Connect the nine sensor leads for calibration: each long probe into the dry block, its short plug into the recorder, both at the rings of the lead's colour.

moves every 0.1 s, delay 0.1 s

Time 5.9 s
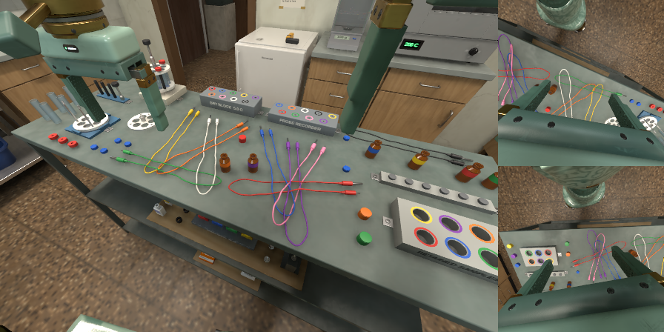C547 R535526281500600499402501522110e600493261 L450547317500600500402500522110e385509288 E513547

hold
R500500499
R499500499500499501500
R497501499499498502500e501500499 L500499499
R495502499498498504500e502500498 L500499499
R493502498498497506500e504501497
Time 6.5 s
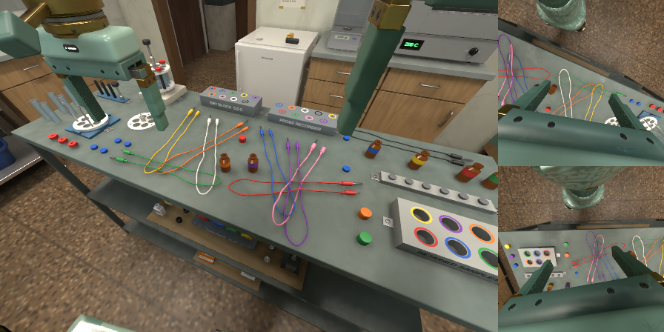C547 R534527281497600498402498520110e601493260 L450547317500600500402500522110e385509288 E513547

R490503497498496508500e505502497
R487503496497496511500e505502497
R483502495496496513500e507502496
R480501494495496516500e507502495
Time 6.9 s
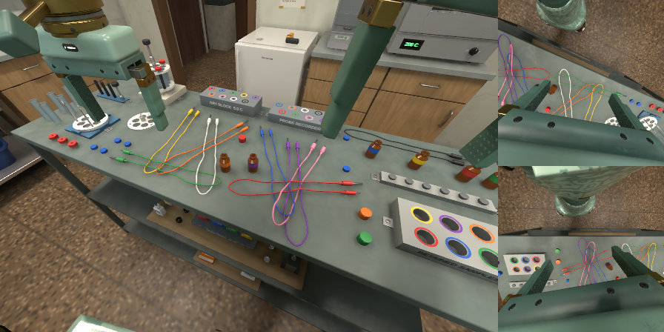C547 R528528279483598493402484514110e603494259 L450547317500600500402500522110e385509288 E513547

R477499493494498518500e509503494
R474495493493499521500e509504494
R472490494492501524500e510504493
R470484496492504527500e510505493
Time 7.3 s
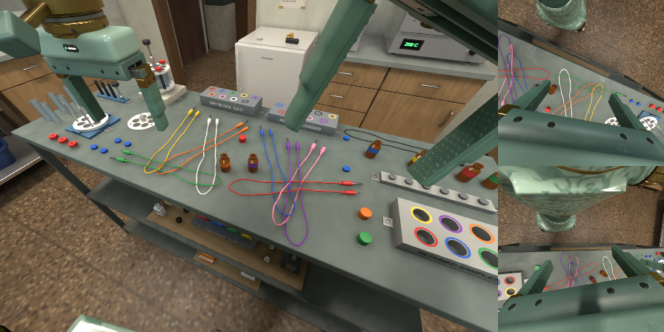C547 R517526277455588483411458516110e606495256 L450547317500600500402500522110e385509288 E513547

R469478499491508529500e511505492
R470472504489511530500e512506492
R472465512488515532500e511506492
R477461521487519532500e512507491
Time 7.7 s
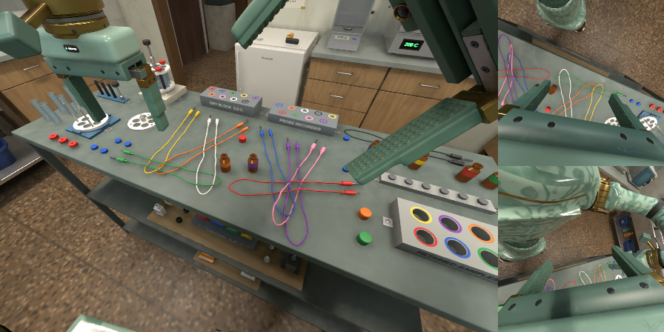C547 R505515279421558482440429537110e610497253 L450547317500600500402500522110e385509288 E513547

R486459531485523532500e512507490
R496459541484526531500e512507490
R507463550483530530500e512507489
R518470558481533528500e512508489
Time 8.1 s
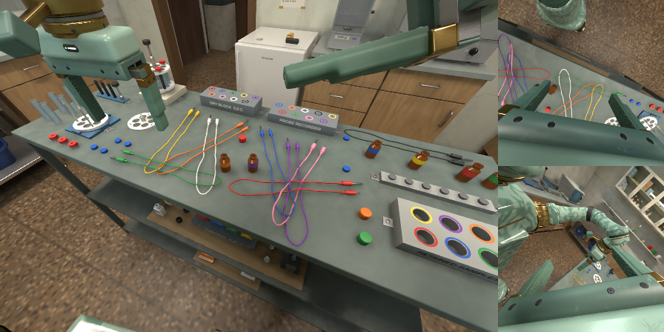C547 R502499295402517508493426567110e615500249 L450547317500600500402500522110e385509288 E513547

R530480564480535525500e511508490
R542492566478537522500e511509490
R551506563477537518500e511508489
R558520557476537515500
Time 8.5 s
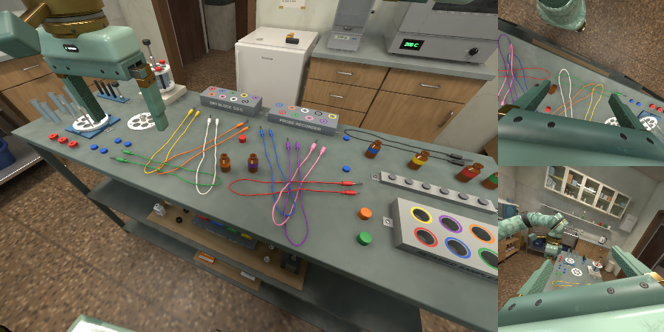C547 R518495322417497555551456574110e619503245 L450547317500600500402500522110e385509288 E513547

R563531549475536512500e509508490
R565541539475535510500e509509491
R565549528475533507500e507507491
R562553517474530504500e506506492
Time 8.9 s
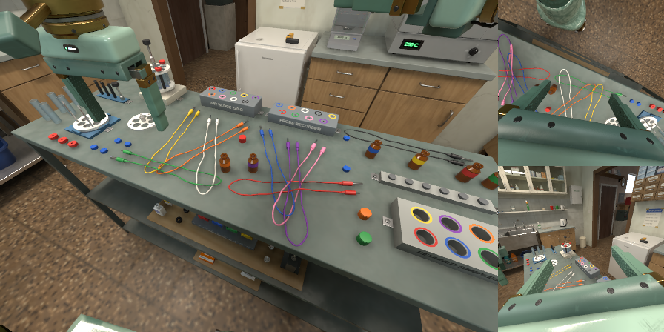C547 R545512340453514587587489549110e623506241 L450547317500600500402500522110e385509288 E513547

R557554506475527502500e505504492
R551553496476524500500e505505493
R545549489477521499500e504504494
R538545485478518499500e504503494
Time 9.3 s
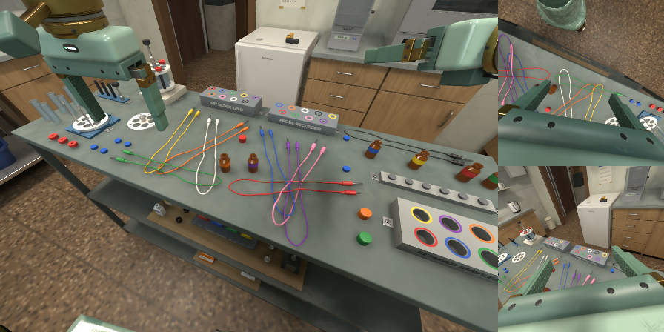C547 R567534339484544588599502517110e625509238 L450547317500600500402500522110e385509288 E513547

R532539483481515499500
R527534481483512498500
R521527482486509498500
R515520485489507499500
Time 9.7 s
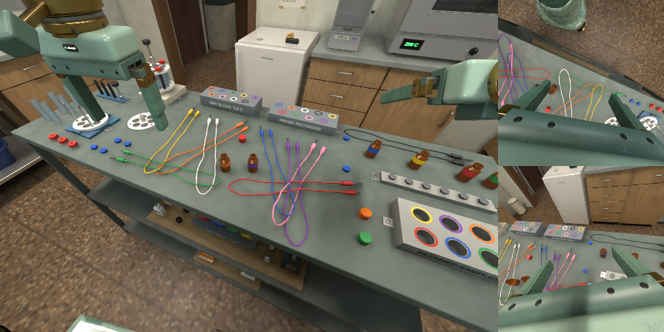C547 R578549332500565576600502499110e627510235 L450547317500600500402500522110e385509288 E513547

R511514489492505499500e501503500
R506508493495503499500
R502503497
hold
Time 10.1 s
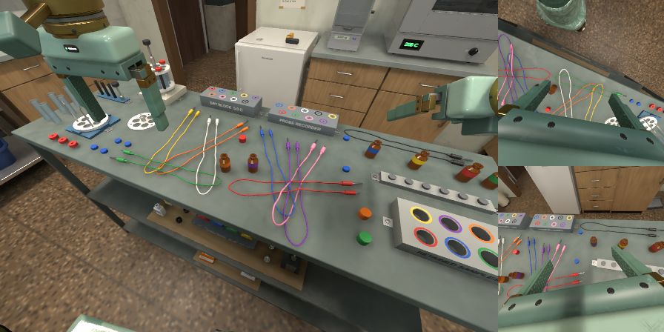C547 R582553329504571571600500494110e627511235 L450547317500600500402500522110e385509288 E513547

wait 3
R500499499
hold
R500499499
hold
hold
L504505509505494499460
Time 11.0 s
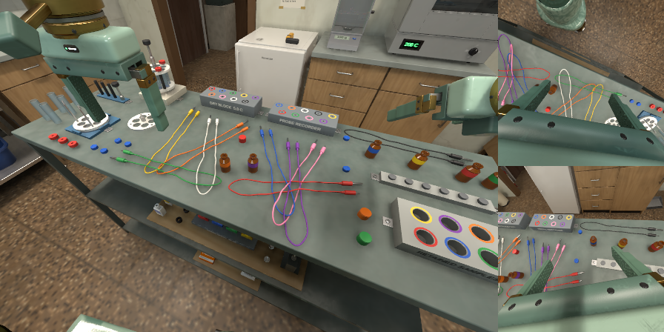C547 R582553329504571571600500494110e627511235 L450547317500600500402500522110e385509288 E513547

L508511521511488497460
L513517539519485494460
L516518552527487492460
L516512553530504495461
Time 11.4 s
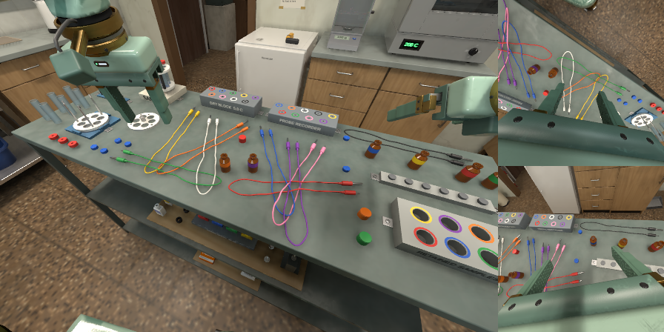C547 R582553329504571571600500494110e627511235 L455553332505597525400504504032e386514291 E513547

L515505546529522501500
L511500533524534509500
L508499521519539516500
L506498513515541521500
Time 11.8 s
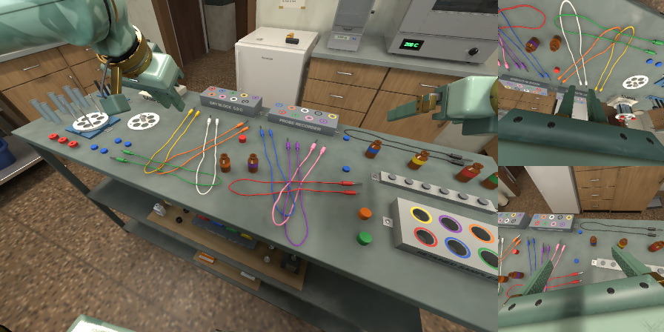C547 R582553329504571571600500494110e627511235 L460555347514584552411487544023e385522294 E513547

L505498509514540523500
L504498507513539524500
L503498505512539525500
L503498504512538525500
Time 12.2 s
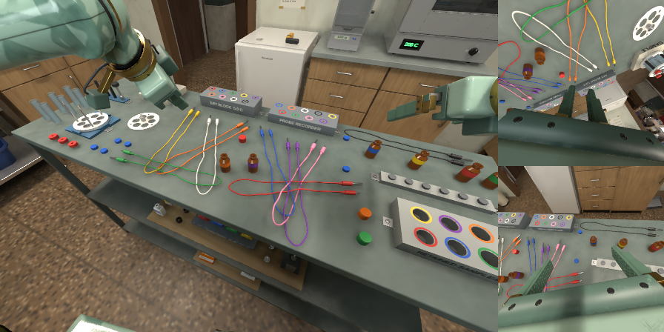C547 R582553329504571571600500494110e627511235 L461554350518579559459452577023e385526294 E513547

L503499504512538526500
L502499503512537527500
L502498503512536528500e499502500
L502498502512536528500
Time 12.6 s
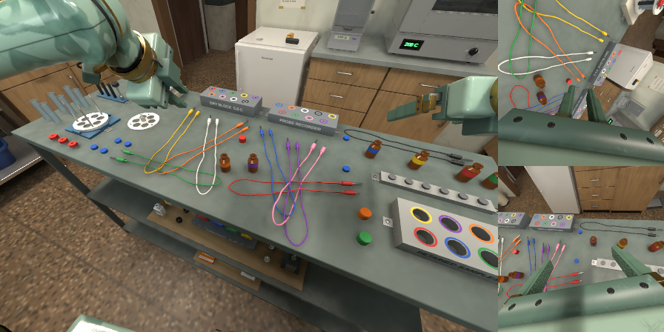C547 R582553329504571571600500494110e627511235 L462553352520576562525435571023e384528295 E513547

L502499502512536528500
L502499502512536529500
L502499502512536529500
L502499501512536529500
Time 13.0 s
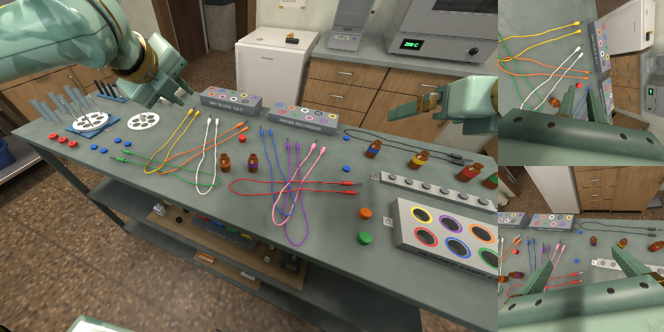C547 R582553329504571571600500494110e627511235 L463553353523573564579447532023e384529295 E513547

L501499501512535529500
L501498501513535530500e499500499
L502499501512534529500
L502499500509526522500
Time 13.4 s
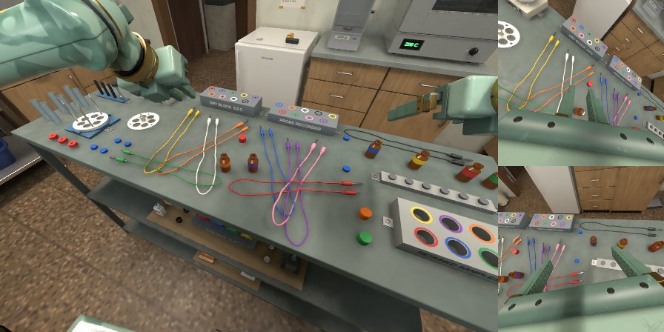C547 R582553329504571571600500494110e627511235 L464553354524571566597486480023e384530295 E513547

L501499500506517514500
L500499500504508507500
hold
hold
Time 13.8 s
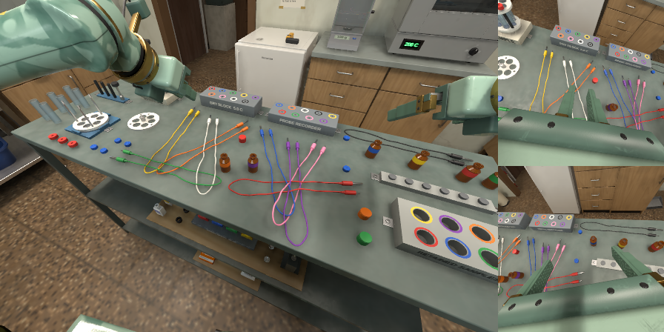C547 R582553329504571571600500494110e627511235 L464553354525570566593500465023e384530294 E513547

hold
B502505498
B505515495
B509526491
B513535488
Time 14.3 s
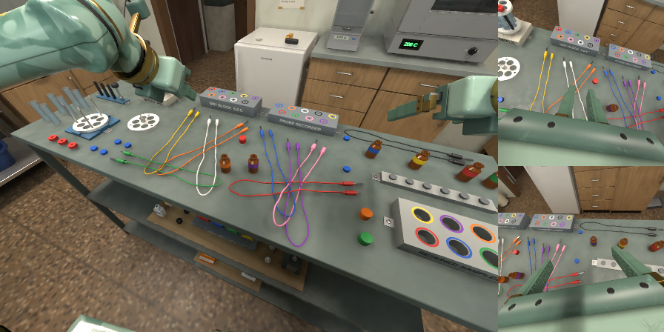C547 R581553329504570571600501494110e625511236 L464552354525571566594500465023e382531296 E512547

B516544485
B519551482
B521557480
B522562479
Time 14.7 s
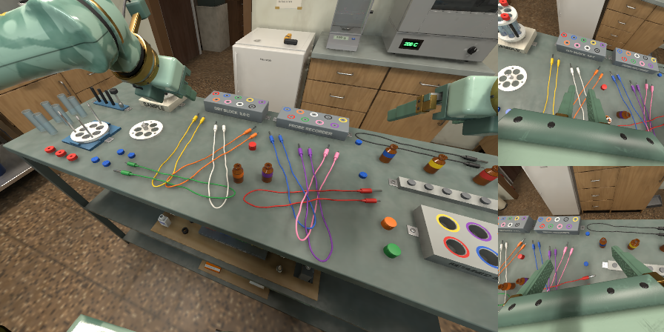C547 R582553329504570571600500494110e624511236 L464553354525571566594500465023e381530297 E512547

B523564478
B524564478
B524563479
B522560480
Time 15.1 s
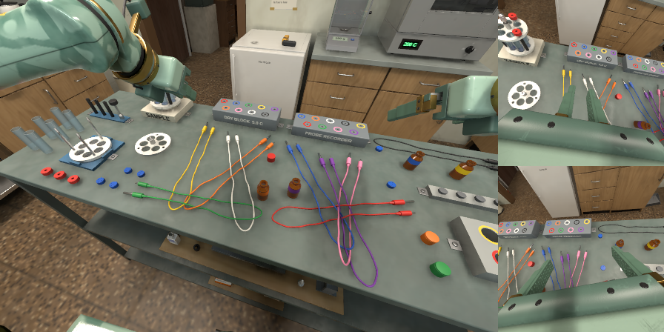C547 R582553329504570571600500494110e624511236 L464553354525571566594500465023e381530297 E513547

B520555481
B517548483
L501499499 B514540486
B511531490
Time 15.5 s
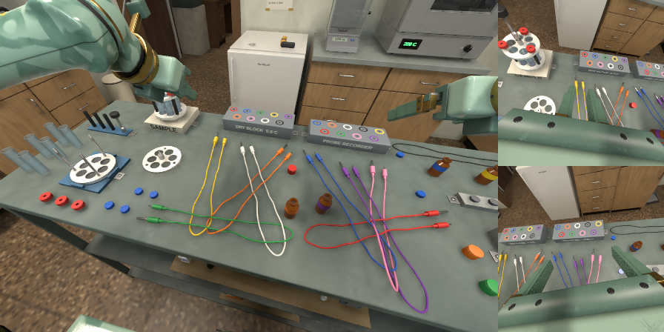C547 R582553329504571571600500494110e626511235 L464553354525571566594500465023e383530296 E513547

B508521493
R501500498500500500500 B504511496
R502500498
hold
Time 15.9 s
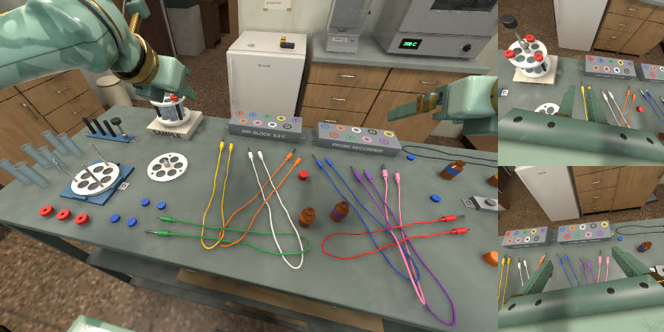C547 R582553328505571571600500494110e627511234 L464553354525571566594500465023e384530294 E513547

hold
hold
hold
R500504500e503513504 L500504500e501509503
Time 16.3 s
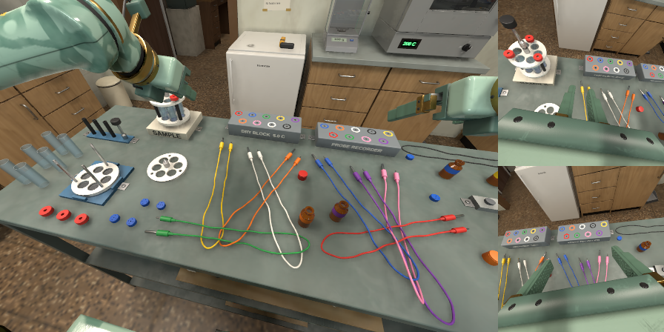C547 R582553328504571571600500494110e627511235 L464553354525571566594500465023e384530294 E513547

R500512500e508534509 L501512500e502523507
R501522501499500500500e510549512 L501521501499500500500e502534509
R502525502e509552512 L500525502e502536509
R501523500e507550511 L500523500e501534508
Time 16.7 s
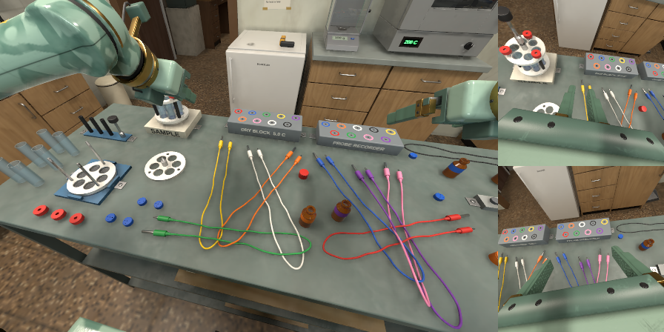C547 R581554326504571570600500494110e630523237 L464554352525571566594499465023e384538295 E513547

R500516498e506544510 L499516498e501529508
R500507498501500500500e504535509 L499507498501500500500e502521507
R500500498e501520506 L500501498e501511504
hold
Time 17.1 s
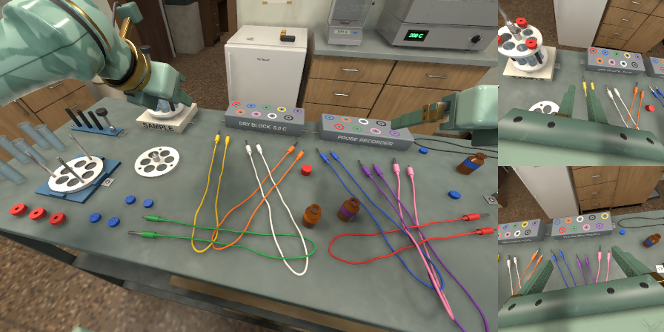C547 R580552322504571570600500494110e631529236 L463552347525571566594500465023e383538293 E512547

hold
hold
hold
E491495
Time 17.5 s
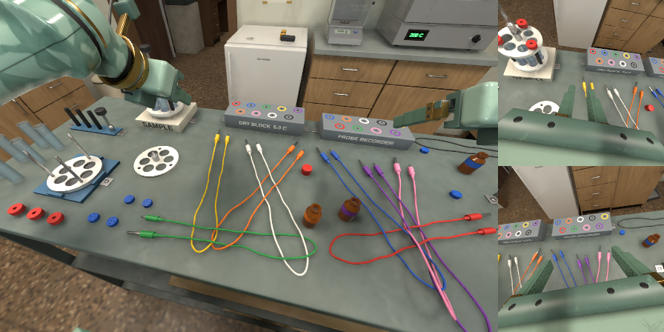C547 R580552322504571570600500494110e631530236 L463552347525571566594500465023e383539294 E513547

E472484
E453473
E448471
E463479
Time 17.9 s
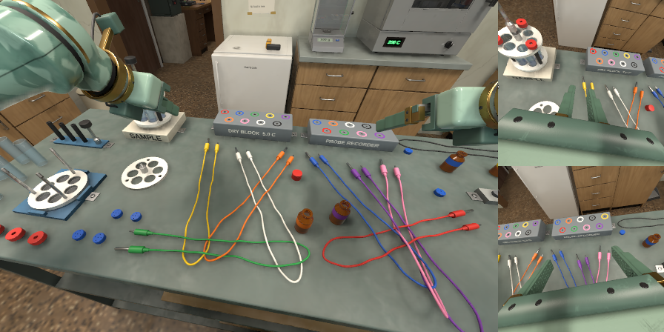C543 R569553330496571570600500506110e629531251 L449553342517571569597500476023e377540279 E506543

hold
hold
hold
hold
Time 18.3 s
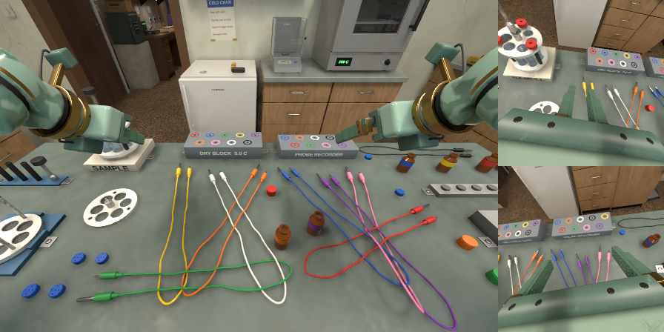C540 R559554336489571570599500516110e626532263 L438555336510571570599500486023e372541266 E500540

hold
hold
L509501495499500500523
L520503489498499500500
L535506481496498501500
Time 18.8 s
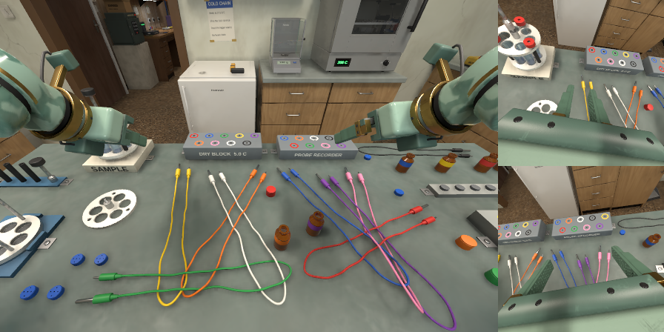C540 R559554336489571570599500516110e626533263 L442555334510572569599499486046e374541269 E500540

L547508475494498501500
L555509472492498501500
L557510470490497500500
L558510469489496500500
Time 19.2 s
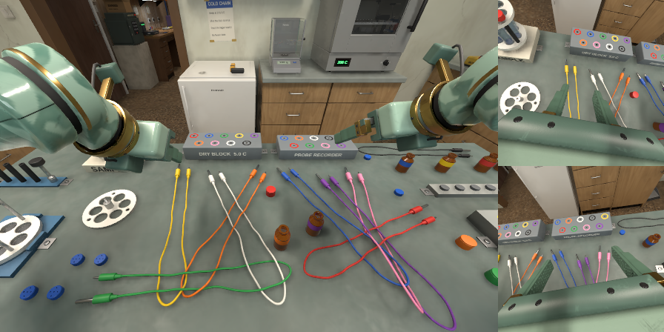C540 R559554336489571570599500516110e626532263 L464560322507579561599499490046e389532284 E500540

L558510469489496501500
L558510470489496501500
L558510470489496500500
L558510469489497500500
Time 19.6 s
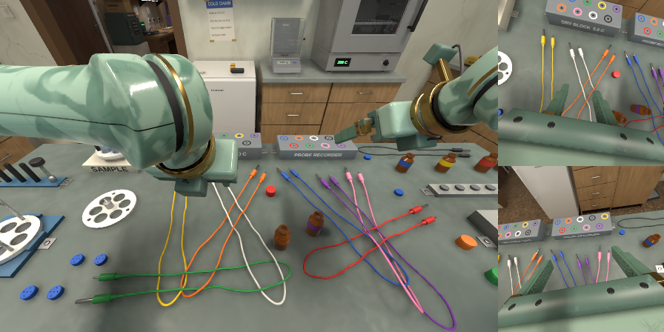C540 R559554336489571570599500516110e626532263 L488564310502588548600500496046e416518295 E500540

L557510470490497500500
L552509472492498499500
L546508476493498499500e548500502
L534505482495499499500
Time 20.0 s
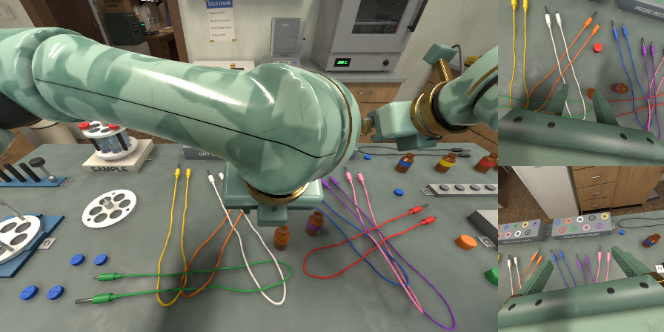C540 R559554336489571570599500516110e626533263 L510568298499593537600501500046e440514297 E500540

L522503488
L510501494
L503500498499500499500
hold
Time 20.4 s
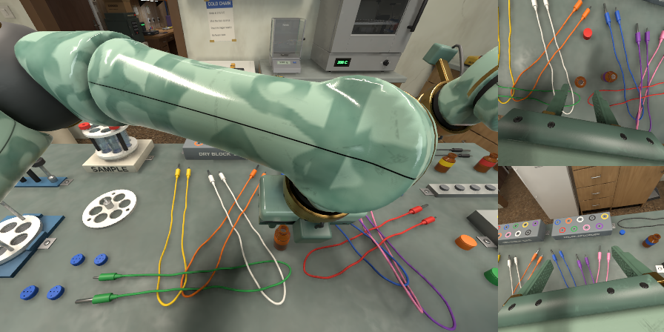C540 R559554336489571570599500516110e626533263 L516569295499594534600501500046e447514297 E500540

hold
L500505502
L500512505
L499523507
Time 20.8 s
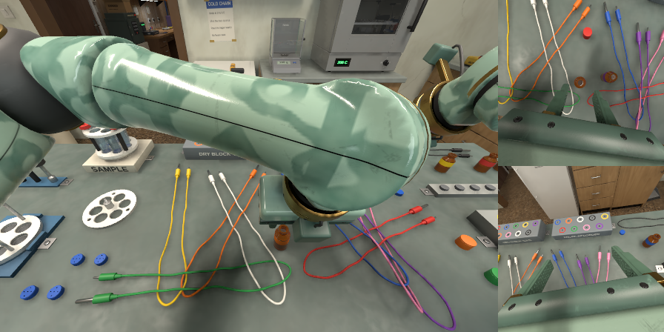C540 R559554336489571570599500516110e626533263 L516572296500594534600500501046e447517298 E500540

L499531508
L499534506501501499500
L500531503
L500522501
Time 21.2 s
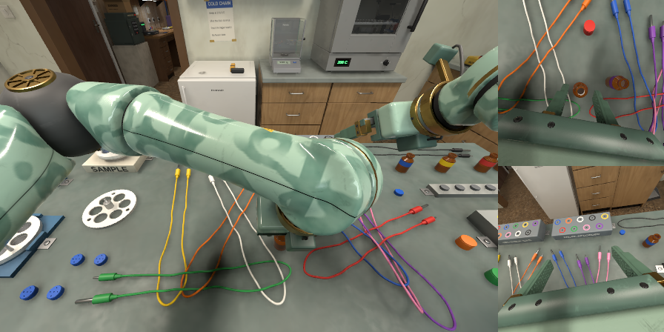C540 R559555336489571570599500516110e626533263 L516585299501594534600499500046e446527300 E500540

L500514500e501514502
hold
L500502500
hold
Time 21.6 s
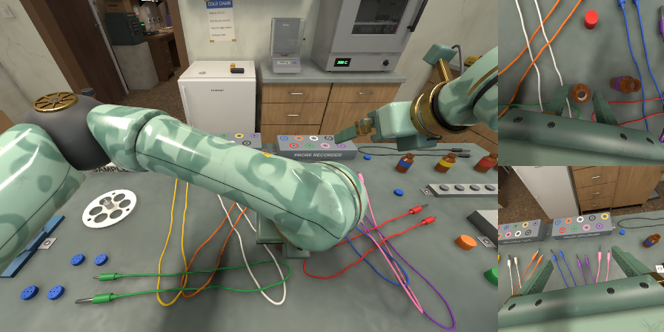C540 R559555336489571570599500516110e626533263 L516589299501594535600499500046e447531301 E500540

L500500499500500500477
L499499499
hold
hold
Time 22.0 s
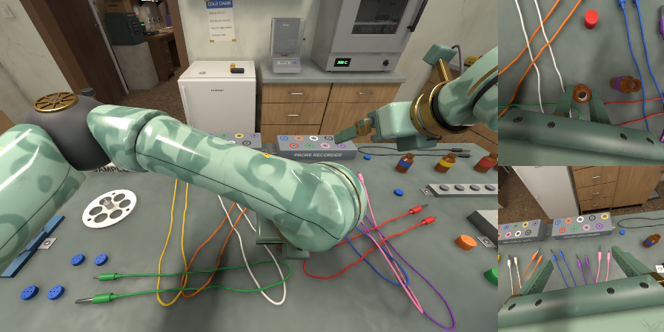C540 R559555336489571570599500516110e626533263 L516589299501594534600499500029e446531301 E500540

hold
L500499500500500500493
L500499500500500500504
L500500499
L500500499
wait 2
L500489500
L498477501
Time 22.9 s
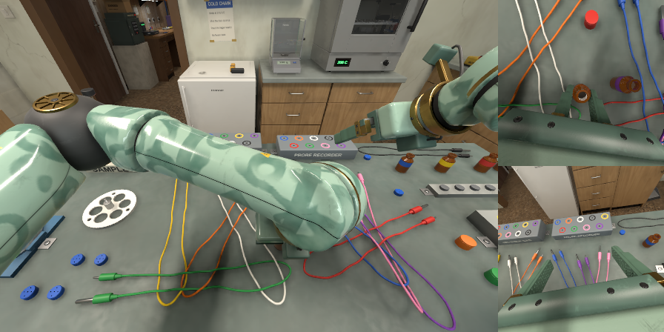C540 R559555336489571570599500516110e626533263 L516588299501594534600499500029e446530301 E500540

L487467505
L472466510
L457477517
L447492521e444507497
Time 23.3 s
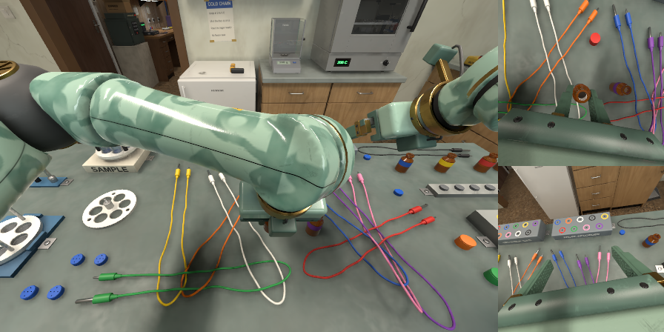C540 R559555336489571570599500516110e626533263 L505576304501594535600499499029e434522300 E500540

L443499522e440516494
L441501523
L441501522
L441501522
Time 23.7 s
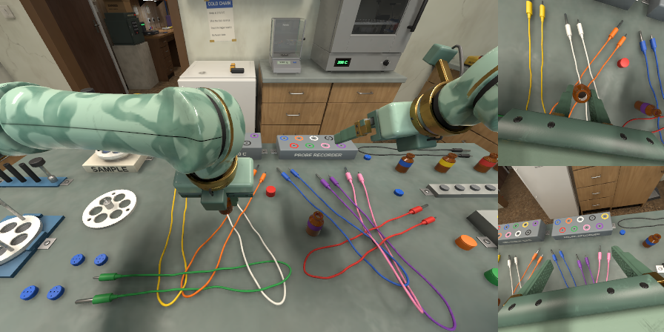C540 R559555336489571570599500516110e626533263 L481575313501594535600499499029e408529295 E500540

L442500523
L442500523
L442500523
R498500499500501500460 L442500523500499501500
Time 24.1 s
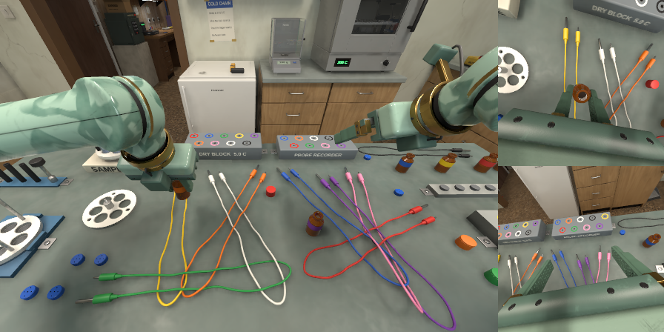C540 R559555336489571570599500516110e626533263 L457575323501594535600499499029e387536283 E500540

R490502497500501500460 L442500523
R480505495499501500460 L442500523
R463509491496502499500 L442500522
R449513487494504499460 L442500522500500500500
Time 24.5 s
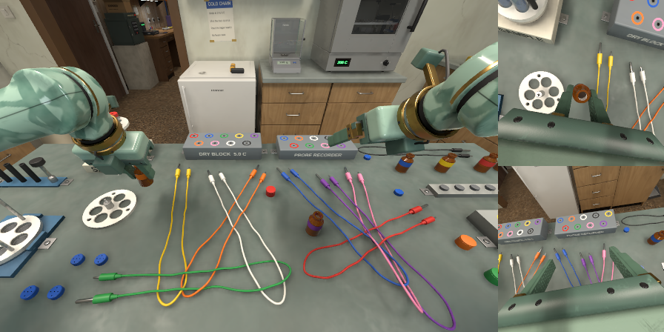C540 R550557334490573568599501514071e621531270 L432576333501594535600499500029e376541271 E500540

R441515486493505499469 L442501523
R439517485492505500500 L445505522
R440523486491505500500 L459519516
R445530490492506499500 L474531510
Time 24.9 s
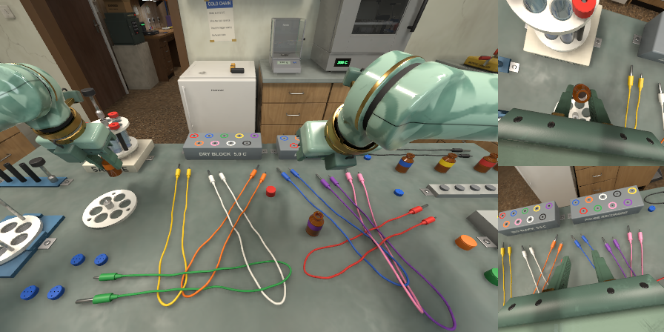C540 R525565328496580560600500506040e599523289 L410579342501594534600499500029e371545264 E500540

R459541497493505499500 L488530504
R474548503494504500500 L497521501
R489542506496502501500 L502511499
R497529505 L502504499500500500514
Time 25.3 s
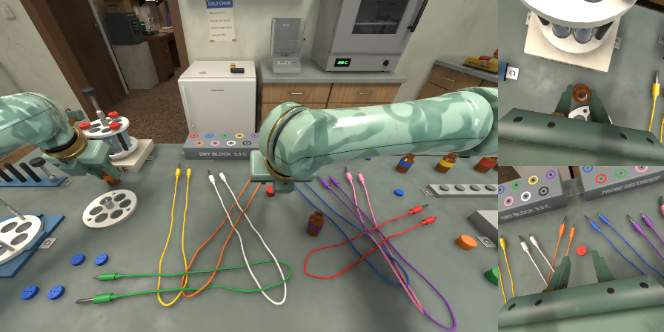C540 R512583329501585553600499500040e584529297 L407589343500594535600499500029e371549262 E500540

R500514502 L501501499
R501505501
hold
L501498499
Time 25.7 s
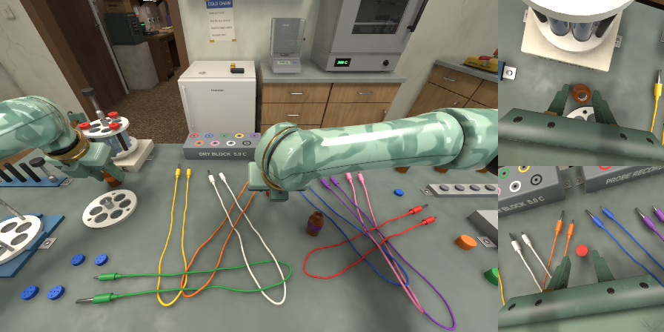C540 R512587329500585553600500500040e584532297 L407590343501594535600499500043e371549262 E500540

L501493499
L500483498
L500459494
L500438491
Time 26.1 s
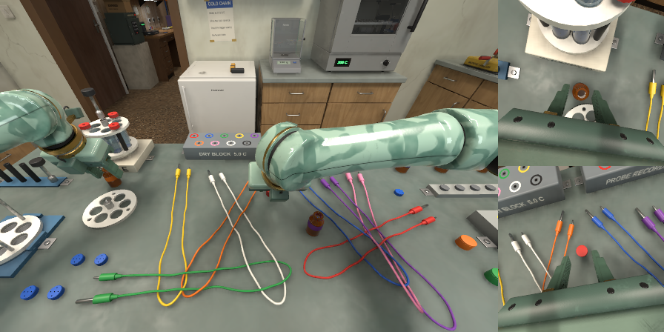C540 R512587329500585553600500500040e585532297 L407581342501594535600499500043e370546262 E500540

L500445491
L500465494
L500485498
L500494500
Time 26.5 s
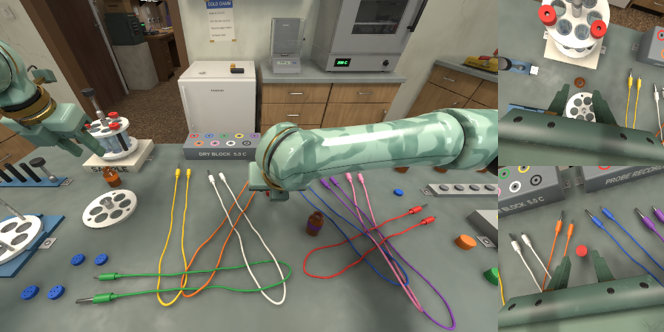C540 R512587330500585553600500500040e585532297 L407565340501594535600499500043e371540263 E500540

hold
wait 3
L501499499
hold
hold
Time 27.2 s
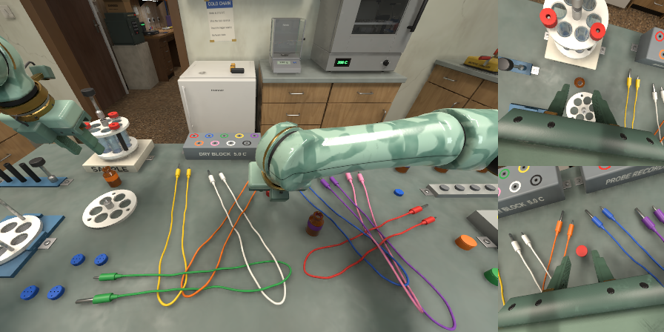C540 R512587330500585553600500500040e585532297 L407565340501594535600499500043e371540264 E500540

hold
R500504502
R500510505
R501517509
R501521511
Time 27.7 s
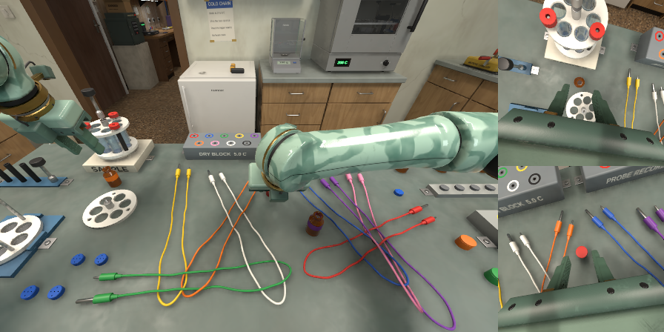C540 R512589331500585553600500500040e584536298 L407565340501594535600499500043e371540264 E500540

R501518509
R500511505
R500505502
L500500499
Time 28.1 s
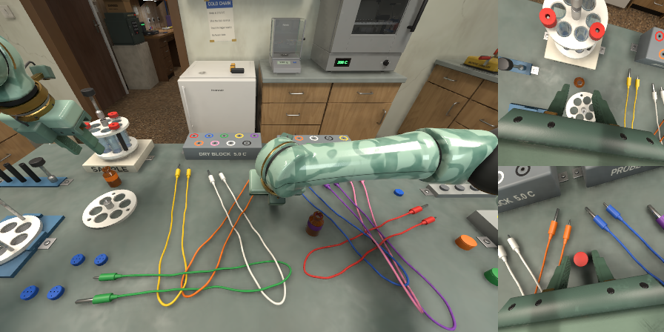C540 R512595334500585553600500500040e584540298 L407565340501594535600499500043e371540264 E500540

R500504502500500500478
hold
hold
hold
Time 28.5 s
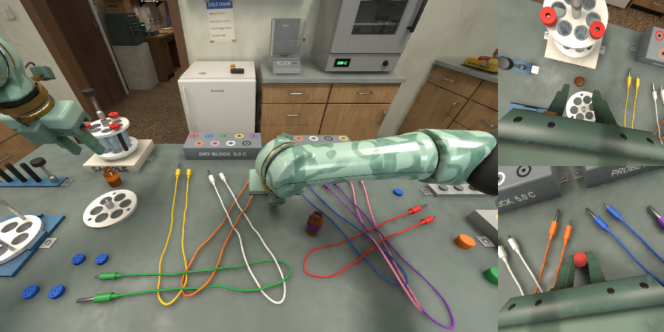C540 R512595335500584554600500500024e584540299 L407565340501594535600499500043e371540264 E500540

hold
hold
R501494501
R503484501
R514471503
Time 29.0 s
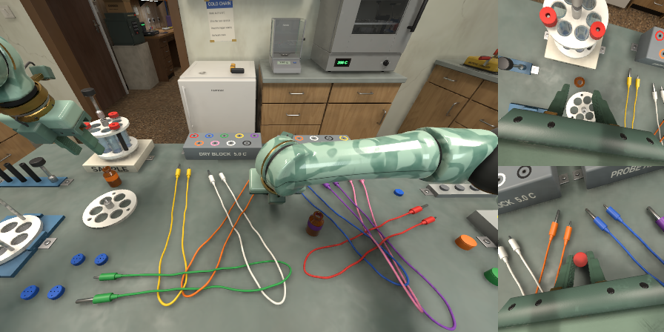C540 R513593335500585553600500500024e585537297 L407565340501594534600499500043e371540263 E500540

R529467504
R544478507
R554492510 L503500499500500500503
R559499512 L512500496500501500500
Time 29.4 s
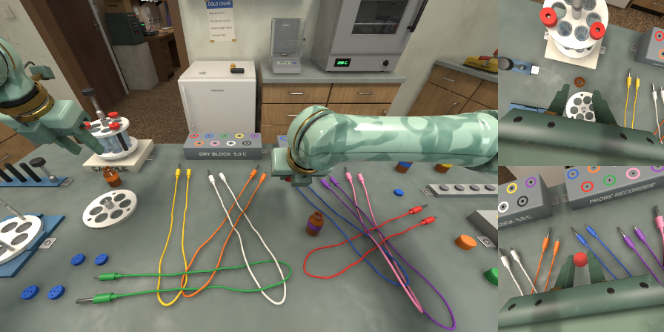C540 R530584338500585553600500500024e600535290 L407565340501594535600499500046e371540264 E500540

R560500512 L526500492
R559500511 L545500487500503501500
R559500511 L559501483500504501500
R560499512 L568502480500505500500
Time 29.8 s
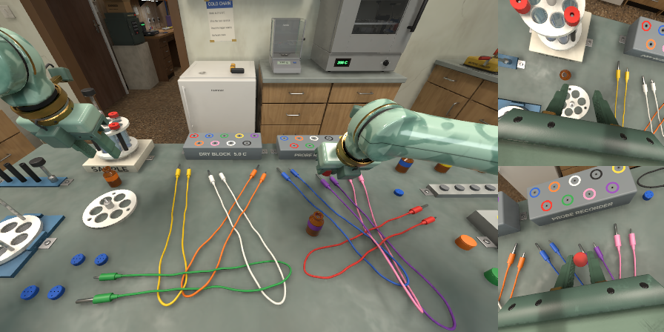C540 R555584343500585553600500500024e617539277 L424565335501594535600500496046e374539269 E500540

R559499512 L570502479500505499500
R558499511 L570502480500506499500
R559500511 L570502480499507500500
R559501512 L570502479499507500500
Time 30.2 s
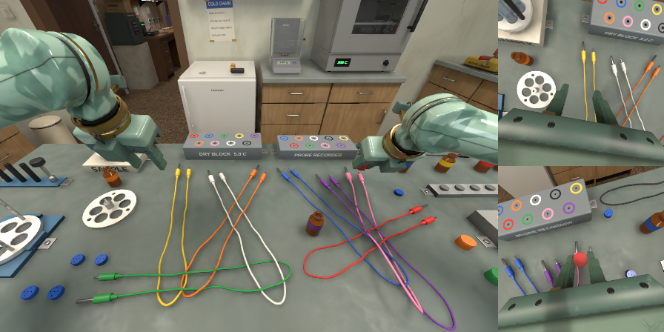C540 R580584349500585553600500500024e627541264 L454566326504594534599500488046e387534282 E500540

R557504511 L571502479500506500500
R543516508e507503486 L570502480500506499500
R527528505 L570502480500507499500
R512527502 L569502480500507499500
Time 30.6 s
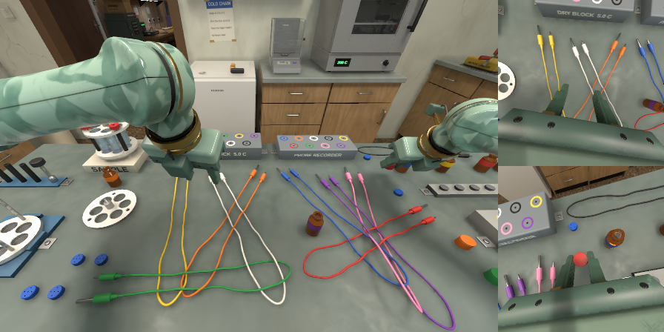C540 R598591353500585553600500500024e630544258 L484568318507594534598500479046e408529295 E500540

R504519500 L569502480500506499500
R500510499 L571501479500506499500
R499504499500500500514 L570502480500506500500
L565502482500505499500
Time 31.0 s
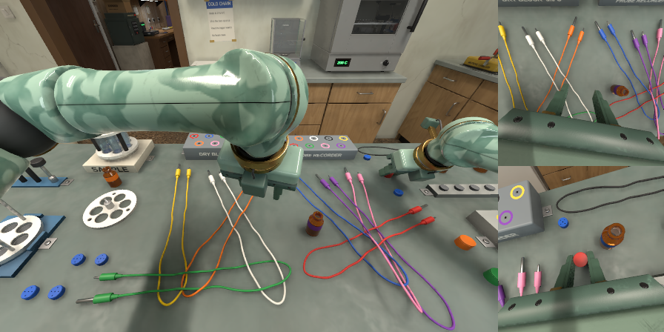C540 R599596353500584554600500500027e630545258 L513569309509594532596501471046e436525301 E500540

L559501484500504499500
R497497498 L544500488501503499500
R497490497 L528500492501502499500
R498477495 L513500497
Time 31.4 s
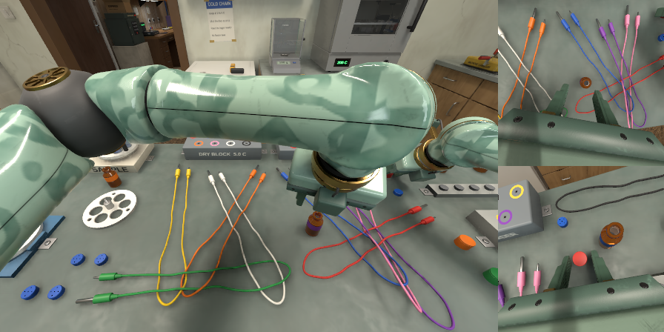C540 R599594352500585553600500500038e630545257 L532570303510594532594501467046e455524298 E500540

R499469493 L504499499
R499470492
R499476494 L500499500
R499485496
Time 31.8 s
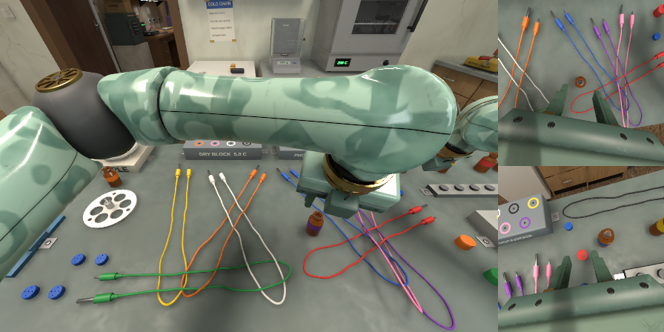C540 R599583350500585553600500500038e631542255 L533570303511594532594500466046e456524298 E500540

hold
hold
R500500500
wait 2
L500505502
L501512505
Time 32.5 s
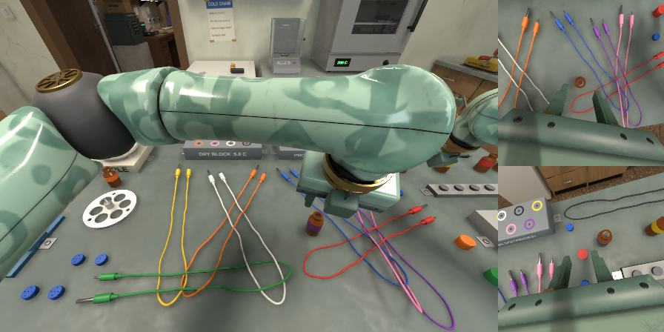C540 R599582349500585553600500500038e631541255 L533570303511594532594500466046e456525298 E500540

L502523507
L502531508
L501534506500501500500e500530504
L501531503
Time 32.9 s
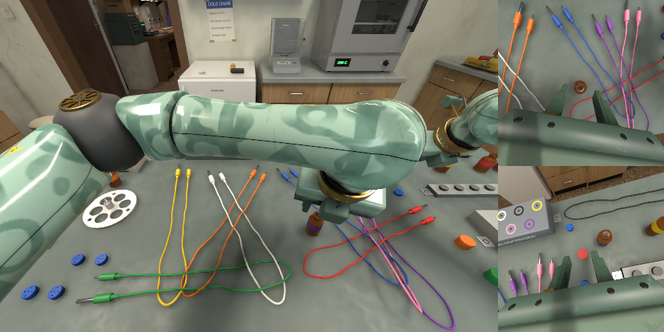C540 R599582349500585553600500500038e631541255 L534580306511594532594500466046e456534300 E500540

L500523501
L500514500
L500506499
hold
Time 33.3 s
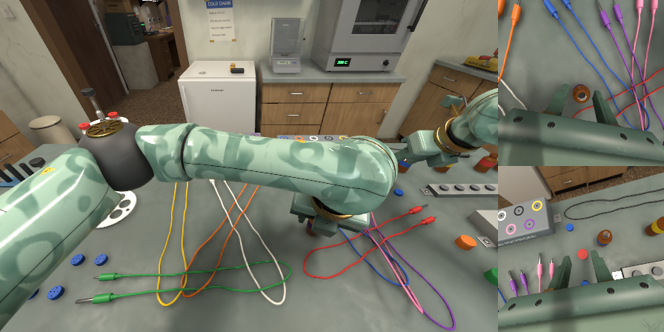C540 R599581349500585553600500500038e631541255 L535589307512594532594500466046e456540300 E500540

hold
L500499500500500500477
hold
hold
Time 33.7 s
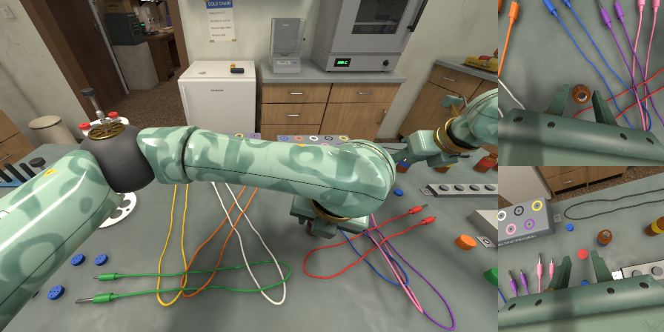C540 R599581349500585553600500500038e631541255 L535589307512594532594500466030e456540300 E500540

hold
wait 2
L499489499
L499476500
L497460501
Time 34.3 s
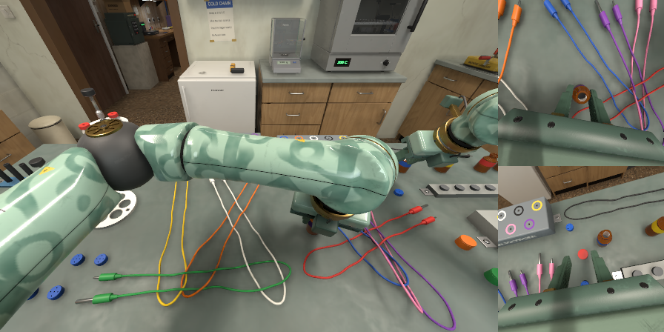C540 R599581349500585553600500500038e631541255 L534585307512594532594500466029e456537300 E500540

L491451502
L473460508
L454477513
L443491517e445503505
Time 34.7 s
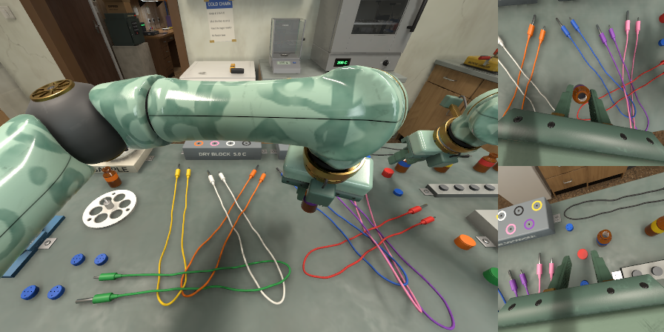C540 R599582349500585553600500500038e631541255 L524569310512594533594500465029e445526301 E500540

L439497518
L440501518
L439501518
L439501518
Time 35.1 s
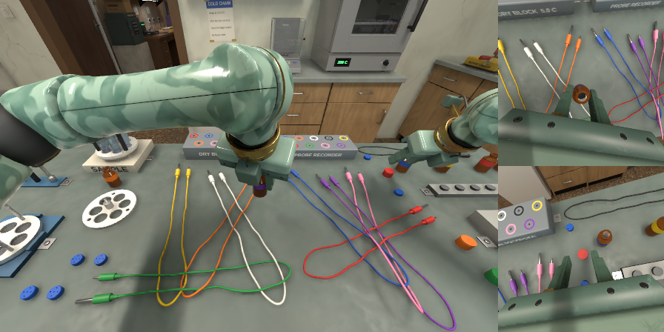C540 R599581349500585553600500500038e631541255 L499568318512594533594500465029e421530299 E500540

L439501518
L439501518
L439501518499499501500
L438501518
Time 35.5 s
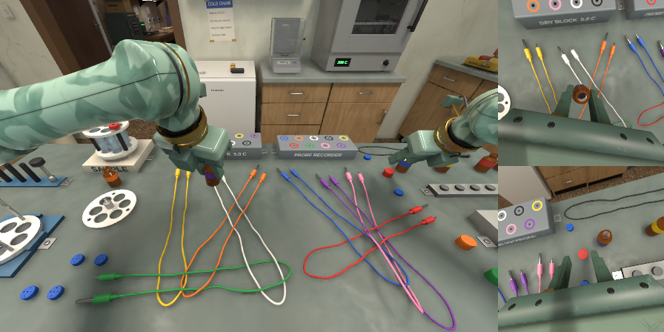C540 R599581349500585553600500500038e631541255 L473568326512594532594500466029e399536291 E500540

R499498500500500500484 L439501518e461517474
R494489499501499500500 L440500518500500500500
R487478498502497500500 L440500518
R472467496503494501500 L440500518
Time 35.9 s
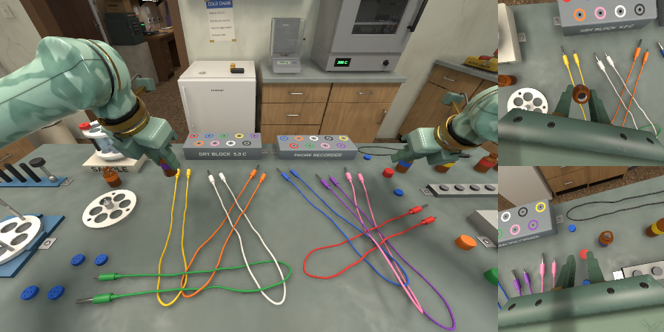C540 R596577349499584554600500502022e631540255 L448569334512594532594499466029e384542280 E500540

R457462495504491501500 L441502517
R444470492505488501500e493488513 L445511516500500501500
R435482490506486501500 L453523514
R431492489506485502500 L471536508
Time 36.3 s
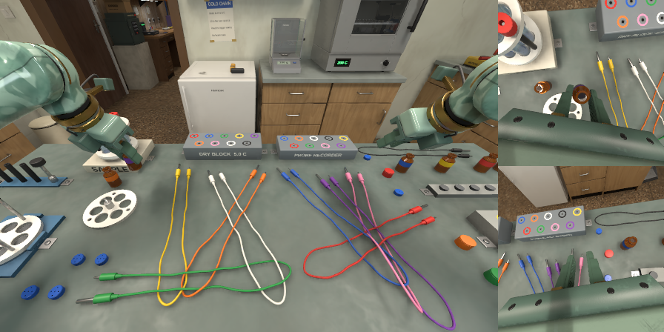C540 R574565346489580559598501518022e628536261 L425573341512594532594500466029e376547271 E500540

R431500489506485502500 L489543503
R433509490506486502500 L499536500
R435518493506487502500 L501523499
R448534500506488502500 L501511499
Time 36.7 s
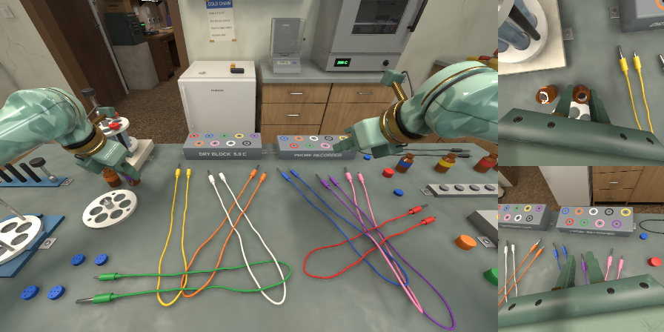C540 R546568342474574562593501538022e622539271 L422588342511594532594500466029e374554267 E500540

R464546507505489501500e487525516 L501505499500500500514
R481544508503493501500e491522509
R492531507 L501499499
R498516504 L500493498
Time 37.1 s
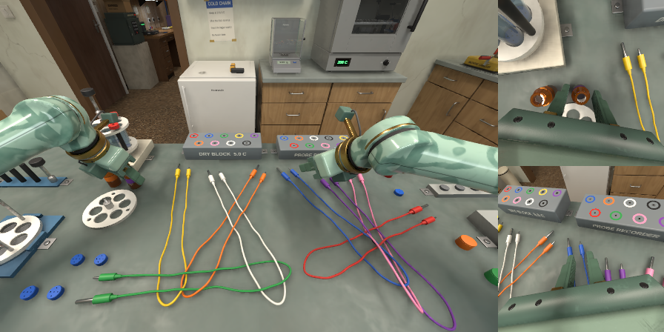C540 R535585345467571562588500547022e617547276 L422589342511594532594500466043e374554267 E500540

R500506501 L499484497
L498459495
L497439492
L498444492
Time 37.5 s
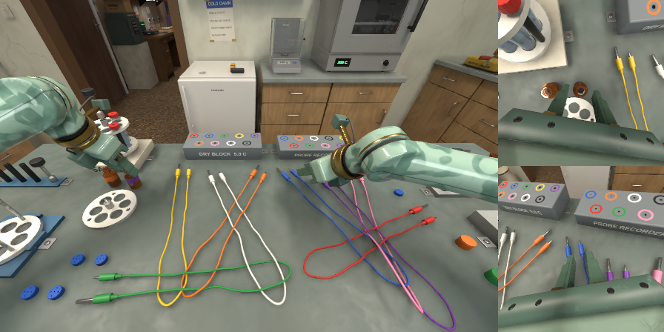C540 R535586345467571562588500547022e617548276 L421574340511594532594500466043e374548268 E500540

L498465495
R500500500500499500500 L499485498
hold
hold
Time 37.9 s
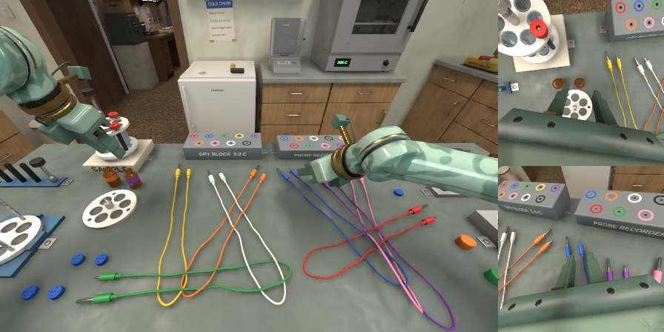C540 R535587345466571562588500548022e617548276 L421565339511594532594500466043e374543269 E500540

R502494497 L500499499
R502489495
R497484495
R490484497
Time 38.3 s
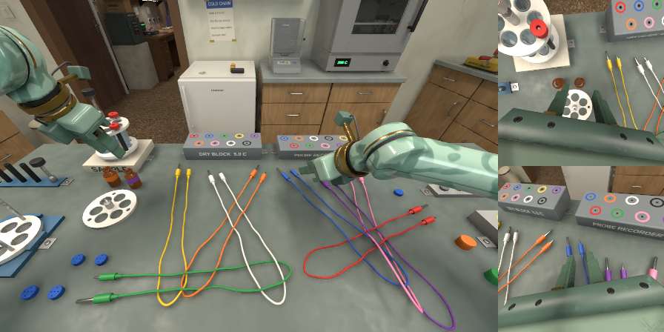C540 R535583344466571562588500548022e618546276 L421565339511594532594500466043e374543269 E500540

R484496504
R483511509500499500500
R487522511
R492524509
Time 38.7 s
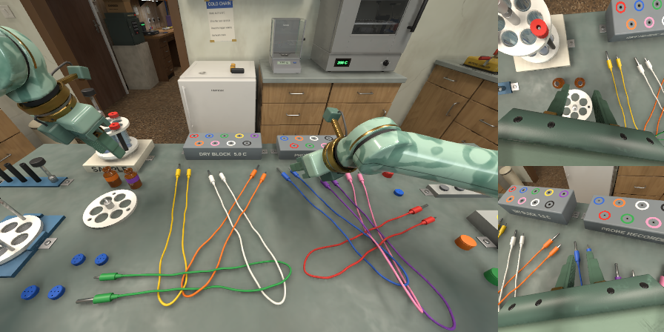C540 R529586347466571562587500549022e613548281 L421565339511594532594500466043e374543269 E500540

R496519506
R499512504
R505505504
R509501505
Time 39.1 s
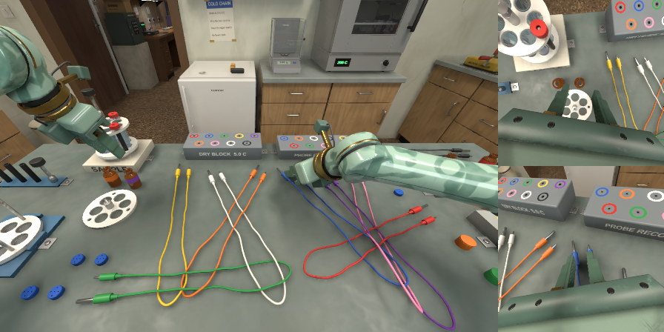C540 R529592350466571562587500549022e612552281 L421565339511594532594500466043e374543269 E500540

R511499505
R509500504
R504504503
R500508502
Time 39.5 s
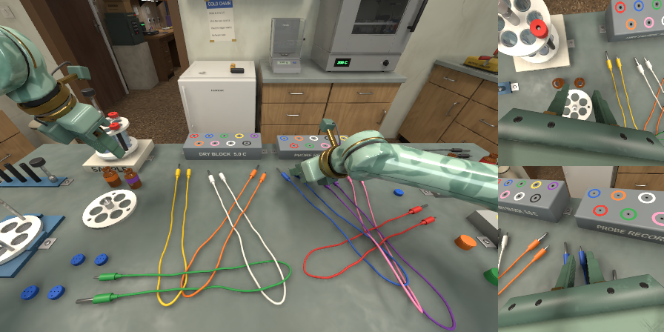C540 R532592352466571562587500549022e613552280 L421565339511594532594500466043e374543269 E500540

R499510501
R499509501
R500505500
hold
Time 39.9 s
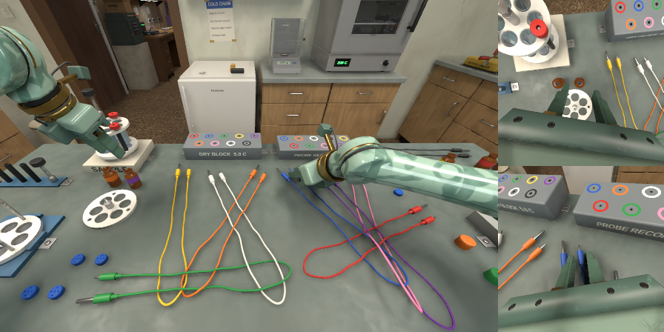C540 R531595352465570562587500549022e612554280 L421565339511594532594500466043e374543269 E500540

R500503500500500500500
R500503500500500500478
hold
hold
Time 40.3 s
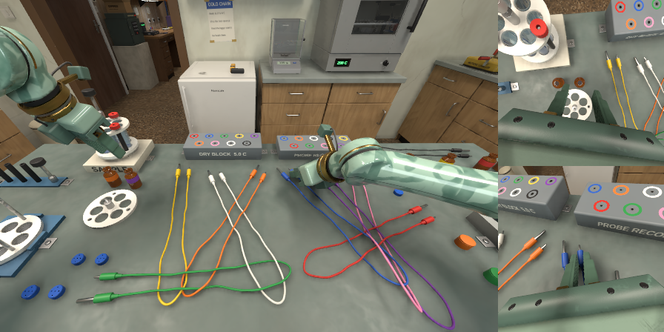C540 R531595352465570562587500549010e613554280 L421565339511594532594500466043e374543269 E500540

hold
hold
hold
R501493501
R501481501499503501500
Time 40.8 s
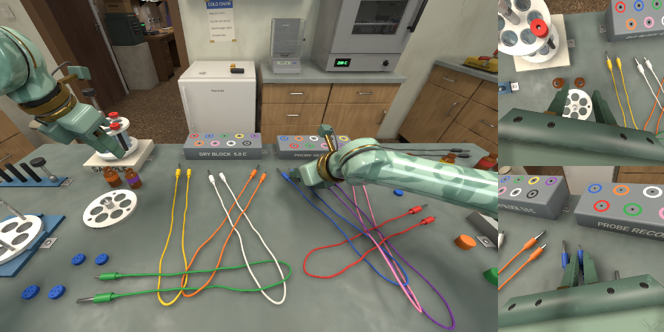C540 R532595352465570562587500549010e613553280 L421565339511594532594500466043e374543269 E500540

R500466500495514510500
R500458498490526519500
R500458499487533525500
R500462501487536527500
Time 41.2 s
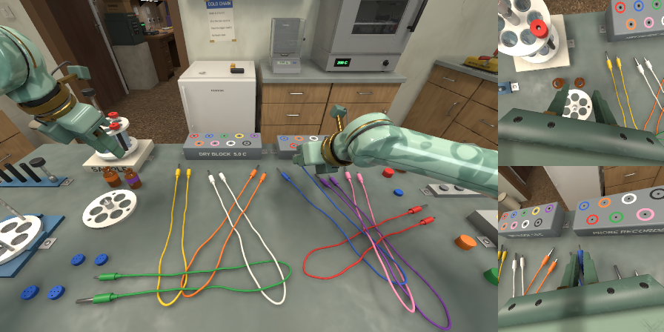C540 R532579352469570564595526517010e612547282 L421565339511594532594500466043e374543269 E500540

R499465502487538529500
R499468504488539530500e491481508
R499470507489539530500
R498472511489538530500
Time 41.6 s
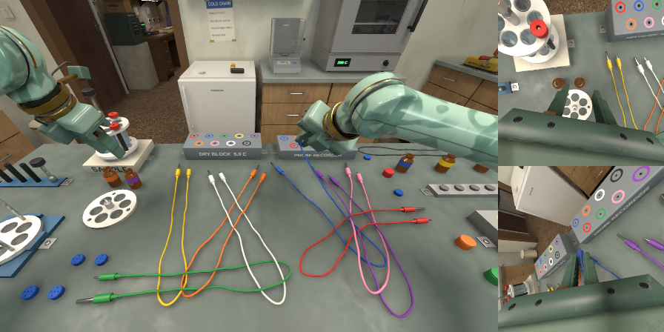C540 R531566354476570567569560461010e608540285 L421565339511594532594500466043e374543269 E500540

R498475515490539530500
R498480519491539530500
R498484523492539531500
R497489525493538531500
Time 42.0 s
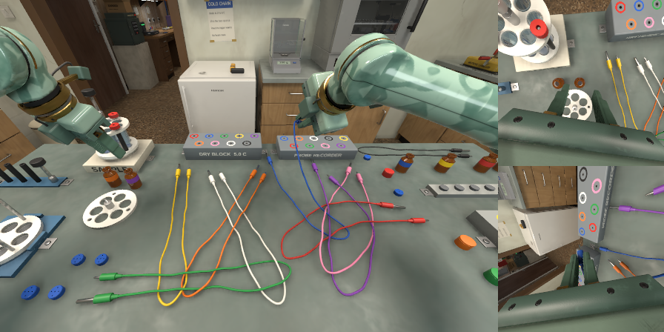C540 R530557362484571568506570429010e601535290 L421565339511594532594500466043e374543269 E500540

R497494527494538531500
R497498528495538531500
R497503529496539531500
R497508529497539531500
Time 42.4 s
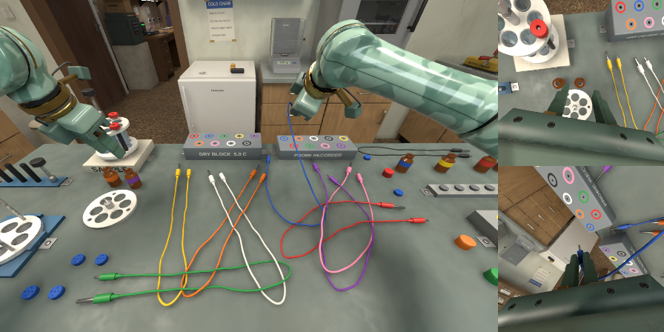C540 R529556375491572569439551439010e591534295 L421565339511594532594500466043e374543269 E500540

R497516527497539531500
R498524524498538531500
R498534518499535529500
R499540512500530525500e490520504
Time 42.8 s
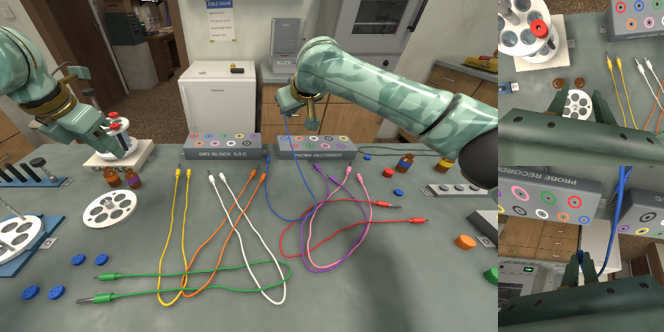C540 R528566385498572569402513484010e582540299 L421565339511594532594500466043e374543269 E500540

R500536505500518515500
R500527501500507505500
R501515499
R500505499
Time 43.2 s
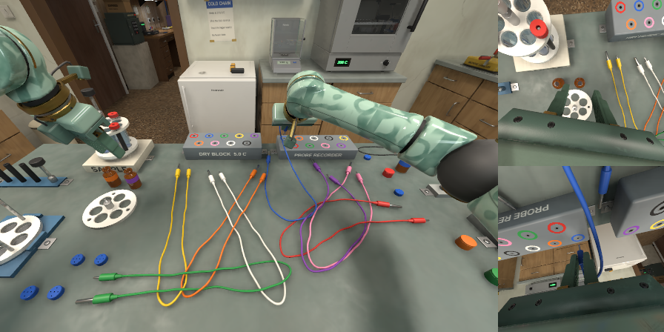C540 R528578386501572570400500501010e581546299 L421565339511594532594500466043e374543269 E500540

R500501499
hold
hold
hold
R500501499499500501500
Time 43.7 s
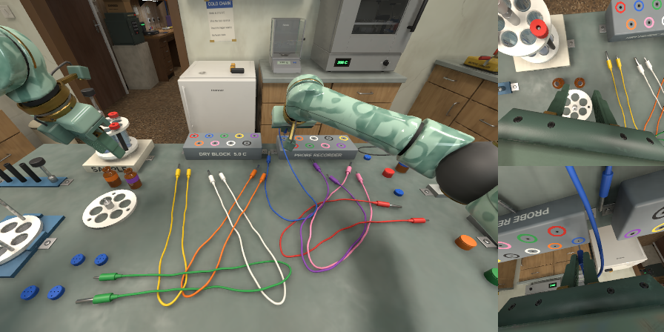C540 R528578386501572570400501500010e581546299 L421565339511594532594500466043e374543269 E500540

R500503499498500501500
R500505499
R500504499
R500504499
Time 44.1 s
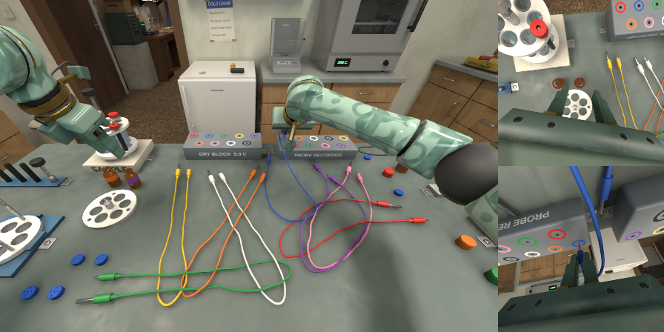C540 R528580386500573568400500500010e581547299 L421565339511594532594500466043e374543269 E500540

R500504499
R500504499
hold
hold
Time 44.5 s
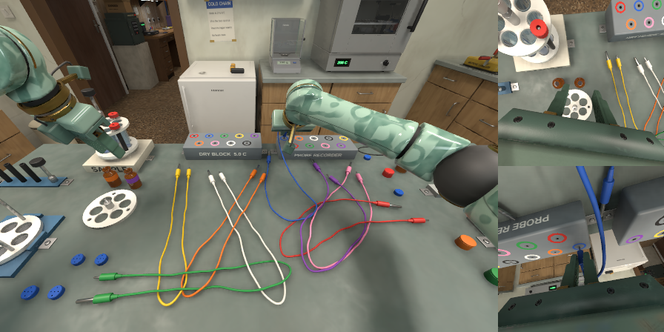C540 R528581386500573569400500500010e581547299 L421565339511594532594500466043e374543269 E500540

R500509500498500500500
R500516500497500500500
R500517500497500500500
R500518501496500500500
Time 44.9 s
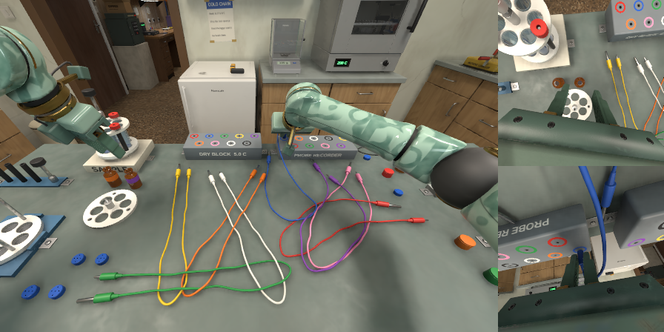C540 R528584387500573568400500500010e580549300 L421565339511594532594500466043e374543269 E500540

R500516501
hold
R501516501
R501514501497500500500
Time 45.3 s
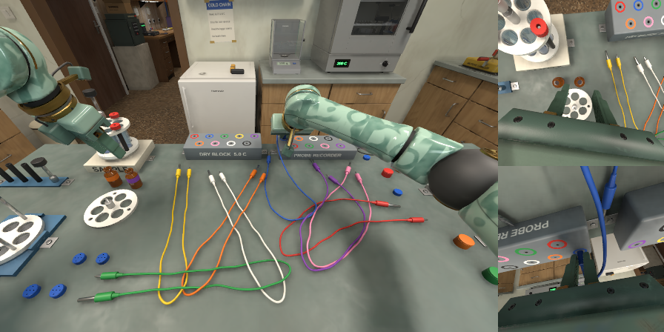C540 R528584387500574568400500500010e580549300 L421565339511594532594500466043e374544270 E500540

R501507500499500500500
R501500500500500501500
R500498499500500501500
hold
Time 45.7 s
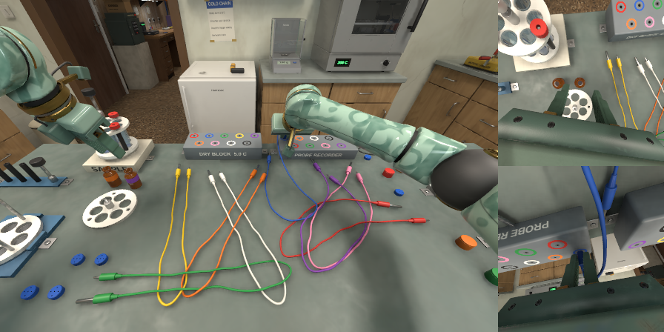C540 R528584386500573568400499500010e581549299 L421565339511594532594500466043e374543269 E500540

hold
hold
R500498499500500500512
hold
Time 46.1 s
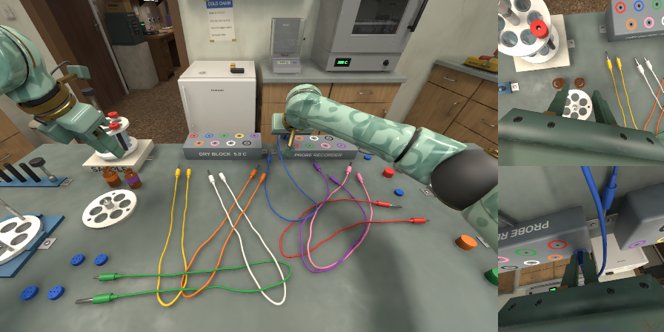C540 R528584386500573568400499500021e581549299 L421565339511594532594500466043e374543269 E500540

hold
hold
R500498499
R500491493
R500483484501498498500
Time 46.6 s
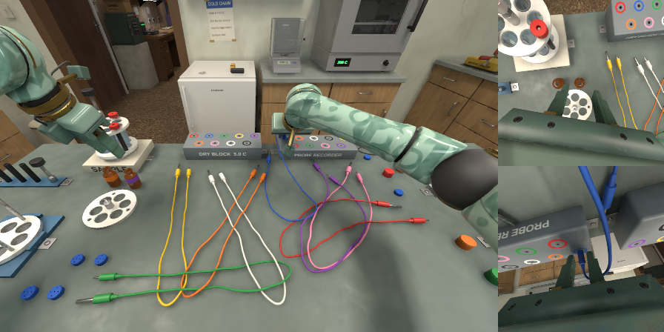C540 R528583385500573568400499500022e581548299 L421565339511594532594500466043e374543269 E500540

R498474473501491490500e514482497
R496470466500483480500
R493474464499475471500
R491483466498470464500
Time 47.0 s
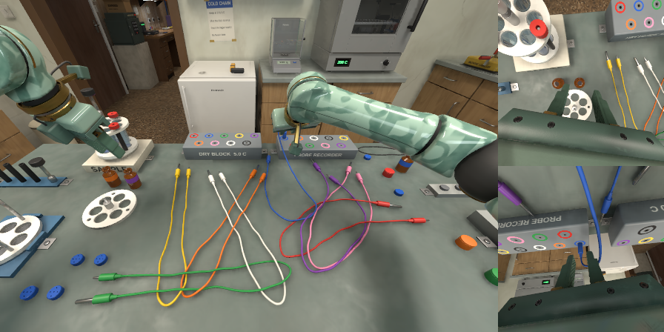C540 R527572374502572569403519483022e587540297 L421565339511594532594500466043e374543269 E500540

R488491469497468461500
R485496472496467461500
R484499473494467460500
R483501474494467461500
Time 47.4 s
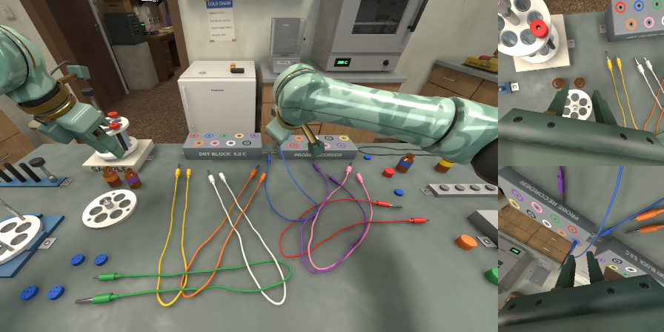C540 R521569362509572569444561444022e583533298 L421565339511594532594500466043e374543269 E500540

R483502475493467461500
R483504476492468462500
R482504477491468462500
R481506476490468462500
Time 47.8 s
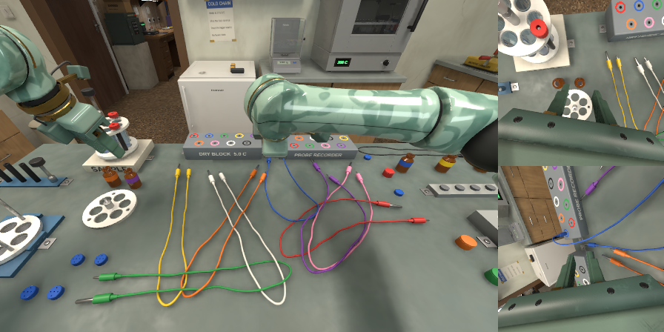C540 R514570351517572568515566426022e575529300 L421565339511594532594500466043e374543269 E500540

R481508476489468462500
R482512476488468463500
R484521481487469464500
R488528489488472467500
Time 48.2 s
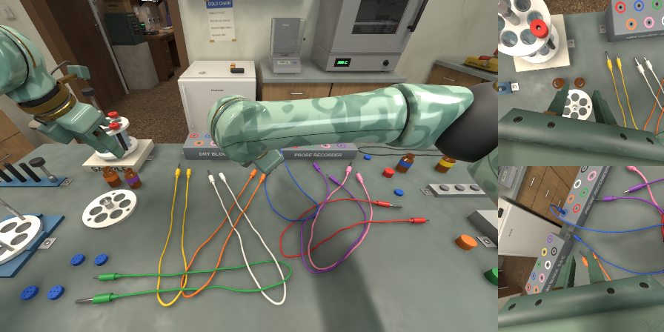C540 R506574341525571566576529441022e564528301 L421565339511594532594500466043e374543269 E500540

R494528498491481478500
R500523504496490490500
R503513504499497497500
hold
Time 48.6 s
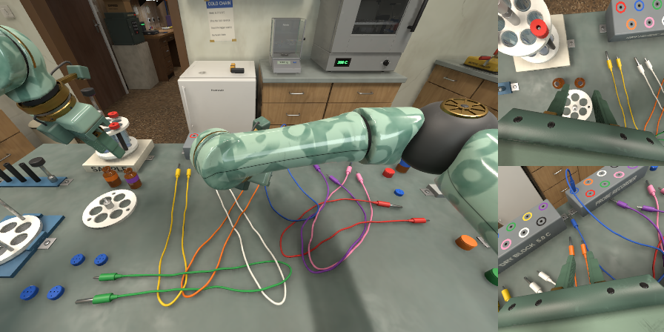C540 R504585341528570565592500460022e561535302 L421565339511594532594500466043e374543269 E500540

R500500500
hold
hold
hold
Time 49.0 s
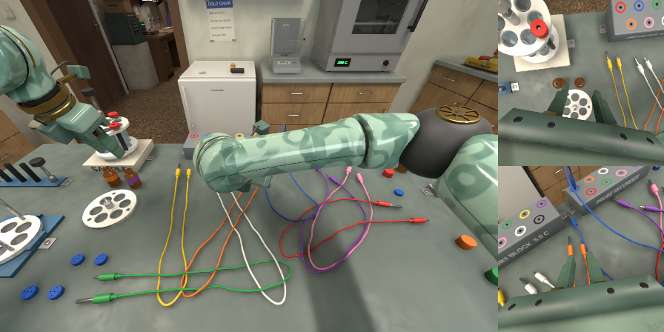C540 R505586341529570565592500460022e560535302 L421565339511594532594500466043e374543269 E500540

R502503502500499501496
R504508504
R505515506 L501499500
R505519507
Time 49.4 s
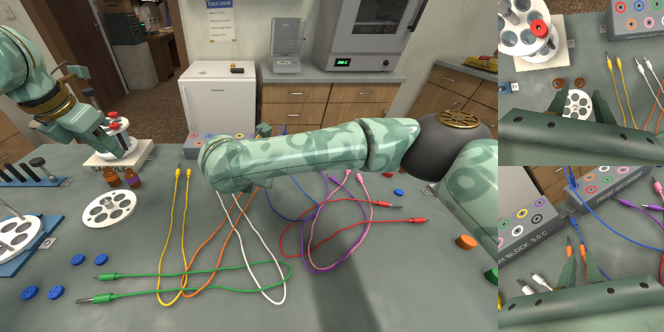C540 R506589343528571565592500461018e562538302 L421565339511594532594500466043e374543269 E500540

R503516505500499500500
R503510504
R504507507
R505505510
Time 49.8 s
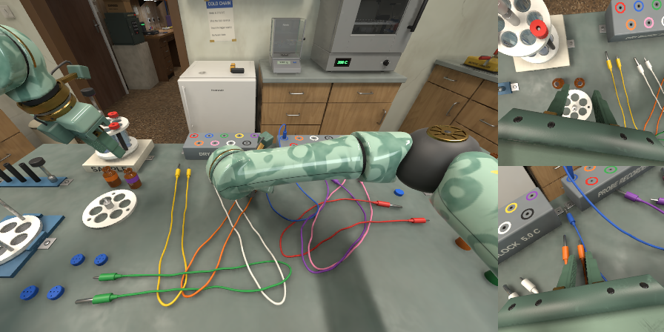C540 R507594346527571565592500461018e564543302 L421565339511594532594500466043e374543269 E500540

R504504507
R502504504500500500482
hold
hold
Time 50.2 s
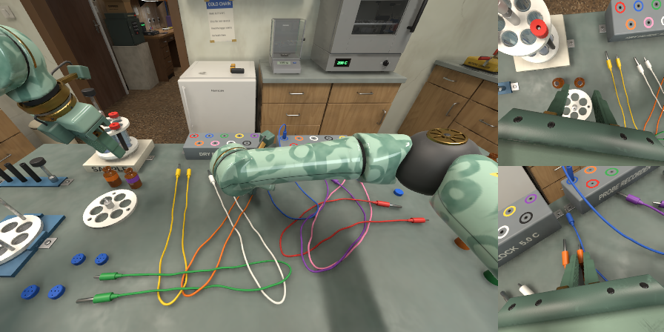C540 R508594348527570566592500461010e564543302 L421565339511594532594500466043e374543269 E500540

hold
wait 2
R496499491
R493490482500501502500
R493467482503507509500
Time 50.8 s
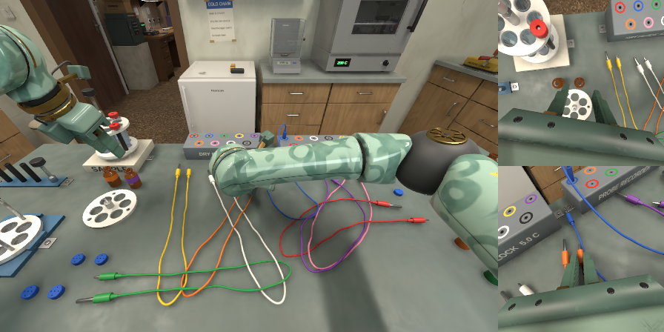C540 R507594345527570566592500461010e563541302 L421565339511594532594500466043e374543269 E500540

R496442489506515517500
R499434495509524527500
R503437501512530534500e512461492
R511447511512533538500
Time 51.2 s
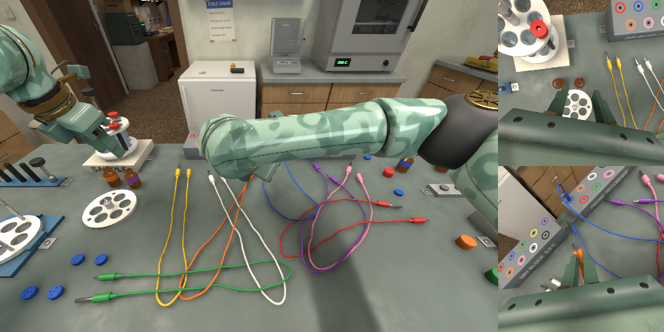C540 R506572342523571567575531441010e566524300 L421565339511594532594500466043e374543269 E500540

R519458522512534540500
R525472531511535540500
R528483536510535540500
R529492537509534540500
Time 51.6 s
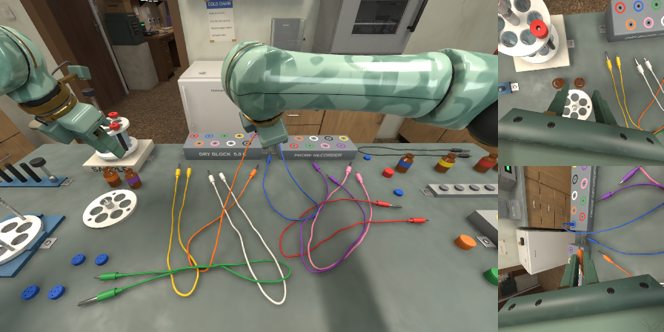C540 R514557352516571568509568427010e577522298 L421565339511594532594500466043e374543269 E500540

R530496538508533540500
R531499538507533540500
R531501539506534540500
R531508541505534540500
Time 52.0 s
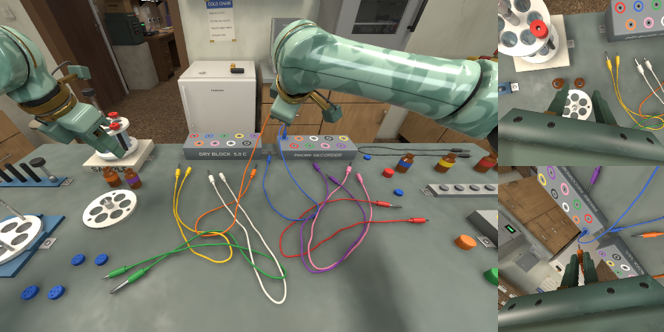C540 R526555368509572569437558448010e586529296 L421565339511594532594500466043e374543269 E500540

R531517540504533540500
R527534534503531537500
R521548525502527533500
R510546513501516520500
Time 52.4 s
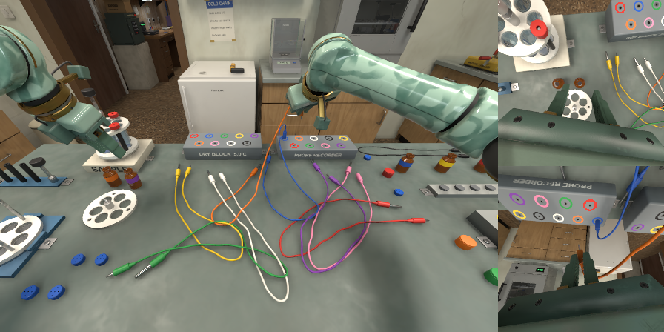C540 R538566384502572570401512491010e589541296 L421565339511594532594500466043e374543269 E500540

R503534504
R499518499
R499507498500500500500
hold
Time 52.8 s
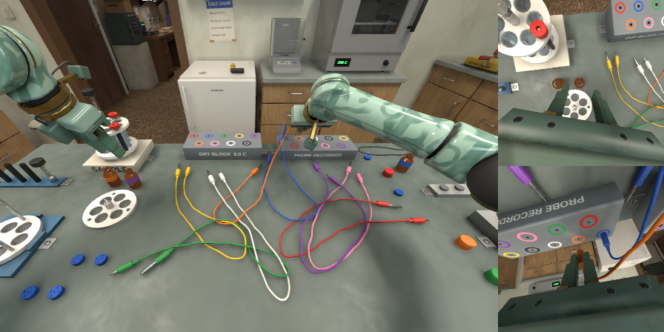C540 R540578386500571570400500500010e590547296 L421565339511594532594500466043e374543269 E500540

hold
hold
hold
hold
hold
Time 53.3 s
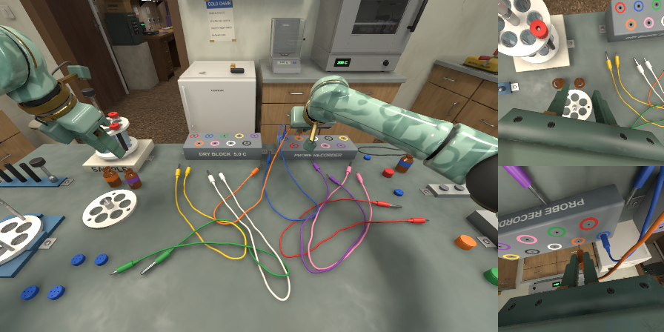C540 R540578386500571570400500500010e590547296 L421565339511594532594500466043e374543269 E500540

R500500499499500500500
R500501498499500501500
R500502498499500501500
R500503499
R500504499
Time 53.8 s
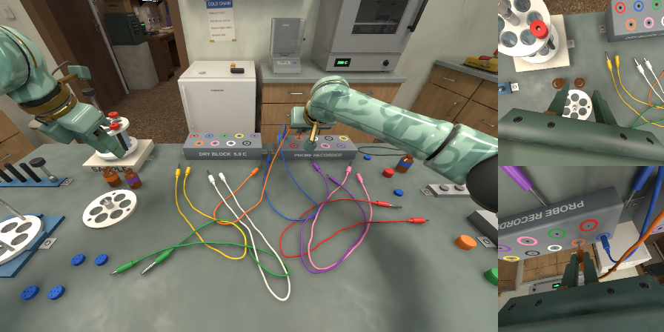C540 R540579386499572569400499500010e590547296 L421565339511594532594500466043e374543269 E500540

R500505499
R500504499
hold
hold
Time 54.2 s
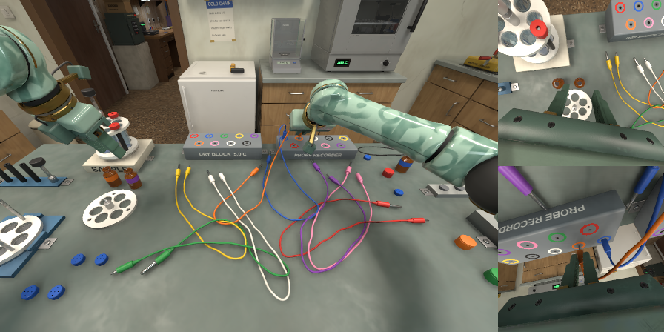C540 R540581386499572569400499500010e590548296 L421565339511594532594500466043e374543269 E500540

hold
R500508500498500500500
R500515500497500500500
R500518501497500500500
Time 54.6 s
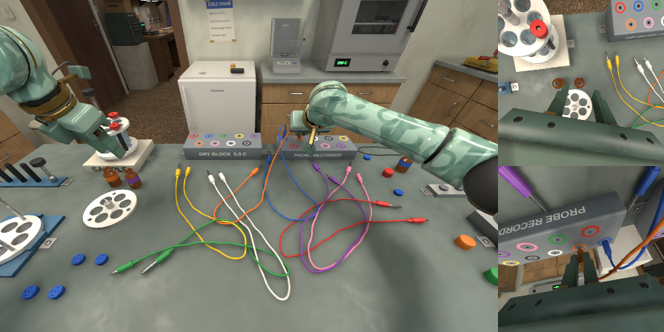C540 R540582386500573569400499500010e590549296 L421565339511594532594500466043e374543269 E500540

R500518501497500500500
R500515501
hold
hold
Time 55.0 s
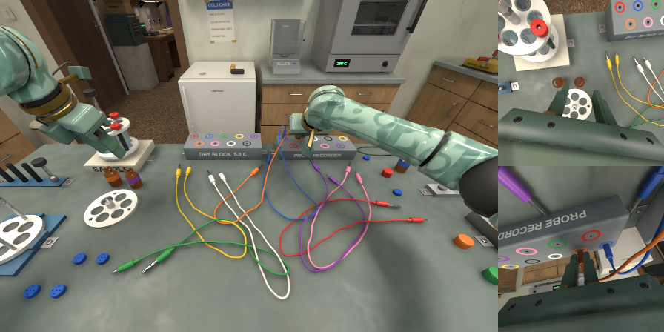C540 R540584387500572569400499501010e590550296 L421565339511594532594500466043e374543270 E500540

R500514501
R500507500498500500500
R500500499500500500500
R500498499
hold
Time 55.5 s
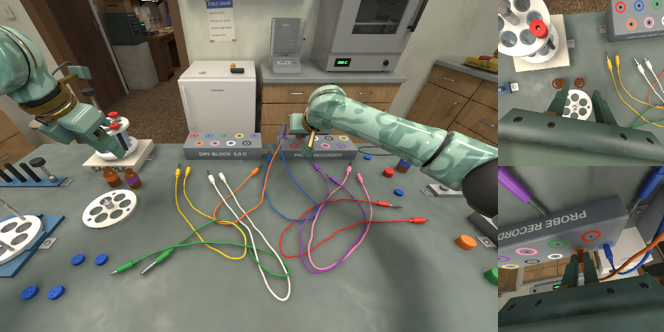C540 R540583385500572569400499501010e590549295 L421565339511594532594500466043e374543269 E500540

hold
hold
R500498499500500500512
hold
hold
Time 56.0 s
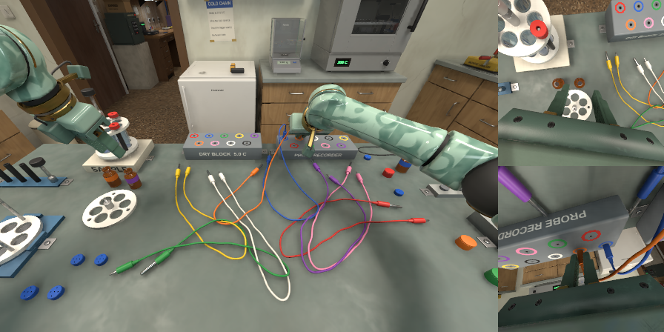C540 R540583386500572569400499501022e590549295 L421565339511594532594500466043e374543269 E500540

hold
R500499499
R500492493
R499482485500498499500e510489496
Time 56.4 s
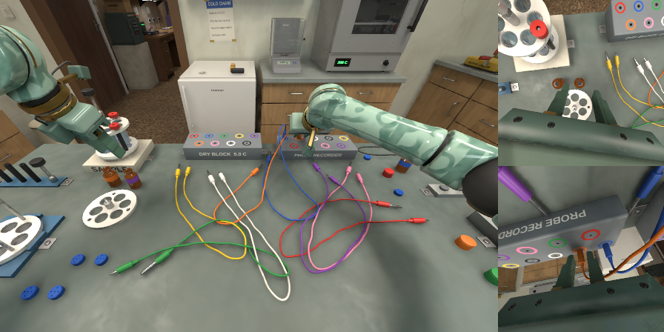C540 R540582385500572569400499501022e591549295 L421565339511594532594500466043e374543269 E500540

R493470476501490492500e513481495
R487463470501481484500
R477467471501471477500
R470475474501465471500
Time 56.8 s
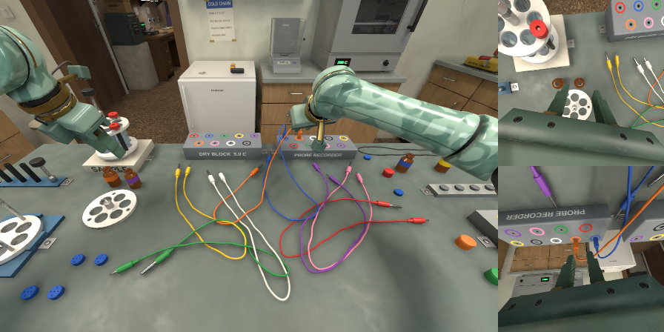C540 R535568374496572570405519476022e595540294 L421565339511594532594500466043e374543269 E500540

R467485476502462469500
R468491477503462469500
R470496477504461469500
R471499477505462469500
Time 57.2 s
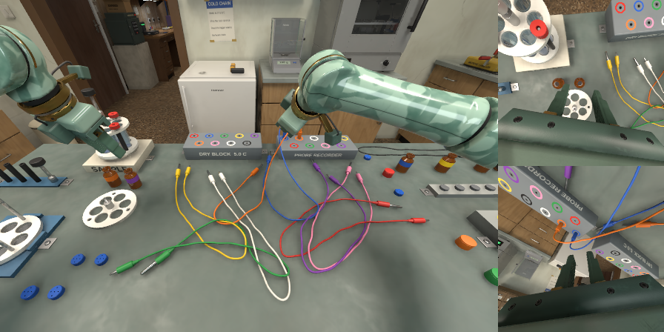C540 R521564364490572569449556435022e592536295 L421565339511594532594500466043e374543269 E500540

R471499478505462469500
R472499479506462469500
R472500479507462470500
R472500478508462470500
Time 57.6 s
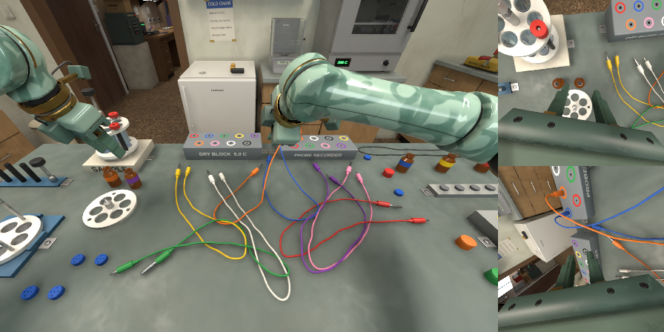C540 R509564355483571568519570431022e588534297 L421565339511594532594500466043e374543269 E500540

R473499478509462470500
R472500478509462470500
R471502478510462470500e484492504
R470506479511462470500
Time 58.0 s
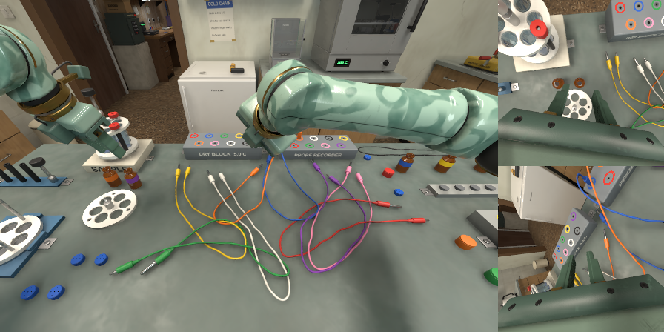C540 R497564346477571566577555468022e582531298 L421565339511594532594500466043e374543269 E500540

R470513482512462470500
R471522486512462471500
R476533494512463472500
R483540501512467475500
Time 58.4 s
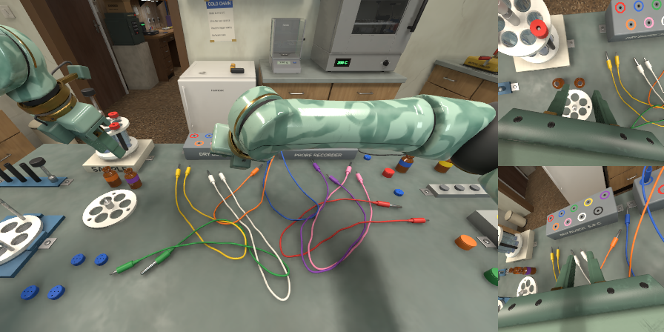C540 R486573340471571564595517524022e574534300 L421565339511594532594500466043e374543269 E500540

R490536504508477483500
R495527505504488492500
R499514503
R500505501
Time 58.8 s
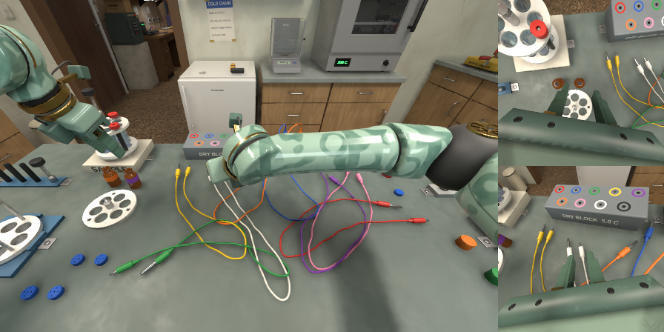C540 R482585342468571563589500546022e572541301 L421565339511594532594500466043e374543269 E500540

R501500500
hold
hold
R499502501
R498506503
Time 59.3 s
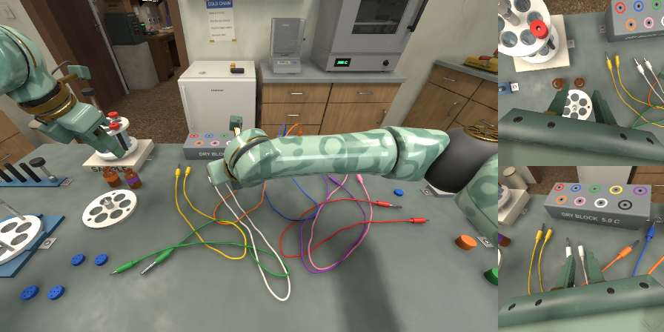C540 R482586342468571563589500546022e572542301 L421565339511594532594500466043e374543269 E500540

R497512506
R496516509
R495517510
R495515508
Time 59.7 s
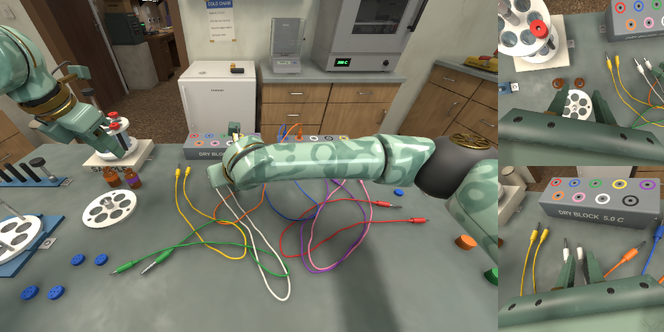C540 R481592346468571563589500546022e570546301 L421565339511594532594500466043e374543269 E500540

R497511506
R498506503
R499502501
hold
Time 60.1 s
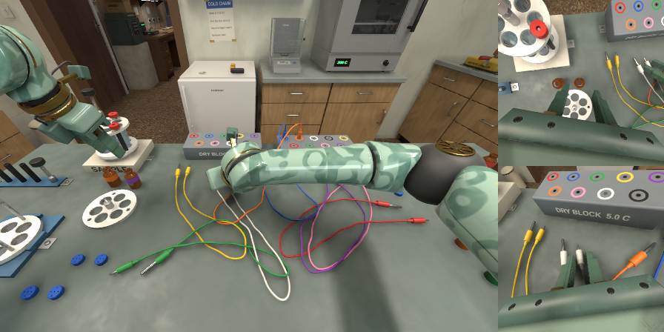C540 R480595348468571563589500546022e569548302 L421565339511594532594500466043e374543269 E500540

hold
R500502500500500500478
hold
hold
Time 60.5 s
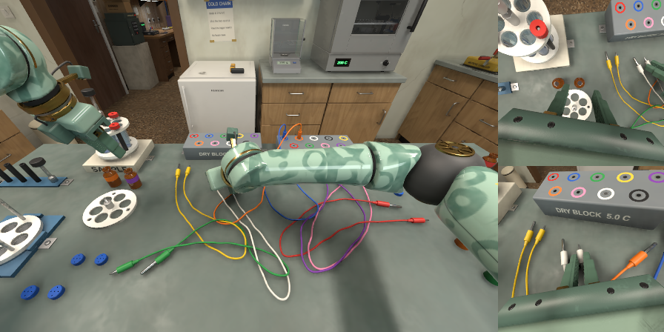C540 R480595348467570563589500546010e569548302 L421565339511594532594500466043e374543269 E500540

hold
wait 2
R500489500
R500474500
R500453500499504503500
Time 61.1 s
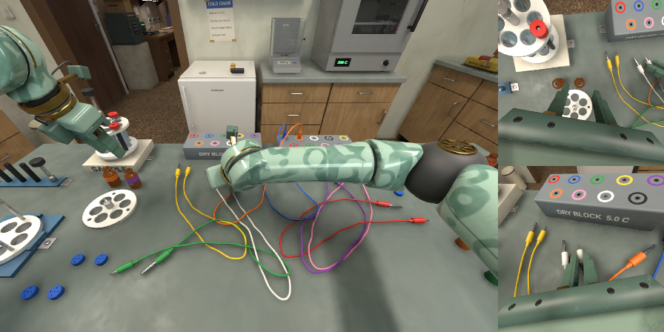C540 R480590348468571563589500546010e569545301 L421565339511594532594500466043e374543269 E500540

R502439500497510508500
R508434503492522517500
R516439507488533525500
R528453514487538529500
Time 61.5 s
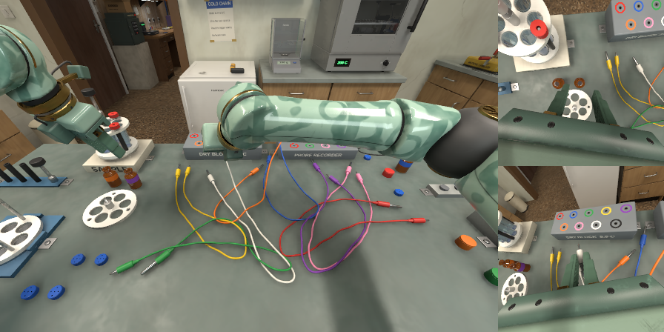C540 R483565350471570565596525516010e571532301 L421565339511594532594500466043e374543269 E500540

R537467519487540531500e519483494
R542481522488541532500
R542490522489540532500
R542497522490540532500
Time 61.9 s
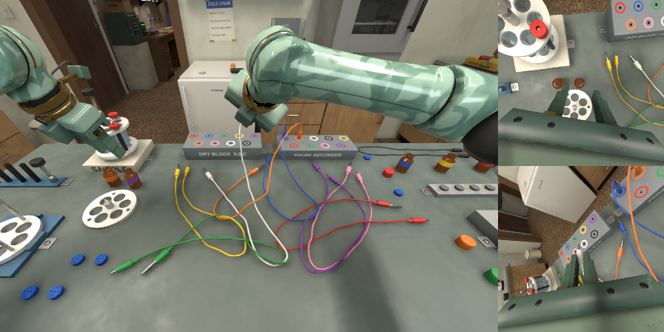C540 R500555359478570567566562458010e580528298 L421565339511594532594500466043e374543269 E500540

R542499522490540532500
R541499521491540532500
R541499521492541532500
R541500521493541533500
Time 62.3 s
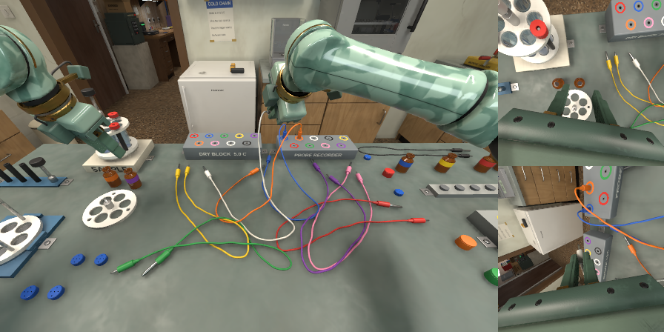C540 R517555368485571569498569428010e588530296 L421565339511594532594500466043e374543269 E500540

R542500522494541533500
R544500523495541533500
R544501523496540533500
R545508523497540533500
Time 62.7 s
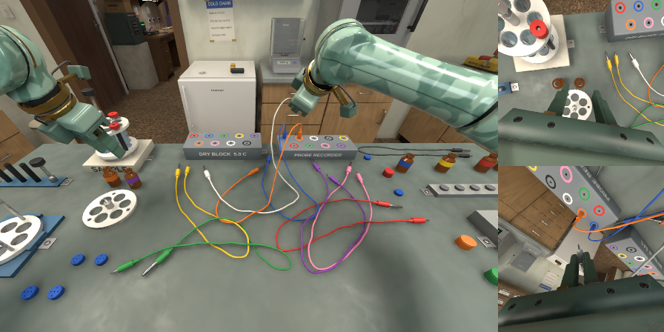C540 R535556378493571570429546446010e594533294 L421565339511594532594500466043e374543269 E500540

R545517523498540533500
R539534520499538531500e510519496
R528547514500532526500e507523497
R515545507500520516500
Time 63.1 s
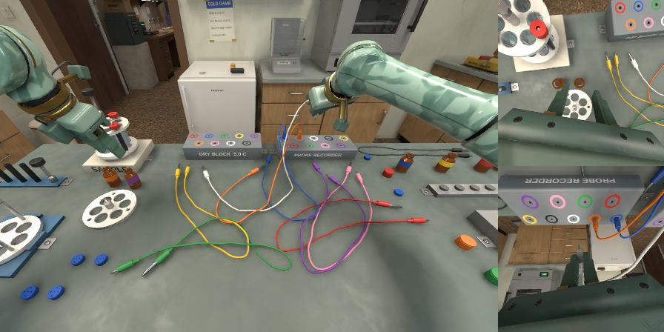C540 R551569386500571570400506494010e597541292 L421565339511594532594500466043e374543269 E500540

R505533502
R500517500
hold
R499500499500500500500
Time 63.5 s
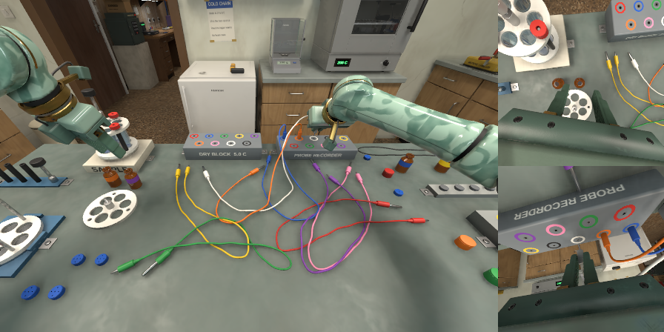C540 R553579387500571570400500500010e598546292 L421565339511594532594500466043e374543269 E500540

hold
R500499499
hold
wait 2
R500500498498500501500
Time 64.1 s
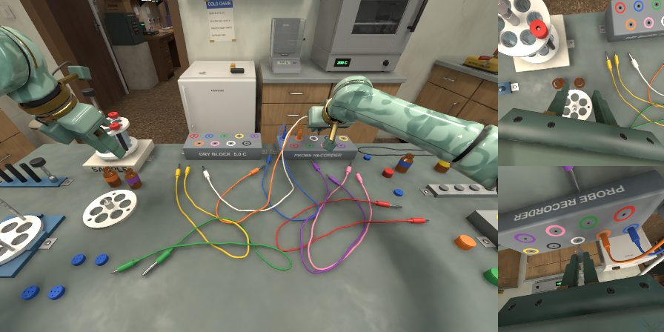C540 R553579387500571570400500500010e598546292 L421565339511594532594500466043e374543269 E500540

R500501497496500501500
R500502498497500501500
R500503499
R500505499
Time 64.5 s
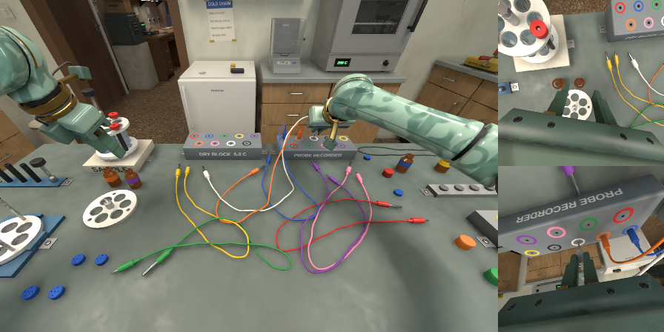C540 R553580387499574567400499500010e597546292 L421565339511594532594500466043e374543269 E500540

R501505499
R501503499
R500502500
hold
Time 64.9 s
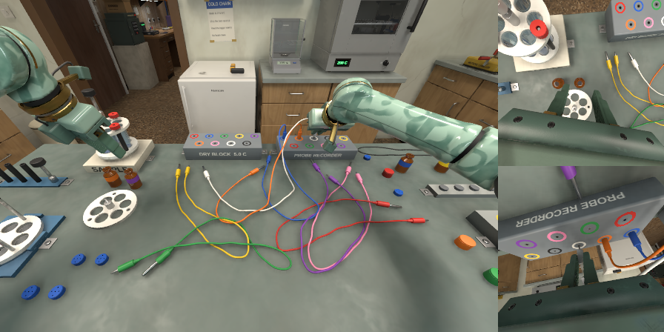C540 R553581387499574568400499500010e598546292 L421565339511594532594500466043e374543269 E500540

hold
R500509500498500500500 L512500501501501499479
R500516500497500500500 L527499502502503499500
R500519500496500500500 L546499504504507498500
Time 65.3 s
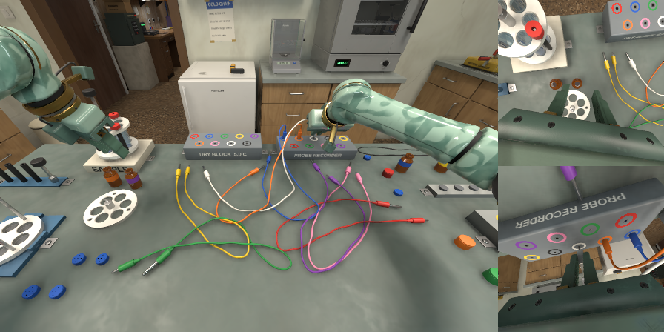C540 R553583387500574567400499500010e597547293 L426565340513594533593500464043e376544272 E500540

R500519500 L561499506506510497500
R500519501 L570500508508512496500
R501518501 L573499509508513496500
L574498509509515495500
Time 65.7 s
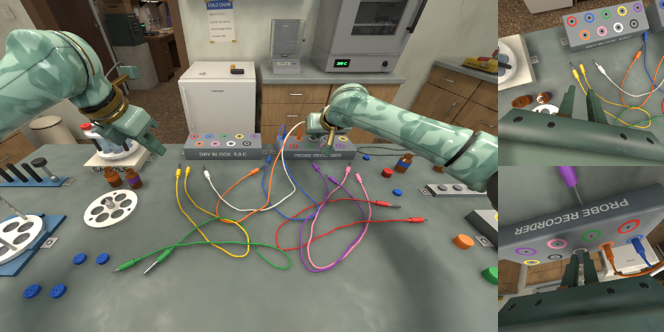C540 R553584387500574567400499501010e597548293 L454565342523589539586500449022e387547284 E500540

R501512501 L574500508509515494500
R500505501499500500500 L573504509508515493500
R500498500501500500500 L570510510507514493500
R500496500 L560526511507513494500
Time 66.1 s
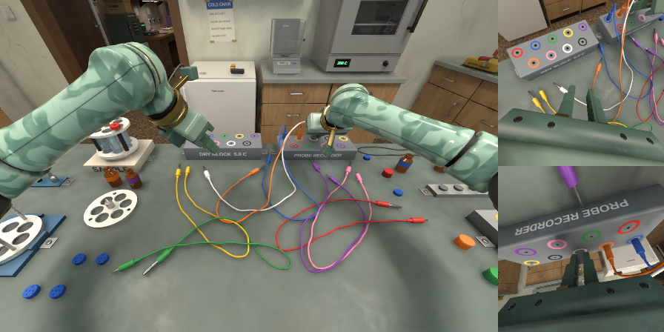C540 R553584386500574567400499501010e597548292 L484566345539582542573500432022e404554293 E500540

L546539510506510494500
L527540508504507496500
L513531505
L504517503501501499500
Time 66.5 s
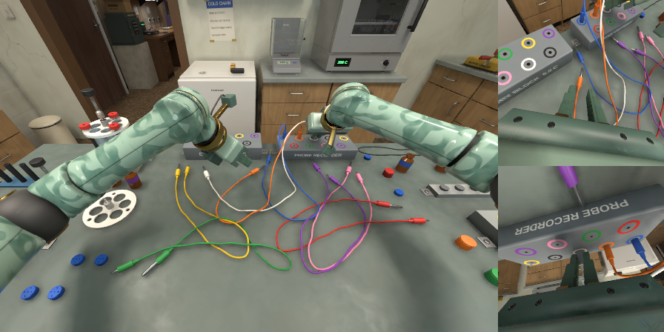C540 R553584386500575567400499500010e597548292 L498581349548577542566500425022e413567293 E500540

L500506501
L499501500
hold
hold
Le496494501
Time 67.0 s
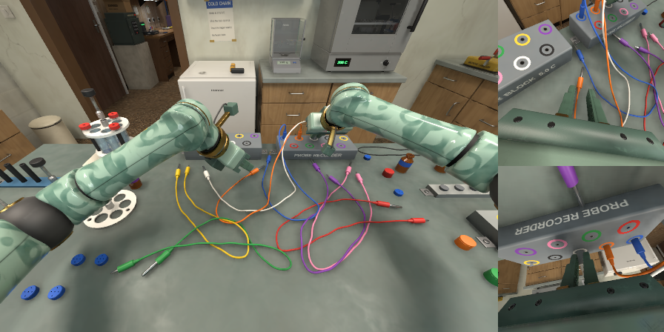C540 R553584386500575567400499500010e597548292 L498583349549577542565500424022e413568293 E500540

Le491483503
Le488475504
Le488472503
L499500499e490472502
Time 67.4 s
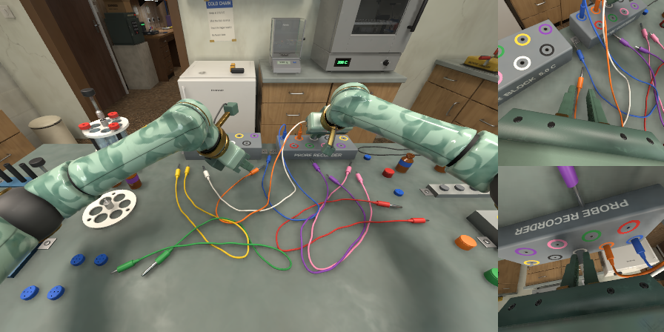C540 R553584386500575567400499500010e597548292 L498583349549577542566500424022e409559294 E500540

L499499499e494481501
Le497492500
hold
hold
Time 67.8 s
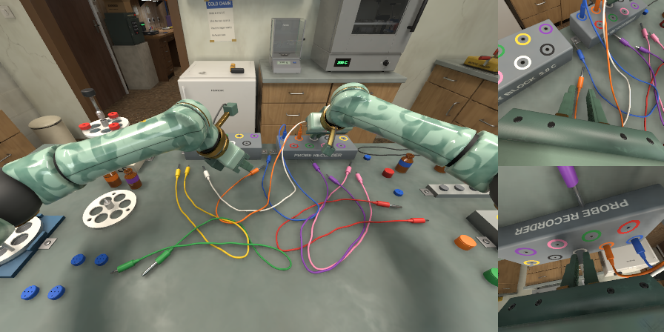C540 R553584386500575566400499500010e597548292 L498583349549577542565500424022e407554295 E500540

R500496500501500500512 L503505502
L506511505
L509518508501500500500
L511522510
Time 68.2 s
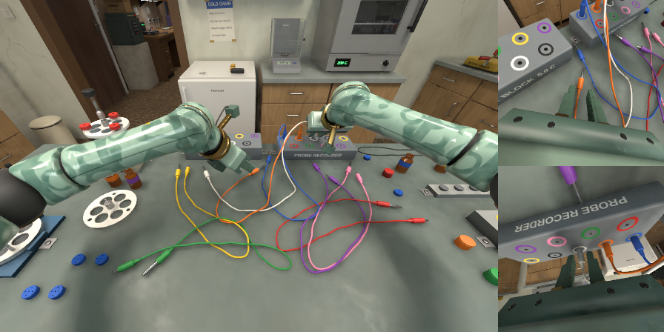C540 R553583387500574567400499500022e597547292 L500586351549577542565500424022e410557295 E500540

L509519507
L506513504
L502506501
hold
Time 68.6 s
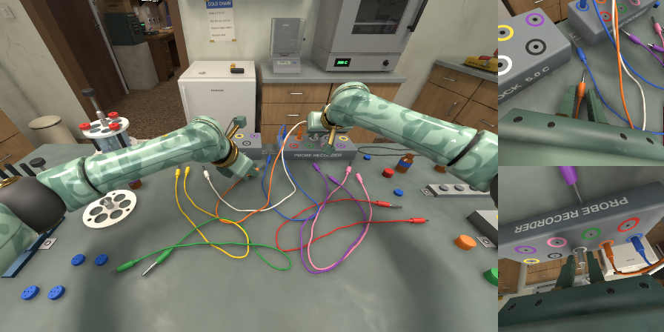C540 R553583387500574567400499500022e597547292 L503593354549576542565500424022e413560296 E500540

hold
L500501500500500500478
hold
hold
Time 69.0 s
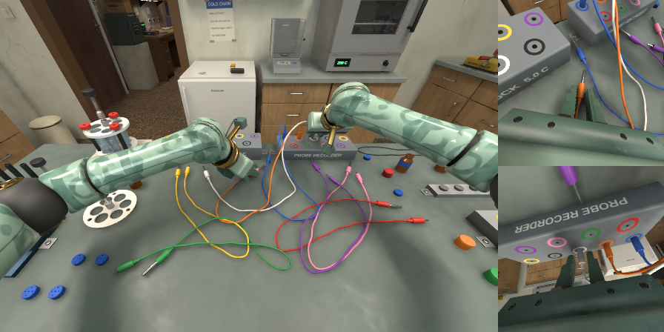C540 R553583387500574567400499500022e597548292 L503593354549576542565500424012e413560296 E500540

hold
R500499500
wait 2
R500491493 L497491498
R500482485500498499500 L495480496499498500500
R501472477501490492500e517483491 L496466496495487494500
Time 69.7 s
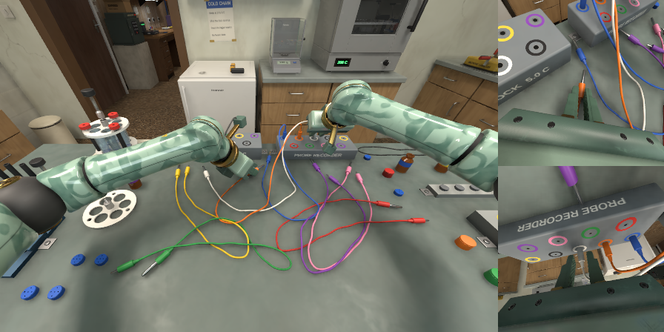C540 R553580384499574567400500499022e599546291 L502590353549576542566500425011e412558296 E500540

R501467473501480483500 L498458497490475488500
R502470475501471474500 L500458499486465483500
R503475478501465469500 L500462500484461481500
R504481478501463466500 L498466501484459479500
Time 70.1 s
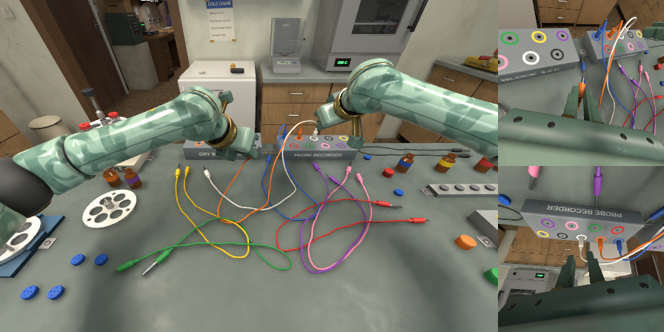C540 R553568374498573568413532463022e606539286 L502573353544575549589471464011e412549297 E500540

R503486478502462466500 L495468502485458477500
R503489477502462465500 L491471504486458476500
R503491477502462465500 L488474506486458475500
R504492478502463466500 L484479508487459475500
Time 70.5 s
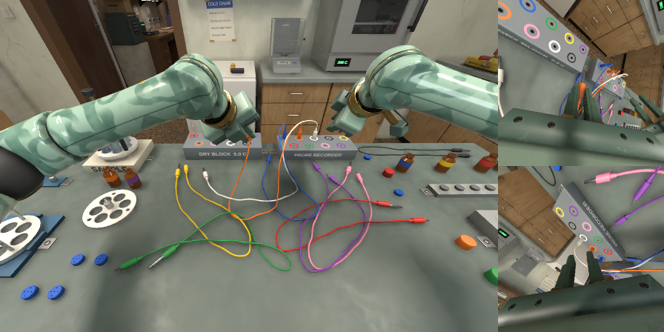C540 R555563364496572569470565430022e612536281 L498561354537573558576440526011e413542298 E500540

R503493478503463466500 L482482509488459474500
R503494477503463466500 L480486510490459473500
R503494477503462465500e513494485 L478490511491460473500
R504494477503462465500 L477493512491460472500
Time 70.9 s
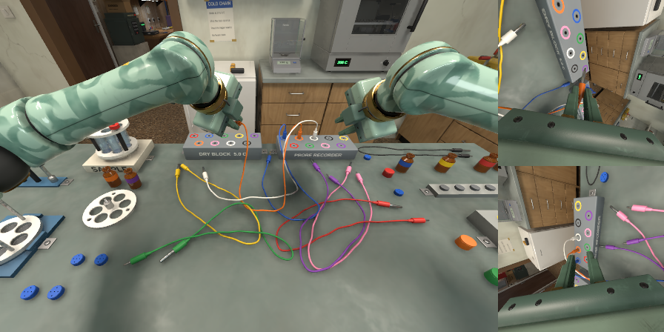C540 R556560355494572569542565437022e618534275 L490555359528570566521429567011e410539297 E500540

R504494476504463466500 L477495512492460472500
R504494475504463465500 L476497513493460471500
R504493474504464465500 L476498513495461471500
R504493473504466468500 L474500514496461470500
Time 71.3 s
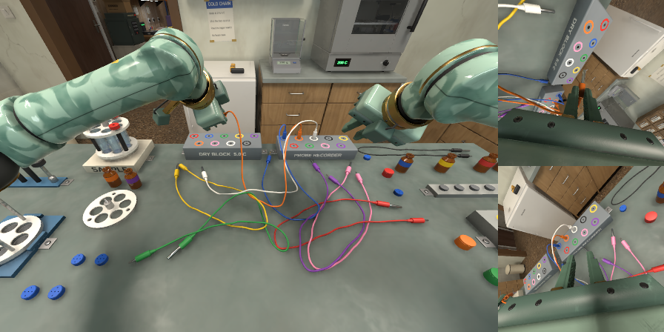C540 R558558345492571570592532478022e623534269 L480554365517568571452443567011e408539296 E500540

R504494474504470472500 L473501514497461470500
R503495480503478479500 L472504515498462469500
R502496486502486487500 L471508515499463470500
R500498493501493494500 L470517515500465472500e492511496
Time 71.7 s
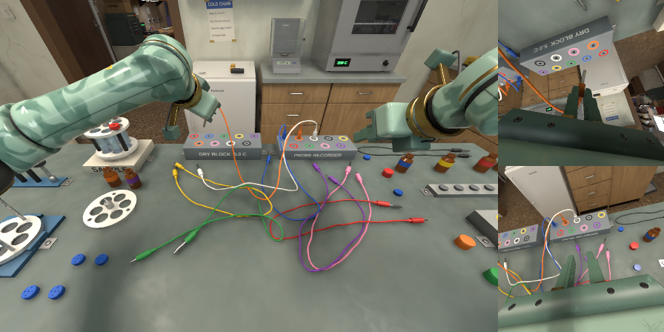C540 R559556336491570570599502512022e627533263 L468556371506566575406478527011e405542295 E500540

R500499497 L474524513501471476500
L484526508502482486500
L493523503501493495500
L499514500
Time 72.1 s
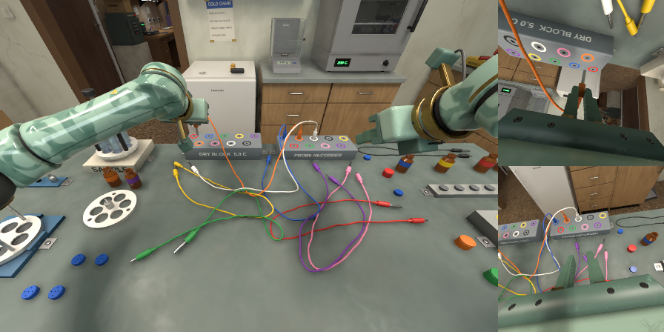C540 R560556335490570570599500514022e627533262 L461567375499564577400500499012e403548293 E500540

L500505499
hold
hold
hold
L500504500501500499500
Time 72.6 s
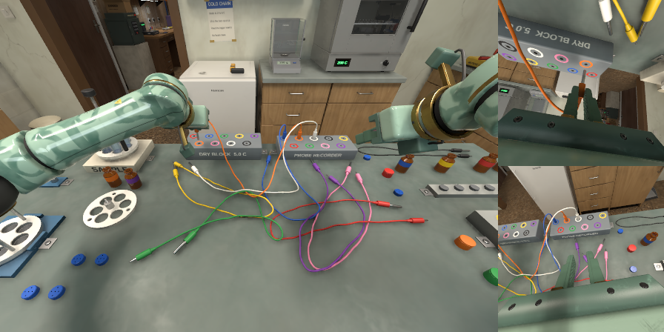C540 R560555335490570570599500514022e627533263 L461568375499564576400500499012e402549293 E500540

L500509500
L499510499
L499507499
L500506499
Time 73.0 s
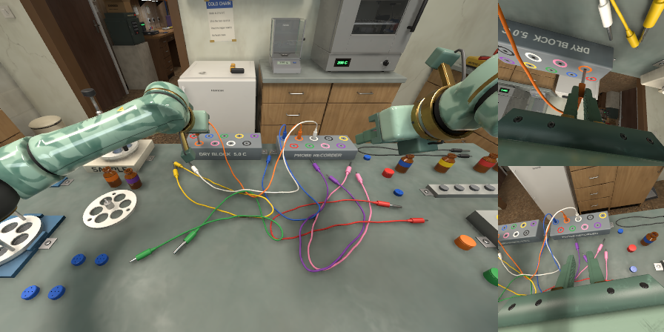C540 R560556335490570570599500514022e627533263 L460572375500564577400501499012e402551293 E500540

L500508500
L500514500
L500518499499501500500
L500521499498501500500
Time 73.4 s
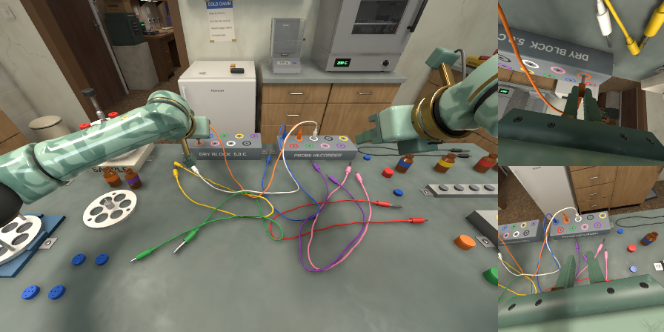C540 R559555335490570570599500514022e627534263 L460577376500563577400501500012e402554292 E500540

L500521500497500500500
L500519500496500500500
R500500501 L500517500
hold
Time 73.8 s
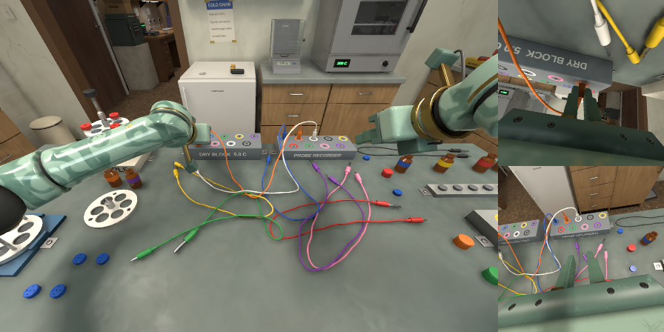C540 R559556336490570570599500514022e627534264 L460579376500563578400501500012e402556293 E500540

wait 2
L500516500
L500509499497500500500
L500502499499500500500
L500500499
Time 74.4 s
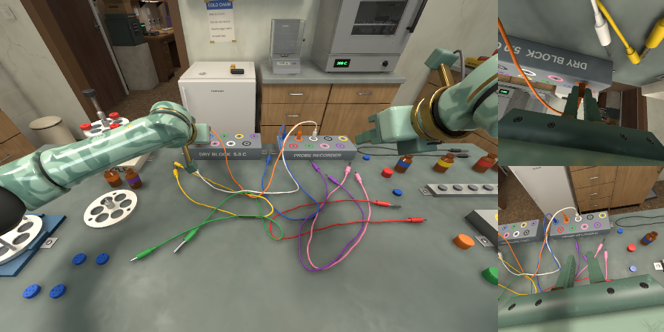C540 R560556336490570570599500514022e627534263 L460579376500563578400501499012e401556292 E500540

hold
hold
hold
L500500499500500500511
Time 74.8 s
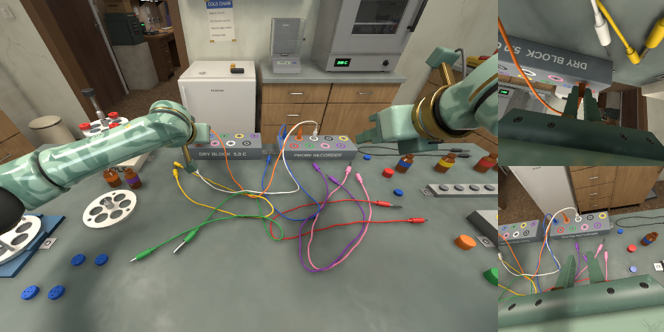C540 R560555336490570570599500514022e627533263 L460579376500563578400501500012e401556292 E500540

hold
hold
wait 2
L500499499
L500498498
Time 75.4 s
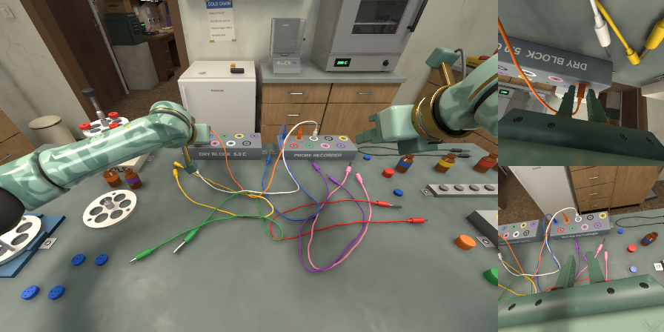C540 R560555336490570570599500514022e627533263 L460579375500563578400501500023e401556292 E500540

L500492491e496493500
L501483483500502502500
L508472477499510511500
L516466476499519520500
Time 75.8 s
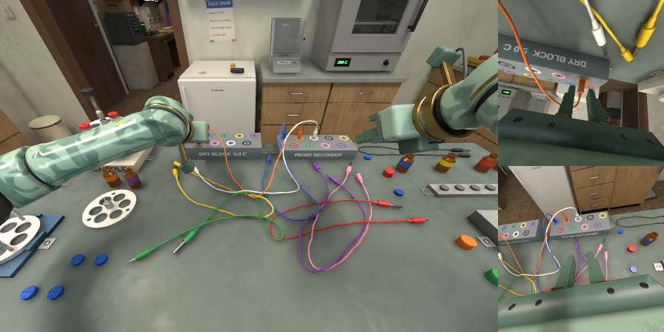C540 R560555335490570570599500514022e627533262 L462572369501563577400495505023e399551291 E500540

L526472482499527529500
L532483489499533535500
L535491493500535538500
L533495494500536538500
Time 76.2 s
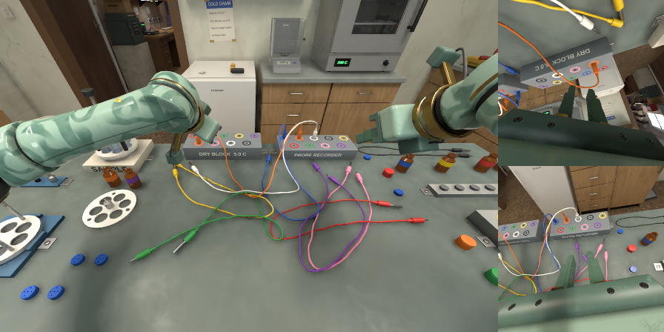C540 R560555335490570570599500514022e627533263 L474564363504565576425452546023e405543295 E500540

L531497493501536537500
L530498493501536536500
L530499493502536536500
L529499493502537537500
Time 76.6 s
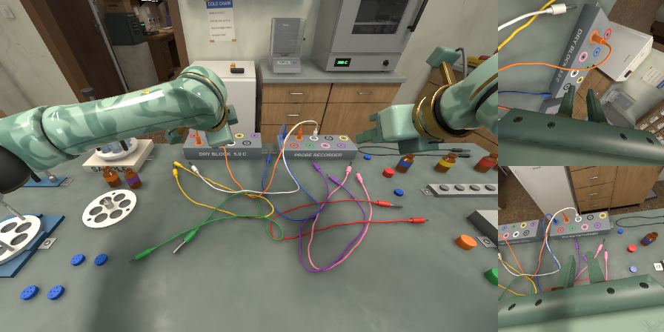C540 R560555335490570570599500514022e627533263 L487564361508567574491427567023e414538298 E500540

L529500493503537537500
L529500494503537536500
L530502494504538535500
L529505495504538535500
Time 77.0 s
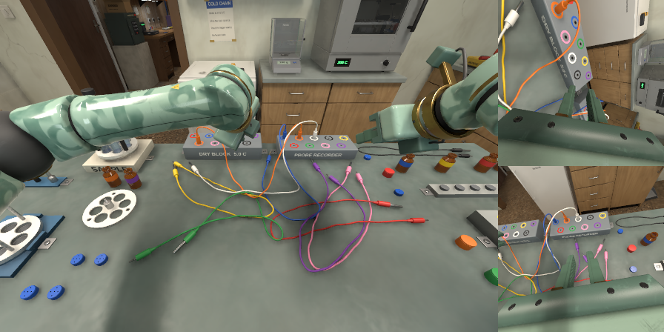C540 R560555335490570570599500514022e627533263 L499564358512569572562438548023e423535300 E500540

L529512497505538536500e522496503
L527518500505538535500
L522527503506537534500
L516533506505535531500
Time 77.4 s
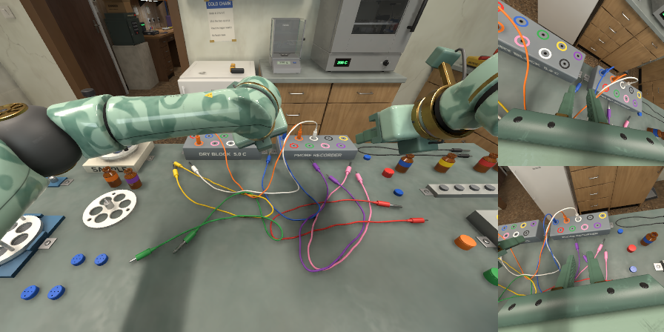C540 R559555335490570570599500514022e627533263 L511572358515570569598480499023e432535302 E500540

L509531508504524521500
L504524507502512510500
L500514503501504503500
L499505501
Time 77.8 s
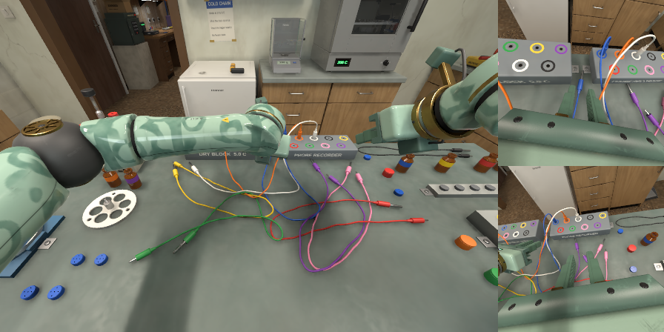C540 R560555335490570570599500514022e627533263 L513583361517571568597500476023e435541302 E500540

L499500500
hold
hold
L501505503
L503511508
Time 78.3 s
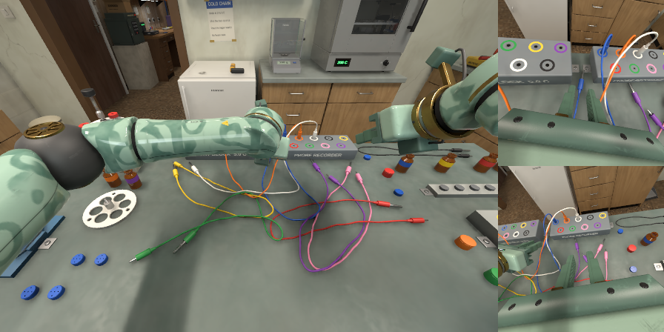C540 R560555335490570570599500514022e627533263 L513583362517571568597500476023e435541302 E500540

L504519513500501500500
L505523515501501500500
L503520512
L502514507
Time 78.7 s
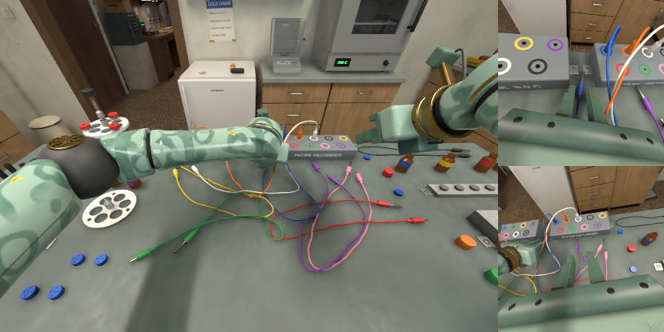C540 R560555335490570570599500514022e627533263 L515592368517571569597500475023e439547302 E500540

L501506502
hold
hold
L500501500500500500478
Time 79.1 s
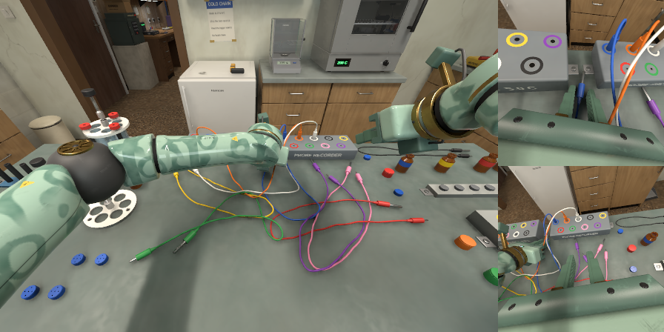C540 R560555335490570570599500514022e627533263 L515593368518570569597500475022e439548302 E500540

hold
hold
hold
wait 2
L499489500
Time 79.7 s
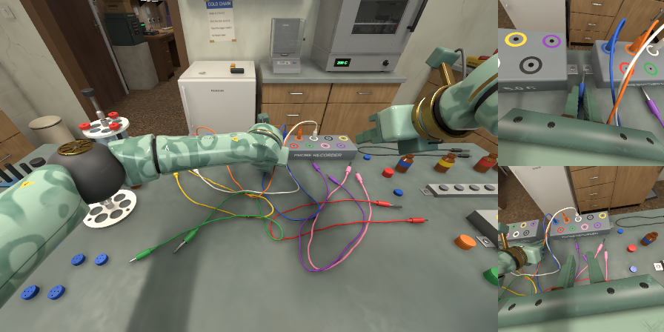C540 R560555335490570570599500514022e627533263 L516593368518570569597500475011e439548302 E500540

L499476501499497498500
L499462500497484489500
L499455499496470478500
L499455500496462472500e513479500
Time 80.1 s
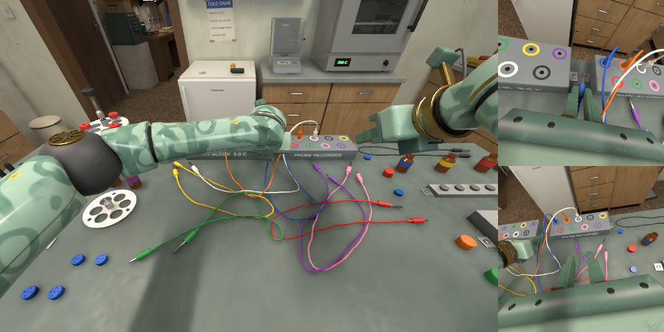C540 R560555335490570570599500514022e627533263 L515580368514570570599483497011e440542302 E500540

L497459502496459470500
L492463503497458469500
L488466504498458469500
L483472505500458469500
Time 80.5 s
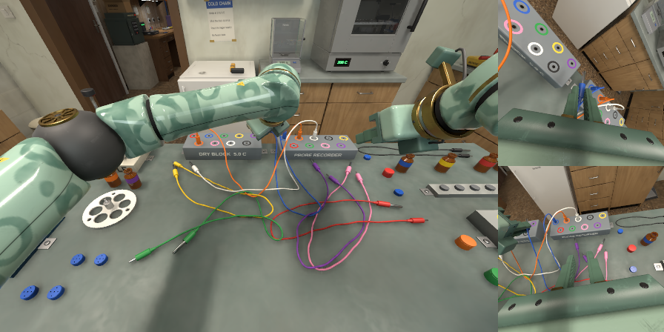C540 R560555335490570570599500514022e627533263 L512564370503571571567446552011e445535302 E500540

L479477507501458469500
L476482508502458469500e496490498
L474486509503458469500
L472491510505458469500
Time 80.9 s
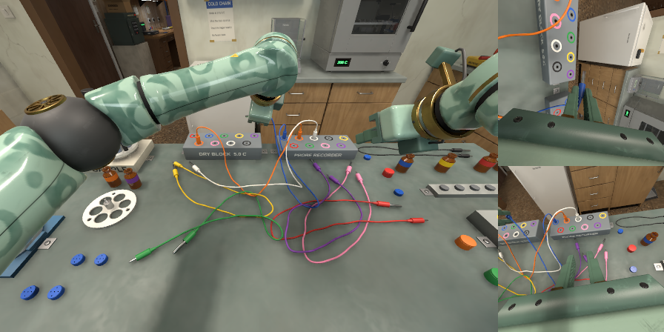C540 R560555335490570570599500514022e627533263 L503556373491571570497430571011e444531301 E500540

L470495510506458469500
L470498510507459470500
L470499510508459470500
L468500511510458470500
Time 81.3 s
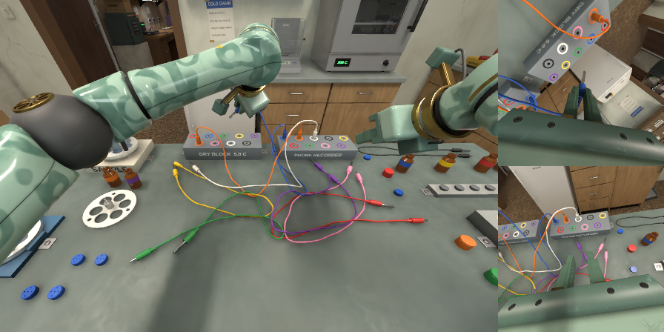C540 R560555335490570570599500514022e627533263 L490555378481571568431441542011e441531302 E500540

L467500511511458471500e494500501
L466503512512458472500e494500500
L465507512513459472500
L466518512513461474500
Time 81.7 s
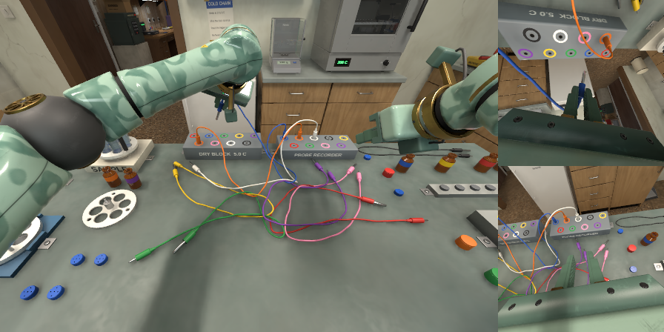C540 R560555335490570570599500514022e627533263 L476557383470571564405476482012e438532302 E500540

L468527511512466477500
L480530506508479486500
L492525502
L499515499
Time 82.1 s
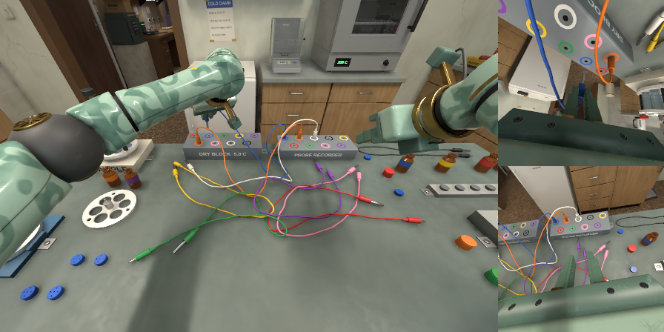C540 R560555335490570570599500514022e627533262 L467568386465571561413500450012e435539302 E500540

L500506499500500500500
hold
hold
hold
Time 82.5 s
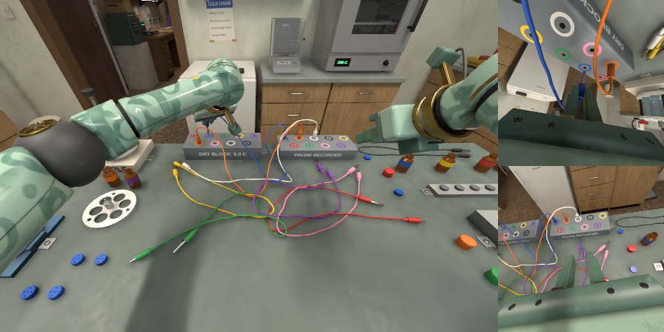C540 R560555335490570570599500514022e627533263 L467570386464571561414500450012e435540302 E500540

hold
hold
hold
hold
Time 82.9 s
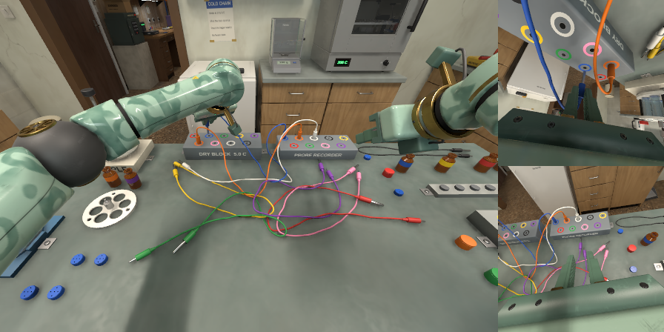C540 R560555335490570570599500514022e627533263 L467570386464571561414500450012e435540302 E500540

hold
hold
hold
hold
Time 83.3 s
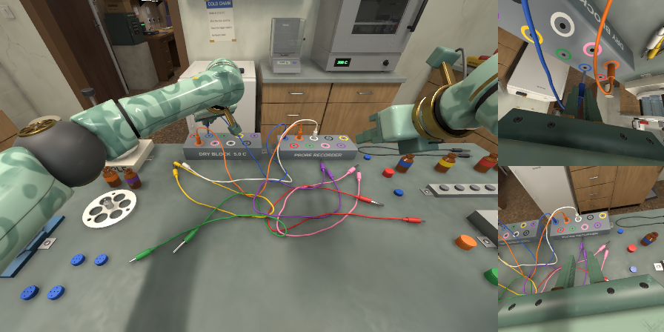C540 R560555335490570570599500514022e627533263 L467570386464571561413500450012e435540302 E500540

hold
hold
hold
L500501499501500499500
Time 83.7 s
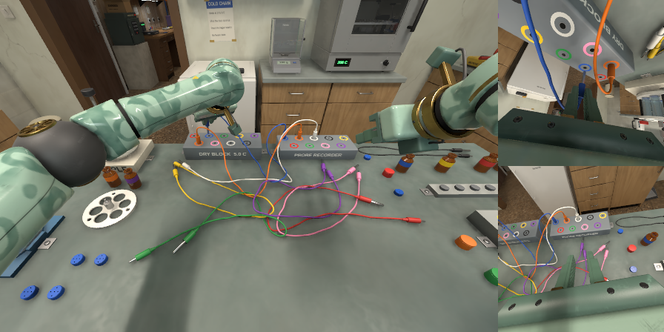C540 R560555335490570570599500514022e627533263 L467570386464571561413500450012e435540302 E500540

L501502498501500498500
L500504498501500499500
L500504499
L500506499
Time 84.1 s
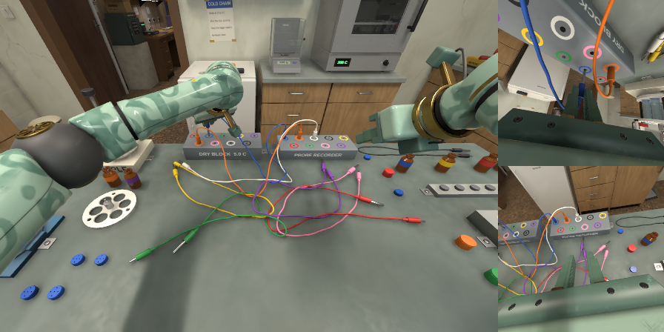C540 R560555335490570570599500514022e627533263 L467572386465571562413502450012e434541302 E500540

L500509499
L499514500
L499518500499500499500
L500521500498500498500
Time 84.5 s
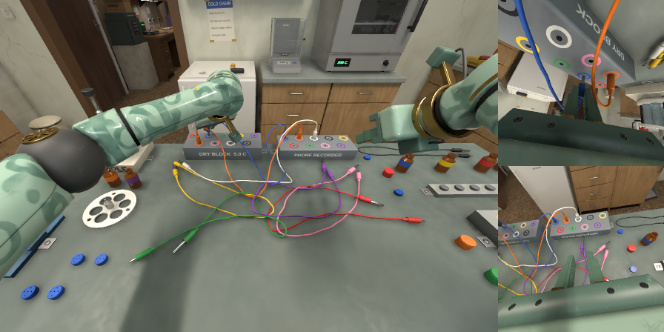C540 R560555335490570570599500514022e627533263 L467576386466571562414502450012e433544302 E500540

L500521500497500498500
L500521500
L500515500497500499500e501502500
L500516500
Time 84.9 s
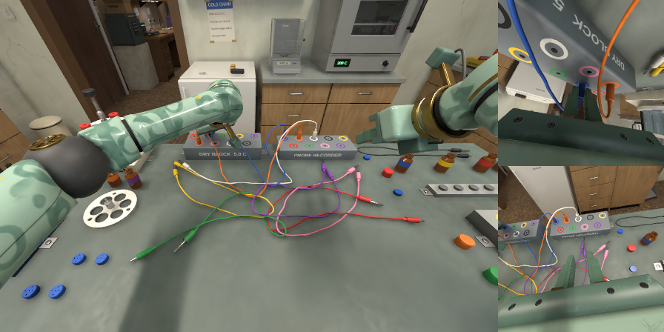C540 R559555336490570570599500514022e627534263 L467580387466571562414502450012e434545303 E500540

hold
hold
L500514500
L500507500498500499500
L500500499499500500500
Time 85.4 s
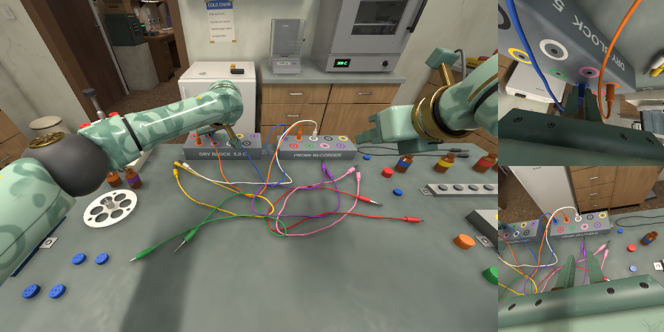C540 R559555336490570570599500514022e627534263 L467580387465571562414502449012e434545303 E500540

L500498499500501500500
hold
L500498499500500500500
hold
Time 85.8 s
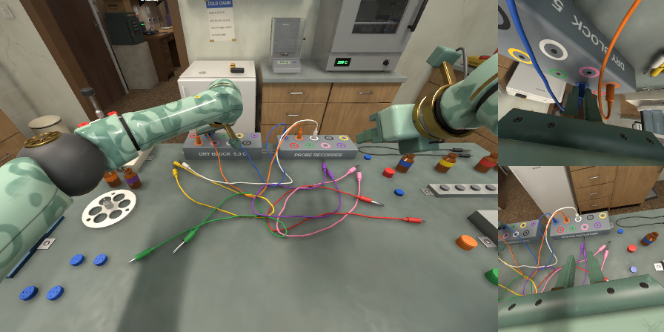C540 R560555335490570570599500514022e627533262 L467579386466571562413502450012e433544302 E500540

hold
L501498499500500500511
hold
hold
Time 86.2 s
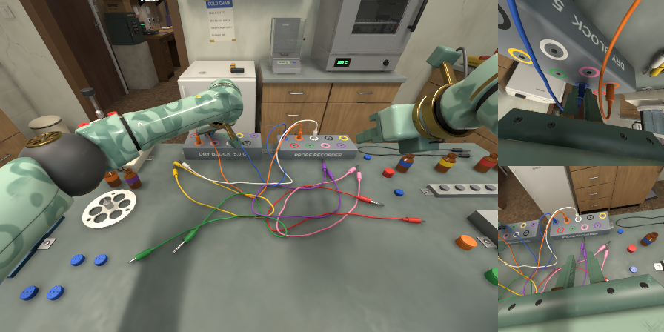C540 R560555335490570570599500514022e627533263 L467579386466571562414502450023e434544302 E500540

hold
hold
hold
R498500499
R488501501500498500500
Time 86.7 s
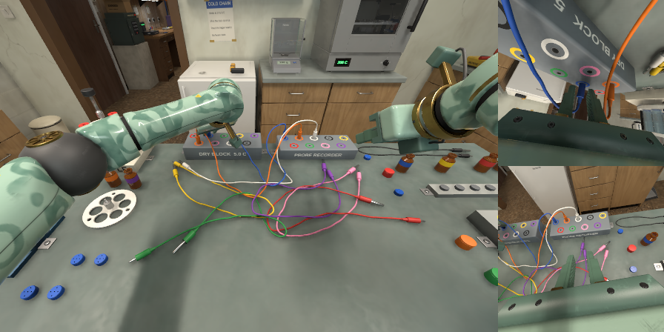C540 R559555335490570570599500514022e627533263 L467579386465571562414502450023e433544302 E500540

R474502504500496500500 L500498498
R455503508500494500500e476491532 L503491493
R440504510500492499500e466492542 L504481485500502501500
R432505511500489499500e460496544 L494470475496510508500
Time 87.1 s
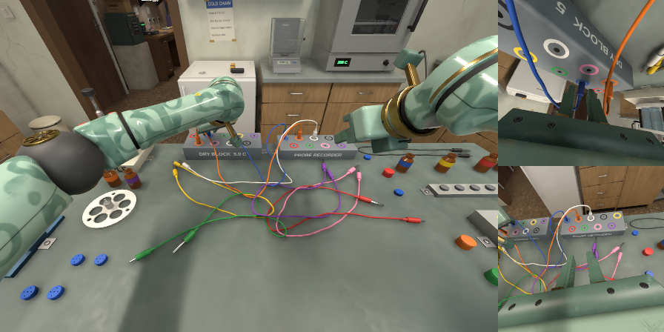C540 R542557338485571569598500522022e617531275 L468575383466571562413501451023e432543302 E500540

R429506511500487500500e456500541 L479464468491520516500
R428506511500486501500 L464468469487530524500
R427505511500485501500 L454478473484536530500
R428506512500485500500 L451487476483538533500
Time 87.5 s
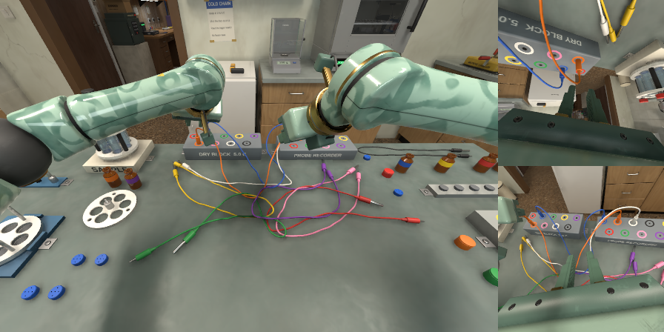C540 R512560344472571564591500541022e598532292 L455563371469570564406467490023e412537298 E500540

R429506512501485500500 L454490479484538533500
R428506511501484501500 L456491479484539533500
R429506511501485501500 L458492480485538533500
R431512513501486500500 L458493480485538533500
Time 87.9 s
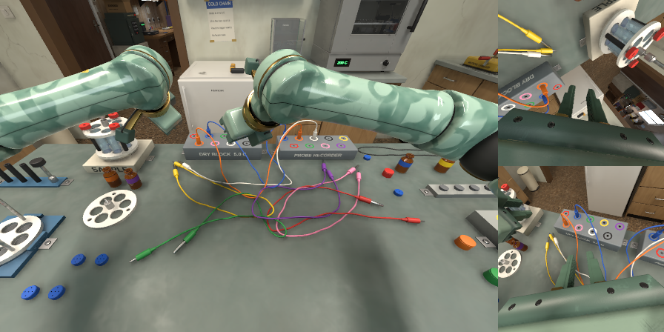C540 R482563349458571556580500559022e575536300 L437559363472569567443432546023e393536287 E500540

R435521514501487500500 L459494481486538533500
R447536514500488501500 L459493481486538534500
R462546514501490501500 L460492481487538534500
R478543511501494501500 L460492481488538534500
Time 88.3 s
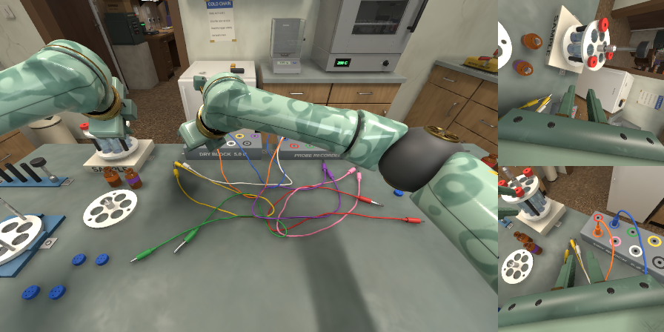C540 R460577354450572548569500572022e555546302 L420556355476569568512433573023e378538274 E500540

R489532507501497501500 L458492480488538534500
R497518504 L455491478489538535500
L454491478490538534500
R501501500 L453491478491535532500
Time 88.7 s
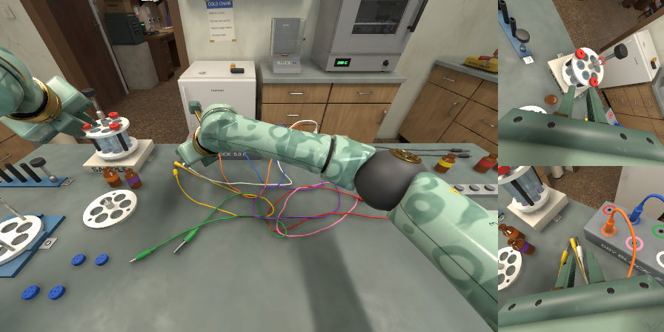C540 R457586356448571547567500574022e552551301 L401553346480568570576466555023e367539256 E500540

L455492479492531529500
L465494483494523522500
L476495488496515514500
L488497494498507507500
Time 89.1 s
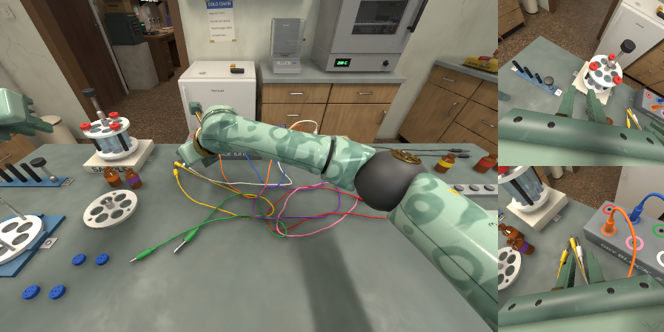C540 R457586356448571548567500574022e552551301 L386550339482568571596498526023e362539241 E500540

L496499498
hold
L500499499500500500500
hold
hold
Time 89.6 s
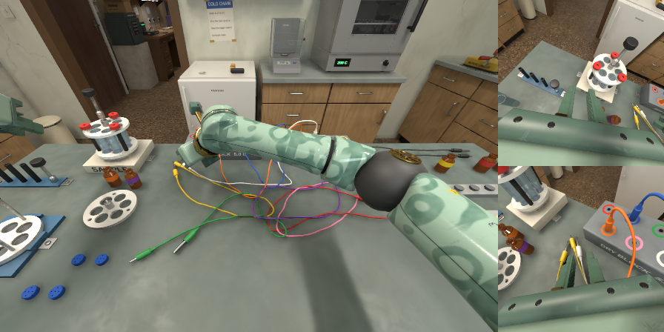C540 R457586356448571548567500574022e552551301 L385550339482568571597500524023e362539240 E500540

R498502501
R496506502500499500500
R494512503500498500500
R492516506500497500500
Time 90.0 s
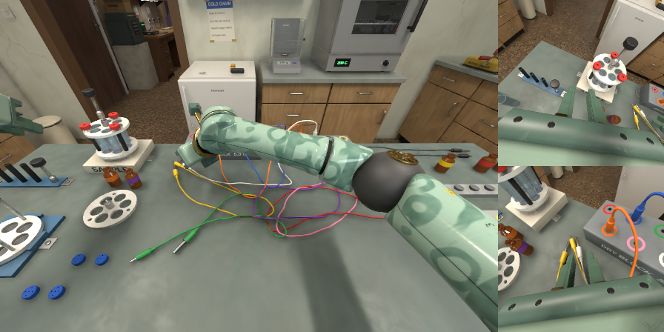C540 R455588357447571547566500575022e550553301 L385550339482568571597500524023e362539240 E500540

R491517506
R492515506
R495510504
R497506502
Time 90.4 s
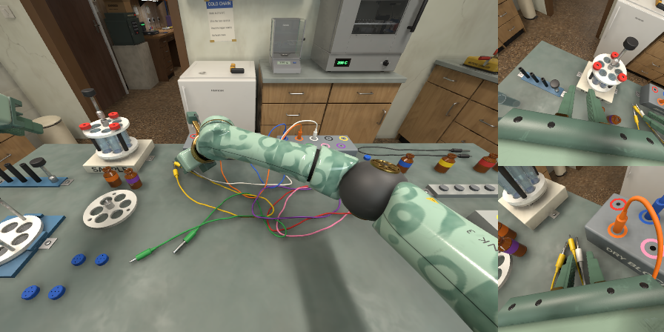C540 R452594360446571546565500576022e545556300 L385550339482568571597500524023e362539240 E500540

R498503501
R499503501
R499503501500500500478
hold
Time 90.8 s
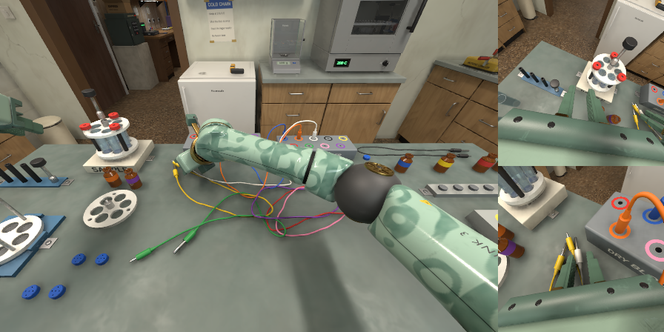C540 R451595360446571546565500576022e544556300 L385550339482568571597500524023e362539240 E500540

hold
hold
hold
hold
R500493501
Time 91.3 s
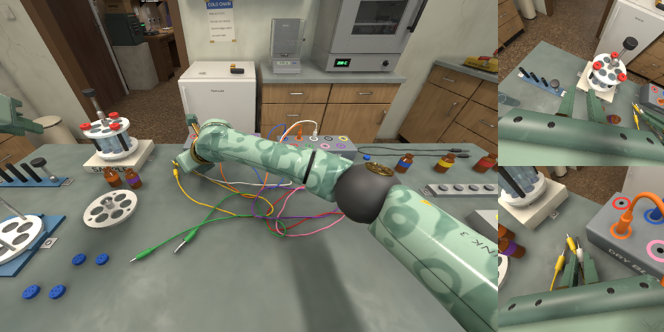C540 R451595360446570546564500576011e544556300 L385550339482568571597500524023e362539240 E500540

R500480501
R500460500498502502500
R501448498495507504500
R502451499489520510500 L501499499
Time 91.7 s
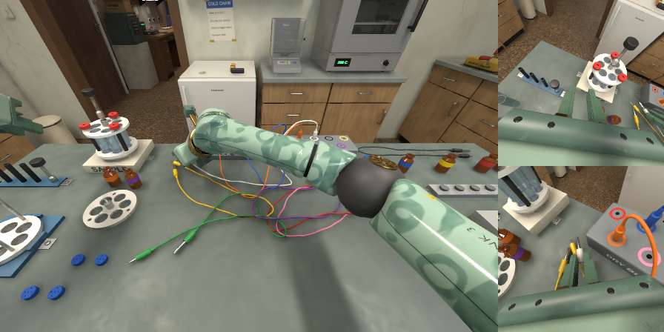C540 R451584360446570546566503575011e545549300 L385550339482568571597500524023e362539240 E500540

R501461500482533517500e496475501
R503469501479539521500
R506473502479540522500
R509476503480540523500
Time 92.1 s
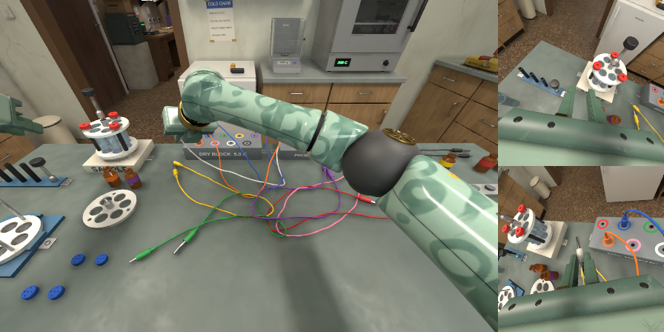C540 R452568361452571552587536532011e543540300 L385550339482568571597500524023e362539240 E500540

R511479504480540524500
R513481505481540524500
R515484506482540525500
R516487507483540526500
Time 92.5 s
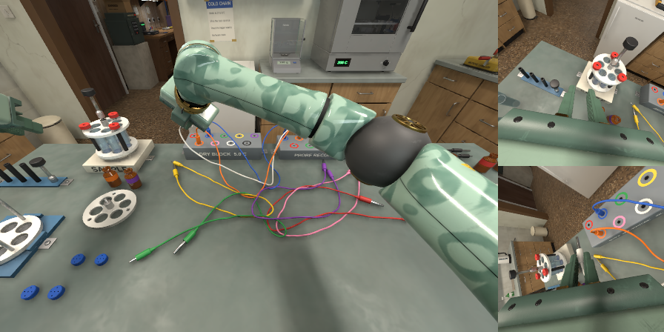C540 R457559363460571558570565469011e544536300 L385550339482568571597500524023e362539240 E500540

R518490508484540526500
R519494508485540526500e507494500
R520496508486540527500
R520498508487540528500
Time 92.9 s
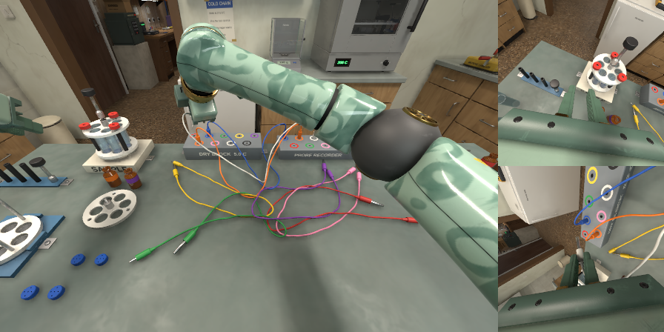C540 R465556366468571563511569428011e546534301 L385550339482568571597500524023e362539240 E500540

R520499509487540528500
R521501510488539528500
R522504510490540529500
R523508509491540529500
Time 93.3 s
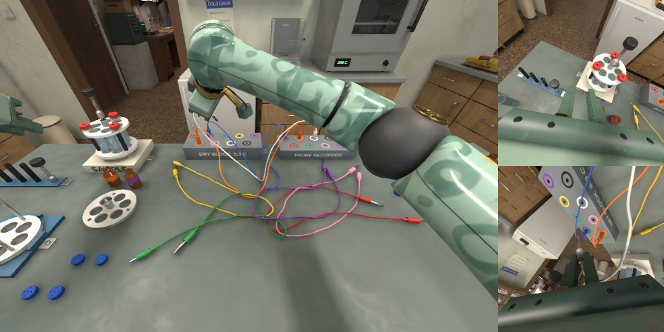C540 R474556371477571566444546431011e549535301 L385550339482568571597500524023e362539240 E500540

R522512509492539529500
R520519509493537527500
R516527507495532523500e506515501
R510529504497519514500
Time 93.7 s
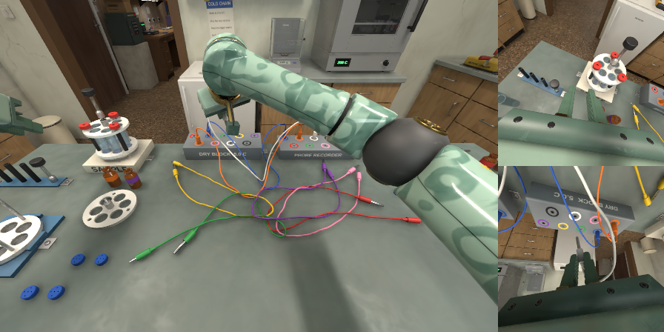C540 R482563375486572569404509472011e551541302 L385550339482568571597500524023e362539240 E500540

R504525501499507505500
R501514500
R500505499
hold
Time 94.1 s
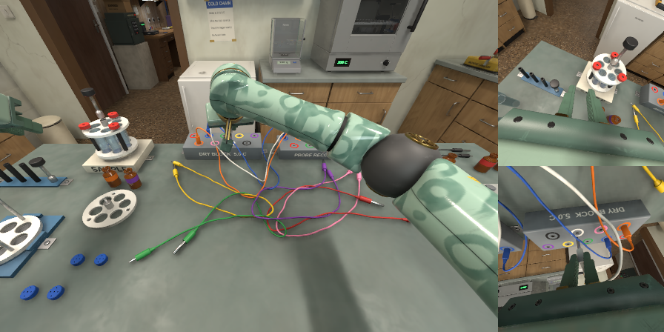C540 R484571375488571569401500483011e553545302 L385550339482568571597500524023e362539240 E500540

hold
hold
R500500497500500502500
R500501493501500504500
R498500490
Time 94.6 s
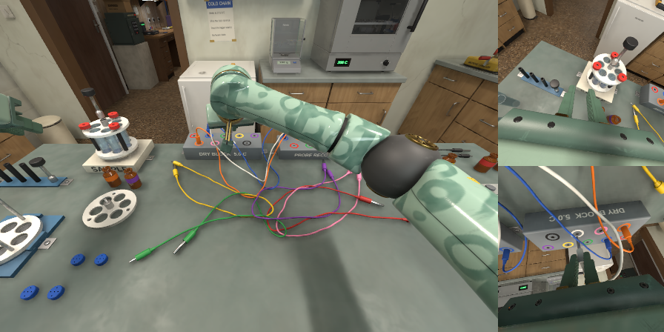C540 R484572374487571569401499483011e554546302 L385550339482568571597500524023e362539240 E500540

R495500488500500501500
R491499486
R489499483
R490499485
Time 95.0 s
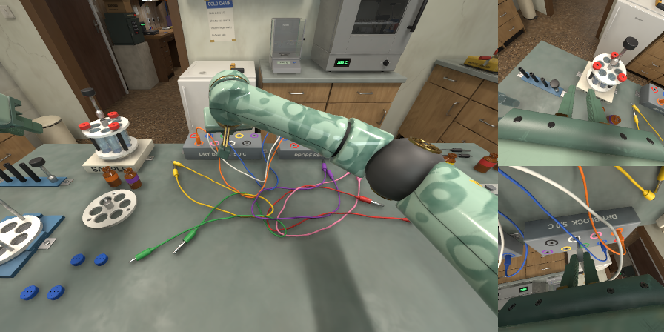C540 R482572369486571569402497483011e554546302 L385550339482568571597500524023e362539240 E500540

R493500489
hold
R502500501
R507499509
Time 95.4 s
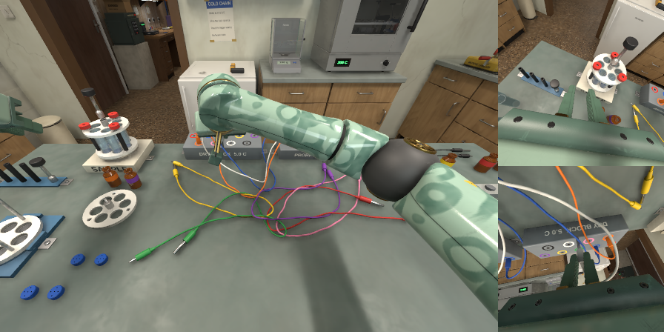C540 R479572366486571569402497483011e553547302 L385550339482568571597500524023e362539240 E500540

R510499515
R510498516
R509497513
R507497509
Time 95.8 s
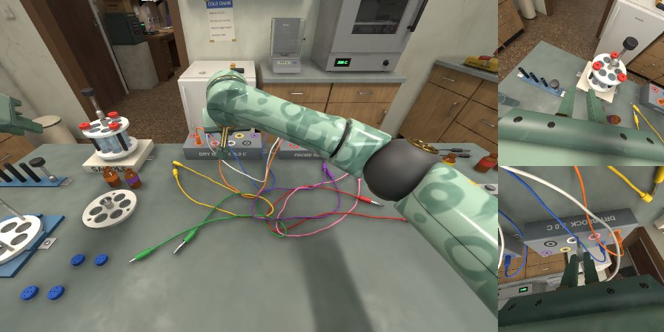C540 R483572372486571569402497483011e554546302 L385550339482568571597500524023e362539240 E500540

R504497505
hold
R500499500
hold
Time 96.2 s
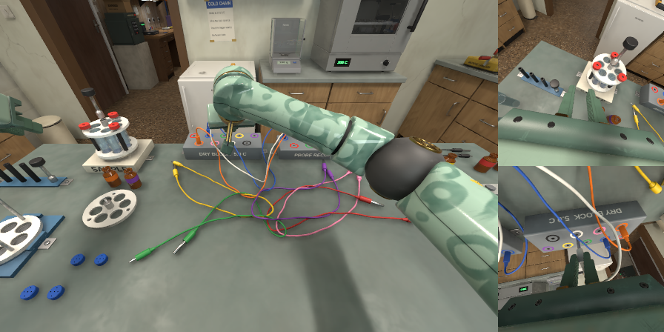C540 R484571374486571569402497483011e555546302 L385550339482568571597500524023e362539240 E500540

hold
hold
R500500499501500500500
R500502499
R501504500
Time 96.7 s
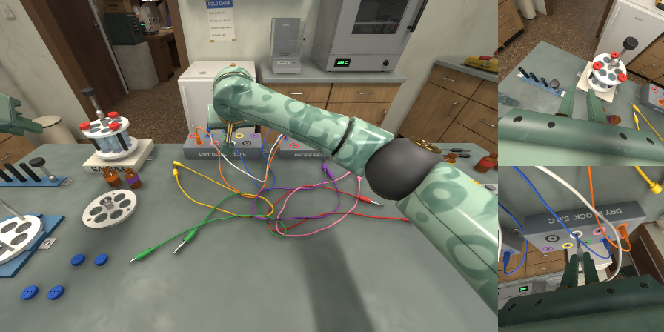C540 R484572374486570570402497483011e555547302 L385550339482568571597500524023e362539240 E500540

R501506500
R500508500
R500513500
R500518500499500500500e501506499
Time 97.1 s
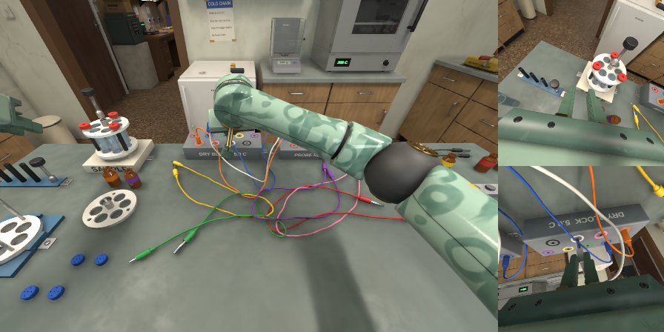C540 R484575374486570570402497483011e555549302 L385550339482568571597500524023e362539240 E500540

R500520500498500500500
R500521500497500500500
R500522500496500499500
R500519500495500499500
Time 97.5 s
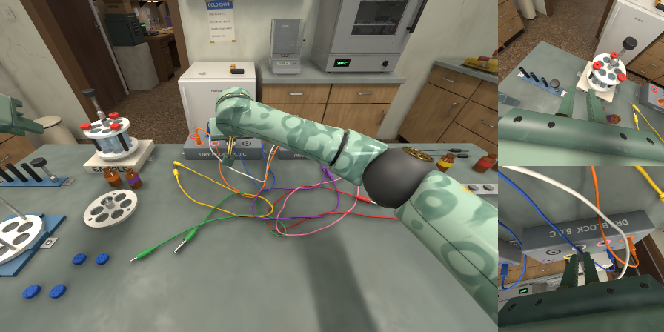C540 R484581375486570570401497483012e555551302 L385550339482568571597500524023e362539241 E500540

R500514500
hold
hold
R500512500
R500505499498500500500
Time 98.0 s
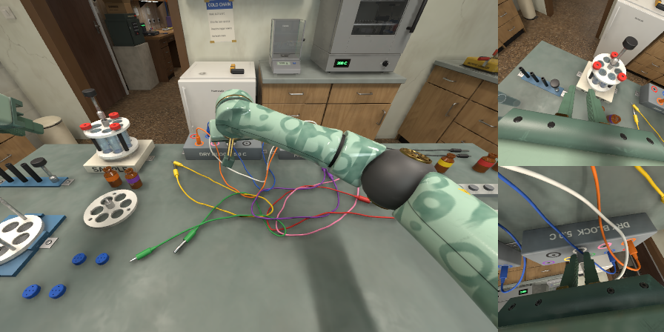C540 R484581375486570570401497483011e555551302 L385550339482568571597500524023e362539241 E500540

R500498499500500501500
R500496499
hold
hold
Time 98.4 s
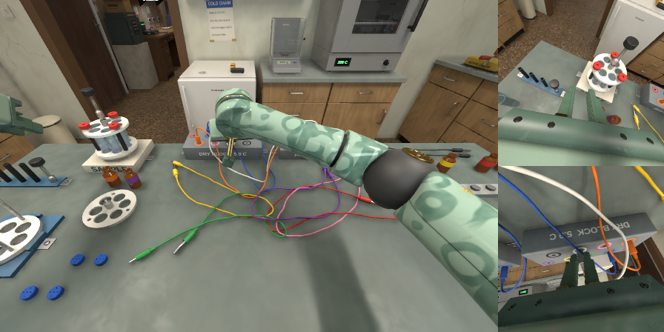C540 R484580374486571569402497483011e555551301 L385550339482568571597500524023e362539240 E500540

hold
R500496498501500500511
hold
hold
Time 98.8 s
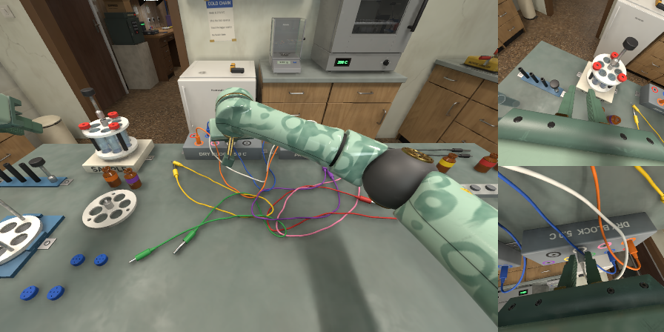C540 R484579374486570570402497483022e555550302 L385550339482568571597500524023e362539240 E500540

hold
R501500499
R502492492
R506482484501498499500
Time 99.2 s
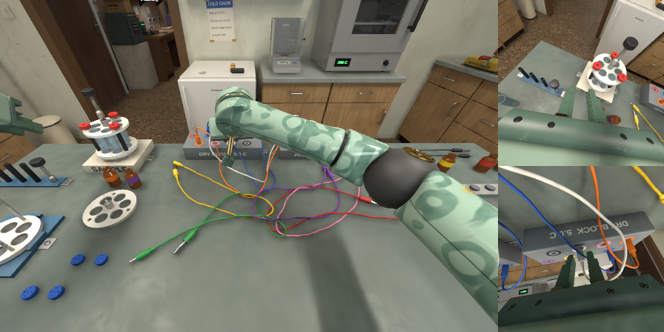C540 R484578373486570570402497483022e556550302 L385550339482568571597500524023e362539240 E500540

R517470477502492490500
R528464474504484479500e532474500
R540470477505476469500
R547483482504471463500
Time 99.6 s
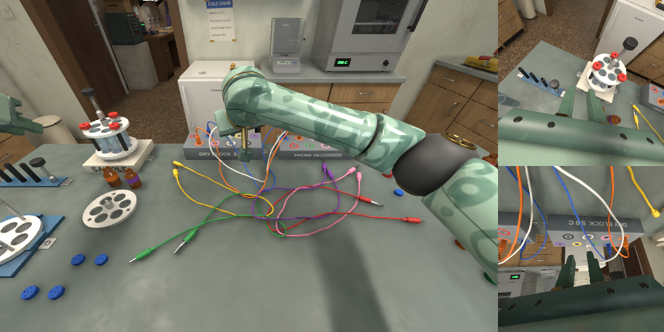C540 R495566363489569571410523463022e569542302 L385550339482568571597500524023e362539240 E500540

R549493485503468459500
R547497486503468458500
R544499486502468459500
R543500486501468459500
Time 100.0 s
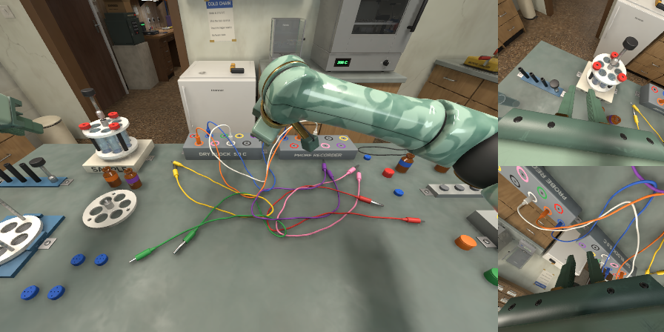C540 R515564357497570571462565434022e585537298 L385550339482568571597500524023e362539240 E500540

R542501487500468459500
R542501487498468459500
R542501487497469459500
R543502487497469459500
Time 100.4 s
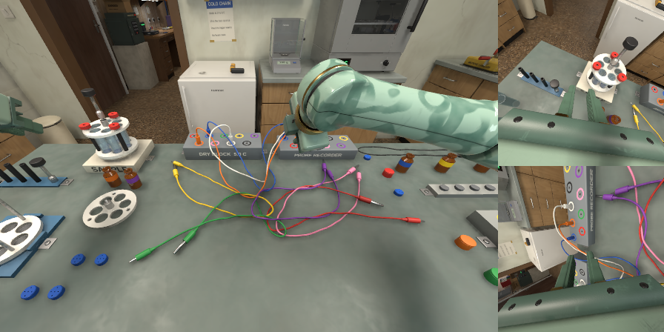C540 R532564352505570571536565433022e598535291 L385550339482568571597500524023e362539240 E500540

R544509489495468459500
R543519492494468459500
R535533499493470462500
R526543505493472465500
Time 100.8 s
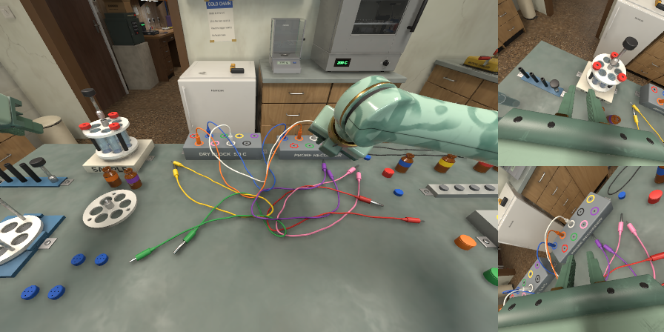C540 R549572349513571570589523460022e609539284 L385550339482568571597500524023e362539240 E500540

R514540508495481476500
R506530507498490488500
R502516504499497496500
R501505501500499499500
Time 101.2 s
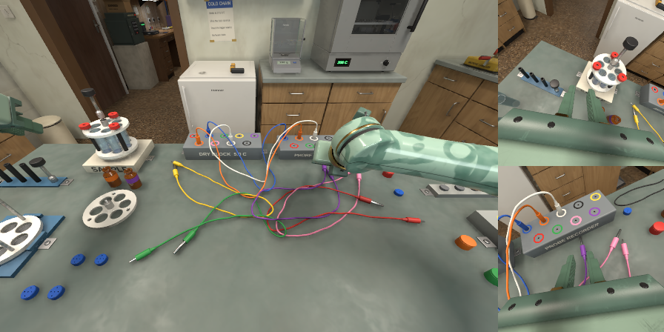C540 R553585352516571569597500477022e610546283 L385550339482568571597500524023e362539240 E500540

R500500500
hold
hold
R501501503
R502503509
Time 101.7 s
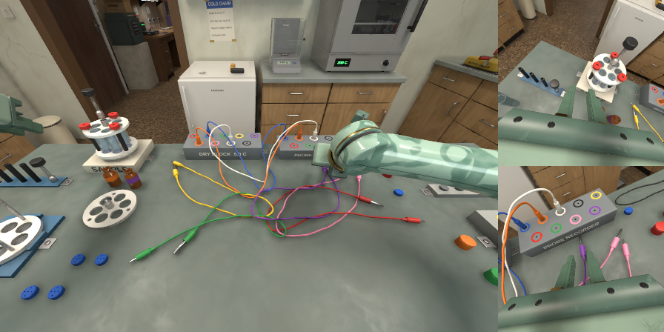C540 R553585352516571569597500477022e610546283 L385550339482568571597500524023e362539240 E500540

R503507516
R504511521
R504515519
R503517513
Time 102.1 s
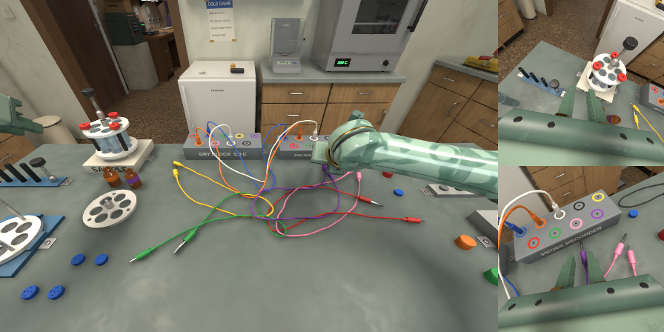C540 R555589359516571569597500477022e608549285 L385550339482568571597500524023e362539240 E500540

R502514507
R501510503
R499505497
R498501493
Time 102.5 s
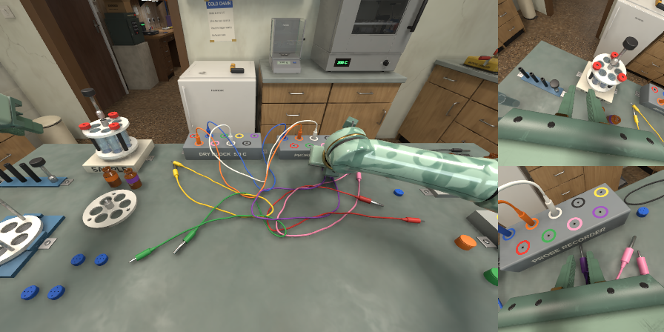C540 R555595362516571569597500477022e608551285 L385550339482568571597500524023e362539240 E500540

R498500491
R499501491
R500502494
hold
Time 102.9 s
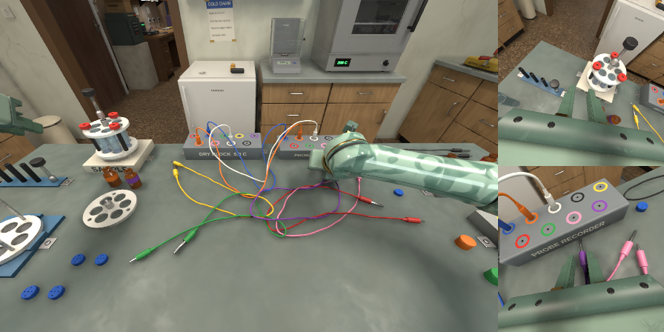C540 R555595359516570569597500477022e608551284 L385550339482568571597500524023e362539240 E500540

hold
R500501499499500500478
hold
hold
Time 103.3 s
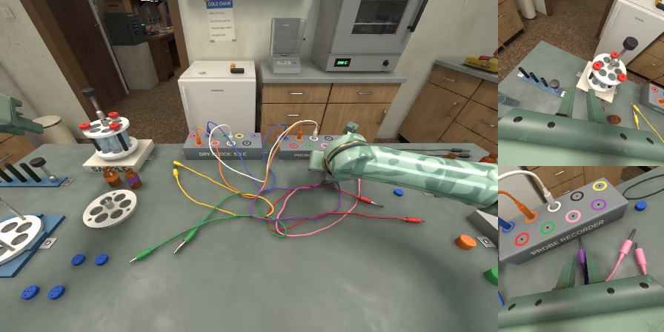C540 R554595359516570569597500478011e608551284 L385550339482568571597500524023e362539240 E500540

hold
hold
hold
R499490496
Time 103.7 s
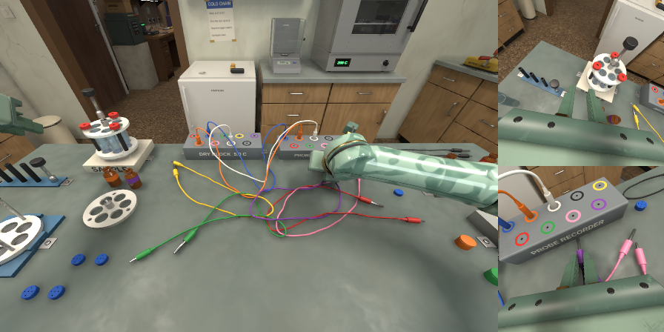C540 R554595359516571569597500478011e608551284 L385550339482568571597500524023e362539240 E500540

R498476492500502502500
R499456493503512513500e504479499
R499442496506523525500e502474500
R496439500507530533500e499474502
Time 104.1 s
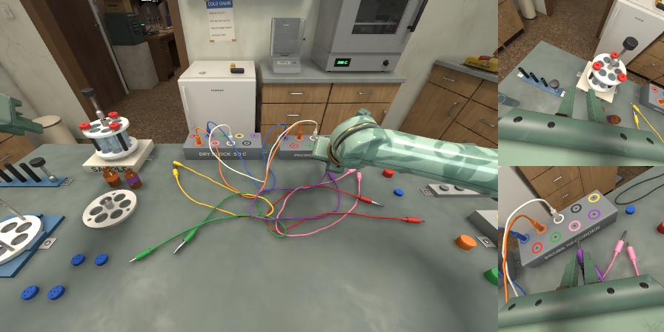C540 R554579356515571569591519462011e610544284 L385550339482568571597500524023e362539240 E500540

R491444503507533537500
R482454509507535539500
R474463514506536540500
R468475519506536539500
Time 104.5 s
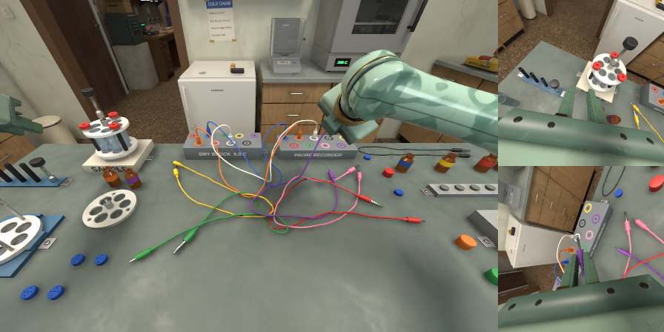C540 R547559360511571569539561431011e604535288 L385550339482568571597500524023e362539240 E500540

R464485521506536539500
R462492522506536540500
R461496523505535540500
R461499523504535540500
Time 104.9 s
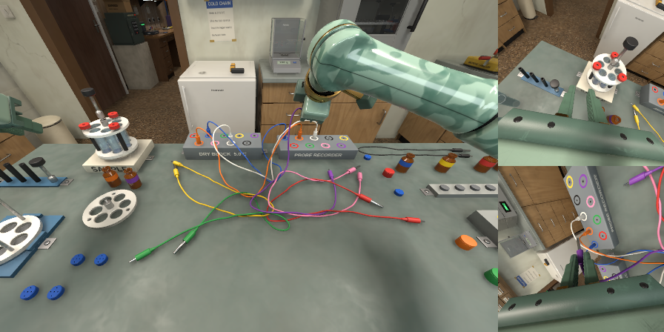C540 R531555369507571570463567435011e589533296 L385550339482568571597500525023e362539240 E500540

R460501524504535540500
R457503526503536540500
R455507527503535540500
R456521526502533537500
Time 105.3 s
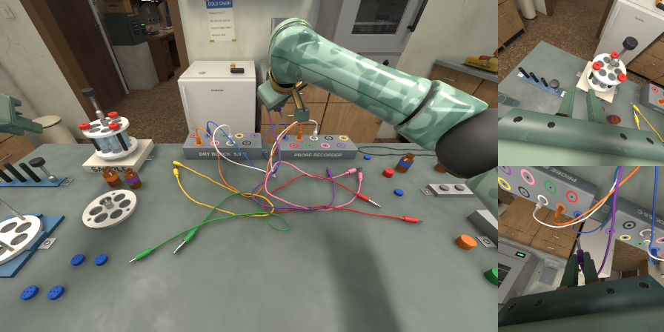C540 R514556380503572570409530473011e569535301 L385550339482568571597500525023e362539240 E500540

R461533523502529533500
R476535514502518520500
R491530505
R500518501
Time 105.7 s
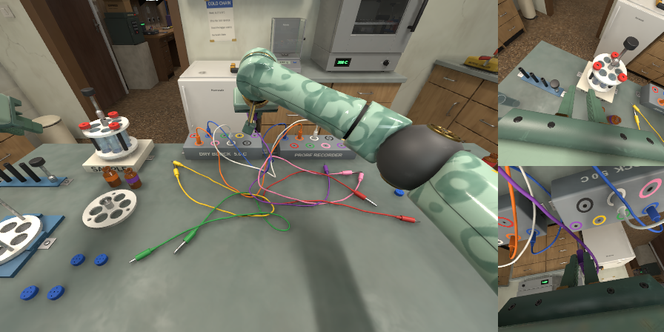C540 R502569387500571571400500501011e557543302 L385550339482568571597500524023e362539240 E500540

R501507500
hold
hold
hold
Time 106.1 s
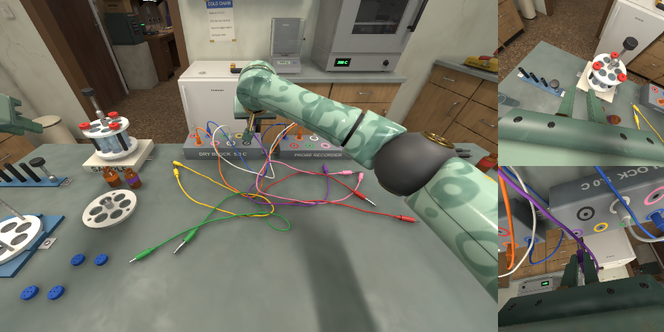C540 R502571387500571571400500500011e557544302 L385550339482568571597500524023e362539240 E500540

hold
hold
R501499498497500501500
R501500497495500502500
R501501498496500501500
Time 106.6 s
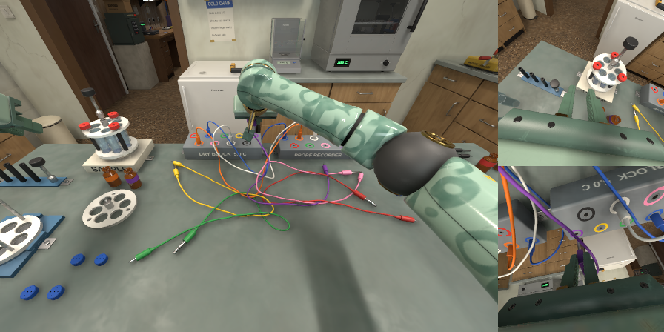C540 R503572386499573568400499500011e557544302 L385550339482568571597500524023e362539240 E500540

R500502499
R500503500
R501504500e502499500
R501506499
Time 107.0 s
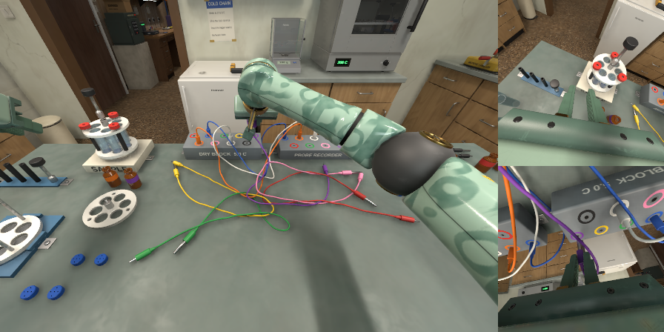C540 R503573386499574567400499500011e557544302 L385550339482568571597500524023e362539240 E500540

R500508499
R500515500499500500500
R500520501
R501521500498500500500
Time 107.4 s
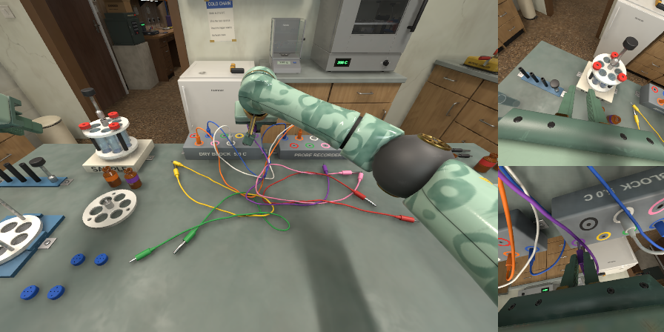C540 R503578387499574567400499500011e557546302 L385550339482568571597500524023e362539240 E500540

R501521500497500500500
R501523501
R501517501496500500500
R501515501
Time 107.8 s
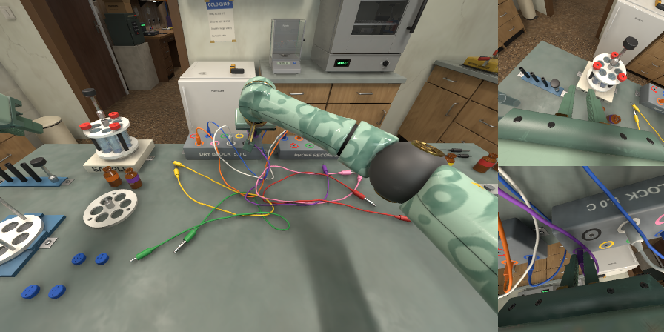C540 R503581387499575567400499500011e557548303 L385550339482568571597500524023e362539241 E500540

hold
hold
R501514501497500500500
R501507500499500500500
R501500500500500500500
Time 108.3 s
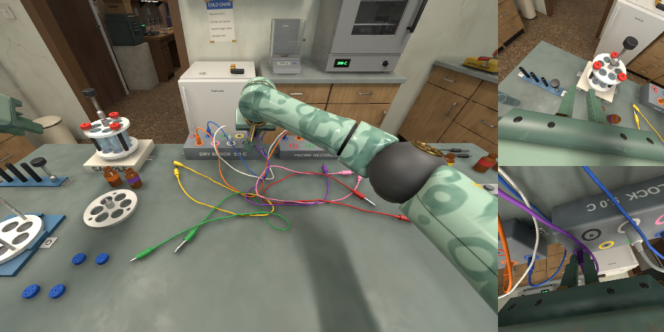C540 R503581387499574567400499500011e557548302 L385550339482568571597500524023e362539241 E500540

R501498500
hold
R501498500501500500500
hold
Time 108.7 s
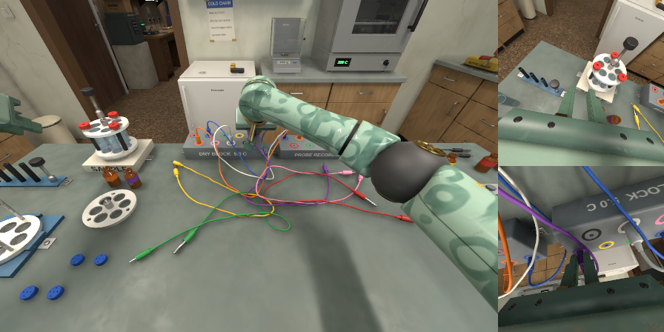C540 R503581386499575566400499500011e557548302 L385550338482568571597500524023e362539240 E500540

hold
R501498500501501500511
hold
hold
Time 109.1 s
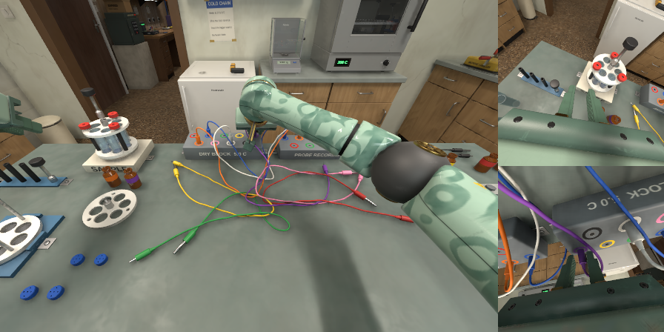C540 R503581386500574567400499501022e557548302 L385550339482568571597500524023e362539240 E500540

hold
R499498498
R499490491
R498480482499500501500
R492469467494503503500e507482500
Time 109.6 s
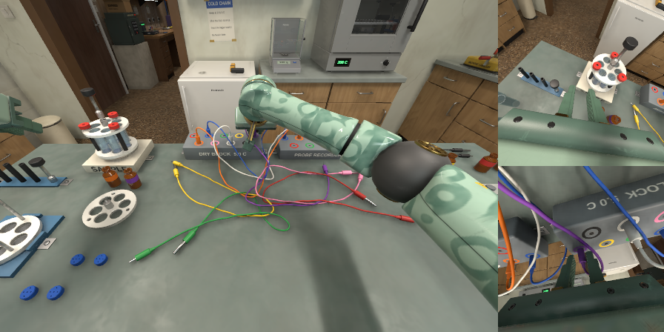C540 R503578384500574567400499501022e560547302 L385550339482568571597500524023e362539240 E500540

R482462453488506506500e498473500
R472468444481509510500
R465481440476512512500
R463491439471515514500
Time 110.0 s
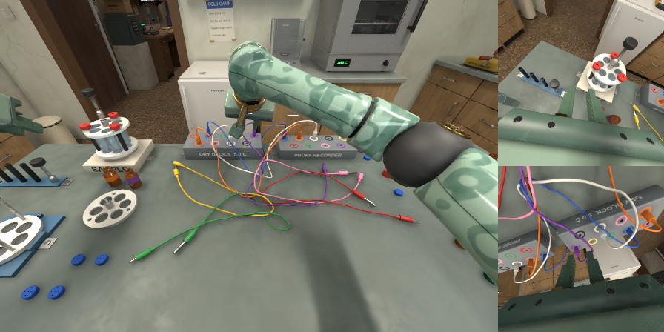C540 R495566365497586551401489512022e556537302 L385550339482568571597500524023e362539240 E500540

R462496437468516516500
R462498436467516517500
R462499435466517517500
R462499435465517517500
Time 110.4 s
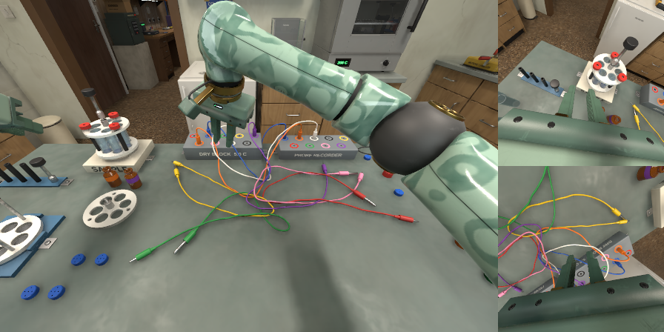C540 R479564339483598512411480541022e550532301 L385550339482568571597500524023e362539240 E500540

R462500436466517517500
R463506438468516516500
R464515442469515515500
R467531452472514514500
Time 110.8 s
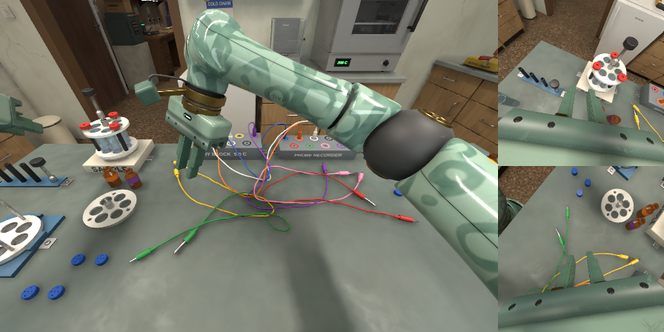C540 R463566313460588475429487569022e550541302 L385550339482568571597500524023e362539240 E500540

R472544464477512512500e503562495
R482543478485508508500
R490532489492504504500
R496517495
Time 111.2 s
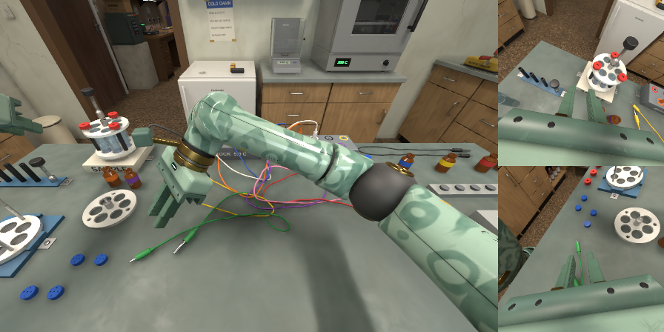C540 R453582300444572459441499581022e551561299 L385550339482568571597500524023e362539240 E500540

R498506498
R500501500
hold
hold
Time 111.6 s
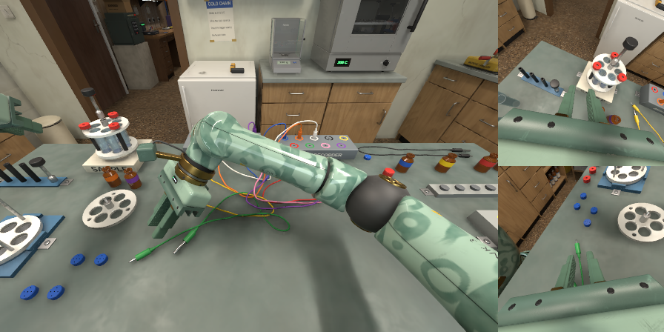C540 R453585299443571459441500581022e551562299 L385550339482568571597500524023e362539240 E500540

R500499499
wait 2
R499502497
R496506493
R493511488500499501500
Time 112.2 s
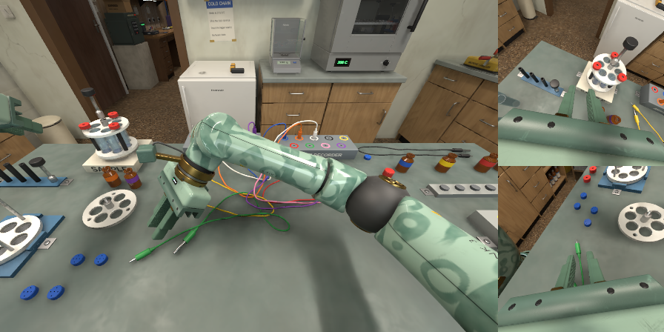C540 R452586298443571459441500581022e550563299 L385550339482568571597500524023e362539240 E500540

R491515486
R490517487
R491516490
R493513494
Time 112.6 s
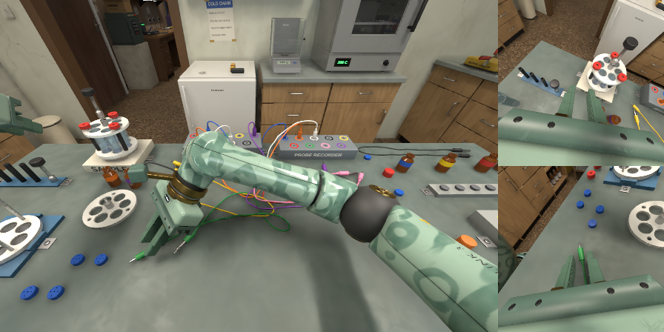C540 R448593293443570458440500580022e548568297 L385550339482568571597500524023e362539240 E500540

R496508497
R498503498
hold
R499503498500500500478
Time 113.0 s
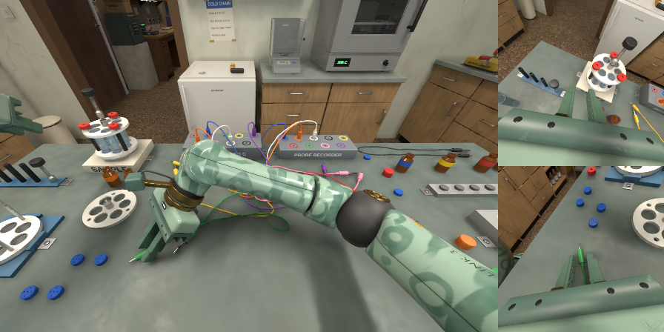C540 R447595293443570458441500580022e547568296 L385550339482568571597500524023e362539240 E500540

hold
hold
hold
hold
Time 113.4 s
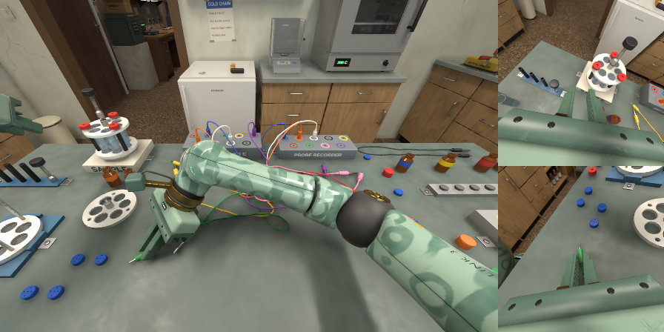C540 R447594292443570458440500580010e547569297 L385550339482568571597500524023e362539240 E500540

hold
R498490499
R498475499501499499500
R499453499505497497500
R502439501510495495500
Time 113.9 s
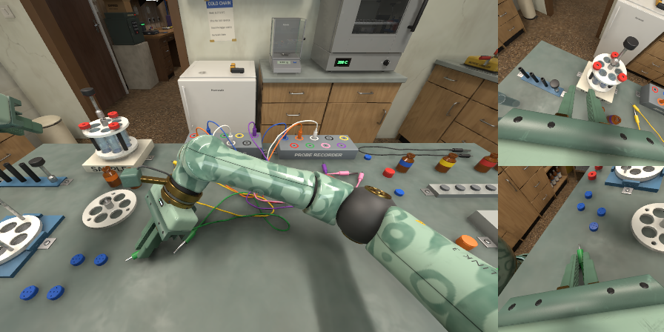C540 R447588292444571458440500580010e546561298 L385550339482568571597500524023e362539240 E500540

R509434506513493494500e491441507
R518436513515492492500e495440503
R532451524517492492500
R544466535518491491500
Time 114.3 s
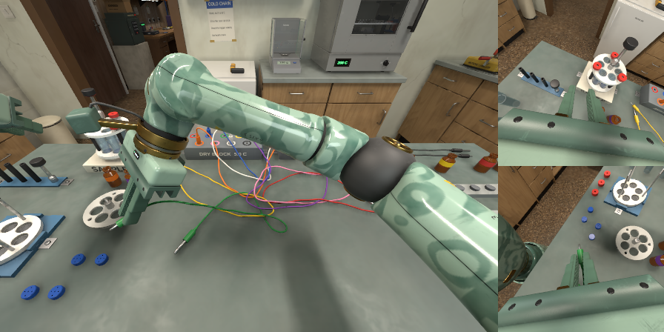C540 R452561297455584469432490572010e545537301 L385550339482568571597500524023e362539240 E500540

R552482542519490490500
R554493545520490489500
R555499546521490489500
R556501546522490488500e528495500
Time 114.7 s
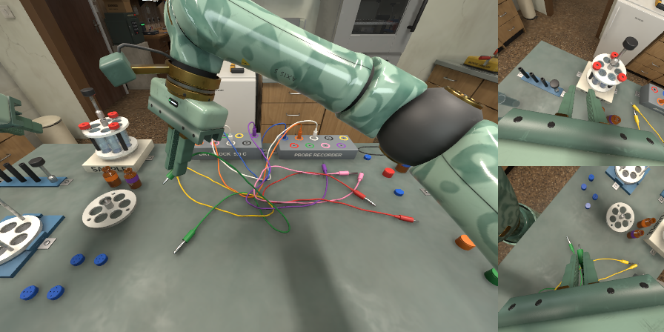C540 R473555314470595489420482558010e556527301 L385550339482568571597500524023e362539240 E500540

R557501546522489488500e528501500
R556501546522489488500e530505499
R556501546521490488500e530510499
R557501546522490488500
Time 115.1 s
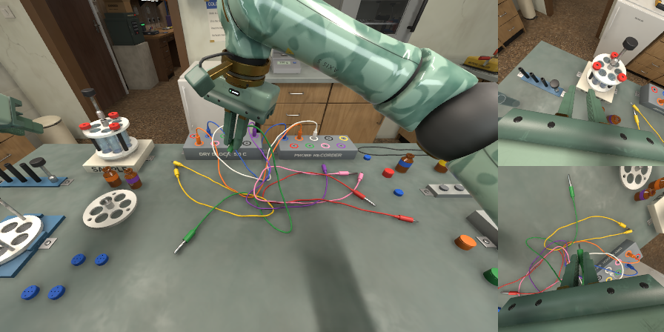C540 R496555334486598516410480538010e568529301 L385550339482568571597500524023e362539240 E500540

R556501545521490489500
R556501545521490489500
R557502546520490489500
R556503546519491489500e526535493
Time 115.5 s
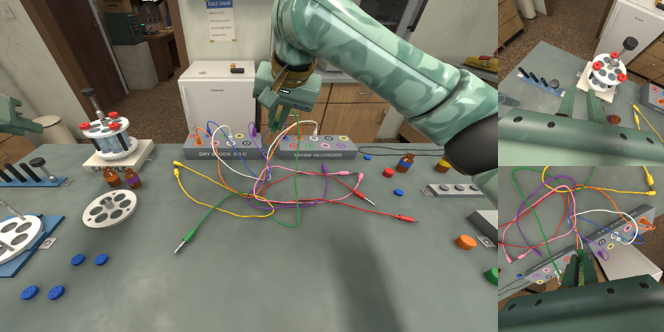C540 R519555353495590543403486519010e581538299 L385550339482568571597500524023e362539240 E500540

R555509545518492490500
R553519542517493491500
R542536533515494493500
R530550524512494494500
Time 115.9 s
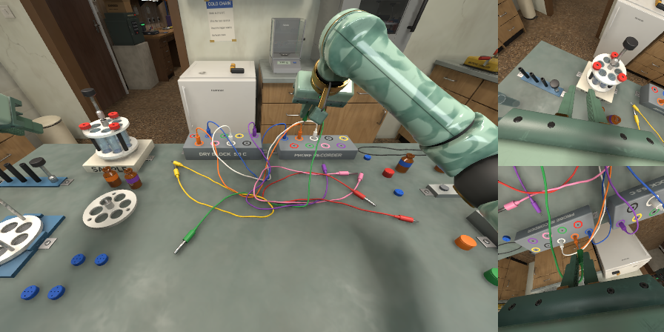C540 R541560371500577563400496505010e591554294 L385550339482568571597500524023e362539240 E500540

R516548512508496496500
R506536504
R500520499501500499500
R500508499
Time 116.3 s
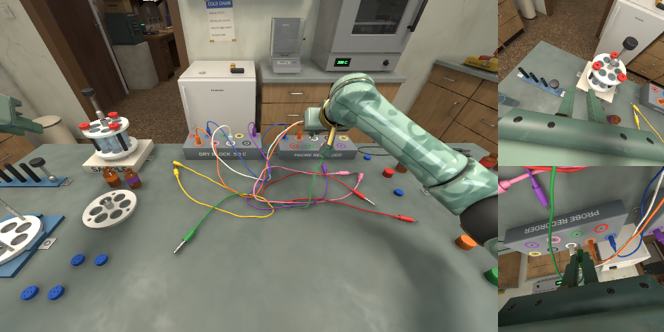C540 R546577376500571570400500500010e595564290 L385550339482568571597500524023e362539240 E500540

hold
hold
hold
hold
R501501498499500500500
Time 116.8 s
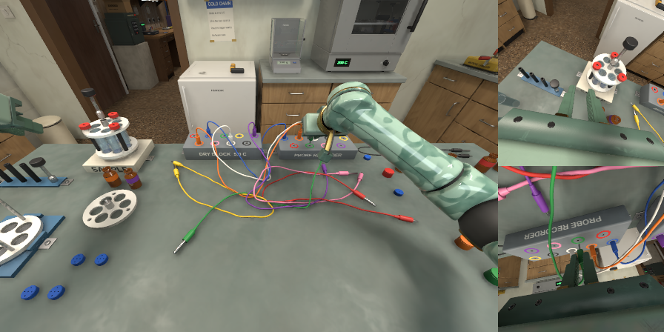C540 R546578376500571570400500500010e595564290 L385550339482568571597500524023e362539240 E500540

R501502497
R501503498499500500500
R500504499
R500505500
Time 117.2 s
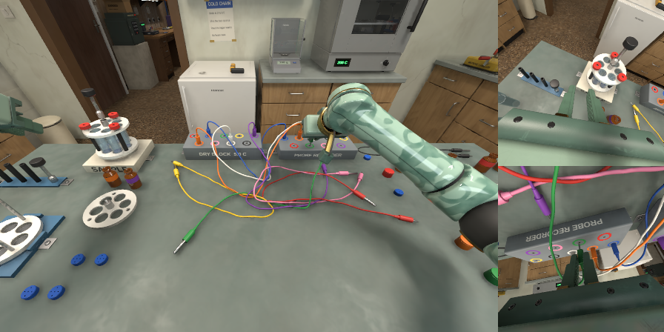C540 R547580375500572569400500500010e595565290 L385550339482568571597500524023e362539240 E500540

R500505500
R500503499
R500502499
R500502499
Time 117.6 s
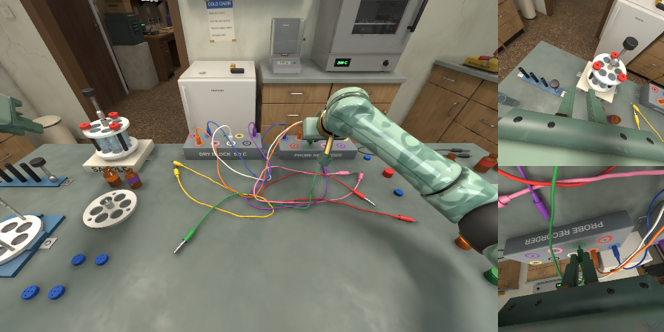C540 R546581375500572570400500500010e595565289 L385550339482568571597500524023e362539240 E500540

hold
hold
R500509500498500500500
R500516500497500500500
R500517500497500500500
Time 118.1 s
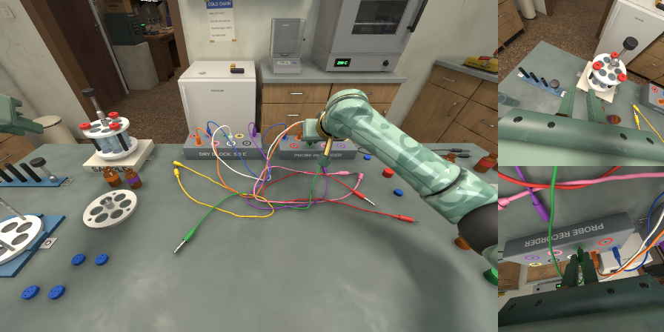C540 R546583376500572569400500500010e595566289 L385550339482568571597500524023e362539241 E500540

R501518500496500500500
R501516500
hold
R501516501
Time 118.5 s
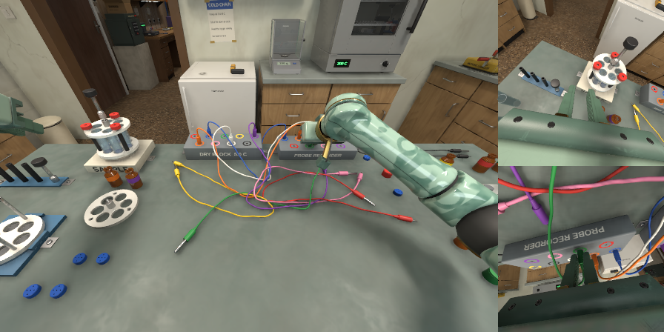C540 R547584376500572569400500500010e595567290 L385550339482568571597500524023e362539241 E500540

R501514501
R501507500498500499500
R501499499500500499500
R501498499
hold
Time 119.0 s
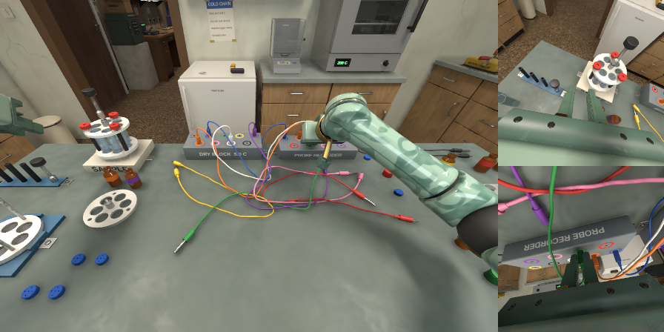C540 R546583375500572569400500500010e595567289 L385550339482568571597500524023e362539240 E500540

hold
hold
R501498499501500500512
hold
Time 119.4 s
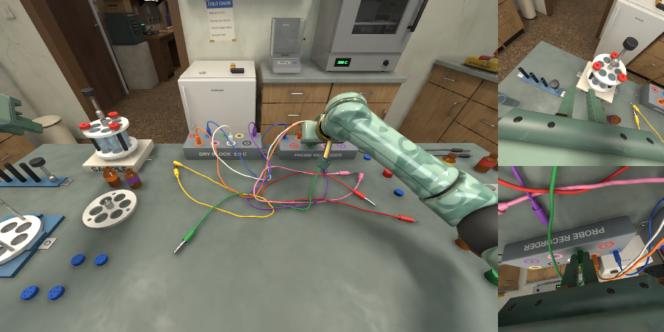C540 R547583375500572569400500500021e595567289 L385550339482568571597500524023e362539240 E500540

R500498499500500500500
hold
R499498499
R500492493
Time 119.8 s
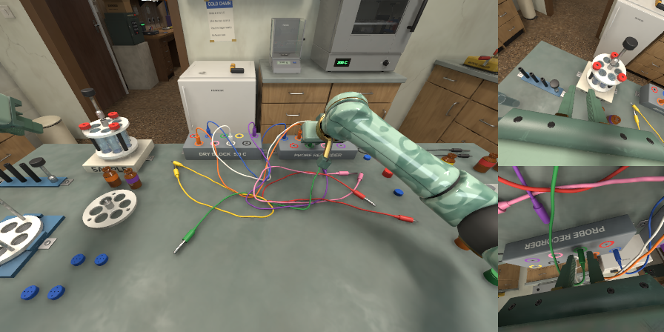C540 R546583375500572569400500500022e595566289 L385550339482568571597500524023e362539240 E500540

R501483485500499498500
R501475479500491491500
R501471477500481483500
R502472479500471474500
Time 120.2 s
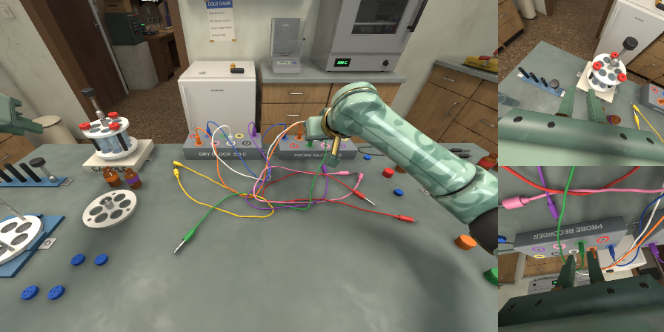C540 R547574368500572570402512487022e599562288 L385550339482568571597500524023e362539240 E500540

R504477483500465468500
R505482485500463466500
R506485485501463465500
R507488484502463465500
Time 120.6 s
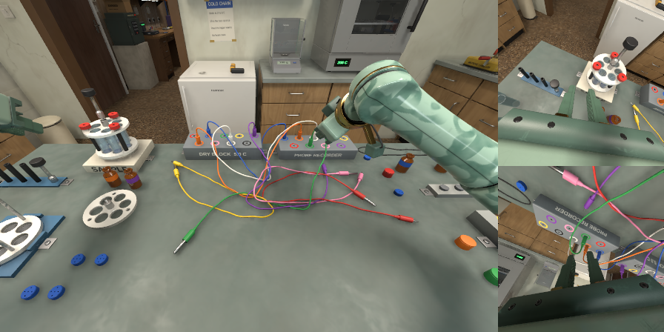C540 R549565361498571570437553443022e605555286 L385550339482568571597500524023e362539240 E500540

R507490483501463465500
R507492483501463465500
R507492483502463465500
R507493483503463466500
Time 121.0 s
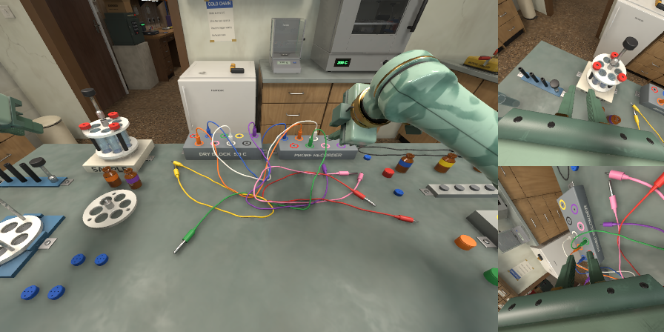C540 R552562354496571570507570429022e611552282 L385550339482568571597500524023e362539240 E500540

R507493483503463466500
R507493482503463465500
R507493482503463465500
R508493481503463465500
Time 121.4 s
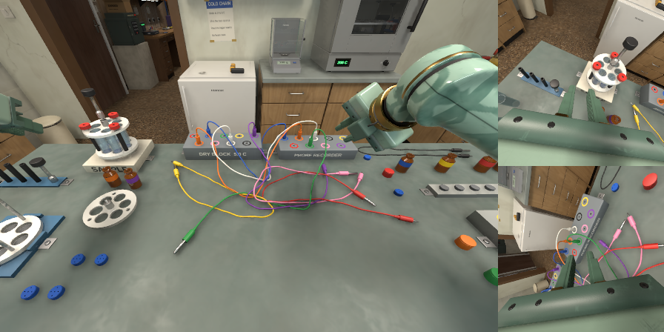C540 R555559347493571570572552455022e617550277 L385550339482568571597500524023e362539240 E500540

R509493480504464466500
R509493479504466468500
R508494480503470472500
R506495485503478479500
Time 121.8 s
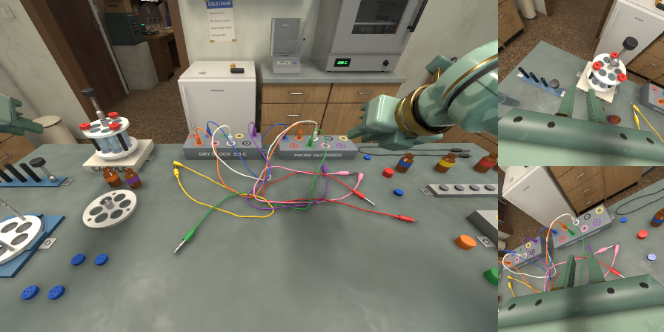C540 R558556338491571570599513500022e622548270 L385550339482568571597500524023e362539240 E500540

R504497489502486486500
R502498494501493493500
hold
hold
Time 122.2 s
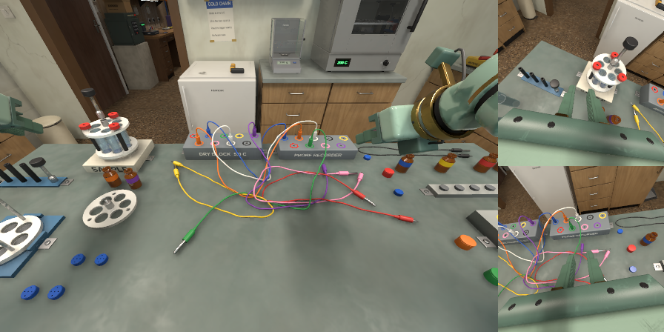C540 R559555335490570570599500514022e624547268 L385550339482568571597500524023e362539240 E500540

hold
B499497504
B498489516
B497478532
B496467548
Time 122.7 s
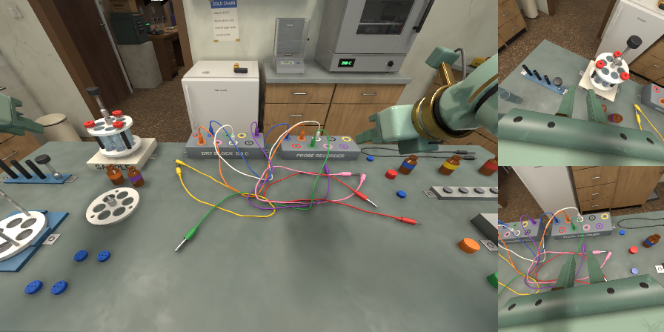C540 R560555335490570570599500514022e624547268 L385550339482568571597500524023e362539240 E500540

B495458560
B494453567
B494451570
B495453568
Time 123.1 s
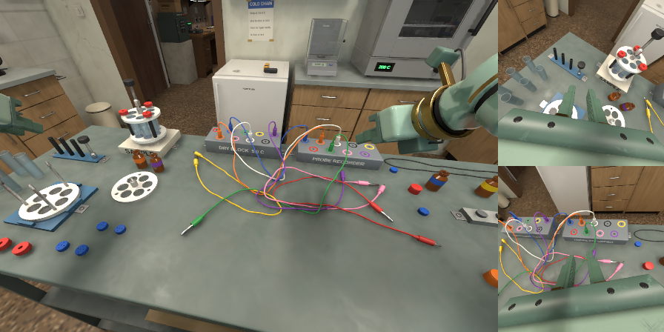C540 R559555335490570570599500514022e624548268 L385550339482568571597500524023e362539240 E500540

B495458560
B496467547
B497477533
B498489516
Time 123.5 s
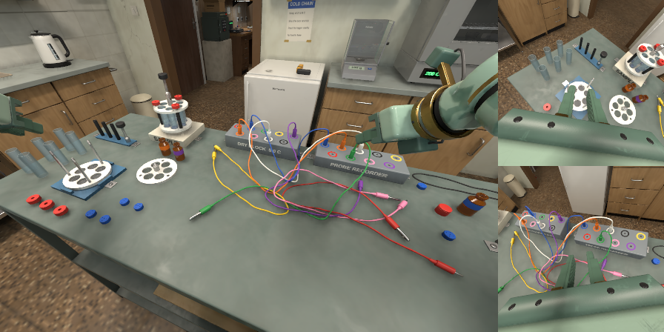C540 R559555336490570570599500514022e623548268 L385550339482568571597500524023e361539240 E500540

hold
hold
hold
hold
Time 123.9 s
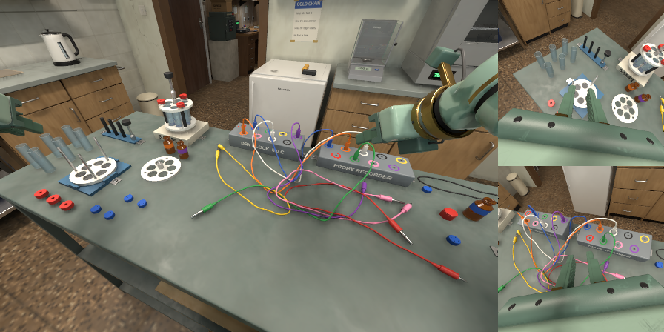C540 R559555335490570570599500514022e624547268 L385550339482568571597500524023e362539240 E500540

hold
hold
hold
B502507500
B506521501
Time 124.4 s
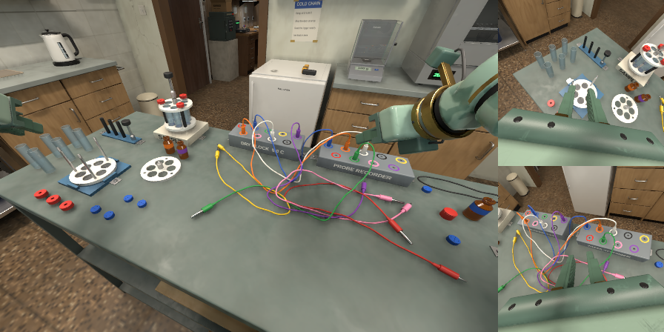C540 R559555335490570570599500514022e623548268 L385550339482568571597500524023e361539240 E500540

B510535502
B512541503
B512538502
B508527501
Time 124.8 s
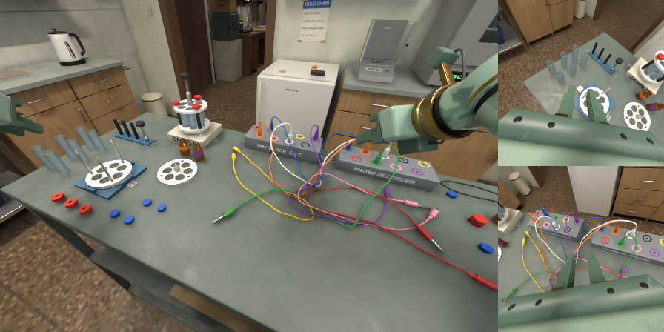C540 R560555335490571570599500514022e624547268 L385550339482568571597500524023e363539240 E500540

hold
hold
hold
hold
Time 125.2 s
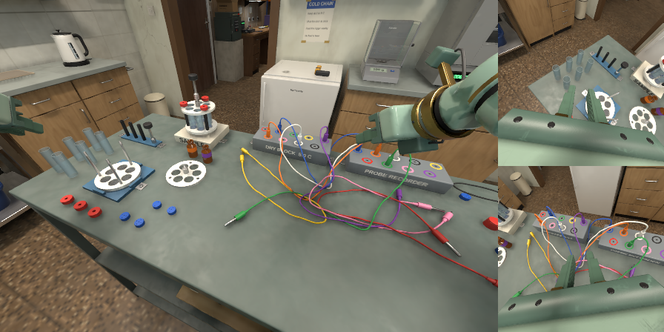C540 R559555336490570570599500514022e623548268 L385550339482568571597500524023e361539240 E500540

hold
hold
hold
hold
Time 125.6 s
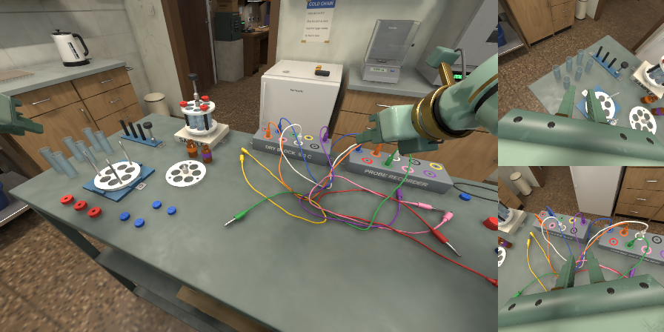C540 R559555335490570570599500514022e624548268 L385550339482568571597500524023e362539240 E500540

hold
B501502500
B505510499
B510523499
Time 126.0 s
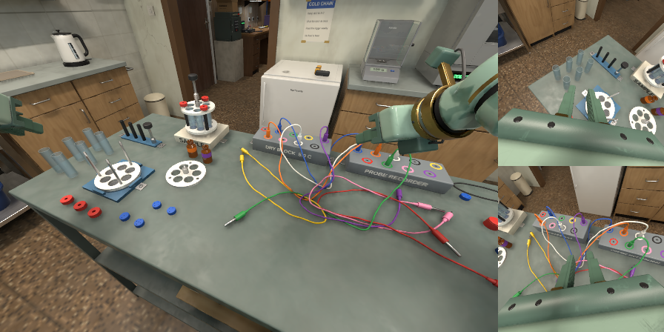C540 R559555336490570570599500514022e623548269 L385550339482568571597500524023e361539241 E500540

B514534498
B516537498
B514531498
B509518499
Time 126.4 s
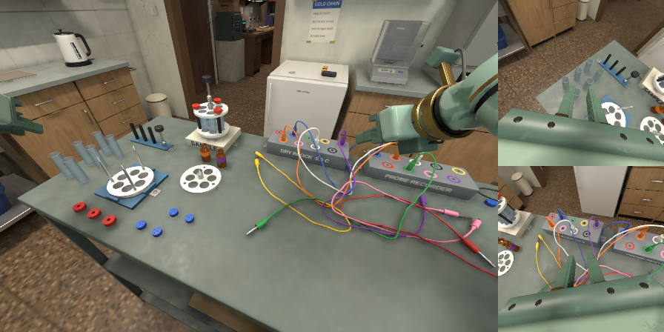C540 R560555335491571570599499514022e625547268 L385550339482568571597500524023e363539240 E500540

hold
hold
hold
hold
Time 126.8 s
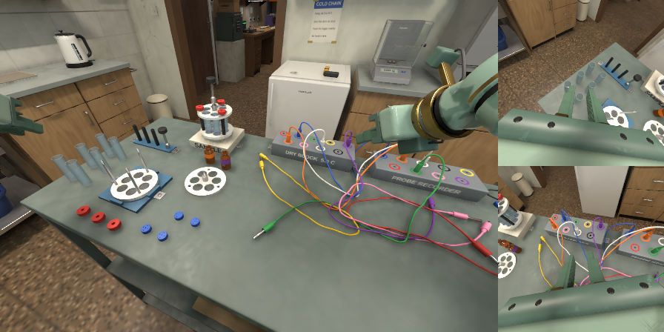C540 R559555335490570570599500514022e623548268 L385550339482568571597500524023e362539240 E500540

hold
hold
hold
B499497498
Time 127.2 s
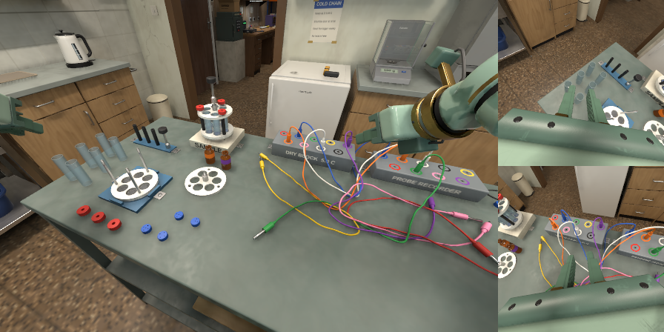C540 R559555335490570570599500514022e624548268 L385550339482568571597500524023e362539240 E500540

B497489491
B494478481
B490467471
B487458463
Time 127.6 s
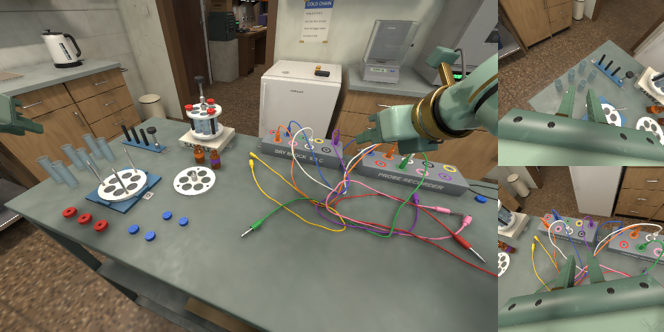C540 R560555335491571570599499514022e624547268 L385550339482568571597500524023e362539240 E500540

B486452458
B485450457
B485451458
B486455461
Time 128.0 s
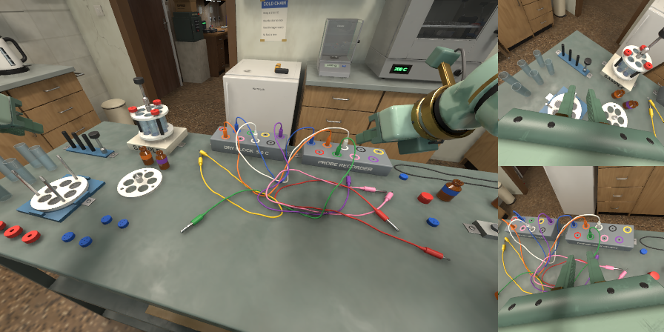C540 R559555335490571570599500514022e623547268 L385550339482568571597500524023e362539240 E500540

B489463466
B492472475
B495483485
B498491493
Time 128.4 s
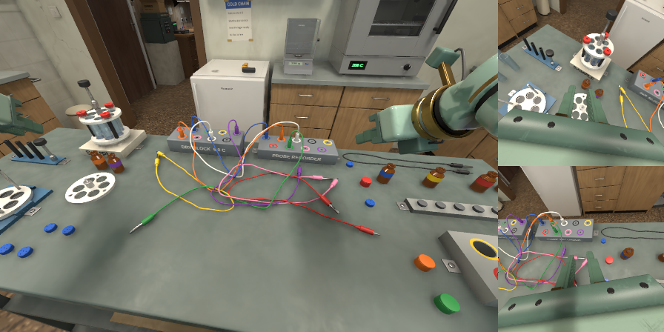C540 R559555335490570570599500514022e623548268 L385550339482568571597500525023e361539240 E500540

B500489491
B500478481
B499463469
B498452460
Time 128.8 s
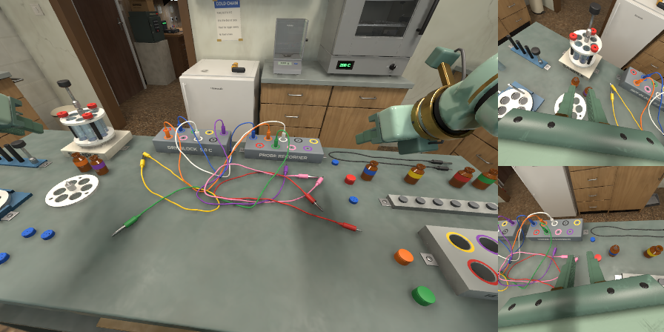C540 R560555335491571570599499514022e625547268 L385550339482568571597500524023e363539240 E500540

B498446456
B498444454
B498446455
B498452460
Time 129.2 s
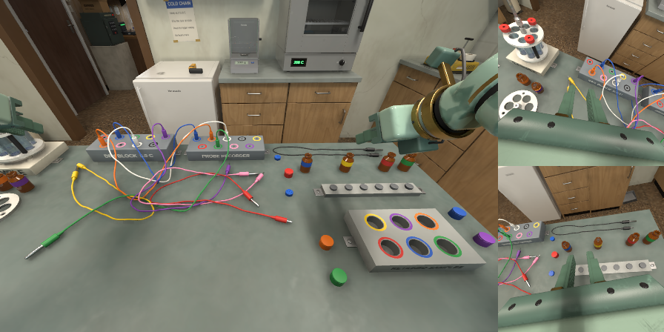C540 R559555335490570570599500514022e623547268 L385550339482568571597500524023e361539240 E500540

B499460467
B499472477
B500486489
B502491492
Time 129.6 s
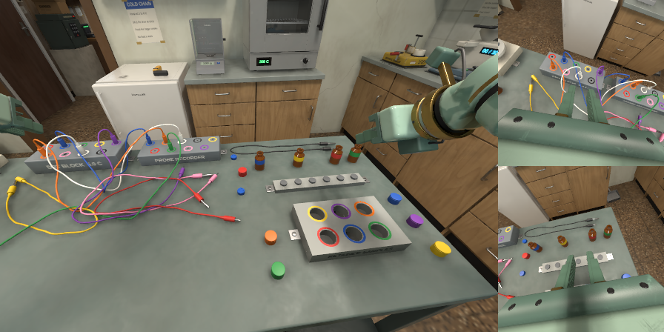C540 R559555335490570570599500514022e623548268 L384550339482568571597501525023e361539240 E500540

B505483484
B508468471
B511455460
B512446452
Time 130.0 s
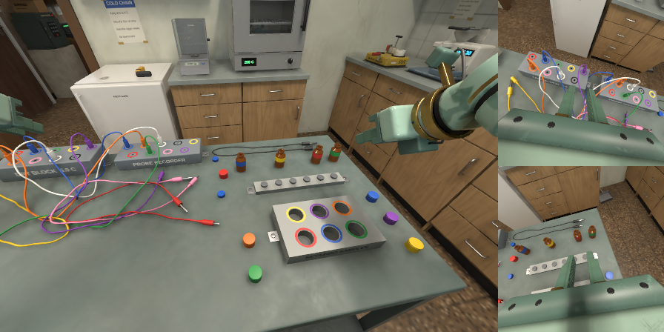C540 R560555335491570570599499514022e624547268 L385550339482568571597500524023e362539240 E500540

B513443450
B513444451
B511450456
B509460465
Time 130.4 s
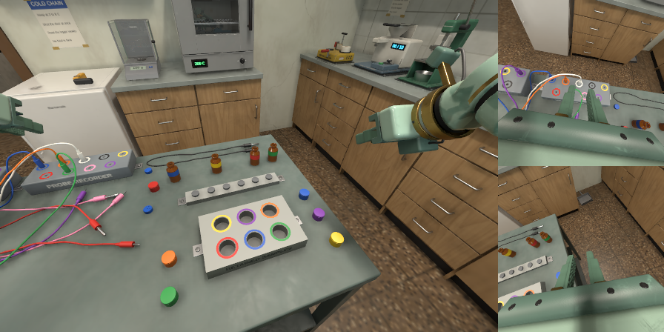C540 R559555335490571570599500514022e623547268 L385550339482568571597500524023e361539240 E500540

B506475478
hold
hold
hold
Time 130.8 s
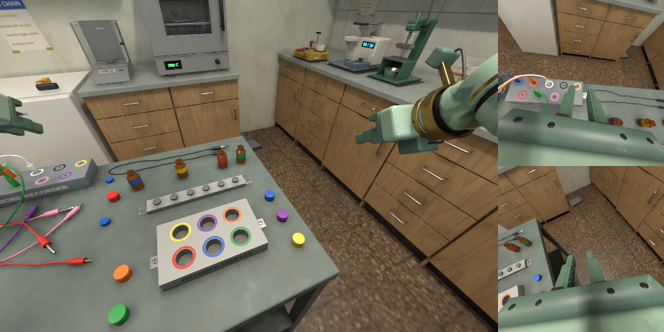C540 R559555335490570570599500514022e624548268 L385550339482568571597500525023e362539240 E500540

hold
hold
hold
hold
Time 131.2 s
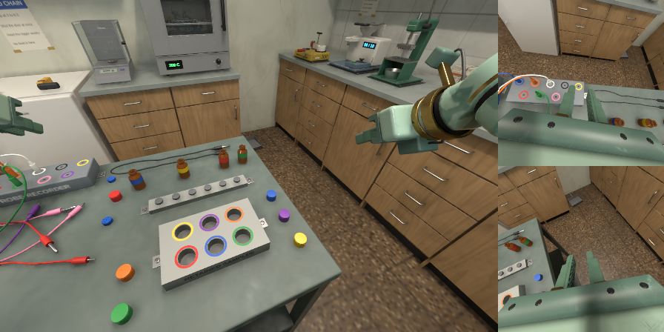C540 R559555335490570570599500514022e624548268 L385550339482568571597500524023e362539240 E500540

E503500
E521500
E551500
E584500
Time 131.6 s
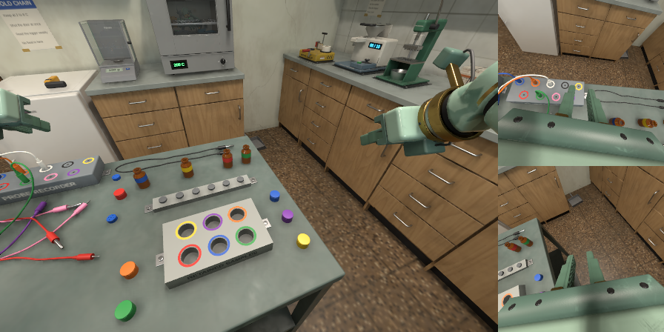C540 R567555331495570571600500507022e626548259 L393550347487568572598500517023e363539250 E504540

E606500
E608500
E589500
E556500
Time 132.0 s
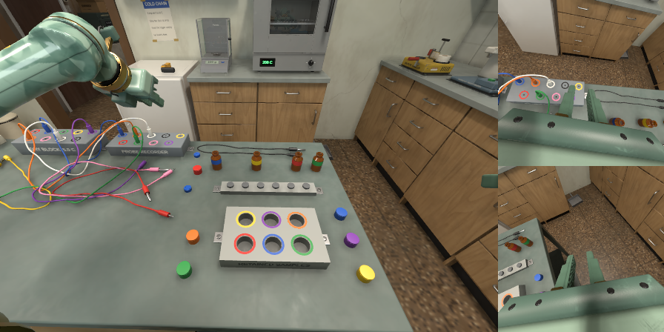C540 R603555293525570566593500464022e627548203 L452550380519568571597500475023e384539305 E529540

hold
hold
hold
hold
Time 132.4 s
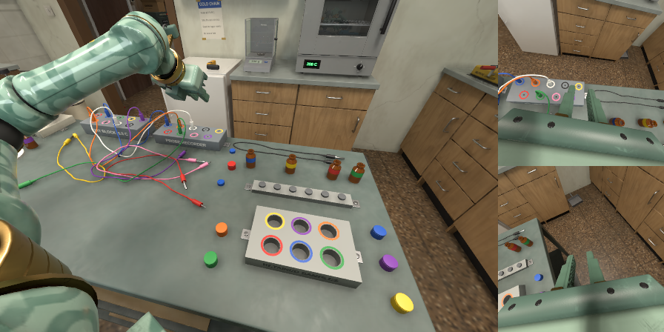C540 R609555283532570564590500456022e624548191 L467550384525568569594500465023e392539315 E534540

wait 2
B500501500
B497508500
B492519499
B488528499
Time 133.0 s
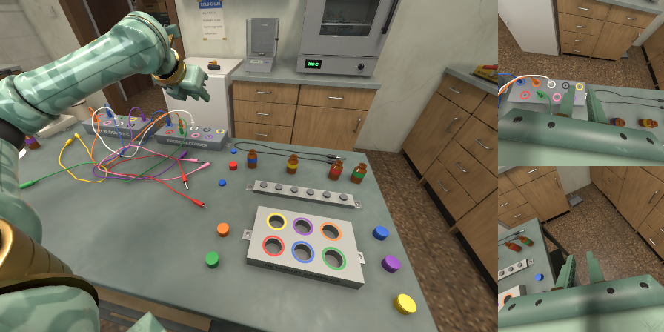C540 R609556283531571564590500456022e623547191 L467550384525568569594500466023e391539316 E534540

B486533499
B487530499
B491522499
B496510500
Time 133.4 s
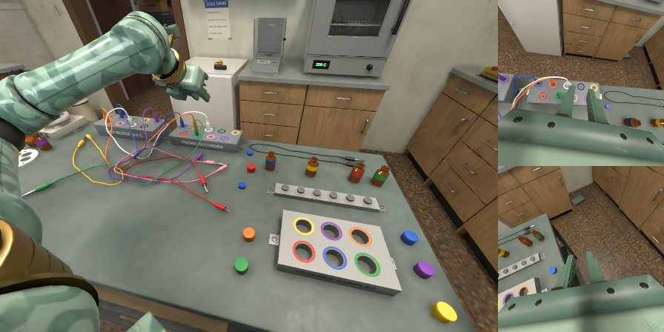C540 R609555283532570563590499456022e625548191 L467550384526568569594500465023e393539315 E534540

hold
hold
hold
hold
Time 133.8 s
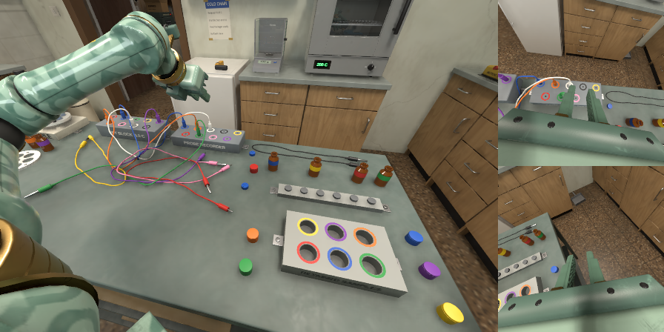C540 R609555283532570564590500456022e624547191 L467550384525568569594500465023e392539316 E534540

hold
hold
B500501500
B497507500
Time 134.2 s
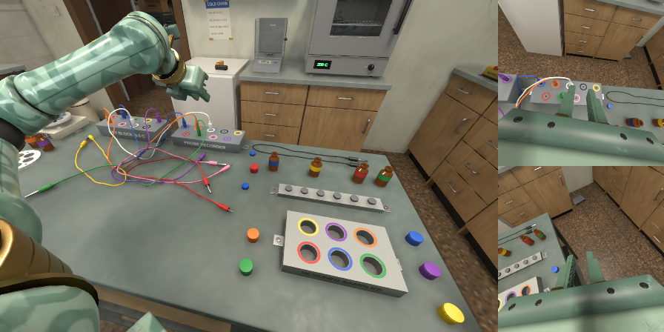C540 R609555283532570564590500456022e624548191 L467550384525568569594500465023e392539316 E534540

B492517500
B488527501
B485533501
B486533501
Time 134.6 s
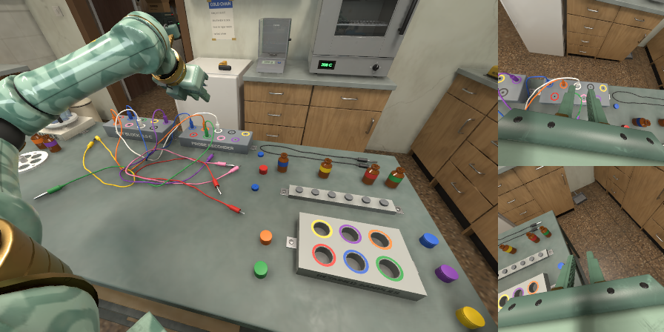C540 R609555283532570564590500456022e624548191 L467550384525568569594500466023e392539315 E534540

B489525501
B494514501
hold
hold
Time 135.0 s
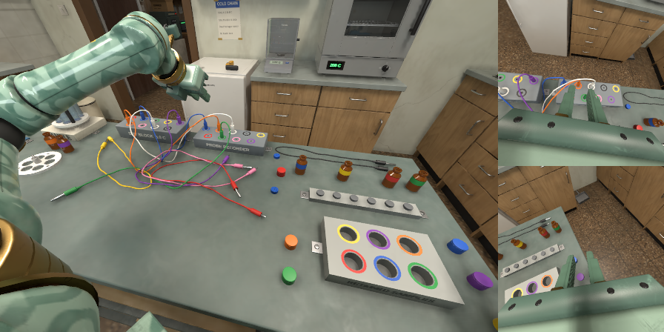C540 R609555283532570563590500456022e625548191 L467550384526568569594500465023e393539315 E534540

hold
hold
hold
hold
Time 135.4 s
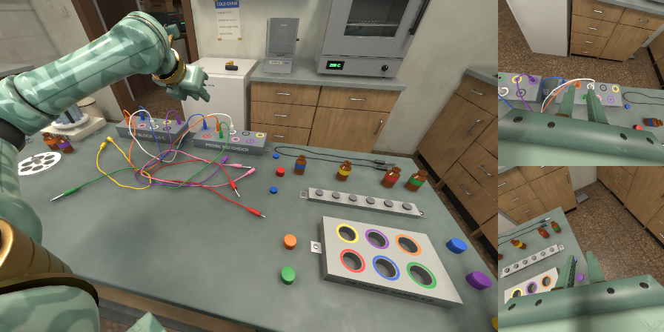C540 R609555283532570564590500456022e624548191 L467550384525568569594500465023e392539315 E534540

Le498496500
hold
Re500499500 Le498493498
hold
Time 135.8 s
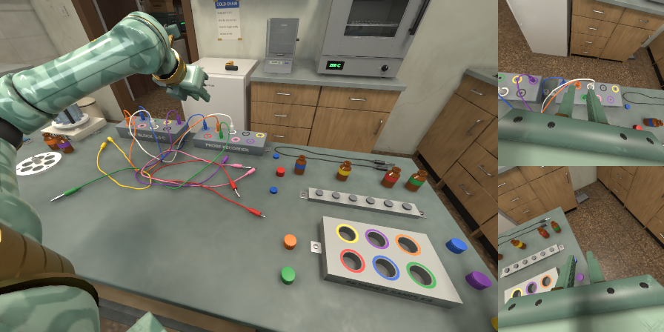C540 R609555283532570563590500456022e624547191 L467550384525568569594500465023e392537315 E534540

Re500499500 Le498493498
hold
Re500499500 Le498493498
hold
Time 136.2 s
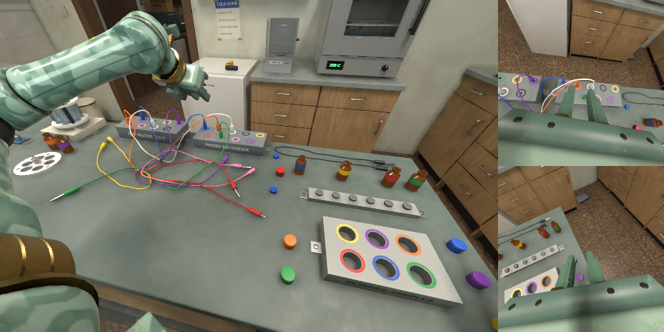C540 R609555283532570564590500456022e624547191 L467550384525568569594500465023e391535314 E534540

Re500500500 Le499493498
L500501499
Re500501500 Le499492497
hold
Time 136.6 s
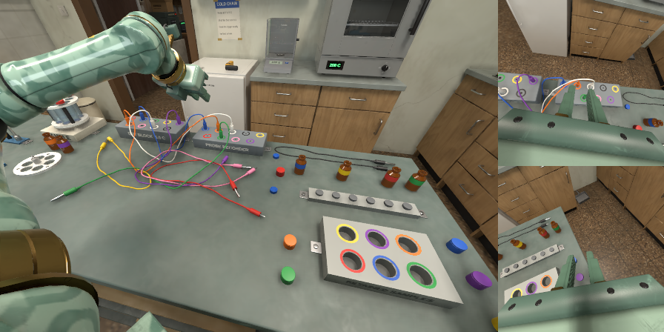C540 R609555283532570564590500456022e624547191 L467550384525568569594500465023e391532313 E534540

Le499491496
Le500489497
hold
hold
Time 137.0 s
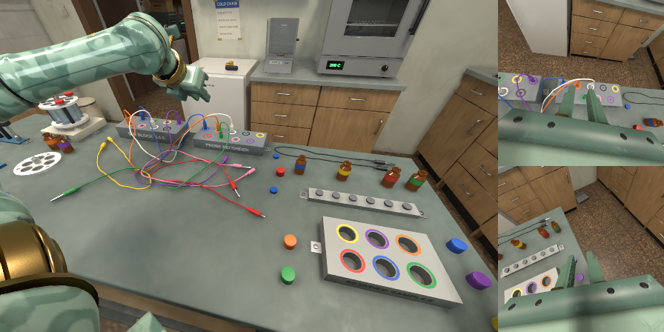C540 R609555283532570564590500456022e624547191 L467550384525568569594500466023e391529312 E534540

hold
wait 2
B499503503
B497512511
B494523522
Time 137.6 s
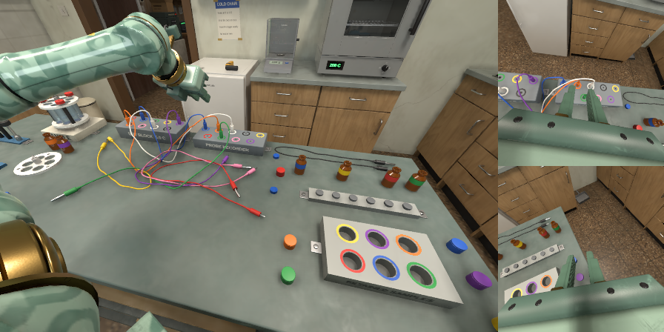C540 R609556283531570564590500456022e623547192 L467550384525568569594501466023e388529312 E534540

B490534532
B488540539
B487542541
B488539538
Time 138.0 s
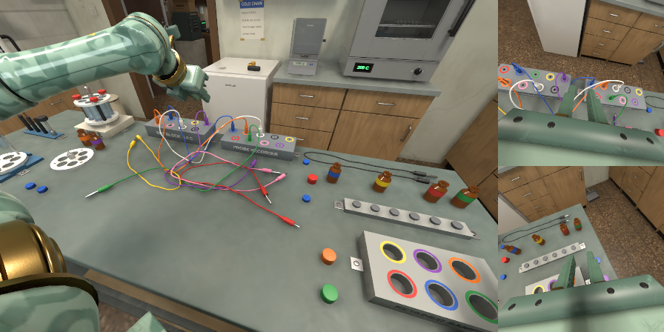C540 R609555283532570564590500456022e623547193 L467550384525568569594500466023e387529312 E534540

B490532531
B494521521
B497510510
B499509509
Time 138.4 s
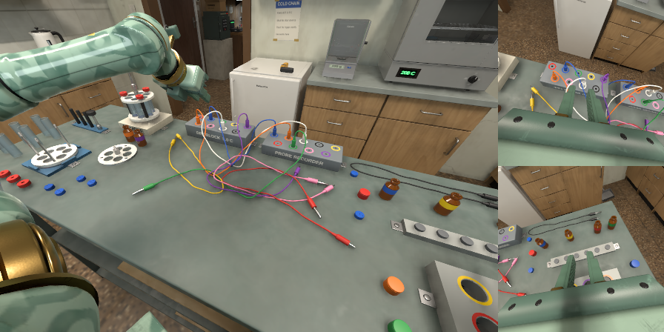C540 R609555283532570563590499455022e625547191 L467550384525568569594500465023e391529312 E534540

B499519518
B497532531
B495541539
B495545543
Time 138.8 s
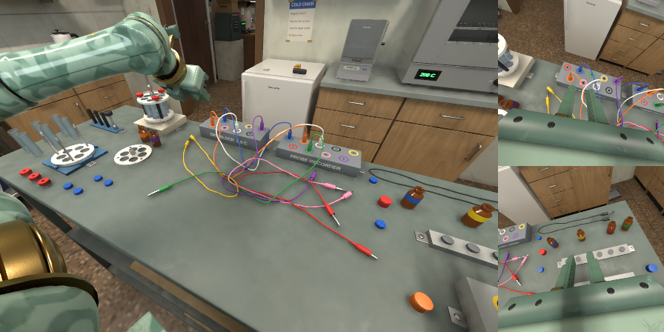C540 R609555283531571564590500456022e622547194 L467550384525568569594501466023e386529312 E534540

B495544542
B496537536
B497527526
B499513513
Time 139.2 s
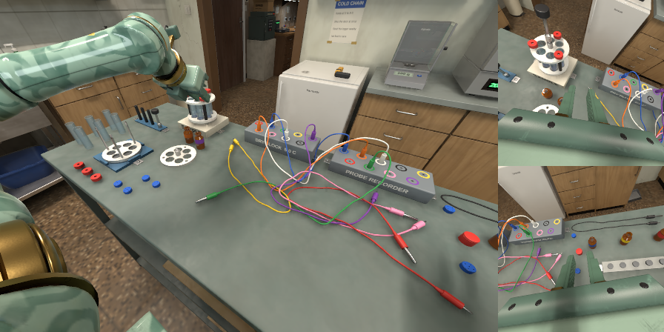C540 R609555283532571563590499456022e624547192 L467551384525568569594500465023e390529312 E534540

hold
hold
hold
hold
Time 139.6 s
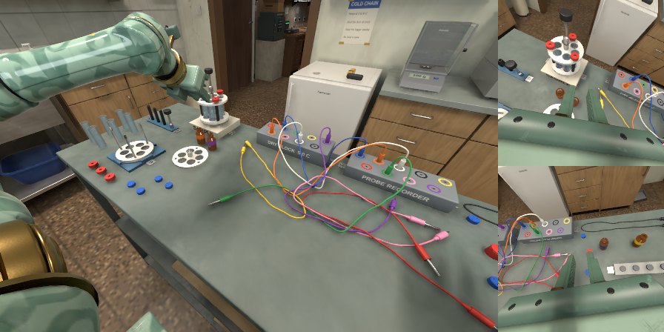C540 R609556283532570564590500456022e624547191 L467550384525568569594500466023e390529313 E534540

hold
hold
hold
E486500
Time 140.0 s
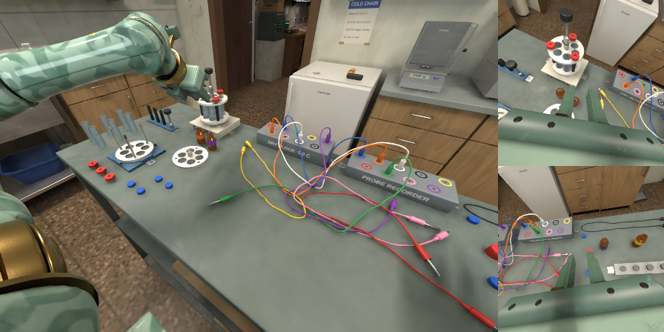C540 R609555283532570564590500456022e624547191 L467550384525568569594500466023e390529312 E534540

E459500
E426500
E402500
E396500
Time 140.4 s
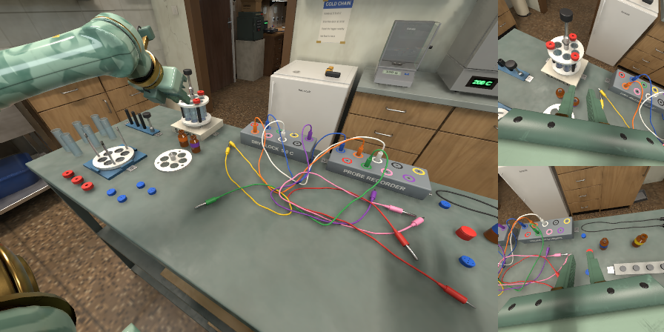C540 R598555302520570568596500473022e629547214 L439550375512568573599500483023e377529291 E524540

E413500
E445500
hold
hold
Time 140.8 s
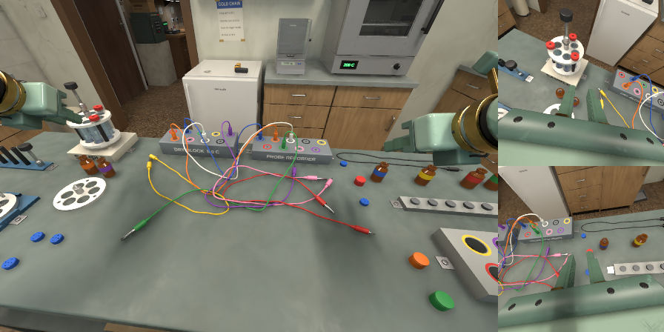C540 R567555331495570571600500507022e626547259 L393550346487568572598500518023e363529246 E504540

hold
hold
hold
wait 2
Le500503502
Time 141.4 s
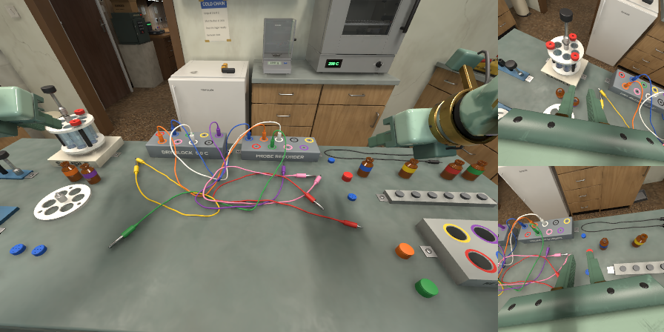C540 R565555332494570571600500509022e626547262 L390550344485568572598500520023e363529243 E503540

hold
Le499507503
hold
Le499508503
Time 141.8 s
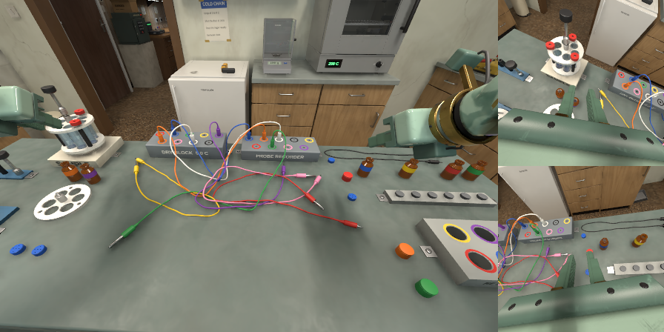C540 R565555332494570571600500509022e626547262 L390550344485568572598500520023e363531244 E503540

hold
Re500501500 Le500508503
hold
hold
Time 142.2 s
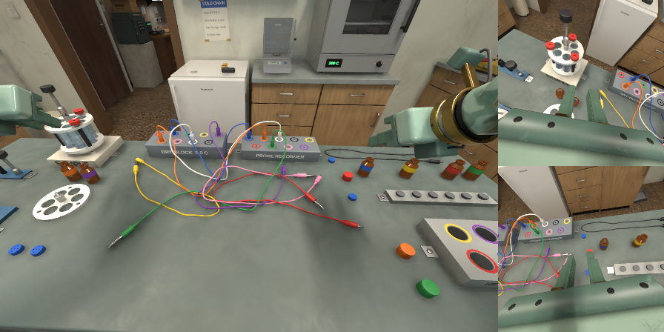C540 R565555332494570571600500509022e626547262 L390550344485568572598500520023e362534245 E503540

hold
hold
hold
R494502499497506505500 L507501493499496495500
R488505498494513511500 L515504486497490488500
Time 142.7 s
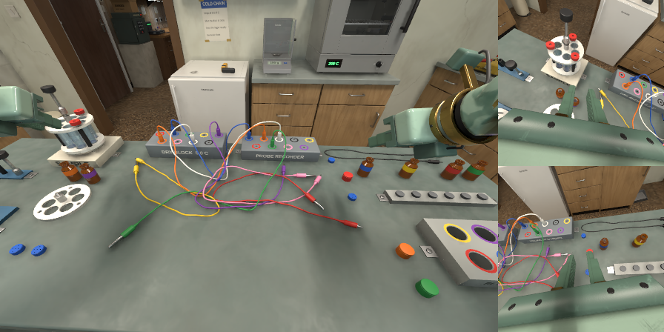C540 R564556332494571570600502506022e625547263 L391550343486569571598498522023e362534245 E503540

R482509498490523519500 L525507478495481479500
R478510498487531525500 L532509472493474471500
R476511498485537527500 L535510470491468468500
R477510497484540526500 L533510471489465469500
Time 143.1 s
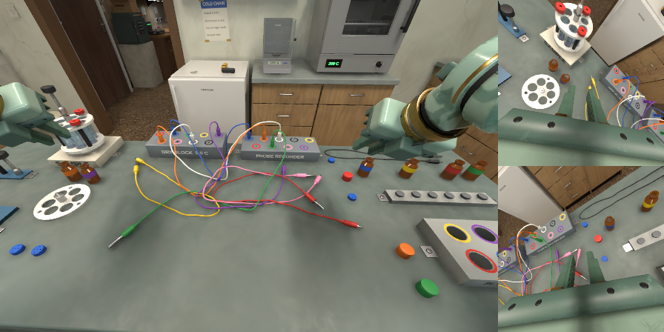C540 R555560332497581558588530463022e618542272 L403554333491579560577468554023e363531247 E503540

R479510497484543524500 L532510473488462471500
R480511498485544523500 L531509474488460473500
R481512498485545521500 L530509474487459475500
R482513497485546519500 L529509474486459478500e509480512
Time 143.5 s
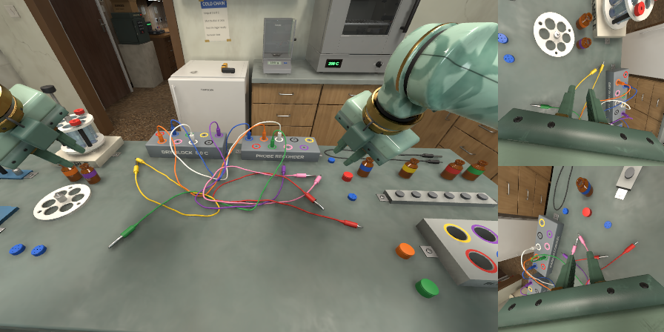C540 R547565331499592539535537414022e610534279 L416558322496591542520460589023e366526252 E503540

R483514498486547516500 L529510474486457481500
R485516498486547514500 L529513474485456484500
R487518498486548512500 L528520476485456487500
R488521499486548509500 L525527478485456490500e513491519
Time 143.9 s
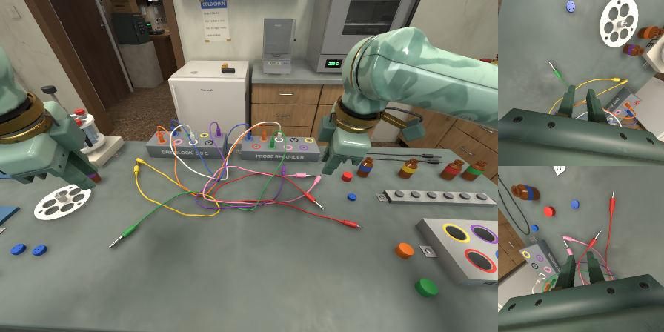C540 R540572330501598519464518409022e603528284 L428565311499598520454482587023e370518258 E503540

R490525499486548507500 L519537482485456494500e511497520
R493526499488544505500 L512544488487460496500
R496525499492530503500 L507539494491473498500
R498521499496514501500 L503527497496488499500
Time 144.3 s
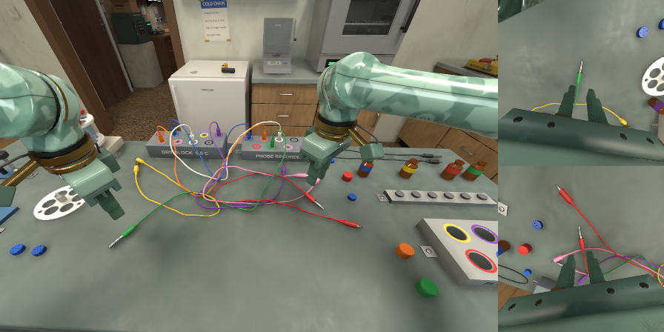C540 R537583330500600501417501444022e597528288 L434581306499600501414499552023e374518266 E503540

R500512499499505500500 L500513499
R501504499500501500500 L499505499500499500500
hold
R500500500
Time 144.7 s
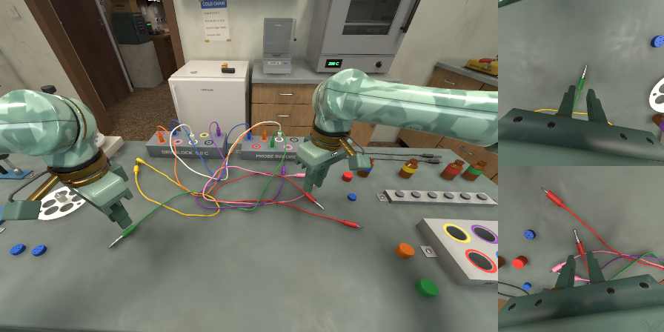C540 R537586330500600500415500448022e597529288 L434585306500600500413500549023e374520267 E503540

hold
hold
hold
R501505498500499500500 L500505499500501500500
R501511498500498500500 L500511499500502500500
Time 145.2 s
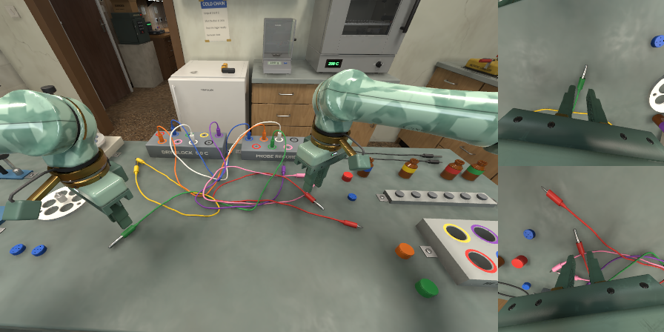C540 R537587330500600500415500447022e597530288 L434586306500600500413500549023e374520267 E503540

R501519498500497500500 L500519499500502500500
R501522498500496500500 L500522499500502500500
R501520498 L500519499
R500512499 L500512499501501499500
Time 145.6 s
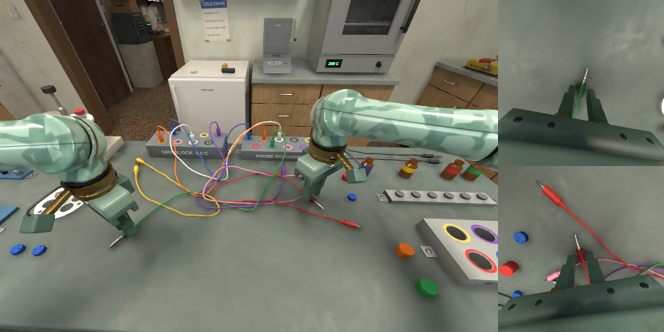C540 R537596329500600500417500444022e598535288 L434594306500600500414500551023e374524268 E503540

R500505499 L500506499
hold
R500501499
R500501499500500500478 L500500499500500501478
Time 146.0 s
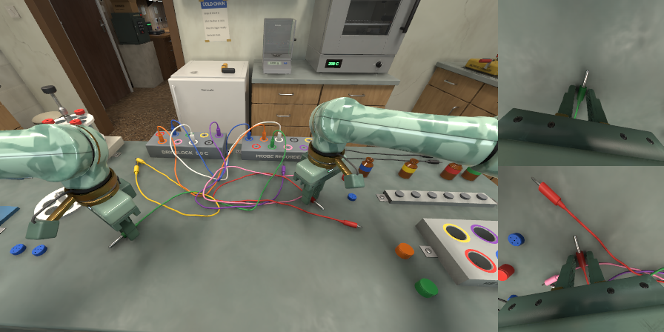C540 R538597329500600500417500444022e598536289 L434595306501600501414500552023e374525268 E503540

hold
L500501500500500500500
hold
hold
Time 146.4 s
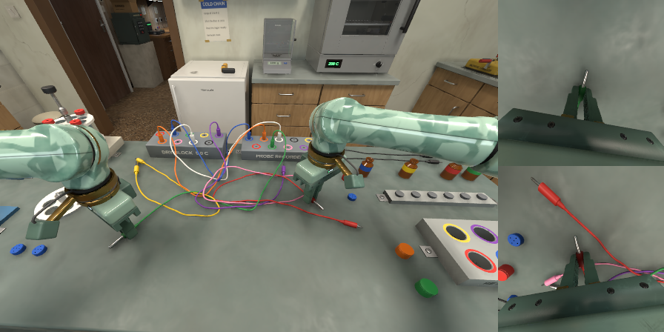C540 R537597329500600500417500444011e598536289 L434595306500600500414500552012e374525268 E503540

hold
R502494499 L499492500
R504487498500497500500 L497483501500502500500
R508484495500486500500 L491477505500511500500
R512487492500474499500 L485478508500522500500
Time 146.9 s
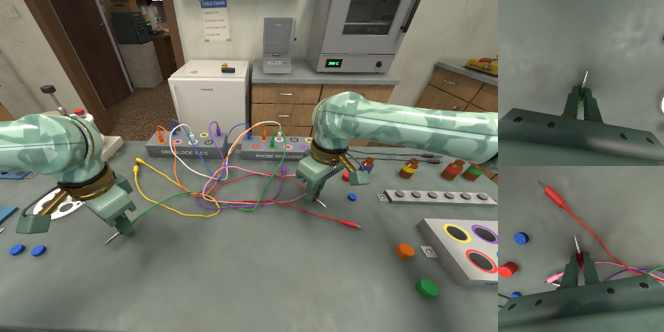C540 R539593328500600500423500437011e600534287 L432590307500600500418500557012e373524266 E503540

R511493490500466499500 L483485511500532500500
R508496490500461499500 L483493511499539501500
R501498490500460500500 L485497512499542501500
R496500490500460500500 L488498513500542500500
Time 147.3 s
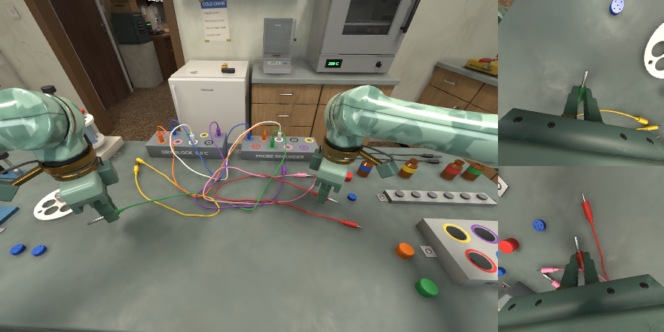C540 R542591324500600500466500406011e604537285 L426586312500600499458501591012e371526264 E503540

R492500491500460499500 L496500514500542500500e503501506
R490501492500460499500 L504502515501541500500
R488502492500460500500 L507505516501542500500
R489503493500462500500e494517504 L505510515500540500500
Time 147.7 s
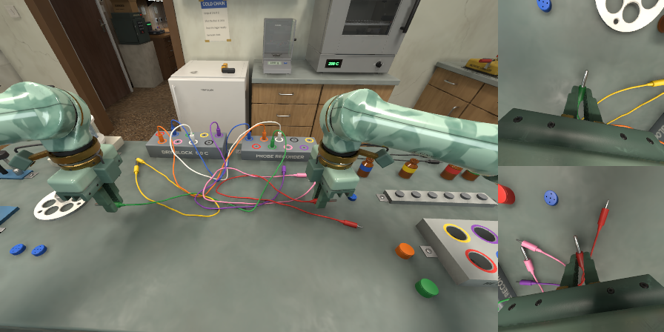C540 R538591321500600500524500403011e602542286 L426587318500600500518500598012e373528268 E503540

R496508498500470500500e497519501 L496516515500533500500
R505514503500481500500 L488519515500523500500
R510513506500491500500 L486516511501511500500
R510509506500497500511 L489512507501504500511
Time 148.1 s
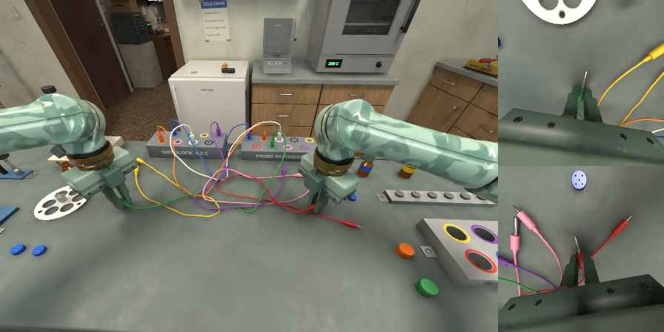C540 R539596321500600500553500415011e602549286 L423594324500600499551501586012e374532271 E503540

R507504504 L493506503
hold
hold
hold
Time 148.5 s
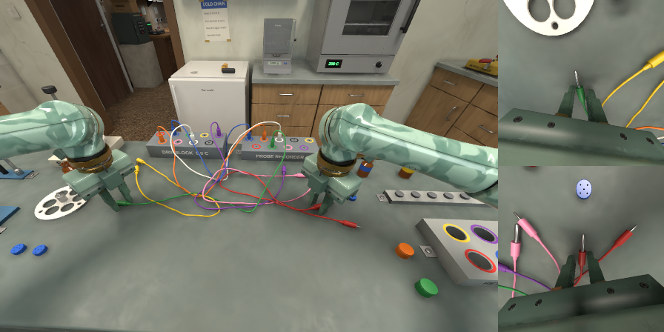C540 R540597322500600499554500416022e603550286 L421595325500600500552500586023e374533271 E503540

hold
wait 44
R501499500 L500499499
R501494500 L501493500
R500486499 L501486500
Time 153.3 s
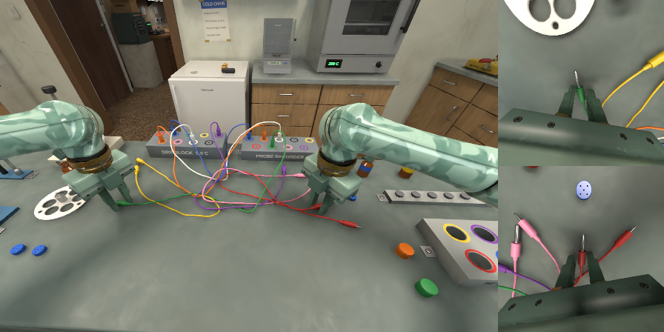C540 R541596322500600499554500416022e603549285 L421594325500600500552500586023e374533270 E503540

R500480499 L500480500
R500477499501500500500 L500478499501499500500
R502477500503497500500 L502485499507498501500
R505474501506492499500 L503493498514497504500
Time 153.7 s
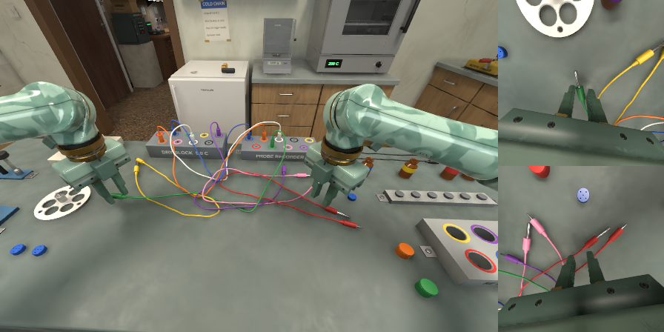C540 R541587322500600502555502416022e603543285 L421587325499600504551497586023e373530269 E503540

R512463502512484498500 L505497497522494515500
R519452504519476496500 L507497496526491527500
R531450508524470492500 L509495496518488539500
R541454512527467489500 L510493497508486545500e572465566
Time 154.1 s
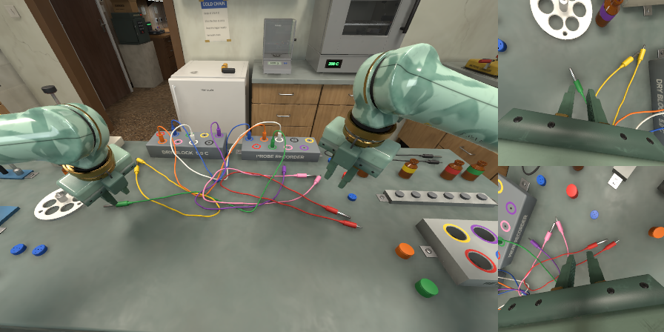C540 R549569325501596527579516441022e611538280 L424586324463588530543487589023e380525277 E503540

R551467515527467486500 L512491498502489534500e568471552
R557477516527468483500 L514491496499494518500e548479528
R553482514524475483500 L508494495
R547485512519482485500e521525462 L503497497
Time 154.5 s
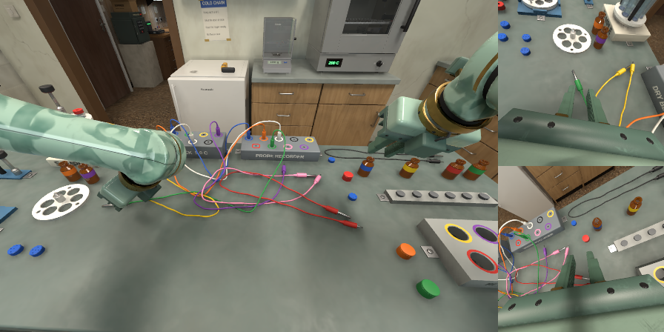C540 R570557331500579561599510487022e624548263 L428583322434571526536499593023e400515290 E503540

R534491510512488489500 L501501499
R522495507507493493500
R511498503504497497500
hold
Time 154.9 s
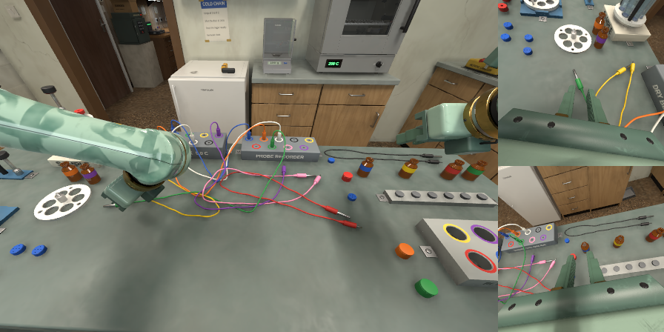C540 R581555335500571571600500500022e629553255 L429583322434571525536500593023e400516291 E503540

hold
R500500500
L499500500500499500500
L497503501500495500500
L495506502500489499500
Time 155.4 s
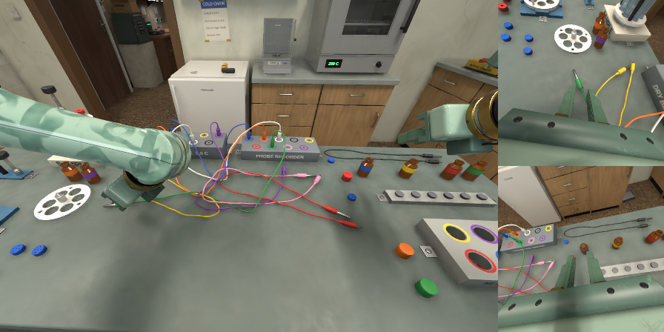C540 R581555335500570571600500500022e629553255 L428583322434571524534500594023e401516291 E503540

L492510504499481497500
L490513505499474495500
L489516504500473495500
L489517501500478496500
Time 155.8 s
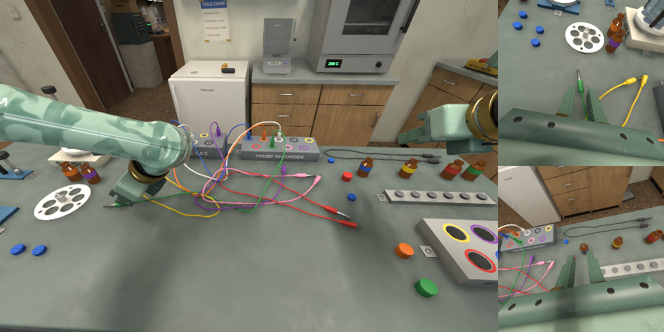C540 R581555335500571571600500500022e629553255 L425588324433574503505500600023e403518293 E503540

L491515499500488498500
L493511498500496499478
L496505499
hold
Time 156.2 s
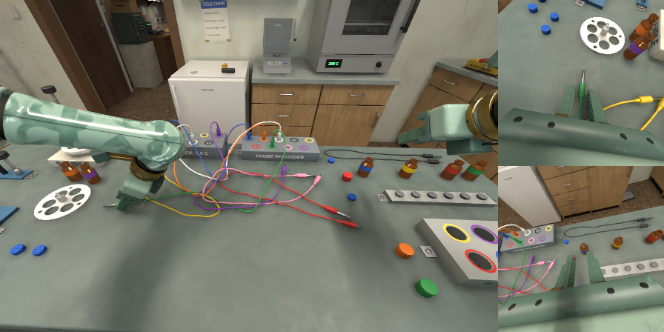C540 R581555335500571571600500500022e629553255 L422594324436576492489501599012e402521293 E503540

hold
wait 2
L499489500
L500476500502500500500e496485493
L501457500512499501500e492474485
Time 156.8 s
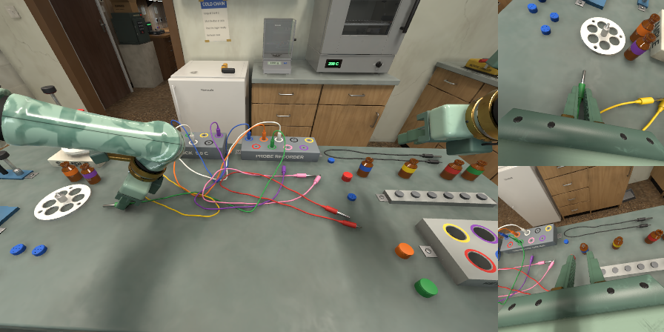C540 R581555335500571571600500500022e629553255 L421591324436576493489500599012e401518292 E503540

L501442501524498501500e490462476
L504435508534498498500e486461470
L508438518539497493500
L515452534541497485500
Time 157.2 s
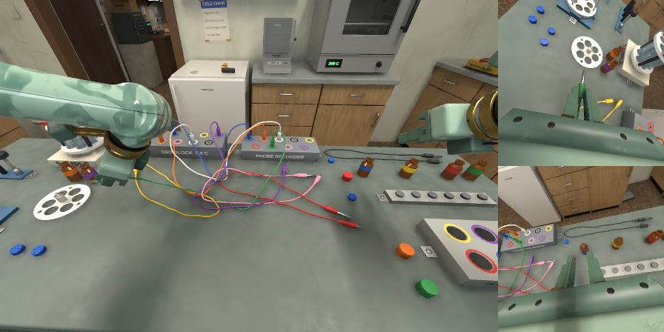C540 R581555335500570571600500500022e629553255 L423567327437575521486463592012e395504281 E503540

L521468547540498476500
L523483554536499468500
L524493557531500462500
L525500559523501456500
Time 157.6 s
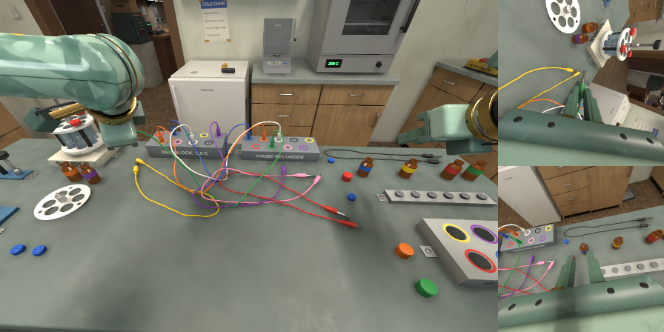C540 R581555335500571571600500500022e629553255 L432555346464572559460431560012e387513279 E503540

L526502561516501452500
L526503562507502451500
L526507561499503453500
L524519556494503459500
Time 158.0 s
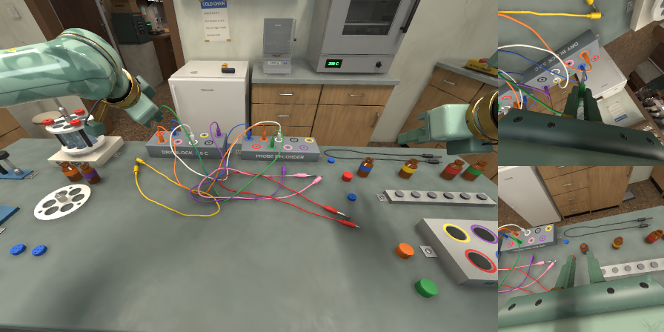C540 R581555335500571571600500500022e629553255 L443555372514569571422464551012e385527283 E503540

L520531547492502468500
L512534528495501482500e516522516
L504528511
L500516501500500499500
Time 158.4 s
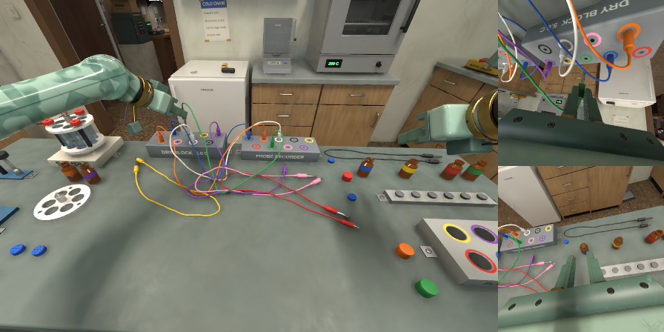C540 R581555335500571571600500500022e629553254 L450567388541565564416499554012e391536289 E503540

L500508499
hold
hold
hold
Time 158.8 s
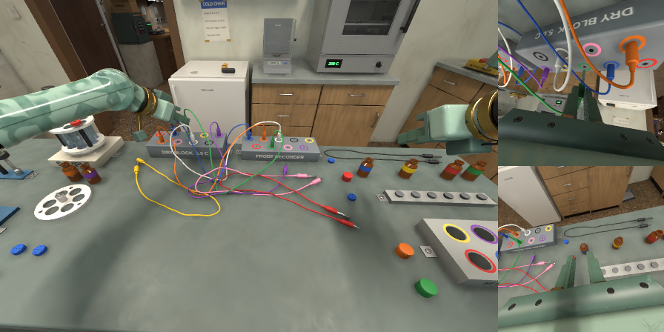C540 R581555335500571571600500500022e629553255 L450570389541565564416500554012e392537290 E503540

L500500499
hold
hold
L499500499
hold
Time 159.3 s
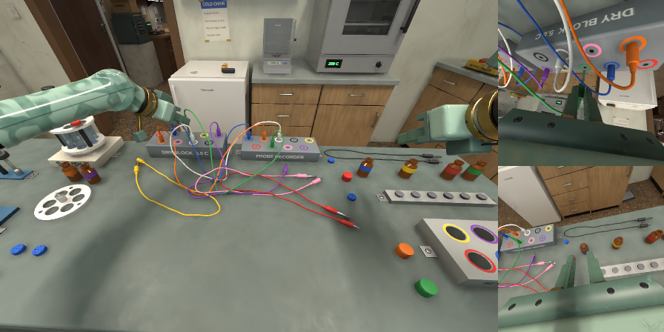C540 R581555335500571571600500500022e629553255 L450570388541565564416500554012e392538290 E503540

hold
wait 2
Le500511501
L501499499e501519502
Le502521502
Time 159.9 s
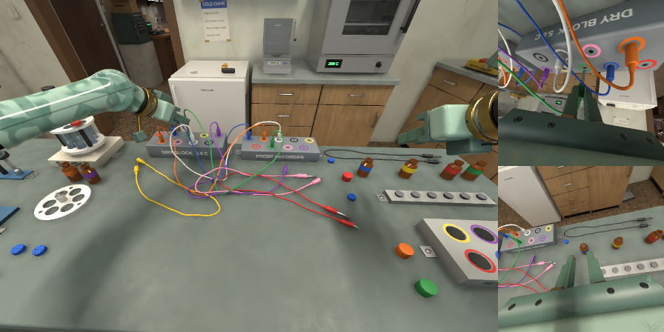C540 R581555335500571571600500500022e629553255 L449570388541565564416500554012e391541290 E503540

Le503519501
R500499499 Le504519501
hold
hold
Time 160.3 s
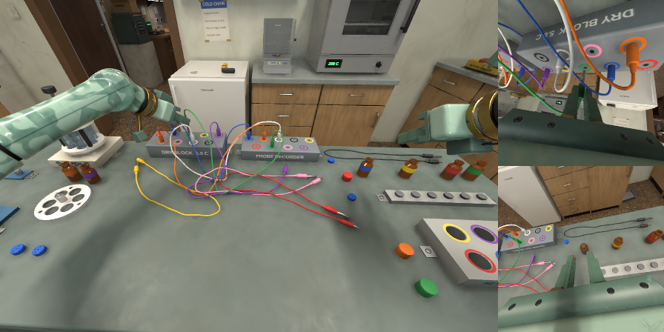C540 R581555335500571571600500500022e629553255 L450570388541565564416500554012e393548291 E503540

hold
L500500500
L500502501
L500503500
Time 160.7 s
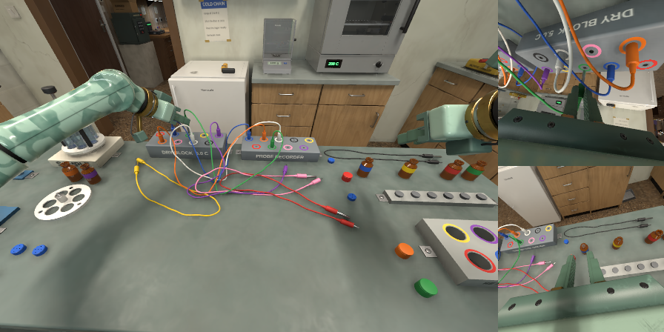C540 R581555335500571571600500500022e629553255 L450571389541565564416500554012e393549291 E503540

L500504500
L500506499
L500509499
L500515499
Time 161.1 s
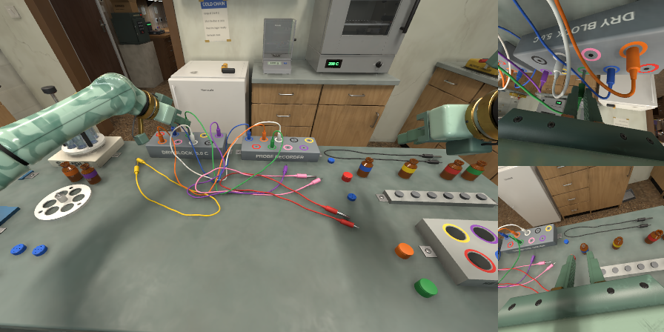C540 R581555335500571571600500500022e629553255 L450573389541565564416500554012e393550291 E503540

L500518500
L500521500498500501500
L500521501
L500521501497500502500
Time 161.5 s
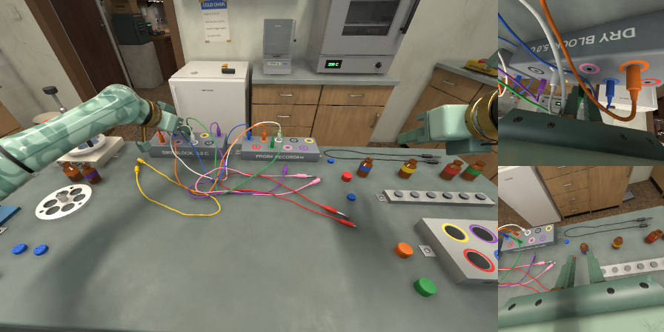C540 R581555335500570571600500500022e629553255 L450579389541565564416500554012e393553291 E503540

L500516501497500502500
hold
hold
hold
L500515501497500502500
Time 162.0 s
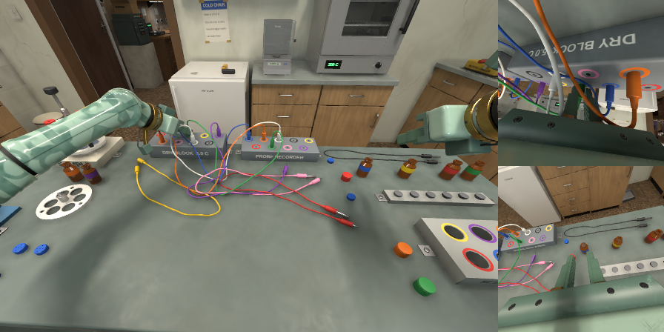C540 R581555335500570571600500500022e629553256 L450579389541564565416500554012e393553291 E503540

L500508501498500501500
L500501500500500500500
L500499500
hold
hold
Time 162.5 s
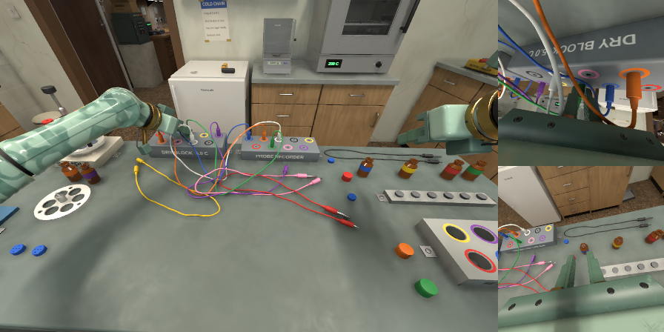C540 R581555335500571571600500500022e629553255 L450579388541564564416500554012e393553290 E503540

hold
L500499500500500500511
hold
hold
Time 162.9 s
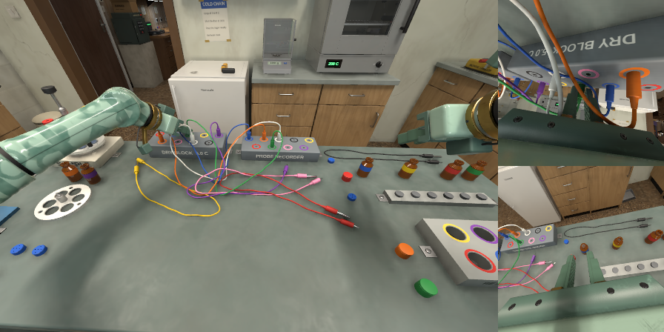C540 R581555335500571571600500500022e629553255 L450579389541564564416500554023e393553290 E503540

hold
L499498498
L496491492
L494482483
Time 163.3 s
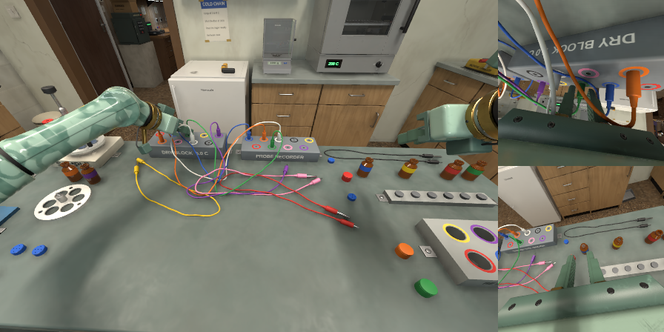C540 R581555335500571571600500500022e629553255 L449578387541564564416500554023e391552289 E503540

L505471471494496499500
L521466462487491497500
L541472461480486495500
L556483463474483494500
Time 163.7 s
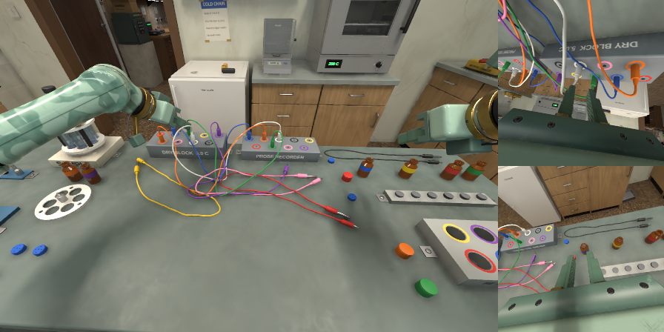C540 R581555335500571571600500500022e629553255 L457566374537573558410512543023e390544289 E503540

L563492464470481494500
L564496464467478493500
L564498463466477493500
L563499464465476492500
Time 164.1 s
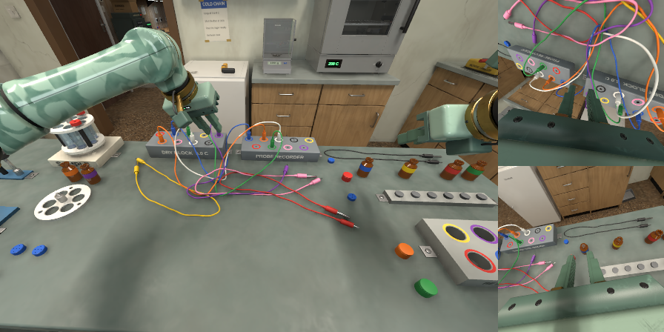C540 R581555335500571571600500500022e629553255 L483564359532590530405532504023e410532299 E503540

L563499464464476492500
L563499464464476491500
L563500463464476491500
L563501463465476492500
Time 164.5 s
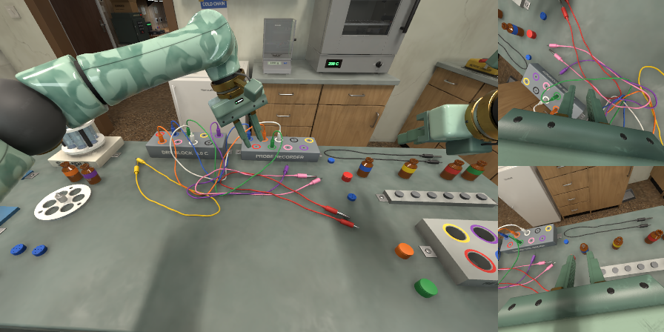C540 R581555335500571571600500500022e629553255 L510564343539592492417531454023e432527304 E503540

L562505464468478492500e540521504
L561513465470479492500e535536504
L552529470473481493500e526546502
L540541476477485494500
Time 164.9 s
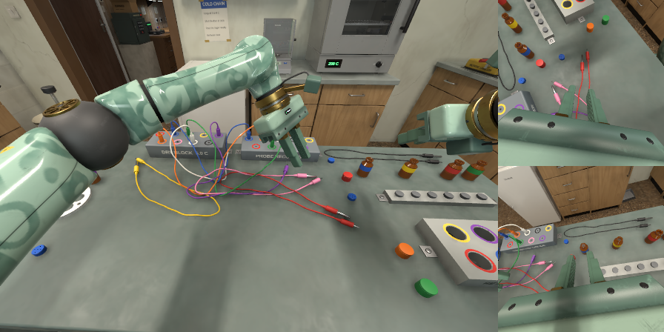C540 R581555335500571571600500500022e628553255 L534570329553578467438509422023e447539305 E503540

L526541483485490496500
L513531491493495497500
L504517497
L500507499
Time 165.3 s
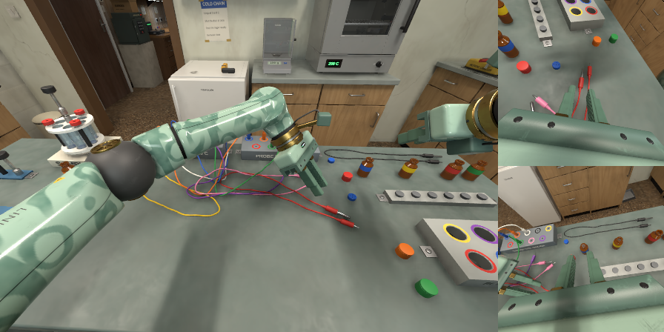C540 R581555335500571571600500500022e629553255 L542583325559571461446500416023e450550304 E503540

hold
hold
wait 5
L502502498500499500500
L506505496
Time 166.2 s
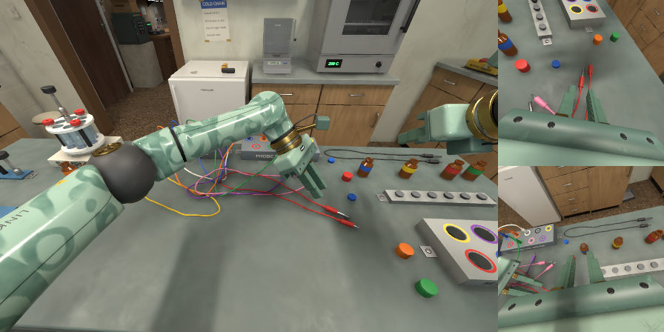C540 R581555335500571571600500500022e629553255 L542584325560571462446500416023e450550304 E503540

L510511493500498500500
L513515492
L513517491500498500500
L511517492
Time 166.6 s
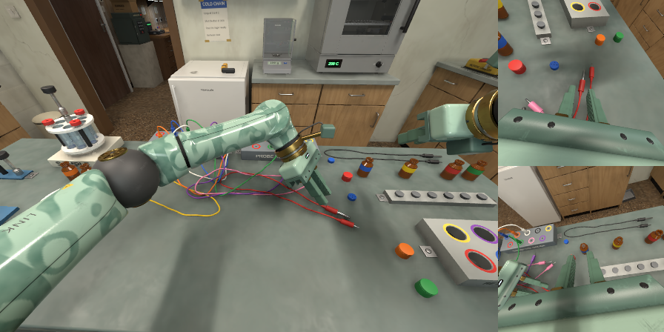C540 R581555335500571571600500500022e629553255 L546589322560571463448500415023e452554303 E503540

L507513495
L504508497
L502504498
hold
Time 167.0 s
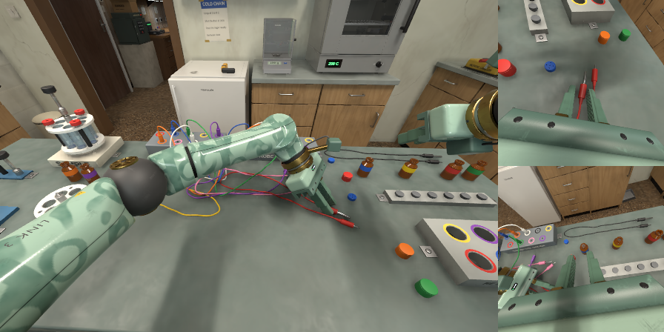C540 R581555335500571571600500500022e629553255 L549593320561570464449500414023e454556303 E503540

hold
L501502499500500501478
hold
L501502498
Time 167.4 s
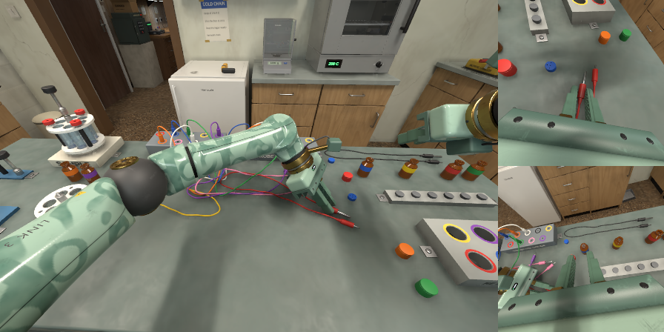C540 R581555335500571571600500500022e629553255 L549593320561571464449500414012e454556303 E503540

hold
hold
hold
L501500498
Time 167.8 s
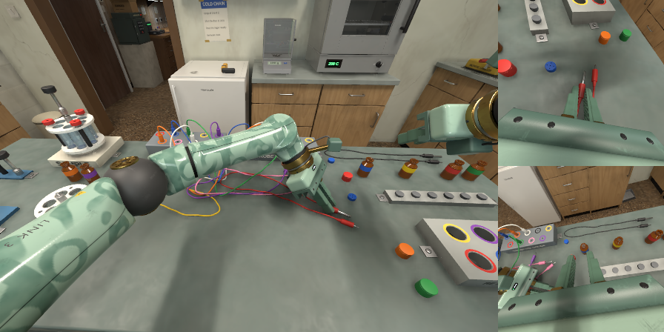C540 R581555335500571571600500500022e629553255 L549593320561571464449500414012e454556303 E503540

L501491498
L501477498501501500500
L500457500505504501500
L498442501510507502500
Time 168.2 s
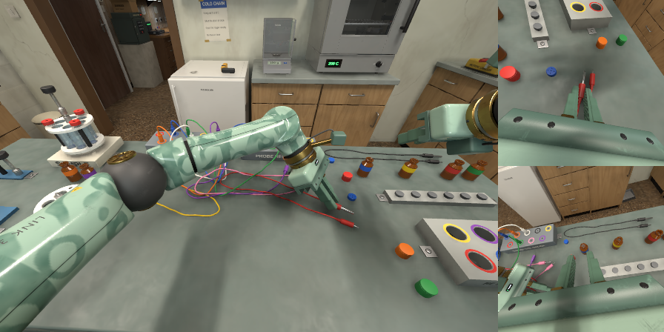C540 R581555335500571571600500500022e629553255 L550584320559572465447502415012e454550303 E503540

L491436504514510503500
L482439509515512504500
L466450519517513505500
L454466525518514505500
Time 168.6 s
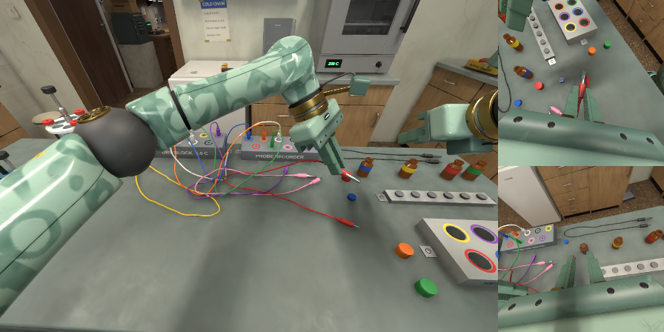C540 R581555335500571571600500500022e628553255 L542560324550582473434517427012e453532303 E503540

L445481530519515505500
L441493532520516505500
L440499532521516506500
L440500532522516506500
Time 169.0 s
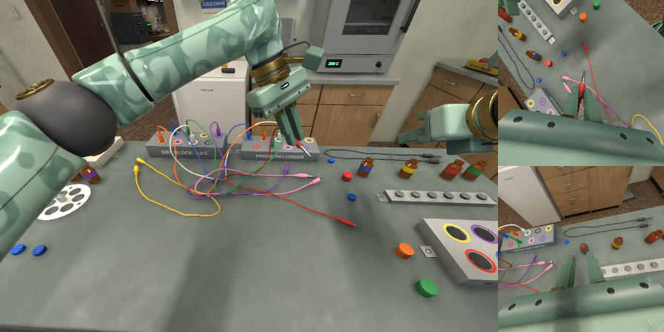C540 R581555335500571571600500500022e629553255 L518555337540591489418530451012e440528304 E503540

L439500532523517506500
L439501532523518506500
L439501533523518506500
L441500532522517506500
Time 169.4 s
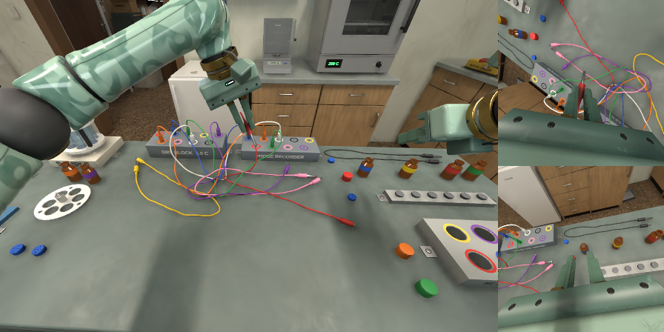C540 R581555335500571571600500500022e629553255 L493555352533594512407534485012e422531303 E503540

L441500532522516506500
L441500532522516506500
L441500532522516506500
L441500531521516505500
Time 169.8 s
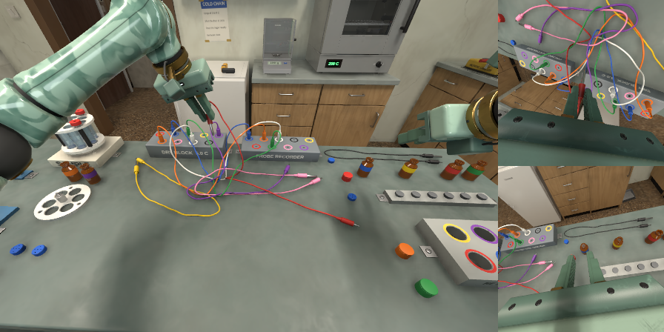C540 R581555335500571571600500500022e629553255 L468555365531589534405527517012e407539299 E503540

L441500532520515505500
L440500532519514505500
L441501532518513505500
L442505531517513504500
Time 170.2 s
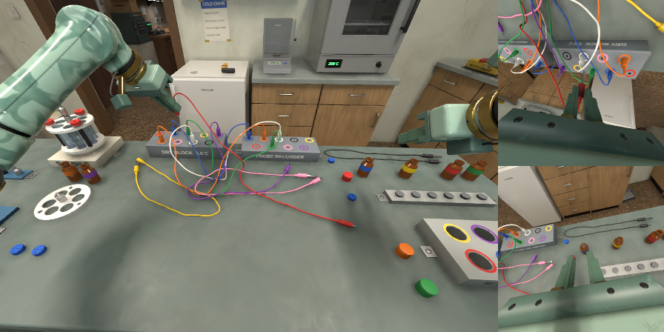C540 R581555335500571571600500500022e629553255 L443555379534579551410512542012e397546293 E503540

L449517528515511504500
L458528523512508503500
L474531514507504502500
L490527505
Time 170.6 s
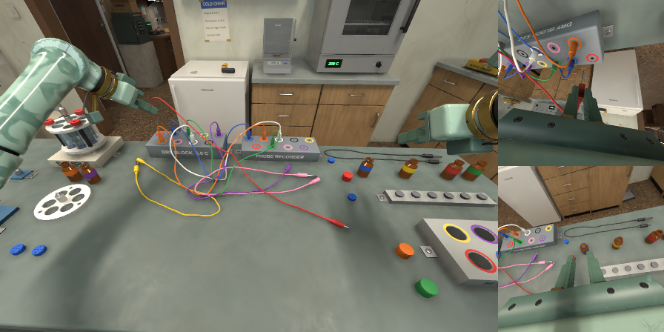C540 R581555335500571571600500500022e629553255 L425565389538571559416500554012e394554290 E503540

L500516501501500500500
hold
L501500499
hold
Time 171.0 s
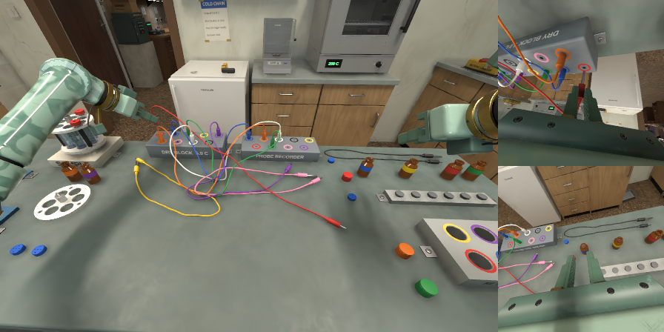C540 R581555335500571571600500500022e629553255 L424569389538571560416499554012e393556289 E503540

hold
hold
hold
hold
Re503490496
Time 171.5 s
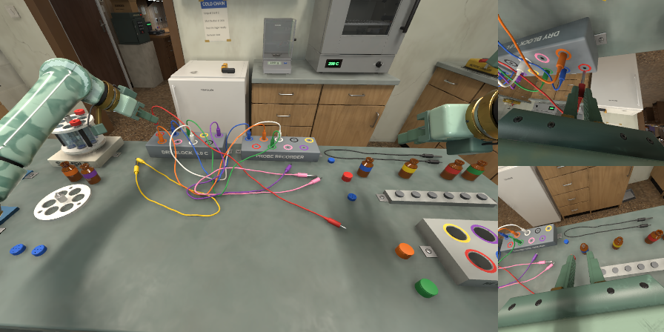C540 R581555335500571571600500500022e629553255 L424569389538571560416500554012e393556289 E503540

Re506480492
Re507475489
R500499499e505478491
Re504481492
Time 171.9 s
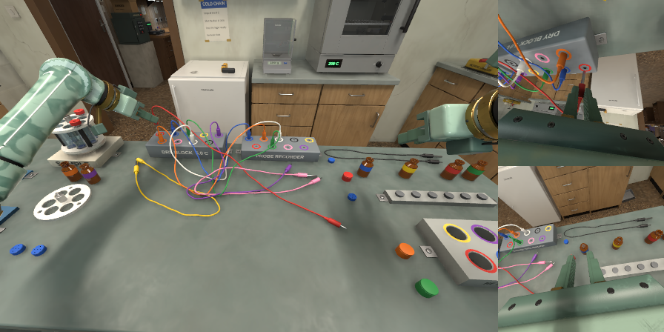C540 R581555335500571571600500500022e631544251 L424569389538571560416500554012e393556289 E503540

Re503483493
Re502482493
Re502481492
Re501484494
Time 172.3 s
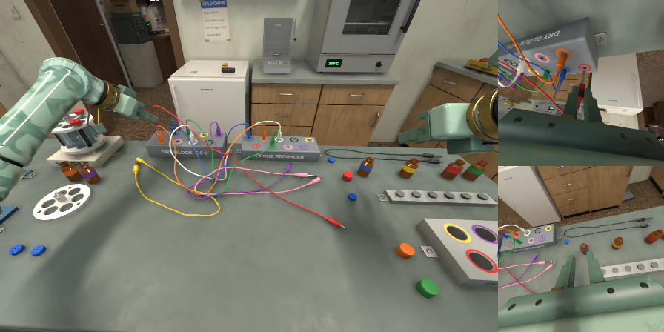C540 R581555335500571571600500500022e632536248 L424569389538571560416500554012e393556289 E503540

R499500499e500485496
Re500484496 L500500500
Re500483494 Le500499500
L500499499
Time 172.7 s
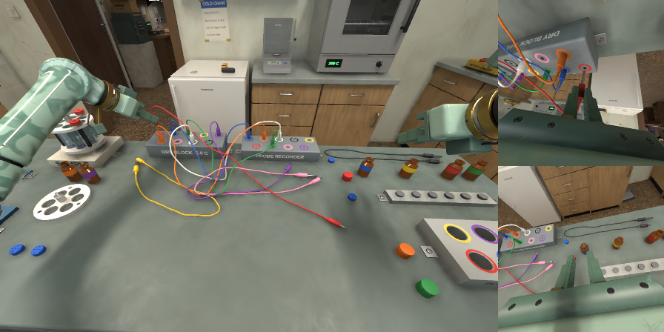C540 R581555335500571571600500500022e632530246 L424569389538571560416500554012e393556289 E503540

Re499493497
R500500500
hold
hold
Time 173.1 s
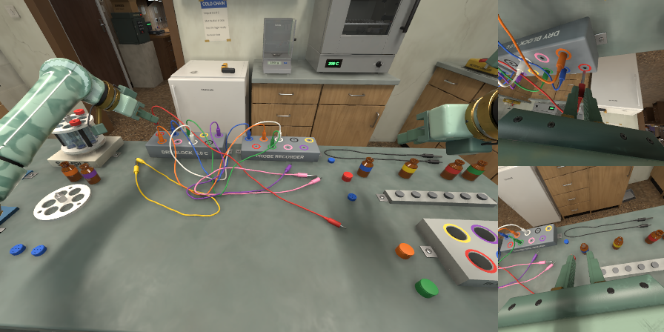C540 R581555335500571571600500500022e632528245 L424569389538571560416500554012e393556289 E503540

R498500500
R490501501500501500500 L500501500501500499500
R479502503500503500500 L500503500502500498500
R462505507500507500500 L500505500502500498500
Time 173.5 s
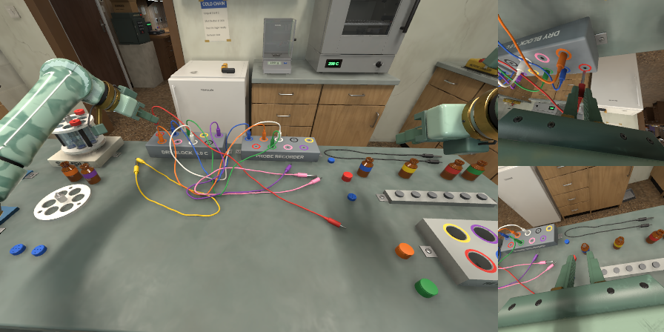C540 R578555335501571571600500499022e630526249 L424570390538570560416500554012e393557289 E503540

R447507510500511500500 L500505500
R438508512500513500500 L499507500
R436508512500515501500e438465558 L499509499
R435508511500516501500 L500513499
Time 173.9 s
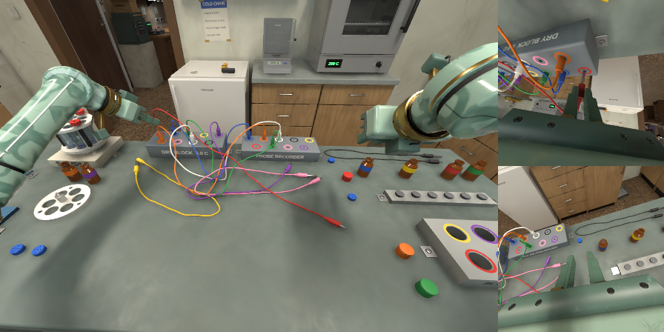C540 R556559340512571570599500483022e611514272 L424573390539569561416500554012e392559288 E503540

R436509511500516500500 L500518499499501501500
R438518513500516500500 L500521500
R444527516500515501500 L500521500497500501500
R462541517500513501500 L500521500
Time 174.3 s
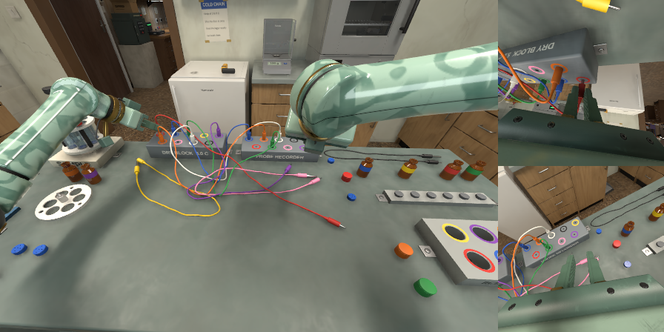C540 R530565346529571565592500460022e578509290 L424579390540568561416500554012e393562288 E503540

R481549517500511501500 L501516500497500502500
R494543513500507500500
R500530509
R502515505
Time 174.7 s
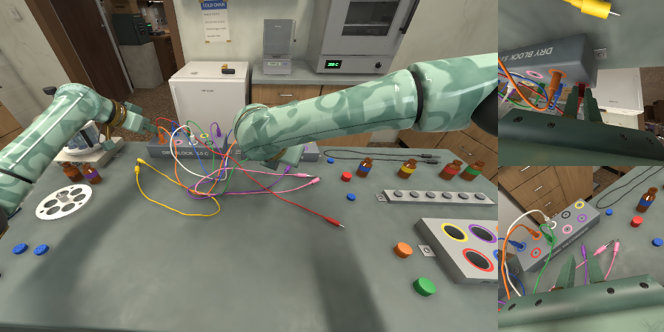C540 R523583351538570560585499447022e566519296 L424580391539568562416500554012e393562288 E503540

R501506503 L501515500
R500501502 L500508500498501501500
L500500499499501500500
L500499499
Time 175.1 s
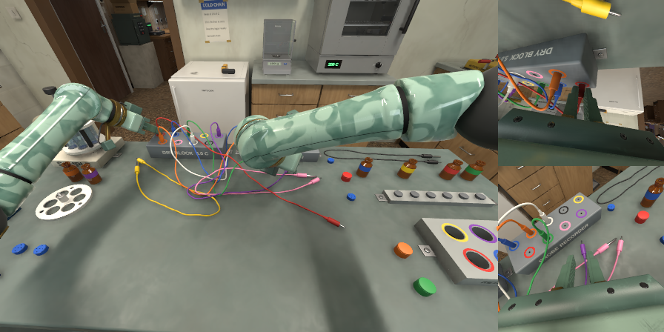C540 R523585352537571560585500448022e567520296 L424579390540568562416500554012e392562287 E503540

L500499499500500500500
hold
hold
R503505503 L500499499500500500511
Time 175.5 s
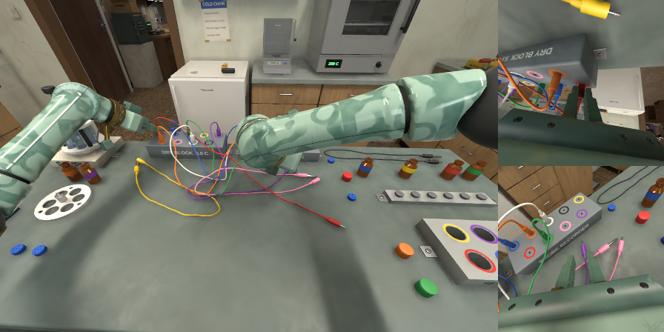C540 R523585352537571560585500448022e567519296 L424579390540568562416500554012e392562287 E503540

R507511506
R510519510500500501500
R511523512
R509520510
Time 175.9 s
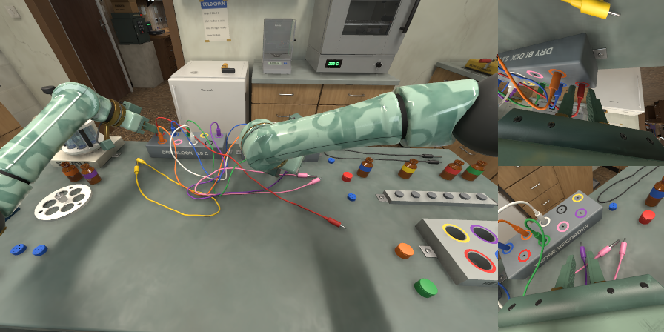C540 R526591355537571560585500448022e569525297 L424579390540568562416500554023e392562287 E503540

R505513506
R502506502
hold
hold
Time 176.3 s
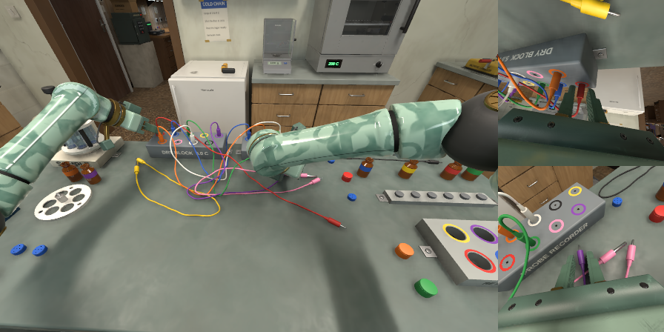C540 R528596358536571560585501448022e570528297 L424579390540568562416500554023e392562287 E503540

R500501499500499500478
hold
hold
hold
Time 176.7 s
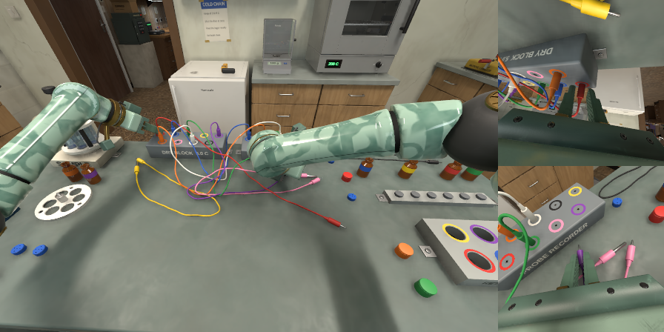C540 R528596358536571561586500449010e570528297 L424579390540568562416500554023e392562287 E503540

hold
hold
R500490500 L496491494
R500478500501502502500 L493482486500501502500
R500464499507511512500 L492472477505508509500
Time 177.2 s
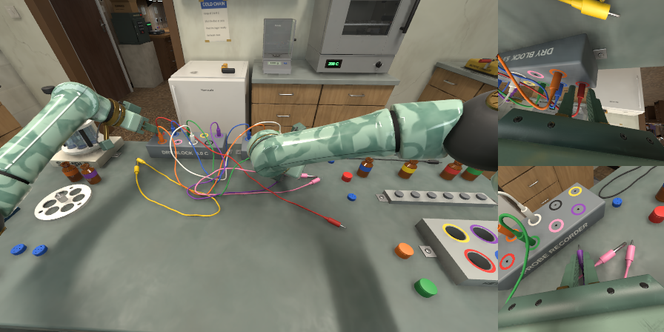C540 R528593357536571561586501448010e570525296 L423577388540568562416500554023e390561285 E503540

R500458498513521524500 L494467471511517518500
R500457499516528532500 L502471470515525526500
R501460500517530534500 L510479471517530532500
R501464501516531535500 L515487473518532535500
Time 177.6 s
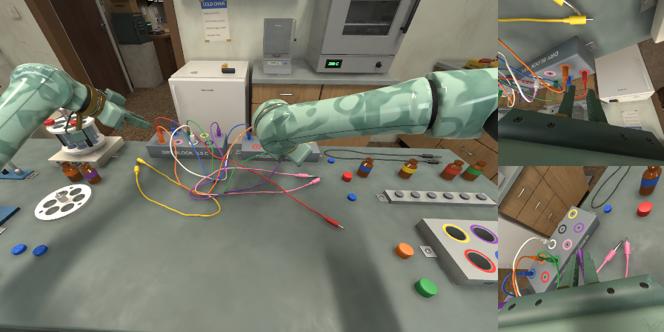C540 R528576358530571563558539429010e576516293 L423565377536569563437468571023e382558279 E503540

R502466502515531537500e514482489 L515490474518533537500
R504469504514530537500 L514492475516532537500
R507471507513530537500 L514493476515533536500
R510474511511531537500 L514493476514533536500
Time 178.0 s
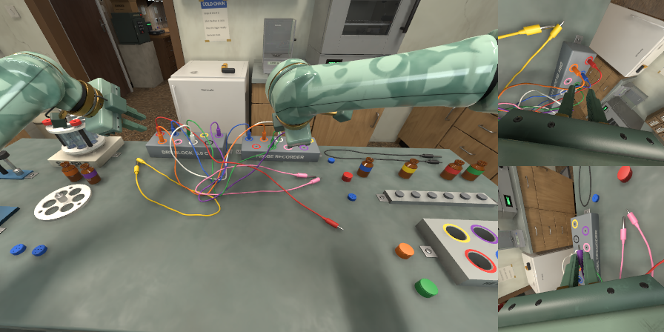C540 R529563359522571567495569428010e582510289 L428561366529569566501431572023e378557275 E503540

R514478515510531538500 L514494476514533537500
R517489519509530538500 L514494476513532537500
R520500522508531539500 L515494475511533537500
R518514521507531539500 L515494474510533537500
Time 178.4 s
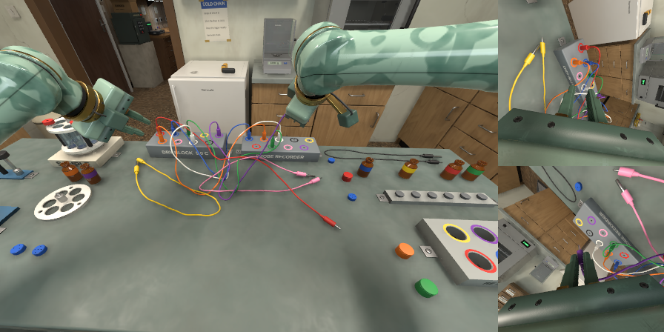C540 R535556366513571569430556455010e589513287 L434559356522570568567438541023e377555274 E503540

R515525516506530538500 L515493473510532537500
R510536511505528535500 L515493473508529535500
R506542506503523530500e511525502 L514493474506526530500
R503538502501514519500 L512495479504520522500
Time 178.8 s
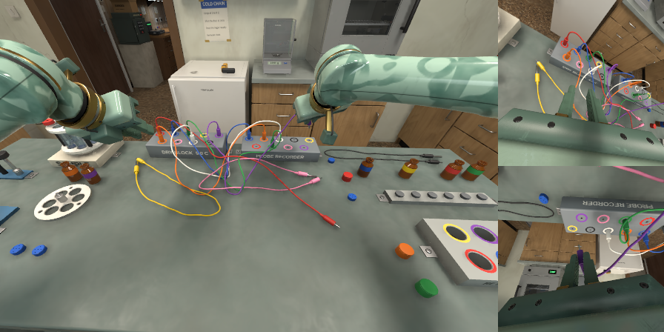C540 R541568373505571570401511496010e595523288 L441556344516570569598482497023e377552275 E503540

R500527500 L508497485503513514500
R500514499 L505498492501506507500
R500506499
L500499499
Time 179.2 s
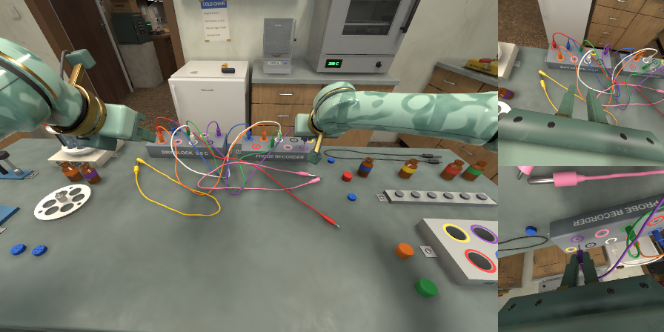C540 R541578373503571570400500504010e595527289 L444555339514571569598501480023e377550276 E503540

hold
hold
hold
hold
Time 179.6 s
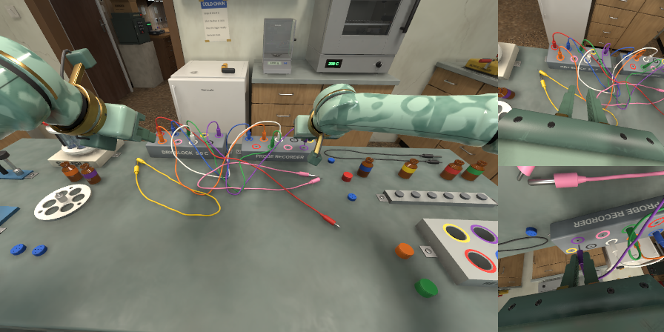C540 R541578373503571570400500504010e595527289 L444555339514571569598500480023e377550275 E503540

R500501499498500501500
R500502498497500502500
R500503498497500501500
R500504499
R500505500
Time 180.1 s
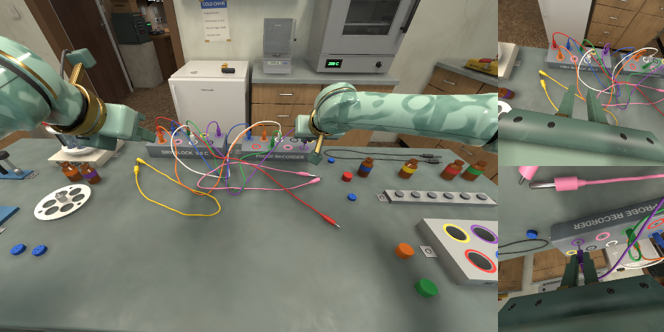C540 R541579373502574567400499504010e595528289 L443555339514571569598500480023e377550275 E503540

R500507500
R500511500499500500500
R500516500498500500500
R499518500497500500500
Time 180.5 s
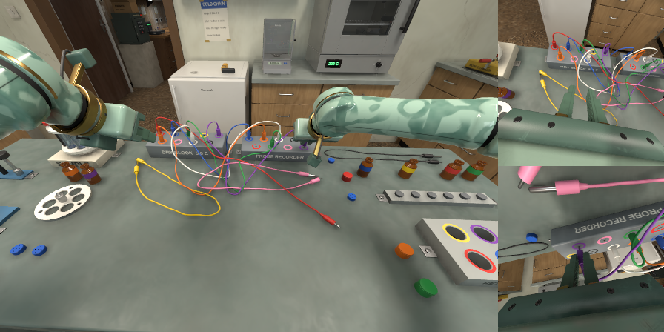C540 R541583373502574567400499504010e595530290 L443555339514571569598500480023e377550276 E503540

R500518500496500501500
R500518500496500501500
hold
hold
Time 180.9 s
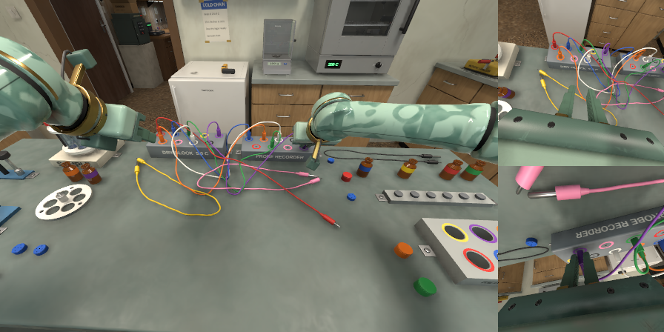C540 R542584374502574567400499505010e595531291 L444555339514571569598500480023e377551276 E503540

R499513500
R499506499498500500500
R499499499500500500500
R499497499
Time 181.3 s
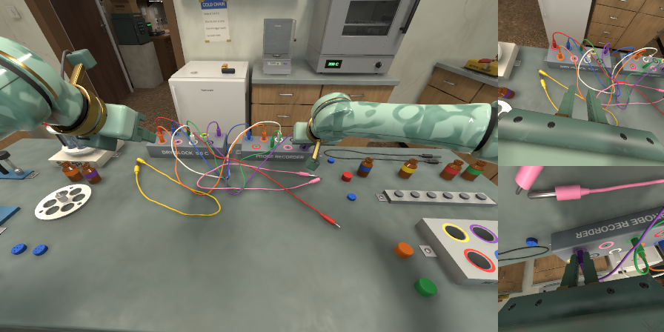C540 R541584373503574567400500505010e595530290 L444555339514571569598500480023e377550275 E503540

R499497499501500501500
hold
hold
R499497499500499500512 L509501501498495493500
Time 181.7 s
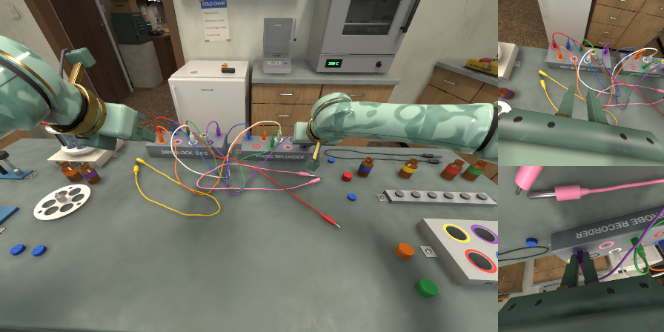C540 R541584373503574568400499505010e595530289 L443555339514571569598500480023e377550275 E503540

L519502502496489484500
L530503504492481473500
L536504506488474465500
L538504506485469462500
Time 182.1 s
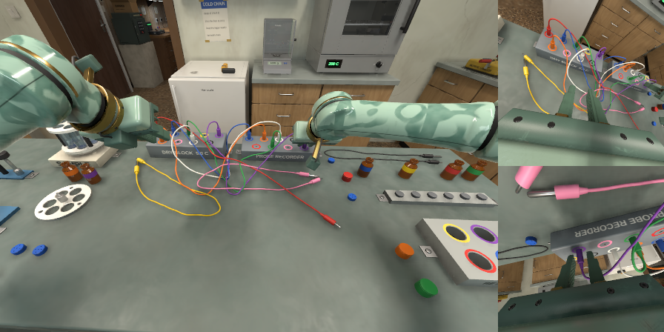C540 R541583373502574568400499504022e595530289 L455556341522572565593465507023e383551282 E503540

R501498498 L537503505482468461500
R500491492e503491497 L535503505480468462500
R500483486500499499500 L533503505479468463500
R501474479500491492500 L531502504477467465500
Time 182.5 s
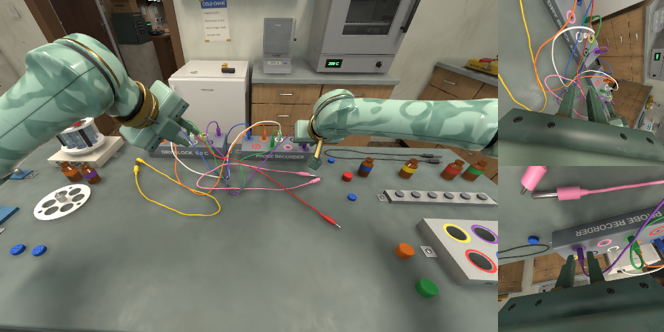C540 R541580370502574568400500504022e597527288 L470558343534575557547434558023e391551289 E503540

R502468476500481483500 L530502504475466467500
R505470478500471474500 L530503504474466469500
R507475483500465468500 L529503504473466470500
R509481485500462466500 L528503504471466471500
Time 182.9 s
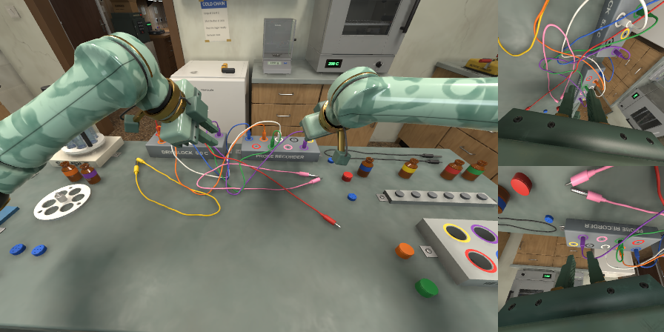C540 R543568361501573569411532467022e602520282 L482559346544577547482456588023e399550294 E503540

R511485484500462466500e515489485 L528502504470465473500
R512489483500462465500 L529502504469465476500
R512490483501463465500 L528502504468465478500
R512492484501463466500 L527503504467465480500
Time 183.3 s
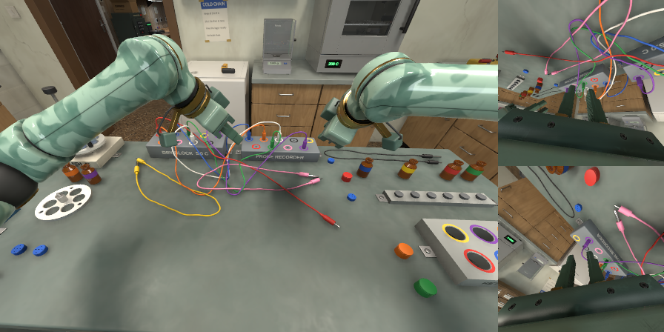C540 R548563355499572569466565432022e609517276 L495561348551579535433512573023e408549299 E503540

R512493484502462466500 L528502504466464482500
R512493483502462465500 L529502504466463484500
R512493482502463465500 L529503504466463486500
R512494482502463465500 L529503504466463488500
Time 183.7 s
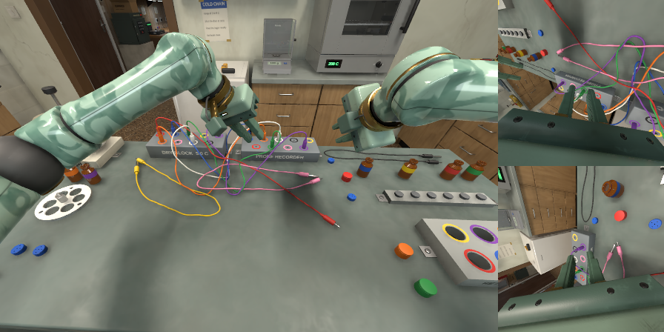C540 R553560348496572570539565435022e616517269 L507562350555581522416553513023e419544303 E503540

R512494482503463465500 L530503504465463490500
R514493481503463465500 L531506504465463492500
R514493480503463465500e516503478 L530509504465462494500
R514494480503466468500e516502476 L529515504465462496500
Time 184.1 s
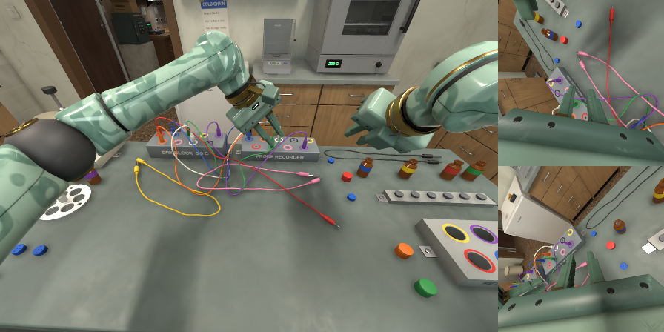C540 R559557340494571570591533474022e622519261 L520565352556582509435550442023e433539305 E503540

R513494481503470472500 L528521503466462498500
R511495485502478479500 L525529502467462500500
R507496489501486486500 L520534501469464501500
R503497494501493493500 L513533500479475501500
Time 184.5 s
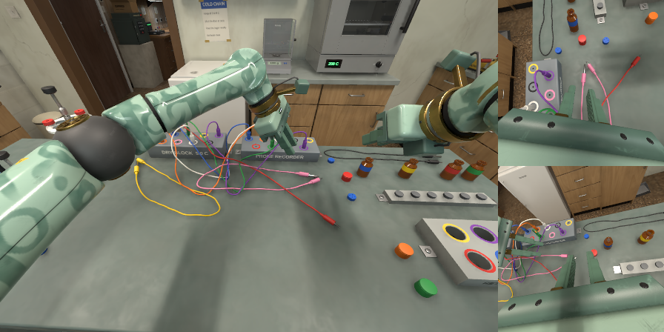C540 R563555333493571570600502508022e627520253 L531576353555584497480510403023e448540305 E503540

L508526499490487501500
L503514499497495501500
L501505499
R500500500
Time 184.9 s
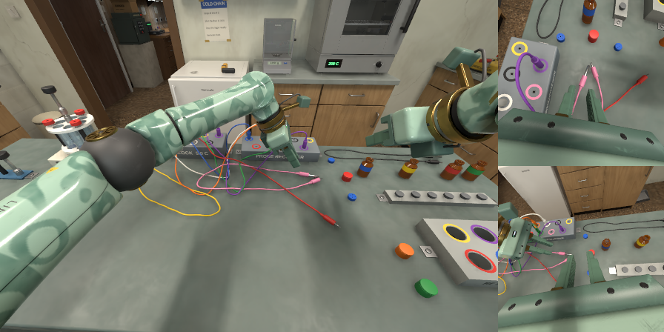C540 R564555333493570571599500510022e627521253 L533584353554584495492500400023e452544304 E503540

hold
hold
hold
R500499499 L504504499500501500500
L508510498500502500500
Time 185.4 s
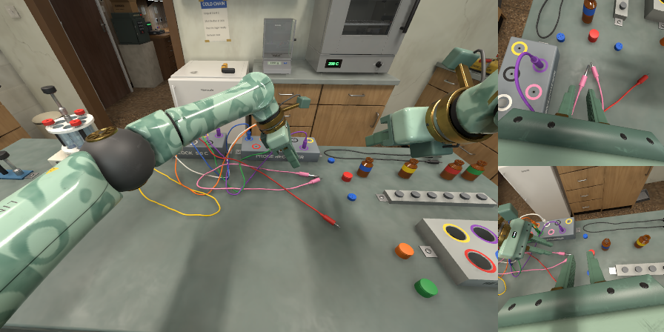C540 R564555333493571571600500510022e627521253 L533585353554584495491500400023e453544304 E503540

L512518496500502500500
L514522495500502500500
L511519496
L507512498
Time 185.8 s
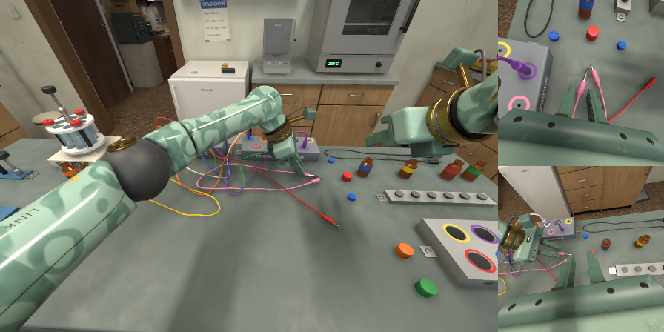C540 R564555333493571571600500510022e627521253 L538593351554584493488500401023e458548302 E503540

L503506499
hold
hold
L500501500500500500478
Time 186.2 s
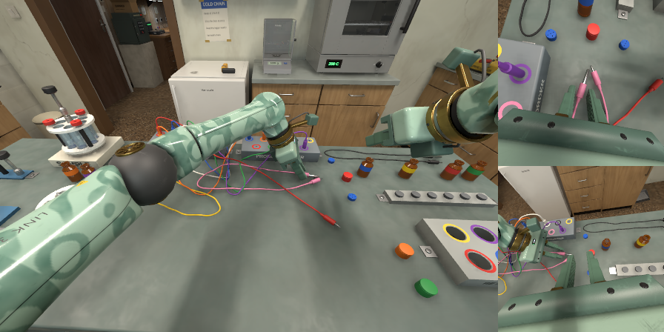C540 R564555333493570571600500510022e627521253 L539594351554584494488500401023e460549302 E503540

hold
hold
hold
hold
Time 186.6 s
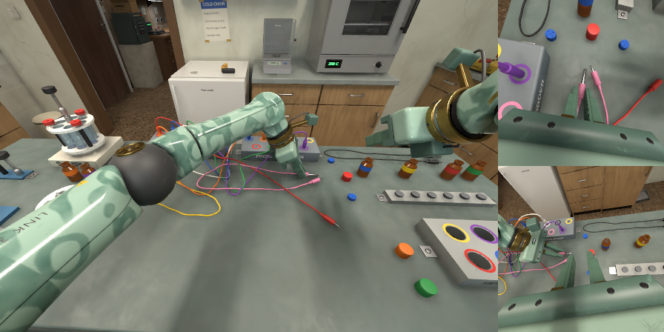C540 R564555333493570571600500510022e627521253 L539594351554584493488500401012e460549302 E503540

hold
L500490500
L500476500501501501500
L500456500506505504500
L498443500511509509500
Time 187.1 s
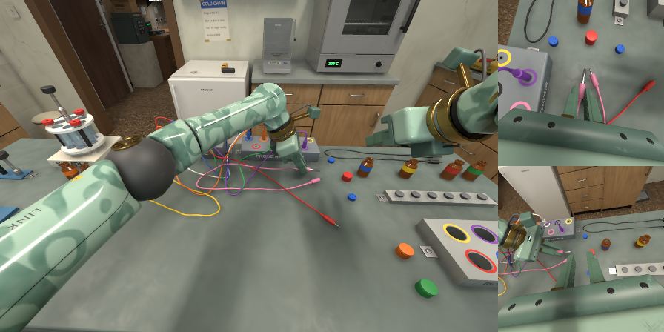C540 R564555333493571571600500510022e627521252 L539585351552585495485503401012e460543302 E503540

L491435502515513513500
L481437504517516515500
L464449509519518517500
L449464513521519519500
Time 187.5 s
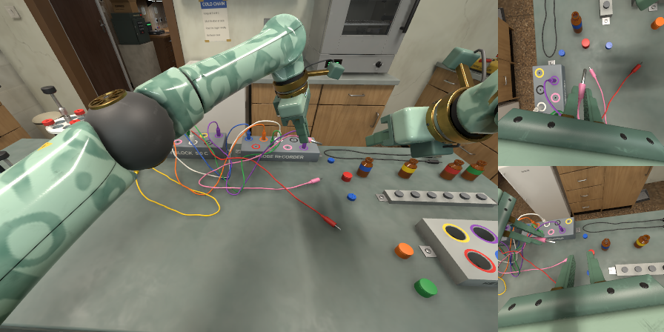C540 R564555333493570571600500510022e627521253 L531560353533594508462521410012e462526300 E503540

L439481517522520520500e452484507
L434492518523521520500e443490508
L433499518523521521500
L433500517524521522500
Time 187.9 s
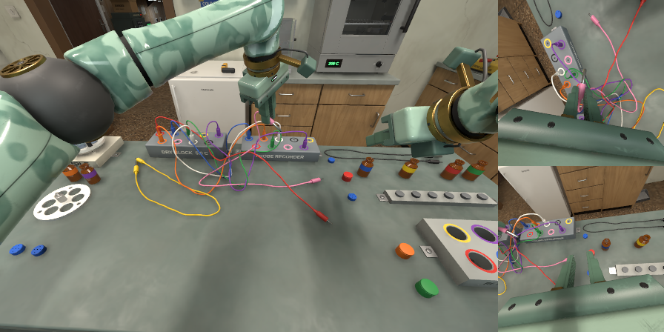C540 R564555333493570571599500510022e627521252 L505555361512593534430533436012e440522303 E503540

L434501517523521521500
L434500518522521520500
L433500518522520520500
L434501517521519519500
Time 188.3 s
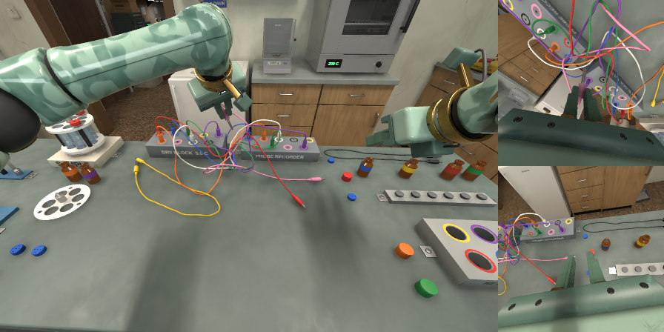C540 R564555333493571571599500510022e627521252 L477555369501578562407524472012e414527300 E503540

L434502517520517518500
L436506517518516516500
L441518515516514514500
L452528513513511511500
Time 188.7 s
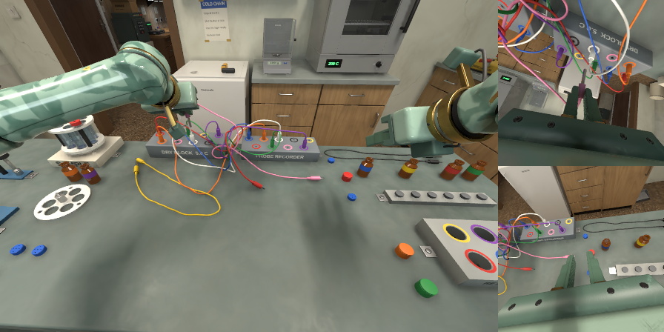C540 R564555333493570571599500510022e628521253 L451559376502559581400505499012e391538290 E503540

L471530507507506506500
L488526503503502502500
L498515500
L501506499
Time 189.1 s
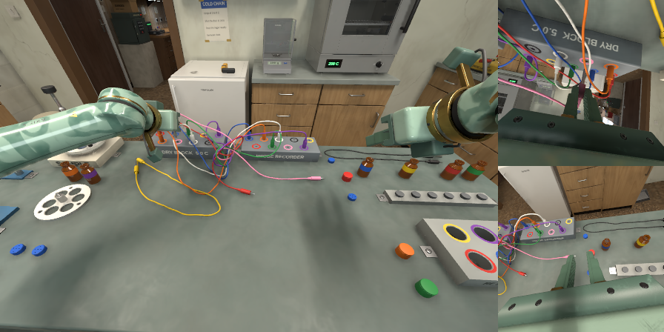C540 R564555333493571571600500510022e627521253 L443569378504553584400500505012e386546285 E503540

hold
hold
hold
hold
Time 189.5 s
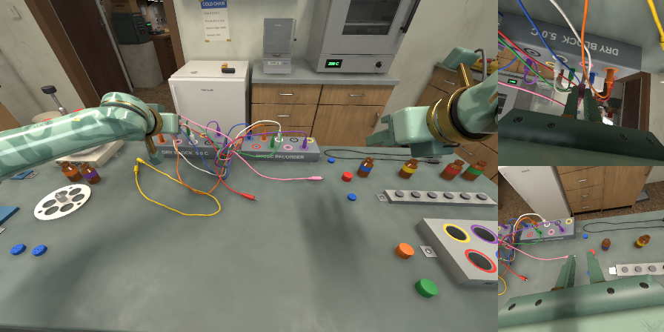C540 R564555333493571571600500510022e627521253 L443569378504554584400500504012e386546285 E503540

L500502500501500500500
L500505500502500500500
L496504499502500500500
L491501498e493498494
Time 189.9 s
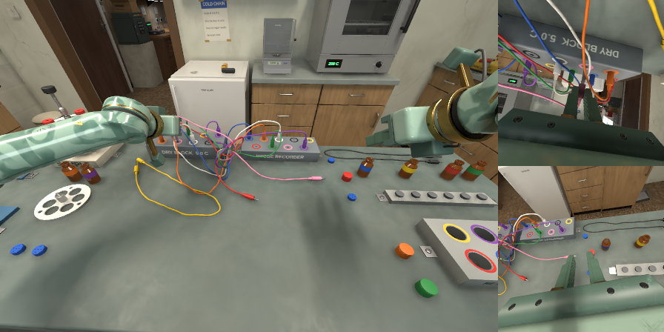C540 R564555333493571571600500510022e627521253 L443571378504552585400500504012e385547284 E503540

L486499498
L484499499
L486499499
L489499499
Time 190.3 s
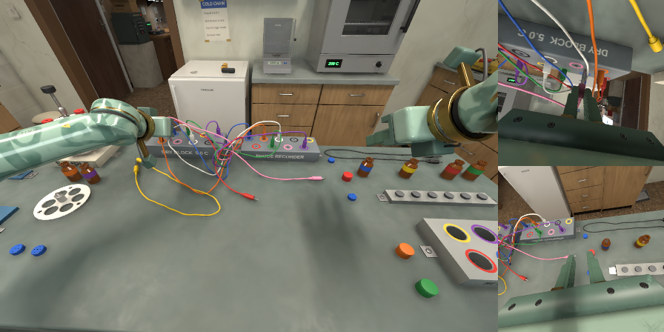C540 R564555333493570571599500510022e627521253 L437571378504552586400500505012e382546281 E503540

L496499499
L501500500
L508500501
L513500501
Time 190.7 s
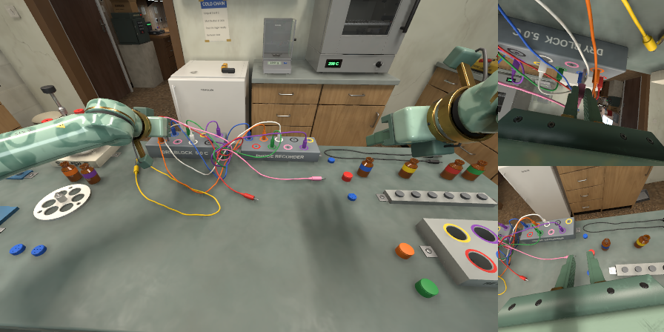C540 R564555333493571571600500510022e627521253 L437571378504552586400500505012e382546281 E503540

L515498501
L513497500
L509497500
L505498500
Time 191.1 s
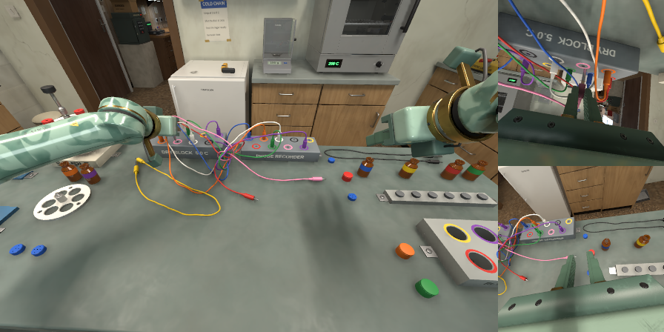C540 R564555333493571571600500510022e627521253 L442570378504552586400500504012e385546284 E503540

hold
L501499499
hold
hold
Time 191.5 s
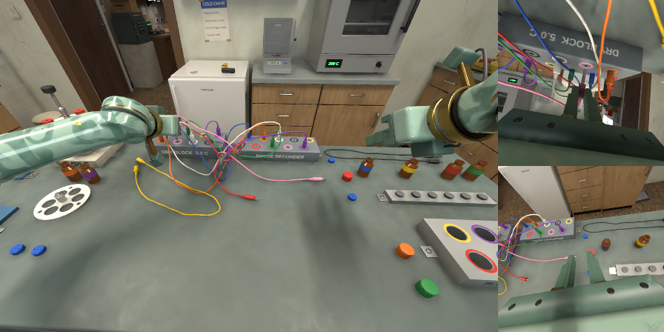C540 R564555333493571571600500510022e627521253 L443570378504552586400500504012e385546285 E503540

hold
hold
L500500499
L500501499501500499500
L500503499
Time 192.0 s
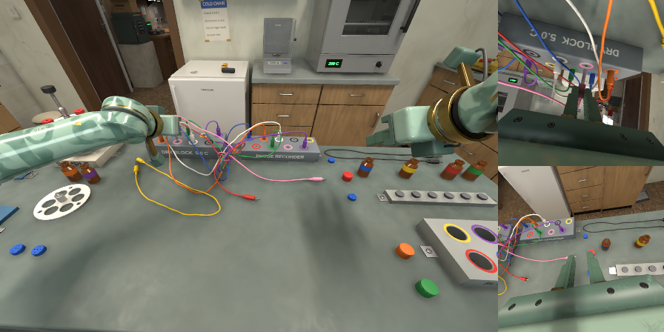C540 R564555333493571571600500510022e627521253 L443570378504552586400500505012e385546284 E503540

L500504499
L500506500
L500509500
L500514499499500500500
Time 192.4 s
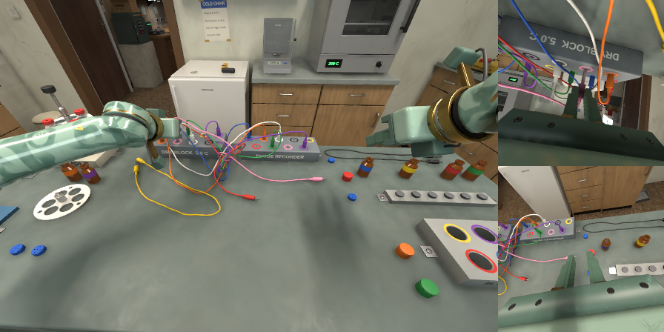C540 R564555333493570571600500510022e627521253 L443572378504551586400500504012e385548284 E503540

L500519500
L500520500498500500500e502504501
L500520500497500500500
L500520500496500500500
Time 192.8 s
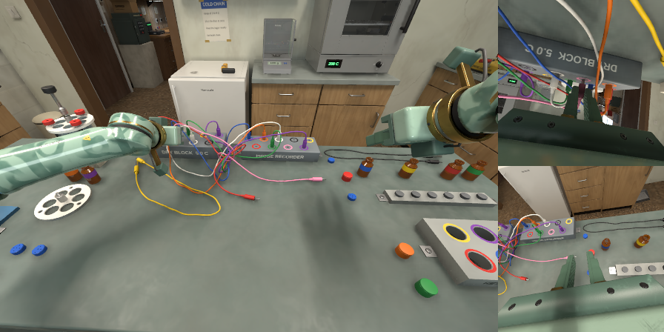C540 R564555333493570571600500510022e627521253 L443578379504551586400500504012e385550285 E503540

L501515500
L501516500
hold
hold
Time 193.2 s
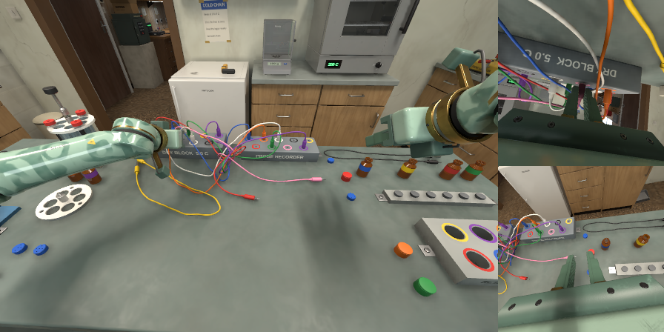C540 R564555333493570571600500510022e627521254 L443579379504551586400501504012e385551285 E503540

L500514500
L500507500497501501500
L501500499499501500500
L501499499
L501498499500500500500
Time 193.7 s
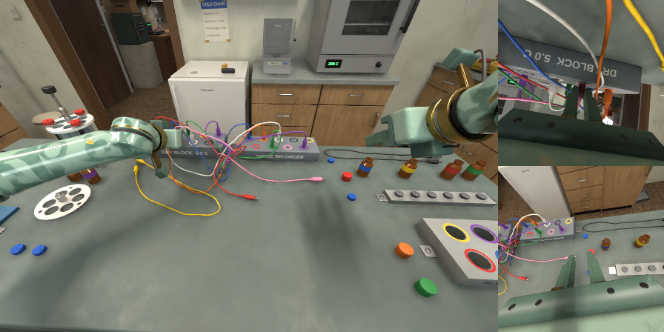C540 R564555333493571570600500510022e627521252 L443579378504551586400500504012e385550284 E503540

hold
hold
L501498499500500500511
hold
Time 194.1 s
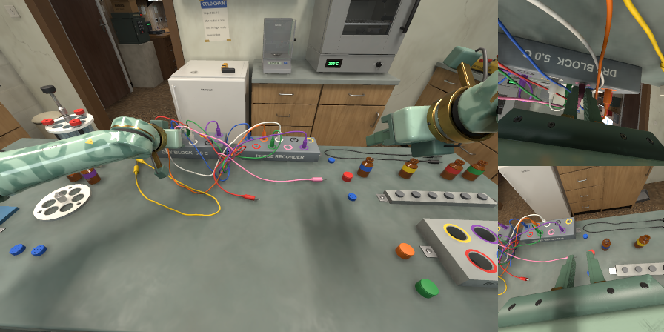C540 R564555333493570571600500510022e628521252 L443579378504551586400500504012e385550284 E503540

hold
hold
L499499498
L499494490
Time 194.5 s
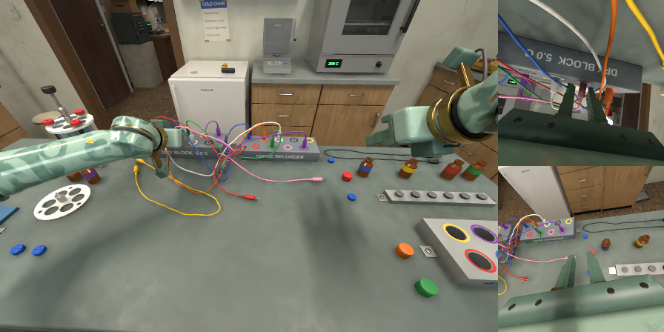C540 R564555333493570571600500510022e627521253 L443579378504551586400500504023e385550284 E503540

L501485480499499499500
L508473469491495493500
L518465461481489486500e505470507
L531470460472483479500e521463519
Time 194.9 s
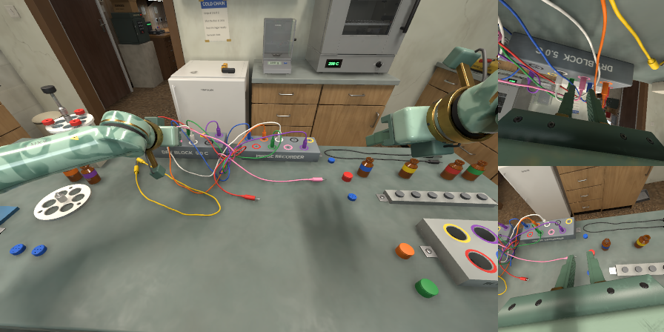C540 R564555333493571571600500510022e628521253 L445571368504558581400507499023e384543284 E503540

L541481463465479475500e530464524
L544491466462477473500e532468522
L543496467461476472500
L541498467461476472500
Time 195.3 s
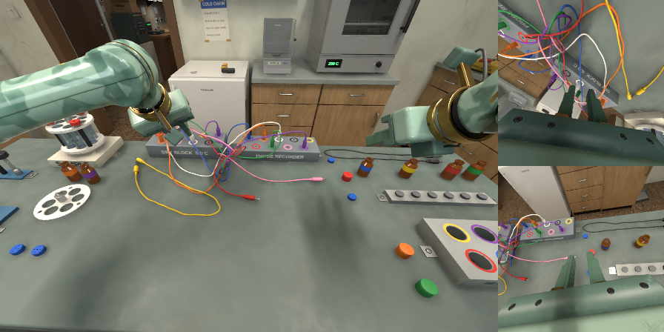C540 R564555333493571571600500510022e627521253 L461564353511588546414532461023e396530292 E503540

L542500467461476471500
L542506468462477471500
L542515469462477471500
L539529473463478473500
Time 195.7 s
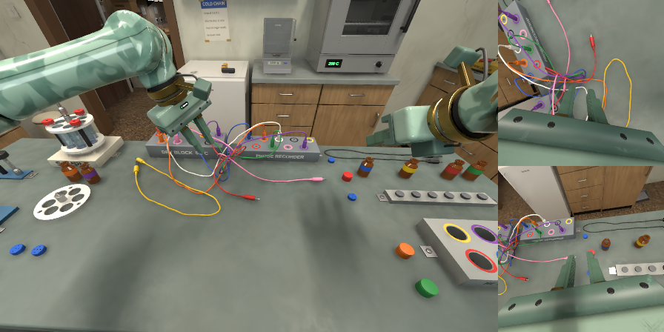C540 R564555333493570571600500510022e627521253 L479565340541591503447526419023e400532295 E503540

L534540479466480475500
L524539487477486483500
L513530494489493491500
L506516497
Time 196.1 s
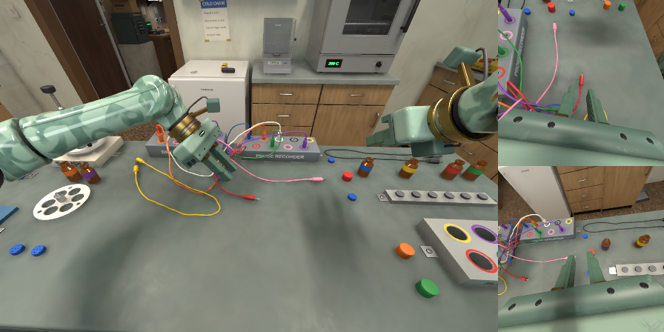C540 R564555333493571570600500510022e628520252 L491580332567572482473501404023e399547295 E503540

L502506499
L501501500500499500500
hold
L500500499500500500500
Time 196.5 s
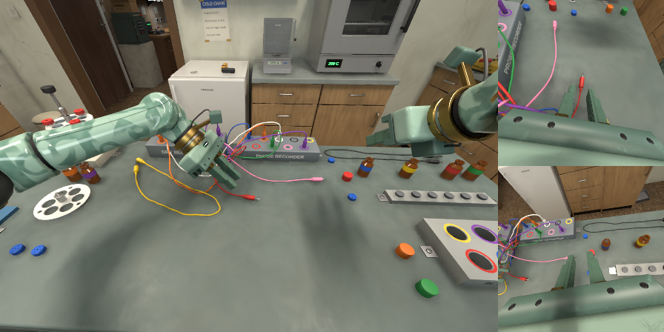C540 R564555333493570571600500510022e627521253 L492583332568571482475500403023e399549295 E503540

hold
hold
L505504497
L510510495
L516518493500499500500
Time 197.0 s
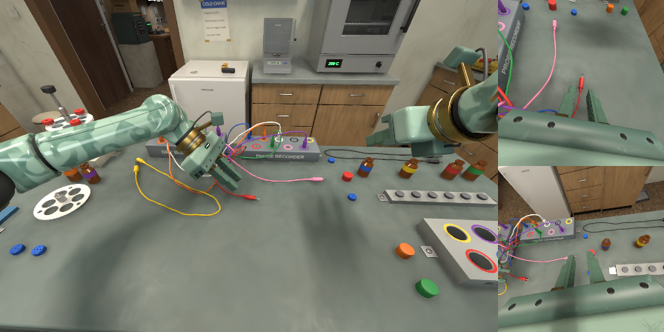C540 R564555333493571571600500510022e627521253 L494585331568571482475500403023e400550295 E503540

L518522493501498500500
L515520494
L509514496
L503506498
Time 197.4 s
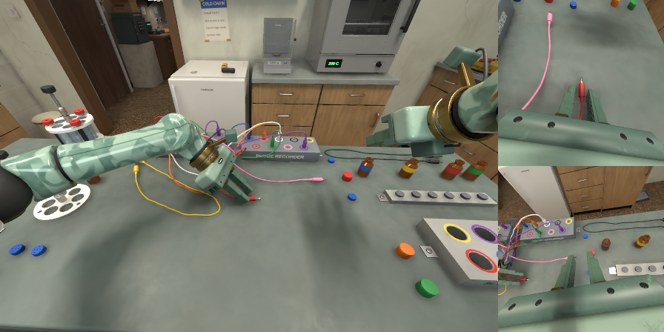C540 R564555333493571571600500510022e627521253 L500593329569571484476500403023e403554296 E503540

hold
L501502499500500500478
hold
hold
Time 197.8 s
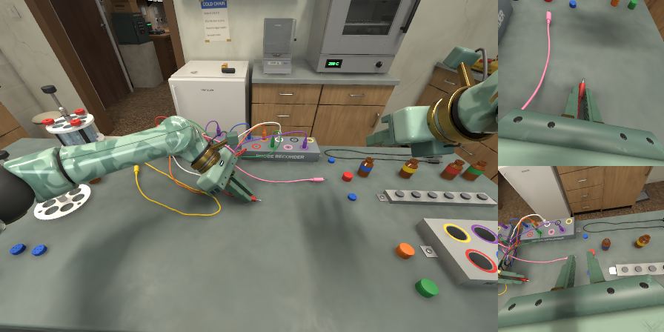C540 R564555333493570571600500510022e628521253 L500593329569571484477501403011e403554296 E503540

hold
L500502500
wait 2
L500491500
L500478501501501502500
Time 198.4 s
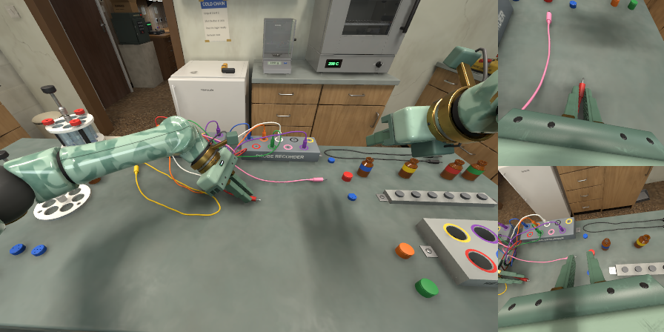C540 R564555333493570571600500510022e627521253 L500593329569571484477500403010e403553296 E503540

L501457501510508508500
L501442501520516515500
L501437508527522521500
L502440518531526524500
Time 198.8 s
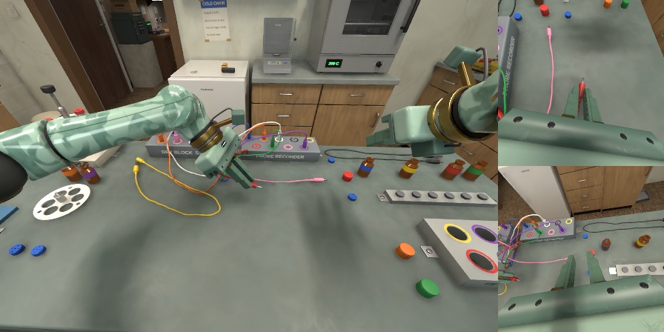C540 R564555333493570571600500510022e627521253 L500574330555583489461514409010e410535300 E503540

L503452531534527526500
L504464542535528526500
L505479550535528526500
L506491555535527526500
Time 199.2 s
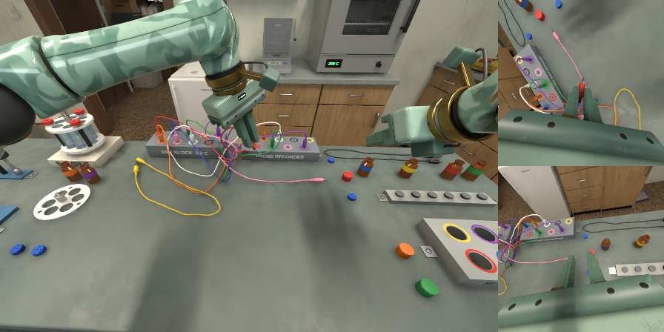C540 R564555333493570571600500510022e627521253 L502556344523596518422529444010e428519302 E503540

L506503559535527526500
L506514558534527526500
L505531548530523523500
L504544536525519518500
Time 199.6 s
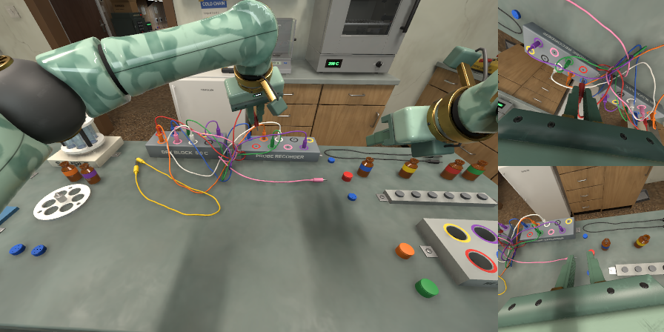C540 R564555333493571571600500510022e627521253 L505559367504582557401512490010e439527304 E503540

L502542519515512510500
L500532506
L499518500
hold
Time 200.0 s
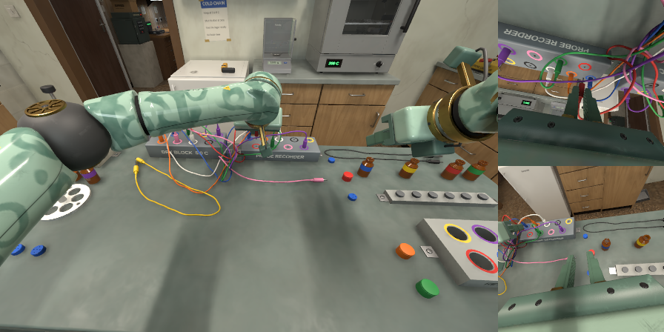C540 R564555333493571571600500510022e627521252 L505574375503571571400500505010e438536305 E503540

hold
hold
L500500499
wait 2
L500503499
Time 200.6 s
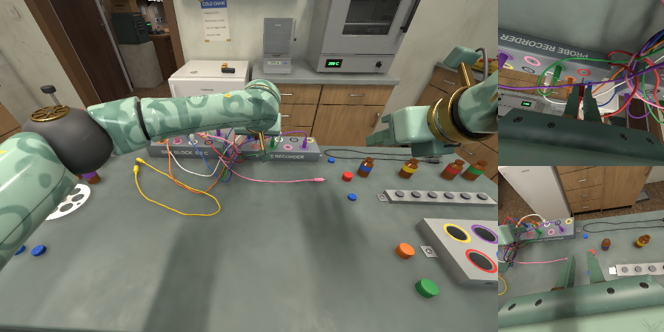C540 R564555333493571571600500510022e627521253 L505575375503571570400500504010e438536305 E503540

L500506498501500500500
L500507498
L500505499
L500505499
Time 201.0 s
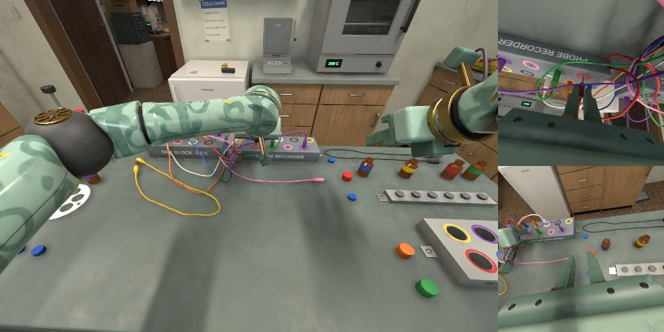C540 R564555333493571571600500510022e627521253 L505578374503570571400500504010e438538305 E503540

L500505499
hold
L500503499
hold
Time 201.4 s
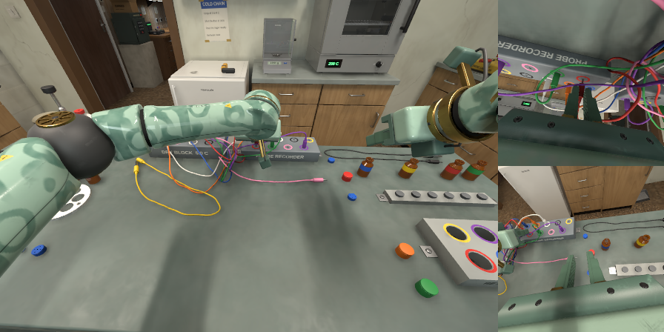C540 R564555333493570571600500510022e627521253 L506579374503570572400500504010e437539305 E503540

hold
hold
L500509500498500500500
L500516500497500500500
L500519500496500500500
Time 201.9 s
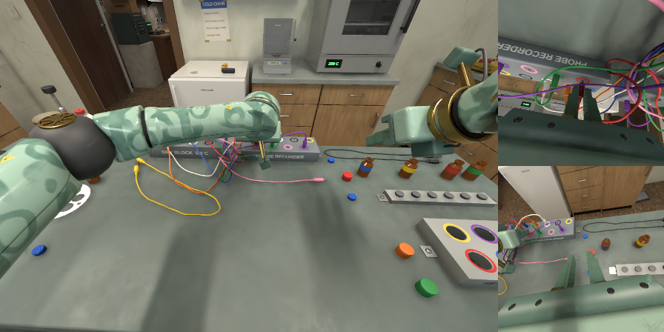C540 R564555333493570571600500510022e627521253 L506580375503570571400500504010e438540306 E503540

L500521500
L500519500
L500517500495501500500
hold
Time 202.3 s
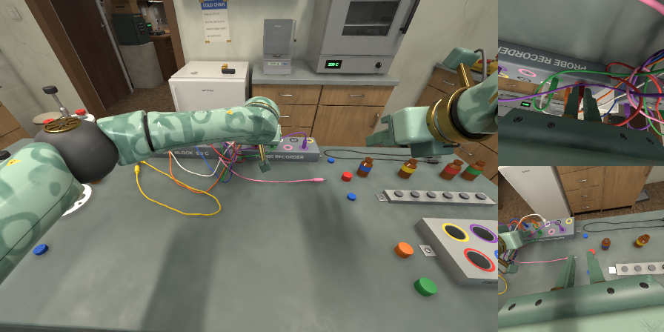C540 R564555333493570571600500510022e627521254 L506582375503570571400500504010e438541306 E503540

L500515500
L500508500498500500500e501498500
L500501499500500500500
L500499499
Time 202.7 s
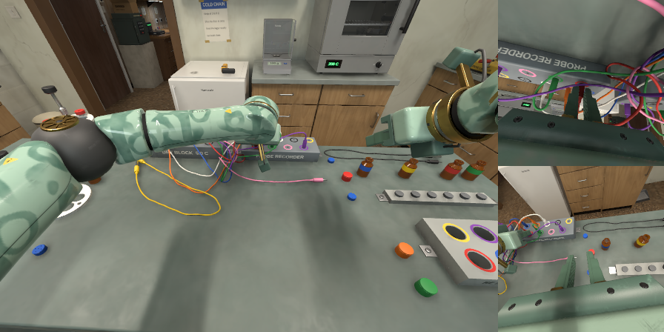C540 R564555333493571571600500510022e627521253 L505582374504570571400500505010e437539305 E503540

hold
hold
hold
R509500500500501500500 L500499499500500500512
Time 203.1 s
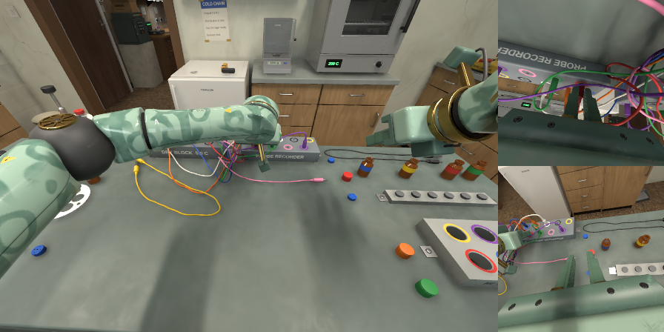C540 R564555333493570571600500510022e627521253 L505582374504570571400500505010e437539305 E503540

R520500501500503500500 L500498498
R532500502500505500500 L500491492
R537500503500507500500 L501482485499499499500
R532500502500506500500 L504469477492492493500
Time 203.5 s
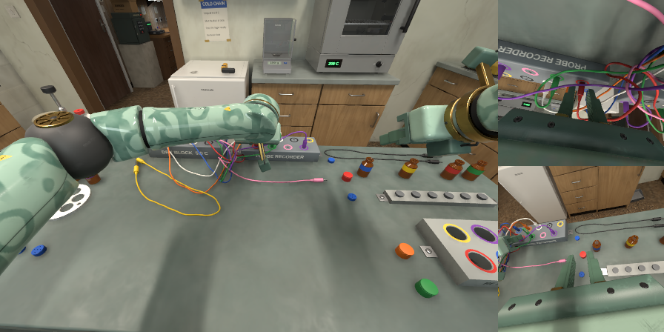C540 R576555334497571571600501503022e631525247 L506578371504570571400501504022e436537305 E503540

R522499501500504500500 L509462472484485485500
R511499500 L519466473477478478500
L527478476471473473500
L531489478469471471500
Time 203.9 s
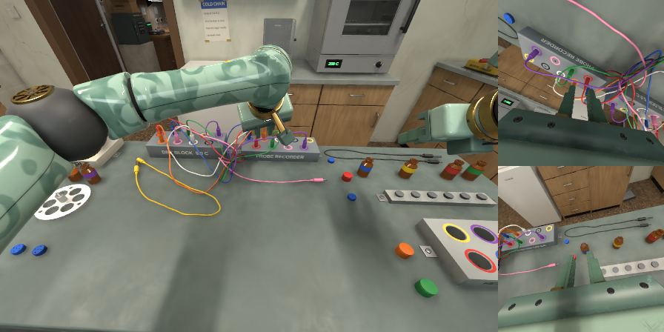C540 R581555334500571571600501500022e632527244 L513565360509587548408526471022e442528304 E503540

L531495478469471471500
L530500478470471471500
L530504479470471471500
L529512481470472471500
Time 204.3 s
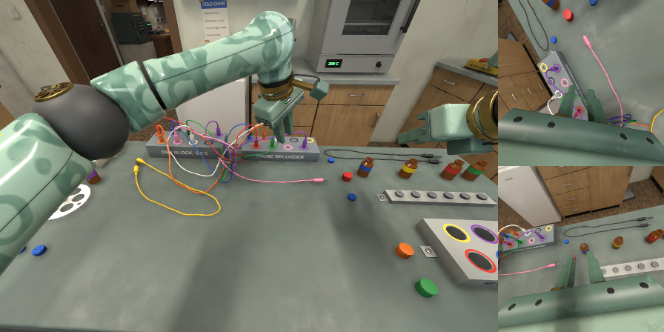C540 R581555334500571571600500500022e632526244 L526565351535592515444533424022e448530304 E503540

L528520484470472471500
L525530488471472472500
L522536491473474474500e480545501
L516534494482483482500
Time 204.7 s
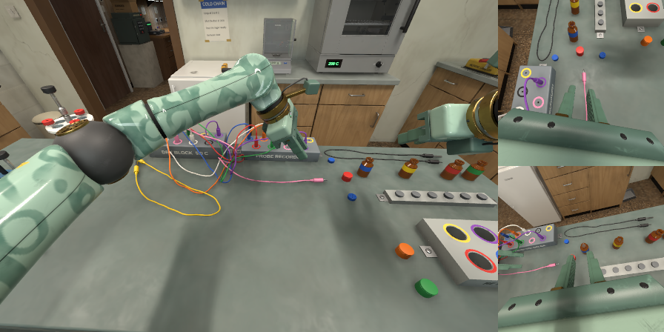C540 R581555334500571571600501500022e632526244 L537575346567574499490507401022e442546305 E503540

L509527498492492491500
L505515499498497496500
hold
L500501499500500500500
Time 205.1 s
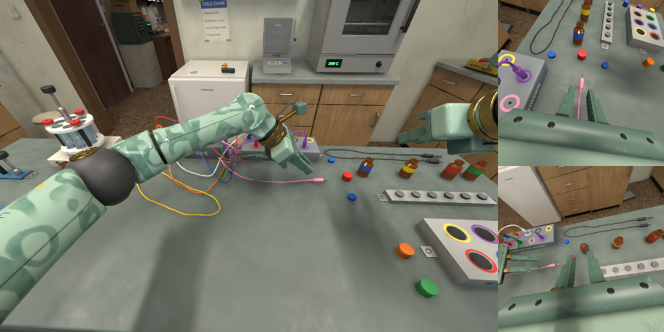C540 R581555334500571571600501500022e632526244 L540583346573568499498500400022e440553304 E503540

hold
hold
hold
L504504499
L510510498
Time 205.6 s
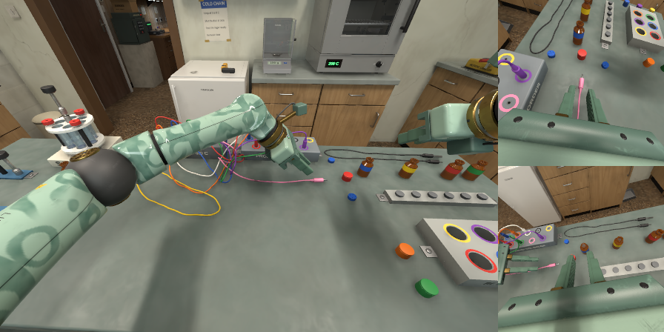C540 R581555334500571571600500500022e632526244 L540583346573568499498500400022e441553304 E503540

L516518497
L519523497501499500500
L516520498
L509514499
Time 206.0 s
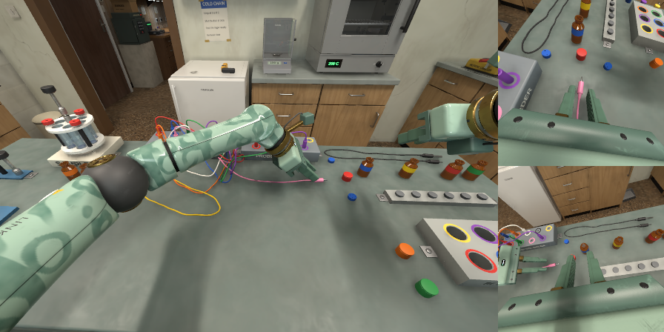C540 R581555334500571571600500500022e632526244 L546591345573568499499500400022e448557303 E503540

L503506499
hold
L500502499500500500478
hold
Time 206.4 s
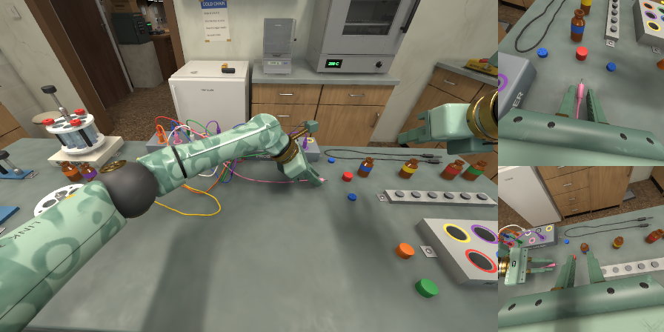C540 R581555334500571571600500500022e632526244 L548593345573568500499500400022e449558303 E503540

hold
hold
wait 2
L500492501
L500479501502502502500
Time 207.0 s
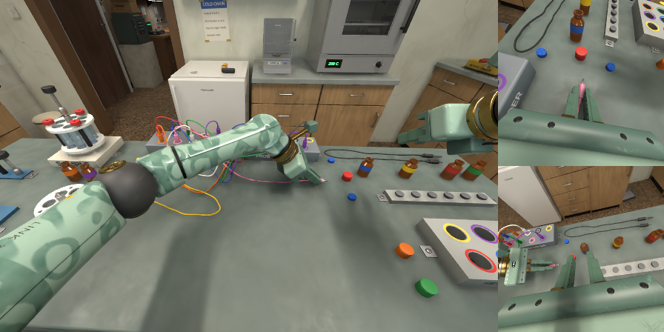C540 R581555334500571571600500500022e632527244 L548593345573568499499500400011e448558303 E503540

L501460500512512507500
L500449500522523512500
L499447502529530516500
L497451504532532518500
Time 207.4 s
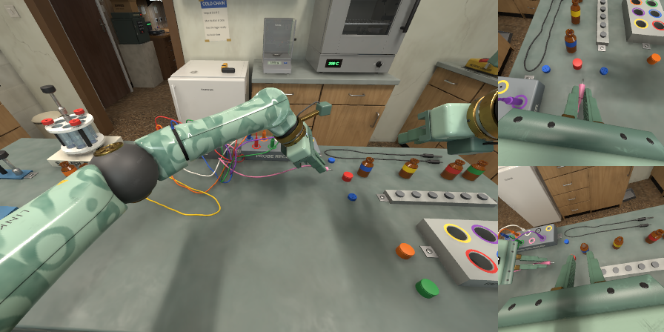C540 R581555334500571571600500500022e632526244 L548576345565576500475520405011e455543303 E503540

L494457509533532518500
L490462514533533518500
L486470521532533518500
L483478527533533518500
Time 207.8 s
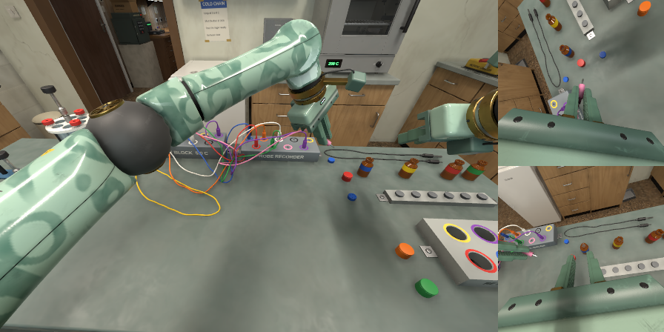C540 R581555334500571571600500500022e632526244 L545559350546588514429545446010e464529300 E503540

L480488531533533518500
L478497533533532518500e486498505
L478507534533533518500
L479517532532533518500
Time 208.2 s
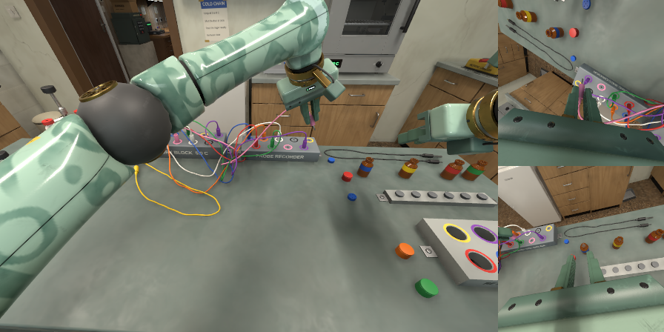C540 R581555334500571571600501500022e632526244 L537556363535586538406535507010e460528301 E503540

L483533526529530517500
L488544518525526514500
L494541508516516508500
L497529502506506503500
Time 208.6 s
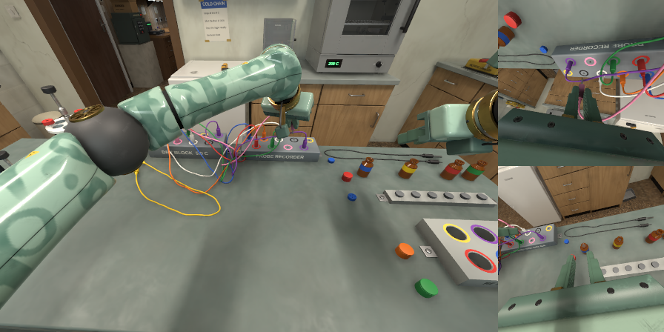C540 R581555334500571571600501500022e632527244 L530570373536575556415502552010e449540305 E503540

L500515499
L500505499
hold
L499500500
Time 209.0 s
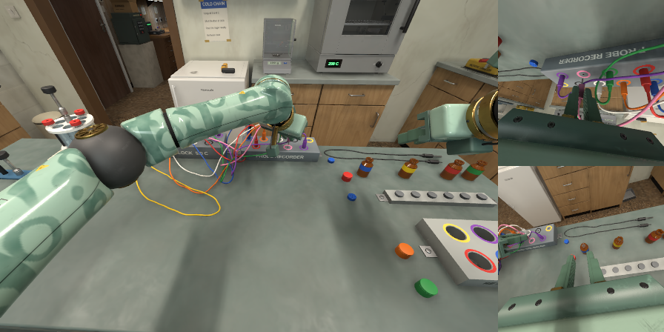C540 R581555335500571571600501500022e632527244 L530576373536574557416500554010e448543305 E503540

hold
hold
hold
L500490499
L500481500
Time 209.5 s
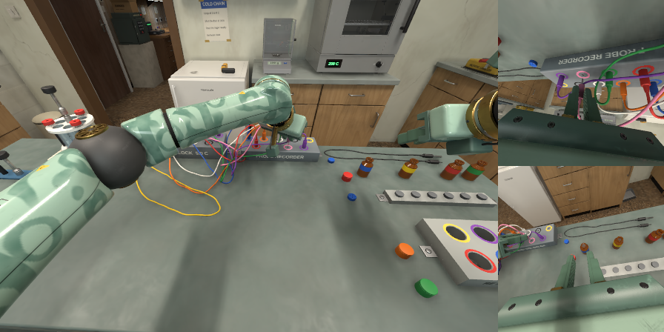C540 R581555334500571571600500500022e632527244 L530576373536574557416500554010e448542305 E503540

L501476500
L501476502
L502481505
L502489509
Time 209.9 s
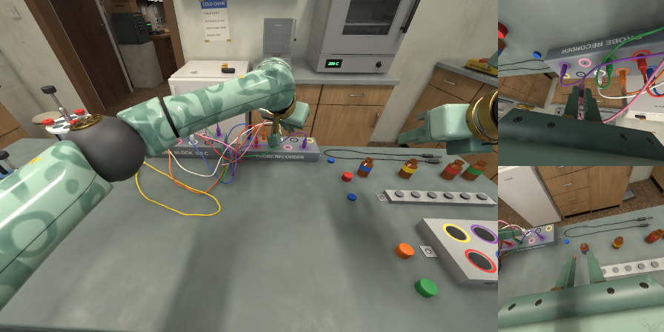C540 R581555335500571571600500500022e632526244 L530567374536574557416500554010e451538304 E503540

L502501511
L503509510
L502516506
L501520500
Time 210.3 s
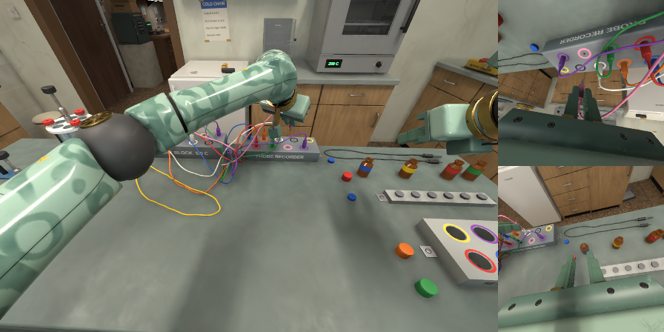C540 R581555334500571571600500500022e632526244 L532568378536574557416500554010e455539304 E503540

L499520497e493508501
L498517495
L498510493
L497505490
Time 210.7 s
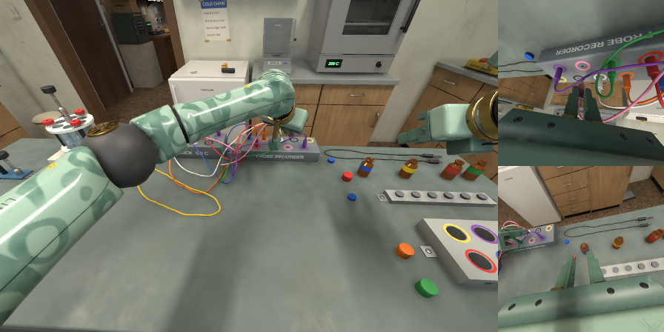C540 R581555334500571571600501500022e632526244 L531576377536574557416500554010e452542304 E503540

L496501490
L496500491
L498500494
hold
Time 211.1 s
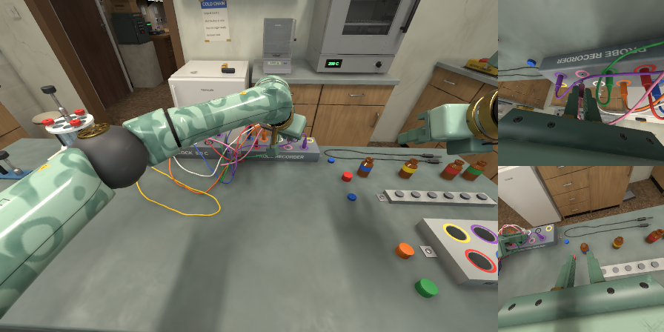C540 R581555334500571571600501500022e632526244 L530577374536574557416500554010e448543305 E503540

L500499499
hold
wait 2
L500500499501500500500
L500501498502500501500
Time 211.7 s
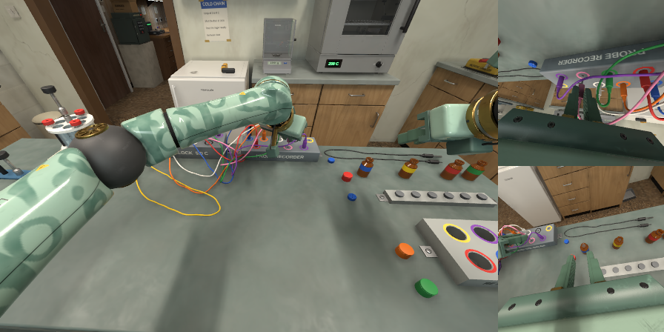C540 R581555334500571571600501500022e632526244 L530577373536574557416500554010e448543305 E503540

L500503498
L500504499
L500505499
L500506499499500500500
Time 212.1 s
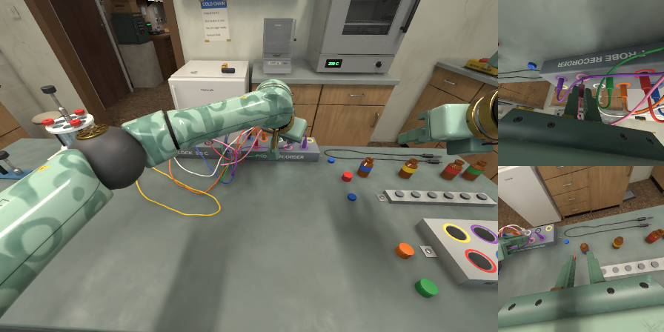C540 R581555334500571571600501500022e632526244 L530578373536573558416498554010e448544305 E503540

L500510500499500501500
L500515500498500501500
L500517500498500501500
L500518500497500502500
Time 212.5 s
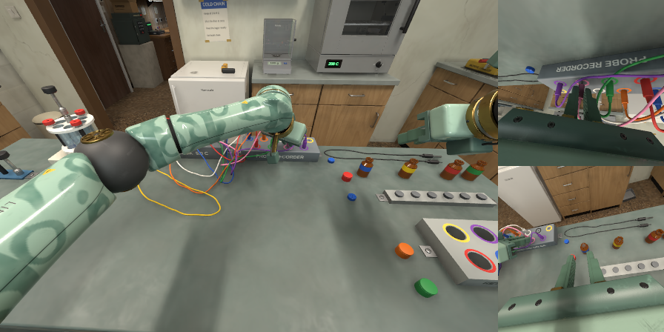C540 R581555335500571571600500500022e632527245 L530582374535574558416499554010e449546305 E503540

L500515500
hold
hold
L500514500
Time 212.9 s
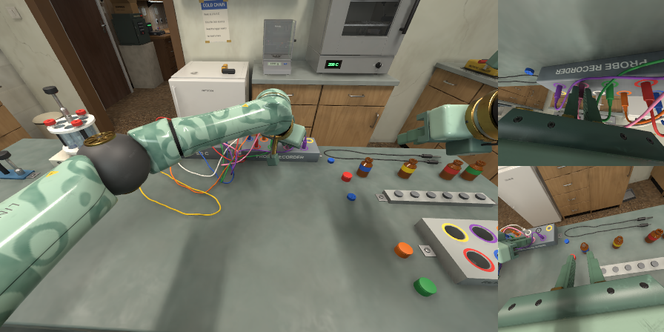C540 R581555335500571571600500500022e632527245 L531582374535574558416498554011e449546305 E503540

L500507500499500501500
L500499500500500500500
L500498500
hold
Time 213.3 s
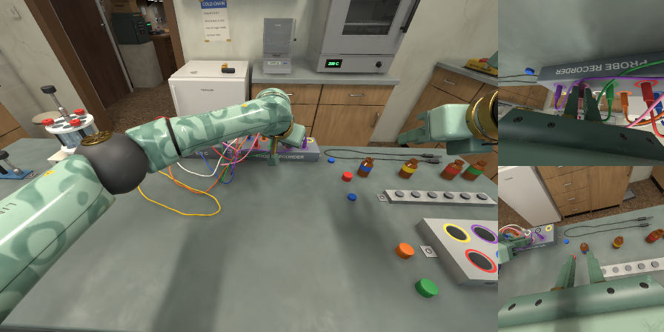C540 R581555334500571571600501500022e632526244 L530582373536574557416499554011e448545304 E503540

L500498499501500500500
hold
hold
L500498499501500500512
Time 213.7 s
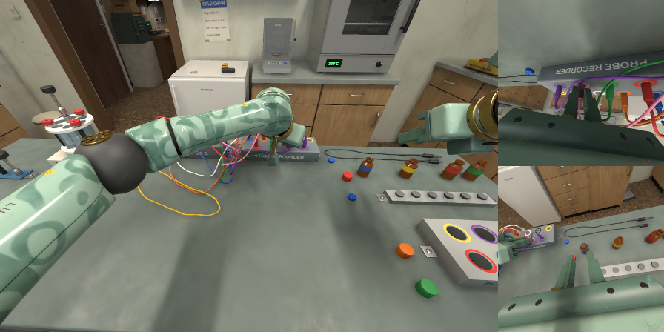C540 R581555334500571571600501500022e632526244 L530582373535574558416498554011e448546304 E503540

hold
hold
L499499500
L498498499
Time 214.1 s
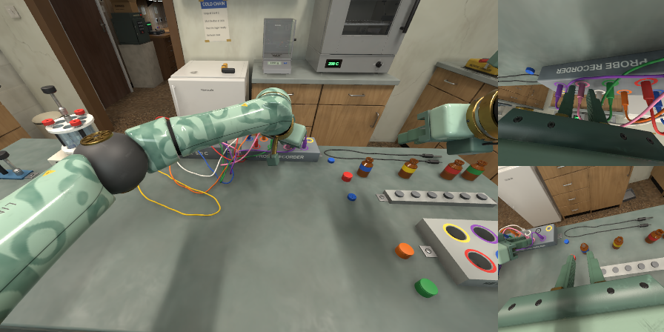C540 R581555334500571571600501500022e632526244 L530581373535573558416498554023e448545305 E503540

L495491494
L489481487500501501500
L476469480504507506500e467479502
L462462476508515514500
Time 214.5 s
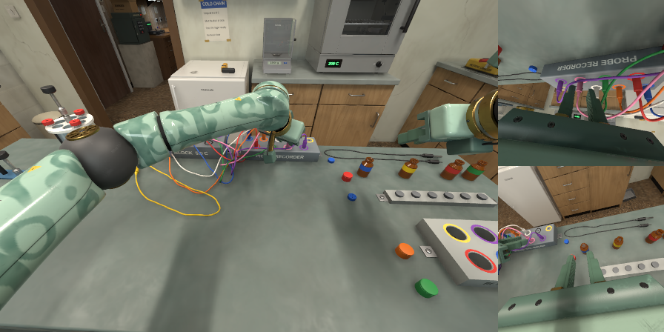C540 R581555334500571571600501500022e632526244 L525574368535573559418494557023e440541305 E503540

L448466477513523523500
L439476481515529530500
L437485484516532535500
L438490485516534537500
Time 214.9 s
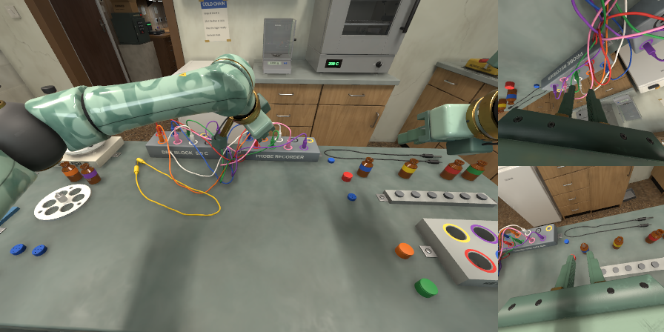C540 R581555334500571571600501500022e632527244 L502563360530572562455453576023e417533302 E503540

L441493485515534537500
L442494486514534538500
L443494486513534538500
L443494486513534539500
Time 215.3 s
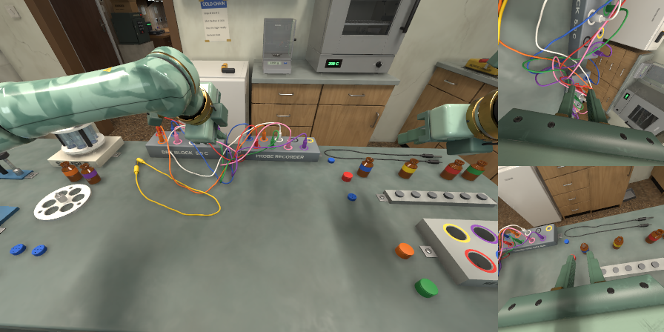C540 R581555334500571571600501500022e632527244 L477560354523572566526430567023e397531293 E503540

L443494486511534539500
L441494486510534540500
L439493485509533540500
L436493484508532540500
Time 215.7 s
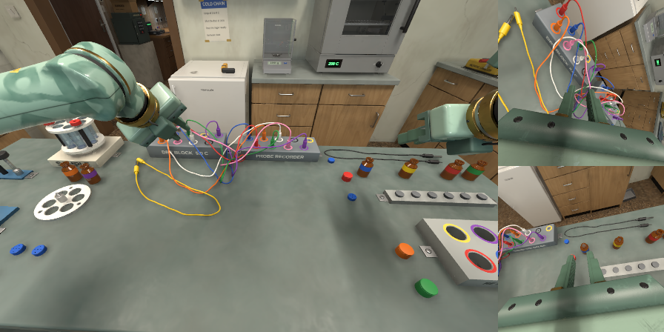C540 R581555334500571571600501500022e632527244 L453557349515571569584455529023e381531279 E503540

L437494485506529536500
L443495486504524530500
L457496490502516521500
L473497493501510513500
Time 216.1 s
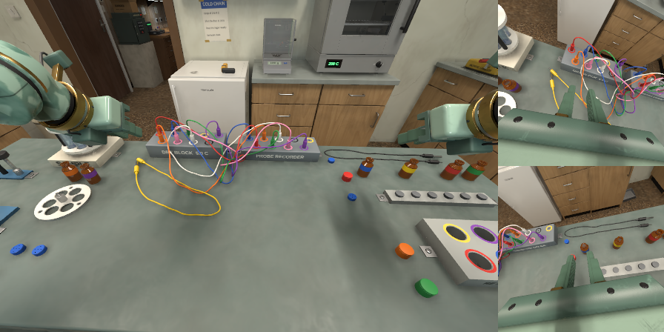C540 R581555335500571571600501500022e632527244 L430555343508570571600495494023e369534263 E503540

L487498497
L495499499
hold
hold
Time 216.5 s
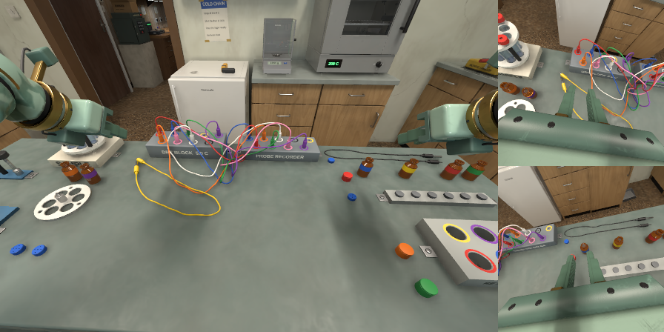C540 R581555334500571571600500500022e632526244 L426555342507571570600500490023e367535260 E503540

L500500499 B500499500
B500492500
B499480501
R503500499500500500500 B498466501
R504501499 L504498499500500501500 B498456501
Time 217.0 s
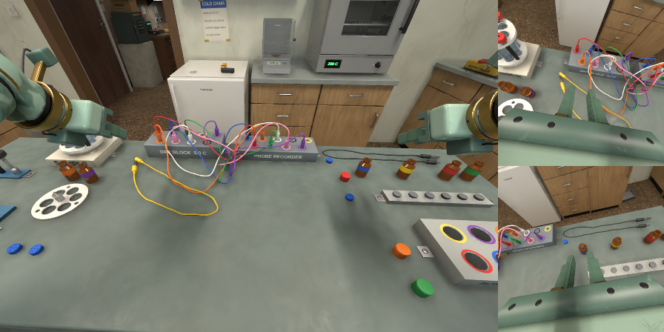C540 R582555334500571571600500500022e635526244 L426555342507571570600499490023e371535260 E503540

B498451501
R500500500 B499452501
B499459501
B499470501
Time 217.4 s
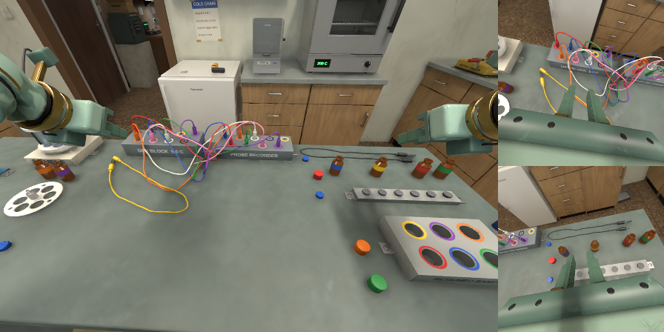C540 R581555335500571571600500500022e634526244 L426555342507571570600500490023e369535260 E503540

B499483500
hold
hold
hold
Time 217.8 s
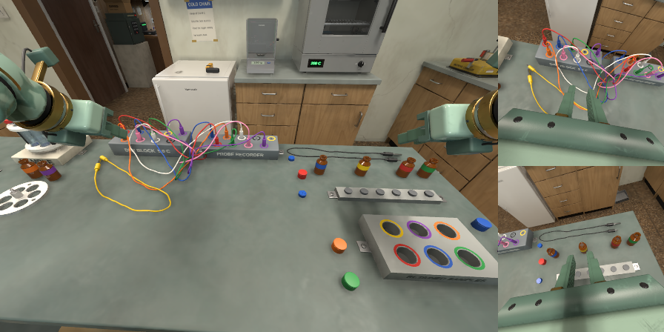C540 R581555335500571571600500500022e632527244 L426555342507571570600500490023e367535260 E503540

hold
hold
hold
hold
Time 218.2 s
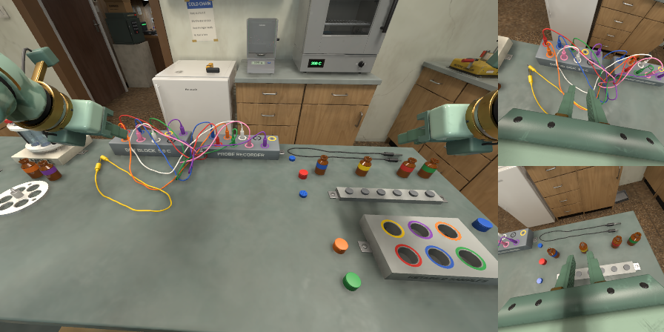C540 R581555335500571571600500500022e632526244 L426555342507571570600500490023e367535260 E503540

hold
R499500500500500500492
R492501506499499500500
R484503514498497500500
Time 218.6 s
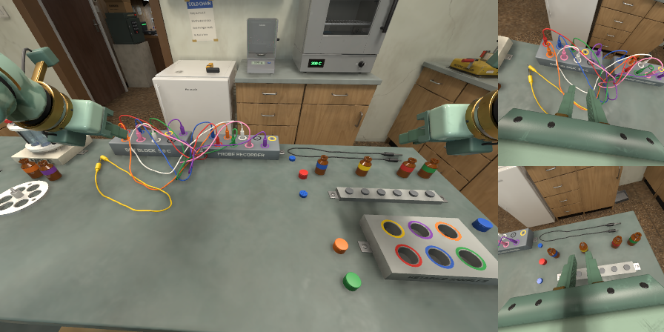C540 R581555335500571571600500500014e631526246 L426555342507571570600500490023e368535260 E503540

R471505525497495499500
R461507534496492499500
R453508539494490499500
R451509541493488498500
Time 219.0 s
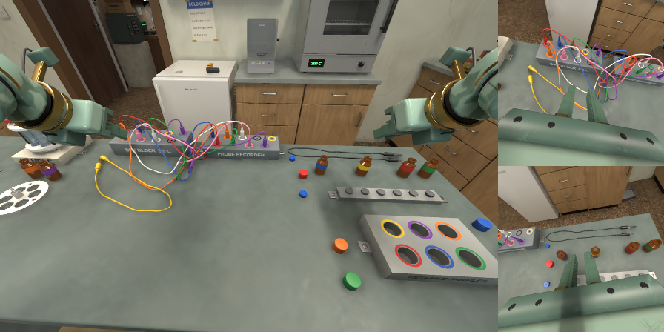C540 R568558347494575566600499509014e622521263 L426555342507571570600500490023e368535260 E503540

R450509542493487498500e457492548
R450511542493487499500
R453518540493488499500
R459528537494488499500
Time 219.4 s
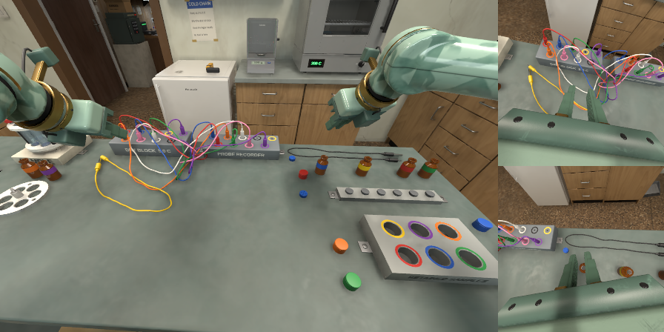C540 R547563364486582555596499527014e602520283 L426555342507571570600500490023e368535260 E503540

R469540531495489499500
R479547523496491499500
R490541514498495499500
R496528507e492513505
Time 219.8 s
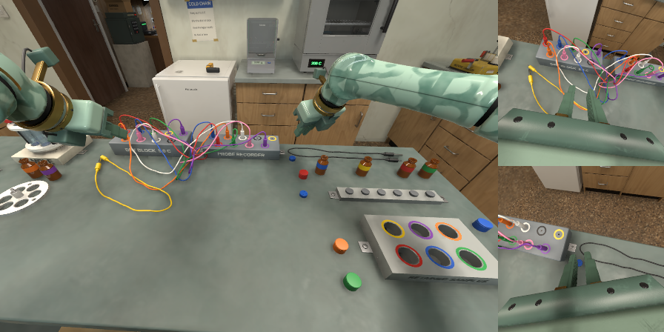C540 R535580376480587546592500540014e589531292 L426555342507571570600500490023e368535260 E503540

R499514502500499500500
hold
hold
hold
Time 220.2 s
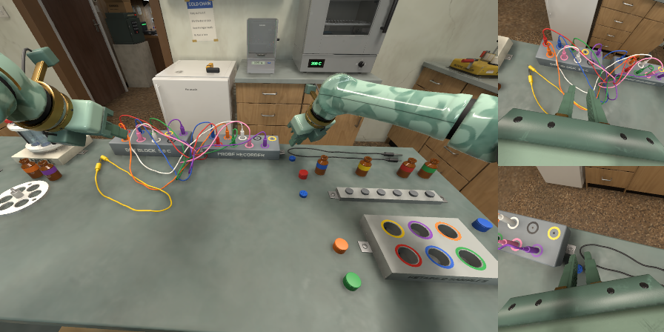C540 R534586377479587545591500541014e588533293 L426555342507571570600500490023e368535260 E503540

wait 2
R499502501501499500500
R498506502501496500500
R497513503500492500500
R497517504500488500500
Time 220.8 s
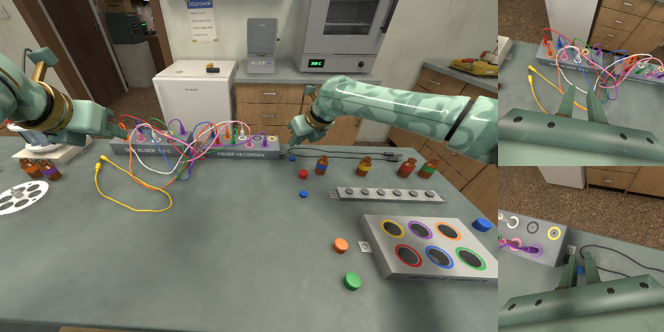C540 R534587378478586545589500545014e587535294 L426555342507571570600500490023e368535260 E503540

R497518505501490500500
R497516504501495500500
R498511502500498500500
R499506501
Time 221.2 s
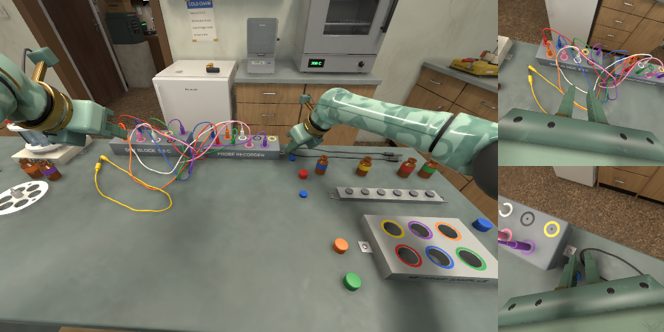C540 R532595380472586542584500555014e585541295 L426555342507571570600500490023e368535260 E503540

R500503500
hold
hold
R500500499500500500486
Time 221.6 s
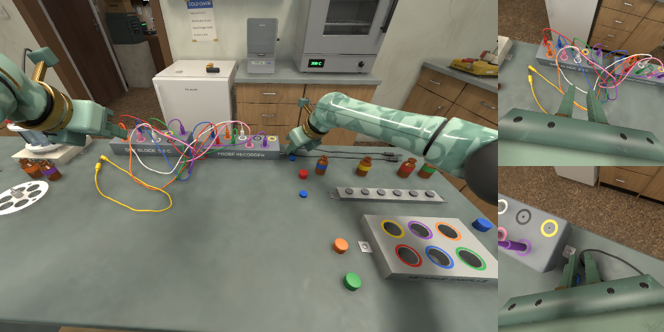C540 R532596380472586542583500555014e585542295 L426555342507571570600500490023e368535260 E503540

hold
hold
hold
hold
R500500500
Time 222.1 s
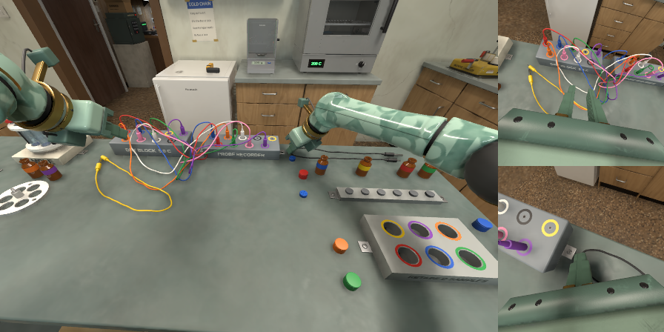C540 R532596380472586542583500555000e585541295 L426555342507571570600500490023e368535260 E503540

hold
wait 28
R500494500
R501486500
R502477499
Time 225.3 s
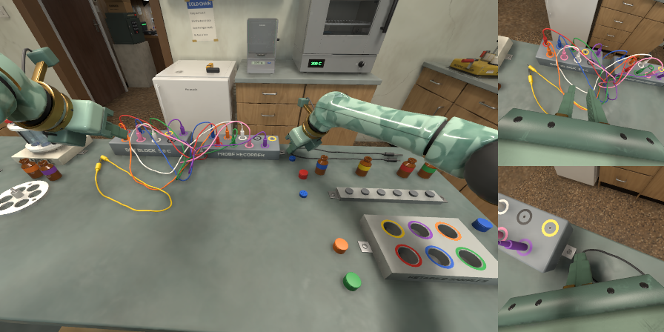C540 R532594380472586542583500555000e585540295 L426555342507571570600500490023e368535260 E503540

R503472498
R504476499e503485497
R503484500
R501492500
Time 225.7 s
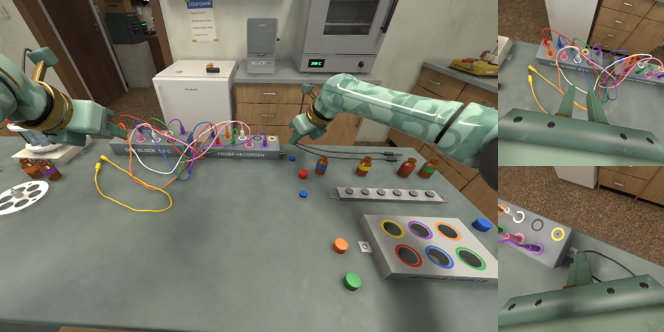C540 R534585380472586542583500555000e586535294 L426555342507571570600500490023e368535260 E503540

R500497499
hold
hold
hold
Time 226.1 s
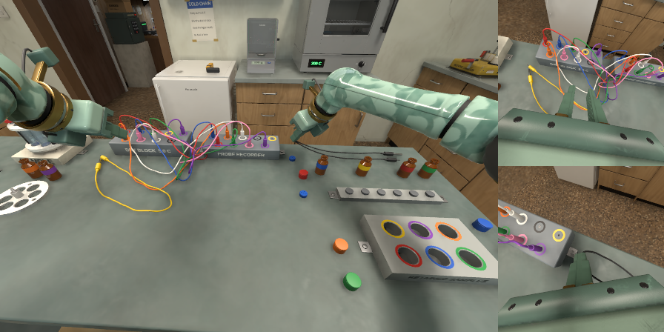C540 R534584380472586542583500555000e586535294 L426555342507571570600500490023e368535260 E503540

hold
hold
hold
hold
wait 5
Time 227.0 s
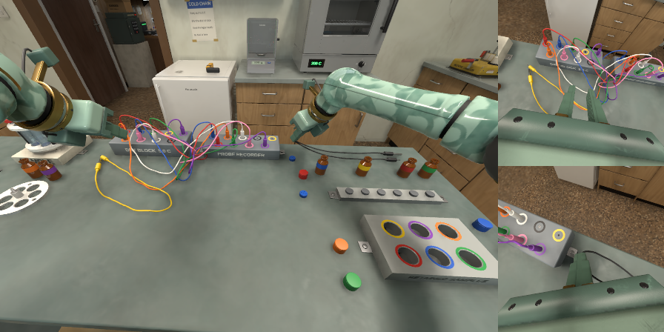C540 R534584380472586542583500555000e586535294 L426555342507571570600500490023e368535260 E503540

hold
hold
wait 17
R504491499502502501500
R508481499504505503500
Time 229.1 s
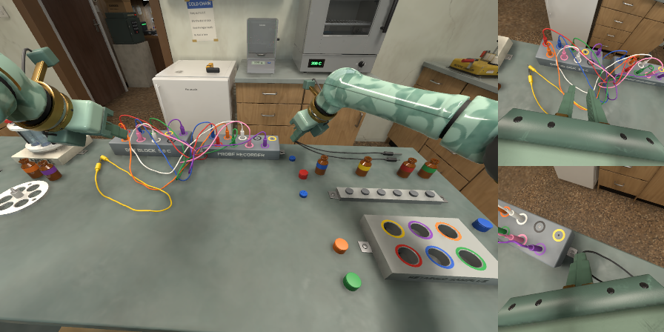C540 R534584380472586542584500555000e587534294 L426555342507571570600500490023e368535260 E503540

R514466498508508505500
R520456498511510506500
R523448498513512506500
R523445498513513506500e524477481
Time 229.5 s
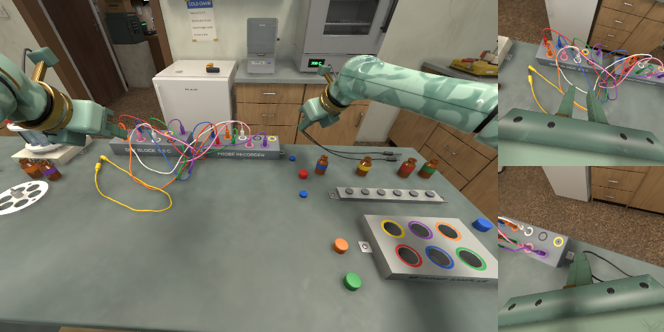C540 R541569379473578556590500544000e598528287 L426555342507571570600500490023e368535260 E503540

R524443498514514506500e522475479
R525443497515514505500e519478480
R526441497515514504500e515483483
R525440498515514503500e511485485
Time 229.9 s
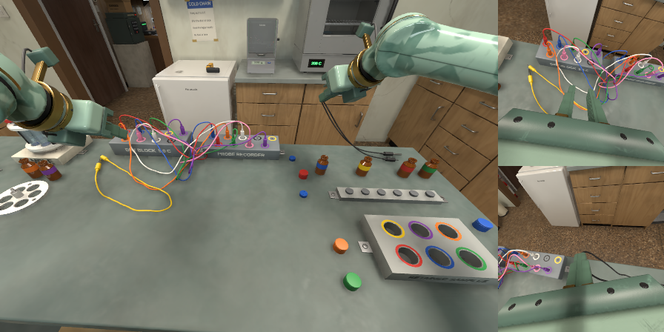C540 R551545379481562576597500525000e606519279 L426555342507571570600500490023e368535260 E503540

R524438498515514503500e507482486
R523437497514513502500
R522436496512511501500
R521437497510510500500
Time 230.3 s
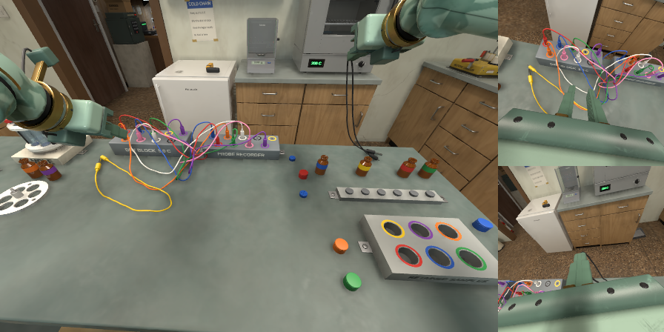C540 R561518378495544590600500506000e608511274 L426555342507571570600500490023e368535260 E503540

R519438497509509500500
R517439496508508500500e490478494
R512440494507507499500e487477495
R502443492506504499500e484478497
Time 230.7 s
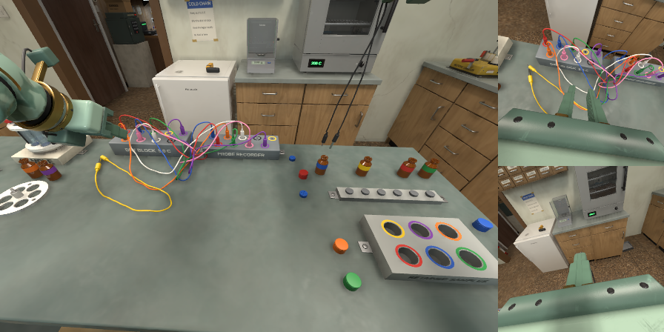C540 R569492377506533594600500493000e604502271 L426555342507571570600500490023e368535260 E503540

R481453488505499500500e484481498
R462469485502494500500e484484499
R449485483499489500500e486488501
R445496483498487499500e488493502
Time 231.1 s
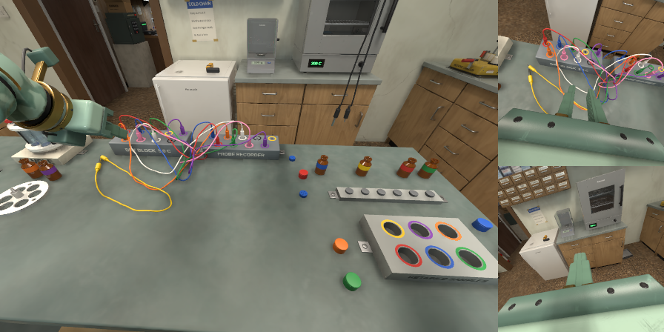C540 R559475372503528596600500497000e598495271 L426555342507571570600500490023e368535260 E503540

R444503483497486500500e489495503
R444506484496486500500
R445508484496486499500
R446511484496487499500
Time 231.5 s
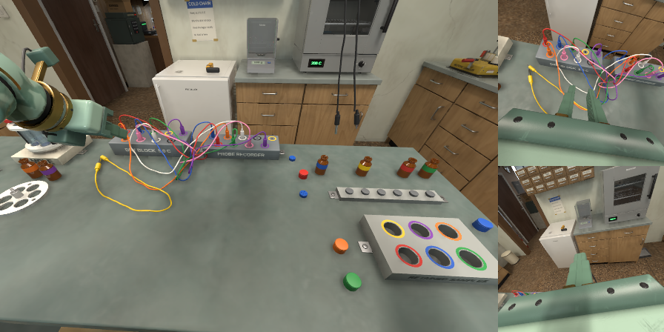C540 R535477365484533593599500517000e592494273 L426555342507571570600500490023e368535260 E503540

R449514486495488499500
R452517486495487499500e485498507
R459524486495486498500e493504507
R467530487495485497500
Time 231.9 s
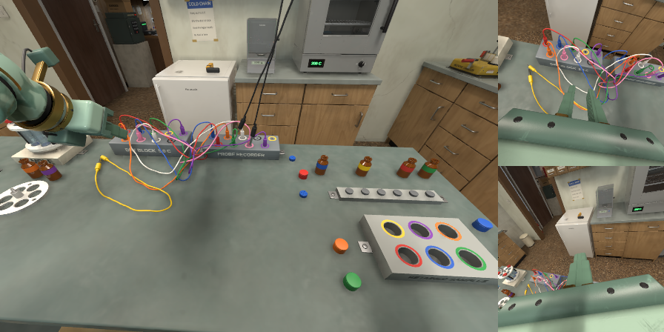C540 R514484359468540586594500535000e587494276 L426555342507571570600500490023e368535260 E503540

R481538488494484497500
R493542486493484497500
R499541480493486496500
R499537473494487496500
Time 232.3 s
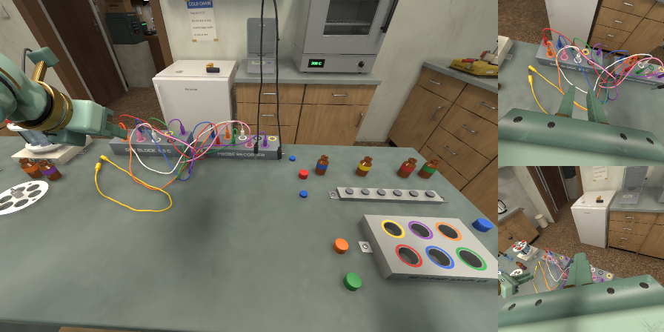C540 R507500353452549573584500555000e592502280 L426555342507571570600500490023e368535260 E503540

R498535468494488495500
R499535466494489495500e517508494
R499535464494490494500e515507494
R498534462494490494500e514510496
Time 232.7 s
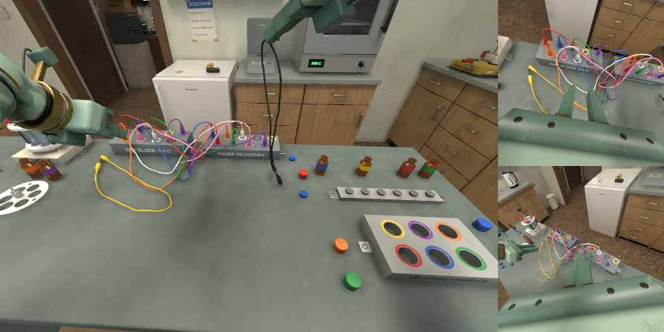C540 R506515340445558560573500568000e600507278 L426555342507571570600500490023e368535260 E503540

R497536461494489494500e512510497
R497537462494489494500e510509497
R495538461494489494500e507507498
R492539461495489493500e503508502
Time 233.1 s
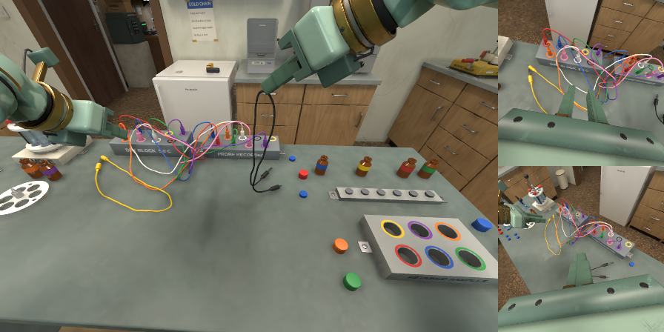C540 R505531324442567546562500578000e604511277 L426555342507571570600500490023e368535260 E503540

R488539461496489493500e499507505
R485542460496489494500
R482544463496489494500
R478545465496489494500
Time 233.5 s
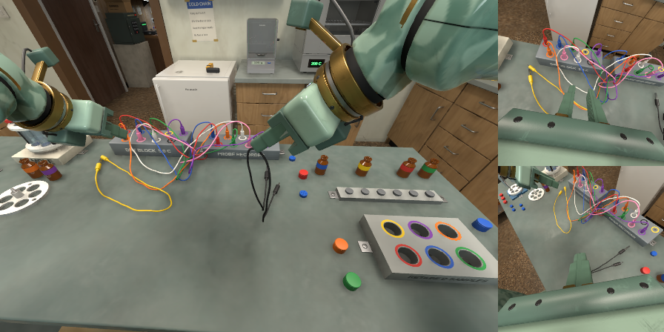C540 R500548307442575533549499587000e602515280 L426555342507571570600500490023e368535260 E503540

R473546469496490494500
R469547473497492494500
R466546479498493494500
R463544483498494494500
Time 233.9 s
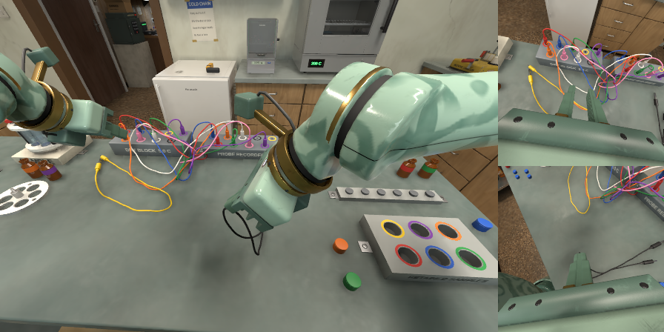C540 R488568295445581521536500593000e588520290 L426555342507571570600500490023e368535260 E503540

R462543487498494495500
R462541490498494496500
R465535493499494497500
R470528496500495497500
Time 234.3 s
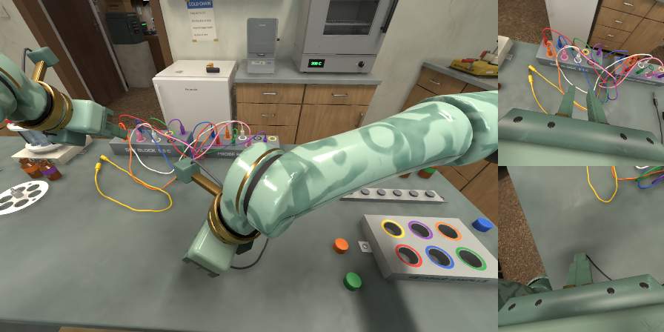C540 R472586289450585514527500596000e567528298 L426555342507571570600500490023e368535260 E503540

R478519498500496498500
R486512499500498499522
R494505500
hold
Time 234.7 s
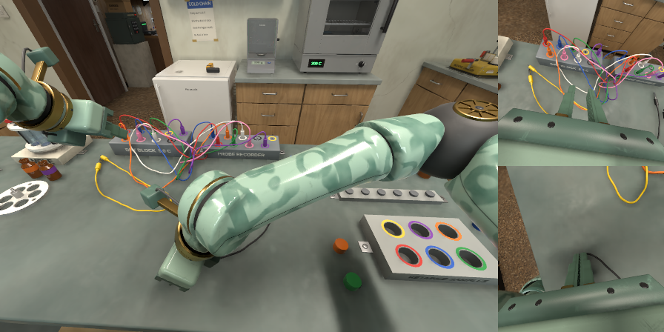C540 R464594288452587511523500597022e559532299 L426555342507571570600500490023e368535260 E503540

R500499500500500501500
R501497500
R504487500
R510474501500501500500
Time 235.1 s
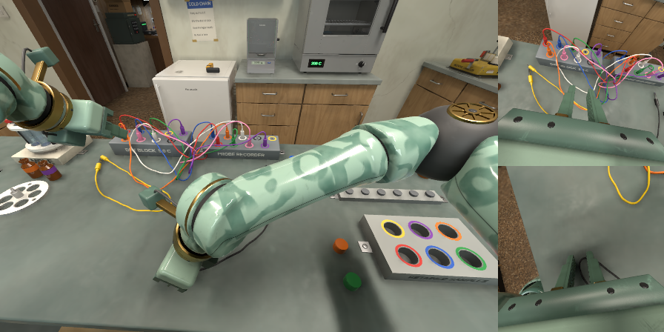C540 R464593288451587511523500597022e561531299 L426555342507571570600500490023e368535260 E503540

R524459507501506501500
R539449515501513503500e544461486
R551449522501519504500
R558455526502522504500
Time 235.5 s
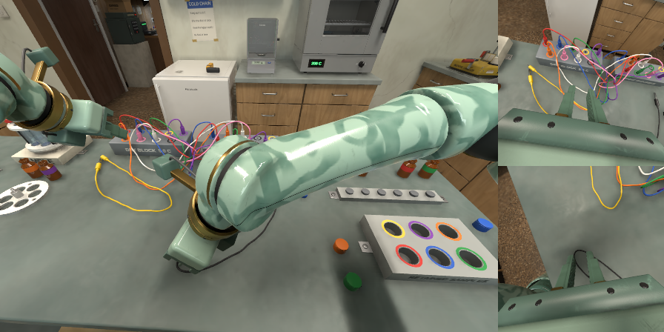C540 R476575293450585518535500594022e577517293 L426555342507571570600500490023e368535260 E503540

R563464529502525504500
R567472530503527504500
R570481531504528504500
R572487532504529504500
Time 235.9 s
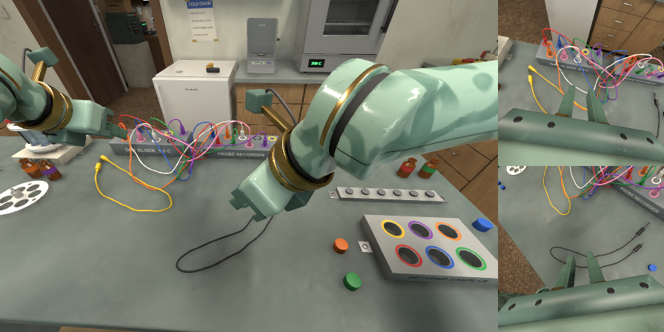C540 R502561305456581539566500575022e602512279 L426555342507571570600500490023e368535260 E503540

R573491532504529503500
R573493531505529503500e539508463
R574494532505528502500e534510464
R573494531505526501500e528513468
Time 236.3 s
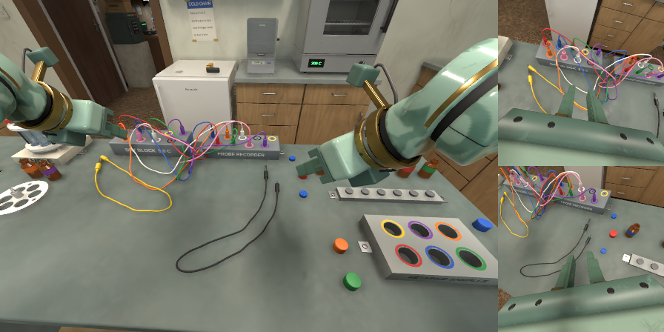C540 R532558319471575559591501542022e619516264 L426555343507571570600500490023e368535260 E503540

R569494530504522501500e522514472
R561494526504518500500
R546496519503513500500
R530498513501508500500
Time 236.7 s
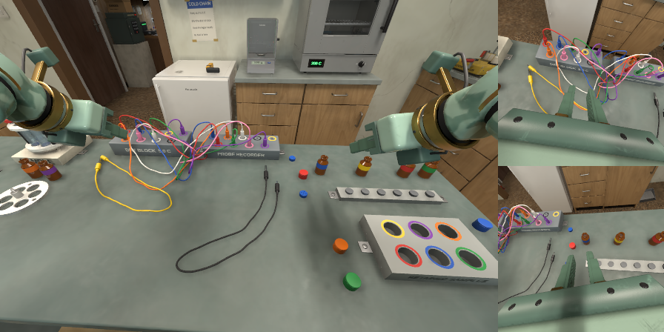C540 R559555330489571569599501515022e627522254 L426555342507571570600500490023e367535260 E503540

R516499507501504499500
R506499502
hold
hold
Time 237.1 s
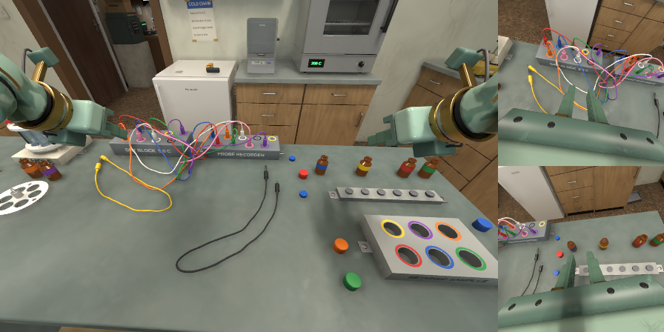C540 R565555333493570571599500510022e628523253 L426555342507571570600500490023e368535260 E503540

L512501499
L526502498
L545504497
L558505496500499500500
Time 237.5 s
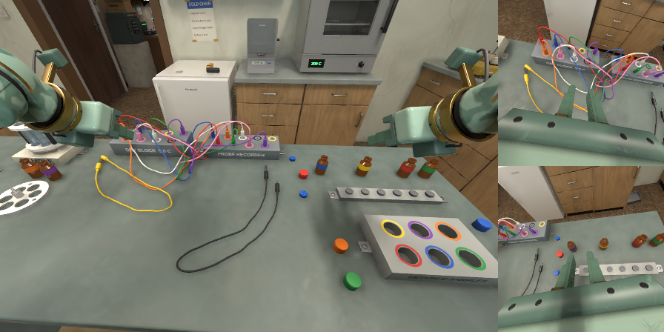C540 R565555333493570571600500510022e628523253 L434556342507571570600500490023e372533268 E503540

L567506495
L570506494500499500500e549481549
L571506494501498500500
L570506495
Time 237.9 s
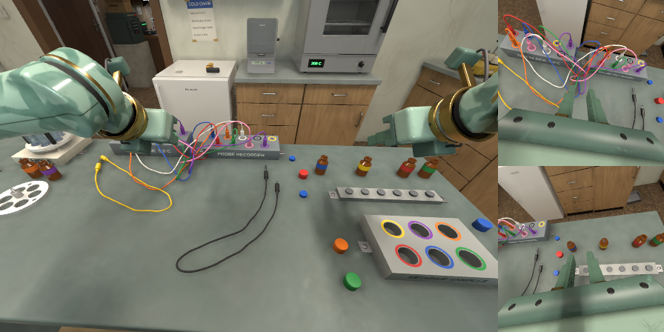C540 R565555333493571571600500510022e628523253 L462559340505571570600500492023e392526288 E503540

L570506495
L570507494500499499500
L569511495
L565518499500499500500
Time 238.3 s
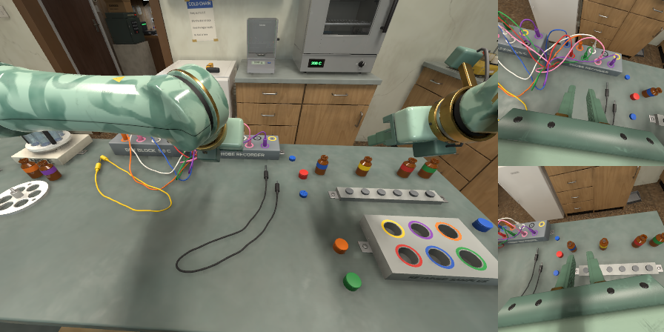C540 R565555333493571571600500510022e628523253 L492562338504571571600500494023e420521300 E503540

L552533505
L537545510
L518543511500500499500
L505531509
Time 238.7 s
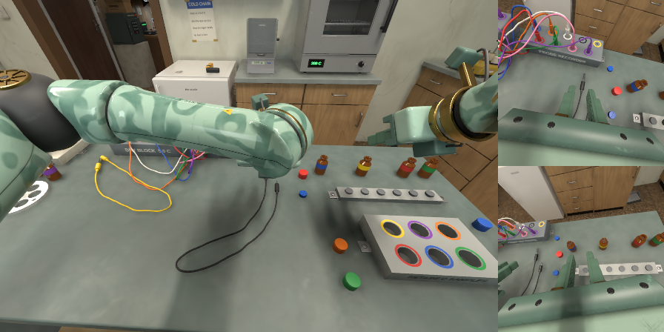C540 R565555333493571571600500510022e628523253 L511577340502571570600501496023e438530304 E503540

L500516505
hold
L499501500
L499500500
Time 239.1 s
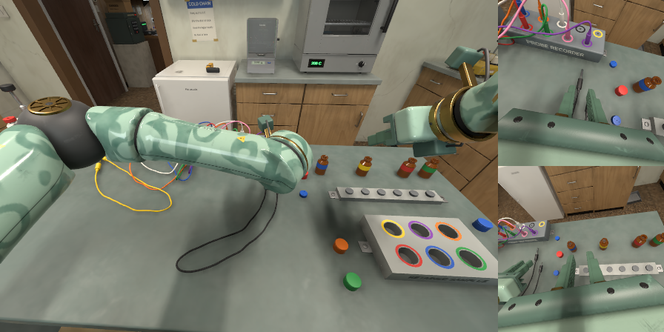C540 R565555333493570571600500510022e628523253 L512583342503571570600500496023e438534305 E503540

hold
hold
L499504504
L499511509501500500500
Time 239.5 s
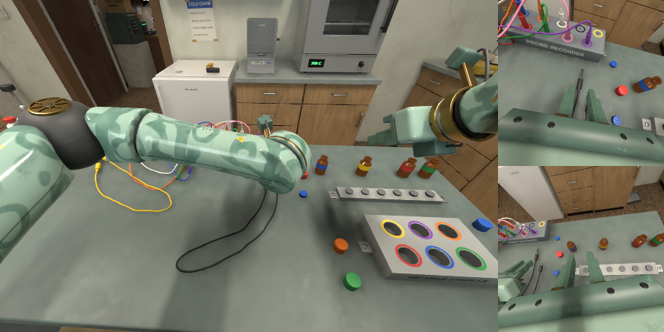C540 R565555333493570571600500510022e628523253 L512584343503571570600500495023e438534305 E503540

L499518514
L500522516
L500519513
L500513507
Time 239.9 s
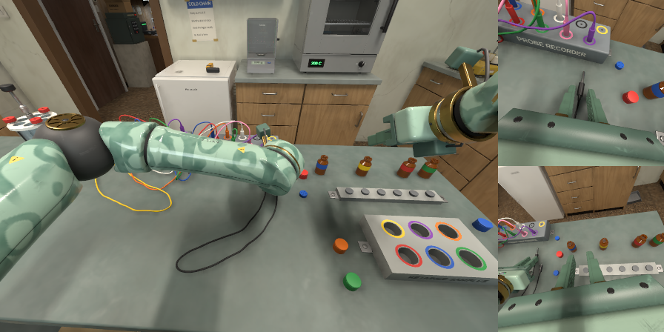C540 R565555333493571571600500510022e628523253 L512592349503571571600500496023e439541305 E503540

L500506502
L500502500
hold
L500500499500500500478
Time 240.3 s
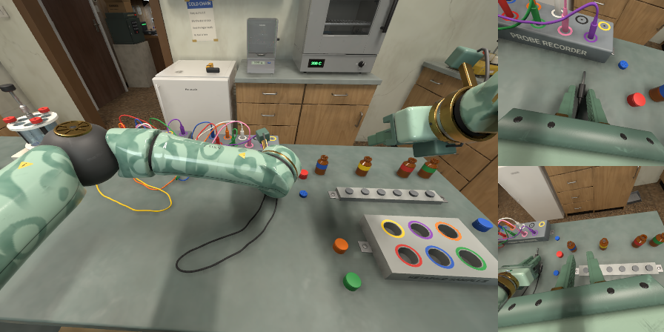C540 R565555333493570571600500510022e628523253 L512594350503570571600500496023e439542305 E503540

hold
hold
hold
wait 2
L500488500
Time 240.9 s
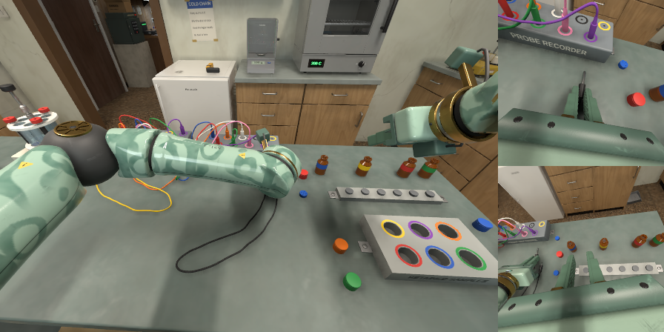C540 R565555333493570571600500510022e628523253 L512594350503570571600500496011e439542305 E503540

L500475500500498498500
L500456500500489488500
L498443500499478478500
L492439503499470470500
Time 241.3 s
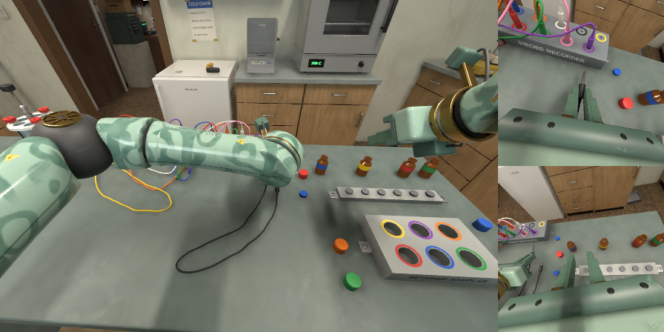C540 R565555333493570571600500510022e628523253 L512581350504570571599489506011e437534305 E503540

L484443506499466466500
L473453511499465464500
L464466514498465464500
L458480516498464464500
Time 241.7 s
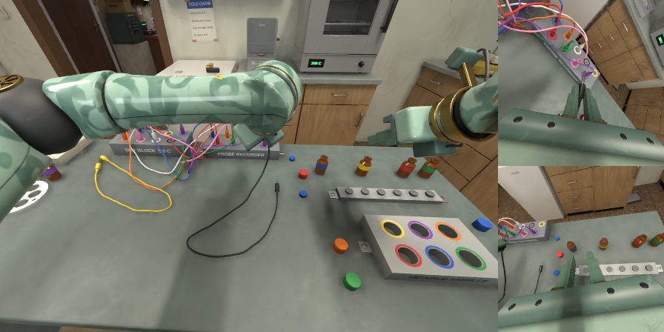C540 R565555333493570571599500510022e628523253 L503559354504570571568446550011e428525303 E503540

L455490517498464465500
L454496517499464465500
L454499517499464465500
L454500517498464465500
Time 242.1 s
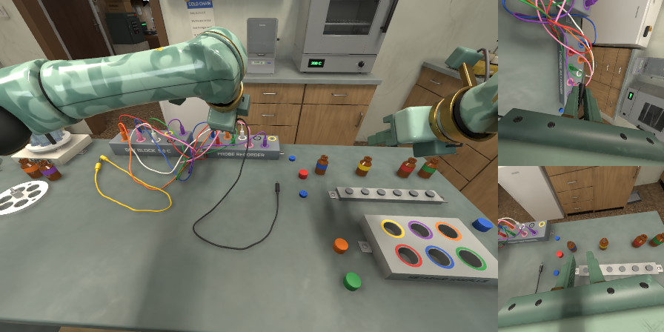C540 R565555333493570571599500510022e628523253 L485555361503571571501429571011e412527300 E503540

L454500518498465465500
L453500518499465465500
L451500518499464465500
L447502520499464465500e472508485
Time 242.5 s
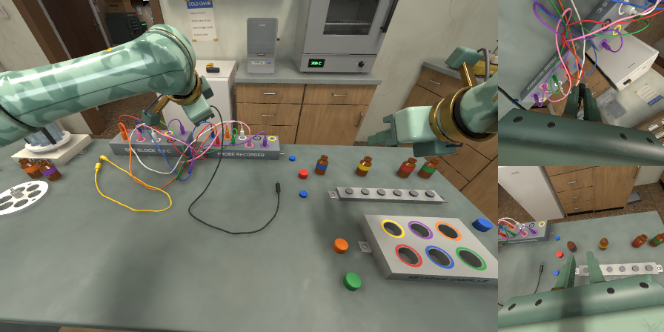C540 R565555333493570571599500510022e628523253 L465555369504571570433450555011e399532294 E503540

L445505521499465466500
L447517520499469469500
L455528516499475475500
L472531510500485486500
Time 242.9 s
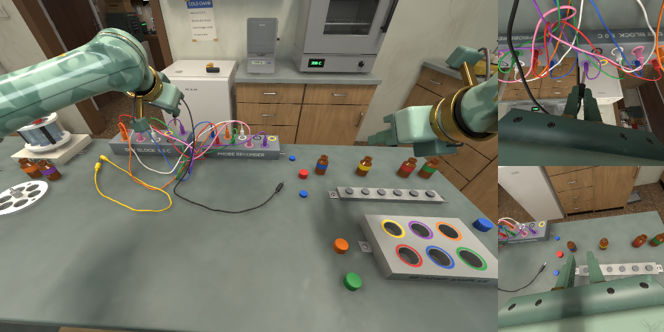C540 R565555333493570571599500510022e628523253 L443560377504571570401491514011e390538288 E503540

L489525503500495495500
L499515500
L500505499
hold
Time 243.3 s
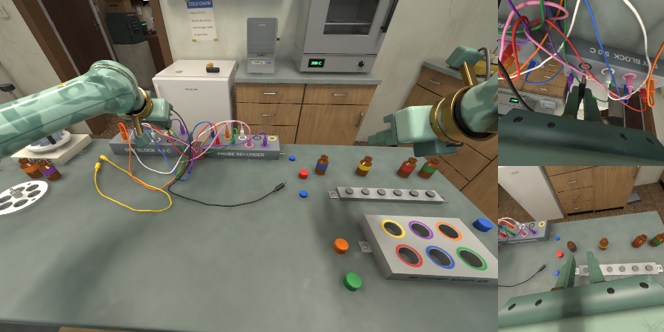C540 R565555333493570571600500510022e628523253 L438569379504571570400500505011e388542287 E503540

L500500499
hold
hold
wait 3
L501499499500499500500
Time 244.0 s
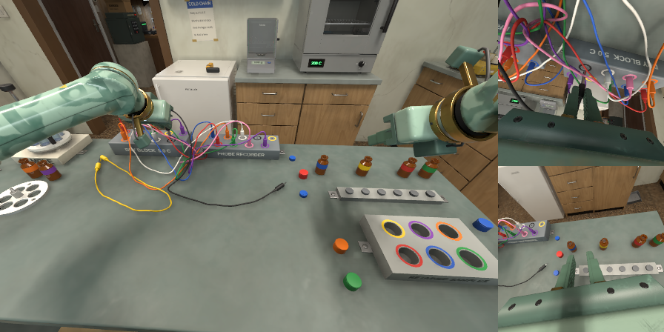C540 R565555333493570571600500510022e628523253 L438569379504571570400500506011e388542287 E503540

hold
hold
hold
L500502500501500498500
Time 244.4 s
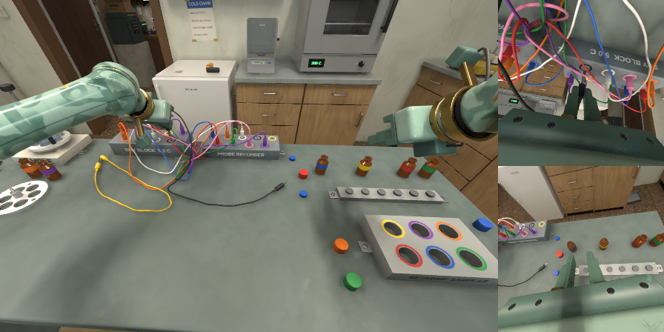C540 R565555333493570571600500510022e628523253 L438569379503571570400500505011e388542287 E503540

L499505499502500497500
L496505495
L492501491
L489499487
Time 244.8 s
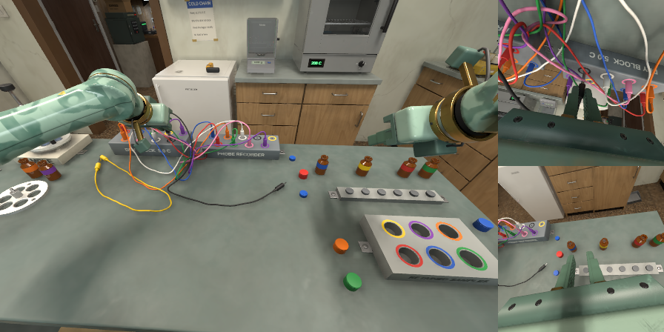C540 R565555333493571571599500510022e628523253 L436571378505570571400502505011e385543285 E503540

L487500485
L488500487
L491500490
hold
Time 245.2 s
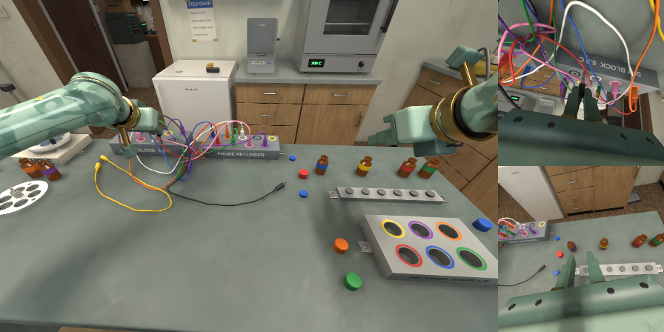C540 R565555333493570571599500510022e628523253 L432571373505570571400502505011e381543280 E503540

L501499501
L508499508
L512499513
L513497514
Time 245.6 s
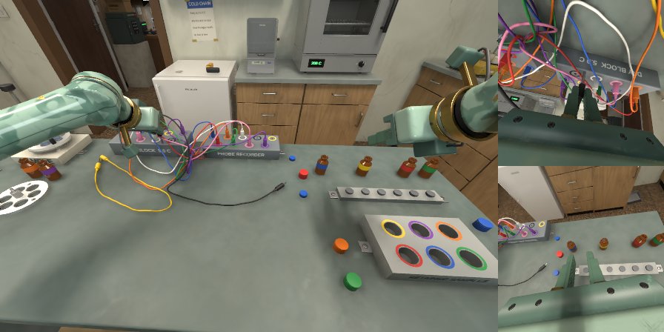C540 R565555333493570571600500510022e628523253 L434571375505570571400502505011e383544283 E503540

L511495512
L507495508
L504497504
L502498501
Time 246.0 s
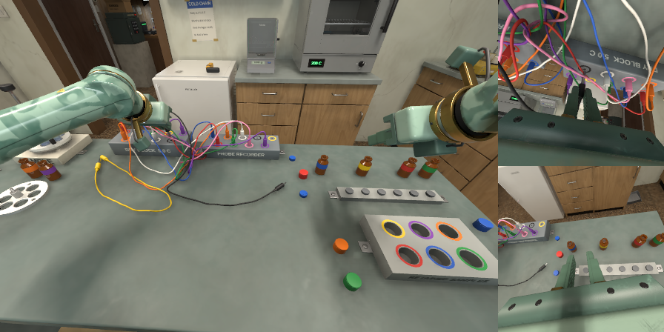C540 R565555333493570571600500510022e628523253 L437570379505570571400502505011e387543286 E503540

L501499500
hold
hold
L503499502
L505499505501500501500
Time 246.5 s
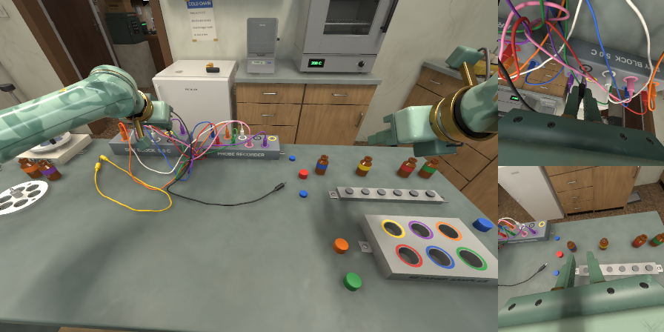C540 R565555333493570571600500510022e628523253 L438570380505570571400502505011e388543287 E503540

L504501504
L502503502
L501503500
L499502499
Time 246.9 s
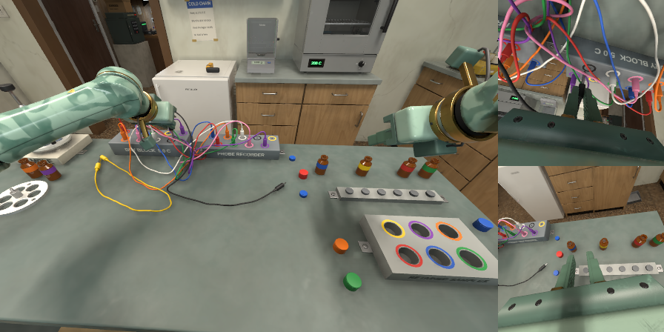C540 R565555333493570571600500510022e628523253 L439571381505569572400501505011e389544288 E503540

L496500496e495497495
L492499493
L488499490
L486501490
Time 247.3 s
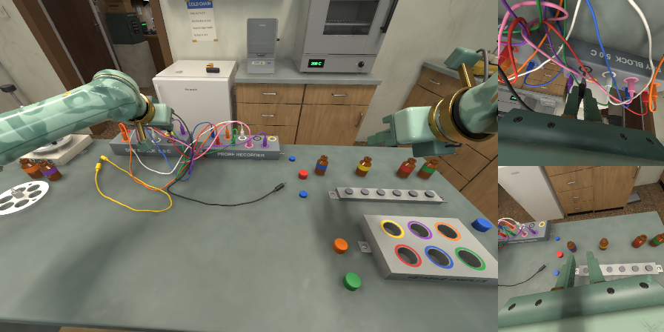C540 R565555333493570571600500510022e628523253 L436571379504569572400501505011e386544286 E503540

L487500492
L491499494
L497499497
L501499500499500500500
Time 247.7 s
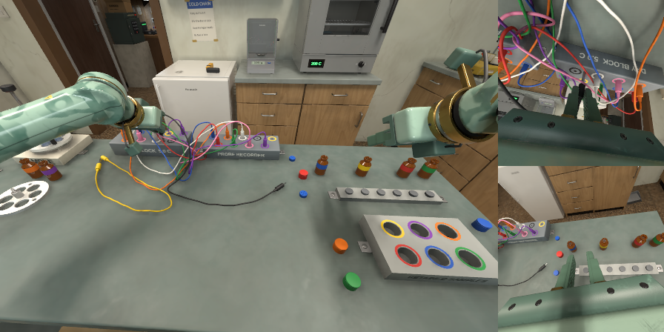C540 R565555333493570571599500510022e628523253 L433571377505569572400501505011e383544283 E503540

L506500504
L510499506
L512499506
L510498505
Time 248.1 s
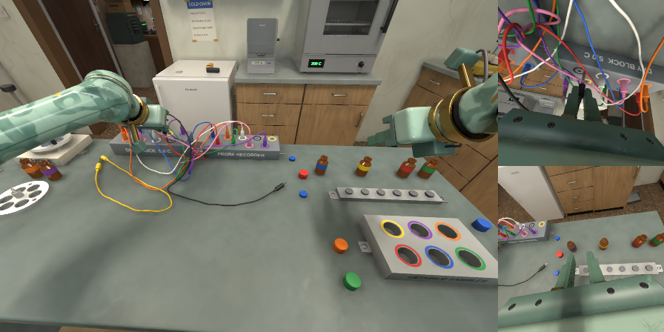C540 R565555333493570571600500510022e628523253 L436571379505570571400502505011e386544286 E503540

L507498503
L503498501
hold
hold
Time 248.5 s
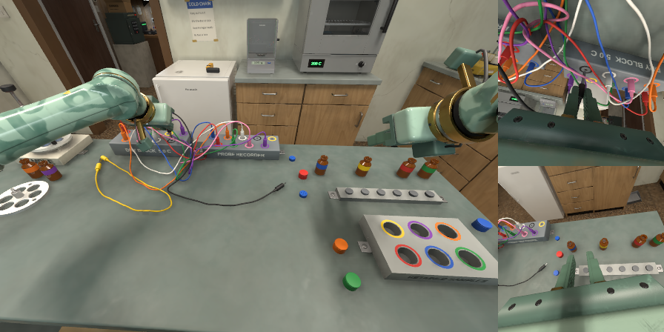C540 R565555333493570571600500510022e628523253 L438571380505570571400502505011e388543287 E503540

hold
L500498499
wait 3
L500501499
L500503499
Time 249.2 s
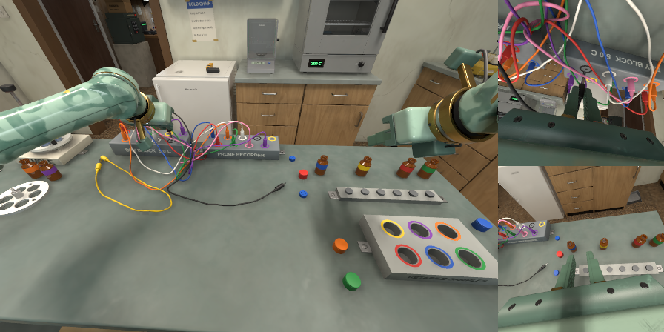C540 R565555333493570571600500510022e628523253 L438571380505570571400502505011e388543287 E503540

L500506500
L500509500
L500514499
L500522500498501500500
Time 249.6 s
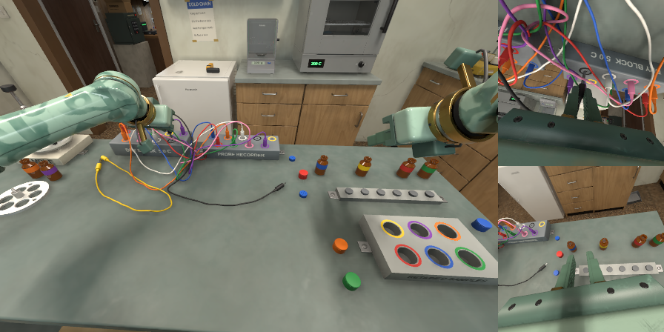C540 R565555333493570571600500510022e628523253 L438573380504569572400501505011e387545287 E503540

L501521501
L501520501498500500500
L501522501496500500500
L501521501
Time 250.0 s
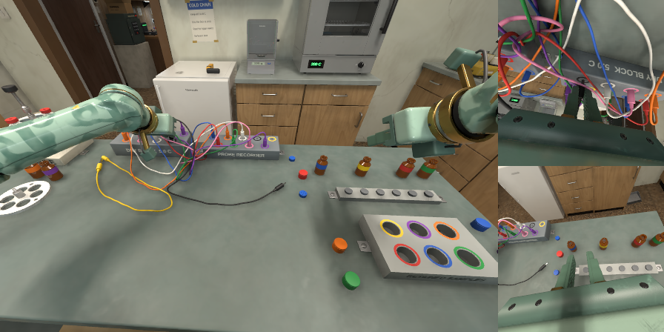C540 R565555333493570571600500510022e628523254 L437579381504570572400501505011e388548287 E503540

hold
hold
hold
L502513501
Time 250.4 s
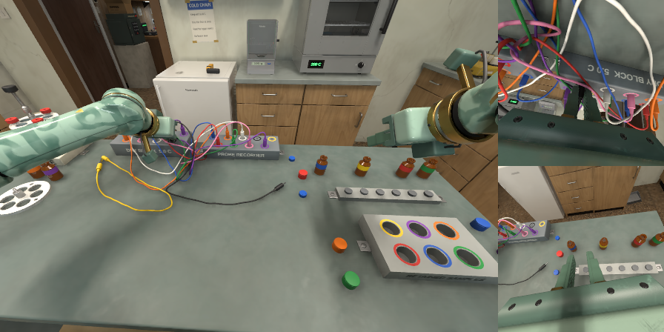C540 R565555333493570571600500510022e628523254 L437580381504570571400501505011e387548287 E503540

L502506500498500500500
L502499500500500499500
L502498499500501499500
hold
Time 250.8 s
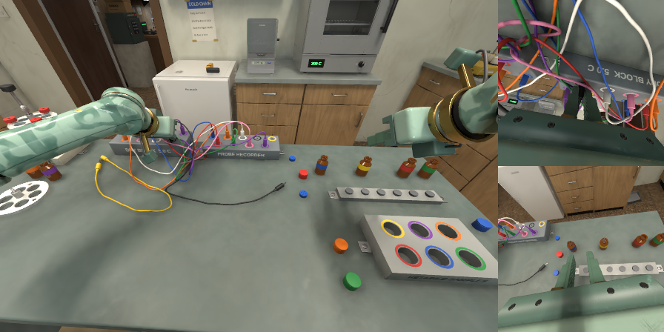C540 R565555333493571571599500510022e628523253 L438579380504570571400501505011e387547286 E503540

L502497500
hold
L502497499500500500511
hold
hold
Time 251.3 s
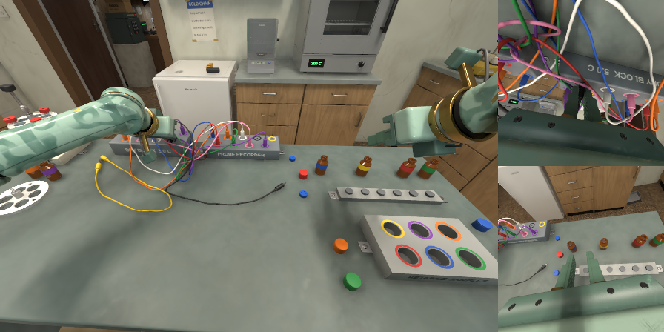C540 R565555333493570571600500510022e628523253 L438579380504570571400501505022e388547286 E503540

hold
L500499499
L500492492
L502481483501502501500e491489493
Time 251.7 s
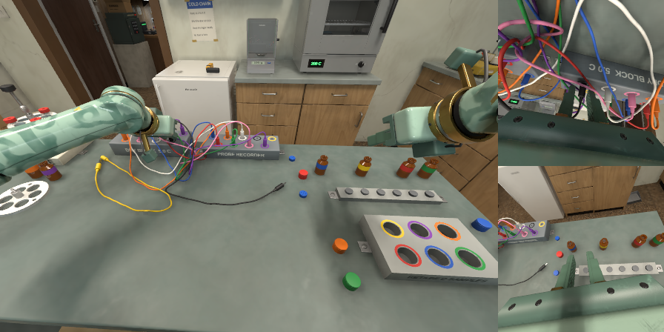C540 R565555333493570571600500510022e628523253 L438578379504570571400501505022e387547286 E503540

L511470473501512508500
L522465467501523517500
L533472469502533525500
L541483474504539529500
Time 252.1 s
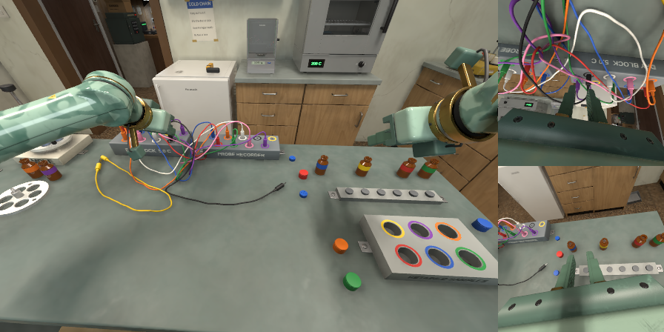C540 R565555333493570571600500510022e628523253 L444566368509569571405485527022e384540284 E503540

L543492477505542531500
L540496478507543531500
L537498478508542530500
L536499479509542530500
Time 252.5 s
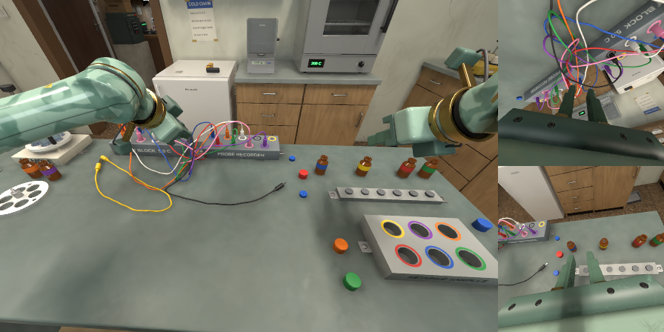C540 R565555333493570571600500510022e628523253 L461563358520570569452446569022e388538287 E503540

L535500480510542530500e510494508
L535500480511542529500
L534500480513542528500
L534500480514542528500
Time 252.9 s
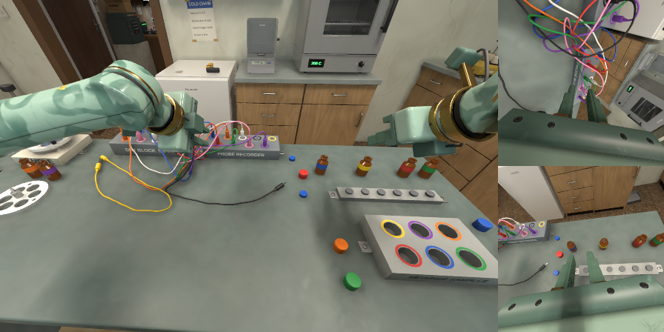C540 R565555333493571571600500510022e628523253 L476563349531570564525429566022e392536290 E503540

L533500480515542527500
L534500479516542526500
L535501479517542526500
L536502479518542525500
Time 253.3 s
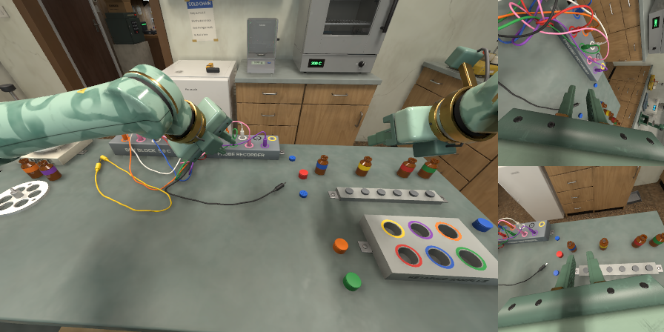C540 R565555333493570571600500510022e628523253 L491563341541570558579441517022e399535295 E503540

L538507480519542524500
L539515482520543524500
L536529489521542522500
L530539495520538519500
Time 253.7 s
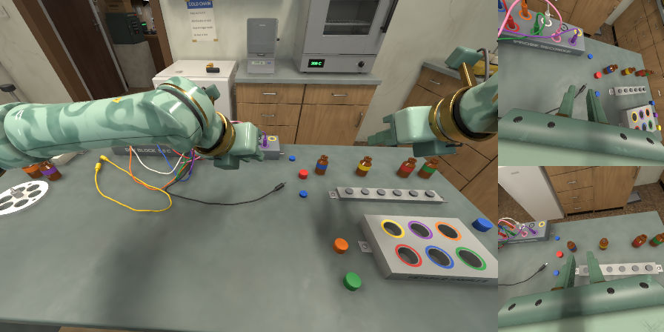C540 R565555333493570571600500510022e628523253 L507568333549571550584476451022e409539300 E503540

L520538500514527513500
L510529503507514507500
L503517503503505502500
L500506501501501500500
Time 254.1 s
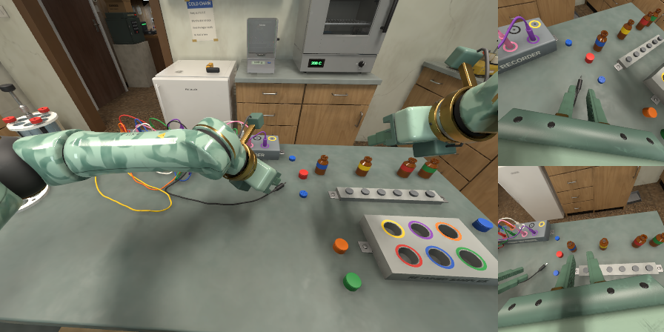C540 R565555333493570571600500510022e628523253 L514582333553571546565500424022e413547301 E503540

hold
hold
hold
L503505503
L507511506
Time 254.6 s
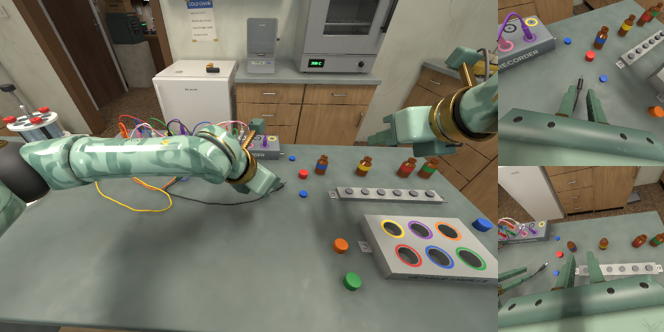C540 R565555333493570571600500510022e628523253 L514583334554571546565500424022e413547301 E503540

L511519509
L512523510501501500500
L510520508
L506513505
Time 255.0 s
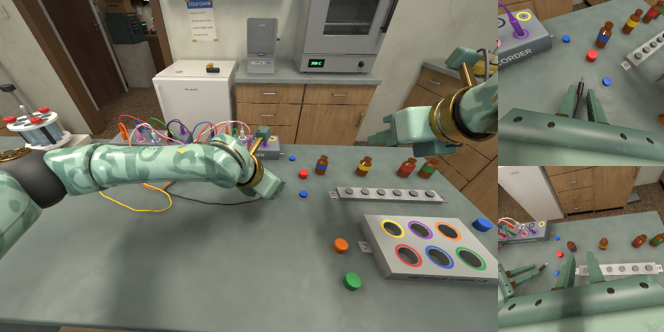C540 R565555333493571571600500510022e628523253 L519591338554571546564500423022e418553302 E503540

L502506501
hold
L500502500500500500478
hold
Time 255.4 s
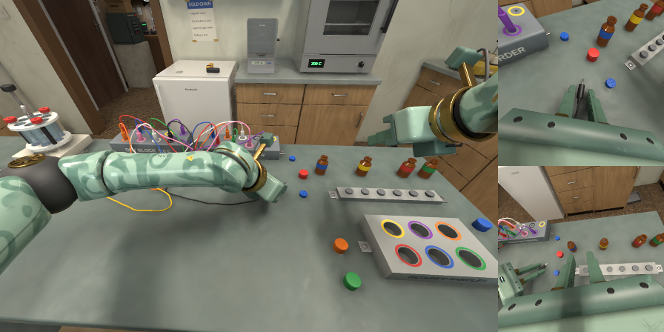C540 R565555333493570571600500510022e628523253 L520593339555570546564500423022e418554302 E503540

hold
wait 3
L499492501
L499479501498497500500
L500463500491486493500
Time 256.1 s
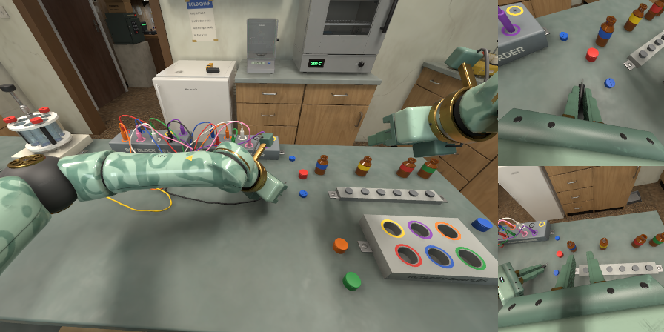C540 R565555333493571571600500510022e628523253 L520591339554570546564500423010e419552302 E503540

L500454500484474486500
L500453501480466481500
L499456504479463479500e507474502
L498462508478462478500e506475501
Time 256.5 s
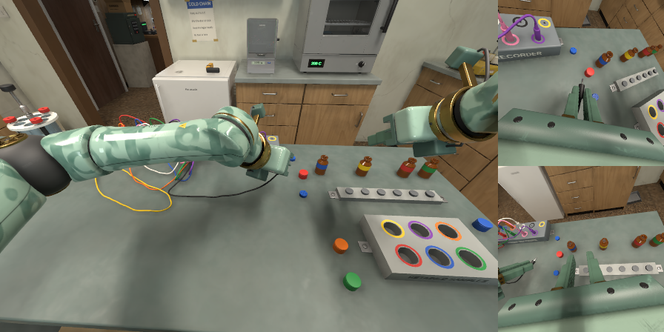C540 R565555333493570571600500510022e628523253 L520573339551571549585469457010e421542303 E503540

L496466513478462477500
L495471518479462477500
L494476523480461477500
L493482526481461476500
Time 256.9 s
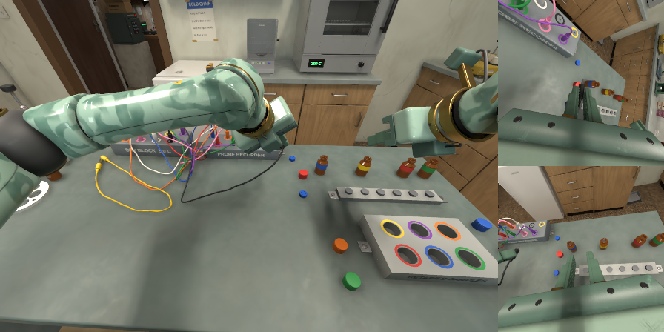C540 R565555333493570571600500510022e628523253 L518560346546571553576437519010e424534304 E503540

L491487529482461475500
L491492529482462475500
L491495530483462474500
L491498531484462474500
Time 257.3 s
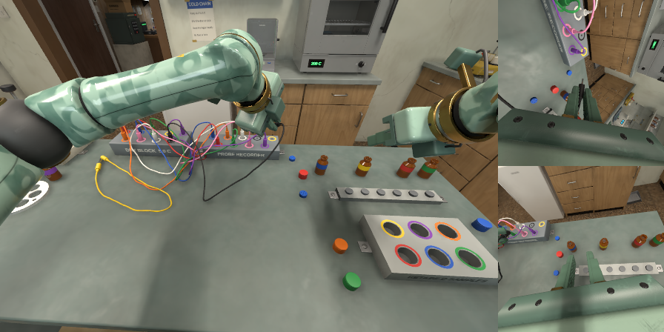C540 R565555333493570571600500510022e628523253 L515555358540571557525431568010e426533304 E503540

L491500532484462474500
L491502532485462473500
L490504533486462473500
L490511534486461473500
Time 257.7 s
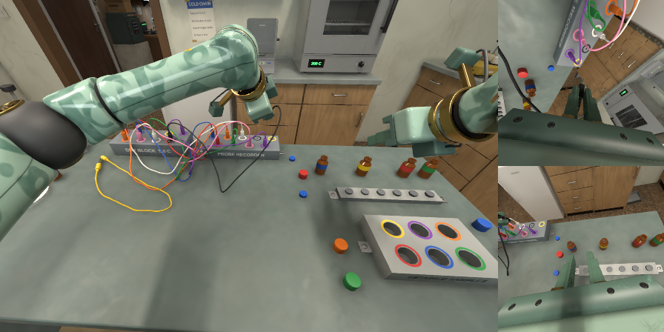C540 R565555333493570571600500510022e628523253 L511556372535571561459453578010e431535305 E503540

L490519533487462473500
L492530527489465474500
L494539519491470478500e507519501
L496537510495482487500
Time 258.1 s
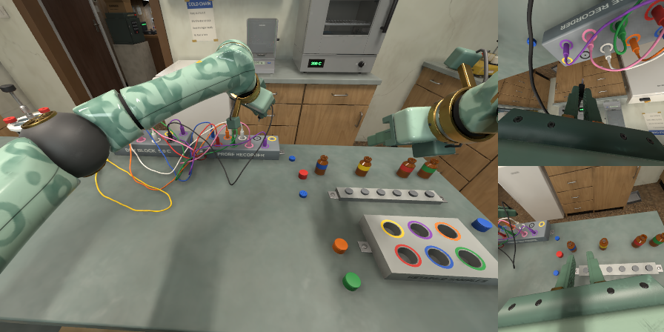C540 R565555333493571571600500510022e628523253 L508566385528572564413492548010e436541305 E503540

L499528503
L500514499
L500505498500500500500
hold
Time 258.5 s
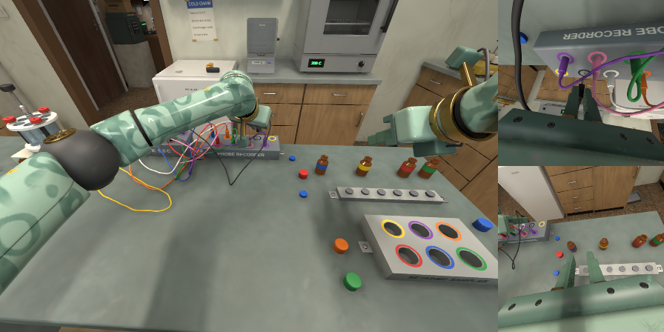C540 R565555333493570571600500510022e628523253 L507576387527571565408500539010e436545305 E503540

hold
hold
L500500500
L499502500501500500500
L499505499502500499500
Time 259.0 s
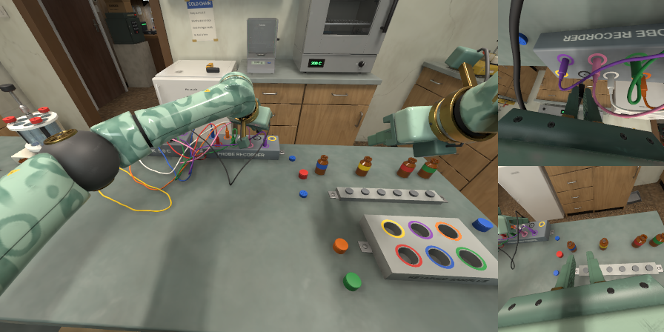C540 R565555333493570571600500510022e628523253 L507576387527572564408500539010e436545305 E503540

L499505499502500499500
L499505500
L500505500
L500507499
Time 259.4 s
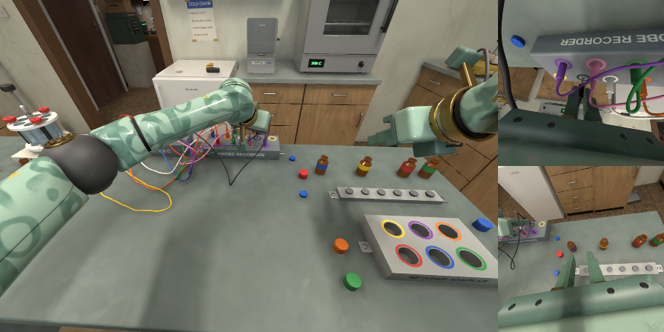C540 R565555333493570571600500510022e628523253 L507578387528570566408500539010e435547305 E503540

L500512499499500501500
L500517500498500501500
L501518500497500501500
L500519500497500501500
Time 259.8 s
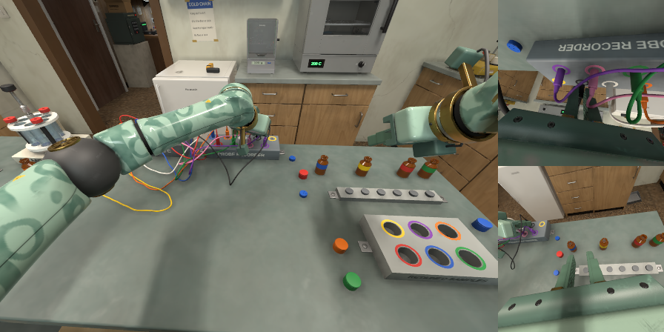C540 R565555333493570571600500510022e628523253 L507582387527571565408499539010e436549305 E503540

L500517500
hold
hold
L501515500
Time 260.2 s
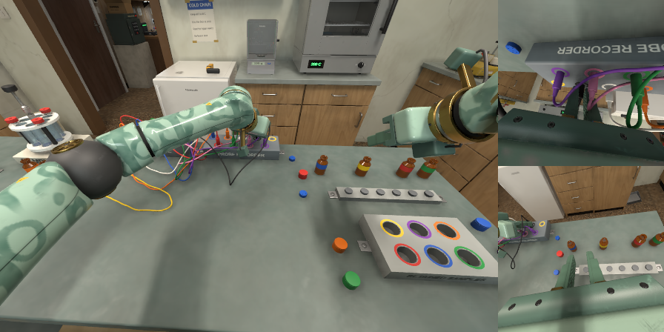C540 R565555333493570571600500510022e628523254 L507582388528570565408500539010e436549306 E503540

L500508499499500501500
L500501499500500500500
L500500499501500500500
hold
hold
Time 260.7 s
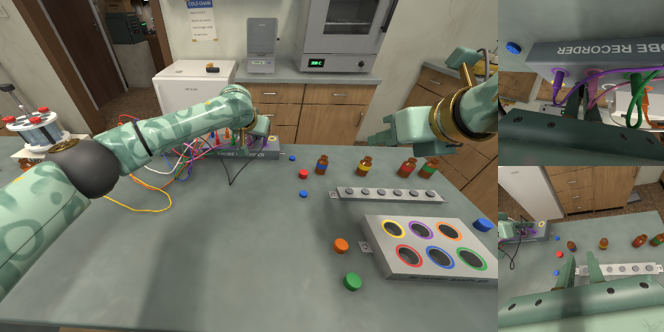C540 R565555333493571571599500510022e628523253 L507582386527570566408499539010e435549305 E503540

hold
L500499499500500500512
hold
hold
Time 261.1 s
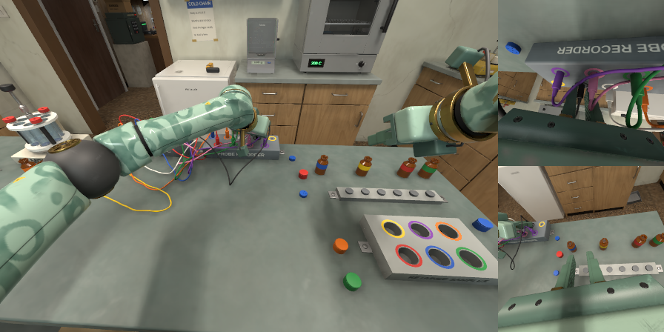C540 R565555333493570571600500510022e628523253 L507582387527570565408499539022e435549305 E503540

hold
L500499498
L497492492
L492482485501500500500
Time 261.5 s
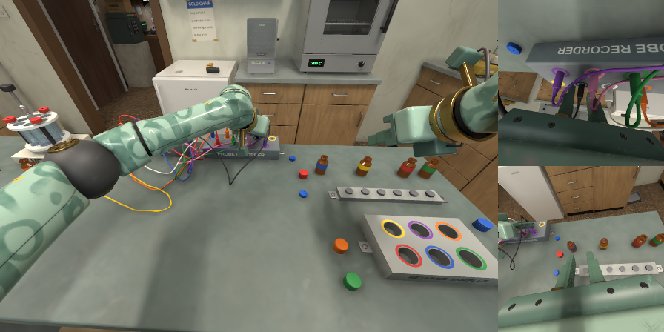C540 R565555333493570571600500510022e628523253 L506581385527570566408499539022e434549305 E503540

L478469478503504505500e468482498
L463463474505509513500e457475494
L448467476506514521500
L440477480507517527500
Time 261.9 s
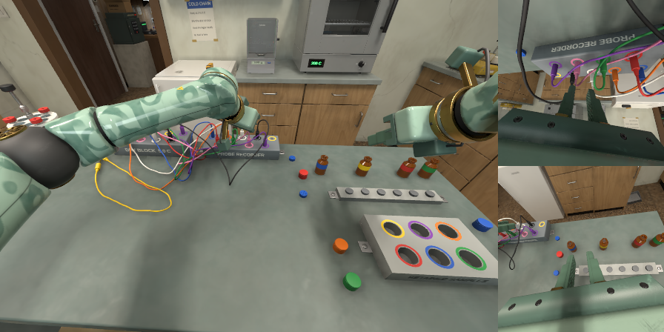C540 R565555333493570571599500510022e628523253 L492567376524570568415481549022e417541303 E503540

L434487482508520531500
L432493482507522534500
L431497480505524538500
L432499480504525540500
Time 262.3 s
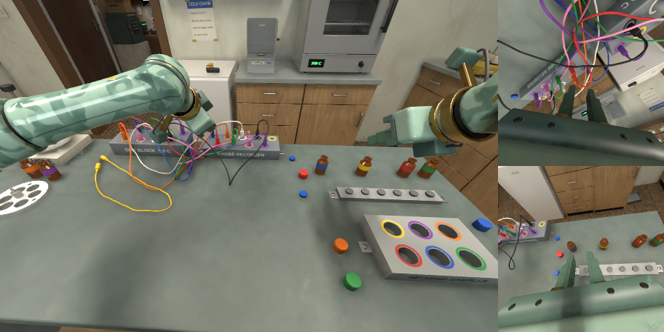C540 R565555333493570571599500510022e628523253 L464563368511570571453441566022e396537293 E503540

L432500480502526541500
L431500480500526541500
L430500480498526542500e464495463
L431500480496526541500
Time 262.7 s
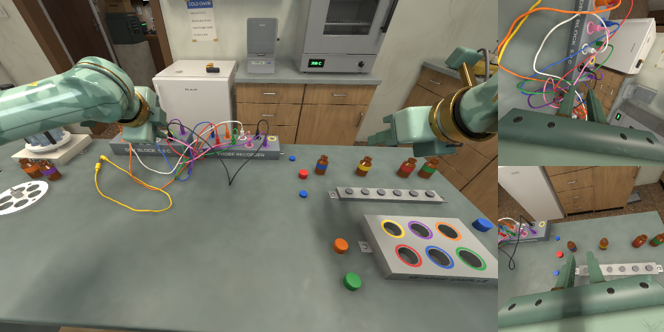C540 R565555333493570571599500510022e628523253 L436564360496570571519431570022e380535279 E503540

L432499480494526539500
L432501480492525538500
L433505482492523535500
L435512485491521533500
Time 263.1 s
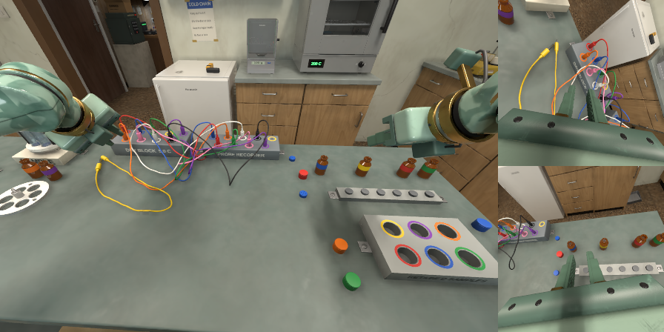C540 R565555333493570571599500510022e628523253 L407565352482571569574463557022e368537262 E503540

L445528493490519529500
L459542501491516524500
L477540506494510515500
L491530507497505507500
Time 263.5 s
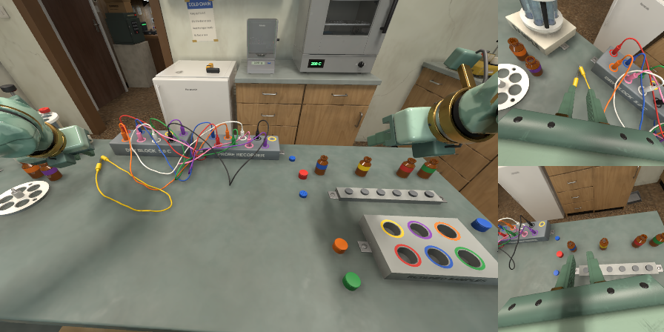C540 R565555333493571571599500510022e628523253 L389579352473571565591498540022e365541254 E503540

L498516504499502503500
L500505501
hold
L501500500
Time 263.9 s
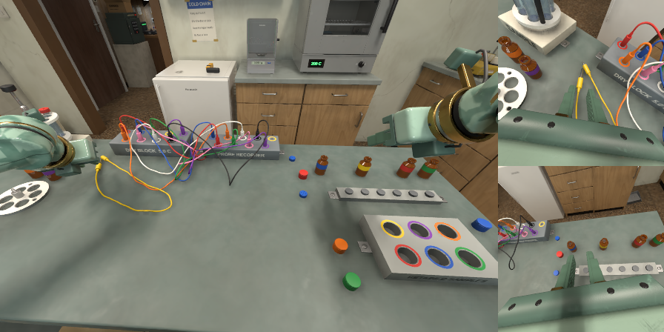C540 R565555333493570571600500510022e628523253 L389583353472571565592500539022e365542256 E503540

hold
hold
hold
L498504503
L495510508
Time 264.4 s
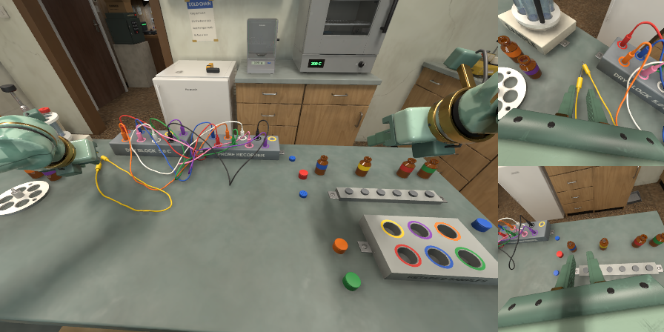C540 R565555333493570571600500510022e628523253 L389584354472571565592500539022e365543256 E503540

L493518514501500500500
L492523516
L494520513
L497513507
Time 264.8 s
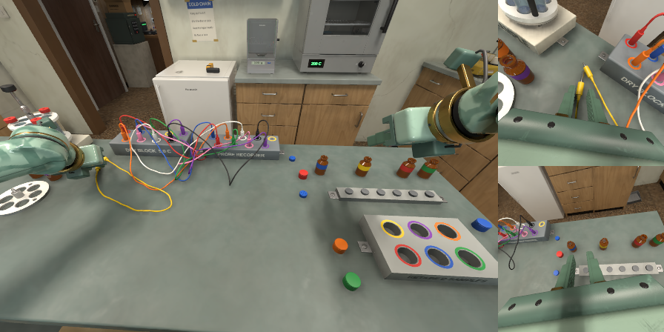C540 R565555333493571571600500510022e628523253 L386593359472571565592500539022e367545260 E503540

L499506503
hold
hold
L500501500500500500478
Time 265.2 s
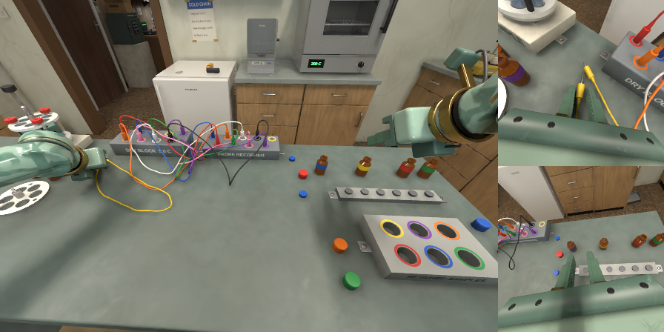C540 R565555333493570571600500510022e628523253 L385594360472570566592500539022e367546260 E503540

hold
hold
hold
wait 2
L499490499
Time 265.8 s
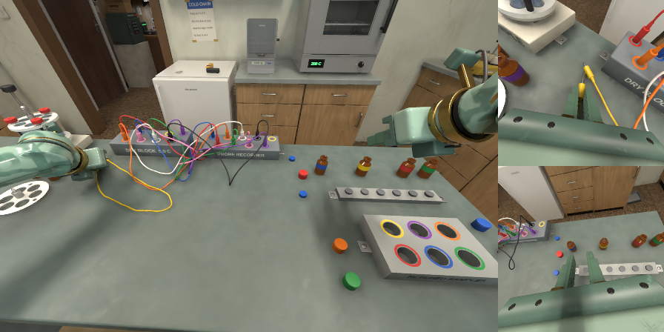C540 R565555333493570571600500510022e628523253 L386594360473570566592500539011e367546260 E503540

L499477500500499498500e498491497
L500458500504493488500e497487495
L501445500508485478500e496486492
L502438501510478469500
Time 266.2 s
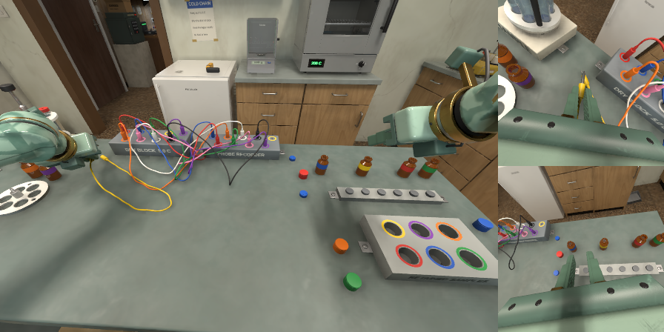C540 R565555333493571571600500510022e628523253 L385578360477571567586483548011e366540258 E503540

L503439502510475463500
L510444507509474461500
L519452513507473460500
L529464519505473460500
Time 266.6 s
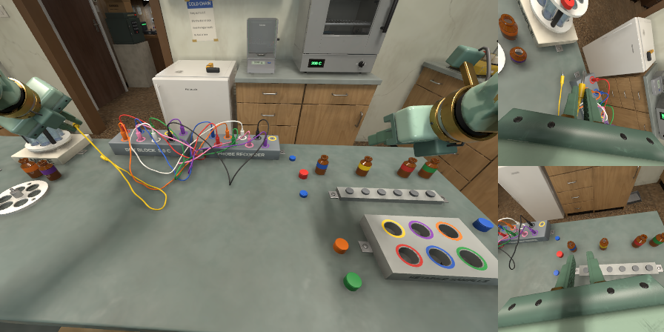C540 R565554333493570571600500510022e628523253 L390554363492571570540438568011e368535260 E503540

L535475523503473460500
L539486526501473460500
L542493528499473459500e520492529
L544498528496473460500e523490529
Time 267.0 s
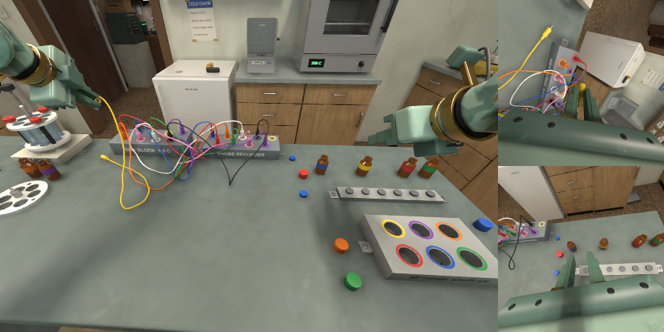C540 R565555333493570571600500510022e628523253 L406547374507571570472434570011e375532272 E503540

L545501529494473460500
L547509530492473461500
L546519530491473462500
L537535524491476467500
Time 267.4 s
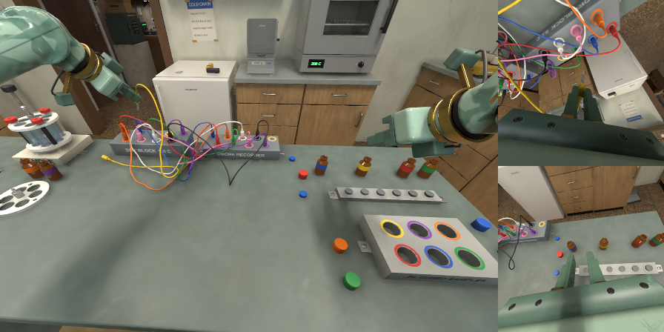C540 R565555333493570571600500510022e628523253 L425552387521572566419475553011e387531285 E503540

L525546516492482474500
L512542507495490486500
L503530501498496495500
L500516499
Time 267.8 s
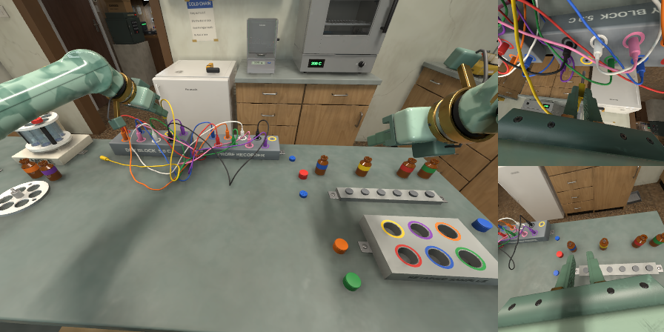C540 R565555333493571571600500510022e628523253 L433568391527571565408500539011e390539289 E503540

L499506499
hold
hold
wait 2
L499502499
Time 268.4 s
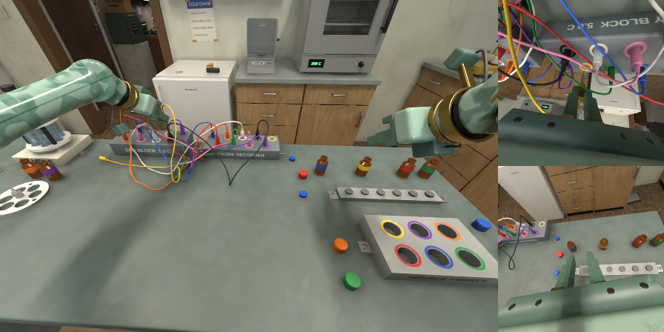C540 R565555333493570571600500510022e628523253 L432569391527571565408500539011e390540289 E503540

L498504499501500500500
L498505499
L499505499
L500507499
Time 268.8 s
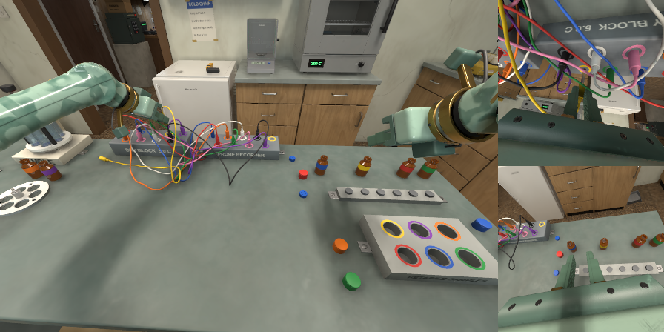C540 R565555333493570571600500510022e628523253 L432571391527571565408500539011e389541288 E503540

L500509499
L500514499e499503500
L500517500499500500500e500504500
L500520500498501501500e502506502
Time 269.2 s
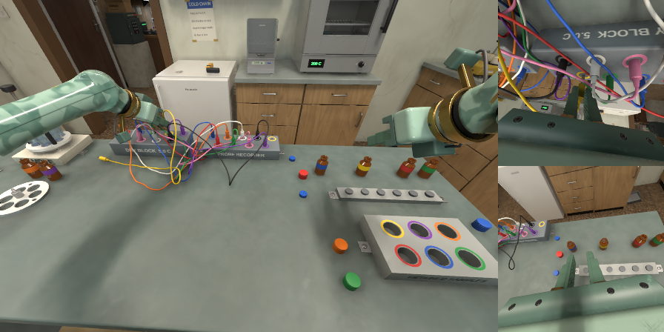C540 R565555333493570571600500510022e628523253 L432575391527570566408500539011e389542288 E503540

L500521500497501501500
L500523500
L500518500496500501500
L500516500
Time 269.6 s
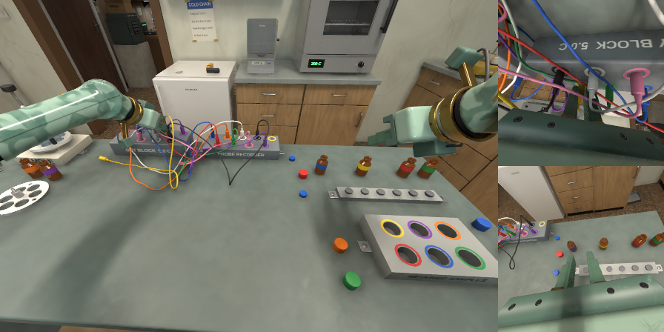C540 R565555333493570571600500510022e628523253 L432579392528571565408500539011e389543289 E503540

hold
hold
L500515500
L500508500499500501500
L500501499501500500500
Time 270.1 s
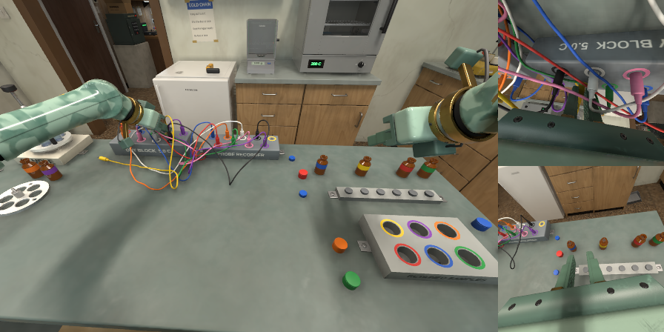C540 R565555333493570571600500510022e628523253 L432579391528571565408500539011e389543289 E503540

L500499499
hold
hold
hold
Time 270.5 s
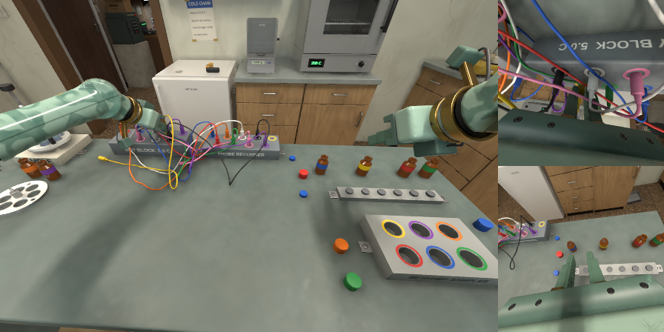C540 R565555333493570571600500510022e628523253 L432579391528571565408500539011e389543288 E503540

L500499499501500500511
hold
hold
hold
L499498499
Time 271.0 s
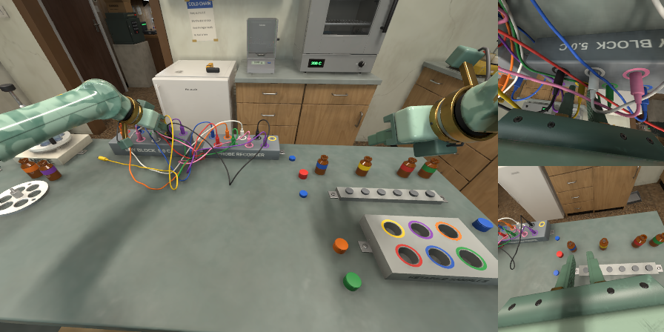C540 R565555333493570571600500510022e628523253 L432579391528570565408499539022e389543288 E503540

L497492493
L494483487500500501500
L487472479503504510500
L481465475507510521500
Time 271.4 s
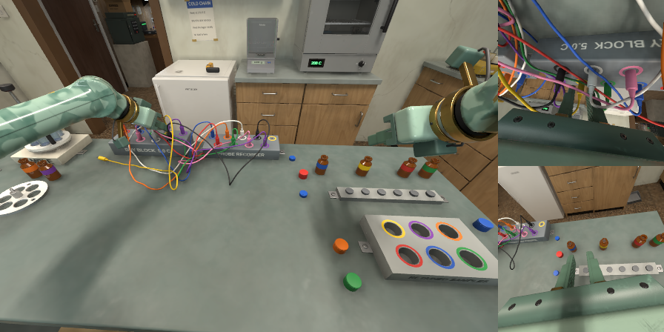C540 R565555333493570571599500510022e628523253 L430574387527571566408497540022e384540284 E503540

L474471475508515532500
L470481479508518541500e486486483
L469491481505520545500
L470496481500520546500
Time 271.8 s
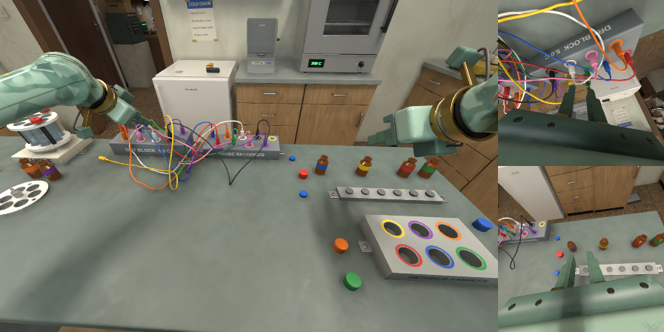C540 R565555333493570571599500510022e628523253 L419564378506571571432451555022e378535276 E503540

L471499481495520546500
L472500482492520545500
L472503482487520544500
L472507483483520543500
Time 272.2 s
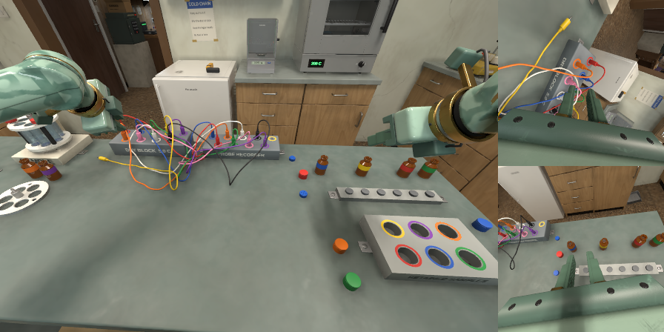C540 R565555333493570571600500510022e628523253 L407564370480571568493430571022e376533274 E503540

L472513486479520541500e503495503
L473520489476519538500
L476528494473519535500
L481535499472517530500
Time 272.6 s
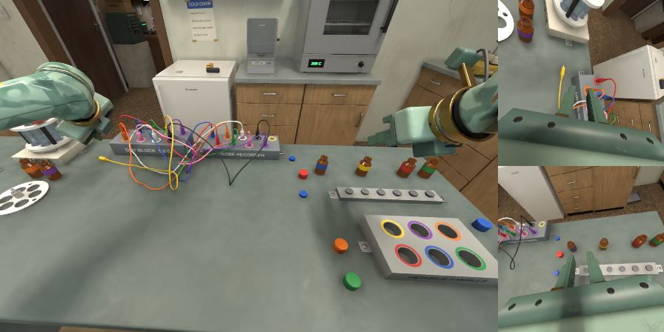C540 R565555333493570571600500510022e628523253 L395570365456571555548467581022e378533276 E503540

L487532502481511519500
L492524503491505509500
L496512501497502503500
L499504500
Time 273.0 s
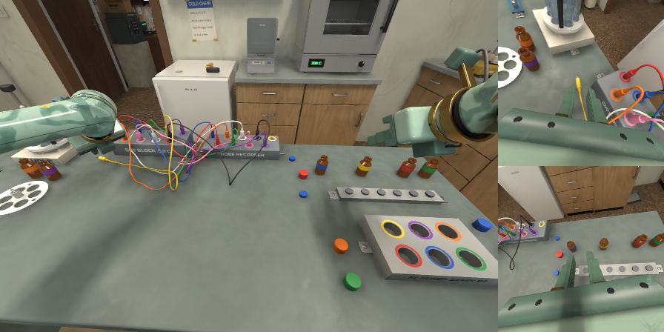C540 R565555333493570571600500510022e628523253 L390583366445571545564500577022e381536280 E503540

L500500500
hold
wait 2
L496504502500499500500
L492511505500497500500
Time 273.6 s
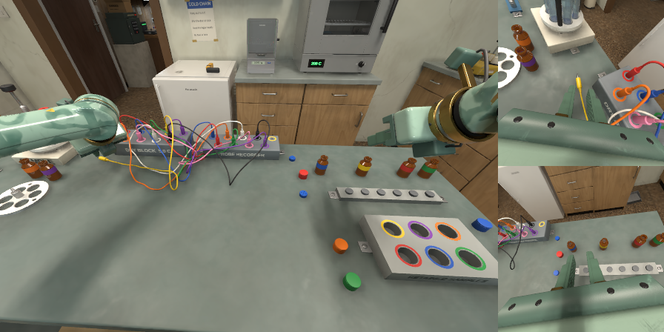C540 R565555333493570571600500510022e628523253 L390583366446571545564500577022e381537280 E503540

L488519509501496500500
L486522510501495501500
L488519508
L493513505500499500500
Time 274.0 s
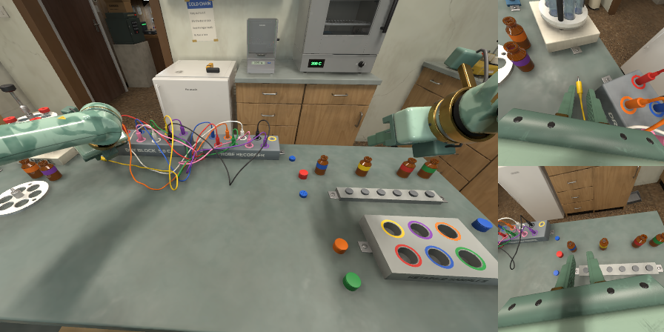C540 R565555333493570571600500510022e628523253 L385591370442570542559500581022e384540283 E503540

L497506501
hold
hold
L500500500500500500478
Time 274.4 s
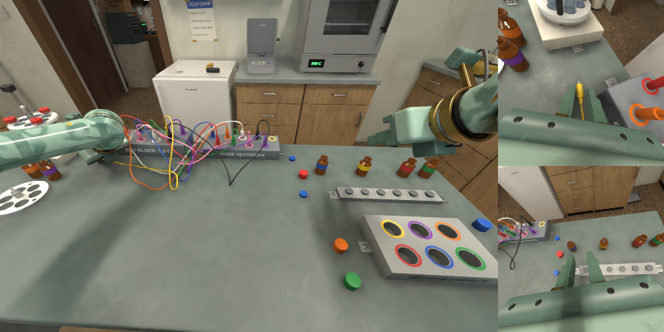C540 R565555333493570571600500510022e628523253 L383594371442570542558500581022e384541284 E503540

hold
hold
hold
hold
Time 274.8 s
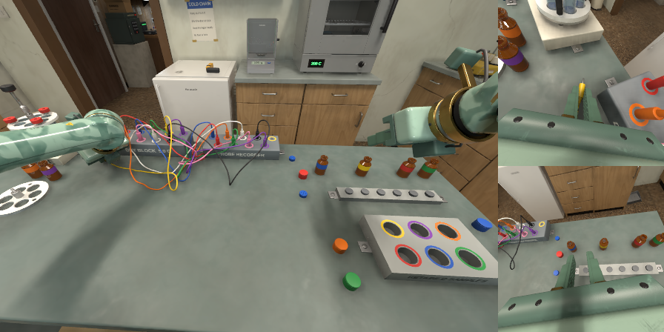C540 R565555333493570571600500510022e628523253 L384594371442570542559500581011e384541284 E503540

hold
L500488497
L500473495501500499500e495486495
L500453493504498497500
L501441490508496494500
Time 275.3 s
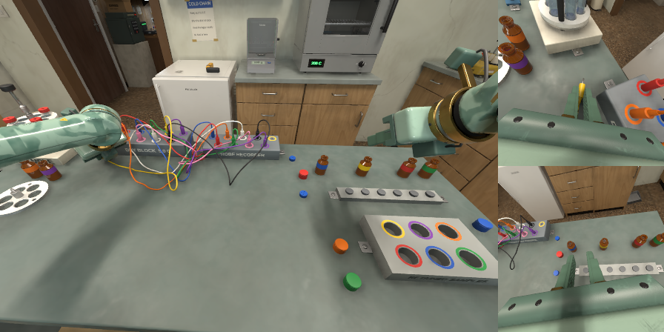C540 R565555333493570571600500510022e628523253 L384587370443570542558498581011e382536281 E503540

L509435489512493490500
L520437489515492486500
L537447489516491484500
L552461490517490482500e506480502
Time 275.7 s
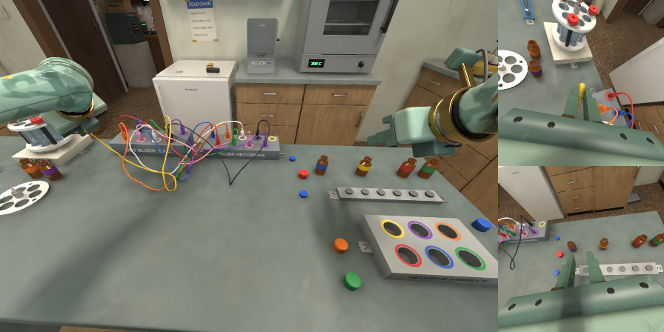C540 R565555333493570571600500510022e628523253 L389561365450571550548474584011e379529276 E503540

L564477493517489480500e512483509
L570488494516489477500e516485513
L571495496515489475500
L571496498515488474500
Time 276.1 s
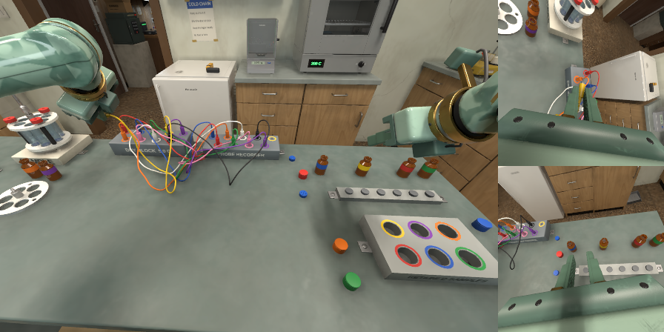C540 R565555333493570571600500510022e628523253 L416552362463571560522444580011e384522281 E503540

L572498500513488472500
L571499502511488471500
L571500505509488470500
L570501507508488469500
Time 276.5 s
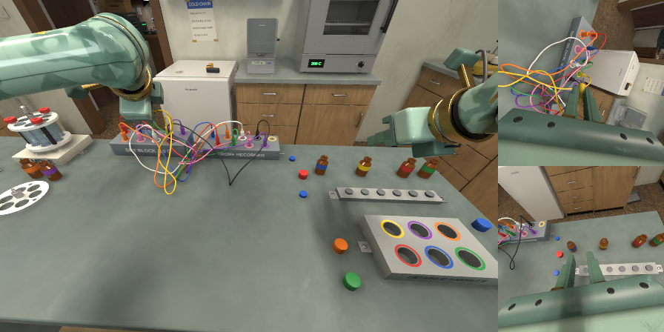C540 R565555333493571571600500510022e628523253 L446552362480571567482430569011e396520290 E503540

L570502509506488469500
L571502510504488469500e537501519
L570501510502489470500
L569502511500489471500
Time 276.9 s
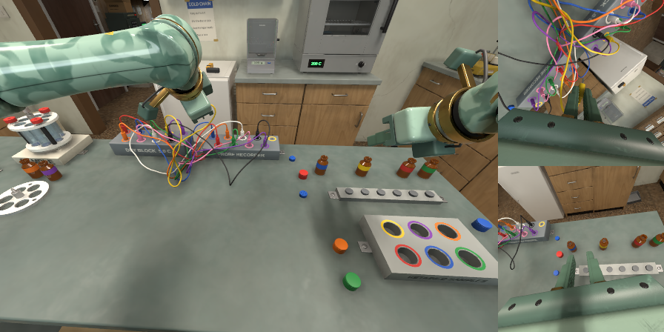C540 R565555333493571571600500510022e628523253 L475552366499571570441443557011e412520298 E503540

L569504514498490472500
L567506519497490474500
L562511529496490476500
L554518536496491478500
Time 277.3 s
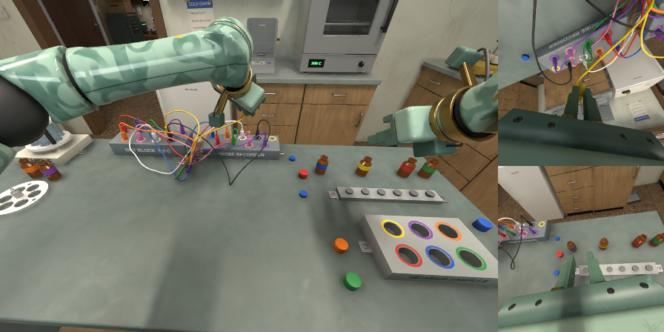C540 R565555333493570571600500510022e628523253 L504554373516572568416473548011e434526304 E503540

L540533533496493481500
L527544525496494484500
L513542514e515524500
L504532506500499497500
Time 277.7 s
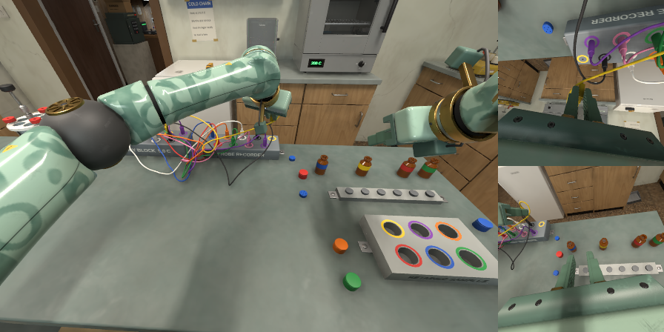C540 R565555333493571571600500510022e628523253 L519569385527572564408499539011e448537304 E503540

L499517501
L498507500
L499501500
hold
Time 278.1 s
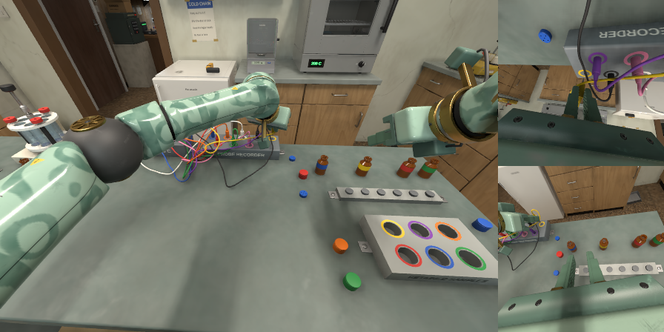C540 R565555333493570571600500510022e628523253 L520576386527571565408500539011e448540305 E503540

L500500499
hold
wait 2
L499501500499500499500
L498504500498500498500
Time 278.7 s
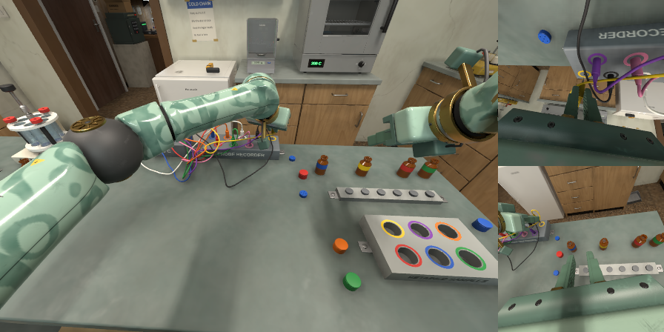C540 R565555333493570571600500510022e628523253 L519576386528571564408500539011e448540305 E503540

L499505500
L500505500
L500505499
L500505499
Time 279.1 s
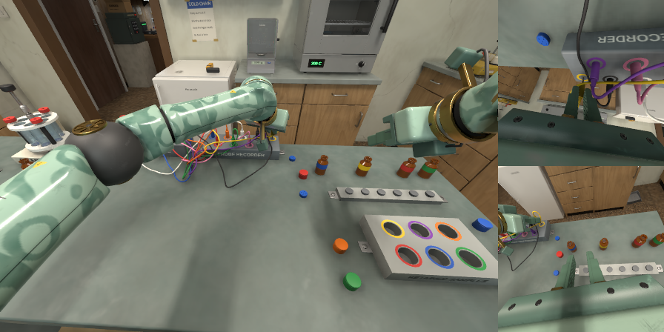C540 R565555333493570571600500510022e628523253 L519579386528572563408502539011e448542305 E503540

hold
L500502500
L500502500
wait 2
L500509500499500501500
L500516500498500501500
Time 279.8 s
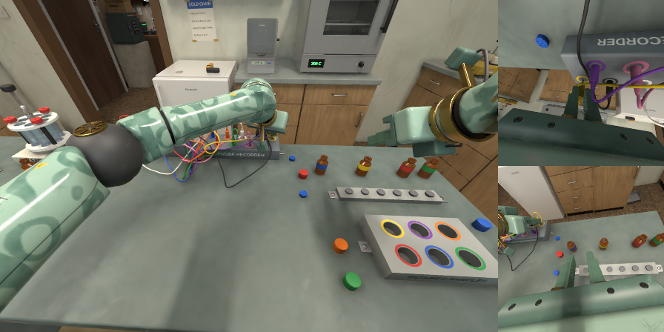C540 R565555333493570571600500510022e628523253 L519579386529572564408502539011e448542305 E503540

L500519500497500501500
L500520500496500501500
L500519501
hold
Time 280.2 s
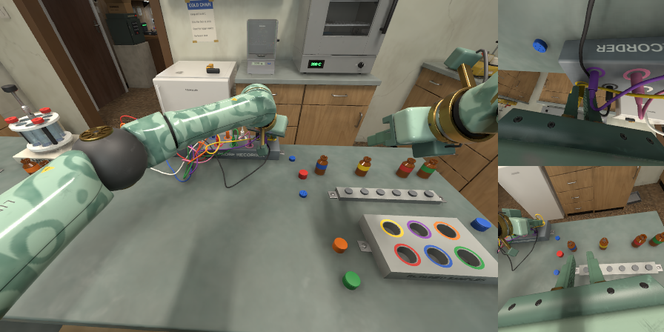C540 R565555333493570571600500510022e628523254 L519582387528572563408502539011e449544305 E503540

hold
L500514500
L500507500498500501500
L500500499500500500500
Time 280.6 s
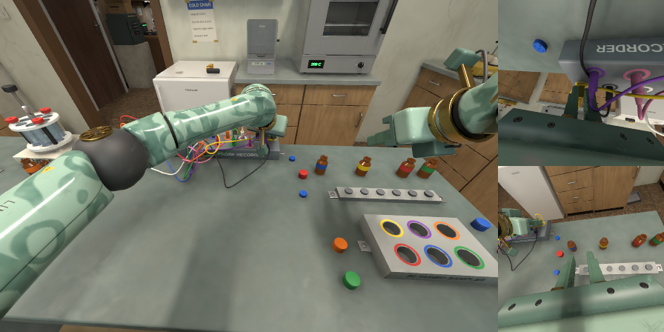C540 R565555333493570571600500510022e628523253 L519582387528572563408502539011e448544305 E503540

L500499499
hold
hold
hold
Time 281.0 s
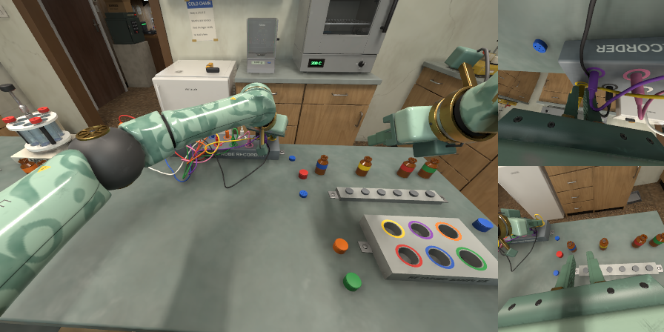C540 R565555333493570571600500510022e628523253 L519582386528572563408502539011e448543305 E503540

L500498499501500500512
hold
hold
L500500500
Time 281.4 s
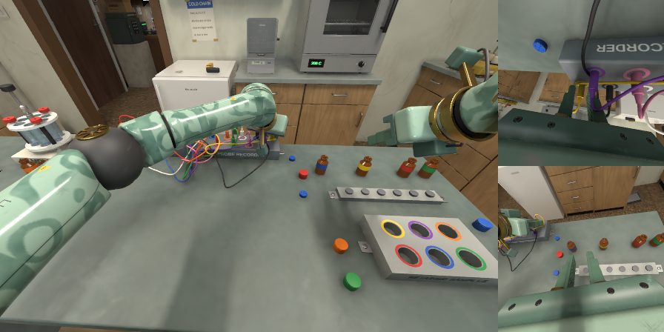C540 R565555333493570571600500510022e628523253 L519581386528572564408502539023e447543305 E503540

L500499499
L497492493
L495484487500502501500
L494475481502509507500e480481501
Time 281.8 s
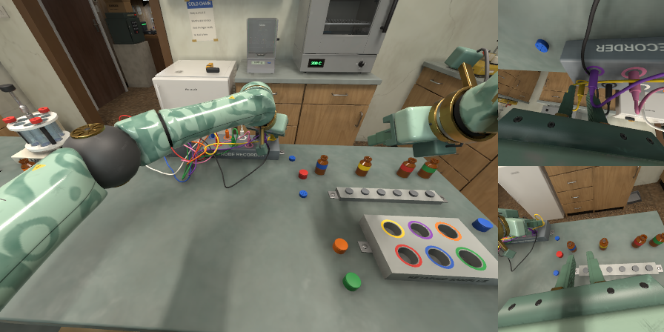C540 R565555333493570571599500510022e628523253 L518578383529572564408501540023e444542305 E503540

L495469477504517514500
L499471478507527521500
L505476480509534526519
L509485481510537528500
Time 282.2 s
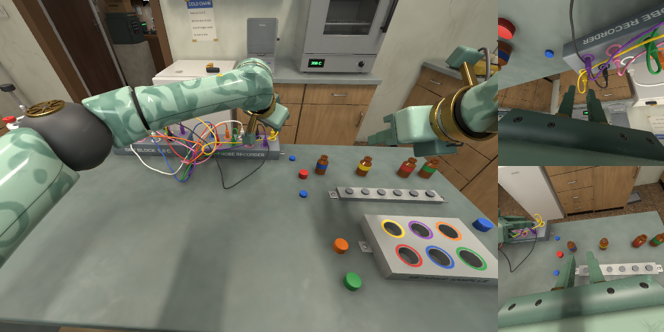C540 R565555333493570571599500510022e628523253 L518567374531573560432473568040e438533305 E503540

L510491480511538529500
L510494479511539528500
L510496479511539527500
L510498479512540527500
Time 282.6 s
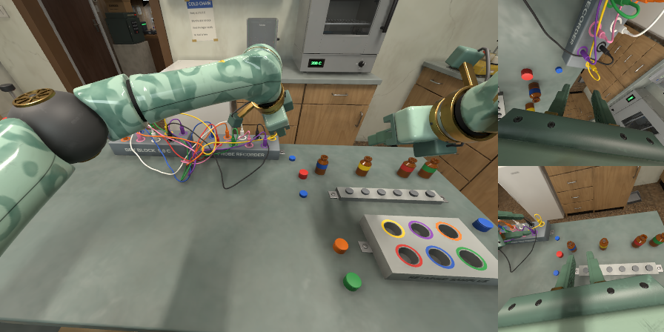C540 R565555333493570571600500510022e628523253 L522564366533577555493444582042e439531305 E503540

L510499480512540526500
L510500480512540525500e503495499
L510500480513540525500
L510501480513541525500
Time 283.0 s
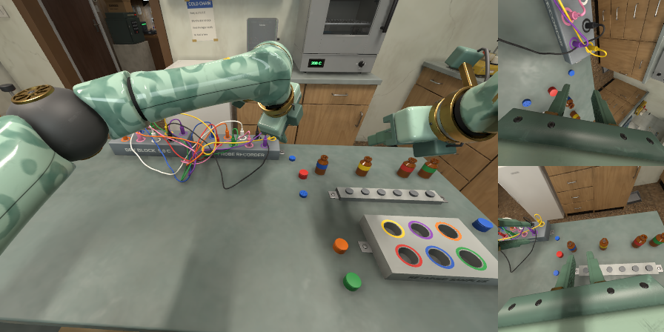C540 R565555333493570571600500510022e628523253 L526564358535579550558440555042e440529304 E503540

L510505481512541524500
L510508482513541523500
L510511483513541522500
L511515486513542522500
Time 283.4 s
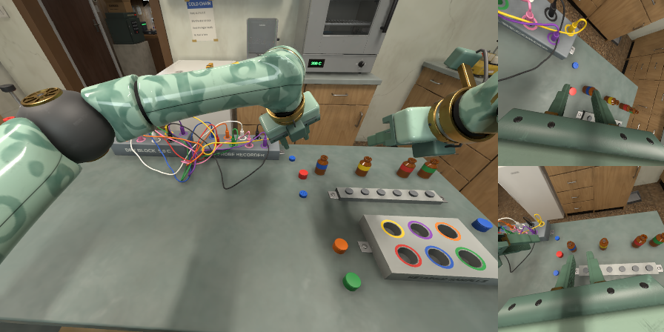C540 R565555333493570571600500510022e628523253 L531567350536582545592461497042e442532305 E503540

L510521490513542522500
L508525495513541520500
L507528498512538518500
L506525500508525512500
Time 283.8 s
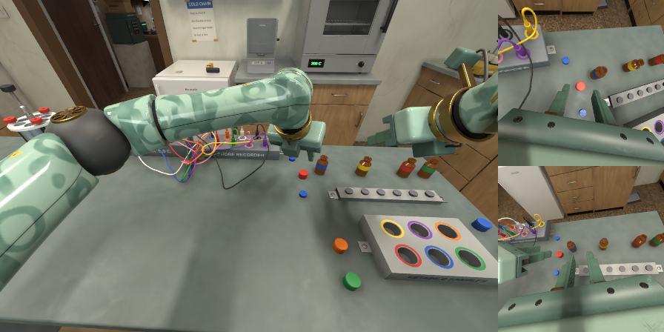C540 R565555333493570571600500510022e628523253 L535578347536585539580494440042e446539305 E503540

L504520502504512505500
L502511501
L500504500
hold
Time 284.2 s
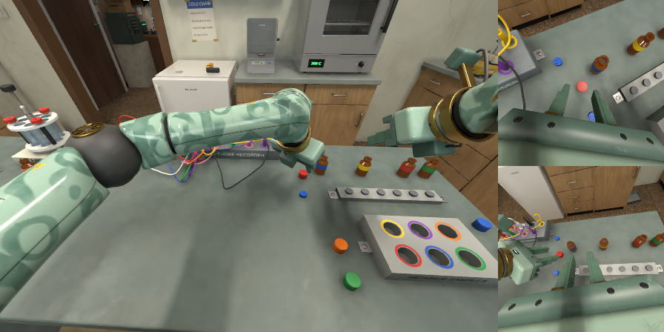C540 R565555333493570571600500510022e628523253 L536583348536585538573500432042e447542305 E503540

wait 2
L502505501
L505511502501500501500
L508519504
L509522505
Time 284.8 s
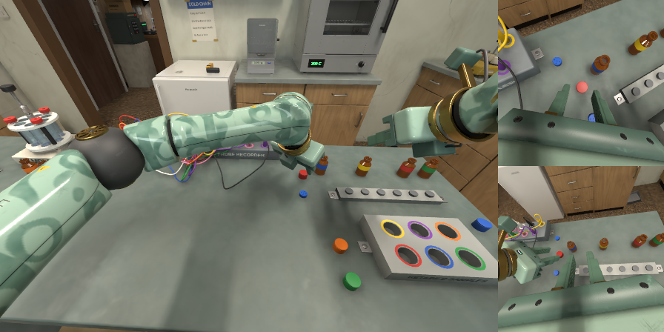C540 R565555333493570571600500510022e628523253 L537587349536585539573501432042e449545305 E503540

L507519505
L504512503
L501505501
hold
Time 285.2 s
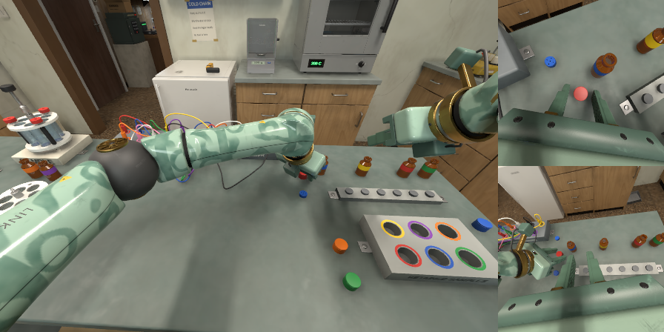C540 R565555333493570571600500510022e628523253 L540594351536585539573501432042e452549304 E503540

hold
L500500500500500500477
hold
hold
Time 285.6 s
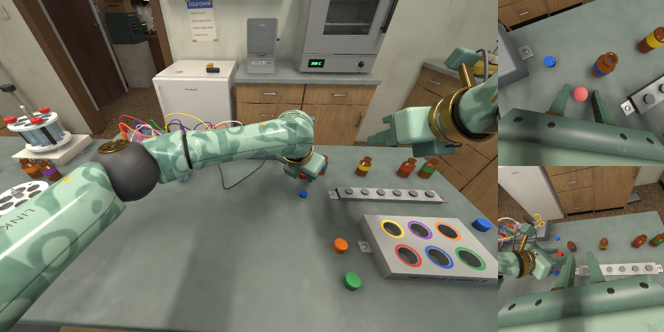C540 R565555333493570571600500510022e628523253 L540594351536585539573501432025e452549304 E503540

hold
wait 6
L499488500e499490501
L498476500
L491461498
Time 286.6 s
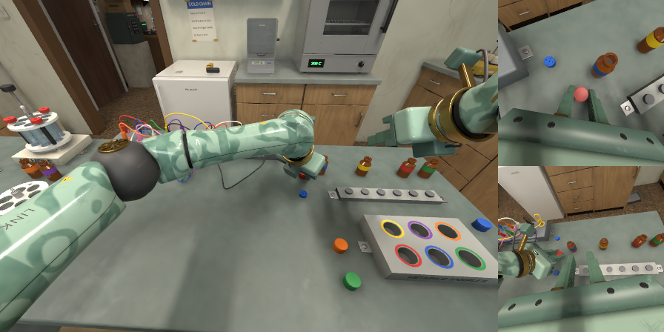C540 R565555333493571571600500510022e628523253 L539591351536585539573501432024e452545304 E503540

L480455496
L461467494
L444486491
L435497490
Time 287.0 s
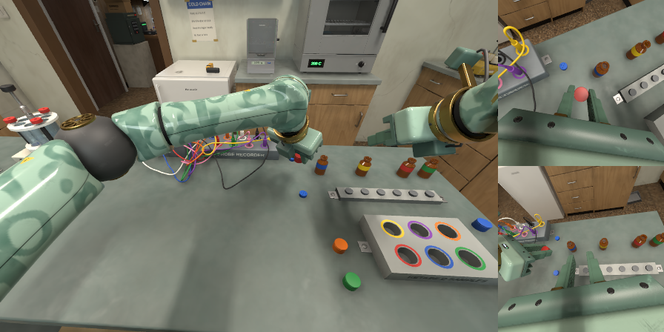C540 R565555333493570571599500510022e628523253 L528577349536585540573501432024e436539305 E503540

L434500489499500500500
L435500489e437500486
L435500489
L435501489
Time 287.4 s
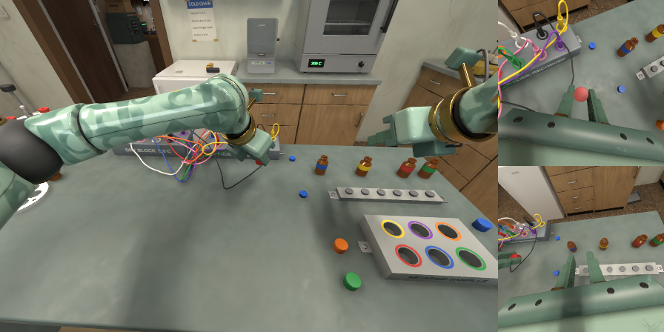C540 R565555333493570571599500510022e628523253 L501576345536584540573501432024e409539300 E503540

L435501489
L434501490
L434501489
L435505489499500500500
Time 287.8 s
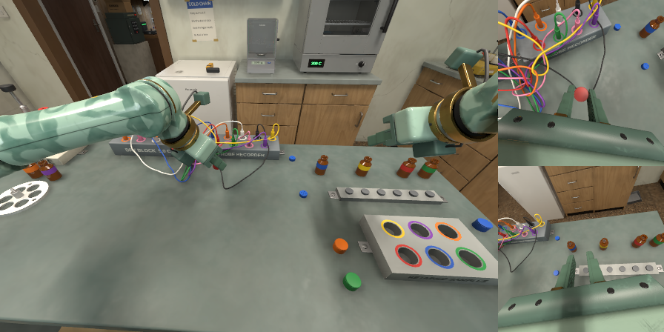C540 R565555333493570571599500510022e628523253 L474576341536584540573501432024e387542286 E503540

L440511490
L459528493
L479541496
L493537498
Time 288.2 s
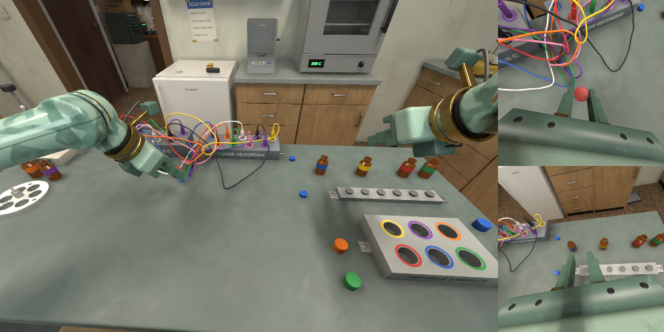C540 R565555333493570571599500510022e628523253 L453585338536584539573500432024e375547273 E503540

L497524499
L499512499
L500505499500500500514
hold
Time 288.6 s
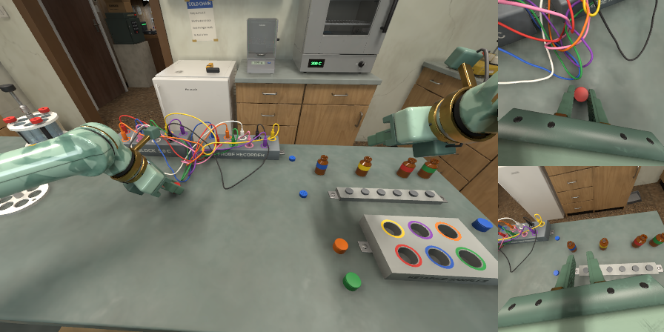C540 R565555333493570571600500510022e628523253 L452594338536585539573500432027e375550272 E503540

hold
L500500500
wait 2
L499488499
L498474498500498501500e499485501
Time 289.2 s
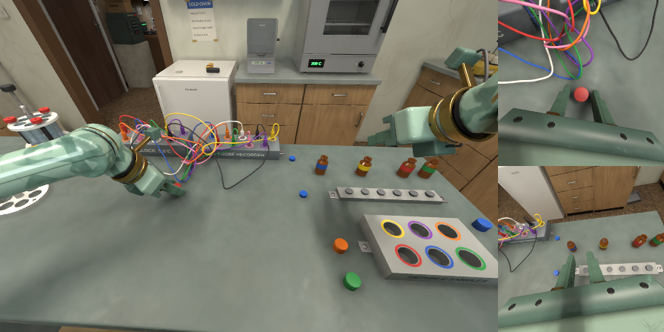C540 R565555333493571571600500510022e628523253 L452592338536585539573500432038e375549272 E503540

L498454497499490501500
L495441496498482501508
L482439498498474502500
L465447501497469502500
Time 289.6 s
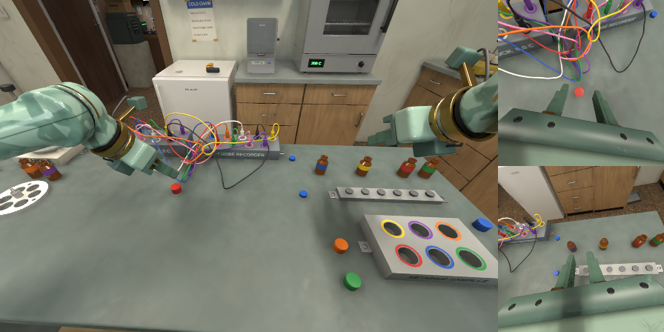C540 R565555333493570571600500510022e628523253 L448571337525586545587501451046e375538273 E503540

L448468505496466501500
L435487509495463501500
L429498510495462501500
L428500510495461500500e493493487
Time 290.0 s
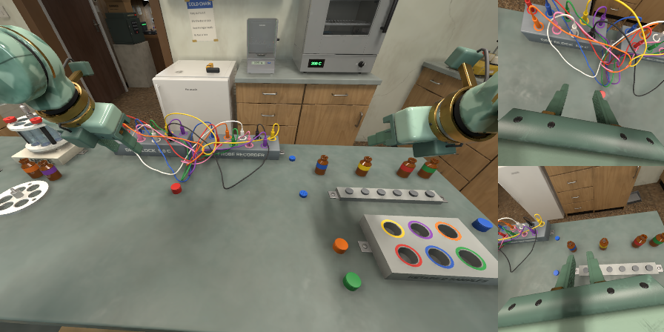C540 R565555333493570571599500510022e628523253 L423562340500589545600500500046e372533268 E503540

L428500510495461500500
L427500510496461500500
L427503510496463499500
L427507510497465499500
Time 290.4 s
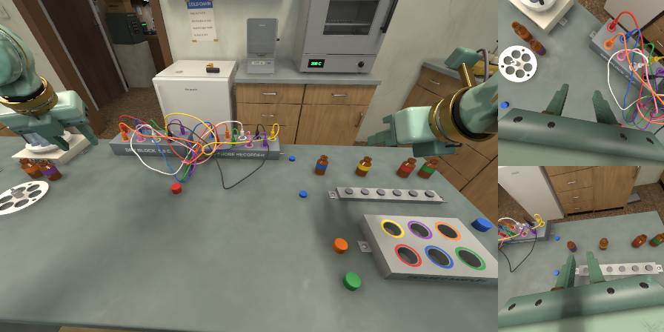C540 R565555333493570571600500510022e628523253 L393563345480592533585499552046e370531265 E503540

L430511509497469499500
L434515507498473499500
L449515505499482499500
L465512503500490500500
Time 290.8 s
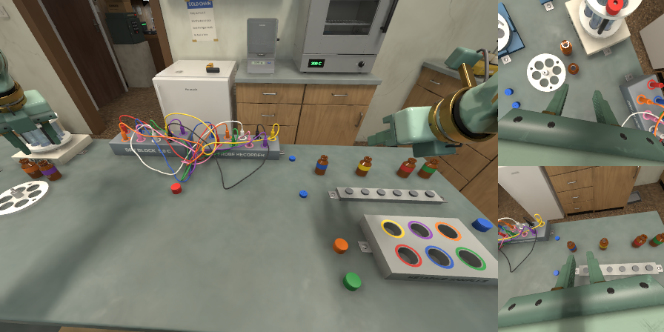C540 R565555333493570571599500510022e628523253 L368568348473594521560500580046e371533267 E503540

L482506501500496501500
hold
L499500500
hold
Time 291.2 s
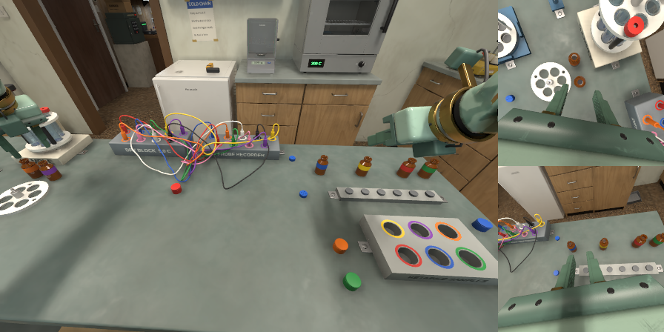C540 R565555333493570571600500510022e628523253 L363570349472594519557500582046e371534267 E503540

hold
hold
L497505500
L494513502
L492523503
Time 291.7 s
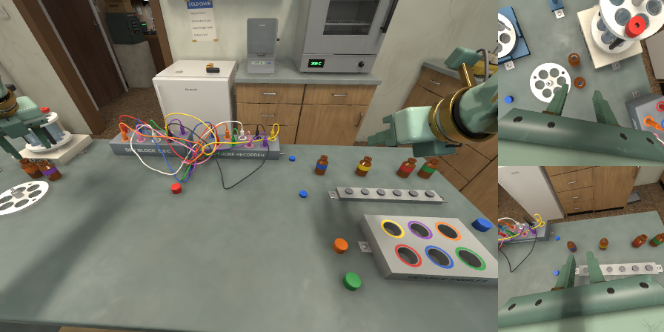C540 R565555333493570571600500510022e628523253 L362573349472594519557500582046e371535267 E503540

L492531503
L493533502e499508499
L496531501e499507499
L498523500
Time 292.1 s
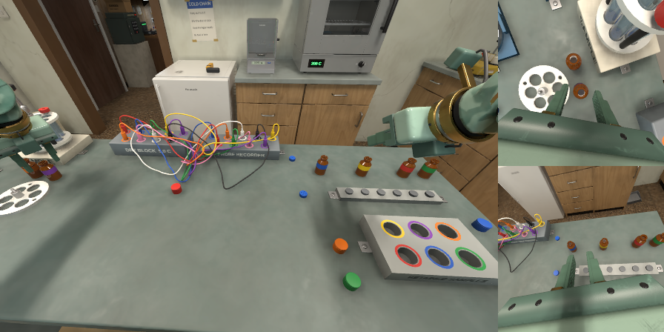C540 R565555333493570571600500510022e628523253 L359586351472594519557500582046e371539267 E503540

L499515500
L500506500
hold
hold
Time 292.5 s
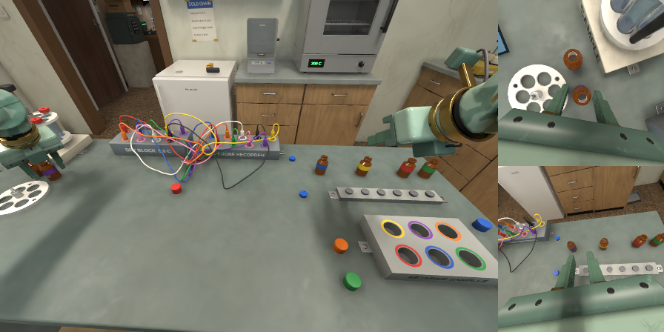C540 R565555333493570571600500510022e628523253 L359590351472594519557500582046e371540267 E503540

L500500500500500500477
hold
hold
hold
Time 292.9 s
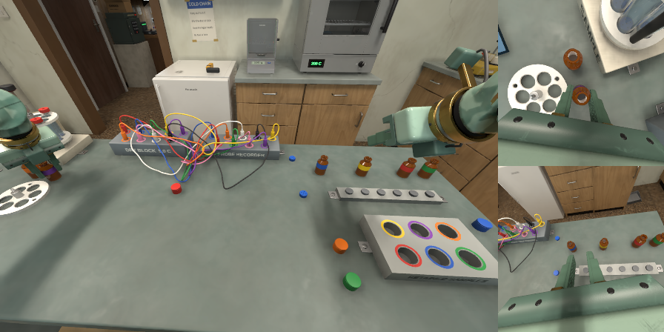C540 R565555333493570571600500510022e628523253 L359590351472594519557500582029e371540267 E503540

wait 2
L500488499
L501475499
L503459498
L509451497
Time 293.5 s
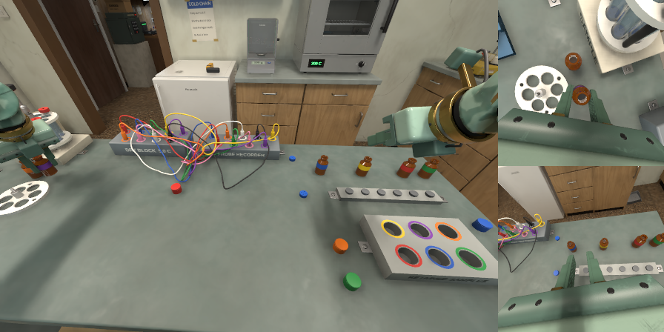C540 R565555333493570571600500510022e628523253 L359581350472594520557500582029e371537267 E503540

L527460491500500500500
L546477483
L556491479e497491493
L560498478
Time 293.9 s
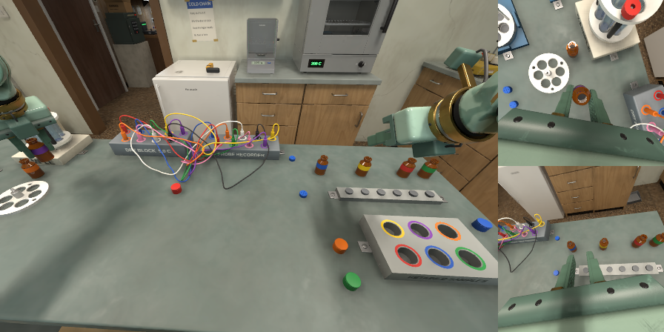C540 R565555333493570571600500510022e628523253 L376569345471594520557500582029e371533265 E503540

L561500478
L560501477
L561501477500500499500
L561501477
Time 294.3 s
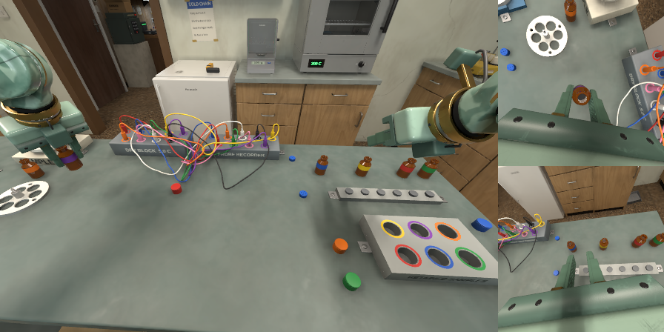C540 R565555333493571571600500510022e628523253 L401569335471594521557500582029e372530268 E503540

L561500478
L560501478
Re500501500 L560501477e525477523
L561501477
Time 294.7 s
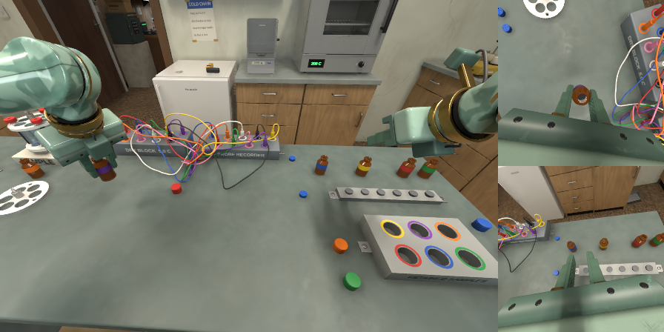C540 R565555333493571571600500510022e628523253 L426569326471594521558500582029e380522276 E503540

L561500477
L561500477
L561500477
L560502478
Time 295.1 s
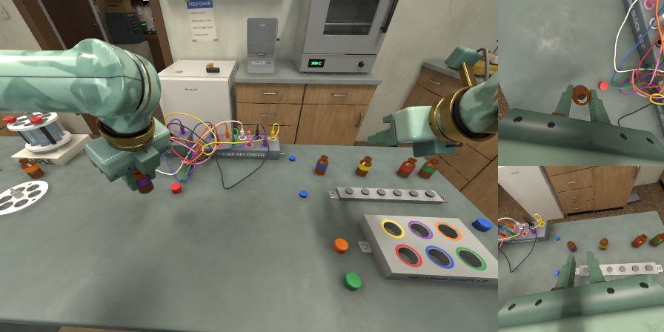C540 R565555333493570571600500510022e628523253 L451569317471594520557500582029e397512287 E503540

L556511479
L549523481
L531537488
L512545495
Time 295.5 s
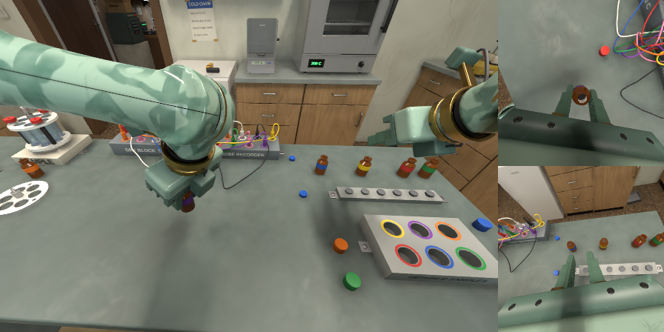C540 R565555333493570571600500510022e628523253 L470578310471594520557500582029e415511295 E503540

L502539498
L500525499
L501512499
L500505499500500500514
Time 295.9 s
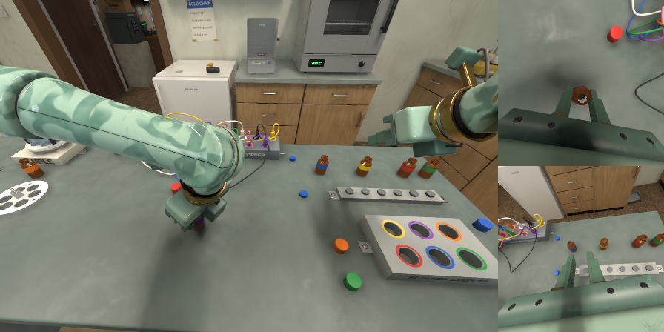C540 R565555333493570571600500510022e628523253 L471590310472594520557500582029e416519299 E503540

hold
hold
hold
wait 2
L501488499e500494498
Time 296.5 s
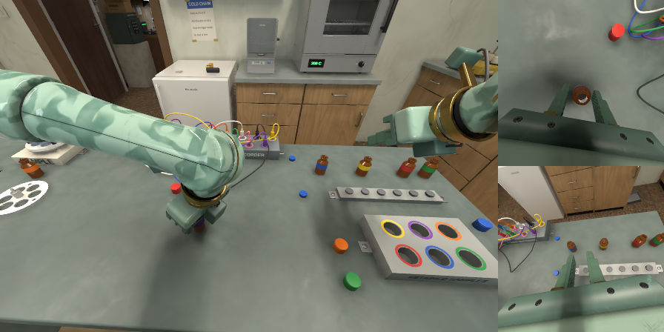C540 R565555333493570571600500510022e628523253 L471590309472594519557500582043e416519299 E503540

L502474498e500486495
L504455497
L501444497
L485447503
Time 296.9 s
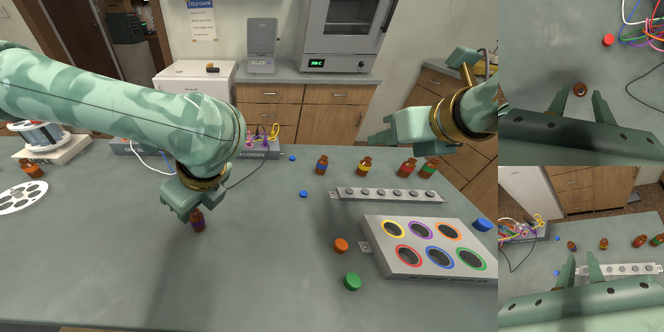C540 R565555333493570571600500510022e628523253 L472574309472594520558500582043e416508294 E503540

L464459510500500499503
L446478517499500499500
L437493520
L435500521
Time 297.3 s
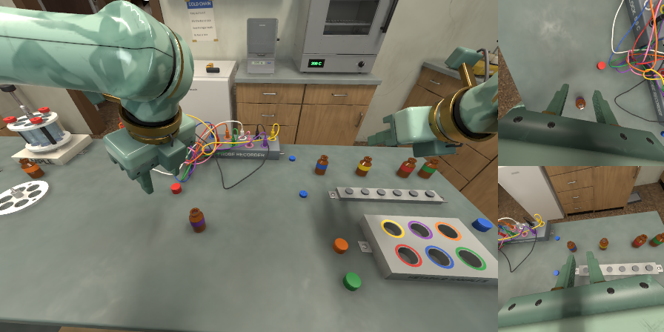C540 R565555333493570571599500510022e628523253 L452562315473594519558500582046e397508284 E503540

L434501521500500500500
L433501522499500500500
L433501522
L434500522500500500500
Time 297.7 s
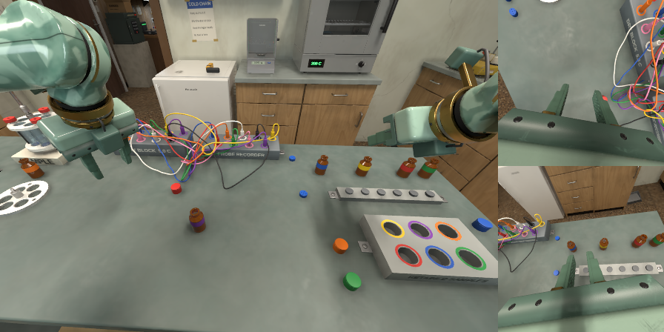C540 R565555333493570571599500510022e628523253 L424562325474595518558500582046e379519273 E503540

L434501522500501500500
L433501522
L433501522500500501500
L433501522500500500500
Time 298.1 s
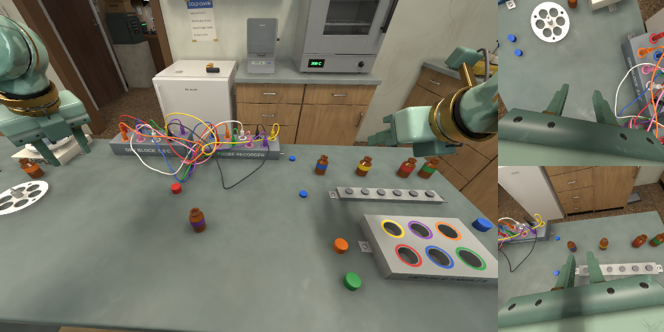C540 R565555333493570571599500510022e628523253 L397563334476595518558500581046e371527265 E503540

L433503522
L432506522500500501500
L434509522500500501500
L436512521500500501500
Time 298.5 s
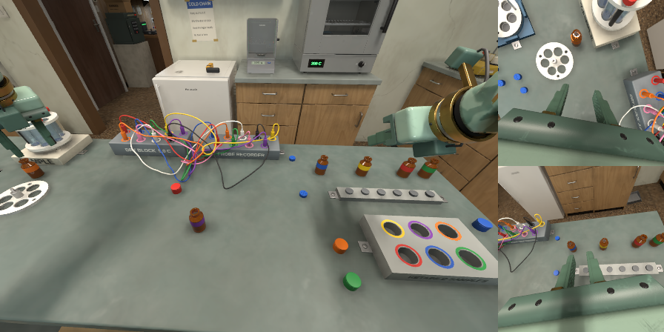C540 R565555333493570571599500510022e628523253 L369565344477596517559500581046e371532265 E503540

L440514520500500501500
L453512515
L468509510
L484504505
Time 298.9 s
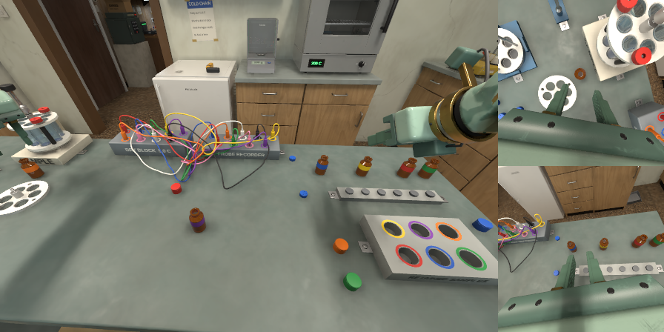C540 R565555333493570571600500510022e628523253 L349570350477596517559500581046e374534271 E503540

L494502502
L499500501
hold
hold
L500500500
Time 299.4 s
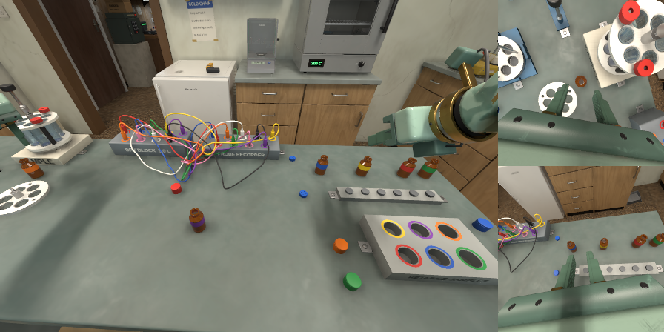C540 R565555333493570571600500510022e628523253 L348570351476596517559500581046e375534272 E503540

L500501500
L498505501
L495512503
L493523504
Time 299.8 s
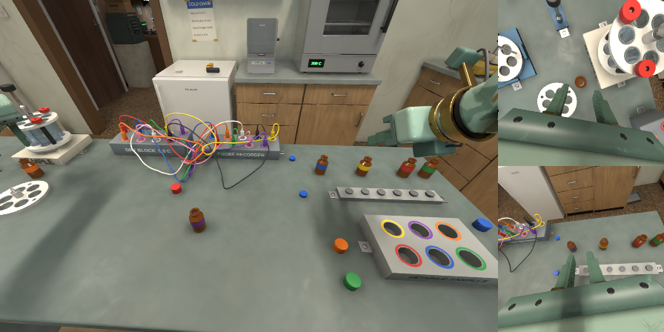C540 R565555333493570571600500510022e628523253 L347573352476596517559500581046e375535273 E503540

L492531505
L494533503
L497531502
L498523500
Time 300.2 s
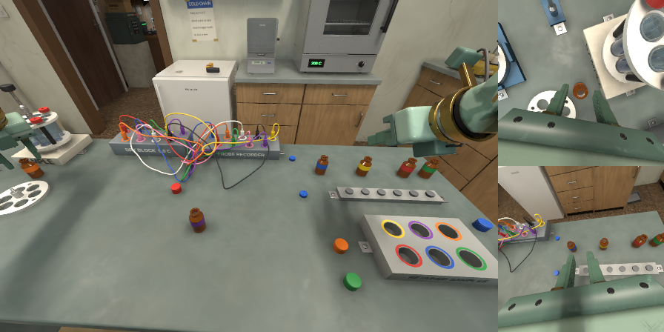C540 R565555333493571571599500510022e628523253 L344586353476596517558500581046e376540274 E503540

L499515500
L500506500
hold
hold
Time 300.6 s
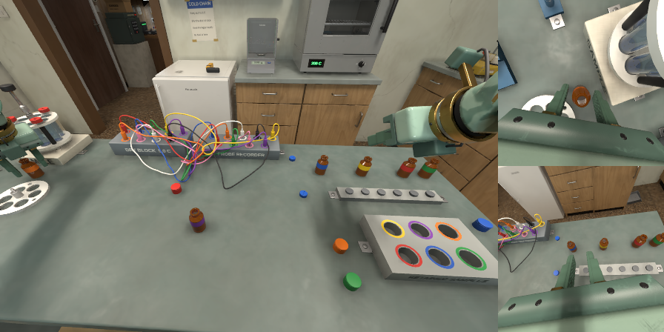C540 R565555333493570571600500510022e628523253 L344590353476596517558500581046e375542274 E503540

L500499499500500500477
hold
hold
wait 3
L500489500e501492499
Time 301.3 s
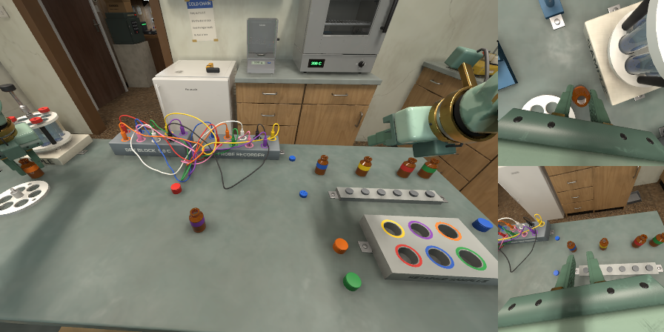C540 R565555333493570571600500510022e628523253 L344590353476596517558500581029e375542274 E503540

L502477499
L513465494
L525462488
L540474481
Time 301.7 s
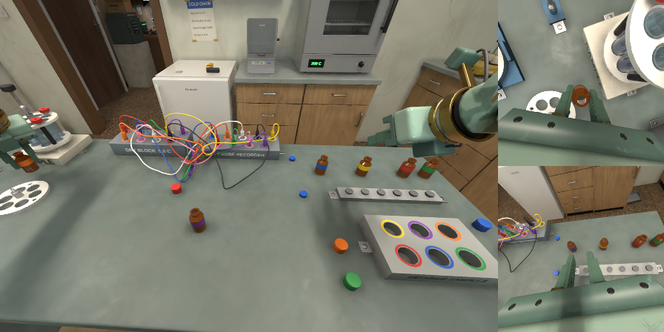C540 R565555333493571571600500510022e628523253 L347580352476595517559500581029e373537271 E503540

L551489476
L557499473
L559500472
L559501472
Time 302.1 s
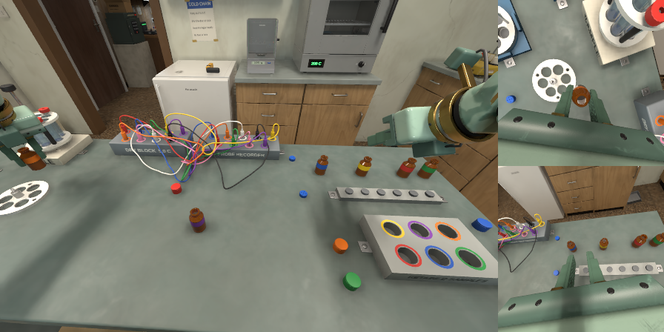C540 R565555333493571571600500510022e628523253 L368575342475595518559500581029e368536262 E503540

L558501472
L558500473e499493498
L559500473500500499500e502491503
L559500473
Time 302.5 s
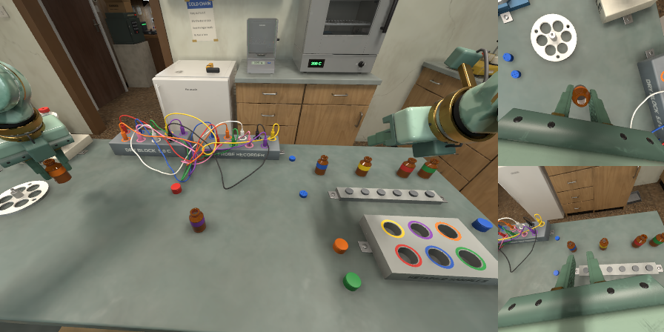C540 R565555333493571571600500510022e628523253 L393575331475595518559500581029e368534260 E503540

L560500472
L559500472
L559500473
L559500473
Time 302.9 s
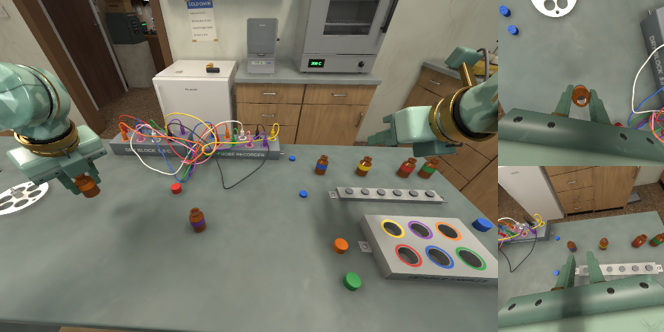C540 R565555333493570571600500510022e628523253 L417575319475595518559500581029e373529269 E503540

L558500472
L559502472
L555507474
L541521480
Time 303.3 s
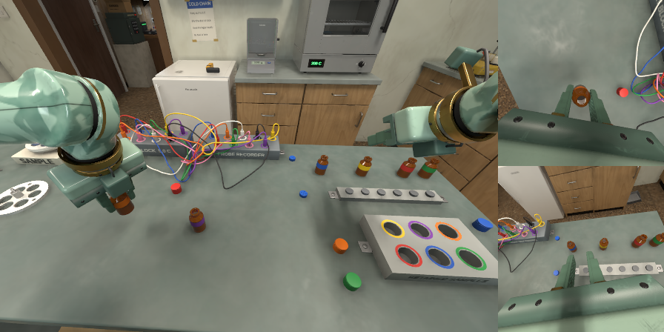C540 R565555333493570571600500510022e628523253 L441576308475595518559500581029e386521282 E503540

L525535487
L511534494
L504523498
L501512498
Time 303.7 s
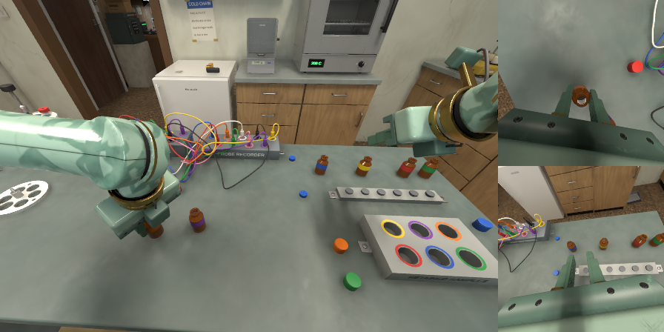C540 R565555333493571571600500510022e628523253 L450588304476596517559500581029e392526288 E503540

L500505499500500500514
hold
hold
L500500499
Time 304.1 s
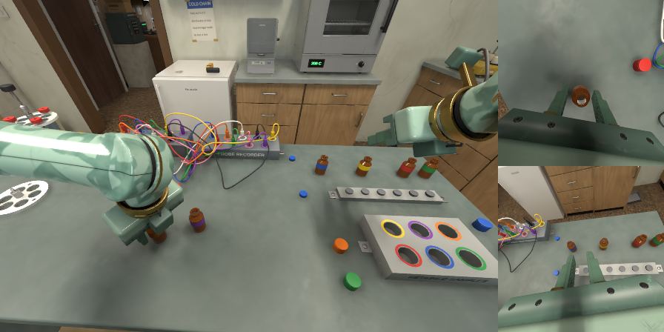C540 R565555333493570571600500510022e628523253 L450590304476596517559500581043e392527289 E503540

hold
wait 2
R500500499500500500540 L500489499
R500500499500500500540 L501476499500501500500
R500499499500500500540 L501458500501503500500
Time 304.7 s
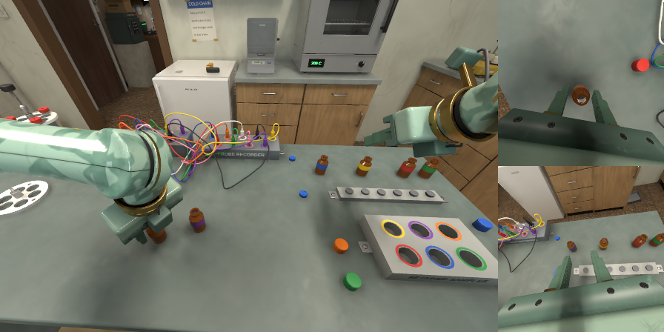C540 R565555333493571571600500510062e628523253 L451586303476596517559500581043e392524288 E503540

R500499500500500500526 L497446502501507501500
L481449512502517503500
L464461523504527504540
L451475532505535504540
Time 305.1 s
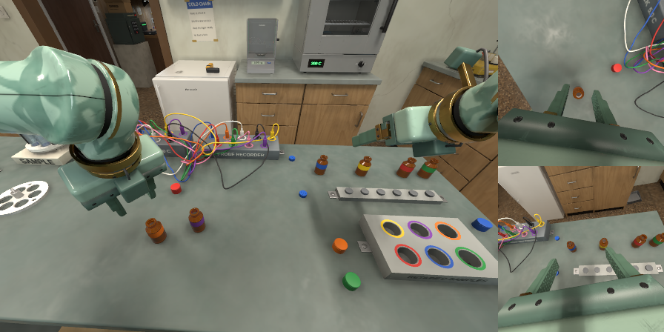C540 R565555333493571571599500510088e628523253 L443566309478594526576499565061e384518279 E503540

R499499499 L445485535506538504528
L443490536507538504500
L444491535508537503500e469542455
L447491532508532502500e478532460
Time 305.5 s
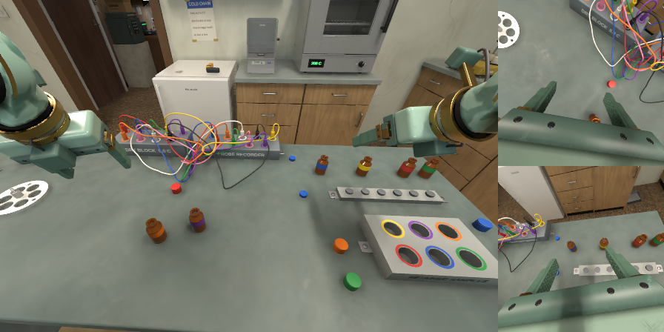C540 R565555333493571571599500510088e628523253 L421560323495590543599499515089e368535261 E503540

L451492529507526502500
L463494523505518501500
L476496516503510501500
L488498508502505500500
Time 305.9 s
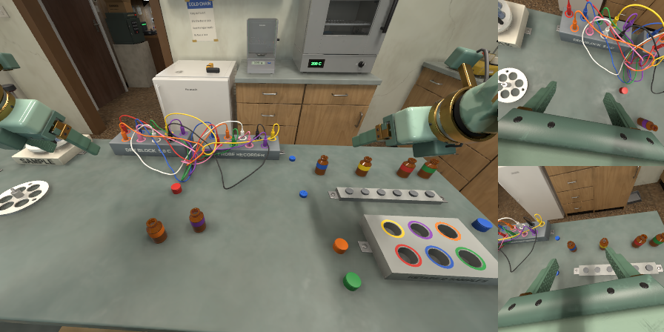C540 R565555333493571571600500510088e628523253 L406558333506587549599500488089e364540253 E503540

hold
hold
hold
L500500500
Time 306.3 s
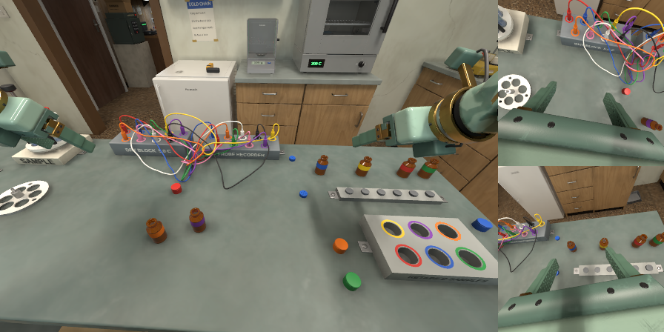C540 R565555333493571571600500510088e628523253 L405557334507587549599500486089e364540252 E503540

hold
hold
hold
hold
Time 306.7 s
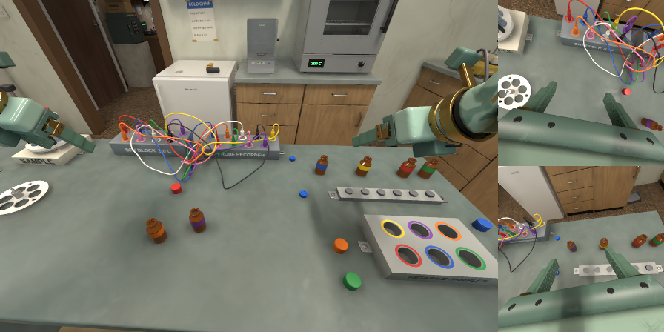C540 R565555333493571571600500510088e628523253 L405558334507587549599500486089e364540252 E503540

hold
hold
hold
hold
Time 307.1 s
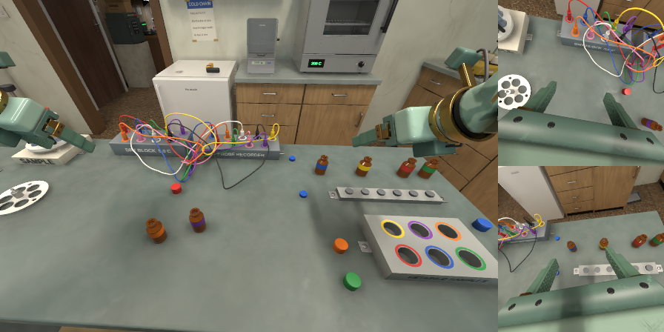C540 R565555333493571571600500510088e628523253 L405558334507587549599500486089e364540252 E503540

done
